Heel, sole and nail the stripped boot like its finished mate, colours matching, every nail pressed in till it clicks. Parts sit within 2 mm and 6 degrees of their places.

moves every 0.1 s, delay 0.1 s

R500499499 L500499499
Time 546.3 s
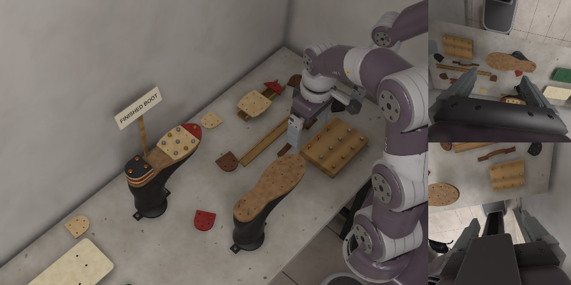C554 R594766480500600501569500572094e637662449 L552753444500600499431500428094e576661390

R501502499 L501502499
R501509499e500509500 L501509499e500509500
R500517499e500518500 L500517500e500518500
R500523500e499522501 L500523500e500522501
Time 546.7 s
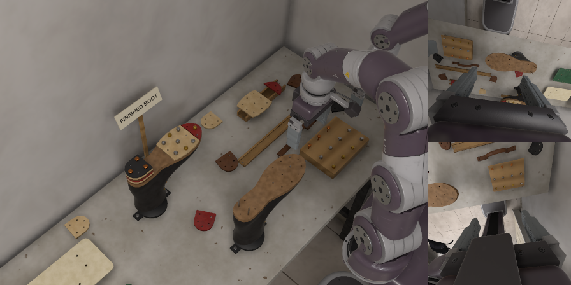C554 R595770480500600500569500572094e636666450 L552758444501600499431500428094e576665390

R500524500e498522502 L500524499e499521502
R500522499e499520501 L501522499e500520501
R500519499e500519500 L501519499e500520500
R501518499e501520499 L501518499e500520499
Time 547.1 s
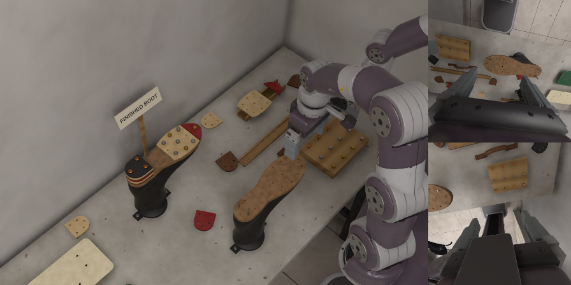C554 R594779480500600500569500572094e636673450 L552767444501600499431500428094e575672391

R501515499e504519498 L500515499e501520498
Re504513497 L500507499e501514497
hold
hold
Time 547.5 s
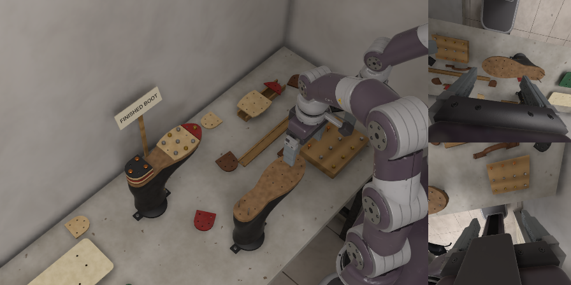C554 R595784480500600500569500572094e637681449 L552772444501600499431500428094e576680390

hold
hold
R504495504500497500500 L496498501500505500500
R509489510500492500484 L489498503500512500491
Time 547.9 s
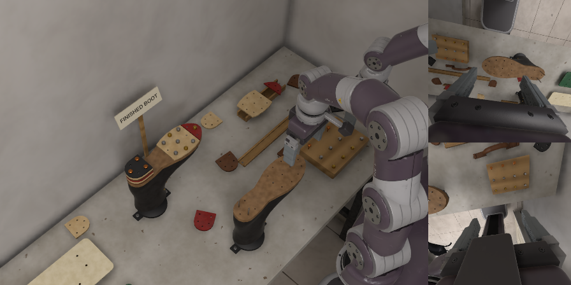C554 R595783481500600500568500574094e638680449 L551772444501600499429500430094e575680390

R516485520500484500500 L479503505500521500500
R523484528500478500496 L471509508500530501489
R526485532500475500500 L466511510500535501500
R525486531501476500500 L464513510500537501500
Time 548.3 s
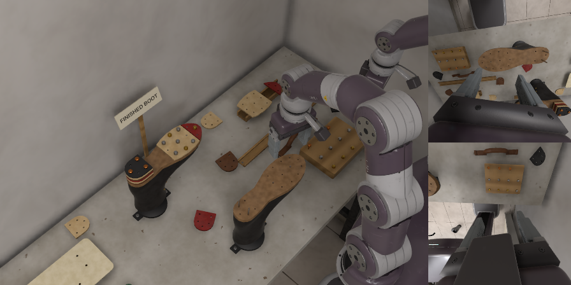C554 R603778490499600500547501588074e641680448 L542774447501600499409500458074e572682394

R519491523501482499500 L463513509501538501500
R512496514501488499500 L465513508501536501500
R507498506 L472512506500528501500
L481509504500519501500
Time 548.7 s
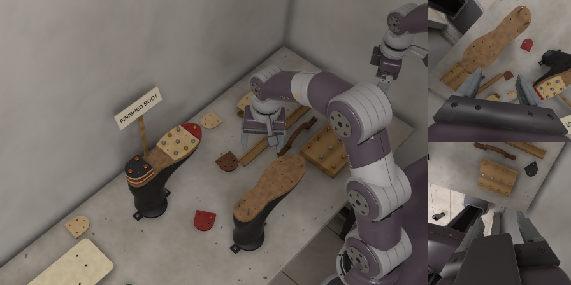C554 R610774499499600500525500597074e643679450 L525780451501600499401501515074e560688404

L491505502501510501500
hold
R501499499500500500500
L500499499500500500500
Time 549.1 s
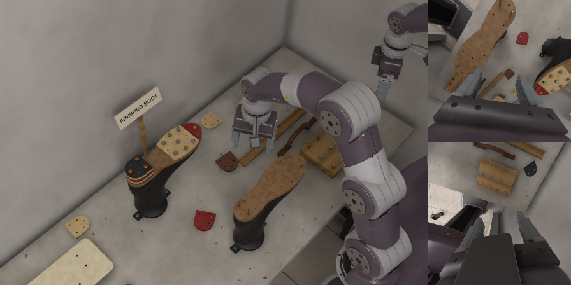C554 R610774499500600500525500597074e643679450 L523782452500600500403500524074e559689405

L500499499
hold
hold
hold
R501499498
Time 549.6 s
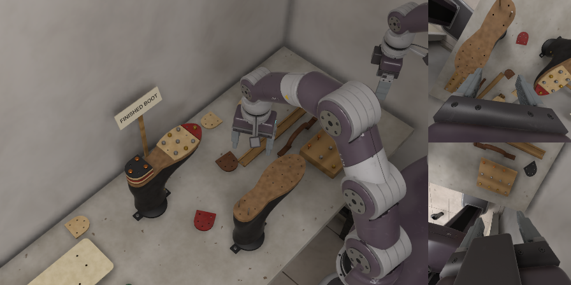C554 R610774499500600500525500597074e643679450 L523782452500600500403500524074e559689405

R501499498 L502498498
R501499498
hold
hold
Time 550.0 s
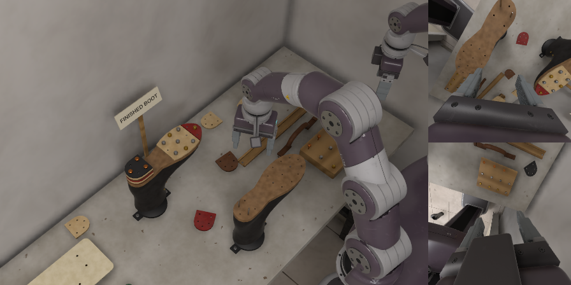C554 R611774499500600500525500597074e643679449 L523781452500600500403500524074e559689405

hold
B502503500
B506510500
B512520499
B519531499
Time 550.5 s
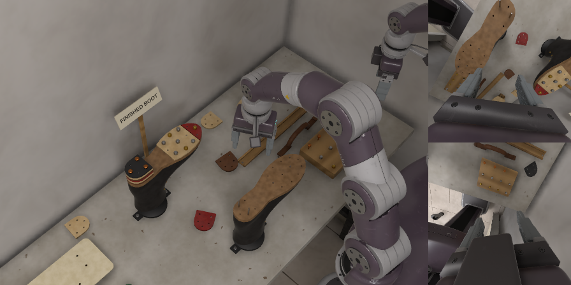C554 R608774498499600500525500597074e638679448 L521781451500600500403500524074e554689404

B525540499
B529547499
B531551499
B532553499
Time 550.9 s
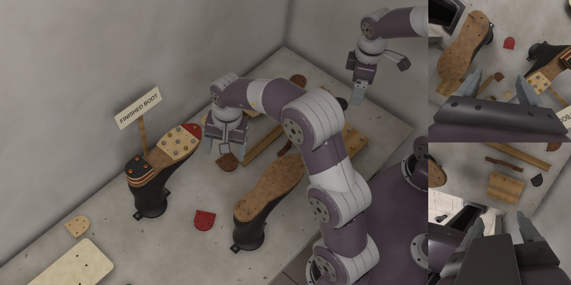C554 R587774493500600500525500597074e615679442 L499782446500600500403500524074e531689398

B532553499
B531550499
B528545499
B524538500
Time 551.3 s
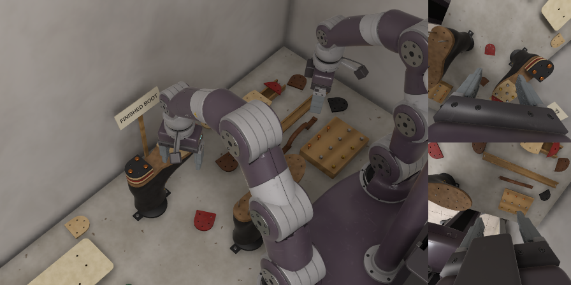C554 R561774486500600500525500597074e591679436 L473782439501600500403501525074e506689392

B518530500
B512520499
B505509499
hold
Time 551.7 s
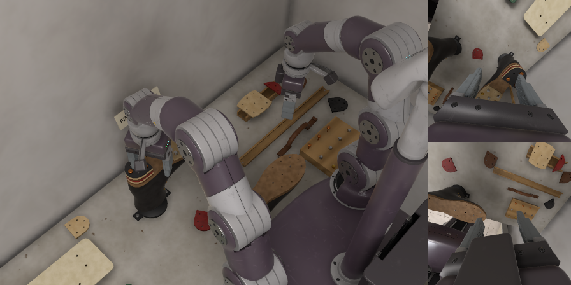C554 R547774483500600500526500597074e580679433 L459782436501600500403501525074e496688389

hold
hold
hold
hold
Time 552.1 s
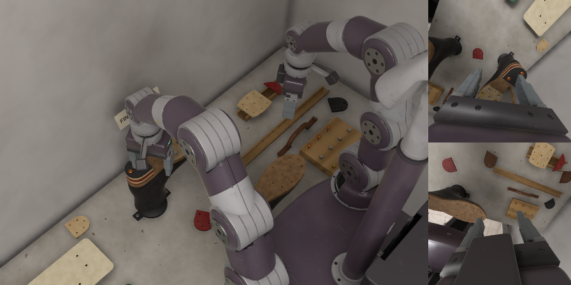C554 R549774483500600500525500597074e580679433 L461781437500600500403500525074e496689390

hold
hold
hold
R498501500500498500500 L497500498500498500500
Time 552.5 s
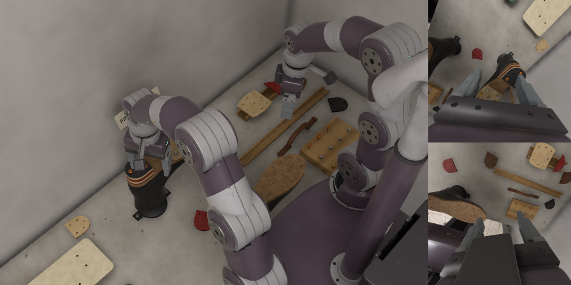C554 R548774483500600500525500597074e580679433 L460782436500600500403500525074e496689390

R493506500500495500500 L490504496500496500500
R486519501500490500500 L479516493500491500500
R480533502500486500500 L470529489500487500500
R476542503500483500500 L464538487500485500500
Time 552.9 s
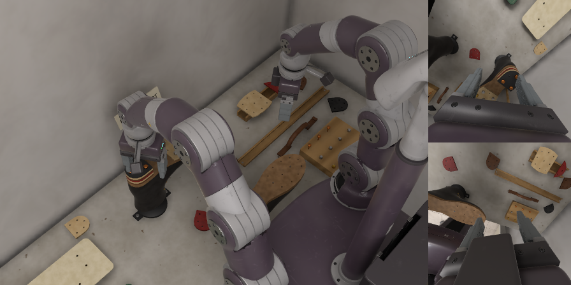C554 R544780484500600500515500599074e574681440 L454786434501600500401501515074e489692392

R474546503500481500500 L460541487500483501500
R473548503501480501500 L459542489500481501500
R473548503501480501500 L460543492501480501500
R473548503501480501500 L460544496501478501500
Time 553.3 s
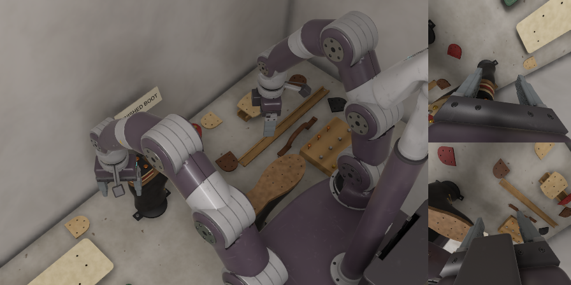C554 R532802486501600500486501599074e559691454 L436805430501600500401501488074e474705396

R473548503500480501500 L460544500500477501500
R473549503500480501500 L460544502500476502500
R473549503501480502500 L460544503500476502500
R474548503501481502500 L461543504500477501500
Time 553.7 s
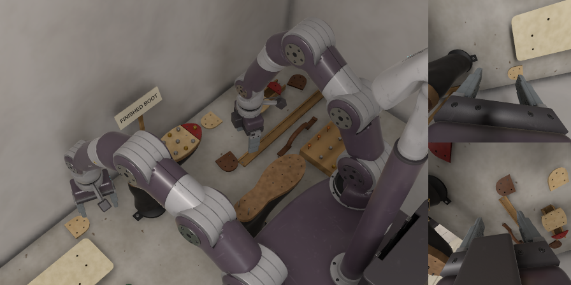C554 R520823487501600499457501590074e543707464 L418824430501600500411501455074e460725400

R477545503500483501500 L464541503501479501500
R484536502500488501500 L475534502501485502500
R492525501501494501500 L486525501501491502500
R498512500501498501500 L496513501
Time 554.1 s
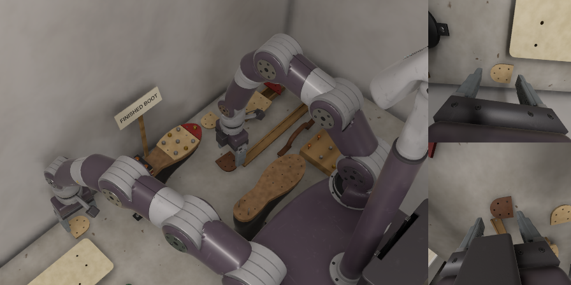C554 R511841488501600499438501579074e534722468 L405841431501600500426500433074e453745401

R500503500 L500503500500499501500
hold
L501499500
hold
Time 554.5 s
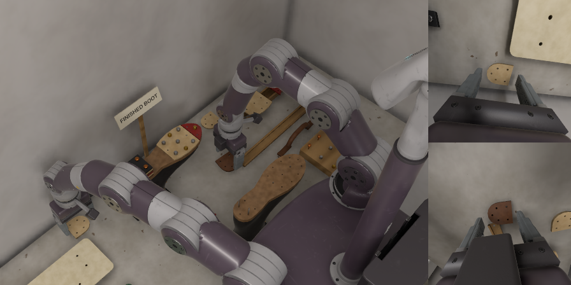C554 R510844489500600500438500578074e533723469 L404843431500600500427500431074e453747401

hold
L501499500
R501499500 L501499501
hold
hold
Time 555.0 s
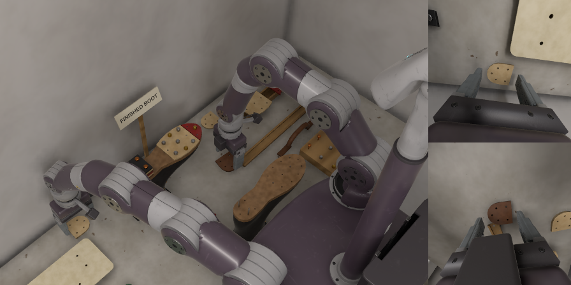C554 R510843489500600500438500578074e533723469 L404843432500600500427500431074e453747401

hold
R502505500
R502510500
R502511500
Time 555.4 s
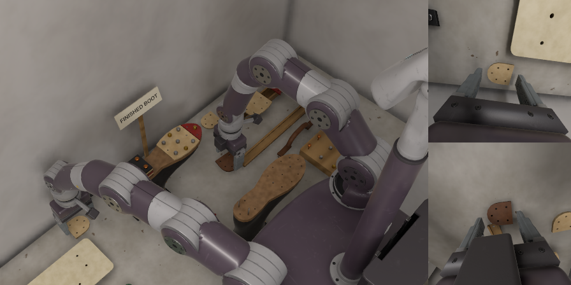C554 R511846489500600500438500578074e533725469 L404843432500600500427500431074e453747401

R501509500
R501508500
R501506500
R501503500
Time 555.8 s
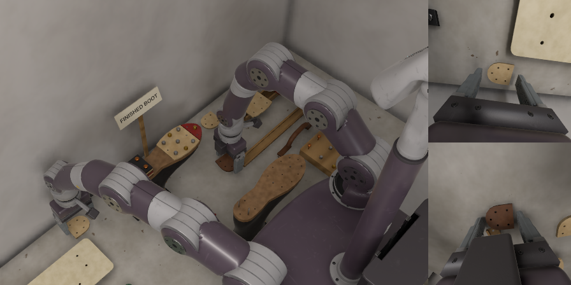C554 R511850489500600500438500578074e532728470 L404843432500600500427500431074e453747401

R501500500500500501478
hold
hold
hold
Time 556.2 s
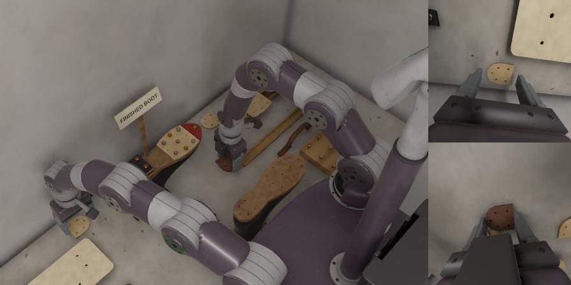C554 R511850489500600500438500578060e532728471 L404843432500600500427500431074e453747401

R501498499
R501490498500502500500
R501480495500504500490
R503470485500510499500
R505462474500517499500
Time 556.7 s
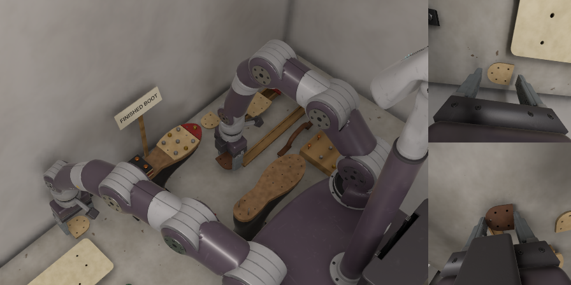C554 R511844487499600500442500581060e533724469 L404843432500600500427500431074e453747401

R506456467500521500500
R506453463499524500500
R506453462499526499500
R506454462499526499500
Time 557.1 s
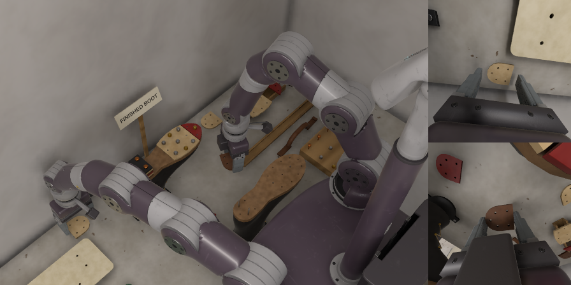C554 R513822471500600501477499597060e541702453 L404843432500600500427500431074e453747401

R506453462499526500500
R507453461499526500500
R507454461498526499500
R507456460498527499500
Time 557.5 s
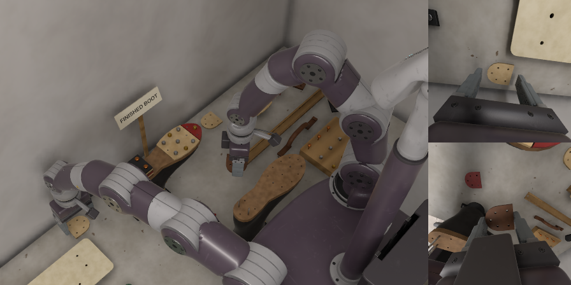C554 R515802454499600501516499599060e555688437 L404843432500600500427500431074e453747401

R507462455499528499500
R507472450499528500500
R508487448499527500500
R508500451498524499500
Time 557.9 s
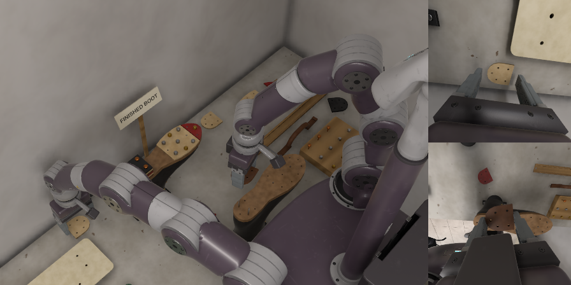C554 R518790433500600502555499583060e567682427 L404843432500600500427500431074e453748402

R506507464498517499500
R503508479499510500500
R502505490499505500500
hold
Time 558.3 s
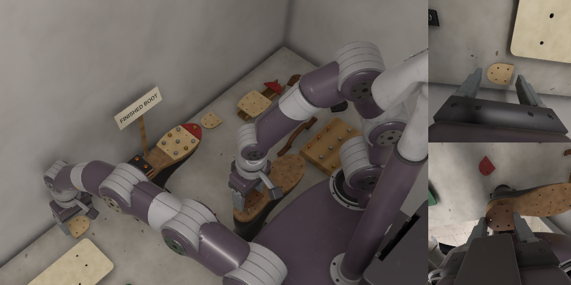C554 R519793422501600501569499572060e565683424 L404843432500600500427500431074e453748402

hold
hold
R500500499
R499502499
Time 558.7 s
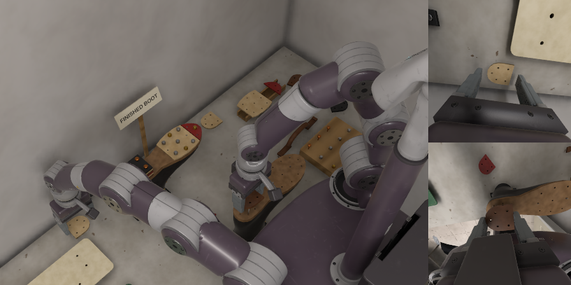C554 R519793422501600500569499572060e565683424 L404843432500600500427500431074e453748402

R498504499
R498504498
R500504499
R501505499
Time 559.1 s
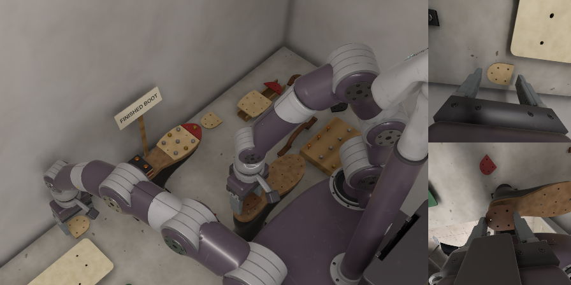C554 R518794422500600500569499572060e563684424 L404843432500600500427500431074e453748402

R501507500
R501508500
R501500500500500500500
R501499500
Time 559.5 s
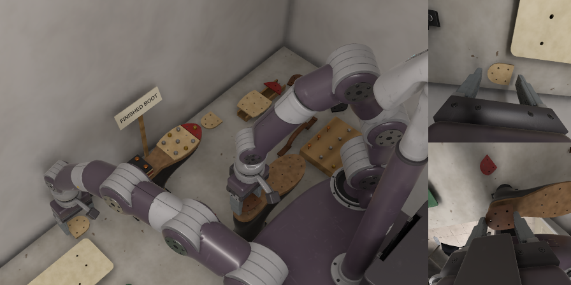C554 R518795422500600500569500572060e562684424 L404843432500600500427500431074e453748402

hold
hold
hold
hold
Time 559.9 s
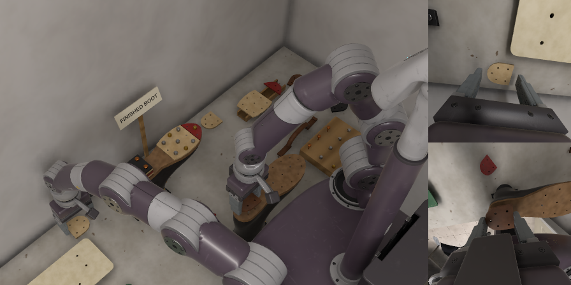C554 R517795422500600500569500572059e563684424 L404843432500600500427500431074e453748401

R501495500
R501492500
R502494500
hold
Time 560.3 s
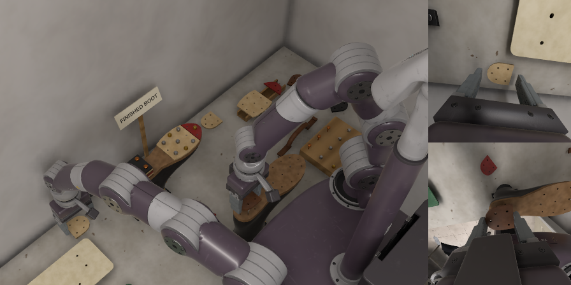C554 R517793422500600500569500572059e564683424 L404843432500600500427500431074e453748401

hold
hold
R501501499500499500500
R502503498500498500500
R503504498500497500500
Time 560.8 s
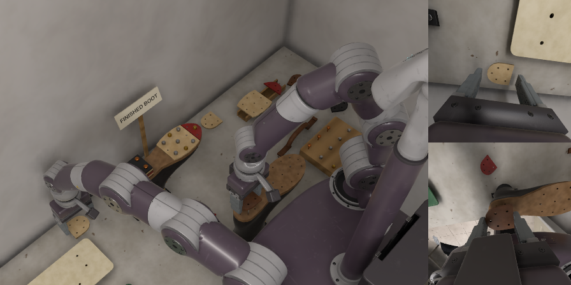C554 R518793421500600500568500573059e564683424 L404843432500600500427500431074e453748402

R504504499
R503504500
R501504500
R501505500
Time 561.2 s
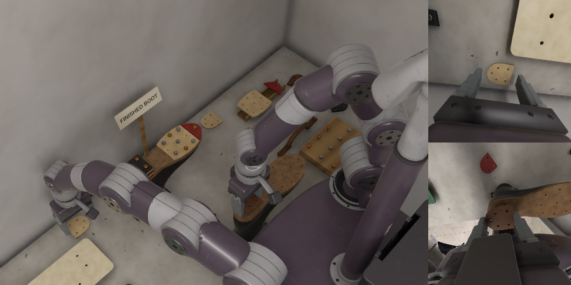C554 R518796421500600500567500574059e562684423 L404843432500600500427500431074e453748402

R501505500
R502505500
R502505500
R502505500
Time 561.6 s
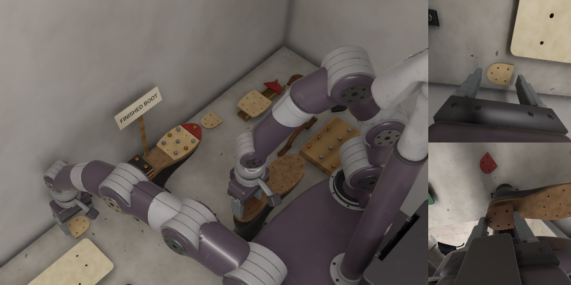C554 R518798421500600500567500574059e560685423 L404843432500600500427500431074e453748402

R501505500
R501505500
R502504500
R502504500
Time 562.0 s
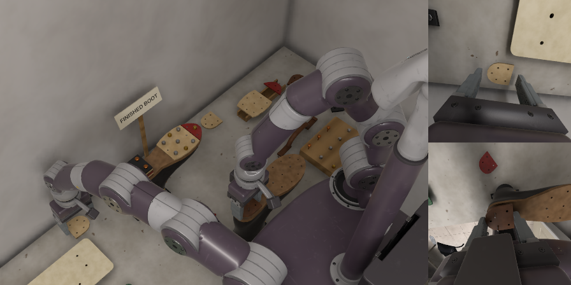C554 R518801421500600500567500574059e558686423 L404843432500600500427500431074e453748402

R502505500
R501505500
R501505500
R502504500
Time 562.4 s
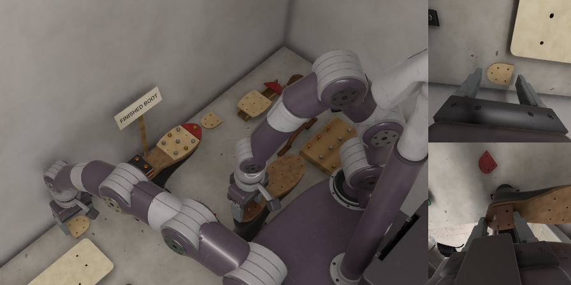C554 R518803421500600500567499574059e556687423 L404843432500600500427500431074e453748402

hold
hold
R501499500
hold
hold
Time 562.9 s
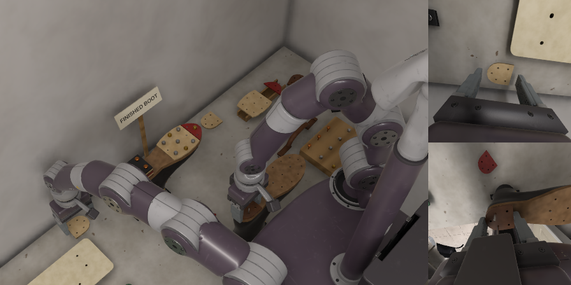C554 R518803421500600500567499574059e556687423 L404843432500600500427500431074e453748402

hold
R502500500500500500510 L502505499
R502500500500500500509 L502511498500499500500
R501499500 L502512498
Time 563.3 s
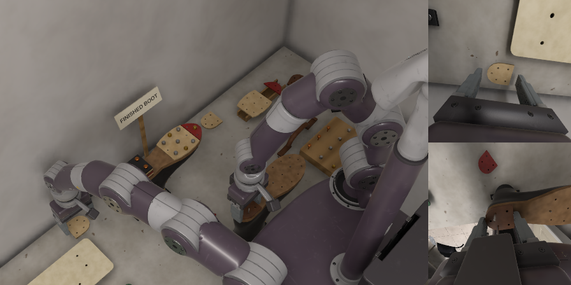C554 R518803421500600500567500574069e556687423 L404845432500600500427500431074e453749402

R501497500 L502510498
R501487500 L502508499
R502477500 L501506500
R503474501 L501503500
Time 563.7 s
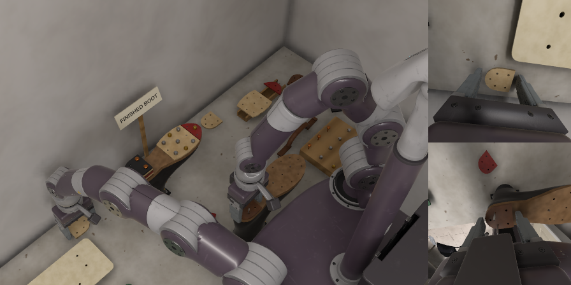C554 R518799421500600500567500574068e561685423 L404850431500600500428500431074e452753402

R506477504500500500493 L501500500500500500478
R514483512
R523488522500500500490
R533495534
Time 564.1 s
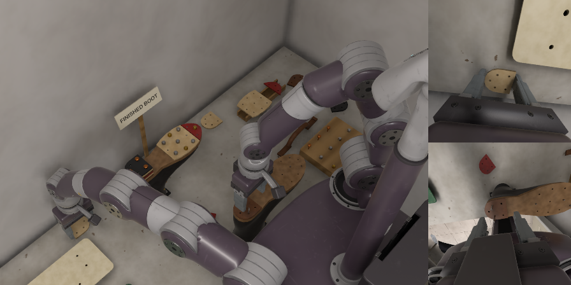C554 R521791424500600500567500574061e568682425 L404850431500600500428500431059e452754402

R542502542 L502499500
R545507544
R543509542 L502498500500500501490
R534509533 L503490499500502501500
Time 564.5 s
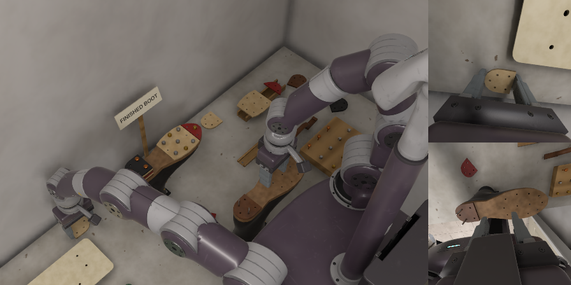C554 R540792443499600499567501574052e582681427 L404850431500600500428500431059e453753402

R524508522 L507480498500506500500
R513505511 L519472495500517499500
R505501504 L532467493500527500500
L542465490500535500500
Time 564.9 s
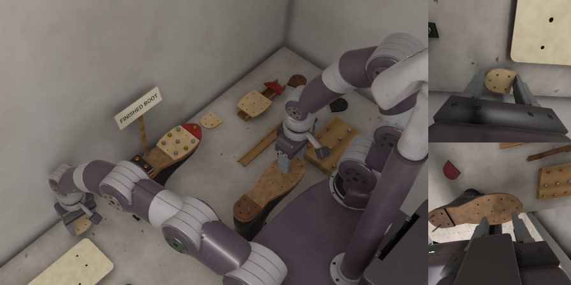C554 R548795451500600500567500574052e582681427 L410842430499600500416500445059e456736401

L548466488499539499500
L551468488499541499500
L552469488499541499500
L553468488499541499500
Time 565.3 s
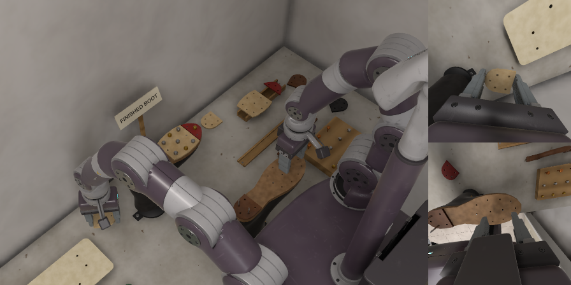C554 R548795451500600500567500574052e582681427 L428829426499600501400499493059e465719399

L553468489499541499500
L552469492499541499500
L552470495499541499500
L552471497499541499500
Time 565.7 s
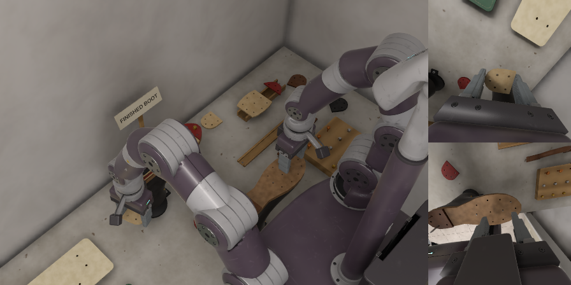C554 R548795451500600500567499574052e582681428 L453814422499600501419499559059e485698394

L553471499499541499500
L553470500499541499500
L552470501499541499500
L552470502500542499500
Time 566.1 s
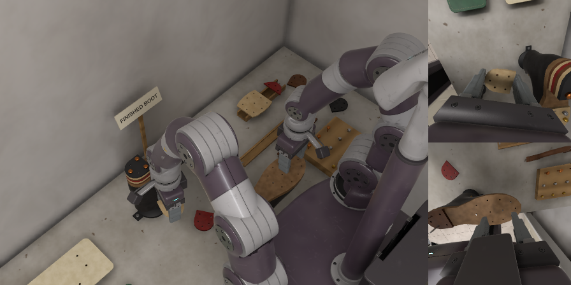C554 R548795452500600500567499574052e582681428 L476801421499600500468500595059e502688386

L553471502500542498500
L554477501499541498500
L554485500499540499500
L551494500500538499500
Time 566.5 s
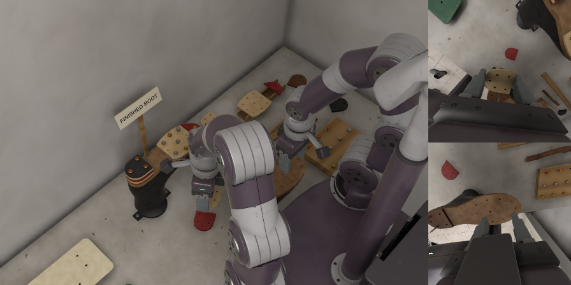C554 R548795451500600500567499574052e582681428 L499791422499600500530501595059e514682377

L546501500500534498500
L533505500500524498500
L519506500500513498500
L508504500500506499500
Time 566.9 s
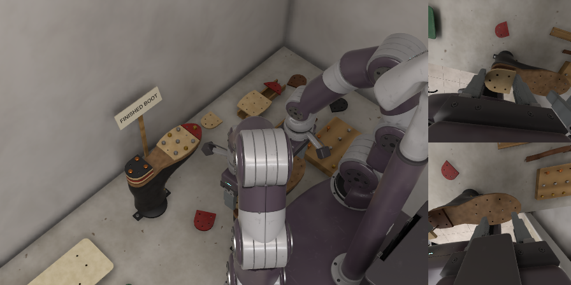C554 R548795451500600500567500574052e582681427 L516792422499600500567500574059e518682377

hold
hold
hold
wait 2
L499500500
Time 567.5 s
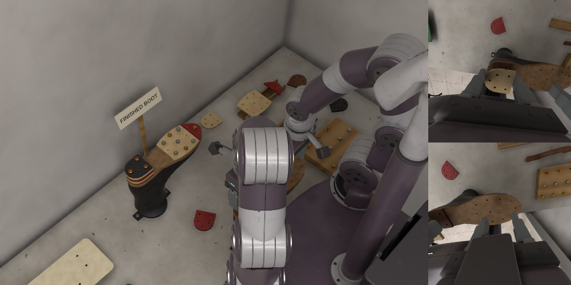C554 R548795451500600500567500574052e582681427 L517792422500600500569500572059e519682377

hold
hold
hold
L500501499
L500503499
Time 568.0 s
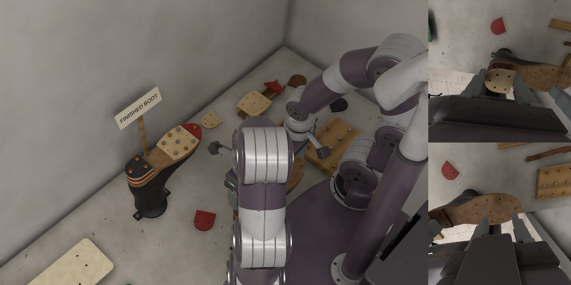C554 R548795451500600500567500574052e582681427 L517793422500600500569500572059e519683378

L499504498
L499505498
L500505499
L500505500
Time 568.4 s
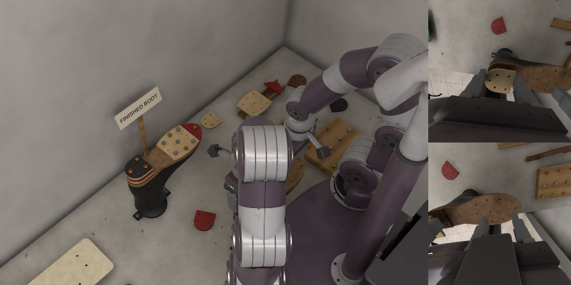C554 R548795451500600500567500574052e582681427 L516795422500600500569500572059e518683379

L500505500
L500505499
L500505499
L500505499
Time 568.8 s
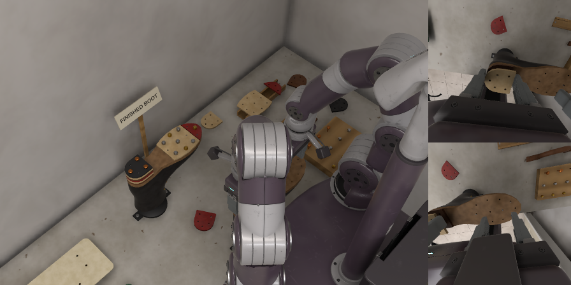C554 R548795451500600500567500574052e582681427 L516797422500600500569500572059e518684381

L500505499
L500505499
L500505500
L500505499
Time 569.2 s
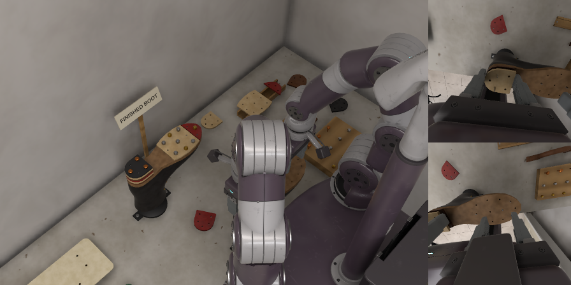C554 R548795452500600500567500574052e582681427 L516800422500600500569500572059e518685383

L500505499
L500505499
hold
hold
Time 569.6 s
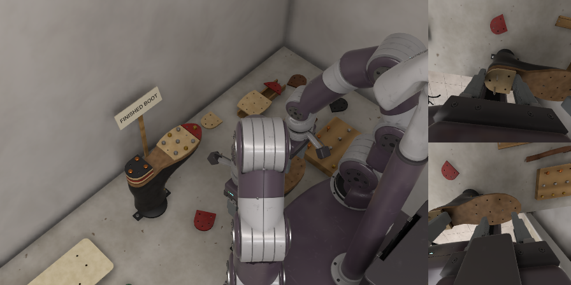C554 R548795452500600500567500574052e582681427 L516802422500600500569500572059e518686385

L500501499500499500510
L500501499500499500509
L500501500500500500500
hold
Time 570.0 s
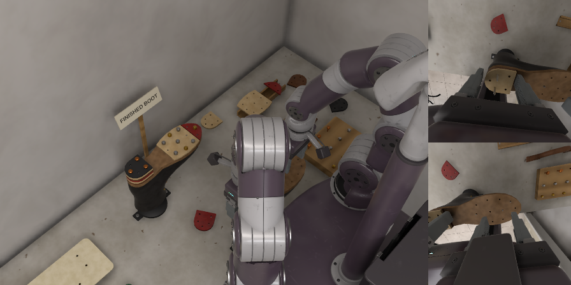C554 R548795451500600500567500574052e582681427 L516802422500600500569500572068e518686385

L500498500
L500490499
L499481499
L498479502500498500500
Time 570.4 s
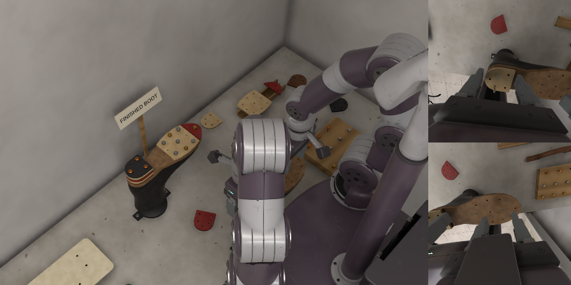C554 R548795452500600500567500574052e582681427 L516798422500600500569500572068e518684382

L496482505500495500500
L491487508500492500500
L487492512500491500503
L483501512500489500500
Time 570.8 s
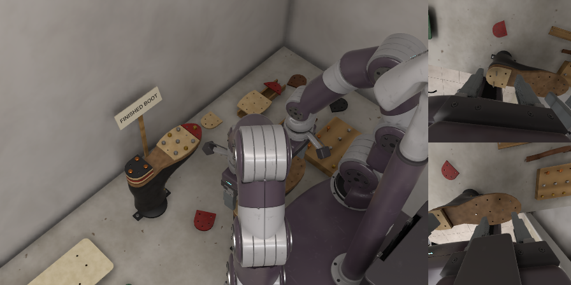C554 R548795451500600500567500574052e582681427 L514792424500600500562500578068e518683379

L478511509500489500500
L473525502500490500500
L470538494500491500503
L467544492500491501500
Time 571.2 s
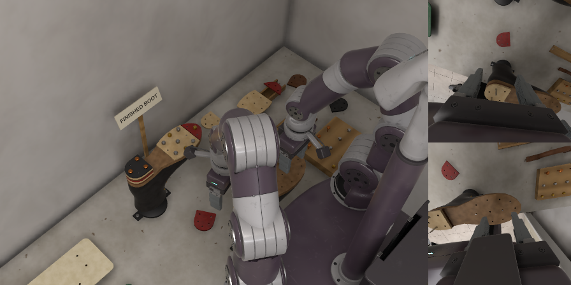C554 R548795451500600500567500574052e582681427 L503800427501600500549500587074e513686386

L465545492501491501500
L465545493501490501500
L464545495500490501500e466531529
L465544496500490501500e464534525
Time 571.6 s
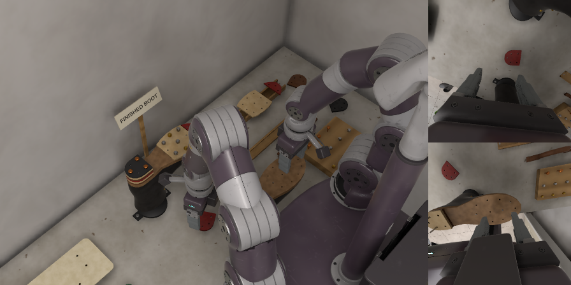C554 R548794451500600500567500574052e582681428 L486822424501600499534500594074e497700403

L466543496501490501500e465536519
L475536497501492501500e473531514
L486526498
L494515498
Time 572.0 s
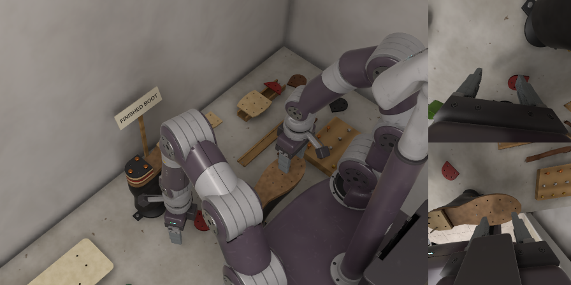C554 R548795452500600500567500574052e582681427 L476837423502600500524500597074e487711408

L499505499500499501500
L501500499500499501500
hold
hold
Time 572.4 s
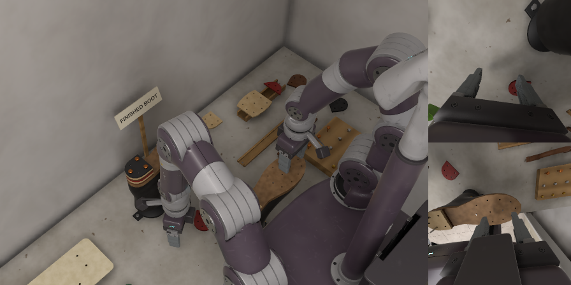C554 R548795452500600500567500574052e582681428 L475839423500600500523500597074e485715410

hold
B499493500
B498478500
R503500501 B496464501
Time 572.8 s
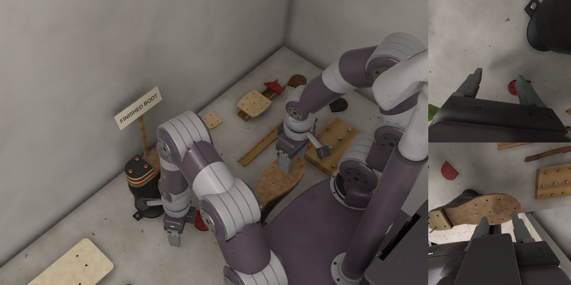C554 R550794453501600501567499574052e585681430 L477840425501600500523499597074e488715412

L505498503 B495456501
R505500503499500501500 B496458500
B497469500
R496499496 B499486500
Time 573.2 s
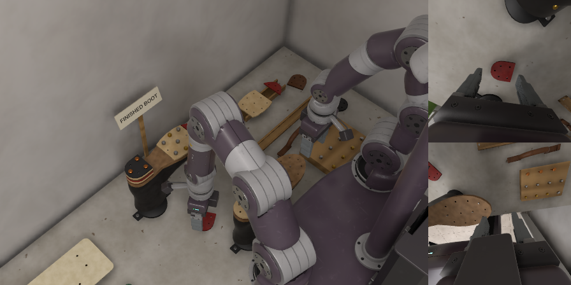C554 R566795466499600499567501574052e598681441 L493839438500600499523501597074e501715423

hold
hold
hold
hold
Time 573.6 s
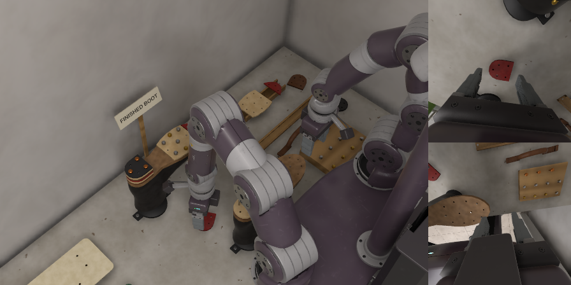C554 R564795465500600500567500574052e598681441 L491840436501600500522500597074e501715423

hold
hold
hold
hold
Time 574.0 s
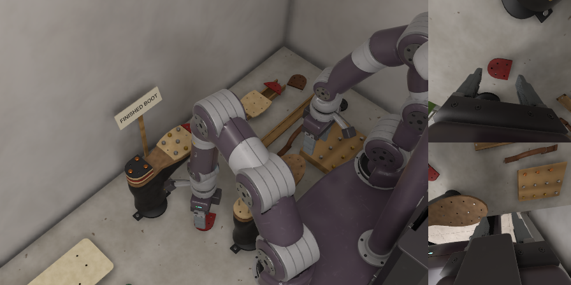C554 R565795466500600500567500574052e599681442 L492839437500600500523500597074e501715424

R500499504500504500500 L500508499
R501500513500510500500 L501516499500499500500
R502506527500520500500 L501519499
R502514539500530500505 L500519498
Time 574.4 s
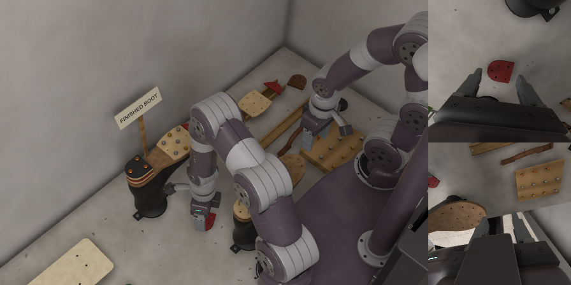C554 R565796472500600499578501562052e595682445 L492845437500600500522500598074e500720426

R502519546501536499500 L500515499
R503521551501539499508 L500510499
R504521552501540500500 L500505499
R504521552502541500505 L501501499501499500478
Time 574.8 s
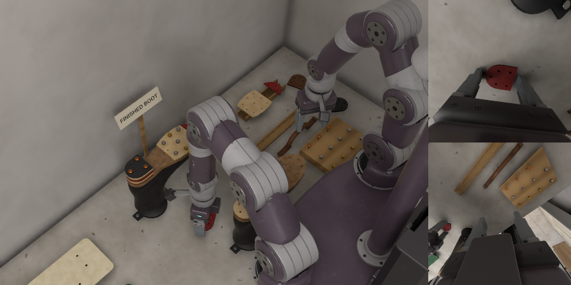C554 R566805494500600499599500510061e586688464 L491851437500600500522500598074e498725428

R503522552502541499500
R503522552501540499505 L501499499500500500500
R503522553501540500500
R503522553502541500503
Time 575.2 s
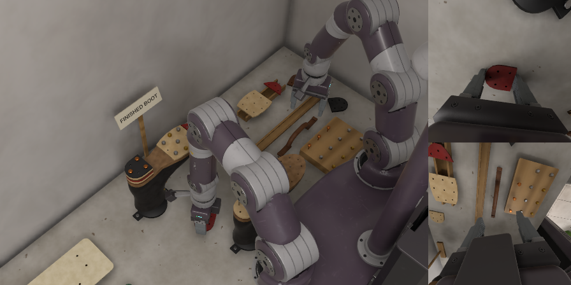C554 R568814514500600498591499458071e583695478 L491851437500600500521500598059e498725427

R503521553502541499500 L500499499500500500490
R503521552501540499500 L500497499
R502522552501540500500 L501487499500501500500
R502523553502540500500 L502475498500502500500
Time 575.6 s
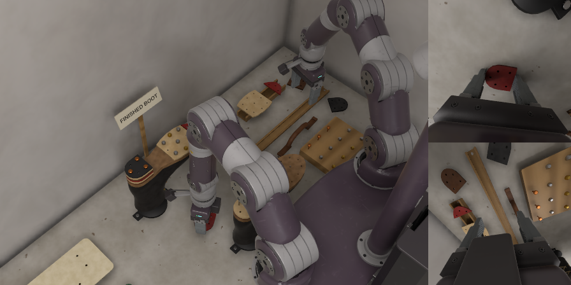C554 R570825540500600498542498409074e583713499 L492848437500600500522500598059e499722427

R503522553502540500500 L505460496500505500500
R503522553501540500500 L509448495500508500500
R502521551501539500500 L511443494500510500500
R502521547502537499500 L510442493499511499500
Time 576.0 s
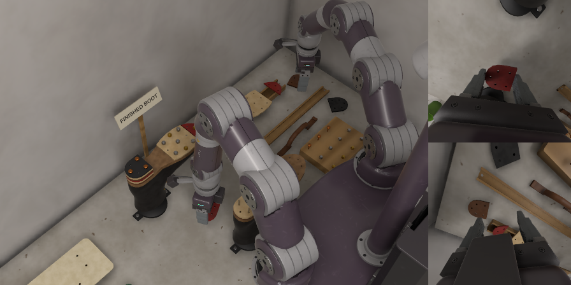C554 R571835563500600498484498401074e584733512 L495827435499600501532499595059e507704417

R501519534502527499500 L510442492499511499500
R500516521502517500500 L511442492499511499500
R499509510502508500500 L512443492499511499500
L513446491499511500500
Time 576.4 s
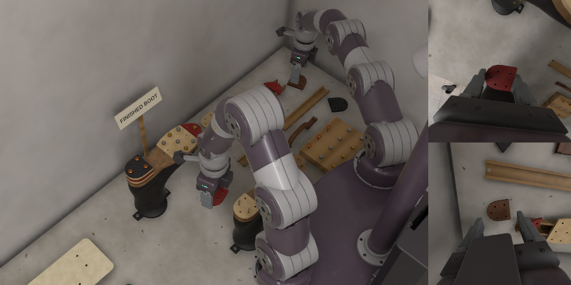C554 R572842574500600499456499410074e584749516 L500802432500600501547500588059e520687399

L518459488499511500500
L523474484499511499500
L530490479500512499500
L533501476500512499500
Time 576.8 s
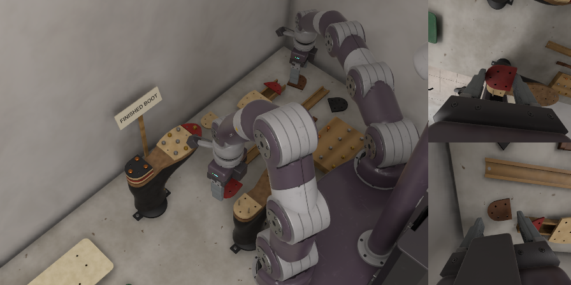C554 R572842574500600500456500410074e584749516 L510790426499600501562500579059e530681384

L526506480499509499500
L516507487499506499500
L507505494500503499500
hold
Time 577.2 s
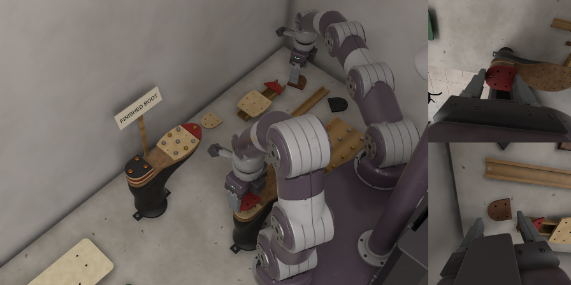C554 R572842574500600500456500410074e584749516 L517793420500600500569500572059e533681381

hold
L501499498
hold
hold
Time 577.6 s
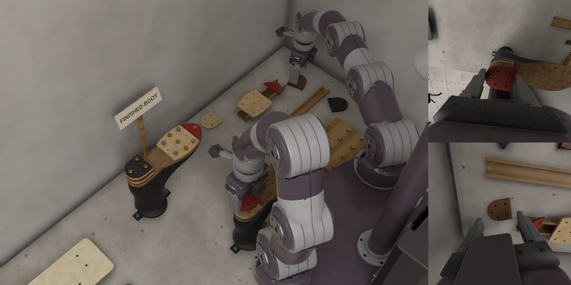C554 R572842574500600500456500410074e584749516 L518793420500600500569500572059e533681380

L500499498
R500498498
hold
hold
hold
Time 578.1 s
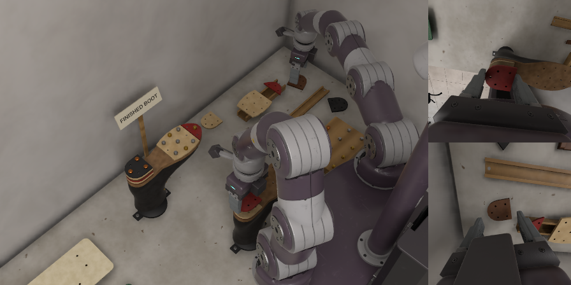C554 R572842574500600500456500410074e584749516 L518793420500600500569500572059e533681380

L501501498
L501503499
L501504499500499500500
L501505499
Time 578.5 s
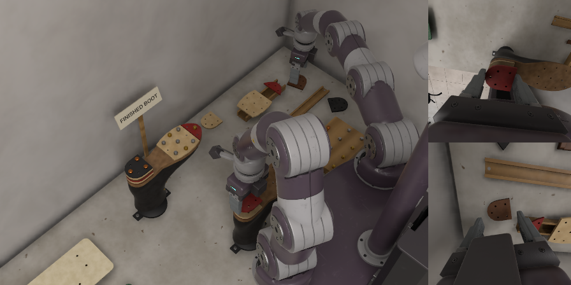C554 R572842574500600500456500410074e584749516 L518794420500600500569500573059e532681381

L501505498
L500505498
L500505498
L500505498
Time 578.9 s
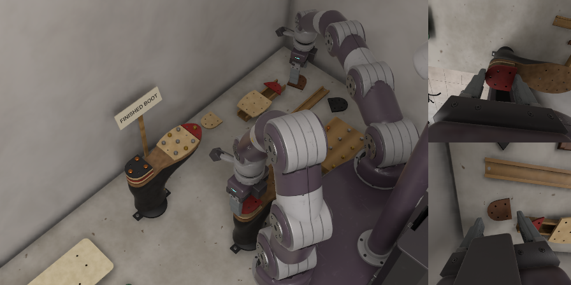C554 R572842574500600500456500410074e584749516 L518796420500600500569500573059e532682384

L500505498
L500505498
L500505498
L500505498
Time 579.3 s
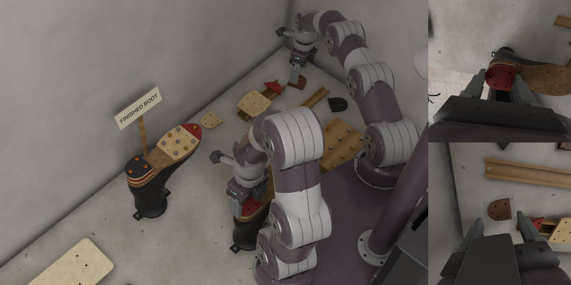C554 R572842574500600500456500410074e584748516 L518799420500600500569500573059e531682386

L500505498
L500503498
hold
hold
R501506498 L500501498500500500510
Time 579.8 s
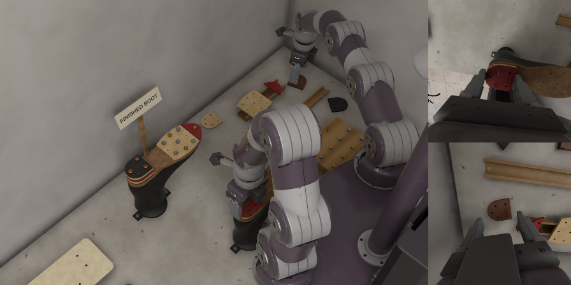C554 R572842574500600500456500410074e584748516 L518800420500600500569500573059e530683388

R502513497500501500500 L500501498500500500509
R503515497
R502513498 L500497499
R501511498 L500488498
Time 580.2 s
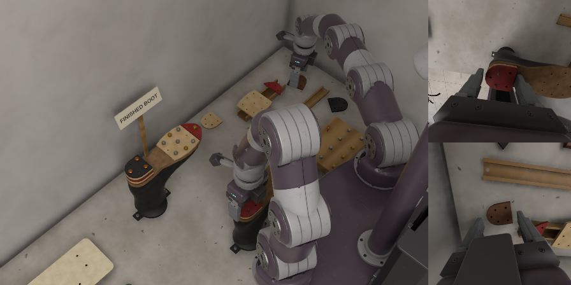C554 R572847574500600500455500411074e584752516 L518801420500600500569500573068e530683388

R500507498 L500480498500496500500
R500503498 L499481499500477500500
R500500499501500500478 L498486499500458500500
L497491498500453500500
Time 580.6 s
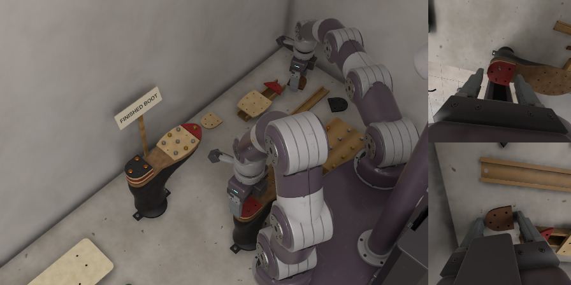C554 R573851573500600500455500411074e584755516 L518793420500600500549500587068e533681380

R500499499500500500500 L496493498500456500497
L494495497500459500497
L492496495500459500500
L491497494500459500500
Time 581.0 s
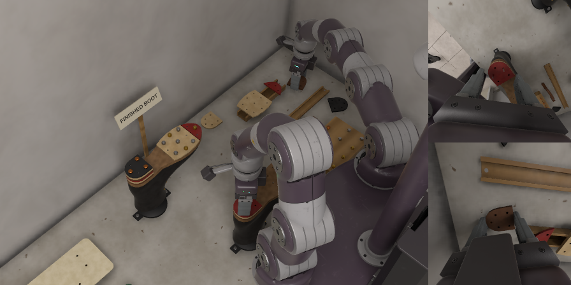C554 R573851573500600500455500411059e584755516 L516791419500600500484500599065e533680378

R500497498500500500490 L489497494500459500500
R499491496500499500500 L488498493500460500500
R498484493500497500500 L487498492500460500496
R493477482500490500500 L487499492500459500500
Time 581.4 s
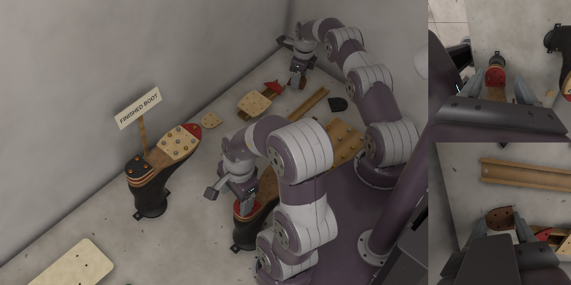C554 R573850573500600500456500410059e584753516 L511790417500600500435500576065e533680377

R488472469500483500500 L487499492500459500500
R484470457499477500500 L487500492500460500500
R481470450499472500500 L487500493500460501497
R480471447499470500500 L487500494500459501500
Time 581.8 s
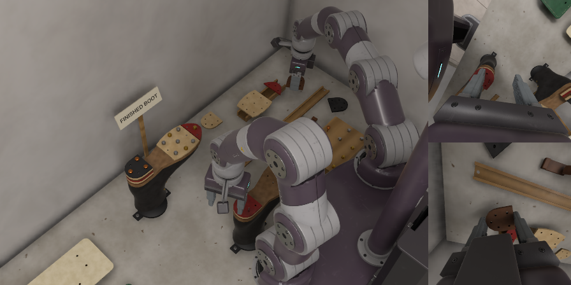C554 R566838559500600501483501401059e580729508 L505790414500600500401500516058e532680378

R480471446499470500500 L488500494500459500500
R480472445499471500500 L489500494500459500500
R480473445498471500500 L489500494500459501497
R480473445498471500500 L489500494501460501500
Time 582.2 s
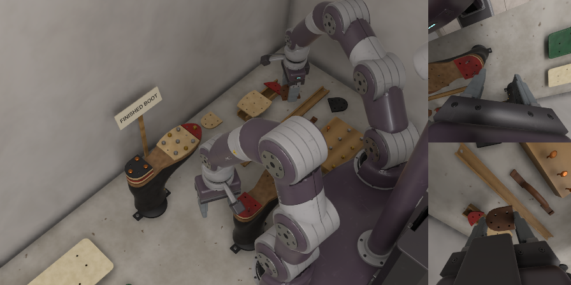C554 R557826536500600501528501404059e575711493 L500790412500600500411500454055e530681379

R480474445499471500500 L489501494501460500500
R481475445499470500500 L489501494500459500500
R481476445499470500500 L489501494500459500497
R481477444498471500500 L489501494500459500500
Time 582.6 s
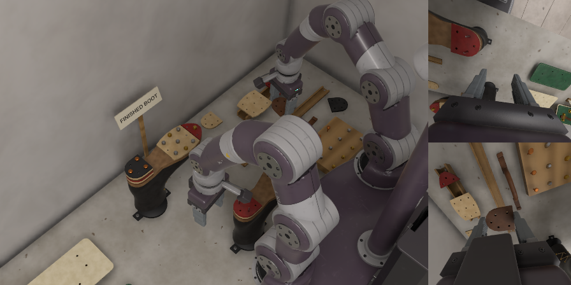C554 R548814512500600501567501426059e572699476 L495791410500600500455500411052e527681380

R482478444498470500500 L489501494500459501500
R482479444499470500500 L489501495500460501500
R482479443499471500500 L490501495500460500500
R482479443499471500500 L489501494500459500500
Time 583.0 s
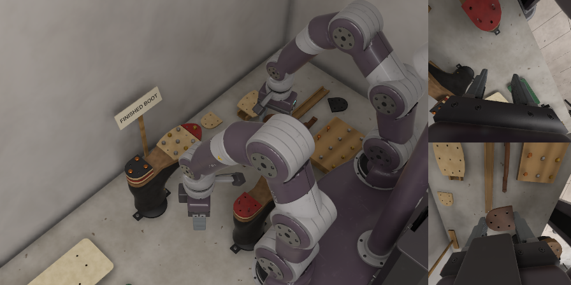C554 R539805488500600501593500462059e572691459 L489792408500600499515499401052e524682381

R482479444498471500500 L489501494500459501500
R482479444498471500500 L490501495500460501500
R483479444498471500500 L490501495501459501500
R483481443498471500500 L489501495501459500500
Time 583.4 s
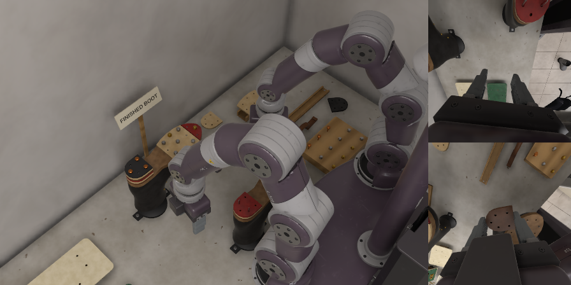C554 R532797466500600501600500500059e575687449 L485792406500600499565499424052e522682381

R482483442498470500500 L489502495500459500500
R481488442499470500500 L490502496500459500500
R482493442499470500500 L490501496500460501500
R484498447498473500500 L490501495500460501500
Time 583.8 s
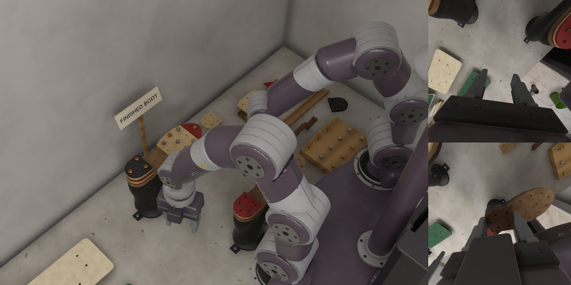C554 R524790441500600502590499543059e575686439 L480793404501600500597499477052e518683382

R487503456498478500500 L490501495500459500500
R491506471499485500500 L490501496500459500500
R496506485499492500500 L490502496500460501500
R499504495 L492504497500465501500
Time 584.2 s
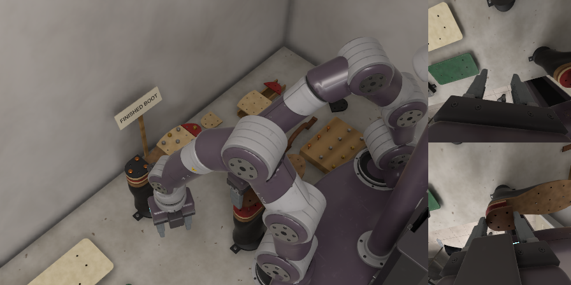C554 R517792422501600501571499571059e569689432 L474794401501600500589499545052e514684382

L494504498500472500500
L497502499500484500500
R501499500
L501499500
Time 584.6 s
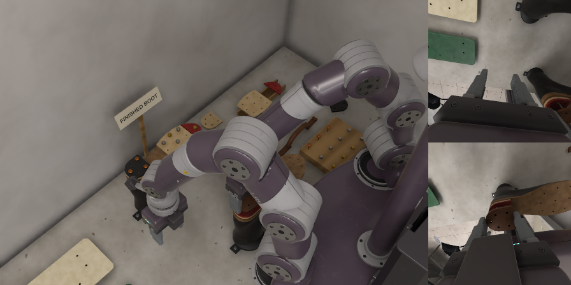C554 R517793421500600500570500572059e568689432 L472796400501600500569499573052e512685383

hold
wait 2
R501500501 L502499501
R502500502 L502499502
hold
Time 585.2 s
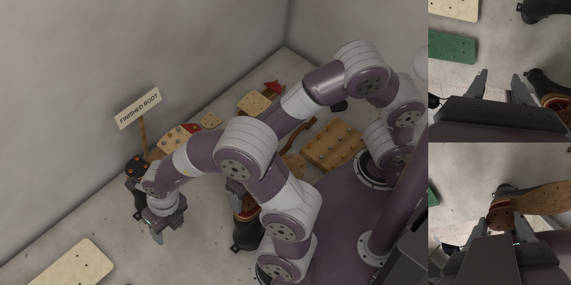C554 R517793421500600500570500572059e568689432 L472796400501600500569499572052e512685383

hold
hold
R501500500
R501502500
R501504501500499501500
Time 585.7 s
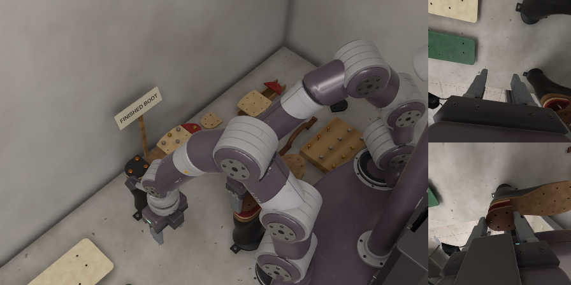C554 R517793422500600500570500572059e568689432 L472796401501600500569499572052e512685383

R502505501
R502504500
R501504500
R501505500
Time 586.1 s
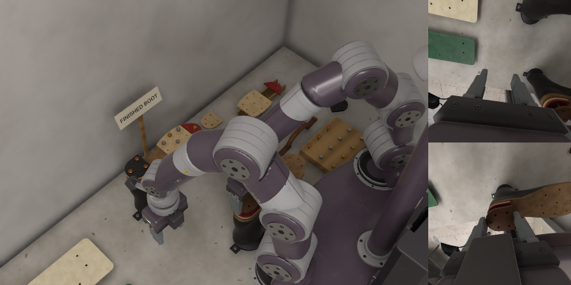C554 R517795422500600500569500572059e567690432 L472796401501600500569499572052e512685383

R501505500
R501505500
R501505501
R501505501
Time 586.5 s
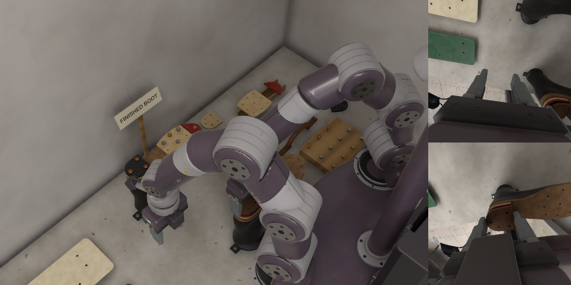C554 R517798422500600500569500572059e565691431 L472796401501600500569499572052e512685383

R501503500
hold
hold
R501500500500500500510
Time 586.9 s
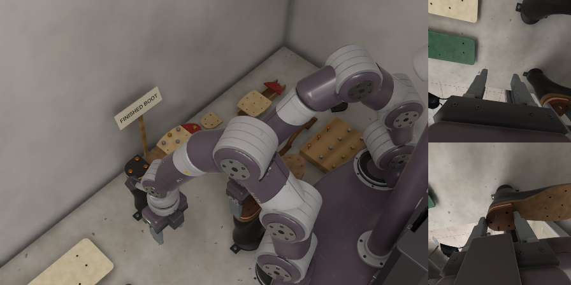C554 R517799422500600500569500572059e565691431 L472796401501600500569499572052e512685383

R501500500500500500509
hold
hold
R501497501
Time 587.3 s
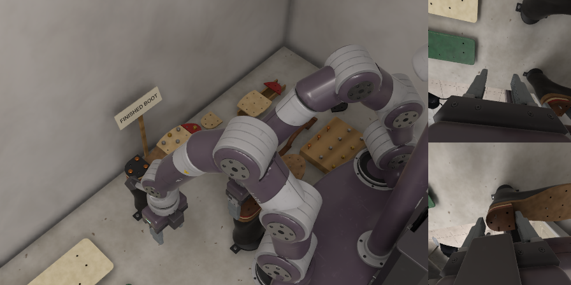C554 R517799422500600500569500572068e565691431 L472796401501600500569499572052e512685383

R501490500
R501484501
R498484505
R494487511500501500500
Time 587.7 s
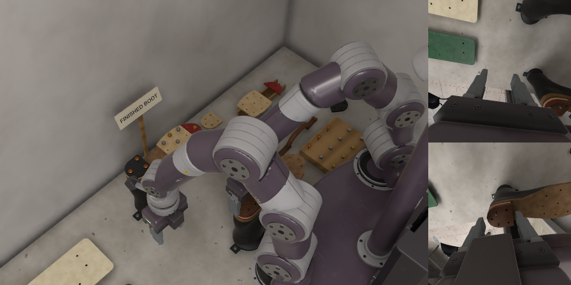C554 R517794423500600500569500572068e567689432 L472796401501600500569499572052e512685383

R489492520500503500500
R486498530
R489509542500501500500
R492518551500501500503
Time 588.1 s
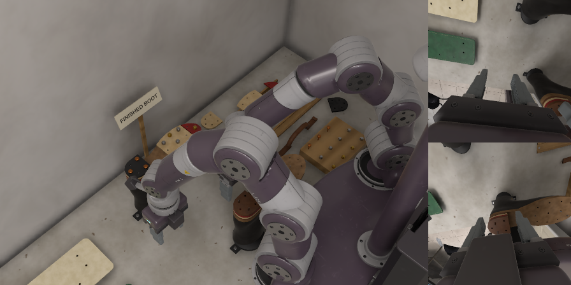C554 R511794436500600500571500570068e564690437 L472796400501600500569499572052e512685383

R496524554
R498527554501500501503
R498527554
R498526554
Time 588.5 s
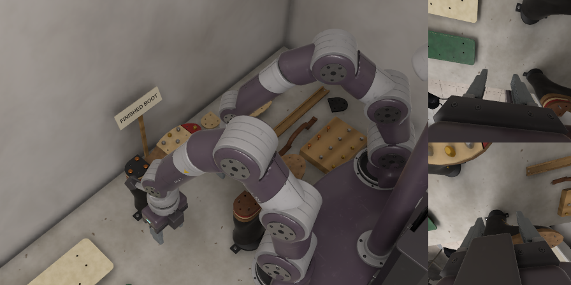C554 R509805459500600499571501570072e557697449 L472796401501600500569499572052e512685383

R497526554
R496526554
R495526554
R494527553
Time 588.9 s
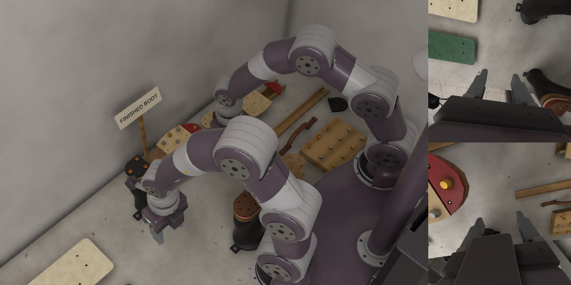C554 R508815480500600499572500570072e551704460 L472796401501600500569499572052e512685383

R493527552
R490527552
R487527552
R486528552501501501500
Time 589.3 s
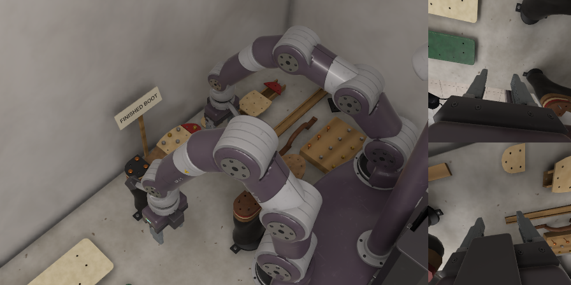C554 R503829506501600499572500570072e545723478 L472796401500600500569499572052e512685383

R486528551
R487527546502501501500
R491524533
R495519519501501501500
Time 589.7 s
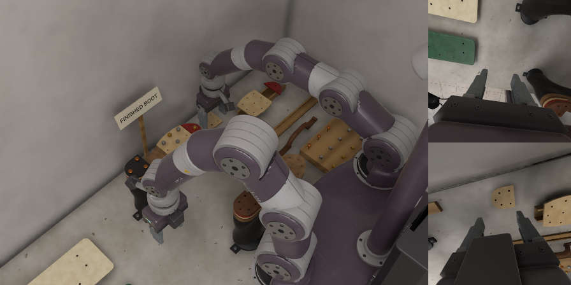C554 R499839524500600499573500569072e542739487 L472796401501600500569500572052e512685383

R498510508
R500503502
R500500500
hold
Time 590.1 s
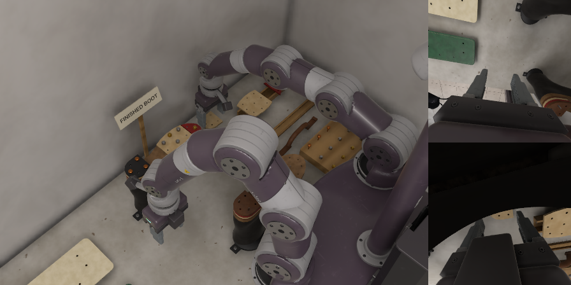C554 R498843527500600500573500568072e542747489 L472796401501600500569499572052e512685383

R500501500 L501499500
R501506501
R502511501
R502513501501499500500
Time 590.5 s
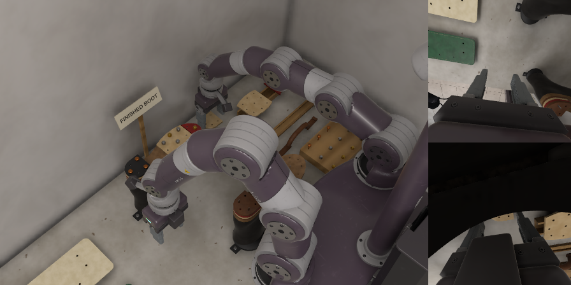C554 R498846528500600500573500568072e542750490 L472796401501600500569499572052e512685383

R502512501
R501510500500500500500
R500506500
R501503500
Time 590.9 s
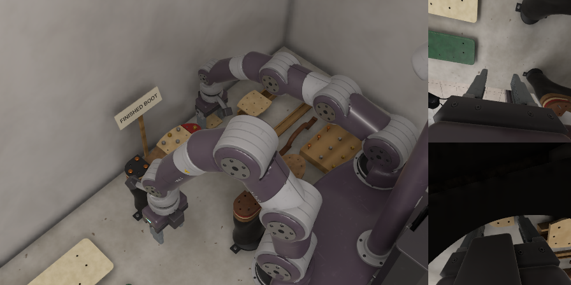C554 R498851528500600500573500569072e542755490 L472796401501600500569499572052e512685383

R501500500500500500480
hold
hold
hold
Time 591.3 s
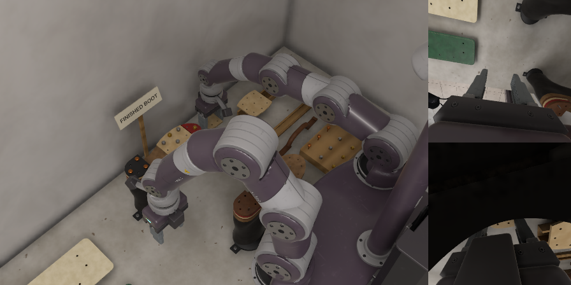C554 R498851528500600500573500569059e542755490 L472796401501600500569499572052e512685383

R501497499
R502491497
R503483492500500500490
R506474480
R509468468
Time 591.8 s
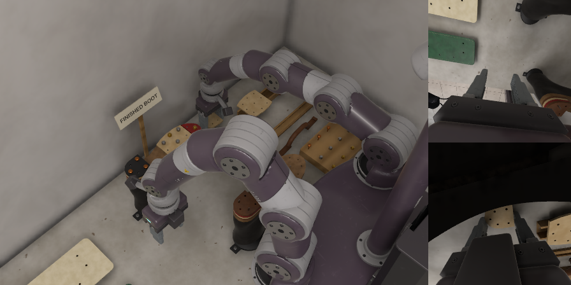C554 R498846526500600500573500569059e542745488 L472796401501600500569500572052e512685383

R511465459500499500500
R512465454
R513465452
R513465451
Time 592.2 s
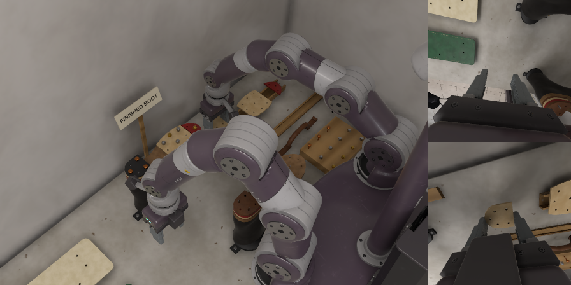C554 R502833511499600502572500569059e544728480 L472796401501600500569499572052e512685383

R512466451
R511467451499499499500
R511468450e511466470 Le500501500
R510468449499499499500
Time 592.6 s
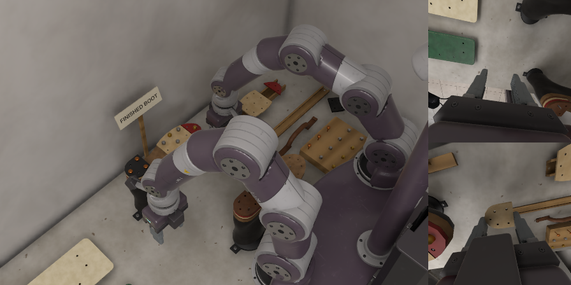C554 R507817487499600502572499570059e550706463 L472796401501600500569499572052e512685383

R509469449
R509470449
R510470449499499499500
R510470449
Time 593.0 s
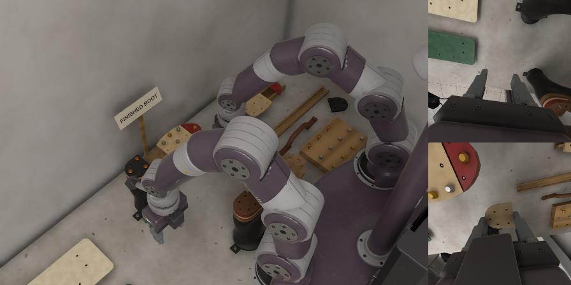C554 R510804464500600502571499570059e558695449 L472796401501600500569499572052e512685383

R509471448499499500500
R510474447
R512480446
R513488446499499499500
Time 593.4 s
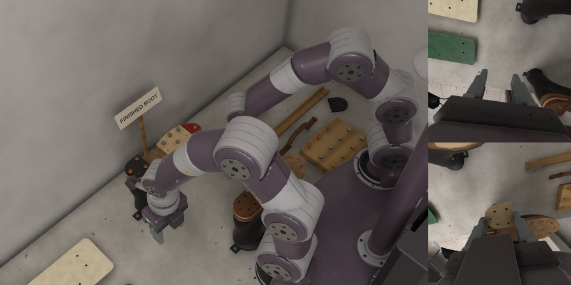C554 R513793444499600502570499571059e566689441 L472796401501600500569499572052e512685383

R513497451
R512504460
R508507475498499500500
R504506488
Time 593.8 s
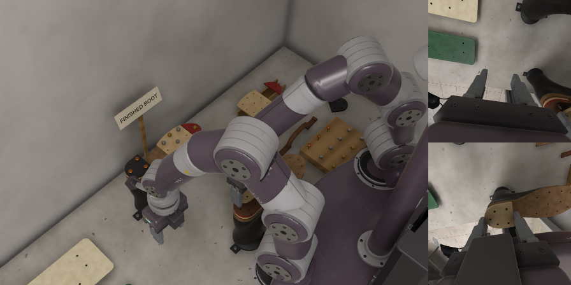C554 R518792422500600502570499572059e569688432 L472796400501600500569499572052e512685383

R502503496
R501501499
hold
hold
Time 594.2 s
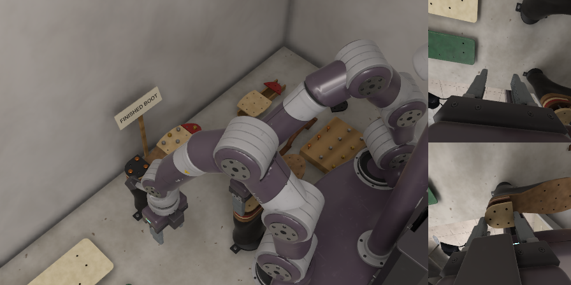C554 R519793420500600500569500572059e569688431 L472796401501600500569499572052e512685383

hold
R501501501
R500503501
R500505500
R501505500
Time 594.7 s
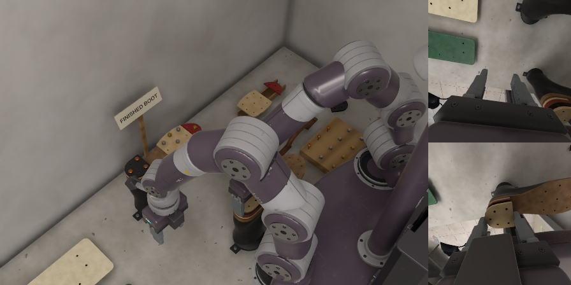C554 R519795420500600500569500572059e567689431 L472796401501600500569499572052e512685383

R501504500
R501504500
R501504500
R501503500
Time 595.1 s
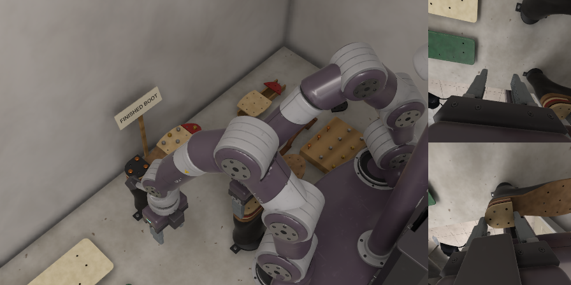C554 R519797420500600500569500572059e566690431 L472796401501600500569499572052e512685383

R501502500
hold
hold
R501501500500500500510
R501501500500500500509
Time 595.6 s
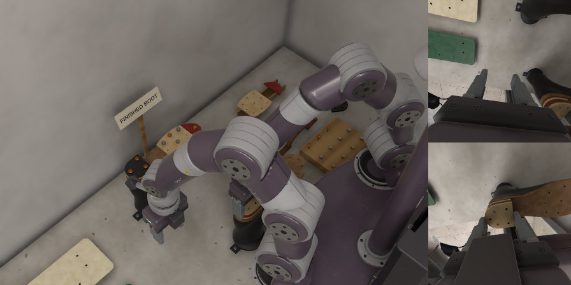C554 R519797420500600500569500572067e566690431 L472796401501600500569499572052e512685383

hold
hold
R501497500
R501490500
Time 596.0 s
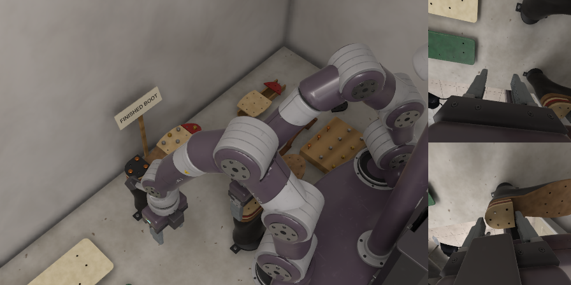C554 R518797420500600500569500572068e566690431 L472796401501600500569499572052e512685383

R503483502
R507481510500502500500
R513485520500504500500
R521492535500506500500
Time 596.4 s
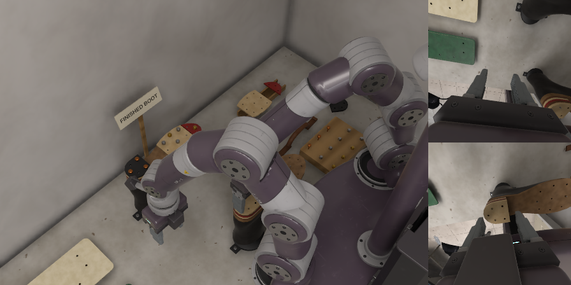C554 R521790424500600500571500570068e573686434 L472796400501600500569499572052e512685383

R528498547501508500500
R531504553501509500500
R533508555501509499503
R533511554501508499500
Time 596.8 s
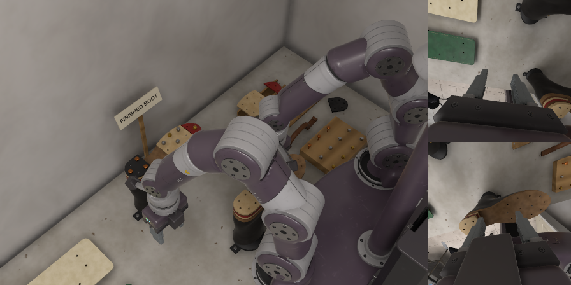C554 R532791443499600500579501562068e580684439 L472796401501600500569499572052e512685383

R532513554501508500500
R533515553501508500500
R533517552502508499504
R533518552502508499500
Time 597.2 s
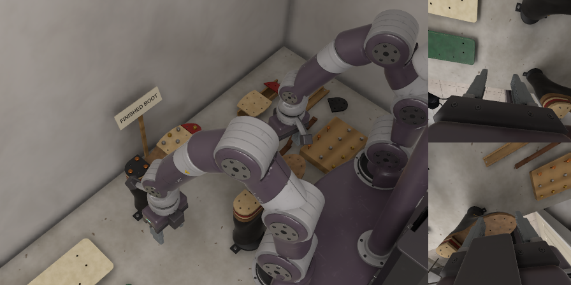C554 R548798470499600499586501550072e584685449 L472796401501600500569499572052e512685383

R534520552502508499500
R535522551502508499500
R534522550502507499500
R534523549502507499500
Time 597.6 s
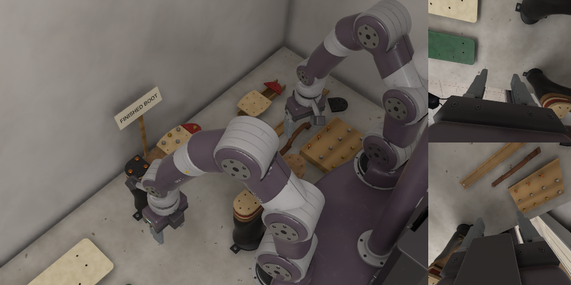C554 R563808492500600499592501540072e583689464 L472796401501600500569499572052e512685383

R534525549501507500503
R535526548501506499500
R535526548502506499500
R534526549502507499500
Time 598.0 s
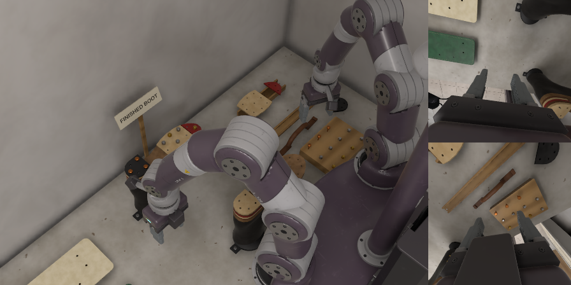C554 R576818510500600499595501532075e586696479 L472796401501600500569499572052e512685383

R534526549502507499500
R534525549502507499500
R534525548501507499500
R534526547501506500500
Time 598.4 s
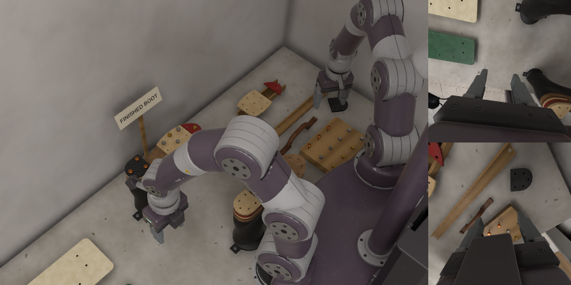C554 R593831534500600499598500521075e596713499 L472796401501600500569499572052e512685383

R531527544502506500500
R523525532502505499500
R514521518
R506511508
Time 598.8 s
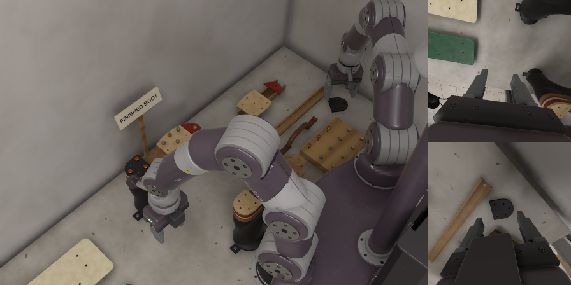C554 R603842548500600499599500514075e602726509 L472796401500600500569500572052e512685383

hold
hold
hold
hold
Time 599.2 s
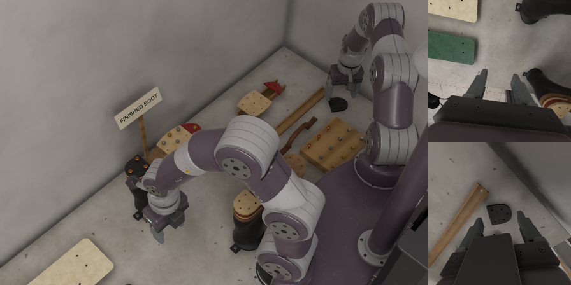C554 R604842549500600500599500514075e602727509 L472796401501600500569500572052e512685383

hold
hold
R500499498
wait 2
R500500499
R500506497500501500500
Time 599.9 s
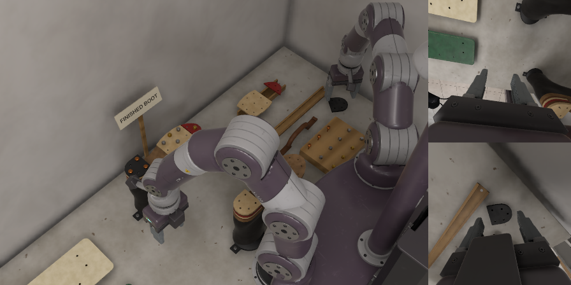C554 R603843549500600500599500514075e602727509 L472796401501600500569500572052e512685383

R501512496
R502514496
R502513497
R501510497
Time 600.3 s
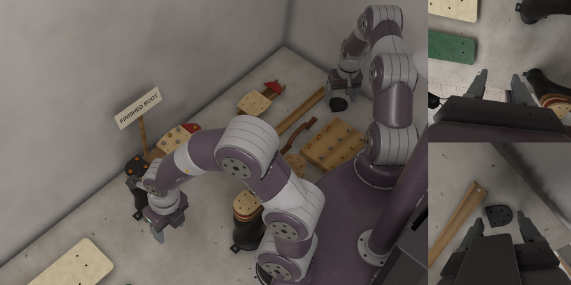C554 R604848548500600500599500513075e603732510 L472796401501600500569500572052e512685383

R500507498
hold
R500500499500500500477
hold
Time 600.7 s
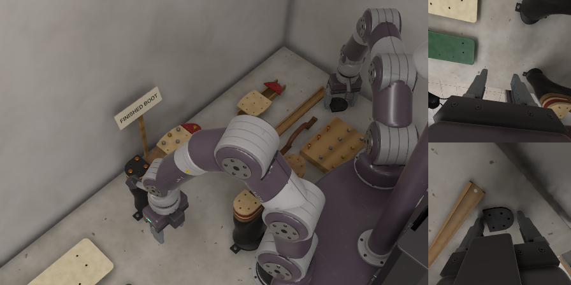C554 R604851547500600500599500513075e603734511 L472796401501600500569500572052e512685383

hold
hold
R500498499
R499491497500498500500
R497483494500495500490
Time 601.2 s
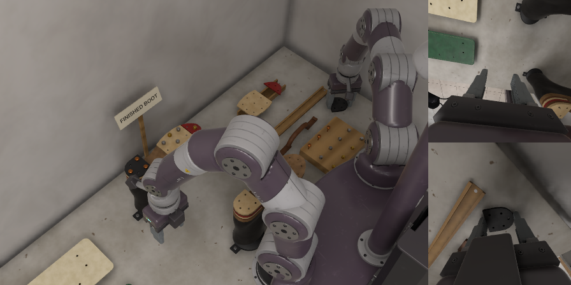C554 R604851547500600500599500514059e602732511 L472796401501600500569500572052e512685383

R491475484500486500500
R483469473500477500500
R477467463500468500500
R473468457499463500500
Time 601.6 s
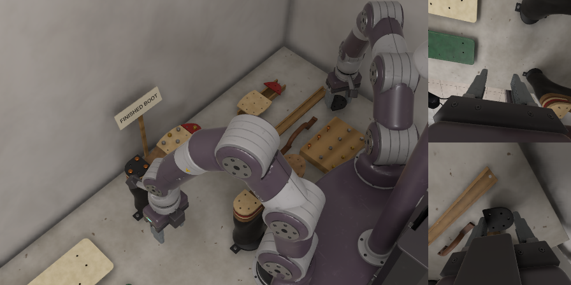C554 R598839539501600501592499539059e598718503 L472796401500600500569500572052e512685383

R471469455499461500500
R470469455499460501500
R470470455498460501500
R470470455498460500500
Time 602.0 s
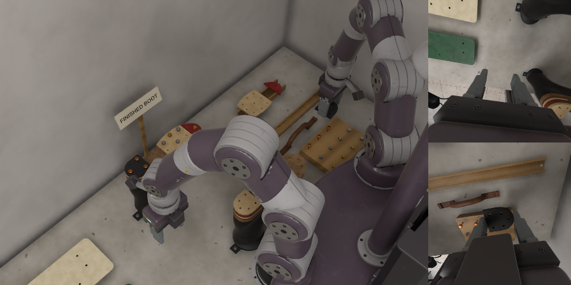C554 R585826521500600501554499584059e590703488 L472796401501600500569500572052e512685383

R470469455499461500500
R470469455499461501500
R470470455499460501500
R470471455499460500500
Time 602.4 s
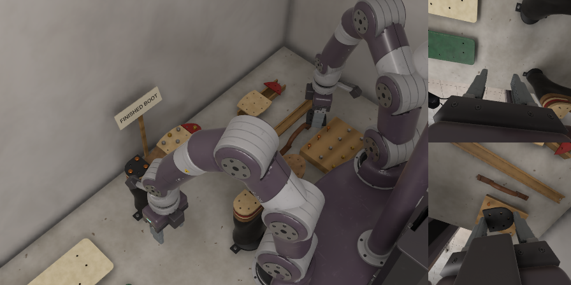C554 R571812502500600501498499600059e585692469 L472796401501600500569500572052e512685383

R470473454498460500500
R469475454498460501500
R469477453498460501500
R469479452498459500500
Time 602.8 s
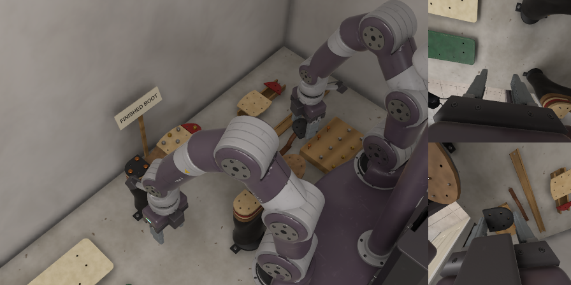C554 R559802485500600502448499585059e585686456 L472796401501600500569500572052e512685383

R469482451498459500500
R468484451498460501500
R468487450498460501500
R468489450498459501500
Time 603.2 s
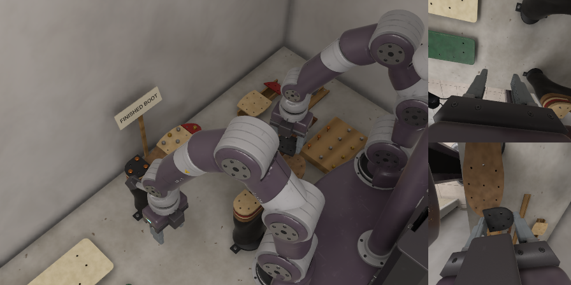C554 R543793461500600501405500533059e586683444 L472796401501600500569500572052e512685383

R469491450498459500500
R468493450498460500500
R468496450498460500500
R469499451498460501500
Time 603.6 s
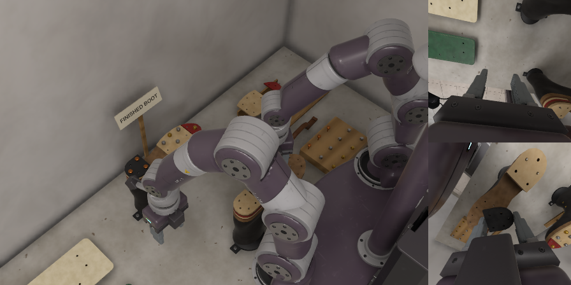C554 R529790439501600501404501472059e577685438 L472796401500600500569500572052e512685383

R474502458498466501500
R480505467499473501500
R488507479499483501500
R494507490499491501500
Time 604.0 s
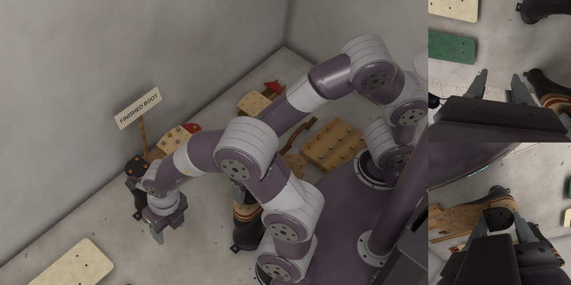C554 R518792423500600501427501432059e569688432 L472796401501600500569500572052e512685383

R498504497
R500501499
hold
hold
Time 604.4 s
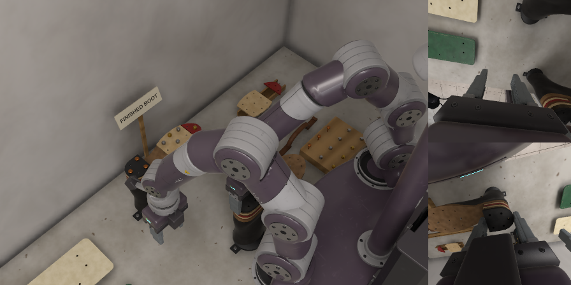C554 R517793421500600500430500428059e568689432 L472796401501600500569499572052e512685383

hold
hold
R502499501
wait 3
R502501501
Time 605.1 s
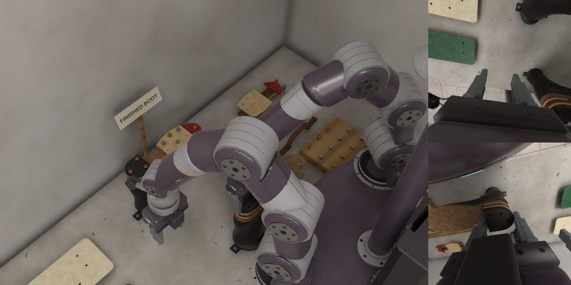C554 R517793421500600500430500428059e568689432 L472796401501600500569499572052e512685383

R502502502
R502503502500499500500
hold
R501502501
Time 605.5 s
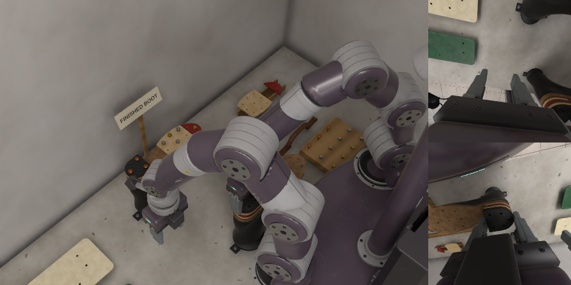C554 R517795422500600500431500428059e567689432 L472796401501600500569499572052e512685383

R501502500
R501502500
R501502500
hold
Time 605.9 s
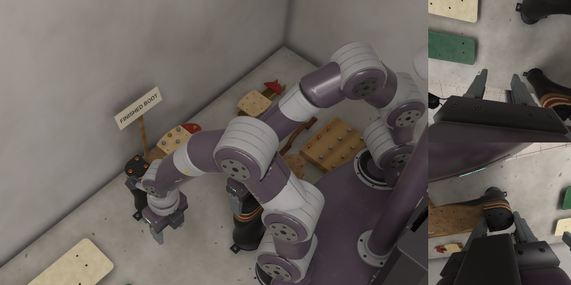C554 R517796422500600500431500428059e567690432 L472796401501600500569499572052e512685383

R502501500
hold
hold
R501499500500500500500
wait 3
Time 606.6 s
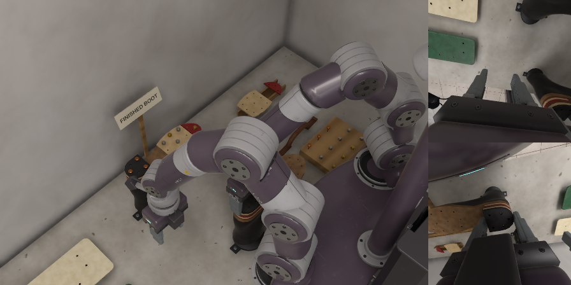C554 R517796422500600500431500428059e567690432 L472796401501600500569499572052e512685383

R501499500500500500510
R501499500500500500509
hold
hold
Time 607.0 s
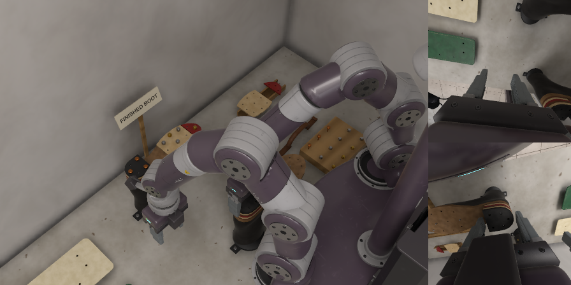C554 R517796422500600500431500428068e567690431 L472796401501600500569499572052e512685383

R502498501
R502492501
R502488503499502500500
R503488511499508500500
R506490523500515500500
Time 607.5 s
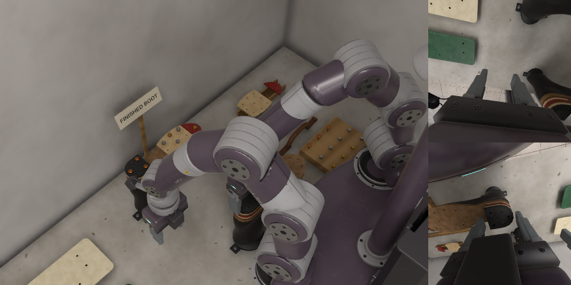C554 R517792423500600499429499430068e570688433 L472796401501600500569499572052e512685383

R509496538501525499500
R511502549500532500496
R513509555500536500500
R513513556501537499497
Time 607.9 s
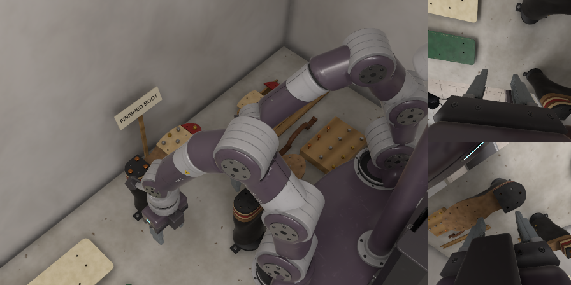C554 R521792440500600499407499463064e573687441 L472796401501600500569499572052e512685383

R513517556501536499500
R514520556502535500496
R514521555502536500500
R514520555501536500496
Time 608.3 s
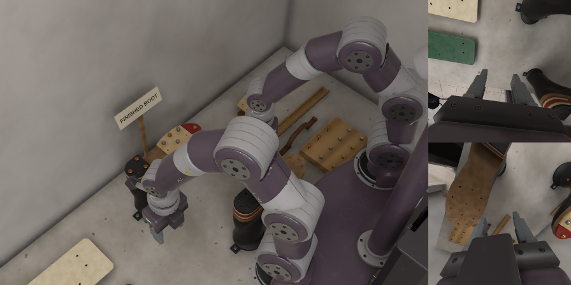C554 R526798462500600499401500510057e571689449 L472796401501600500569499572052e512685383

R513519556501536500500
R513520556502536499497
R513520556502535499500
R513519556502535500497
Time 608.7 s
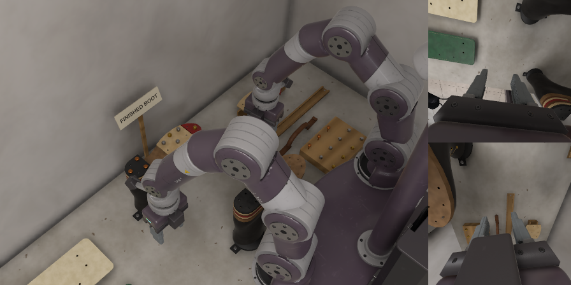C554 R533809490500600499425501566050e567696467 L472796401501600500569499572052e512685383

R514519555501536500500
R514520555501536499500
R513521556501536499500
R513521556502536500500
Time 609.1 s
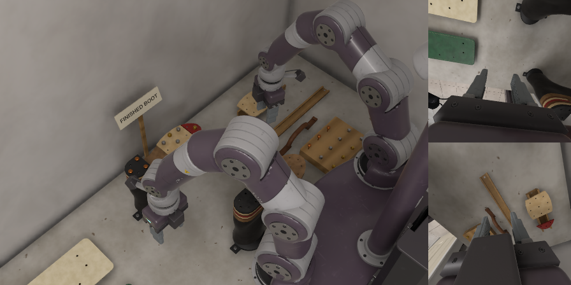C554 R539817514500600498469502595047e567707483 L472796401501600500569499572052e512685383

R513520556502536500500
R513520556501535500500
R513520556501535500500
R513520556502535500500
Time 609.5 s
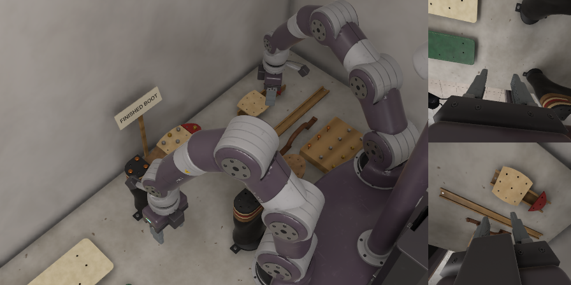C554 R545826538500600499522502597047e569721498 L472796401501600500569499572052e512685383

R512521554502534499500
R511520546501530499500
R508518532501521500500
R504514518502512500500
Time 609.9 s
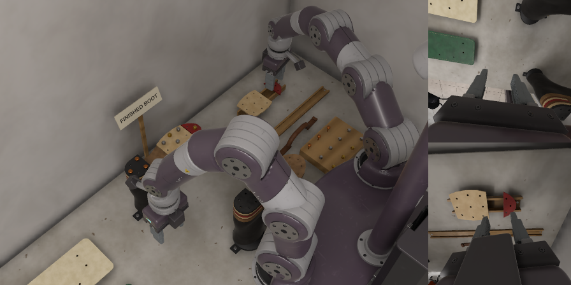C554 R550835560500600499564501576047e572738509 L472796401501600500569500572052e513685383

R501507507502505500500
hold
hold
hold
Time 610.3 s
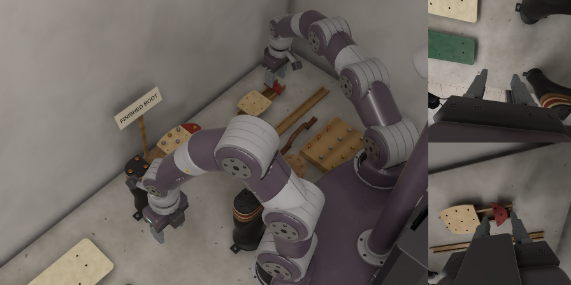C554 R551838563500600500570500572047e572741510 L472796401501600500569500572052e513685383

R501500499
hold
R501504499
R502509500
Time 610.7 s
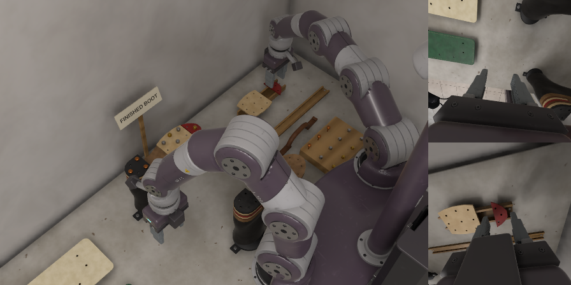C554 R551839563500600500570500572047e572741510 L472796401501600500569500572052e512685383

R502512500
R502511500
R502510499
R501507499
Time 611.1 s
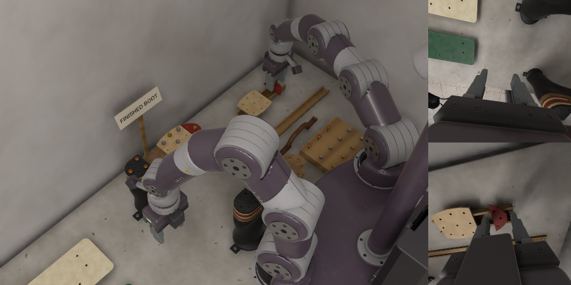C554 R552844563500600500570500572047e572745511 L472796401501600500569500572052e512685383

R500504499
R500501499500500500478
hold
hold
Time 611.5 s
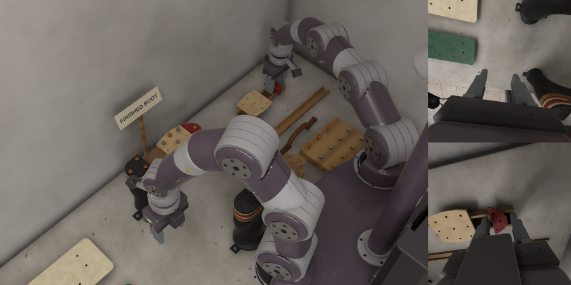C554 R552846563500600500570500572033e572747511 L472796401501600500569500572052e512685383

hold
hold
R500494498
R501488495500500500490
R501482485
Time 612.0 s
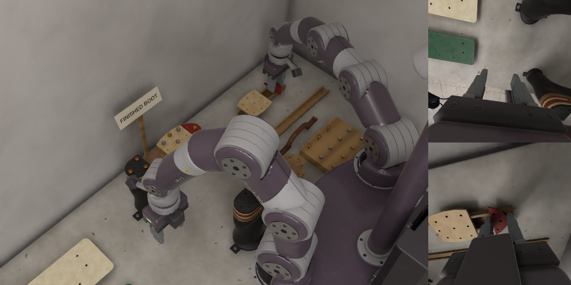C554 R551845563500600500570500572033e572746511 L472796401501600500569500572052e512685383

R501478472
R502475459
R502472450
R503471446
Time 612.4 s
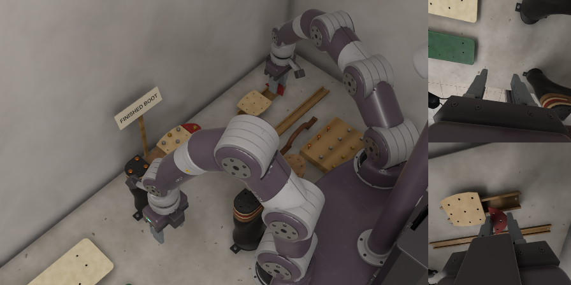C554 R552837552500600501570499572033e572731505 L472796401501600500569500572052e512685383

R503471445
R503471445
R503471445
R503472445
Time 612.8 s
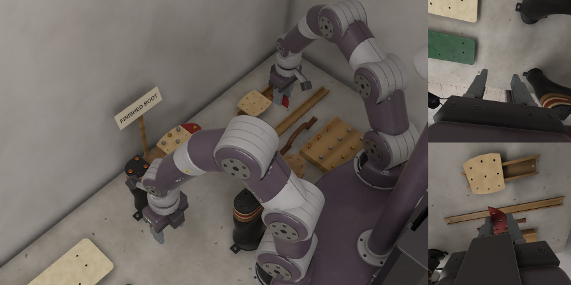C554 R552823526500600501570499572033e573707487 L472796401501600500569500572052e512685383

R503472445
R502473445
R503473445
R503473446
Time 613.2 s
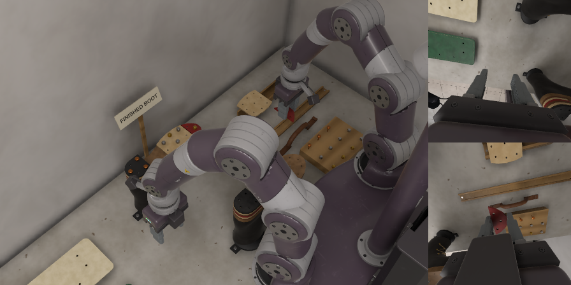C554 R553811503500600501570499572033e578693469 L472796401501600500569500572052e512685383

R503473446
R503476445
R503481443e518482465 Le500501500
R503490446e513488474
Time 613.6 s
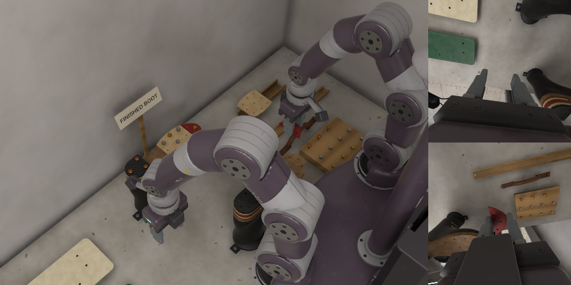C554 R553800479500600502570499572033e586684451 L472796401501600500569500572052e512685383

R503500451e508495482
R502505464e502500489
R501506479e498502496
R501505491e497502499
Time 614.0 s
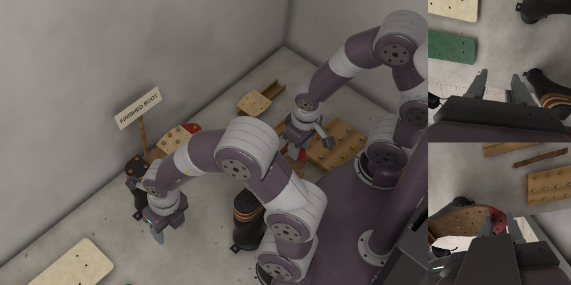C554 R554800461500600501569500572033e588683445 L472796401501600500569500572052e512685383

R501502497e498501501
Re499500500
hold
hold
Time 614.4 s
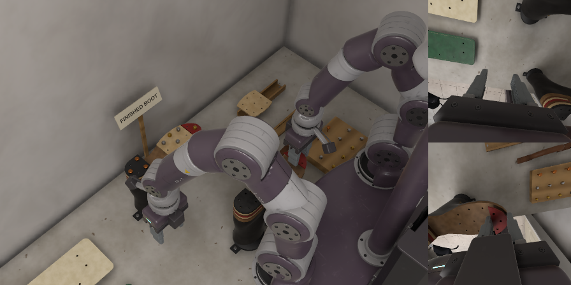C554 R554801459500600500570500572033e587683445 L472796401501600500569499572052e512685383

hold
hold
R499500499
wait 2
R501499500
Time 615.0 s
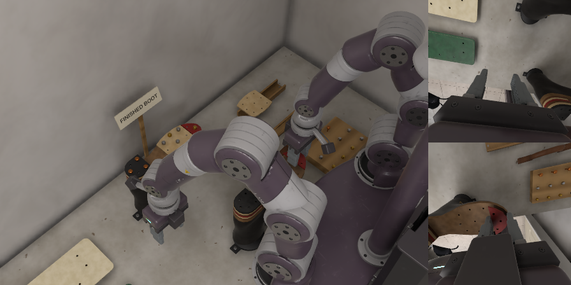C554 R553801459500600500570500572033e587683445 L472796401501600500569499572052e512685383

hold
R501500500
R502502501500501500500
R502504502
R502504502
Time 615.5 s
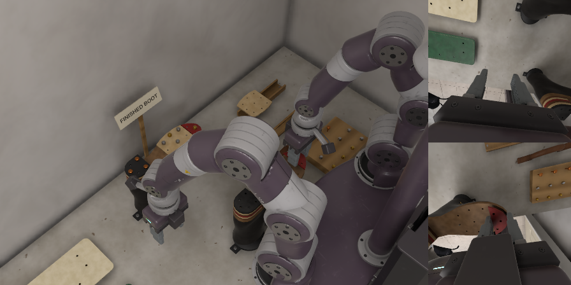C554 R554802459500600500570500571033e586684446 L472796401501600500569499572052e512685383

R501503501
R501502500
R501502499
R501502499
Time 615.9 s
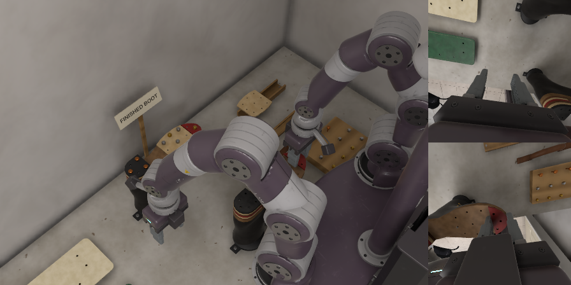C554 R554803460499600500570500571033e585684446 L472796401501600500569499572052e512685383

R501503500
hold
hold
hold
R501500501
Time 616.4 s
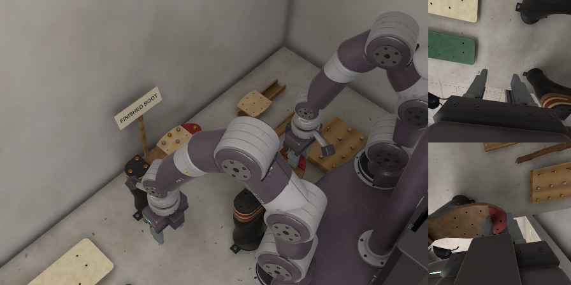C554 R554804459500600500570500571033e585685446 L472796401501600500569499572052e512685383

hold
hold
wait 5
R501500500500500500510
R501500500500500500509
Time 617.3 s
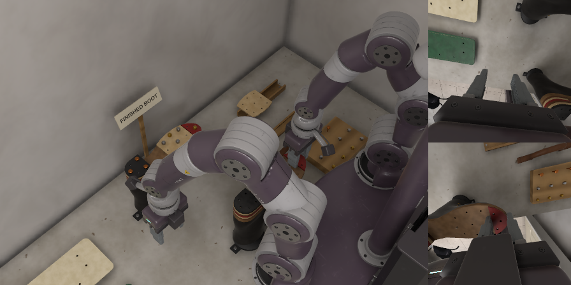C554 R554804460500600500570500571033e585685447 L472796401501600500569499572052e512685383

hold
hold
R500499499
R500495499
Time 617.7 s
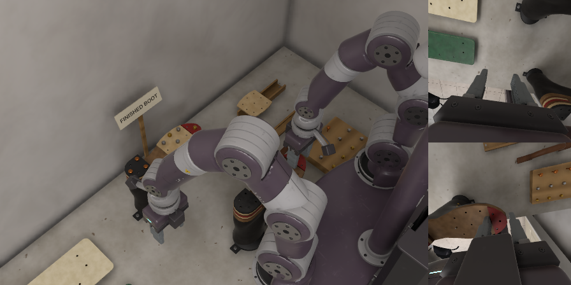C554 R554804460500600500570500571041e585685447 L472796401501600500569500572052e512685383

R499491501500501500500
R497489507500505500500
R495490517500510500506
R491495532500518500500
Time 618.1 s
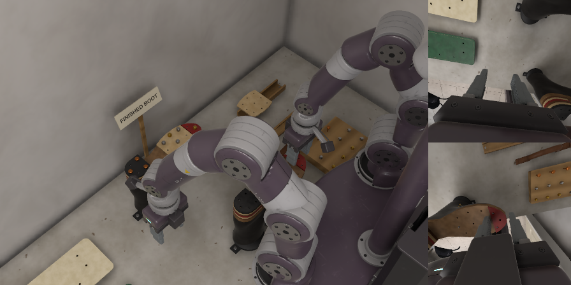C554 R553800462500600500574500568044e587683447 L472796401501600500569499572052e512685383

R487500544500524500515
R486510550500527500500
R486520552501527500514
R487525551501527500500
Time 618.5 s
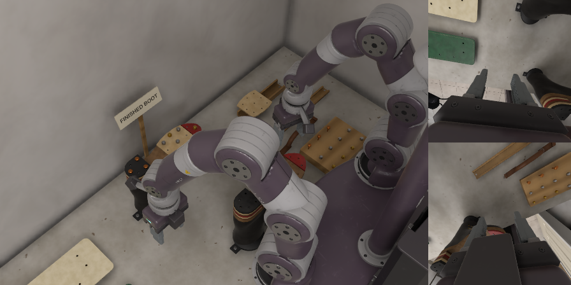C554 R549801479500600499591500542063e580686455 L472796401500600500569499572052e512685383

R487526551502527500513
R487526551502527500500
R488526551502527500504
R488527551501527500500
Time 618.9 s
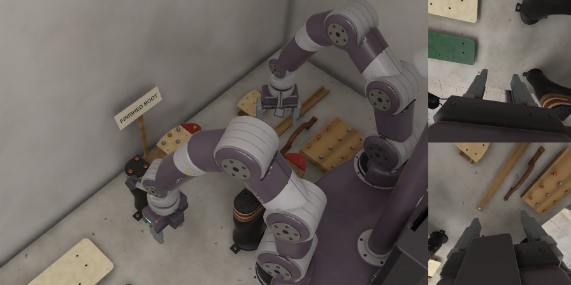C554 R542814504501600499600499497094e568701477 L472796401501600500569499572052e512685383

R487527550501527500500
R487527550502527501500
R488528550502527501500
R488527549501526500500
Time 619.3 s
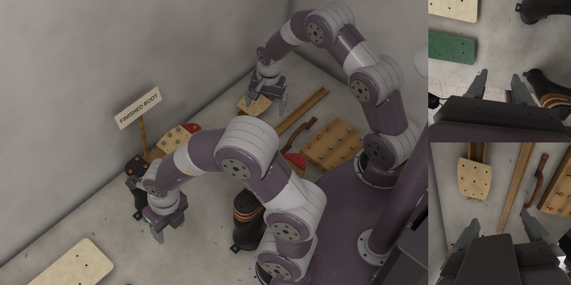C554 R538825523501600499592499462094e564713489 L472796401501600500569499572052e513685383

R489525545501523500500
R492522532502517501500
R495518518502510501500
R498509508
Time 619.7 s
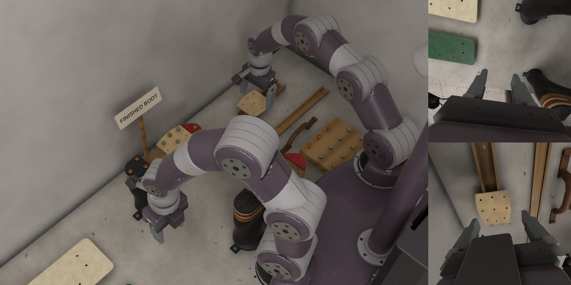C554 R533837543500600499573499432094e561733501 L472796401501600500569500572052e513685383

R500502502501501500500
hold
hold
R500505499
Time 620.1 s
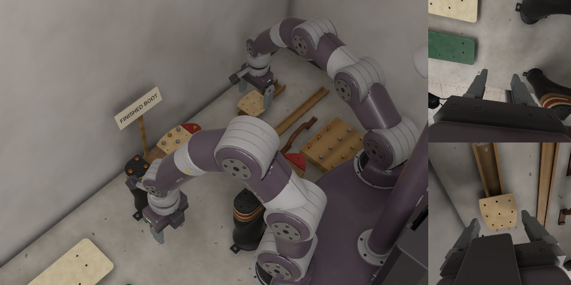C554 R533838544500600500572499431094e561734501 L472796401501600500569500572052e513685383

R501511499
R501513499501500500500
R501511500
R500509499
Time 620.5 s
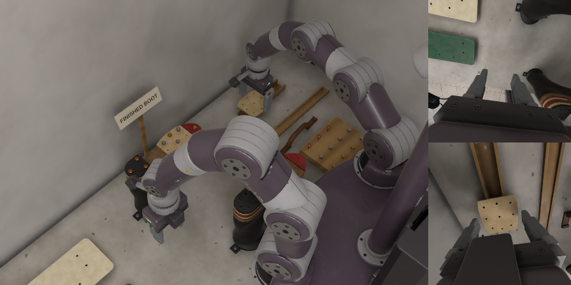C554 R533843544501600500572500431094e560738502 L472796401501600500569500572052e513685383

R500506499
R501503500
R501500500500500501486
hold
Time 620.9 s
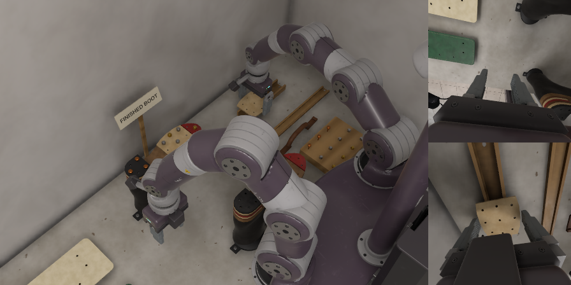C554 R533846544500600500572500431094e560739502 L472796401501600500569500572052e513685383

hold
hold
R500498499500500500491
R501492497
R502484492
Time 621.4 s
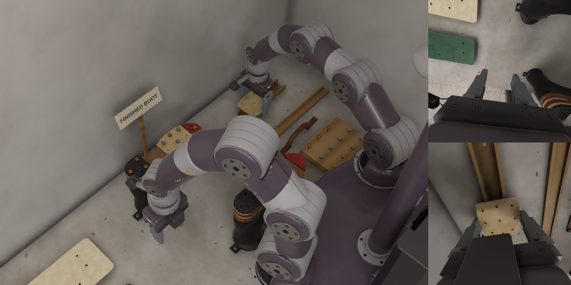C554 R533845544500600500572500431087e560738502 L472796401501600500569500572052e513685383

R503476479
R504470465
R505466454
R506464449
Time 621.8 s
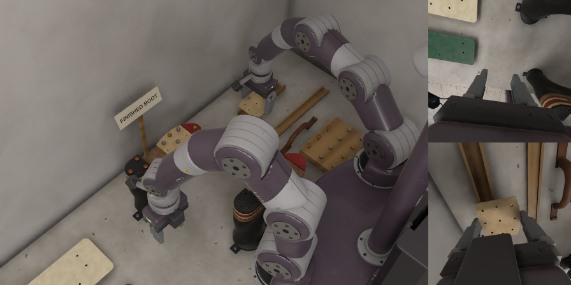C554 R534833530499600501572501431087e561721493 L472796401501600500569500572052e513685383

R506464447499501499500
R506465447
R506465447
R507465446
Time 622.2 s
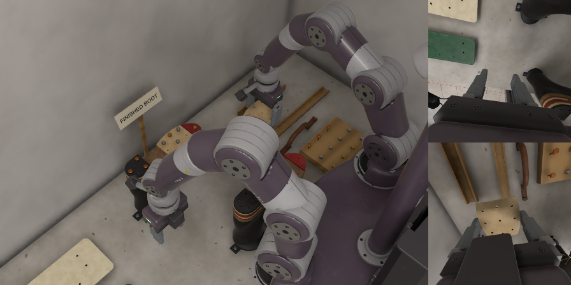C554 R536817508500600502571502430087e565703477 L472796401501600500569500572052e512685383

R507466446
R506466447
R507468445
R508472444
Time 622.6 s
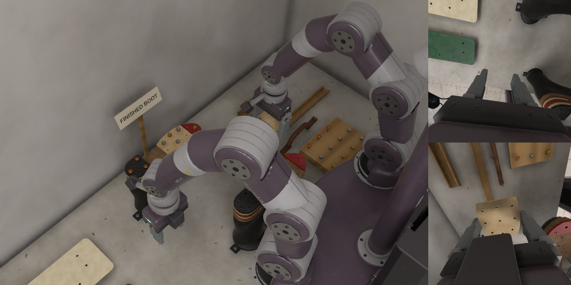C554 R538804487500600502571501430087e571693463 L472796401501600500569500572052e512685383

R509481442
R509490440
R509499442
R509504448498499499500
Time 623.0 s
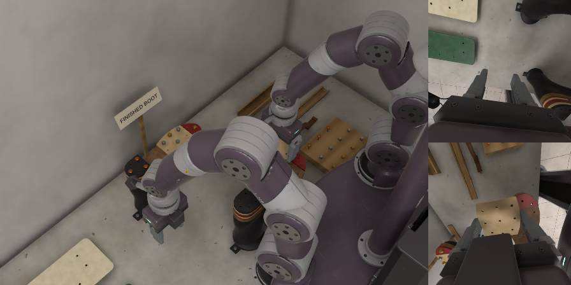C554 R541798459500600502571501430087e581685445 L472796401501600500569500572052e512685383

R507507463
R504507479
R502504491
hold
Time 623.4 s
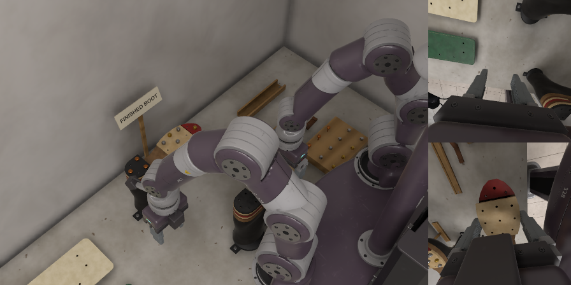C554 R543801448500600500572500431087e581685442 L472796401501600500569499572052e512685383

hold
hold
R501500500
R501503500
R500504500
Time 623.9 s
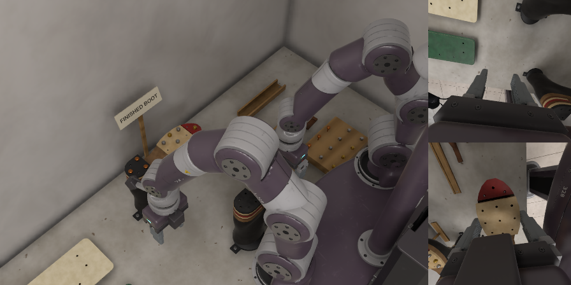C554 R543801448500600500572500431087e580685442 L472796401501600500569499572052e512685383

R500503500
R501503500
R501503499
R501502499
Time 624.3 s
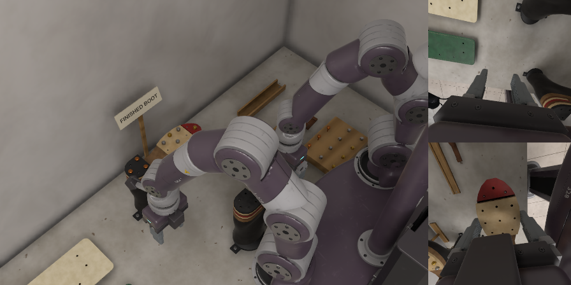C554 R543803448501600500572500431087e579686442 L472796401501600500569499572052e512685383

R501502500
hold
R500500500
hold
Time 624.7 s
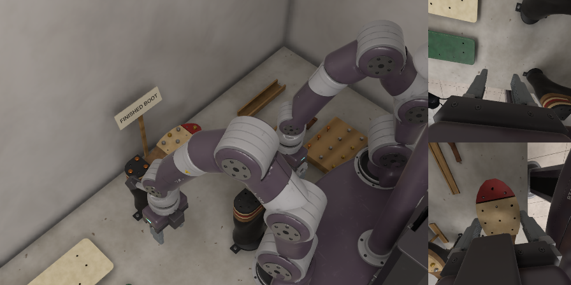C554 R543803448500600500572500431087e578686442 L472796401501600500569499572052e512685383

hold
R501500500500500500510
hold
hold
hold
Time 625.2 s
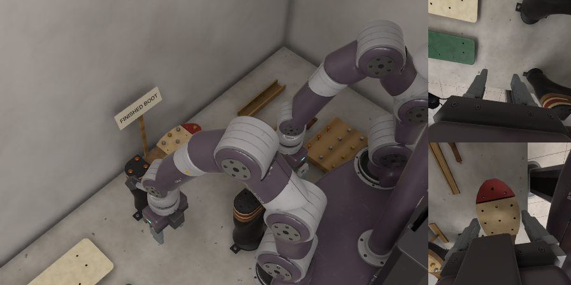C554 R543804448500600500572500431094e578686442 L472796401501600500569499572052e512685383

R500497500
R501492500
R503489504500493500500
R506490512500482500500
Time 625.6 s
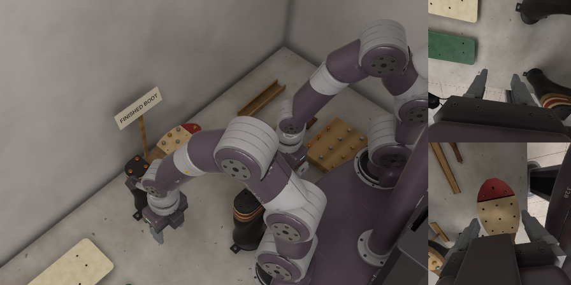C554 R543801448500600500575500434094e581685442 L472796401501600500569499572052e512685383

R508492520500472501492
R509494525500464501500e506494508 Le500501500
R510496527500460500482e503496509
R511498528501459500500e503498509
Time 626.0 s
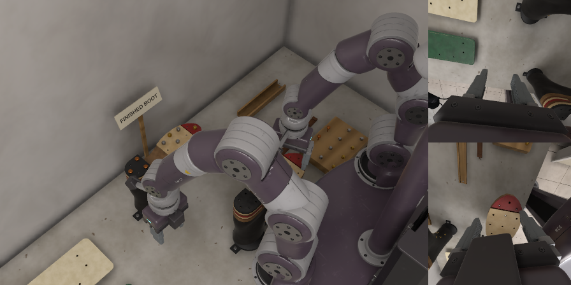C554 R547798458499600499598501479071e584683445 L472796401501600500569499572052e513685383

R511499529501459500485e503500510
R512500528501459500500e501501511
R512502527501459500486
R512505526501459500500
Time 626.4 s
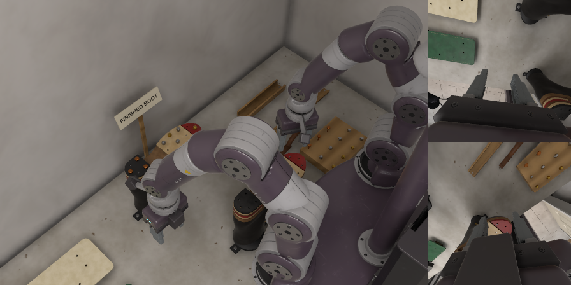C554 R551798469499600499594501533044e585683449 L472796401501600500569499572052e512685383

R513510524501459500487
R514515522501459500500
R514520520501459500495
R515524518501459500500
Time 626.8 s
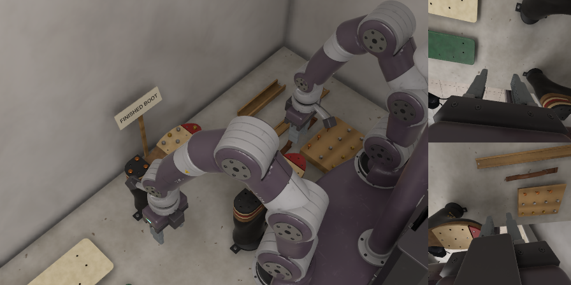C554 R557805481499600499551502586024e582686458 L472796401501600500569499572052e512685383

R515527517501458500500
R515528517501459500500
R516528517501459500500
R516527518501459500500
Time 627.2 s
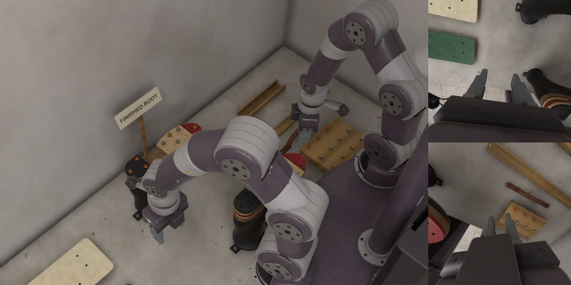C554 R564817488499600498491502600024e579694470 L472796401501600500569499572052e512685383

R515527518501459500500e495521531 Le500501500
R515528517501459500500
R513528514501465500500
R510526509501476500500
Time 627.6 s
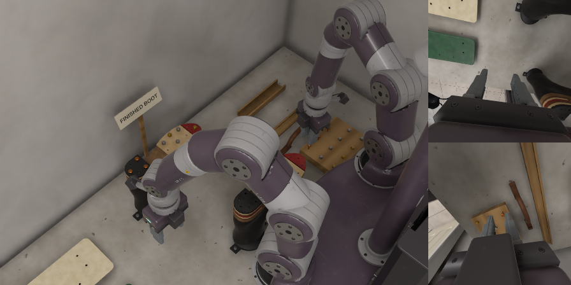C554 R570829496500600498437501578024e577704482 L472796401501600500569499572052e513685383

R506518505501487500500
R503508502501495500500
hold
hold
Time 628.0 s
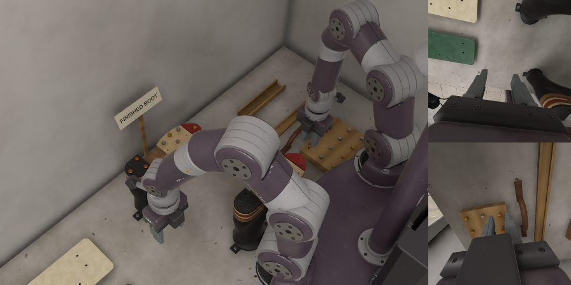C554 R571835497500600499428501569024e577708486 L472796401501600500569500572052e513685383

hold
hold
R501506500
R501513501501500500500e498513505
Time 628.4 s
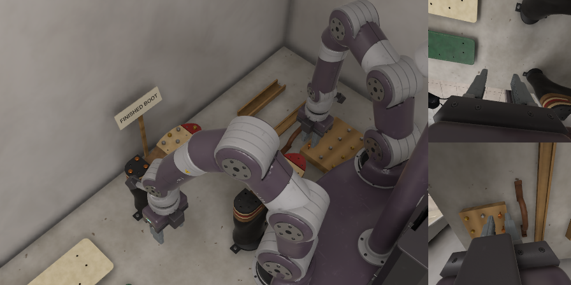C554 R571836497500600499428501570024e577709487 L472796401501600500569500572052e512685383

R501514501e500514502 Le500500500
R501510500e500510501
R501504499e499505502
R501501499500500500476e499502501
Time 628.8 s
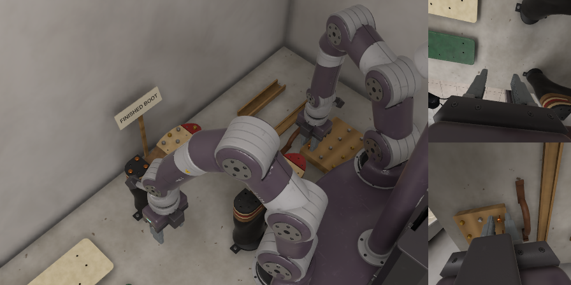C554 R572840498500600500428500570024e576713487 L472796401501600500569500572052e513685383

Re500500500
hold
hold
R501497499
R500487499
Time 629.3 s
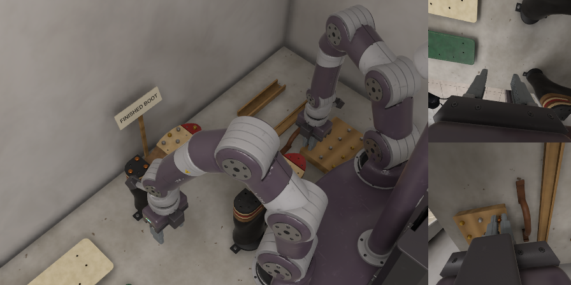C554 R572840498500600500428500570010e576713488 L472796401501600500569500572052e513686383

R500476499e502477498 Le500501500
R501470499
R499469497
R486467485
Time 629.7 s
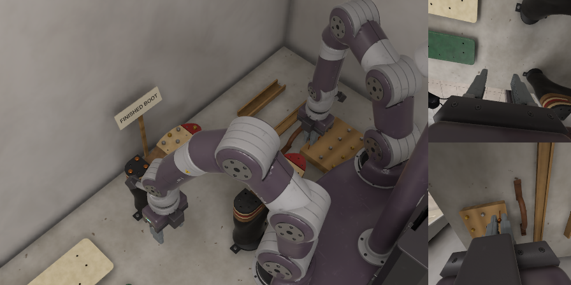C554 R572830498500600500428500570010e578702483 L472796401501600500569500572052e513686383

R472466473
R465466465
R464466462
R463466462
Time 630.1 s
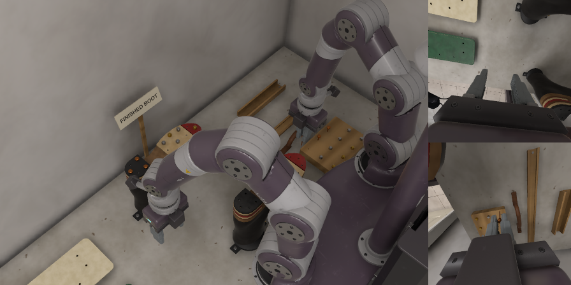C554 R559815486501600501428500570010e576691464 L472796401501600500569500572052e513686383

R463466463
R463466463
R463467462
R465468460
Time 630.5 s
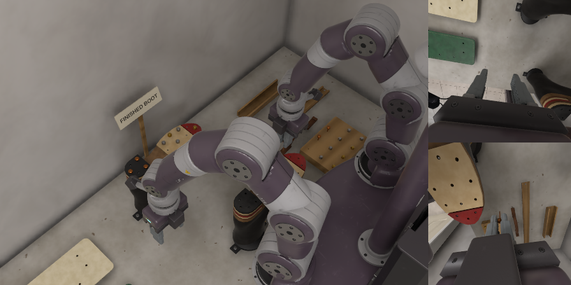C554 R542800470501600501428499570010e578684450 L472796401501600500569500572052e513686383

R467469457
R470470454
R473472451
R476475448
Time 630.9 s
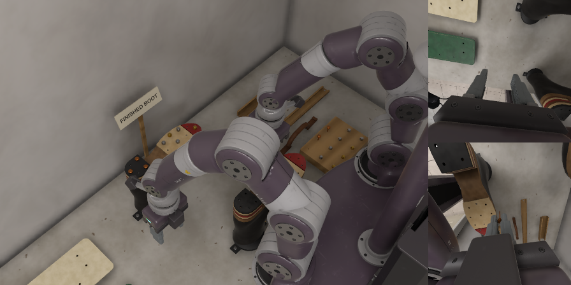C554 R528787451500600501428499570010e579682442 L472796401501600500569500572052e513686383

R478480445
R479488445499499500500
R480495447
R485501459
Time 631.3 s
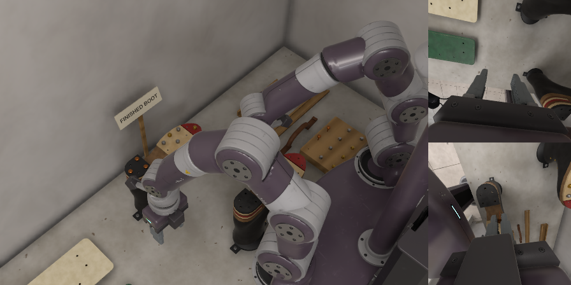C554 R518780428501600502428499569010e574683434 L472796401501600500569500572052e513686383

R491504474
R496503488
R500501496
hold
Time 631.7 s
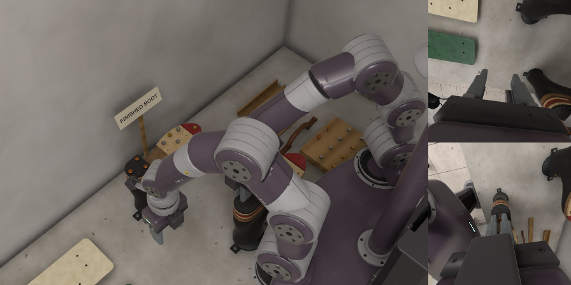C554 R514781418500600501428500569010e571685431 L472796401501600500569499572052e513686383

hold
R501500500
R500502500
R500504500
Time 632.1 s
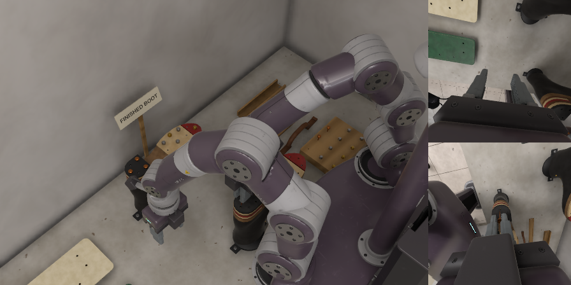C554 R514781418500600500428500569010e570685431 L472796401501600500569499572052e513686383

R500504500
R501504501
R501505501
R501505500
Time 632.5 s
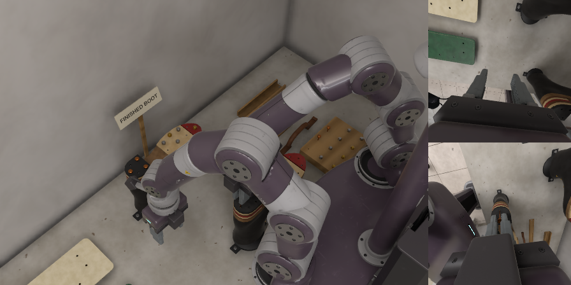C554 R514783418500600500428500569010e569686431 L472796401501600500569499572052e513686383

R501504500
R501504500
R502504500
R502504500
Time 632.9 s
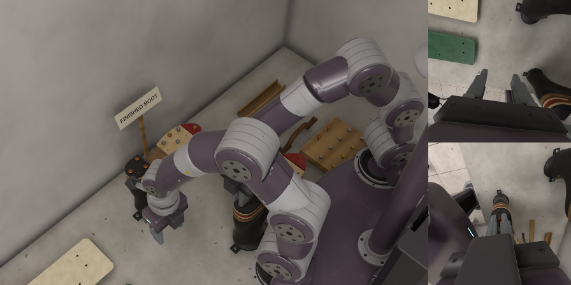C554 R514786418500600500428500569010e568686431 L472796401501600500569499572052e513686383

R501504501
R501504501
R501503500
R501502500
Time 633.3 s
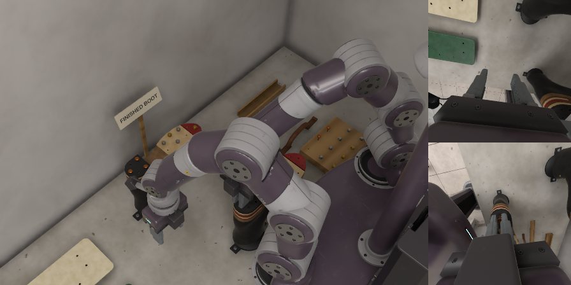C554 R514788418500600500428500569010e567687430 L472796401501600500569499572052e513686383

hold
hold
R501499500
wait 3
R501500500500500500510
R501500500500500500509
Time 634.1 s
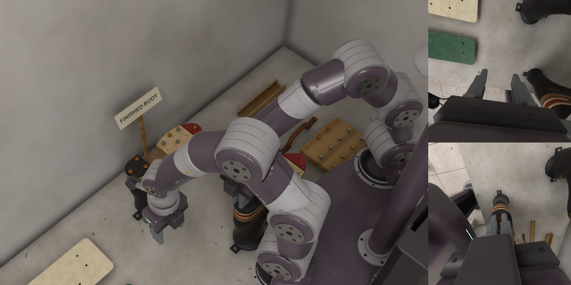C554 R514788418500600500428500569010e567687430 L472796401501600500569499572052e513686383

hold
hold
hold
R502495501
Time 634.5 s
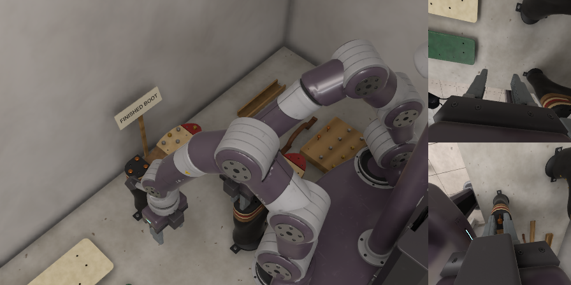C554 R514788418500600500428500569019e567687430 L472796401501600500569499572052e513686383

R502490501499500501500
R502491501
hold
hold
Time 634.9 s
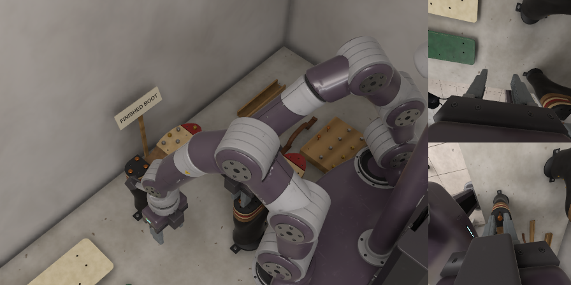C554 R514785418500600500428500569019e569686431 L472796401501600500569499572052e513686383

R501499500500500500481
hold
hold
hold
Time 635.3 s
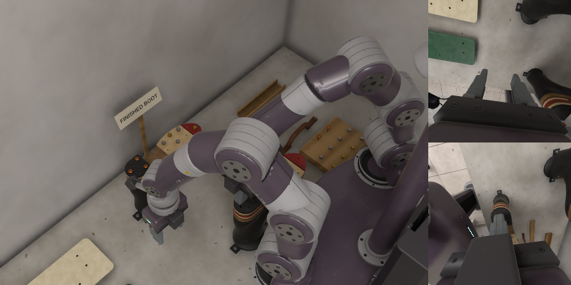C554 R514785418500600500428500569000e569686431 L472796401501600500569499572052e513686383

hold
R501503500
R501506500
R501507501
R502508501
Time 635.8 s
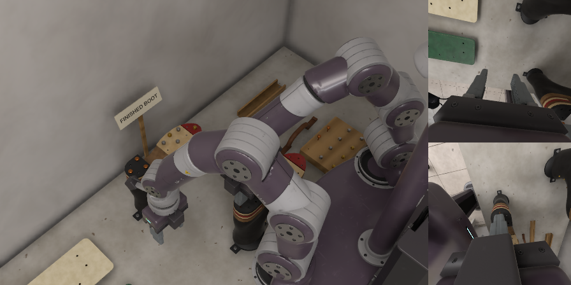C554 R514787418499600500428500569000e568686431 L472796401501600500569499572052e513686383

R502510501
R501510500
R501512500
R502514501
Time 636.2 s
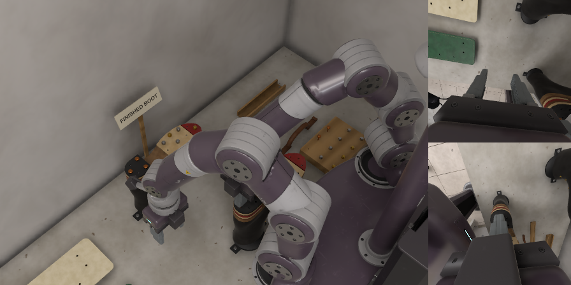C554 R514789418499600500428500569000e566687430 L472796401500600500569500572052e513686383

R502515501
R501514501
R501513500
R502513500
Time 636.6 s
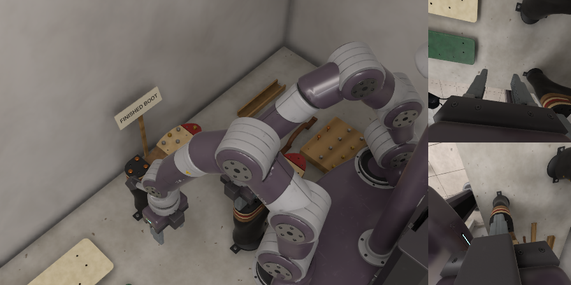C554 R514793418499600500428500569000e565689430 L472796401501600500569499572052e513686383

R501511501
hold
hold
hold
R501503501
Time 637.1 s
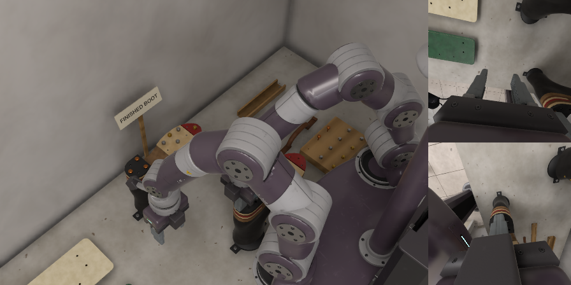C554 R514793418499600500428500569000e564689430 L472796400500600500569500572052e513686383

R502496501
R504491504
R508489510
R517491523
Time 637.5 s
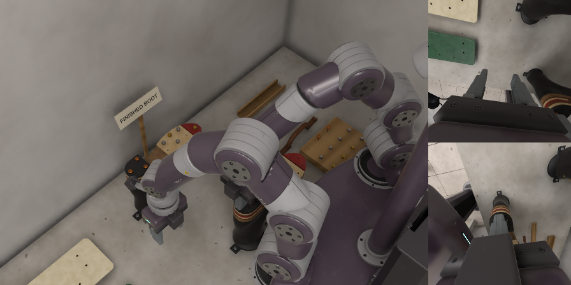C554 R515791419500600500428500569000e567687431 L472796401501600500569499572052e513686382

R525493535500500500510
R531498544500500500508
R534503549501500500505
R535505551
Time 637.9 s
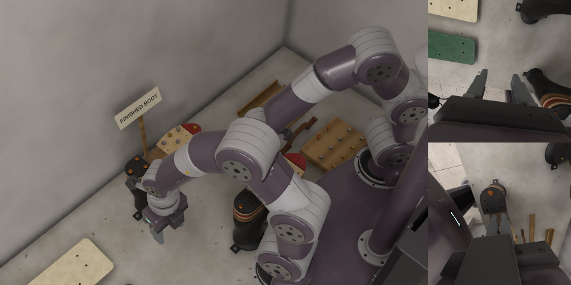C554 R526789435499600499428500569007e578683439 L472796401501600500569499572052e513686382

R536506550501500499506
R535507550
R535508550501499499505
R535511549
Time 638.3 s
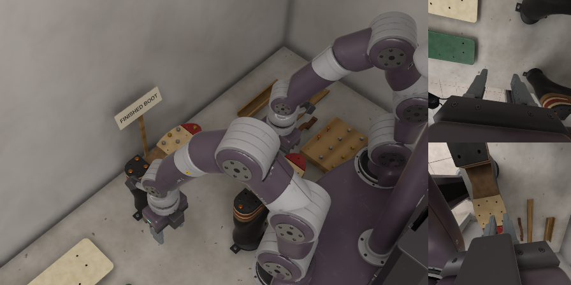C554 R539792455499600499428500569017e584682444 L472796401501600500569499572052e513686382

R534516547
R534523545
R533529543502501500500
R532534540
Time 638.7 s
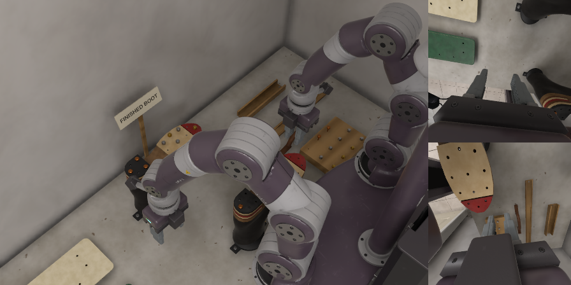C554 R556801478499600498427501569022e584685456 L472796401501600500569499572052e513686382

R531537538502500499503
R531538536
R530539536
R529540535
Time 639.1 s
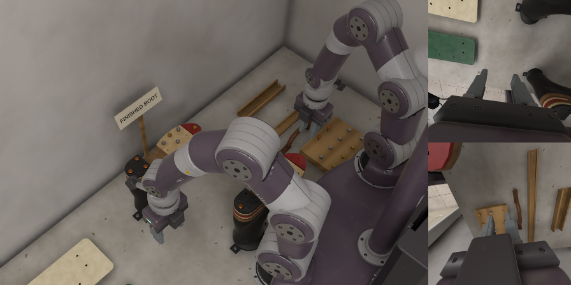C554 R569817494500600498427501569025e582696477 L472796401501600500569499572052e513686382

R528539532502501500500
R521533522
R512526512
R505514505501500499500
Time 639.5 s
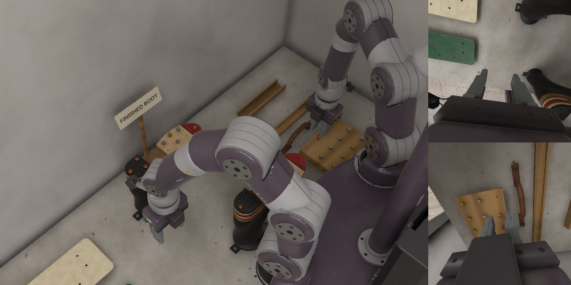C554 R580833506499600499428500569025e585709491 L472796401501600500569500572052e513686382

R501504500
R500500499
hold
R501500499
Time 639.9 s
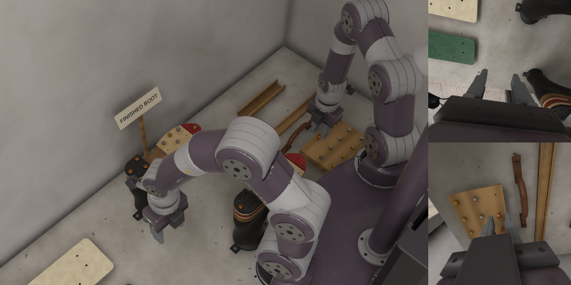C554 R580836506500600500428500569025e584710492 L472796401501600500569500572052e513686383

R501504499
R501509499
R501510499
R501508500
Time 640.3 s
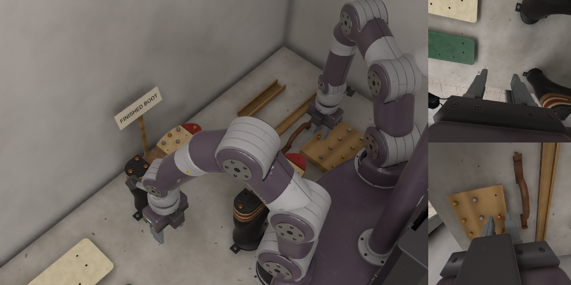C554 R580839506500600500428500569025e584713494 L472796401501600500569500572052e513686383

R500505499
R500501499501500500475
hold
hold
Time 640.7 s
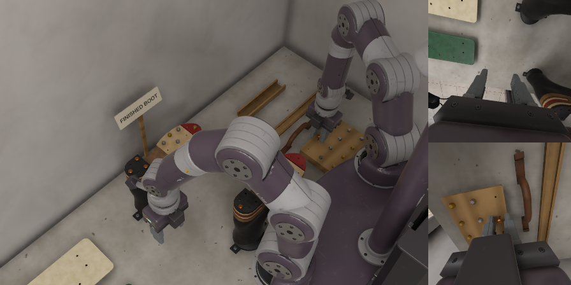C554 R580841506500600500428500569010e584714494 L472796401501600500569500572052e513686383

hold
R501497500
R501488500
R500477499
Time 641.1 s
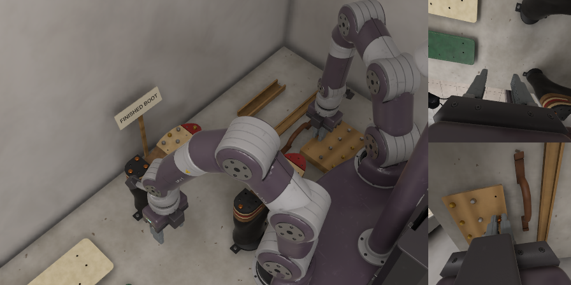C554 R580839507500600500428500569010e584712493 L472796401501600500569500572052e513686383

R500469498
R499464496
R490461485
R480460473
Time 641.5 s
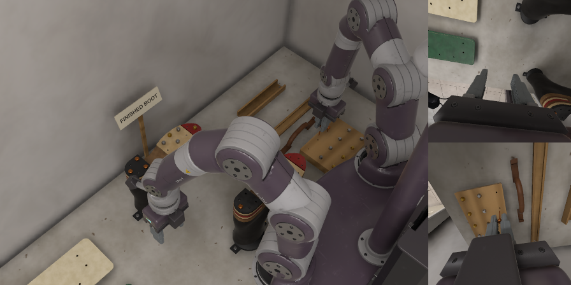C554 R579825505500600501428499569010e586703486 L472796401501600500569500572052e513686383

R474461466
R472462463
R473462462498500501500
R473461463
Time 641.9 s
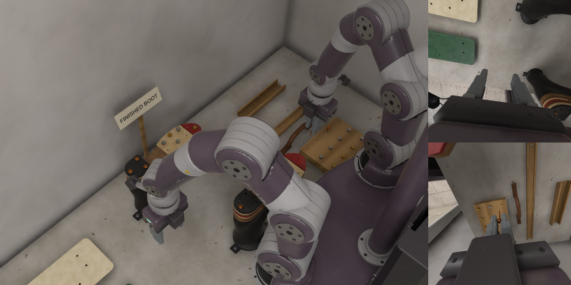C554 R566806489501600502428499569010e585687462 L472796401501600500569500572052e513686383

R473461463
R473462463
R472466461
R472470458e509489482 Le500501500
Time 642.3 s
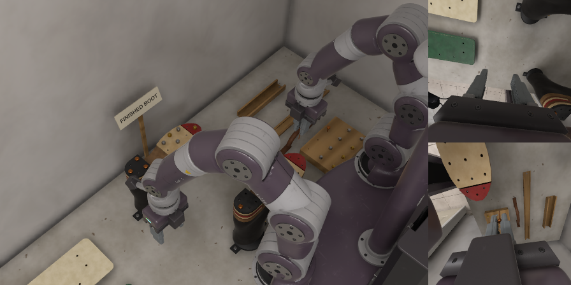C554 R554790473500600502428499570010e592680446 L472796401501600500569500572052e513686383

R471476454
R471483451
R472488450
R472489449
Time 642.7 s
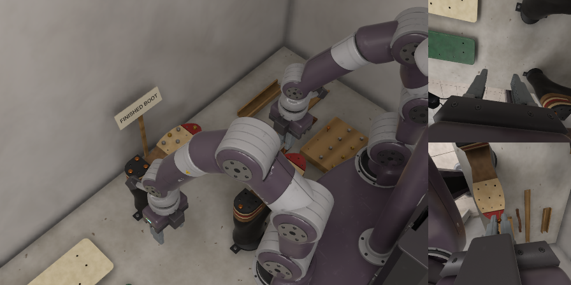C554 R542782455500600502428499570010e593678442 L472796401501600500569500572052e513686383

R471491448
R472494448
R474498451
R477502458
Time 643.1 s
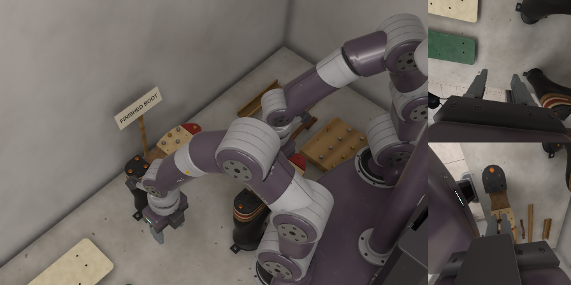C554 R528779430500600501428499570010e584679437 L472796401500600500569500572052e513686383

R485505471
R493506484499500500500
R498504494
R500501498
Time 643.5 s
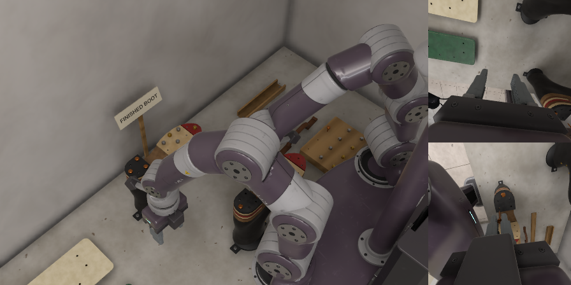C554 R524781422500600500428500570010e578681434 L472796401501600500569499572052e513686382

hold
hold
hold
R501502501
R501504501500500499500
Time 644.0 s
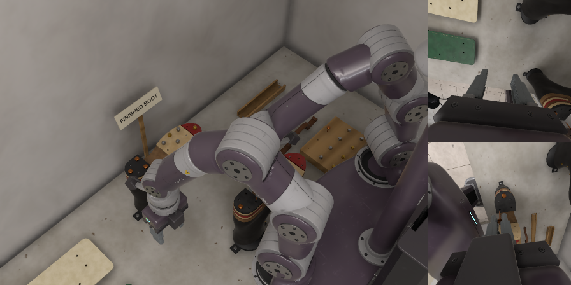C554 R523781421500600500428500569010e578681433 L472796401501600500569499572052e513686382

R501505500
R500505500
R501504500
R501504500
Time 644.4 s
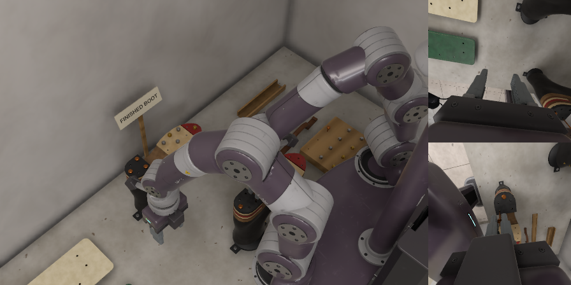C554 R523784422501600500428501570010e576682433 L472796401501600500569499572052e513686382

R501504500
R501504501
R501504501
R501505500
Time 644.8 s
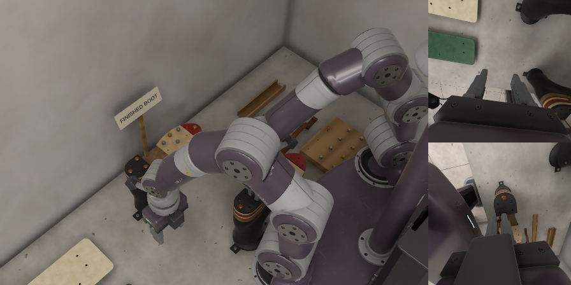C554 R523786422501600500428501569010e575683433 L472796401501600500569499572052e513686382

R502504500
R502504500
R501504500
R501503500
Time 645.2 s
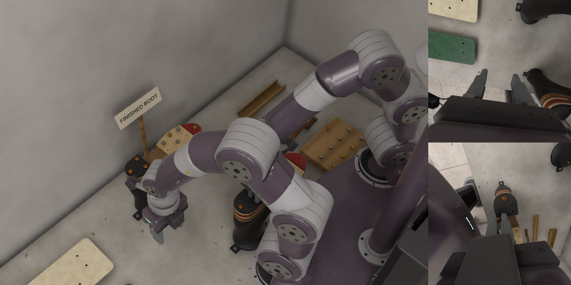C554 R523788422501600500428500569010e574683433 L472796401501600500569499572052e513686382

hold
hold
R501501500500500500510
R501501500500500500509
hold
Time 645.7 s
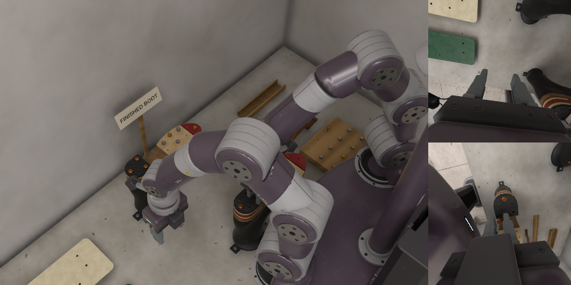C554 R524789422501600500428500569020e573683432 L472796401501600500569499572052e513686382

hold
R501497501
R501491501
R501489500500500501500
hold
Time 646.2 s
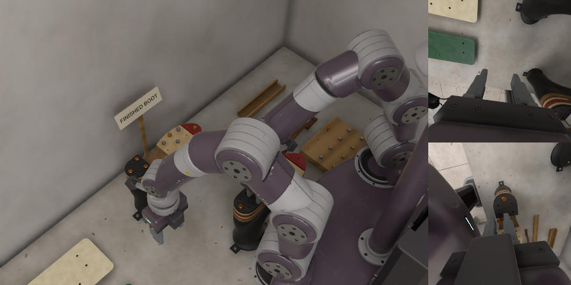C554 R523786422501600500428500569019e575683433 L472796401501600500569499572052e513686382

R501498500
R501499500500499500481
hold
hold
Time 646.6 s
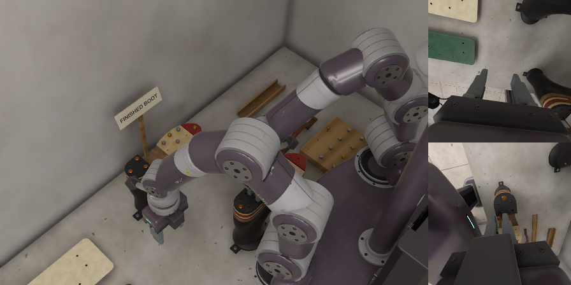C554 R523785422500600500427500569000e575682433 L472796401501600500569499572052e513686382

hold
R501500501
R501502501
R501506500
R501507500
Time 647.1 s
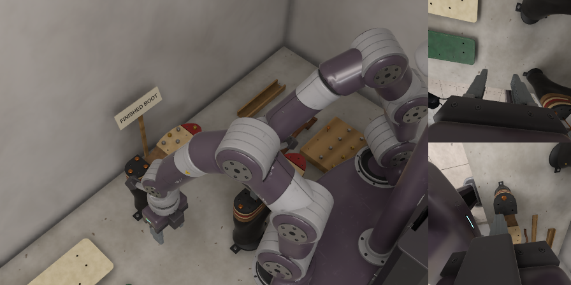C554 R523787422500600500427500569000e574683433 L472796401501600500569499572052e513686382

R501508500
R501509500
R502510501
R502512501
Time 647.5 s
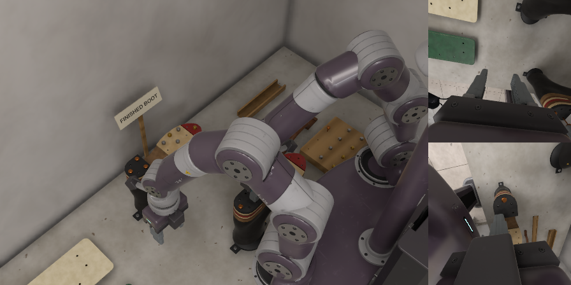C554 R523789422500600500427499569000e573684432 L472796401501600500569499572052e513686383

R502513501
R502512500
R502512500
R502513501
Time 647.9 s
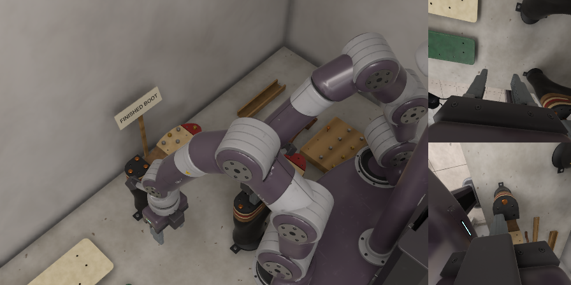C554 R523793422500600500427499569000e571685432 L472796401501600500569499572052e513686382

R502513501
hold
R502511500
hold
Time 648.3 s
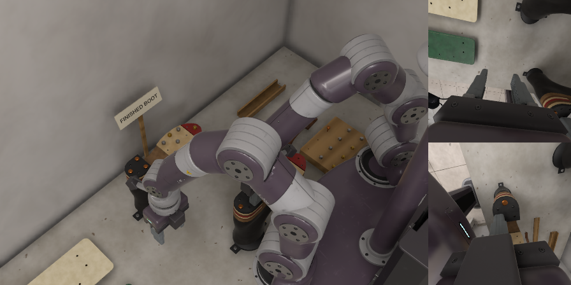C554 R523793422499600500427499569000e570685432 L472796401500600500569500572052e513686383

hold
R502504500
R502497501
R504493504
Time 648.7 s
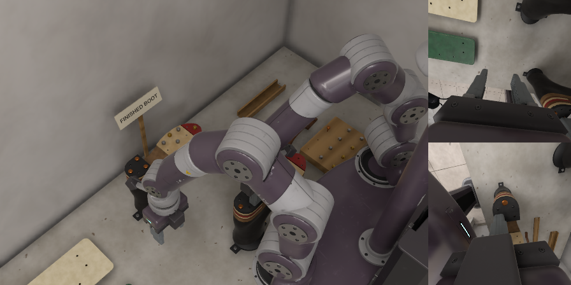C554 R523793422500600501427500569000e571685432 L472796401501600500569499572052e513686382

R508491509
R517492522
R525494535500500500510
R531498544500500500508
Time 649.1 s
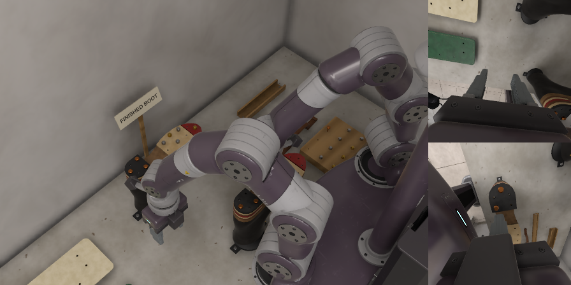C554 R528790429500600500427500569000e575683434 L472796400501600500569499572052e513686382

R535502549500500500512
R536506551
R536508551501500500507
R535510550
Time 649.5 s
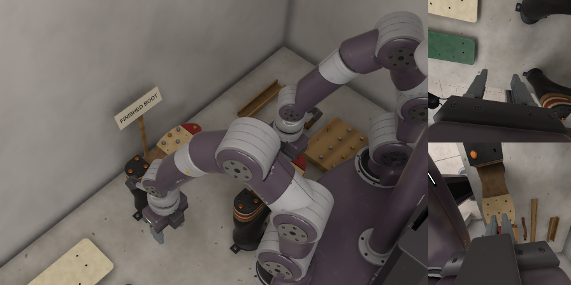C554 R543792450499600499427501569017e586680441 L472796401501600500569499572052e513686382

R535512549502500499505
R534516549502500499500
R533521548
R532527546
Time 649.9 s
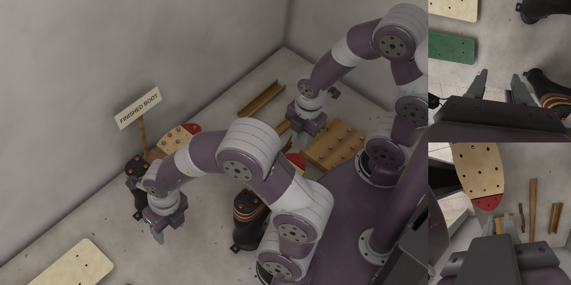C554 R560799474499600498428500569022e587682451 L472796401501600500569499572052e513686382

R530531544
R530533543
R530534543502500499503
R530534543
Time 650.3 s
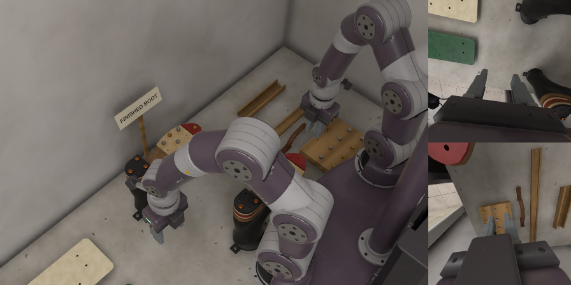C554 R571812491499600499428501569022e585688466 L472796401501600500569499572052e513686382

R530534543
R530534542
R527534539
R520530528
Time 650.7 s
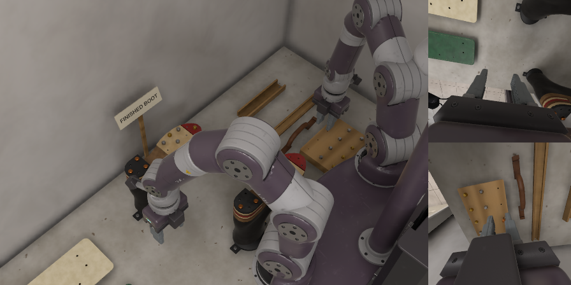C554 R585829511500600499428501569025e590705491 L472796401501600500569499572052e513686382

R512524515
R506513506
hold
hold
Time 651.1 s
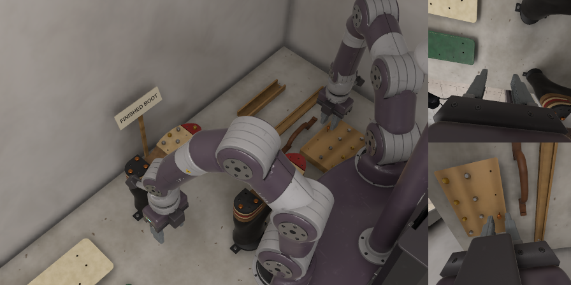C554 R589836515500600500428500569025e592711496 L472796401501600500569500572052e513686382

hold
R501505500
R501509500
R501510499
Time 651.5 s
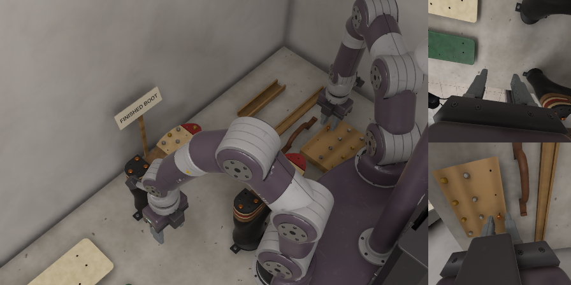C554 R589838515500600500428500569025e591713498 L472796401501600500569500572052e513686382

R501508499
hold
R500500499500501501475
hold
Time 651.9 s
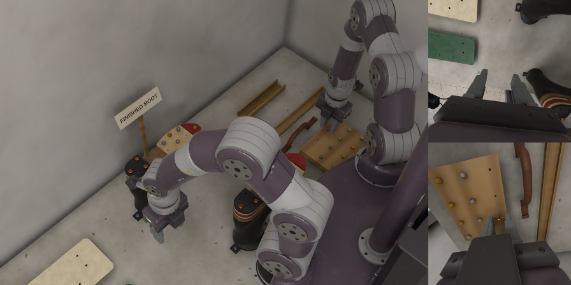C554 R589841515500600500428500569014e591715499 L472796401501600500569500572052e513686382

hold
hold
R501497499
R500487499
R500475499
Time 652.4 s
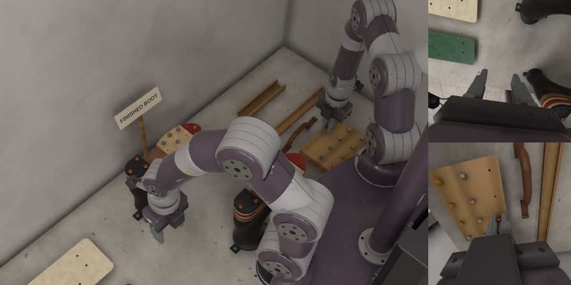C554 R589840515500600500428500569010e592715499 L472796401501600500569500572052e513686382

R501469499
R498468496
R485467483
R471467469
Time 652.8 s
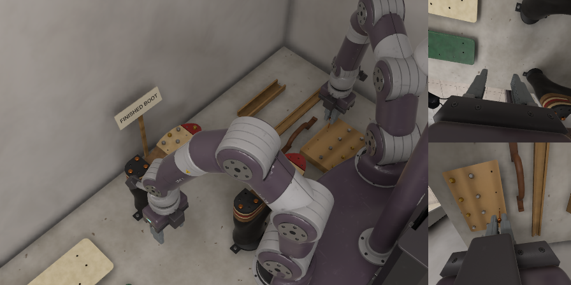C554 R588826514500600500428499570010e591701488 L472796401501600500569500572052e513686382

R464467461
R462468459
R462468459
R463468460
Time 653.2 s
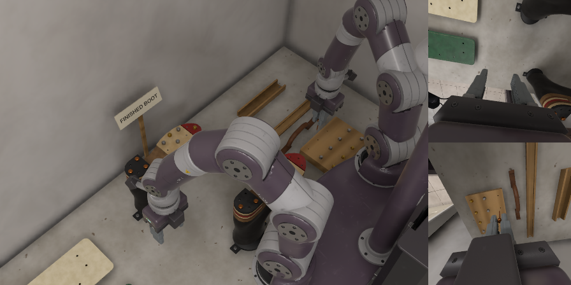C554 R572812498500600501428499570010e584689469 L472796401501600500569500572052e513686383

R463467460
R462468459
R462469459
R463470458
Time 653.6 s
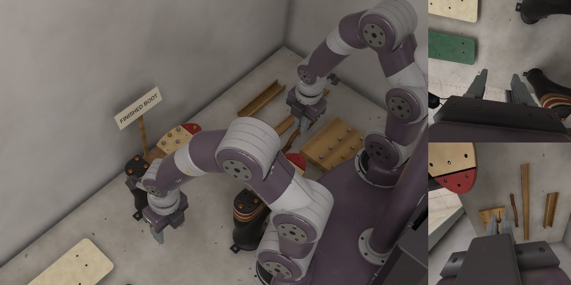C554 R555797481500600502428499570010e585682452 L472796401501600500569500572052e513686383

R463472456
R463474455
R465476452498499500500
R467480449
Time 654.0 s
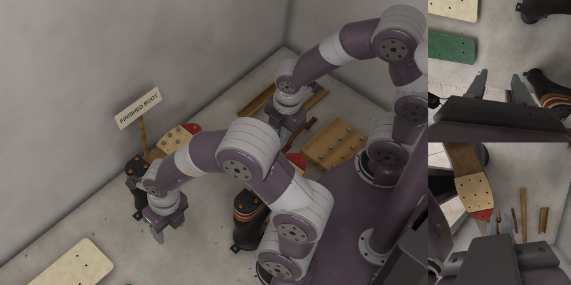C554 R538785462500600501428499570010e586680444 L472796401501600500569500572052e513686383

R467484447
R469489446
R471494449
R475500456
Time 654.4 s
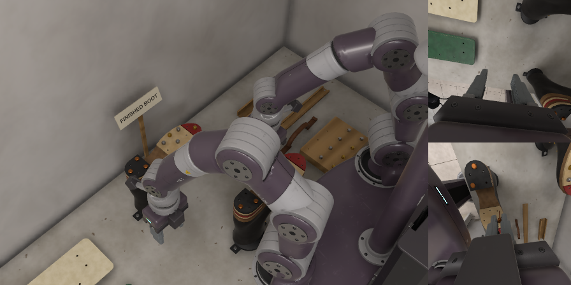C554 R524779439500600501428499569010e579681438 L472796401501600500569500572052e513686382

R483504470
R491506484
R497504494
hold
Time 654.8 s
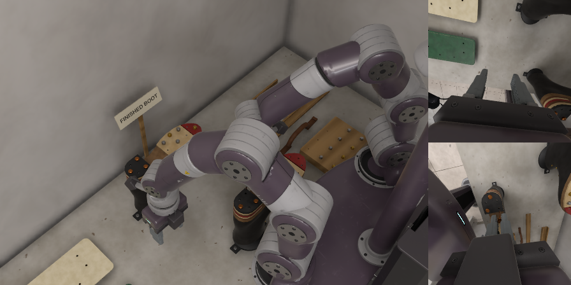C554 R517781428500600500428500569010e573683435 L472796401501600500569499572052e513686382

R501500500
hold
hold
R501502501501500500500
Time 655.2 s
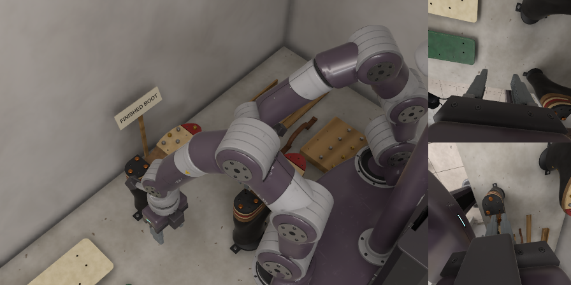C554 R517781428500600500428500569010e573683435 L472796401501600500569499572052e513686382

R502504501
R502504501
R502504501
R502505501
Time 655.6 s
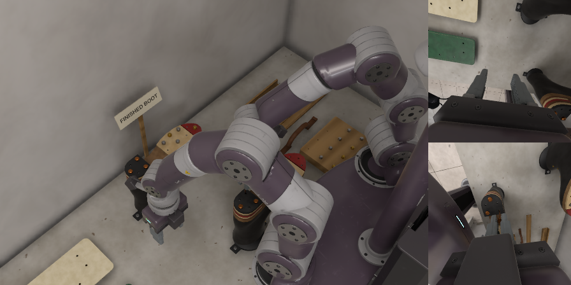C554 R517783428500600501428499569010e573683435 L472796401501600500569499572052e513686382

R502505500
R501504500
R501504500
R501504500
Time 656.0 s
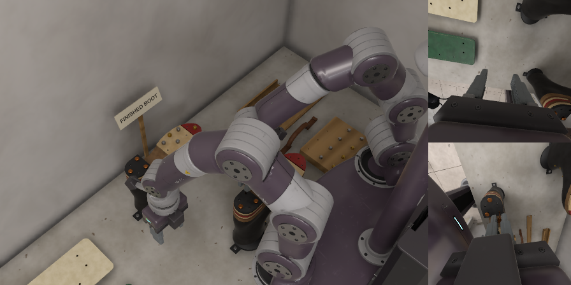C554 R517786428500600501428500569010e571684435 L472796401501600500569499572052e513686382

R501504500
R501504500
R502504501
R502504501
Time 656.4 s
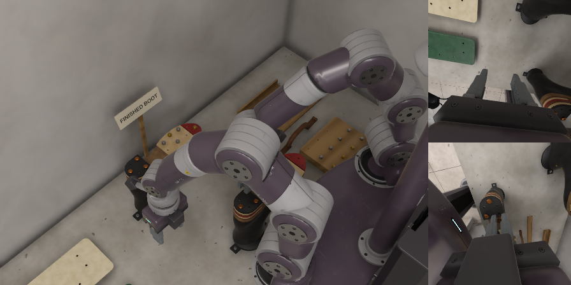C554 R517788428500600501428500569010e570685435 L472796401501600500569499572052e513686382

R501503500501500500500
hold
hold
R501499500
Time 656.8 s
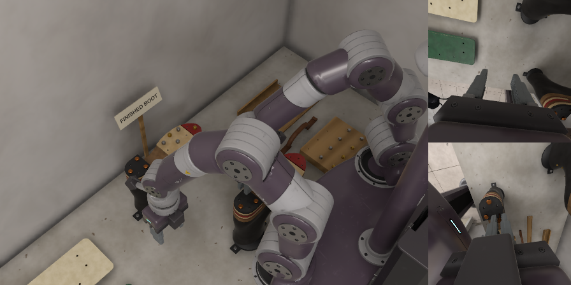C554 R517788428500600501428499569010e570685434 L472796401501600500569499572052e513686382

hold
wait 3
R501499500500500500510
R501499500500500500509
hold
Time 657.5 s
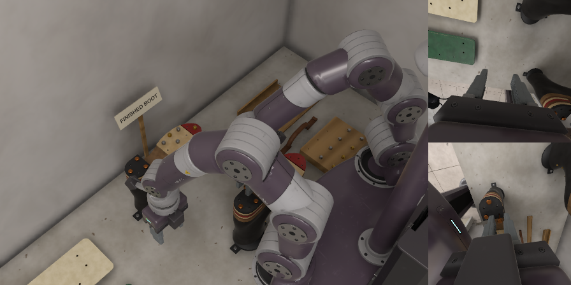C554 R517788428500600502428499569019e570685434 L472796401501600500569499572052e513686382

hold
R501498501
R501493501499500500500
R502491500
R502494500
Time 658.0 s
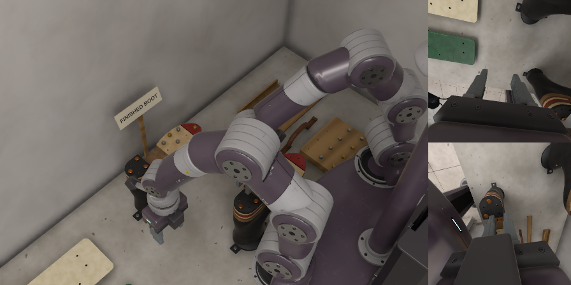C554 R517786428500600501428500569019e571684435 L472796401501600500569499572052e513686382

hold
hold
R501500500500500500481
hold
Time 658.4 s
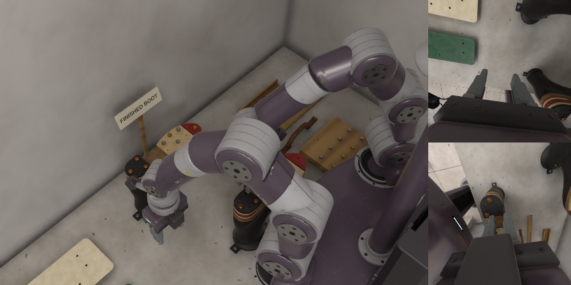C554 R517786428500600501428500569000e571684435 L472796401501600500569499572052e513686382

R501499500
hold
hold
R501503500
R501506500
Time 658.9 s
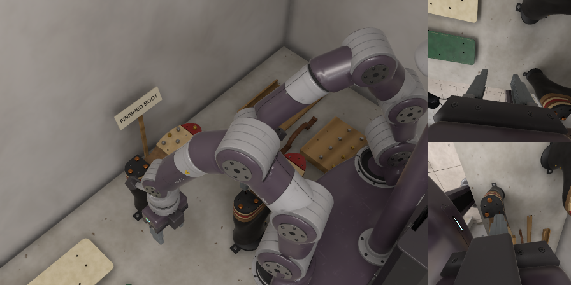C554 R517786428500600501428500569000e571684435 L472796401501600500569499572052e513686382

R501507500
R502508501
R502509501
R502510501
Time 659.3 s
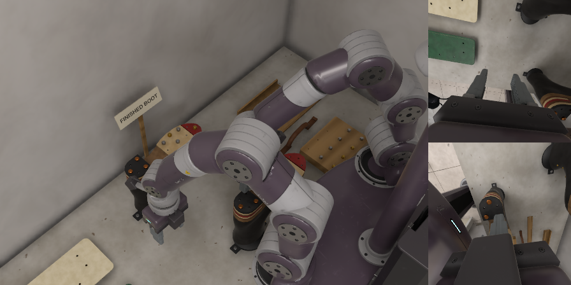C554 R517788428500600501428500569000e569685434 L472796401501600500569499572052e513686382

R501512501
R501513501
R501512501
R501512501
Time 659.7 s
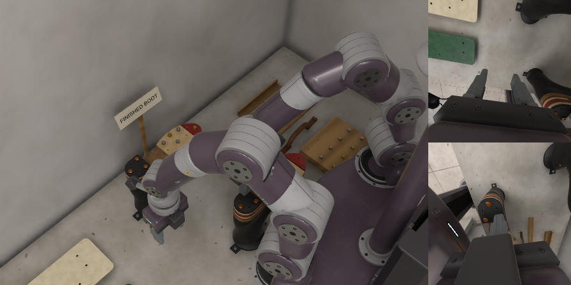C554 R517792428500600501428500569000e567686434 L472796401501600500569499572052e513686382

R502512501500501500500
R502512501
hold
R501512501
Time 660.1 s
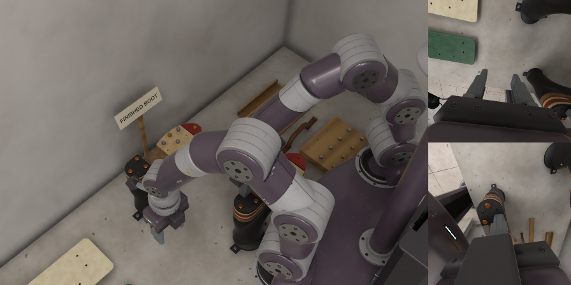C554 R517793428499600500428499570000e566687434 L473796400500600500569500572052e513686383

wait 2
R501504501
R502498501
R504494503
R509491508
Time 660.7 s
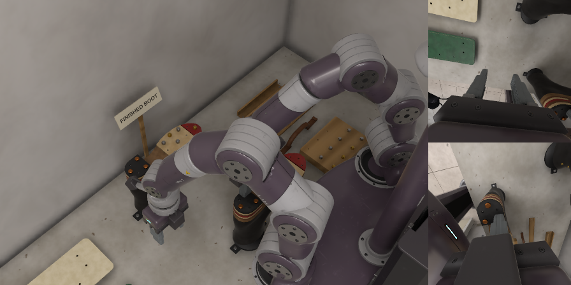C554 R517793428500600500428500570000e567687434 L472796401501600500569499572052e513686382

R520491517500499500500
R530493527500499500510
R538497535500499500508
R542502539500499500510
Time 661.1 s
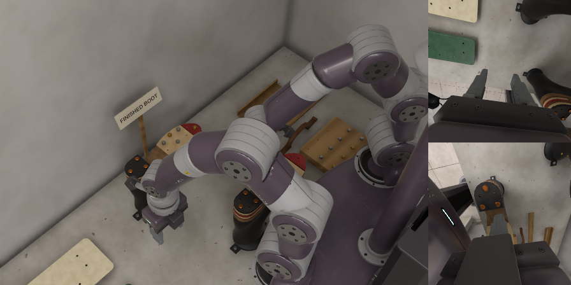C554 R525790435500600500428500569002e575683438 L472796401501600500569499572052e513686382

R544505541501499500500
R545506541501499500506e523494510
R545508540501499499500e518495509
R544511540501499499506e513499509
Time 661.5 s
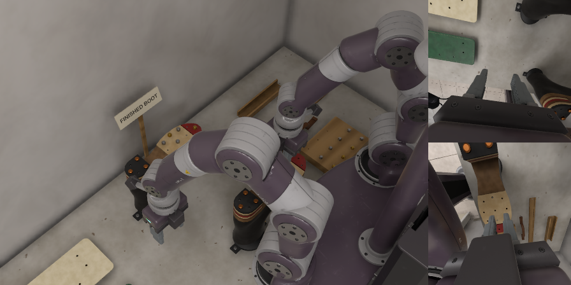C554 R546792455499600499426500568018e589679444 L472795401501600500569499572052e512685383

R541517539e504503513
R539525537e493507522
R535534534e484512532
R530540531e480521542
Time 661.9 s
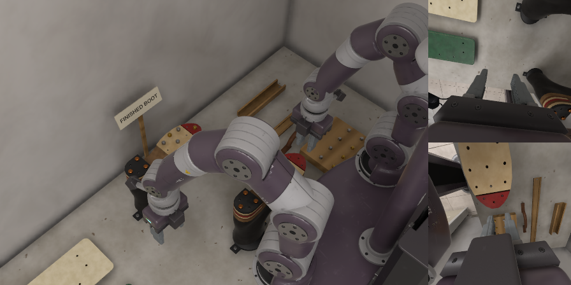C554 R564801471499600499426500567024e587683454 L472796401501600500569499572052e513686383

R527544529502501499500
R525547527502502499500
R524548525
R522545523501501500500
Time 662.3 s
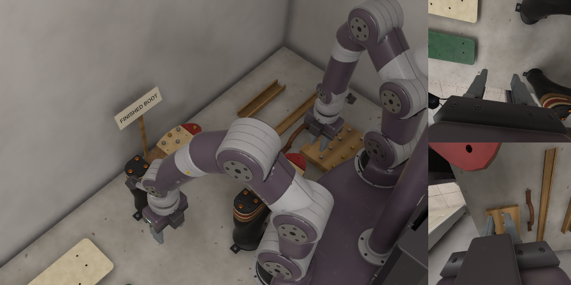C554 R574819482500600499427501568024e581693471 L472796401500600500569499572052e513686382

R515535516
R508525509
R502512504e507515489 Le500499500
R500503501501501500500
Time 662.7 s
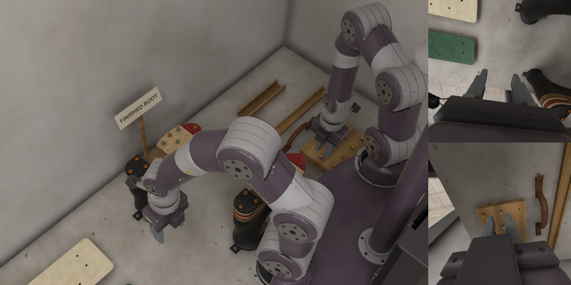C554 R581837489500600499428501569024e584710481 L472795401500600500569500572052e513686382

hold
hold
hold
hold
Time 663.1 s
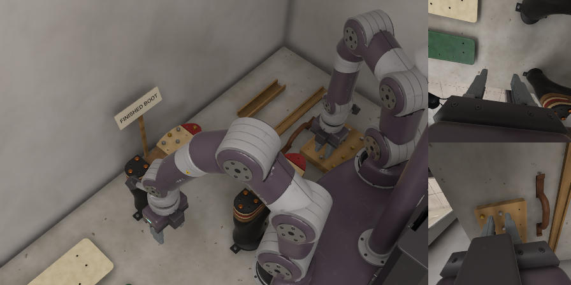C554 R581837489500600500428500570024e585710480 L472796401501600500569500572052e513686382

R499507500
R498514501e493514513
R499515500e492514516
R500512500e493511513 Le498500501
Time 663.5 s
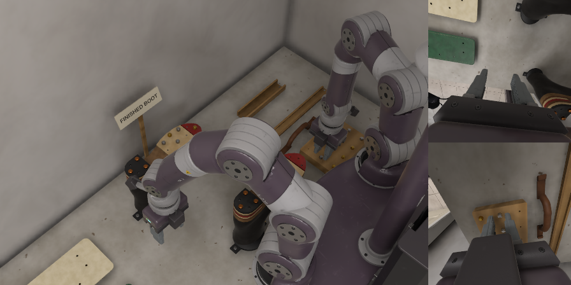C554 R580841490500600500428500569024e582715484 L472795401501600500569499572052e512685383

R500506500501499500500
R501501499501499500476
R501499499500500500500
hold
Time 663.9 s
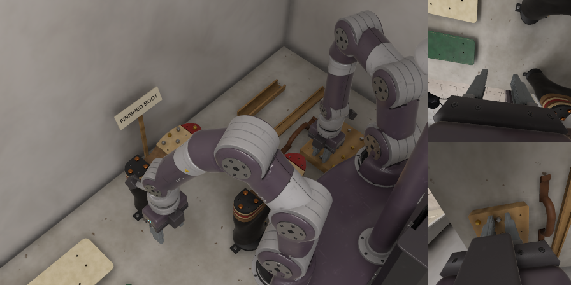C554 R580844490500600500428500569011e581716486 L472796401501600500569500572052e513685383

hold
R500498500
R500488499
R500479499
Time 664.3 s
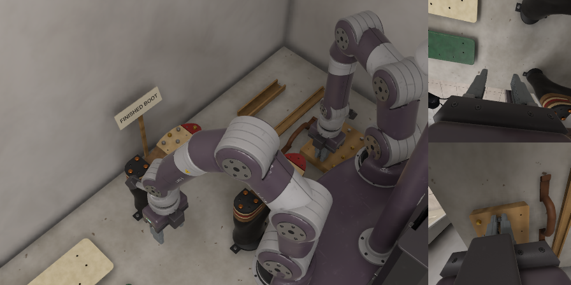C554 R580842490500600500428500569010e582714485 L472796401501600500569500572052e513685383

R500483499
R500489498
R497479494
R493465488
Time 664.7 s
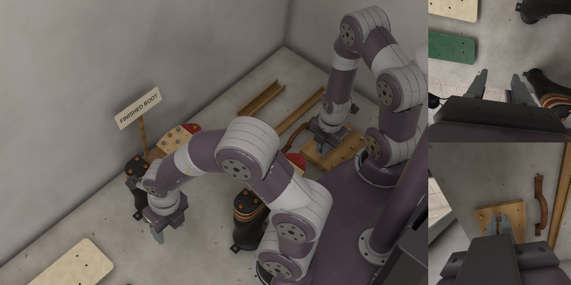C554 R580834489500600500428500569010e583707480 L472796401501600500569500572052e512685383

R489460480
R486459475
R484456473
R483454472
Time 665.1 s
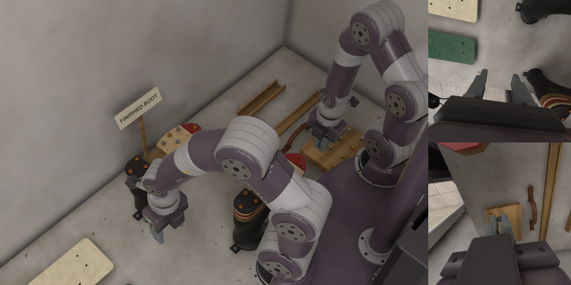C554 R573815479500600501428499569010e585691462 L472796401501600500569500572052e512685383

R482454470
R481455469
R476462465
R471471461
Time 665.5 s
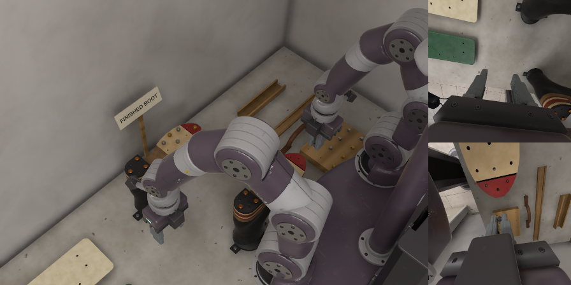C554 R564796466500600502428499569010e596681443 L472796401501600500569500572052e512685383

R467484458
R464496456
R465505458
R468509461
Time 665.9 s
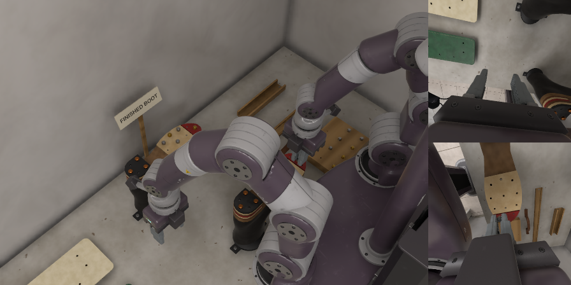C554 R551792449501600502428499569010e595680441 L472796401500600500569500572052e513685383

R477509471
R487508483
R494505492
hold
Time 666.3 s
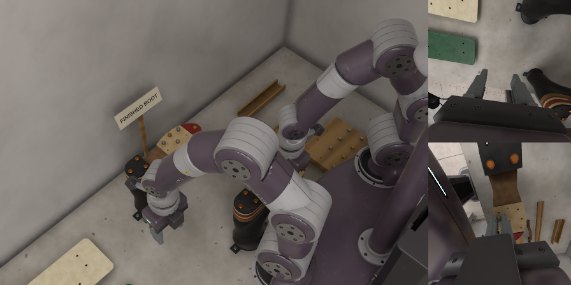C554 R542796438500600500428500569010e583683439 L472796401501600500569499572052e513685383

hold
hold
R501501500
R501503500
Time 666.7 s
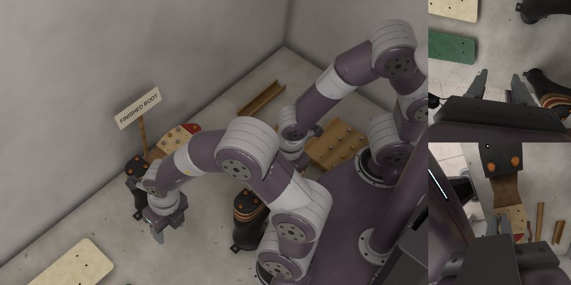C554 R541797438500600500428500569010e583683439 L472796401501600500569499572052e513685383

R502504500
R502504500
R501505500
R500505500
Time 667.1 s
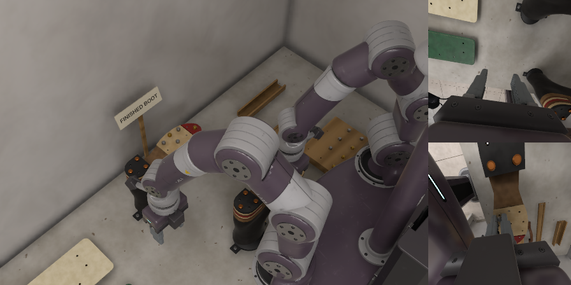C554 R542799438500600500428500569010e581684439 L472796401501600500569499572052e512685383

R500504500
R501504500
R501504500
hold
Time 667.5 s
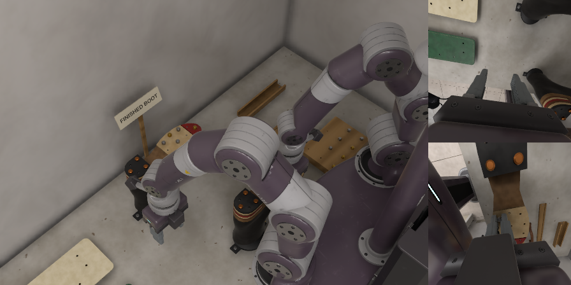C554 R542801438500600500428500569010e579684439 L472796401501600500569499572052e513685383

hold
hold
R501500500500500500510
R501500500500500500509
hold
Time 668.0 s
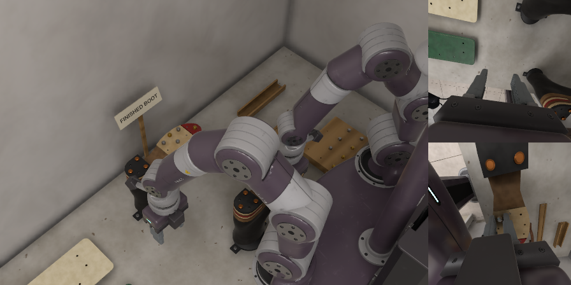C554 R542801438500600500428500569020e579685439 L472796401501600500569499572052e513685383

hold
R501497500
R500492500
R500491500
hold
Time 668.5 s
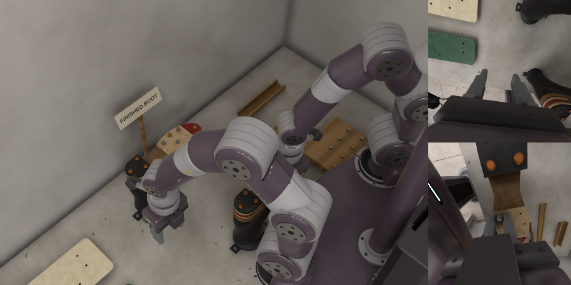C554 R542799438500600500428500569019e581684439 L472796401501600500569499572052e512685383

hold
R501500500500500500481
hold
hold
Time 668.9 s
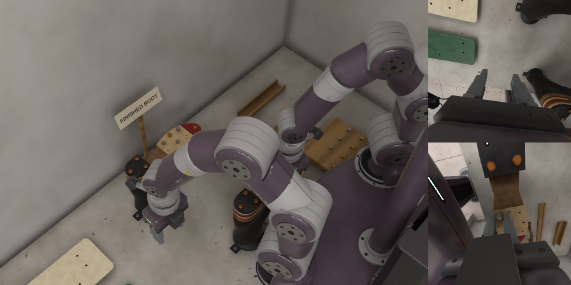C554 R542799438500600500428500569015e581684439 L472796401501600500569499572052e512685383

hold
hold
R501503500
R501508500
R500510500
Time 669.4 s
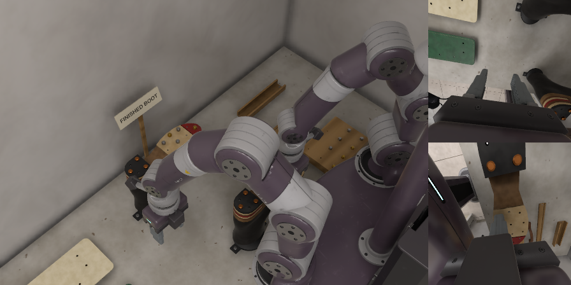C554 R542800438500600500428500569000e580684439 L472796401501600500569499572052e513685383

R500510500
R500511500
hold
hold
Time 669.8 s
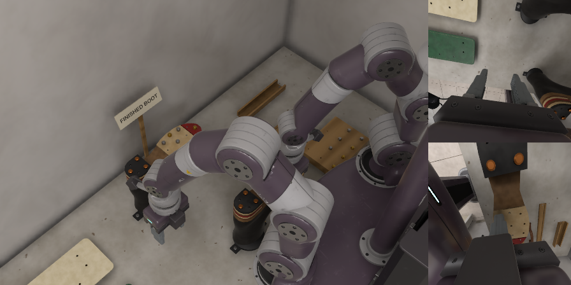C554 R542800438500600500428500569000e579684439 L473796401500600500569500572052e512685383

R500504500
R501497501
R503494503
R506492507
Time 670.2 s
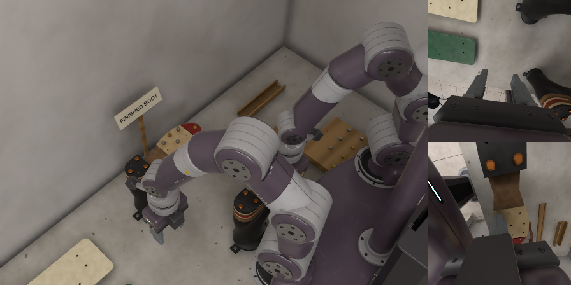C554 R542799439500600500428500569000e581684439 L472796401501600500569499572052e513686383

R515491518
R524492529500500500510
R531494538
R535497544501501500506
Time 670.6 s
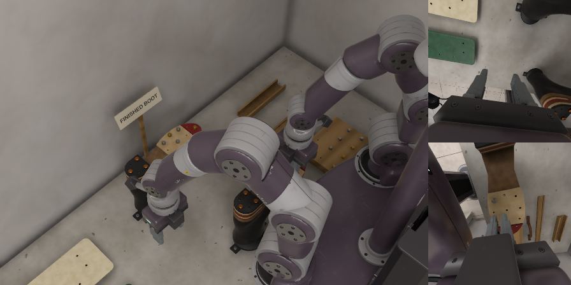C554 R551796450500600499428500569010e590681442 L472796401501600500569499572052e512685383

R536503545
R535509544501501499507
R533519541501500499500
R530528539
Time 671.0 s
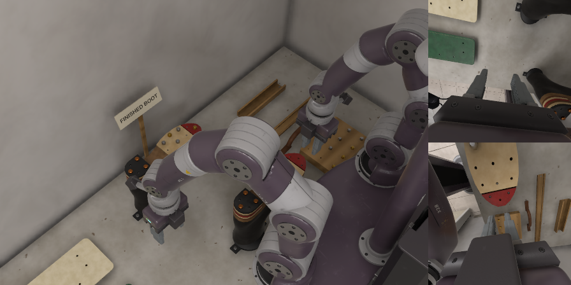C554 R566800470499600499429500570023e592682448 L472796401501600500569499572052e513685383

R528534537
R527538535
R527540533
R526540533e498531555 Le500501500
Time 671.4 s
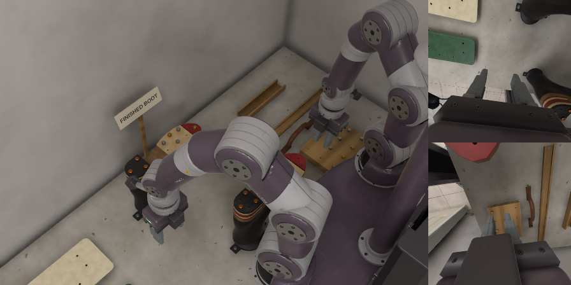C554 R577815483500600498428501570023e587689463 L472796401501600500569499572052e513685383

R525539533502499500500e506534547 Le500502500
R524538531e513537533 Le500500500
R517532521e511532520 Le500499500
R510524510
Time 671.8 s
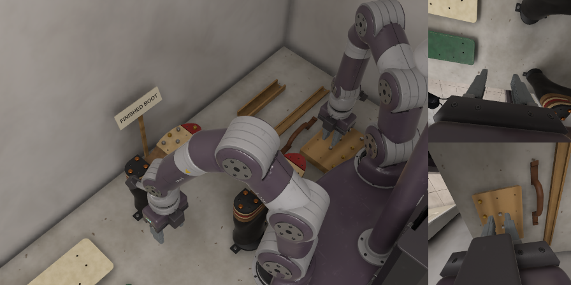C554 R588833497499600499428500569023e591707484 L472795401500600500569500572052e513685383

R505513504
hold
hold
hold
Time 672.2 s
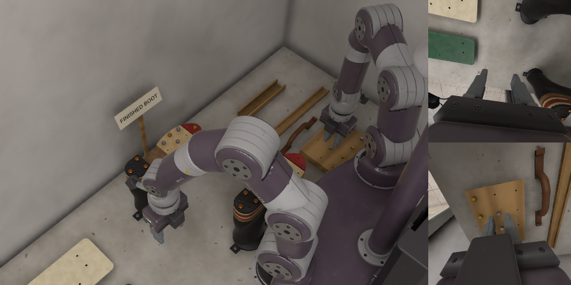C554 R589837498500600500428500569023e591710486 L472796401501600500569500572052e513685383

R501508499
R501516499
R501516499
R501512498
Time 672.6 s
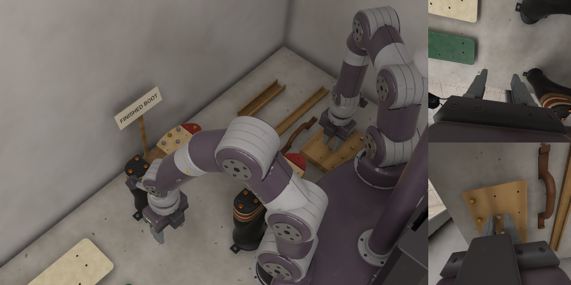C554 R589842498500600500428500569023e591715489 L472796401501600500569500572052e513685383

R500506498e501507495 Le500499500
R500501499500500500477e500502495
Re499500499
hold
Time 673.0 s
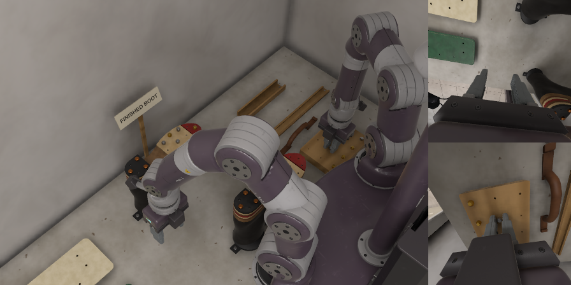C554 R589844498500600500428500569010e591717488 L472796401501600500569500572052e512685383

hold
R501497500
R501487499
R499476498
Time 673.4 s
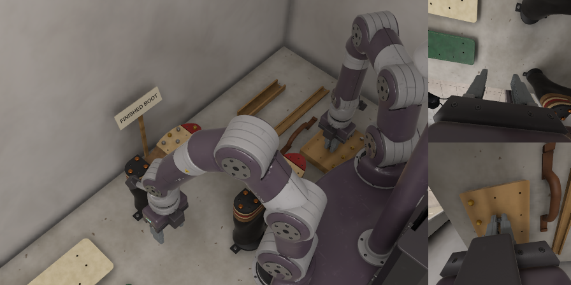C554 R589842498500600500428500569010e591715487 L472796401501600500569500572052e512685383

R492470494e500486492 Le503502499
R484467488e492472474 Le503501499
R472463481
R463461474500500500500
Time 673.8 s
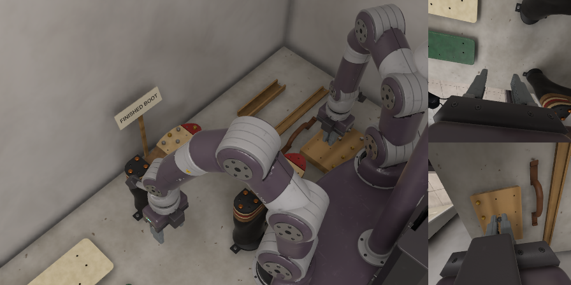C554 R582827494501600501428500569010e588702475 L472796401500600500569500572052e513686383

R459461471e485469464 Le500499500
R459461471e489470468 Le500501500
R459462471e493473469 Le500502500
R459462471
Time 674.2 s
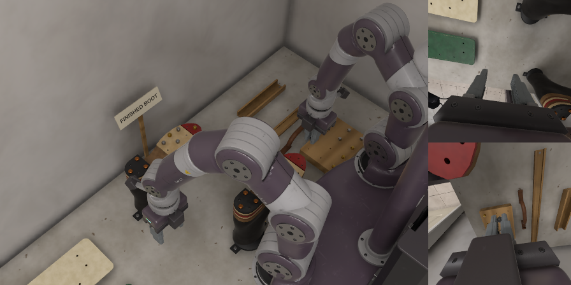C554 R563810482501600502428499569010e583689459 L472796401501600500569500572052e513686383

R458462470
R458465467
R460472460
R464481454
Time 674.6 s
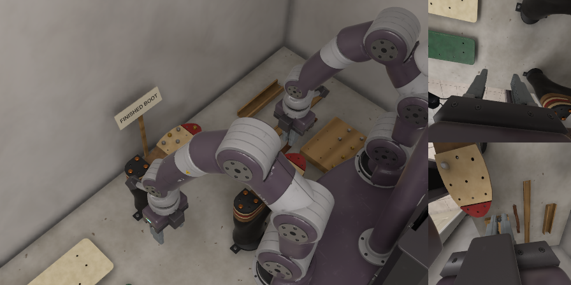C554 R547796470501600502428499569010e585684449 L472796401501600500569500572052e513686382

R469493451
R475503453
R484507465
R492508480
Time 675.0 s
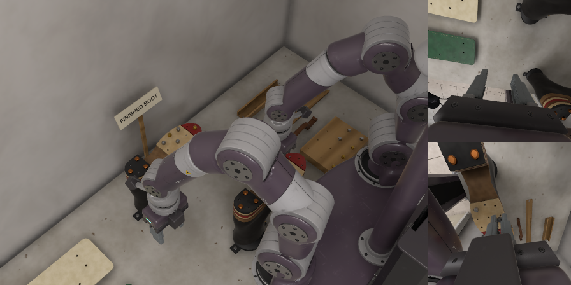C554 R534794450500600502428499569010e580684443 L472796401501600500569500572052e513686382

R497505491
hold
hold
hold
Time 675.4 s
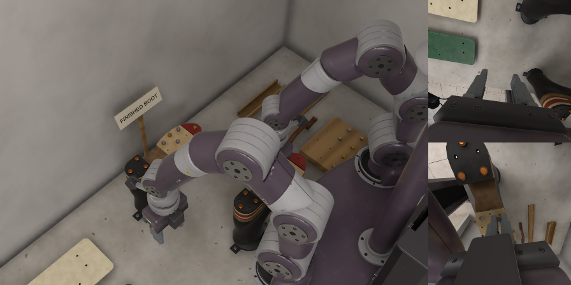C554 R533796446500600500428500569010e577685441 L472796401501600500569499572052e513686382

R501500500
R501502501
R502504501
R502505501
R502505501
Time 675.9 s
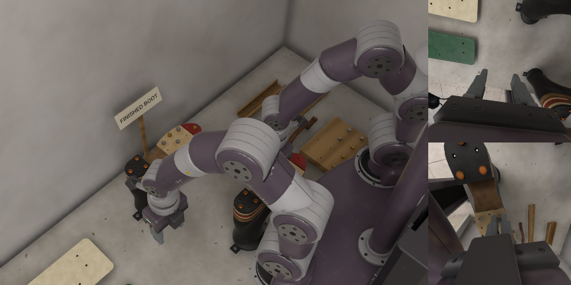C554 R533798446500600500428500569010e576686442 L472796401501600500569499572052e513686382

R501504500
R501504500
R501504500
R501504500
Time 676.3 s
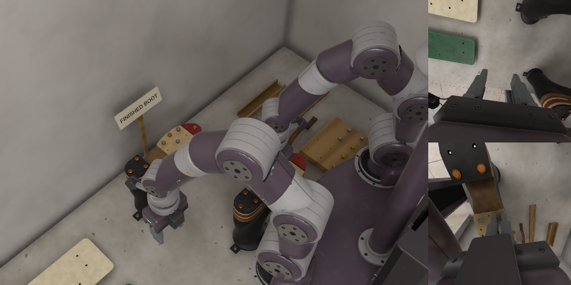C554 R533800447500600500428500569010e575687442 L472796401501600500569499572052e513686382

R500504500
hold
R501500500
hold
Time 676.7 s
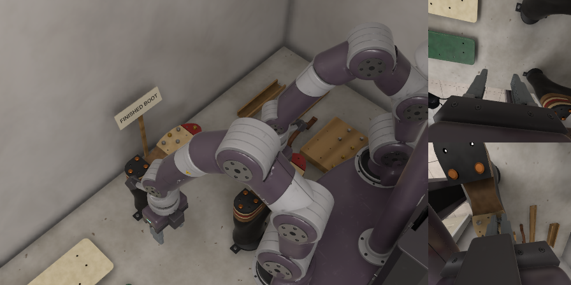C554 R533801447500600500428500569010e574687442 L472796401501600500569499572052e513686382

hold
R501500500500500500510
R501500500500500500509
hold
hold
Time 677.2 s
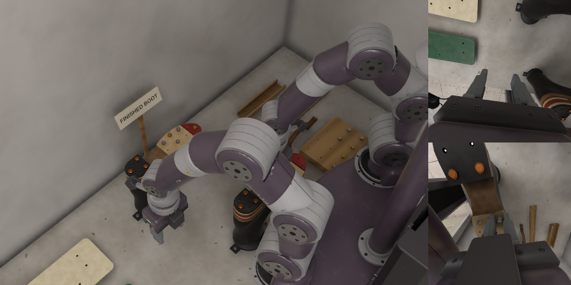C554 R533801447500600500428500569019e574687442 L472796401501600500569499572052e513686382

R501498500
R501494500
R501491500
R501493499
hold
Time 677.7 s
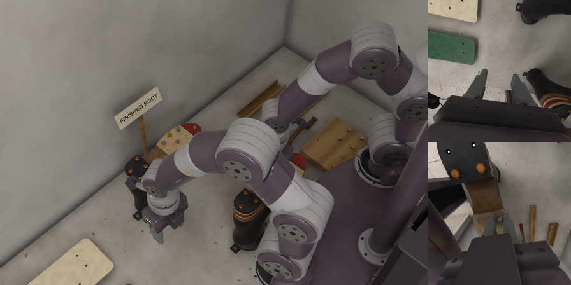C554 R533799447500600500428500569019e575686442 L472796401501600500569499572052e513686382

hold
R500500501500500500481
hold
R501499500
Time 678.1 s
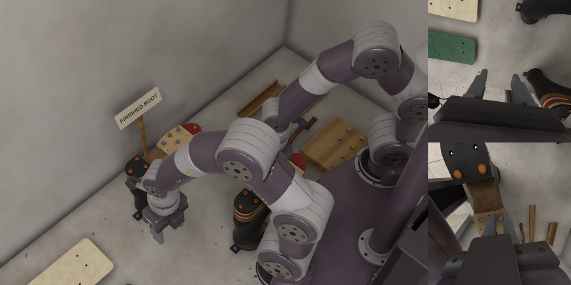C554 R533799447500600500428500569000e576686442 L472796401501600500569499572052e513686382

hold
R501500500
R501505500
R501508500
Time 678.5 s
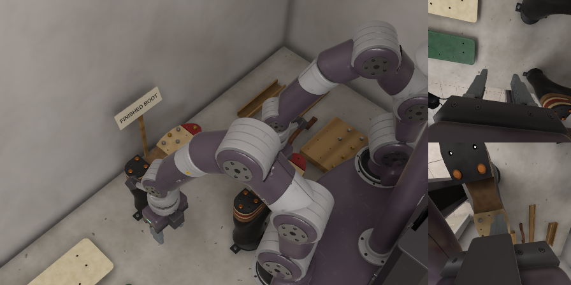C554 R533800446500600500428500569000e575687442 L472796401501600500569499572052e513686382

R501509500
R501512500
R501512500
hold
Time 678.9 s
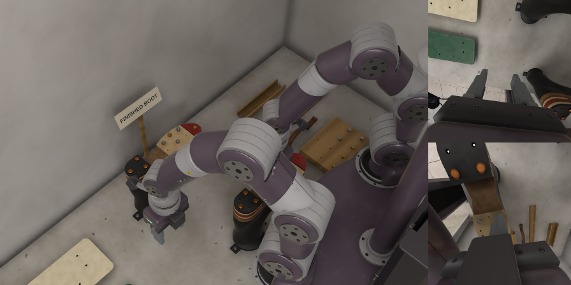C554 R533800446499600501428499569000e574687442 L473795400500600500569500572052e513686383

Re487504502
hold
hold
R500504500
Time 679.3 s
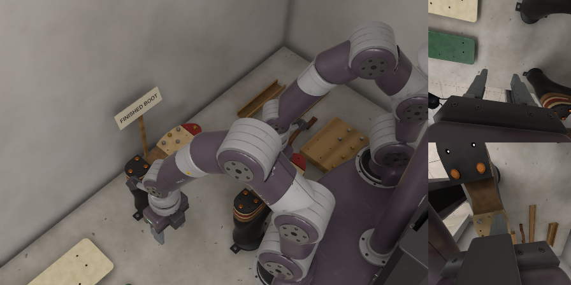C554 R533800446500600501428499569000e574686442 L473796400500600500569500572052e513686382

R501497500
R504493503
R510491507500500500510
R523491516500500500507
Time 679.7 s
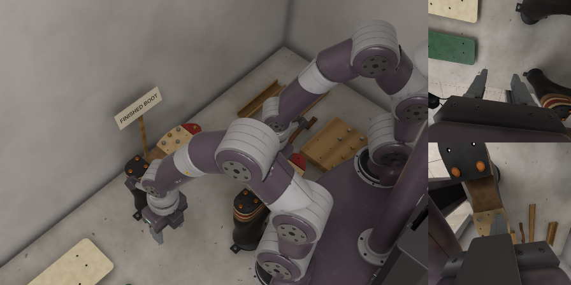C554 R535798448500600501428500569006e577685442 L472796401501600500569499572052e513686382

R536492525500500500506
R545495531
R550499533500500500508
R549506533
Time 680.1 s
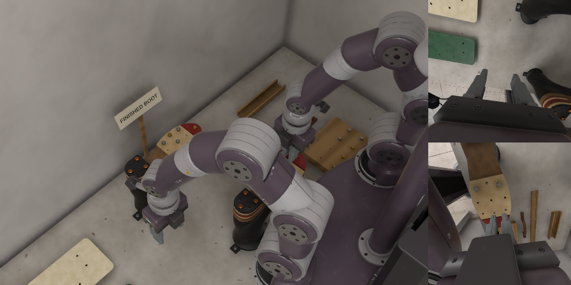C554 R553796461499600499428500569020e591682444 L472796401501600500569499572052e513686382

R547515530501499499504
R542529526e488506524 Le500501500
R538540522
R535546521
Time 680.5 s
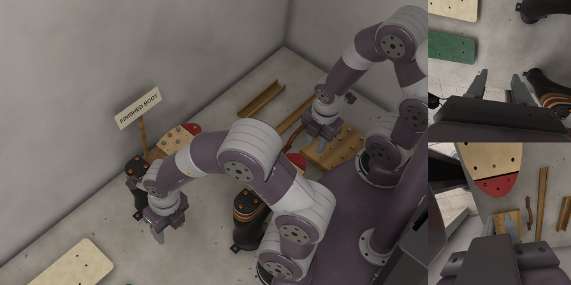C554 R572808472499600499427500569024e588685455 L472795401501600500569499572052e513686382

R534547520e490534550
R534547518 Le500499500
R532545514
R522537509
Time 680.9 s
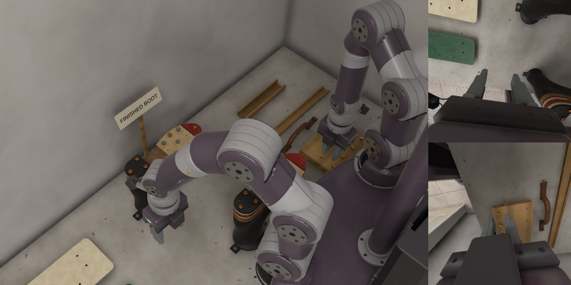C554 R586829480500600499427501569024e587702477 L472795401501600500569499572052e513686382

R512528504
R505515501
Re514507453
Re514503450
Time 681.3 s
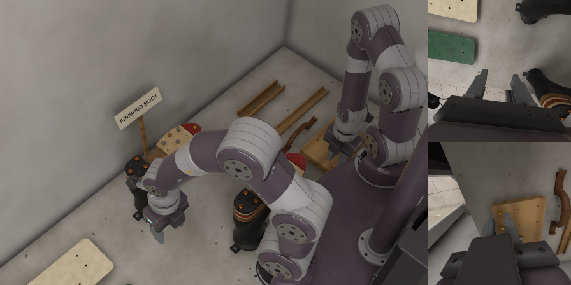C554 R589837481500600500427500569024e588710484 L472796401501600500569500572052e513686382

Re514502449
R501500499500501500500
hold
R500504500
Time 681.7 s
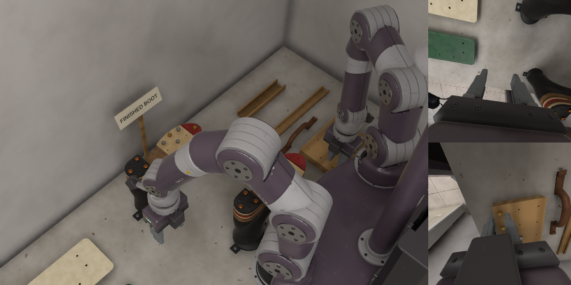C554 R589837481500600500428500569024e588710484 L472796401501600500569500572052e513686382

R499511500
R499515499
R500513500
R500509500
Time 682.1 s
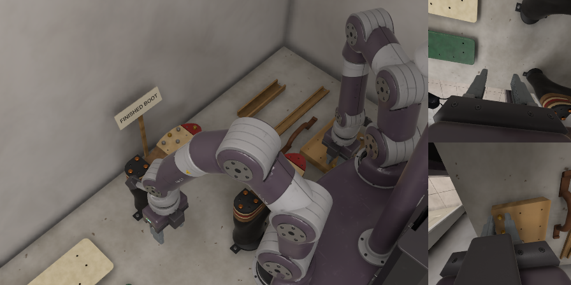C554 R589842481500600500428500569024e587714486 L472796401501600500569500572052e513686382

hold
R501500499501500500476
hold
hold
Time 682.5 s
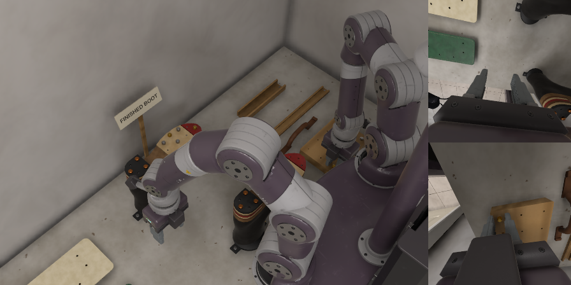C554 R589844481500600501428500569010e587717488 L472796401501600500569500572052e513686382

hold
R500493500
R500481500
R496468498
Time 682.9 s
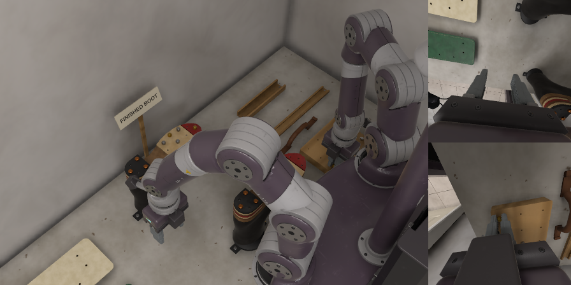C554 R589840481500600501428500569010e587713486 L472796401501600500569500572052e513686382

R489457494
R481451490499500500500e495453460 Le500501500
R474450486
R471451482e505460444 Le500501500
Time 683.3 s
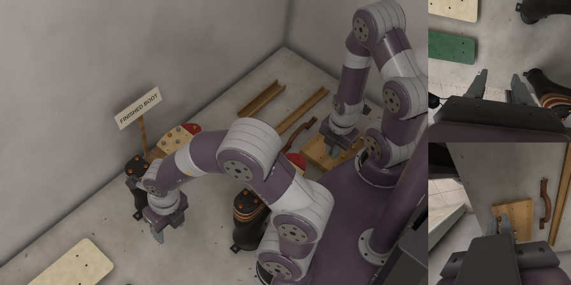C554 R581820477500600501428499569010e585693469 L472796401501600500569500572052e513686382

R471451478
R471453473
R472456467
R470464463
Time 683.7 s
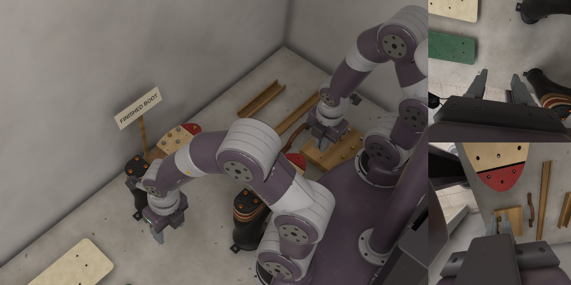C554 R568799466501600502428499569010e595681444 L472796401501600500569500572052e513686382

R468476458
R467491456
R466503458
R472509466
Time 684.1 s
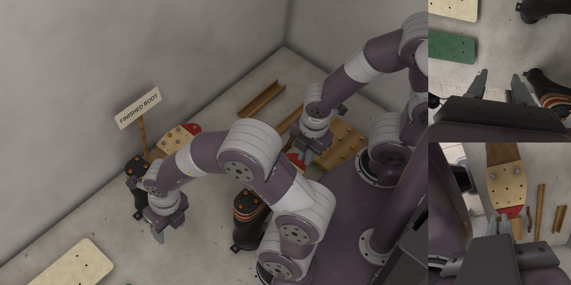C554 R555793450501600502428499569010e597679441 L472796401500600500569500572052e513686382

R483509479
R492506489
hold
hold
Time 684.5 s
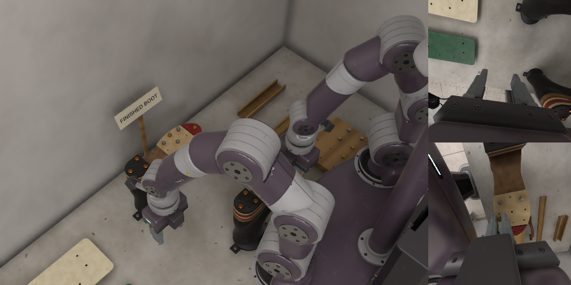C554 R548797442500600500428500569010e587681440 L472796401501600500569499572052e513686382

hold
hold
R501501500
R501503500
R501504500
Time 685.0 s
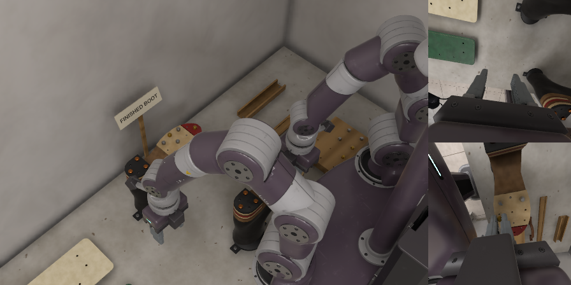C554 R548797442500600500428500569010e587681440 L472796401501600500569499572052e513686382

R501505500
R501505500
R501504500
R501504500
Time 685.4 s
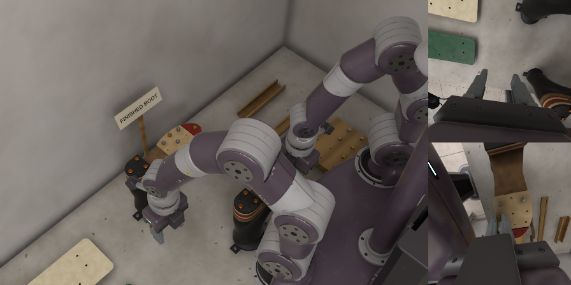C554 R549799442500600500428500569010e585682440 L472796401501600500569499572052e513686382

R500505500
R500503500
R501501500
hold
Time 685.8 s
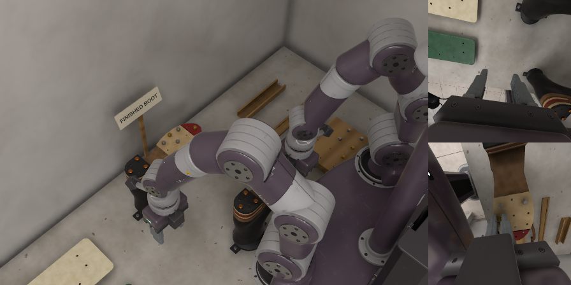C554 R549801442500600500428500569010e583683440 L472796401501600500569499572052e513686382

hold
hold
R500499500500500500510
R500499500500500500509
hold
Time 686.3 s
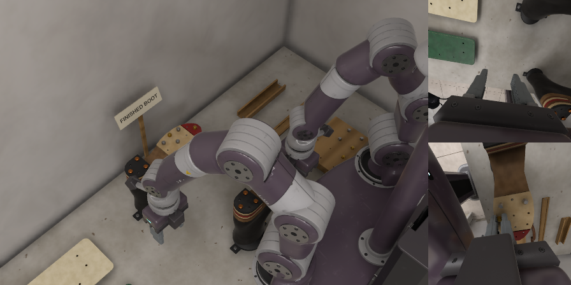C554 R548801442500600500428500569020e583683440 L472796401501600500569499572052e513686382

R501500500
R501497500
R501493500
R501492500
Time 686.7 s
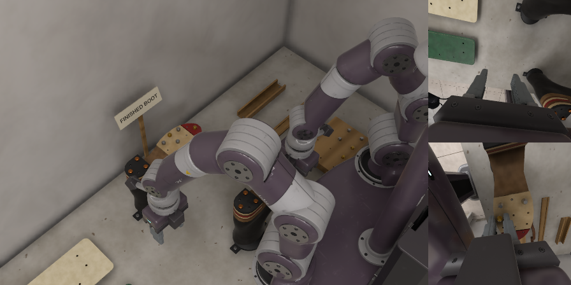C554 R548800442500600500428500569019e584682440 L472796401501600500569499572052e513686382

hold
hold
R500500500500500500481
hold
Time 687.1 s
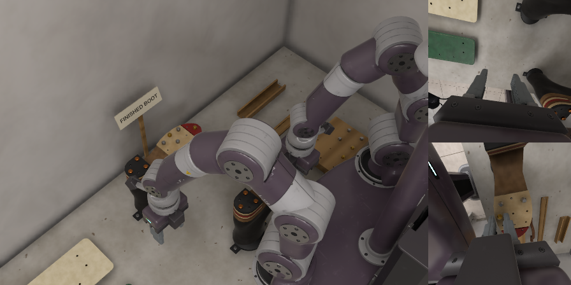C554 R548799442500600500428500569008e585682440 L472796401501600500569499572052e513686382

hold
hold
R501500500
R501504500
R501507500
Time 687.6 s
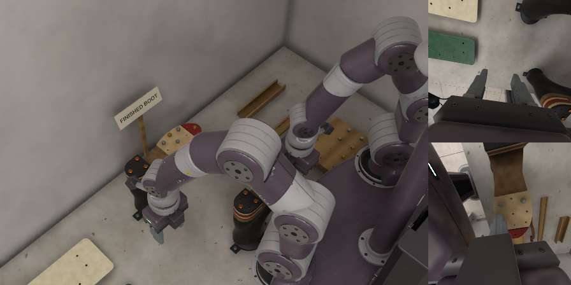C554 R549800442500600500428500569000e584682440 L472796401501600500569499572052e513686382

R501509500
R501511500
R501511500
R501511500500500499500
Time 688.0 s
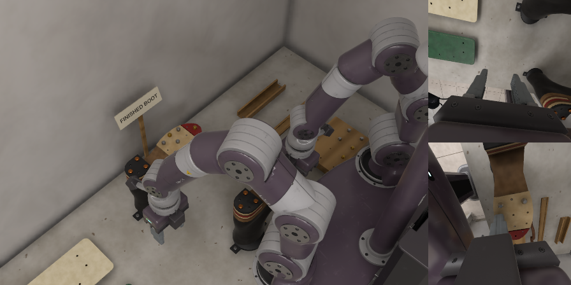C554 R548800442499600500428499569000e583682440 L472796400500600500569500572052e513686382

hold
hold
R501504500
R501498501
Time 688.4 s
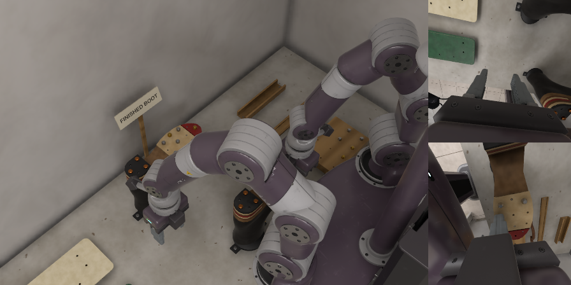C554 R548800442500600501428500569000e584683440 L472796401501600500569499572052e513686382

R503494503
R507491508
R515491520
R522493532500500500510
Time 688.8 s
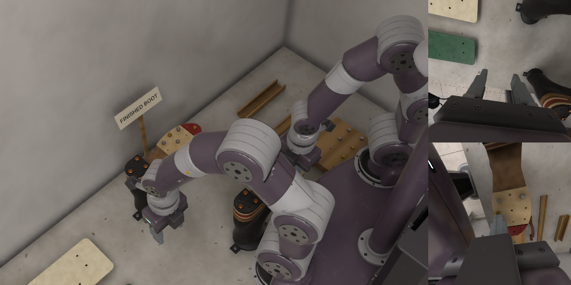C554 R552797447500600500428500569000e589681441 L472796401501600500569499572052e513686382

R527496541
R530501546501500500507
R532510546
R532518544501501499507
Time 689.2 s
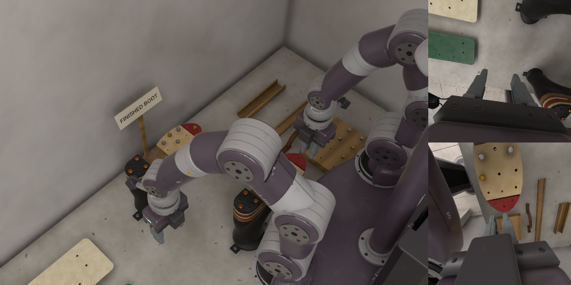C554 R564798466499600499428500569016e593681445 L472796401501600500569499572052e513686382

R532525542
R531529541
R531532540
R531533539502499499500
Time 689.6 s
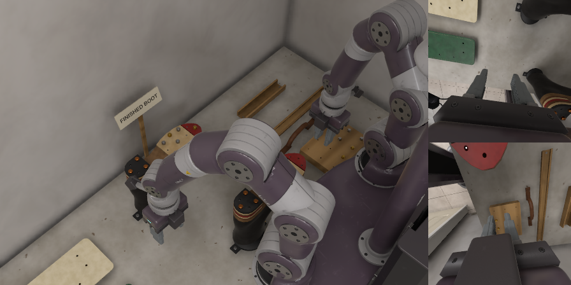C554 R578811484500600498429501570023e589688464 L472796401501600500569499572052e513686382

R531534538
R531534537
R529534536
R527534533
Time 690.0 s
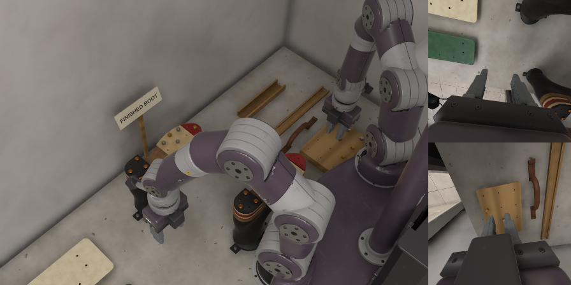C554 R591827500500600499428501569023e593701485 L472796401501600500569499572052e513686382

R519529524
R511522513
R505512505501500500500
hold
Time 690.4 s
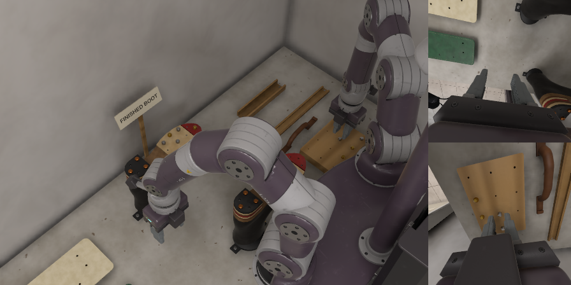C554 R597837506500600499428501569023e597710495 L472796401501600500569500572052e513686382

hold
hold
R501507501
R502515501
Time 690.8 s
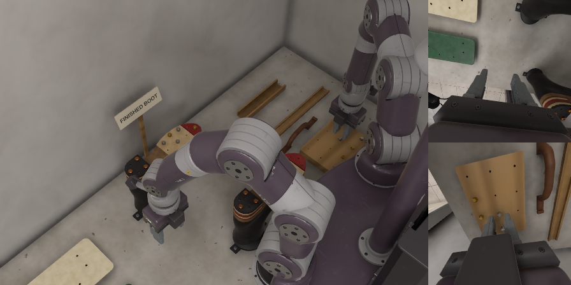C554 R597838507500600500428500569023e597712495 L472796401501600500569500572052e513686382

R502516500
R501511499
R500505499
R500501499501500500477
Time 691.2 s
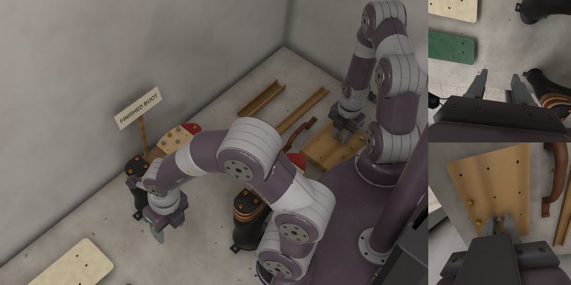C554 R598844507500600500428501569023e598717497 L472796401501600500569500572052e513686382

Re499498515
R500499500e499498517
Re498498520
R500498500
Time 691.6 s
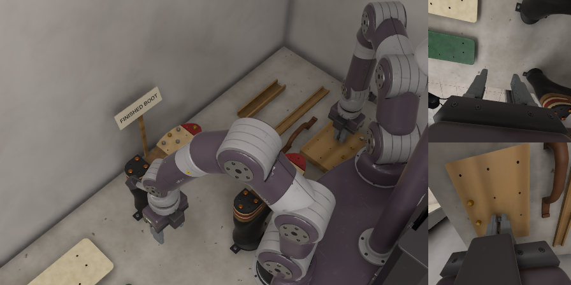C554 R598844507500600500428500569010e598717497 L472796401501600500569500572052e513686382

R500488500
R500479500
R500483499
R500489498
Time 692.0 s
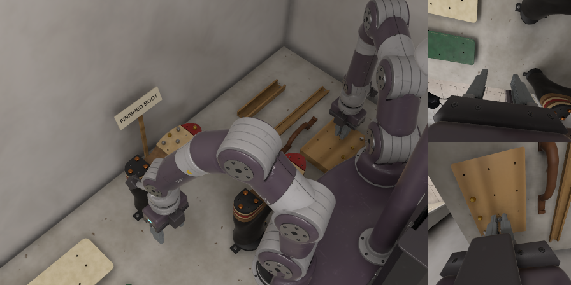C554 R597838507500600501428500569010e598711494 L472796401501600500569500572052e513686382

R496486494
R490478488
R481470479
R474466469
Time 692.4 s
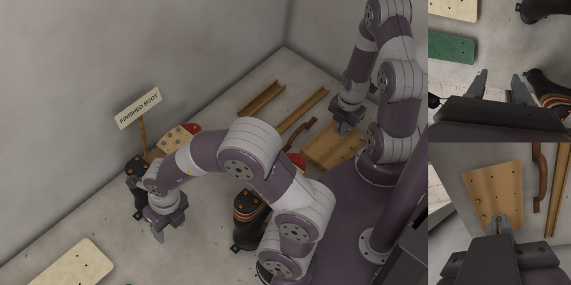C554 R593828502500600501428500570010e594702487 L472796401500600500569500572052e513686382

R470465464
R469465464
R469465464
R469466464
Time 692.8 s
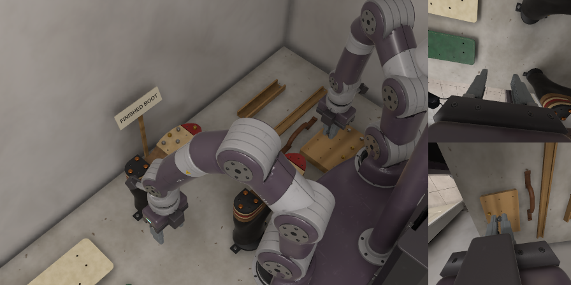C554 R579813487501600502428500569010e588689467 L472796401501600500569500572052e513686382

R469466464
R469466465
R469467464
R468471463
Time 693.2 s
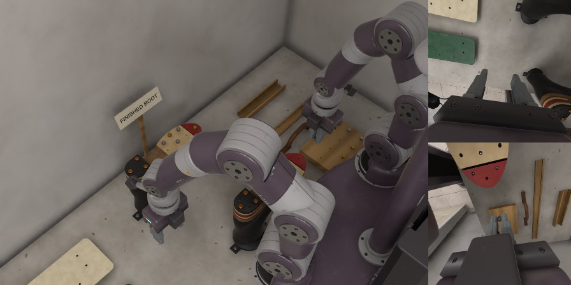C554 R565798472501600502428499570010e592681447 L472796401501600500569500572052e513686382

R465480461
R463491459
R464501460
R469506465
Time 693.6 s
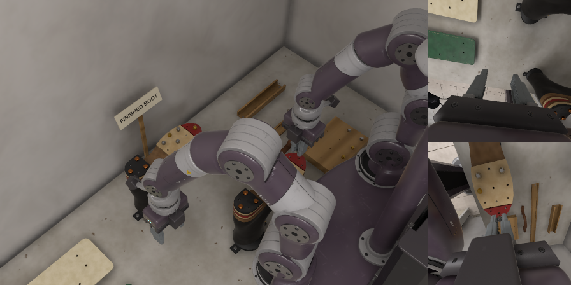C554 R549793455501600502428499569010e589680443 L472796401500600500569500572052e513686382

R479508475
R488508486
R496505494
hold
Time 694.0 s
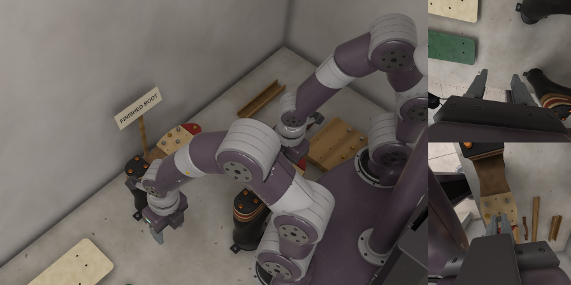C554 R543796448500600501428500569010e583682442 L472796401501600500569499572052e513686382

hold
R500499500
hold
R501502500
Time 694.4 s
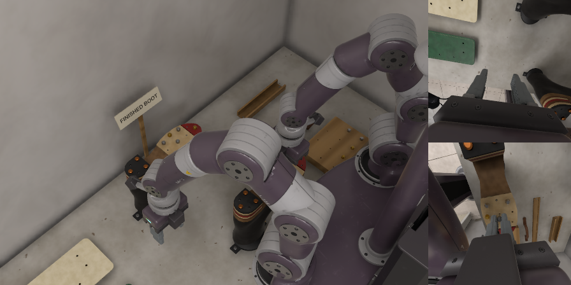C554 R543796448500600500428500570010e583682442 L472796401501600500569499572052e513686382

R501504500
R501505501
R501505501
R501504500
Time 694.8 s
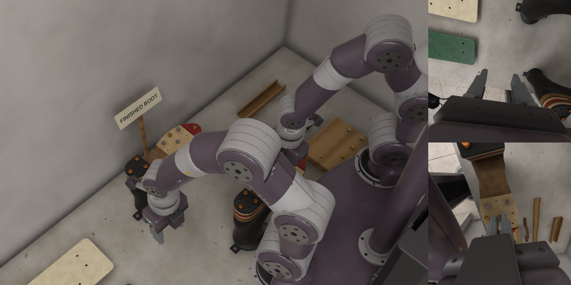C554 R543798448500600500428500570010e581683442 L472796401501600500569499572052e513686382

R501504500
R501505500
R501505500
R500503500
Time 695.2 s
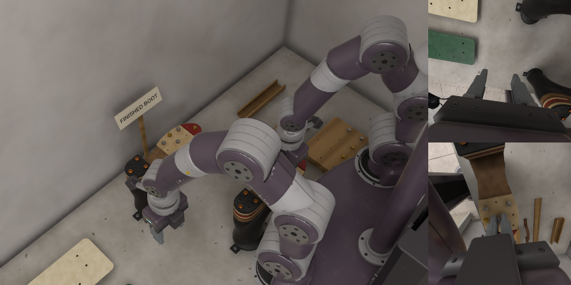C554 R543801448500600500428500569010e579684442 L472796401501600500569499572052e513686382

hold
hold
R500499499500500500510
R500499499500500500509
hold
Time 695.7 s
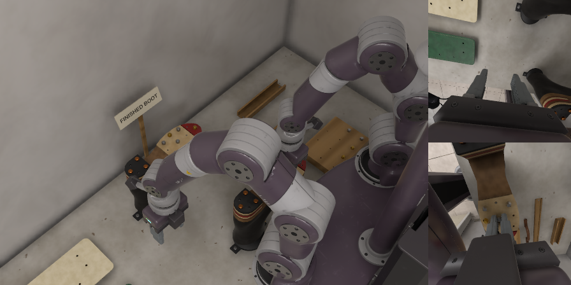C554 R543801448500600500428500569020e578684442 L472796401501600500569499572052e513686382

R501500500
R501499500
R501495500
R501491500
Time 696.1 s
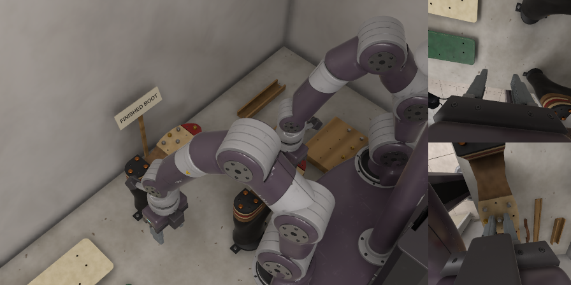C554 R543801448500600500428500569019e578684442 L472796401501600500569499572052e513686382

R501493500
hold
R501499500
R501500500500499500481
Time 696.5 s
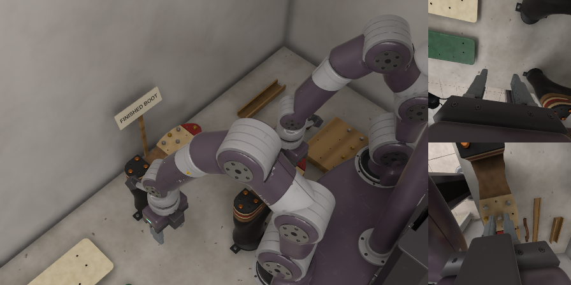C554 R543798448500600500428500569019e581683442 L472796401501600500569499572052e513686382

hold
hold
R501499500
R501500500
R501504500
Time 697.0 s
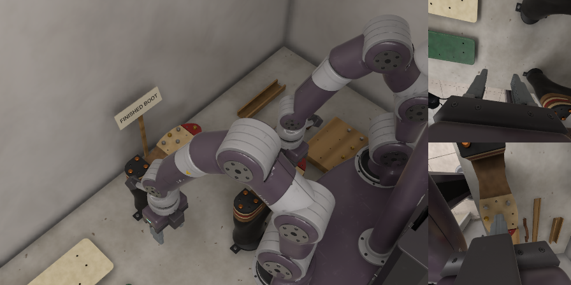C554 R543799448500600500427500569000e580683442 L472796401501600500569499572052e513686382

R501508500
R501509500
R501510500
R501510500
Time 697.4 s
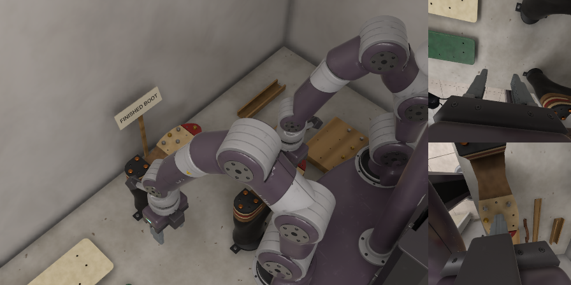C554 R543800448500600501427499569000e579683442 L472795401500600500569500572052e513686382

hold
hold
R501503500
R501497501
R504493503
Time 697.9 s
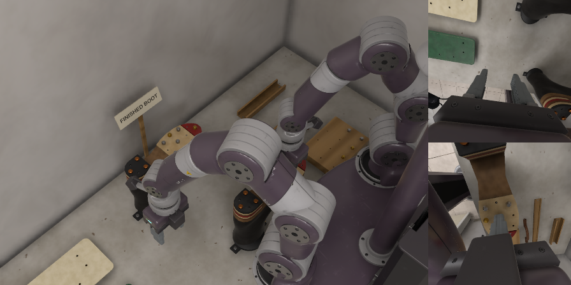C554 R543800448500600501427500569000e579683442 L472796401501600500569499572052e513686382

R510491508500501500510
R521491518500501500507
R532492528500500500503
R539497536
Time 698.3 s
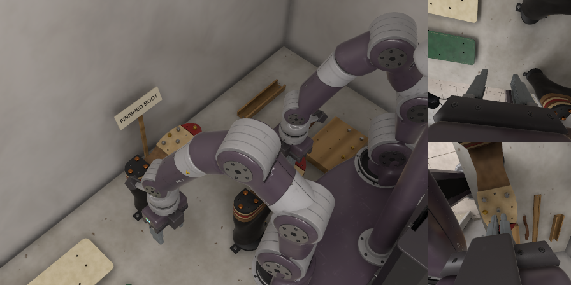C554 R549797454500600500428500569004e588681444 L472796401501600500569499572052e513686382

R543504540500500500508
R543514539
R541524535501500499504
R539532532502500499500
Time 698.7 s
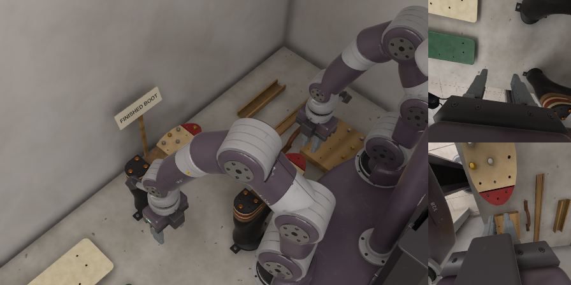C554 R565799469499600499428500569020e592681447 L472796401501600500569499572052e513686382

R539537529
R539539526e499527548
R539541524e510533544 Le498498501
R538542521e518538537 Le496495502
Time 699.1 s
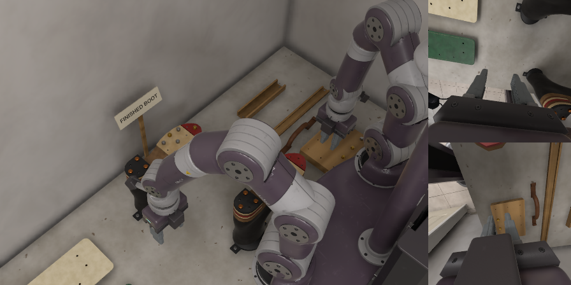C554 R584818482500600499428500569024e591694471 L472796401501600500569499572052e513686382

R535540519e520537540
R524534513e516532536
R513525509
R505513504
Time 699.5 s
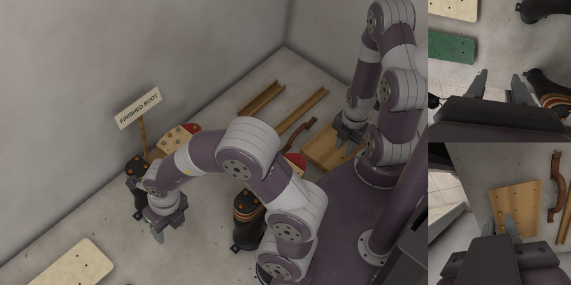C554 R597834489500600499428500569024e598708487 L472795401501600500569500572052e513685383

R501504500
hold
hold
R500508499
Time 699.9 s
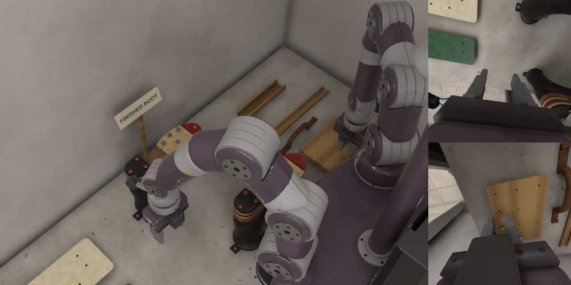C554 R598837490500600500428500569024e598709488 L472796401501600500569499572052e513685383

R500516499500499500500
R500516499
R500511499
R500506499
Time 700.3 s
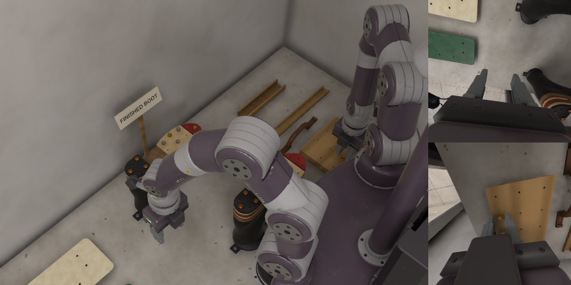C554 R598842490500600500427500569024e597715491 L472796401501600500569500572052e513685383

R500501500501500500476
hold
R500499499500500500500
hold
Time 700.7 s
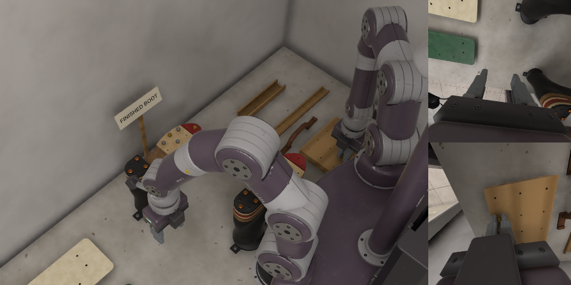C554 R597844489500600500427500569010e597716492 L472796401501600500569500572052e513685383

R500498500
R500488500
R500479499
R500483499
R499490498
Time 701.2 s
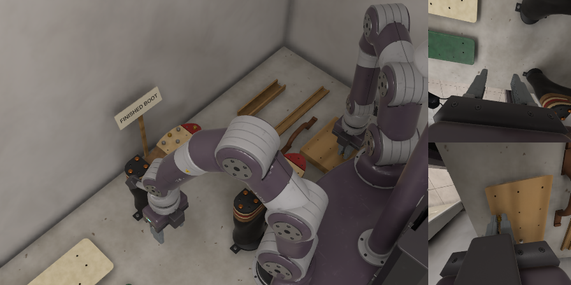C554 R597838490500600501427500569010e597710488 L472796401501600500569500572052e513685383

R494484495
R486473492e487473484 Le499500500
R474464486e479466475 Le499501500
R467463482e476465469 Le500501500
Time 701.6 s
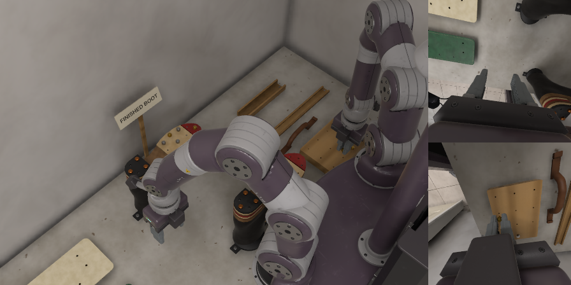C554 R593829487500600501427500569010e591699481 L472795401501600500569500572052e512685383

R473471484
R483480490
R487484494
R487484494
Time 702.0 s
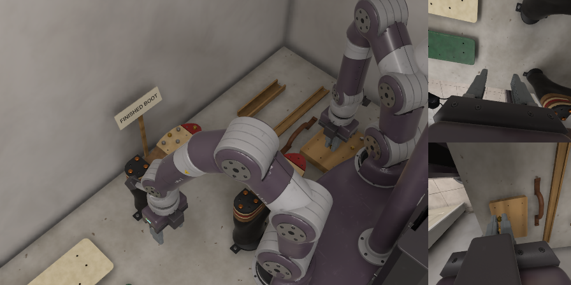C554 R582818481500600500427500569010e585690472 L472796401501600500569500572052e513686383

R487485493
R484483491
R475474486e505484462
R465465481e513485452
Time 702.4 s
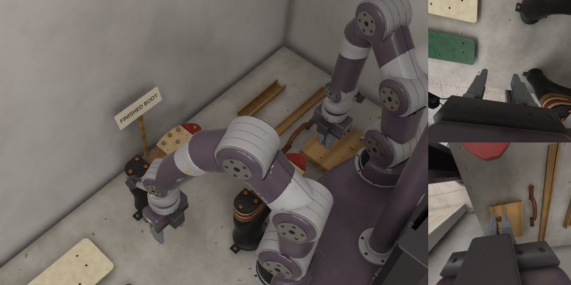C554 R575810478501600501427500569010e585684460 L472796401501600500569500572052e513686383

R460462477e517487456
R459464476e513490470
R457475472e500495484
R455487468e487501493
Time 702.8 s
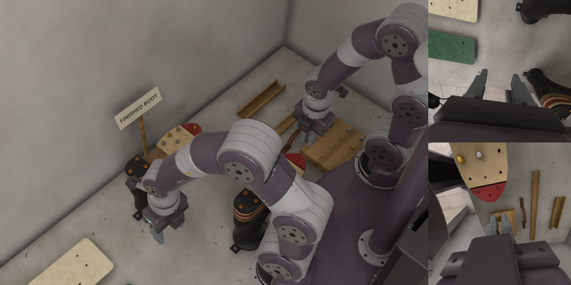C554 R557794468501600502428499569010e590680446 L472795400500600500569500572052e513686382

R456499467
R461507470
R474509478
R487507487
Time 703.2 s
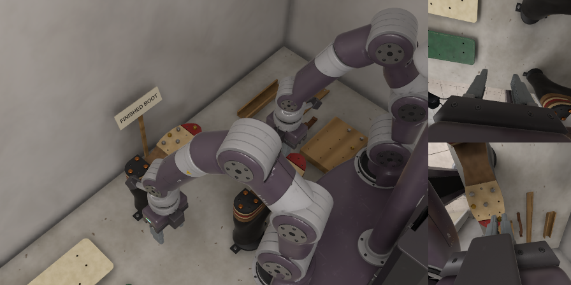C554 R539795455501600501427500569010e580682444 L472796401501600500569500572052e513686382

R495504495
hold
hold
R501500500
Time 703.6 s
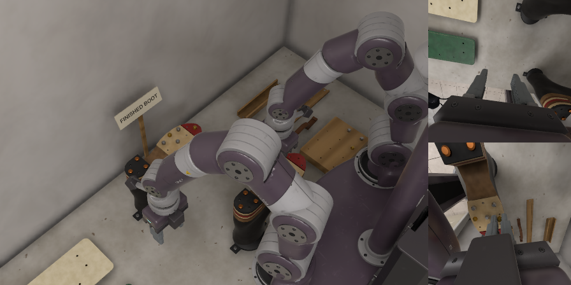C554 R537796453500600500427500569010e578683444 L472796401501600500569500572052e513686382

hold
hold
R501501500
R502503500
R502505500
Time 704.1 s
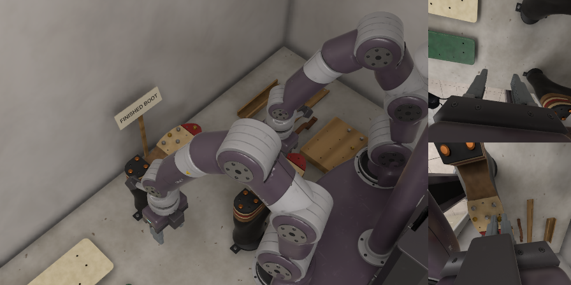C554 R537797453500600500427500569010e577683444 L472796401501600500569499572052e513686382

R501505500
R501504500
R501504500
R501504500
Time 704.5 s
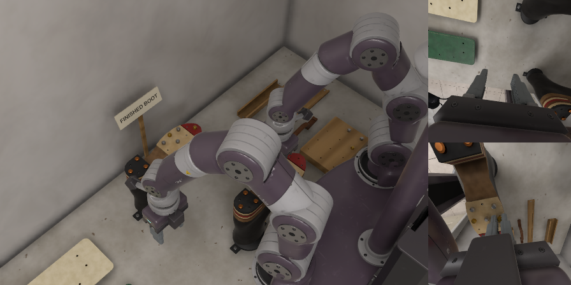C554 R537799453500600500427500569010e575684445 L472796401501600500569499572052e513686382

R501504500
R501504500
R501503500
hold
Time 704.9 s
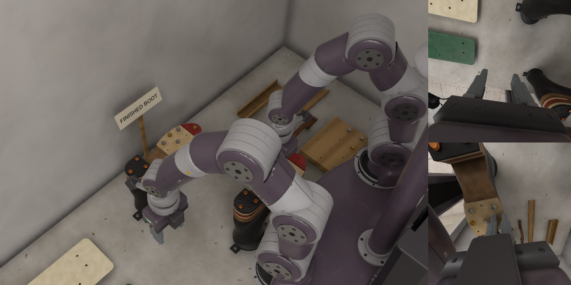C554 R537801453500600500427500569010e574685445 L472796401501600500569499572052e513686382

hold
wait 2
R501499500500500500510
R501499500500500500509
hold
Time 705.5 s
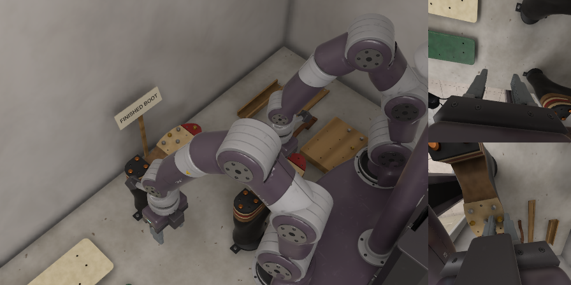C554 R537801453500600500427500569019e574685445 L472796401501600500569499572052e513686382

R501495500
R501491500500501500500
R501493500
hold
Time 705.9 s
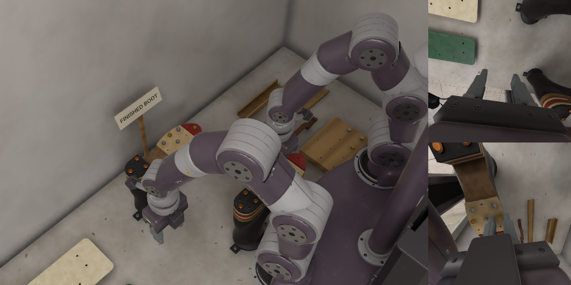C554 R537799453500600500428500570019e576684445 L472796401501600500569499572052e513686382

hold
R500500500500500500481
hold
hold
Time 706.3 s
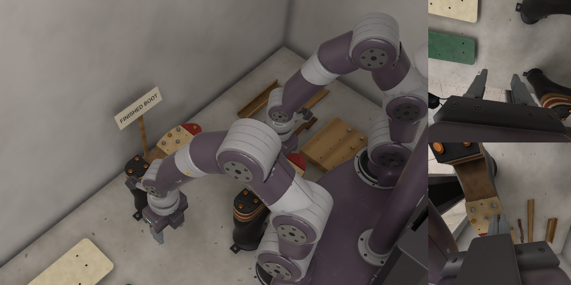C554 R537799453500600500428500570000e576684445 L472796401501600500569499572052e513686382

hold
hold
R501503500
R501507500
R501509500
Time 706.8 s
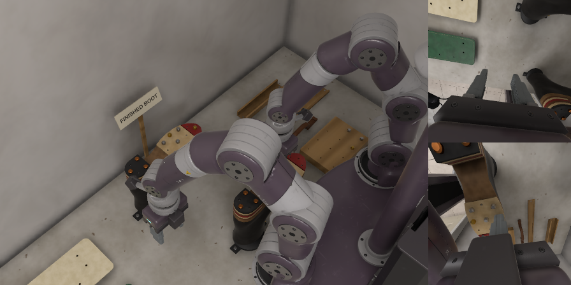C554 R537800453500600500428500569000e575684445 L472796401501600500569499572052e513686382

R501511500
R501512500
hold
hold
R501503500
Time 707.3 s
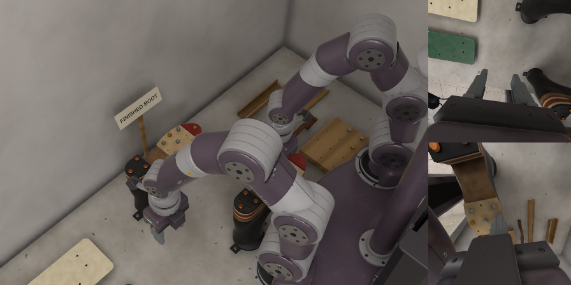C554 R537800454500600501428499570000e574684445 L472796400500600500569500572052e513686382

R502497500
R505493503
R511490509500500500510
R523491520500500500506
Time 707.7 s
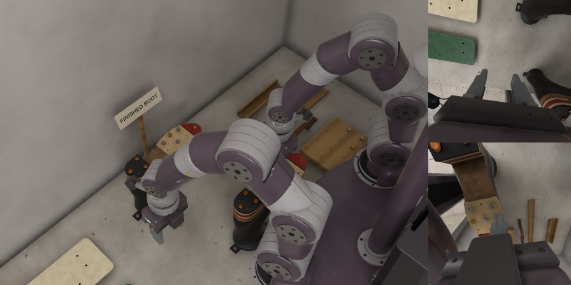C554 R538799455500600500428500569000e578683445 L472796401501600500569499572052e513686382

R534493531500500500504
R541499538
R545506541501500500514
R545515540
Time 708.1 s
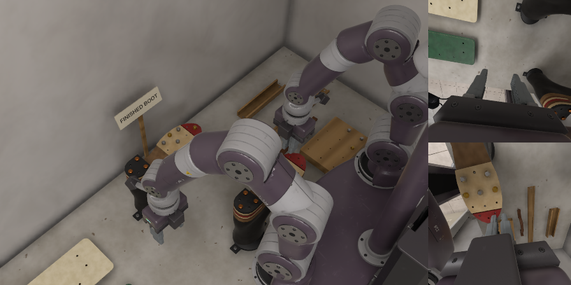C554 R553797469500600499428500569016e587681450 L472796401501600500569499572052e513686382

R543523538501500499506
R542529537
R541530537
R541530537
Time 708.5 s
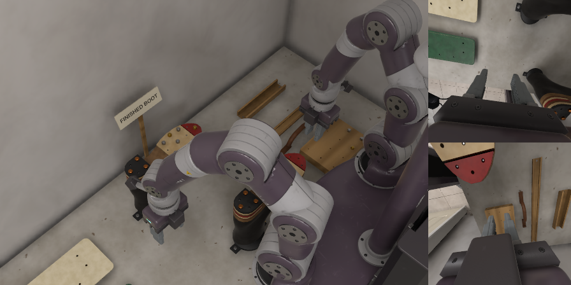C554 R572808485500600499428501569022e587687466 L472796401501600500569499572052e513686382

R541531537
R541531537
R541531537502499499503
R541531536
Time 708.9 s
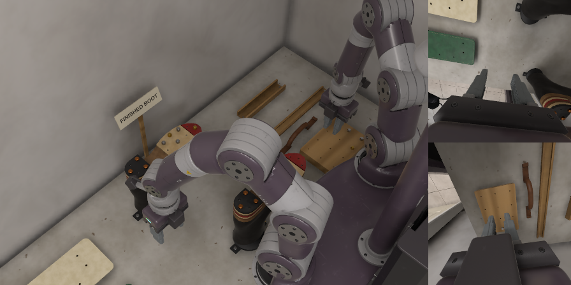C554 R590822502500600499428500569022e595699486 L472796401501600500569499572052e513686382

R539530534
R529527526
R518522516
R509512507
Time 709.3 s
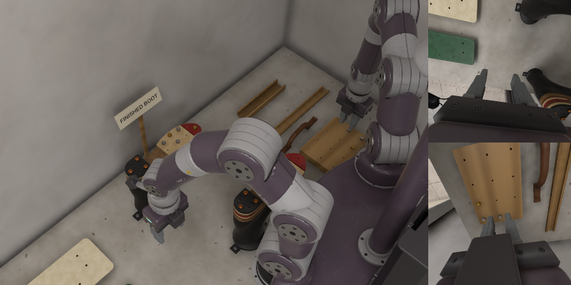C554 R603834513500600499427500569025e603708496 L472796401501600500569499572052e513686382

hold
hold
hold
R501507500500501500500
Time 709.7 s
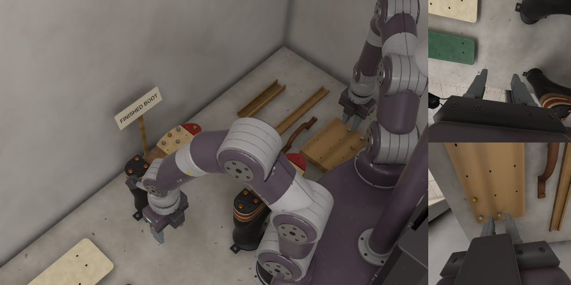C554 R606837515501600500427500569025e604711498 L472796401501600500569500572052e513686382

R502515500
R502516500
R501512499
R500506499
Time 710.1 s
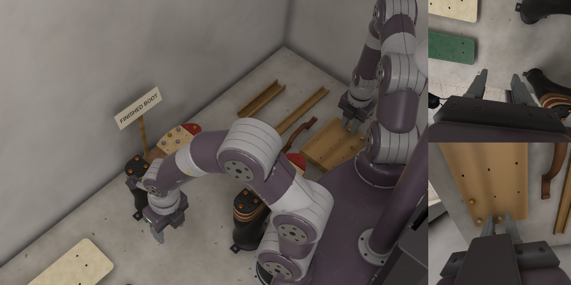C554 R606843515500600500428501569025e605717502 L472796401501600500569500572052e513686382

R500501499501500500475
hold
hold
hold
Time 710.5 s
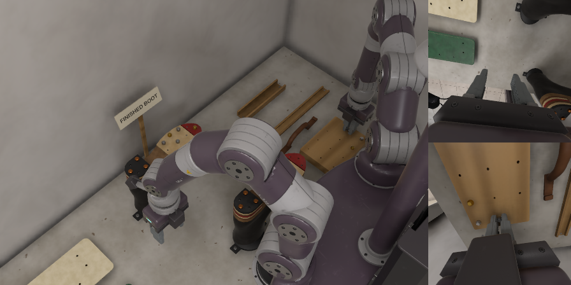C554 R606844515500600500428500569010e605717502 L472796401501600500569500572052e513686382

R500497499
R500488499
R500479499
R500482499
R500490498
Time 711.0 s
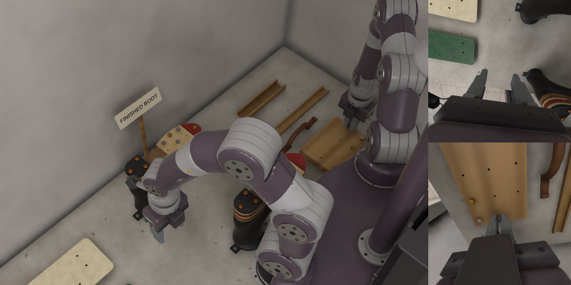C554 R606838516501600501428500569010e605712499 L472796401501600500569500572052e513686382

R496488494
R491480488
R481474476
R473470465
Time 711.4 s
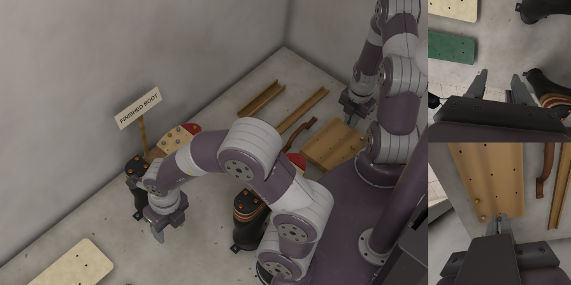C554 R603831512501600501428500570010e601704492 L472796401500600500569500572052e513686382

R469468460
R468467459
R468468459
R468469459
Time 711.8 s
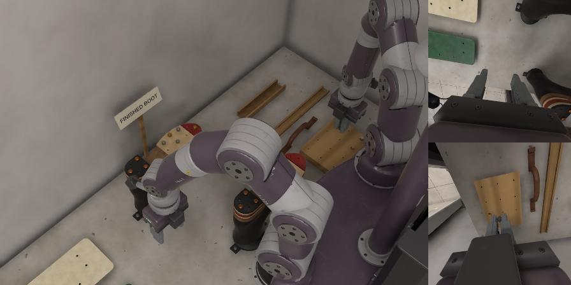C554 R589817495501600502428500570010e592691473 L472796401501600500569500572052e513686382

R468469460498500501500e496478448
R468469460e503481449
R468469460e510485453
R468470459
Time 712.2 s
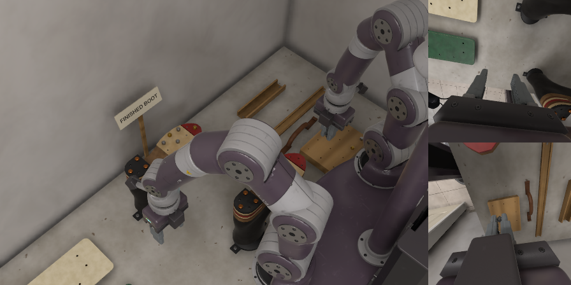C554 R575803478501600502428500570010e593682450 L472796401501600500569500572052e513686382

R467474457
R468480456
R471491456
R475502459
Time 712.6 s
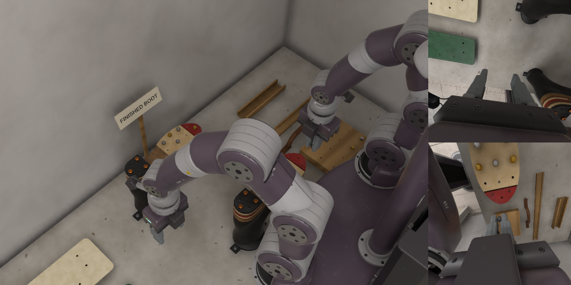C554 R560793460501600502428499570010e597680441 L472796401500600500569500572052e513686382

R482508470
R490508483
R496505493
hold
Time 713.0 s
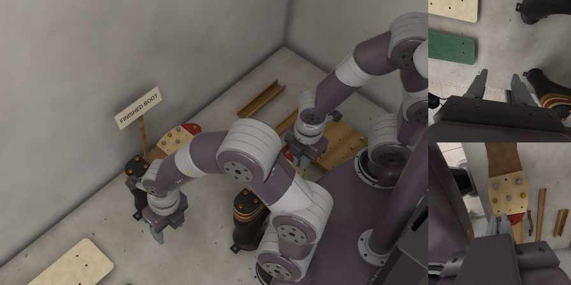C554 R553796449500600500428500570010e591681441 L472796401501600500569500572052e513686382

hold
hold
hold
R501502499
R501504499
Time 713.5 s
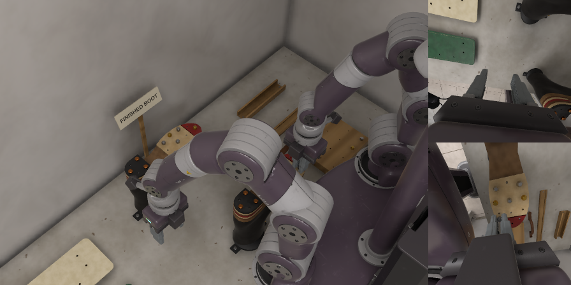C554 R553796448500600500428500570010e591681441 L472796401501600500569499572052e513686382

R500505499
R500505500
R501505500
R501504500
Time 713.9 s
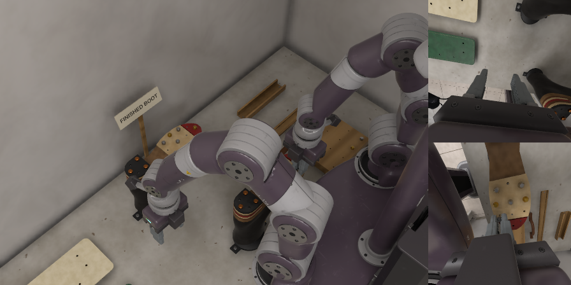C554 R553799448500600500428500570010e588681442 L472796401501600500569499572052e513686382

R501504500
R501504500
R500503500
hold
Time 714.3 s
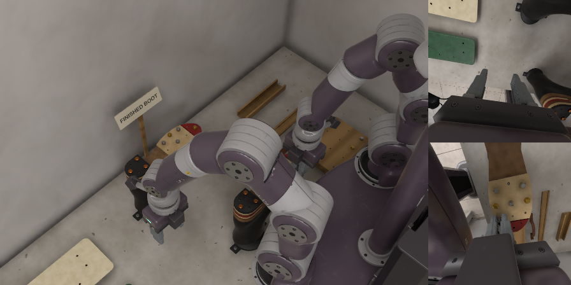C554 R553801448500600500428500570010e586682442 L472796401501600500569499572052e513686382

R501500500
hold
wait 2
R501499500500500500510
R501499500500500500509
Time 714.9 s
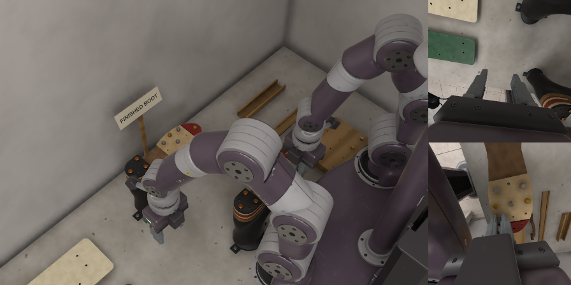C554 R553801448500600500428500570015e586682442 L472796401501600500569499572052e513686382

hold
hold
R500499500
R500495500
R500491499
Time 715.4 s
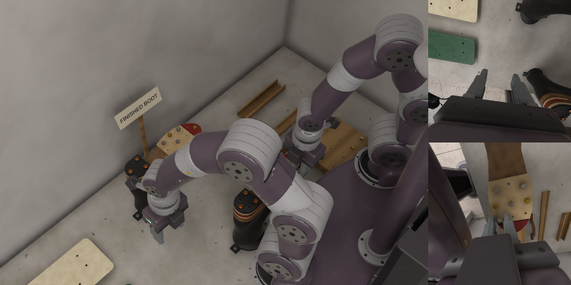C554 R553800448500600500428500570019e587682442 L472796401501600500569499572052e513686382

R501493499
hold
hold
R500500501500500500481
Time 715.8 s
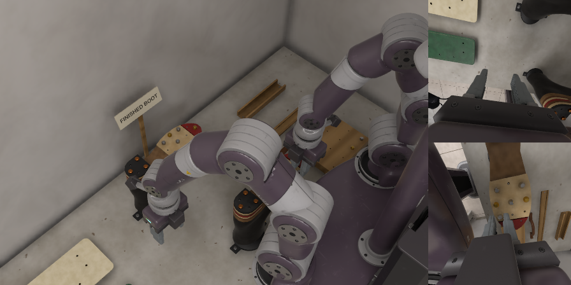C554 R553798448500600500428500570019e589681441 L472796401501600500569499572052e513686382

hold
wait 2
R501500499
R501504499
R500508500
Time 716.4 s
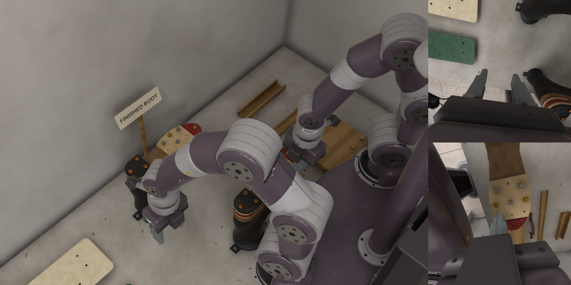C554 R553799448500600500428500570000e588682442 L472796401501600500569499572052e513686382

R500510501
R500510501
R500511501
hold
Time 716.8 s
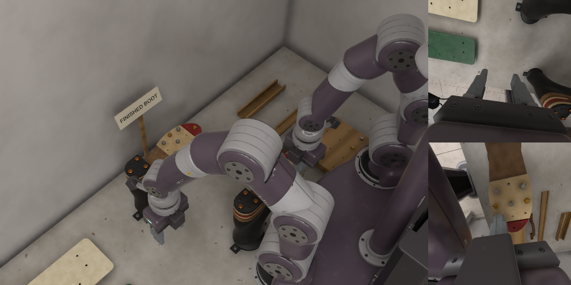C554 R553800448500600500428499570000e586682442 L473795400500600500569499572052e513686382

hold
R500504500
R501497501
R503493504
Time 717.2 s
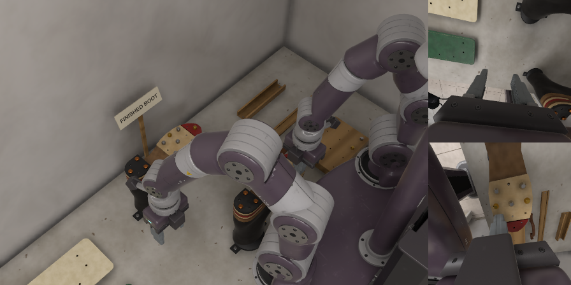C554 R553800448500600500428500569000e587682442 L472796401501600500569499572052e513686382

R506491509
R514491522
R522494535500500500510
R528501542
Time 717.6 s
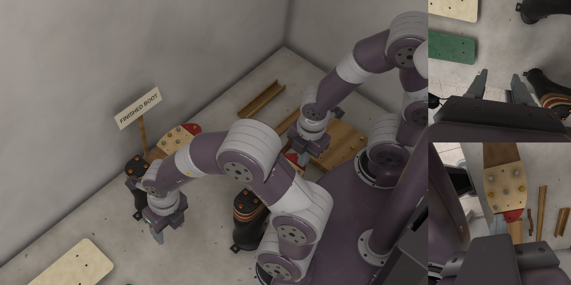C554 R557797455500600499428500569000e592681442 L472796401501600500569499572052e513686382

R532510545501500500516
R536519543
R539525538502500499506
R540528534
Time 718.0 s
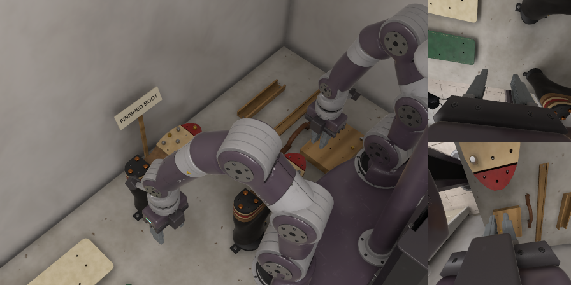C554 R574804476499600499428500569022e592683453 L472796401501600500569499572052e513686382

R541529533
R542530532
R542530532
R542530532
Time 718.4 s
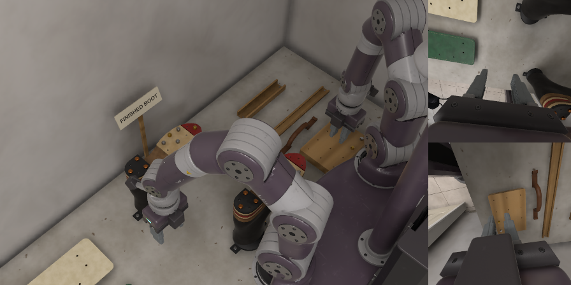C554 R592818490499600499428500569022e595692474 L472796401501600500569499572052e513686382

R542530532501500499503
R542529531
R539528529
R529525522
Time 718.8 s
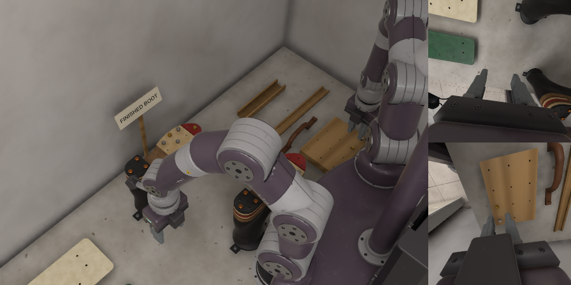C554 R610831503500600499428500569025e608705490 L472796401501600500569499572052e513686382

R518520513
R509511506
hold
hold
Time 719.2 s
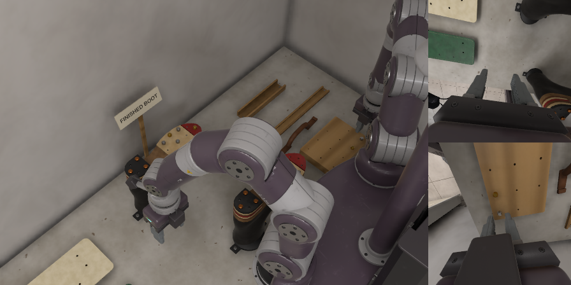C554 R615837507500600500428500569025e612710495 L472796401501600500569500572052e513686382

hold
R499507499
R499515499500499500500
R500516500e501516504 Le500499500
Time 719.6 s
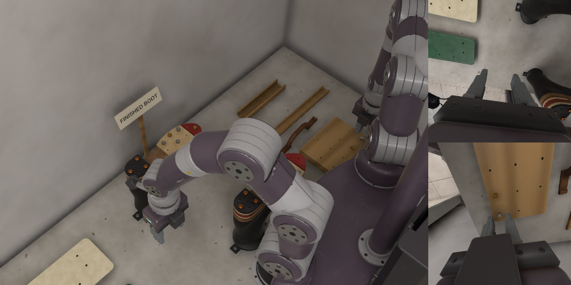C554 R615840507500600500428500569025e612714497 L472796401501600500569500572052e513686382

R500512499
R500506499
R500501499501500500475
hold
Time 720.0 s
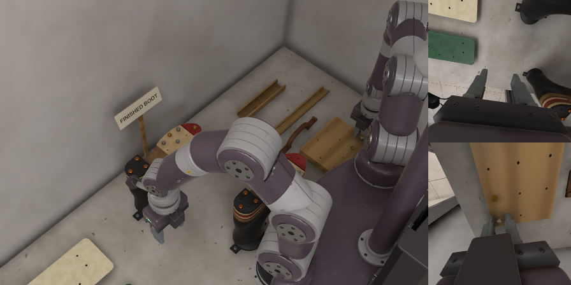C554 R615844507500600500428500569014e612717497 L472796401500600500569500572052e513686382

hold
R500499499
R500497499
R500488499e500489499 Le500500500
R500479499e499481498 Le500501500
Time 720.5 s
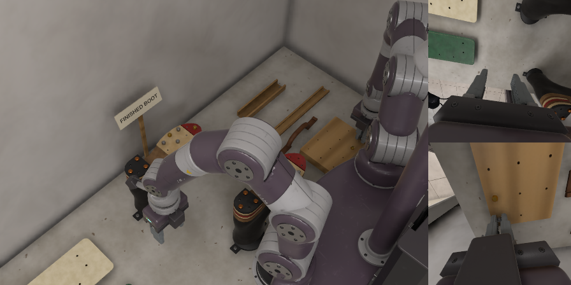C554 R615843507500600500427500569010e612715497 L472796401501600500569500572052e513686382

R500483499e499485497
R499490498e499492498 Le500501500
R495488496
R487481491
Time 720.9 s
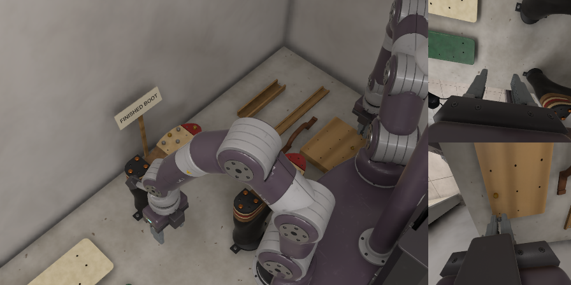C554 R614836506500600501427500569010e611709495 L472796401501600500569500572052e513686382

R474474482
R463470474
R459468471e467472463
R458467470e469472456 Le500499500
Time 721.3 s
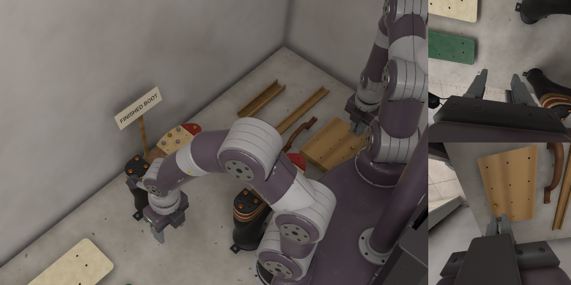C554 R601825498500600501428499569010e599697483 L472796401500600500569500572052e514686382

R457468470
R457469470e481477451
R457469470e489482448
R457469469
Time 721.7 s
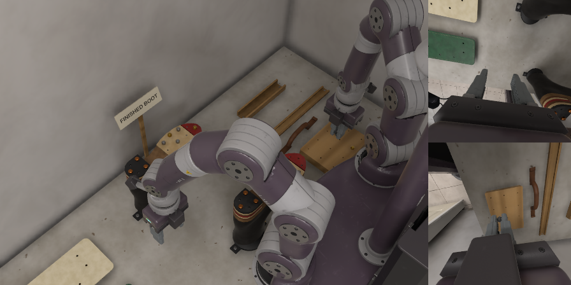C554 R582811486501600502428500569010e591686461 L472796401501600500569500572052e514687382

R457469470
R456470470498500501500
R455473469
R455479468
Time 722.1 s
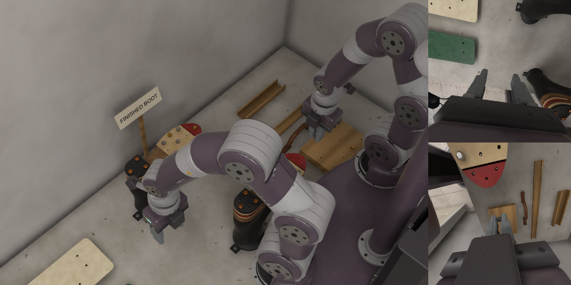C554 R563797473501600502428499569010e592681447 L472796401500600500569500572052e514687382

R457491468
R461501470
R473507479
R485508488
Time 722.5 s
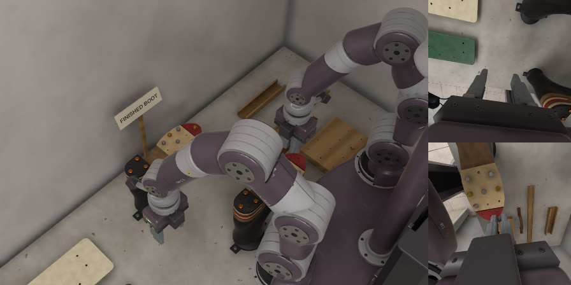C554 R545794460501600501427500569010e584682445 L472796401500600500569500572052e514687382

R495505495
R499501498
hold
hold
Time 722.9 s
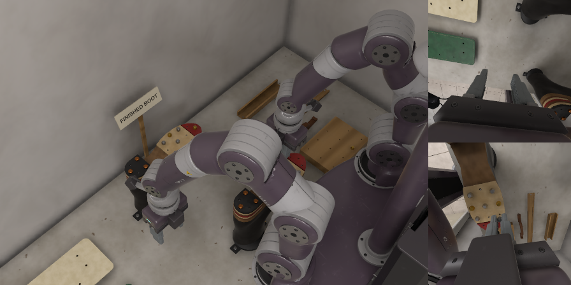C554 R543796458500600500428500569010e582683445 L472796401501600500569500572052e514687382

hold
R501502501
R502504501
R502505500
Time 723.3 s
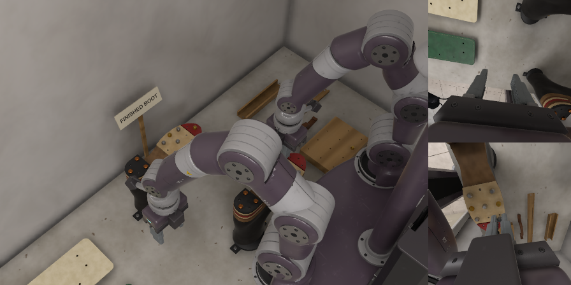C554 R543797458500600500428500569010e582683445 L472796401501600500569499572052e514687382

R501505500
R501504500
R501504500
R501505500
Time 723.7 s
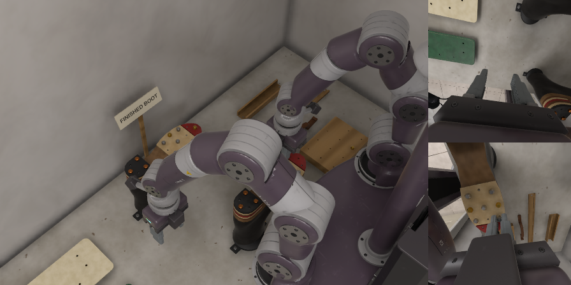C554 R543799458500600500428500569010e580684446 L472796401501600500569499572052e514687382

R501504500
R501503500
hold
hold
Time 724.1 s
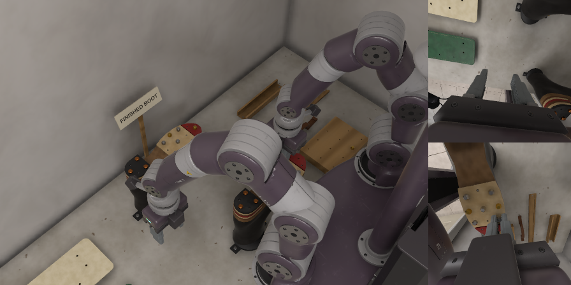C554 R543801458500600500428500569010e578684447 L472796401501600500569499572052e514687382

hold
hold
R500500500500500500510
R500500500500500500509
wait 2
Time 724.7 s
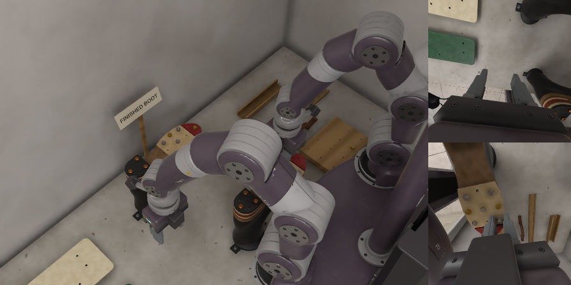C554 R543801458500600500428500569019e578685447 L472796401501600500569499572052e514687382

R501498500
R501495500
R501491499
R501492499
hold
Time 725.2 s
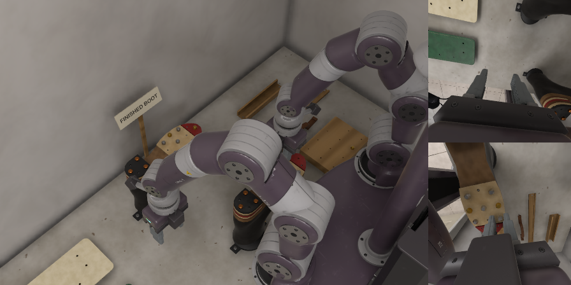C554 R543799458500600500428500569019e580683446 L472796401501600500569499572052e514687382

hold
R500500500500500500481
hold
hold
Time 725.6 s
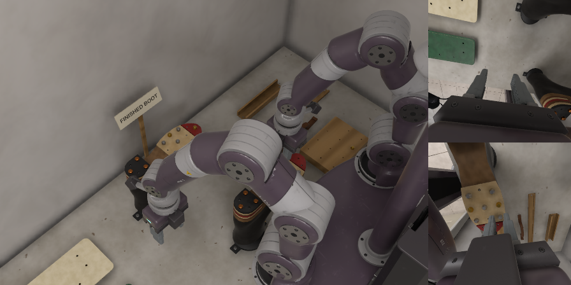C554 R543798458500600500428500569000e580683446 L472796401501600500569499572052e514687382

hold
R501500500
R501503500
R501507500
R501510500
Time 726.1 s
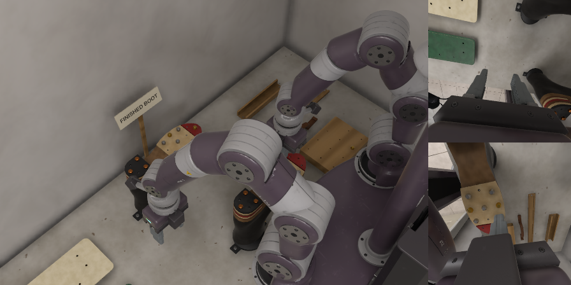C554 R543800458500600500428500569000e579684446 L472796401501600500569499572052e514687382

R501510500
R501511501
hold
hold
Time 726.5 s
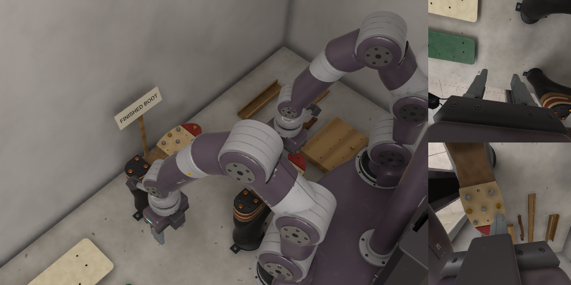C554 R543800458499600501428499569000e579684446 L473795400500600500569499572052e513686382

hold
R501503501
R501497501
R505493503
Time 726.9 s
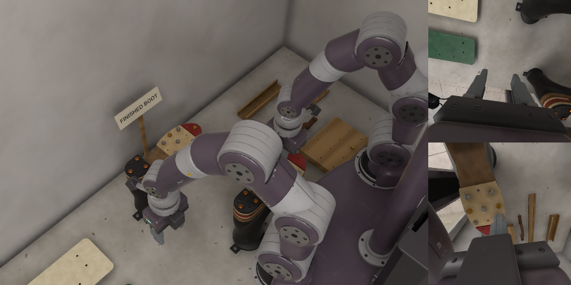C554 R543800458500600500428500569000e579684446 L472796401501600500569499572052e514687382

R511490507500500500510
R524491516500500500506
R537494526
R545504531
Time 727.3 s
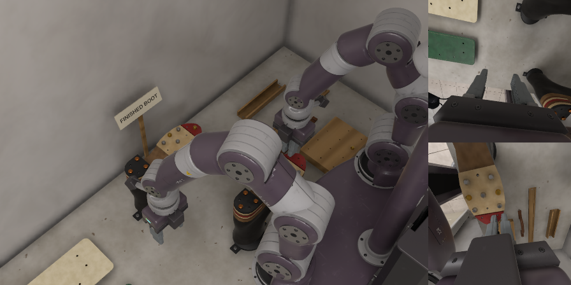C554 R552796465500600500428500569002e588682447 L472796401501600500569499572052e514687382

R549514532500500500516
R547524530
R545532527501500499506
R544535526
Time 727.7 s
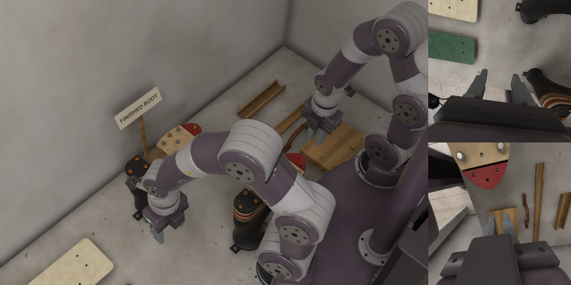C554 R573807479499600499428500569024e589685457 L472796401501600500569499572052e514687382

R544535526
R545535526502500499500
R545535526e521530542 Le500499500
R544535526
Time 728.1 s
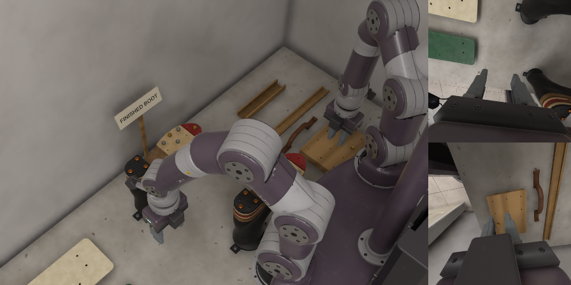C554 R592822490499600499428500569024e595696477 L472796401501600500569499572052e514686382

R541534524
R530529519
R518521513
R509510506
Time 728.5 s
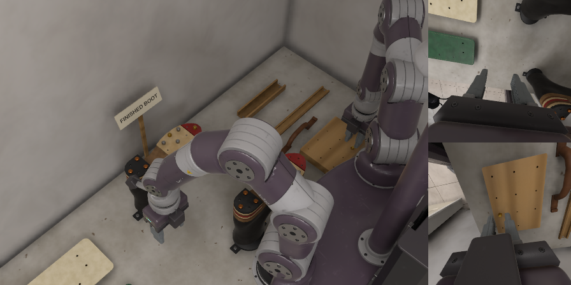C554 R606836498499600499428500569024e605709491 L472795401501600500569500572052e514686382

hold
hold
hold
hold
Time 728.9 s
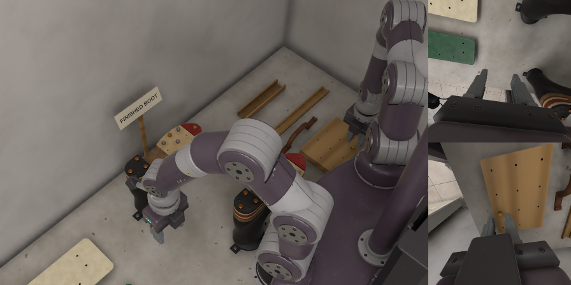C554 R606837498500600500428500569024e606710490 L472796401501600500569500572052e514686382

hold
R500508500
R499516501
R499516500
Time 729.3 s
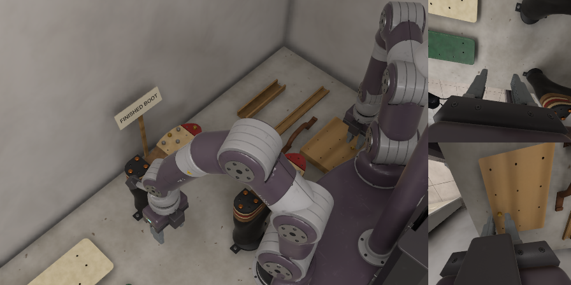C554 R606840498500600500428500569024e605713491 L472796401501600500569500572052e514686382

R500511500
R500506500e499507491 Le500499500
R500501499500500500476
hold
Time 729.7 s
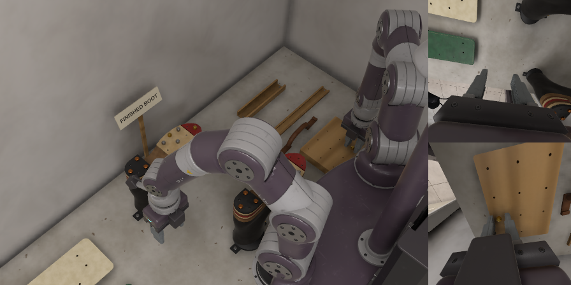C554 R606844498500600500428500569016e605717489 L472796401500600500569500572052e513686382

hold
hold
R500498500
R500489500
R500480500e500481498 Le500499500
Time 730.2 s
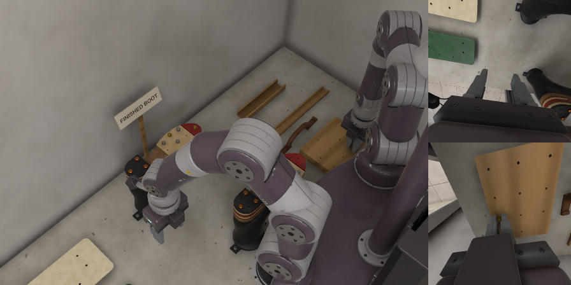C554 R606843498500600500428500569010e605715488 L472796401501600500569500572052e513686382

R500483500e500484500
R500490499e499490501 Le498499501
R495487495e496488497 Le500501500
R488480491e490480491 Le501502500
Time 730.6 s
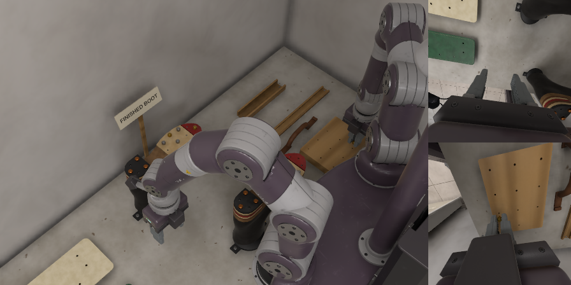C554 R606836498500600500428500569010e604708488 L472796401501600500569500572052e513686382

R478473483
R468468475
R463465471
R462464471e478470452 Le500501500
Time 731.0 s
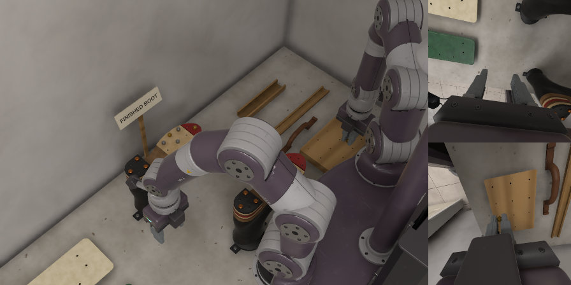C554 R594824490500600501428499569010e594696476 L472796401500600500569500572052e513686382

R462464472
R462465472499501500500
R462465471
R462465470
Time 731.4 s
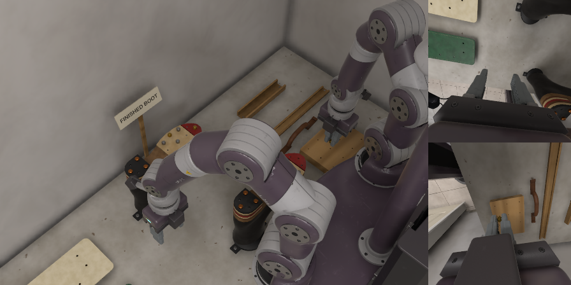C554 R577808478501600502428500569010e591684454 L472796401501600500569500572052e513686382

R463468470
R465471470
R470483473
R474495478
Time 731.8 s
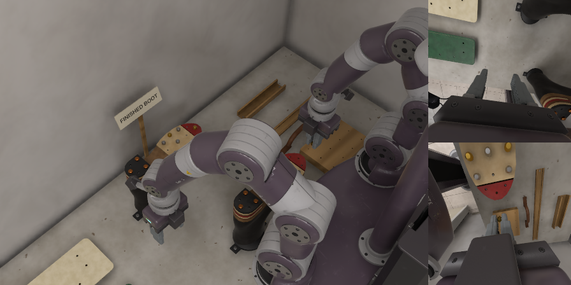C554 R561795466501600502428499569010e594680443 L472796401501600500569500572052e513686382

R482503485
R490506491
R496504496
hold
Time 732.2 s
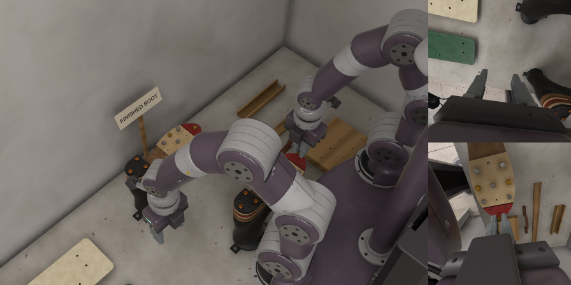C554 R554796460501600500428500570010e590681444 L472796401501600500569500572052e513686382

hold
hold
R501502500
R501504500
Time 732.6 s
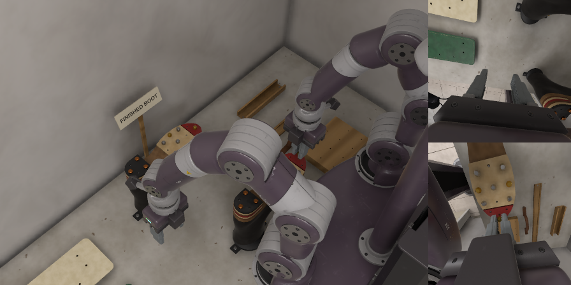C554 R554796460500600500428500570010e590681444 L472796401501600500569499572052e513686382

R500505500
R500505500
R501504500
R501504500
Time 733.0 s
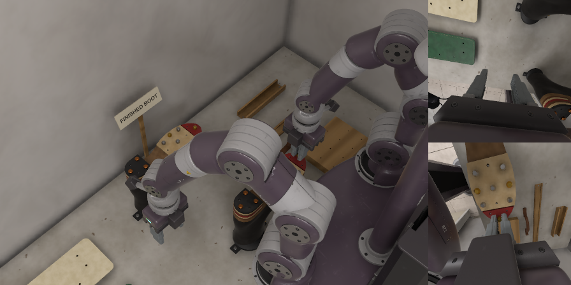C554 R554799460500600500428500570010e588682445 L472796401501600500569499572052e513686382

R501504500
R500504500
R500504500
hold
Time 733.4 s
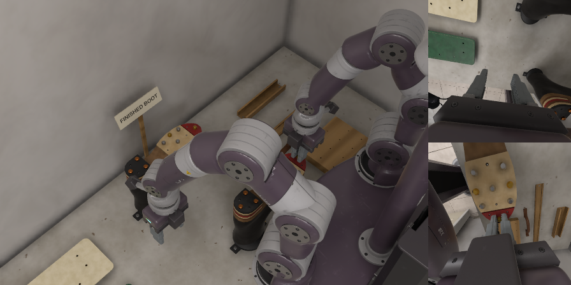C554 R554801460500600500428500570010e586683446 L472796401501600500569499572052e513686382

hold
hold
R500500500500500500510
R500500500500500500509
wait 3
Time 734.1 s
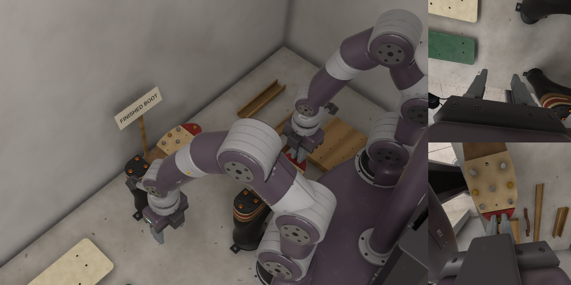C554 R554801460501600500428500570019e586683446 L472796401501600500569499572052e513686382

hold
R501497499
R501492499
R501491500
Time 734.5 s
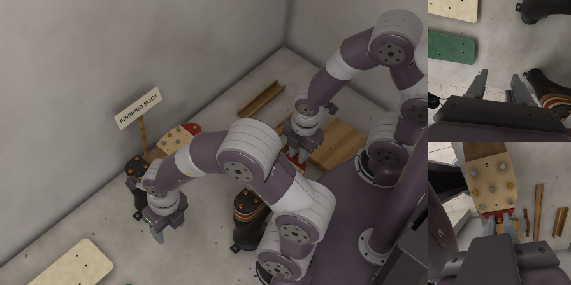C554 R554800460500600500428500570019e586683446 L472796401501600500569499572052e513686382

R501495500
hold
hold
R501500500500499500481
hold
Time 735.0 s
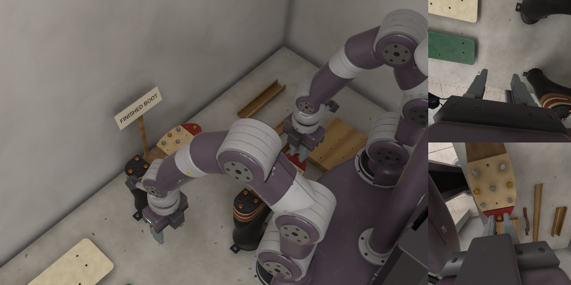C554 R554799460500600500428500569019e588682445 L472796401501600500569499572052e513686382

R501499500
hold
R500501500
R500506500
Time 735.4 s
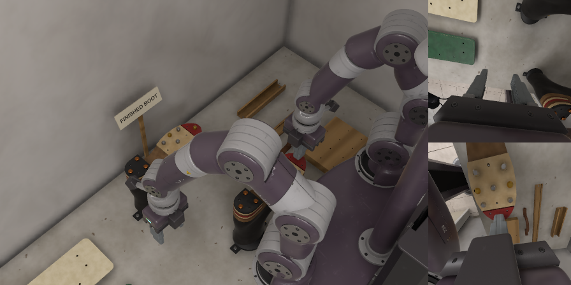C554 R554799460500600500428500569000e588682445 L472796401501600500569499572052e513686382

R501509500
R501510500
R501511500
hold
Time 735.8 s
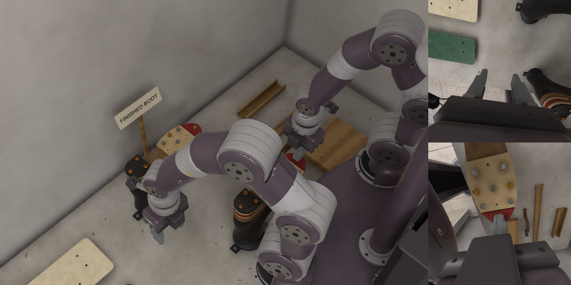C554 R554800460500600501428499569000e586683446 L472796400500600500569499572052e513686382

hold
R501503500
R502495501
R506488505
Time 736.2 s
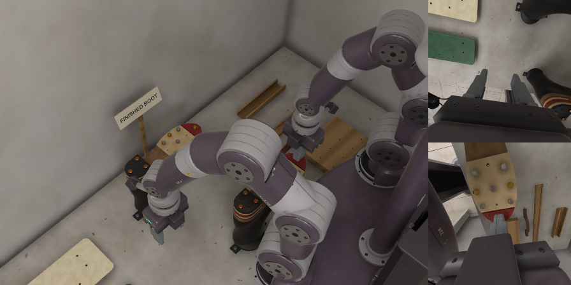C554 R554800460501600500427500569000e587682445 L472796401501600500569499572052e513686382

R511481510500500501539
R520473519
R528467528500500500540
R531465532500500499520
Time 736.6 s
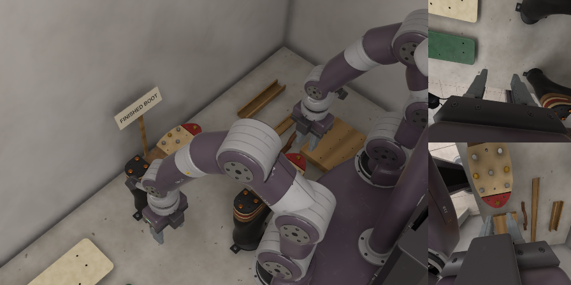C554 R562788468499600500428500569040e600679441 L472796401501600500569499572052e513686382

R530467531
R524475524501500499500
R516486516
R508494508
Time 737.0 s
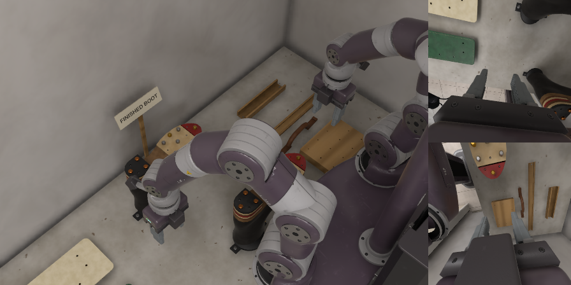C554 R573778479499600500428500569050e606677434 L472796401501600500569499572052e513686382

R503498503
hold
hold
hold
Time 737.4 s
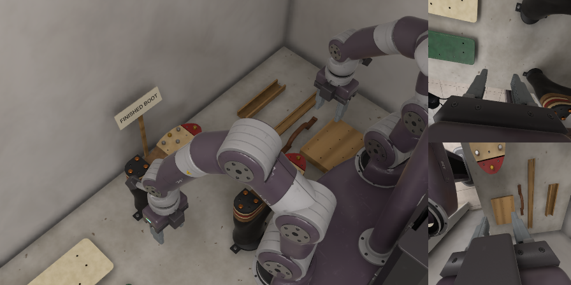C554 R574777479500600500428500569050e605677434 L472796401501600500569500572052e513686382

hold
hold
hold
hold
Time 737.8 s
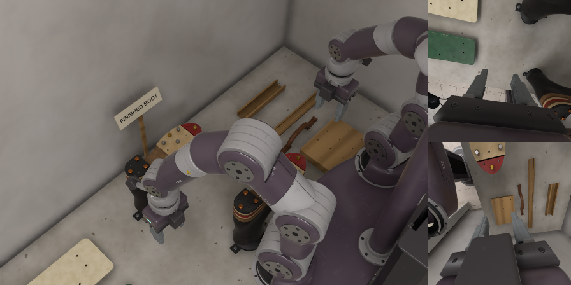C554 R574777479500600500428500569050e605677434 L472796401501600500569500572052e513686382

hold
hold
hold
hold
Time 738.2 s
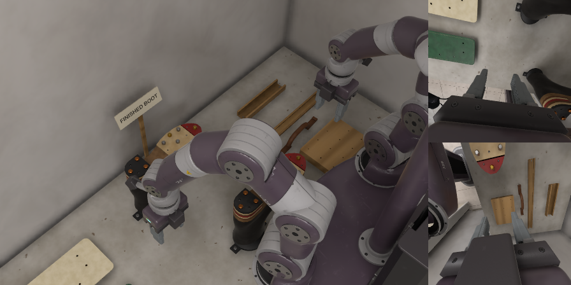C554 R574777479500600500428500569050e605677434 L472796401501600500569500572052e513686382

done
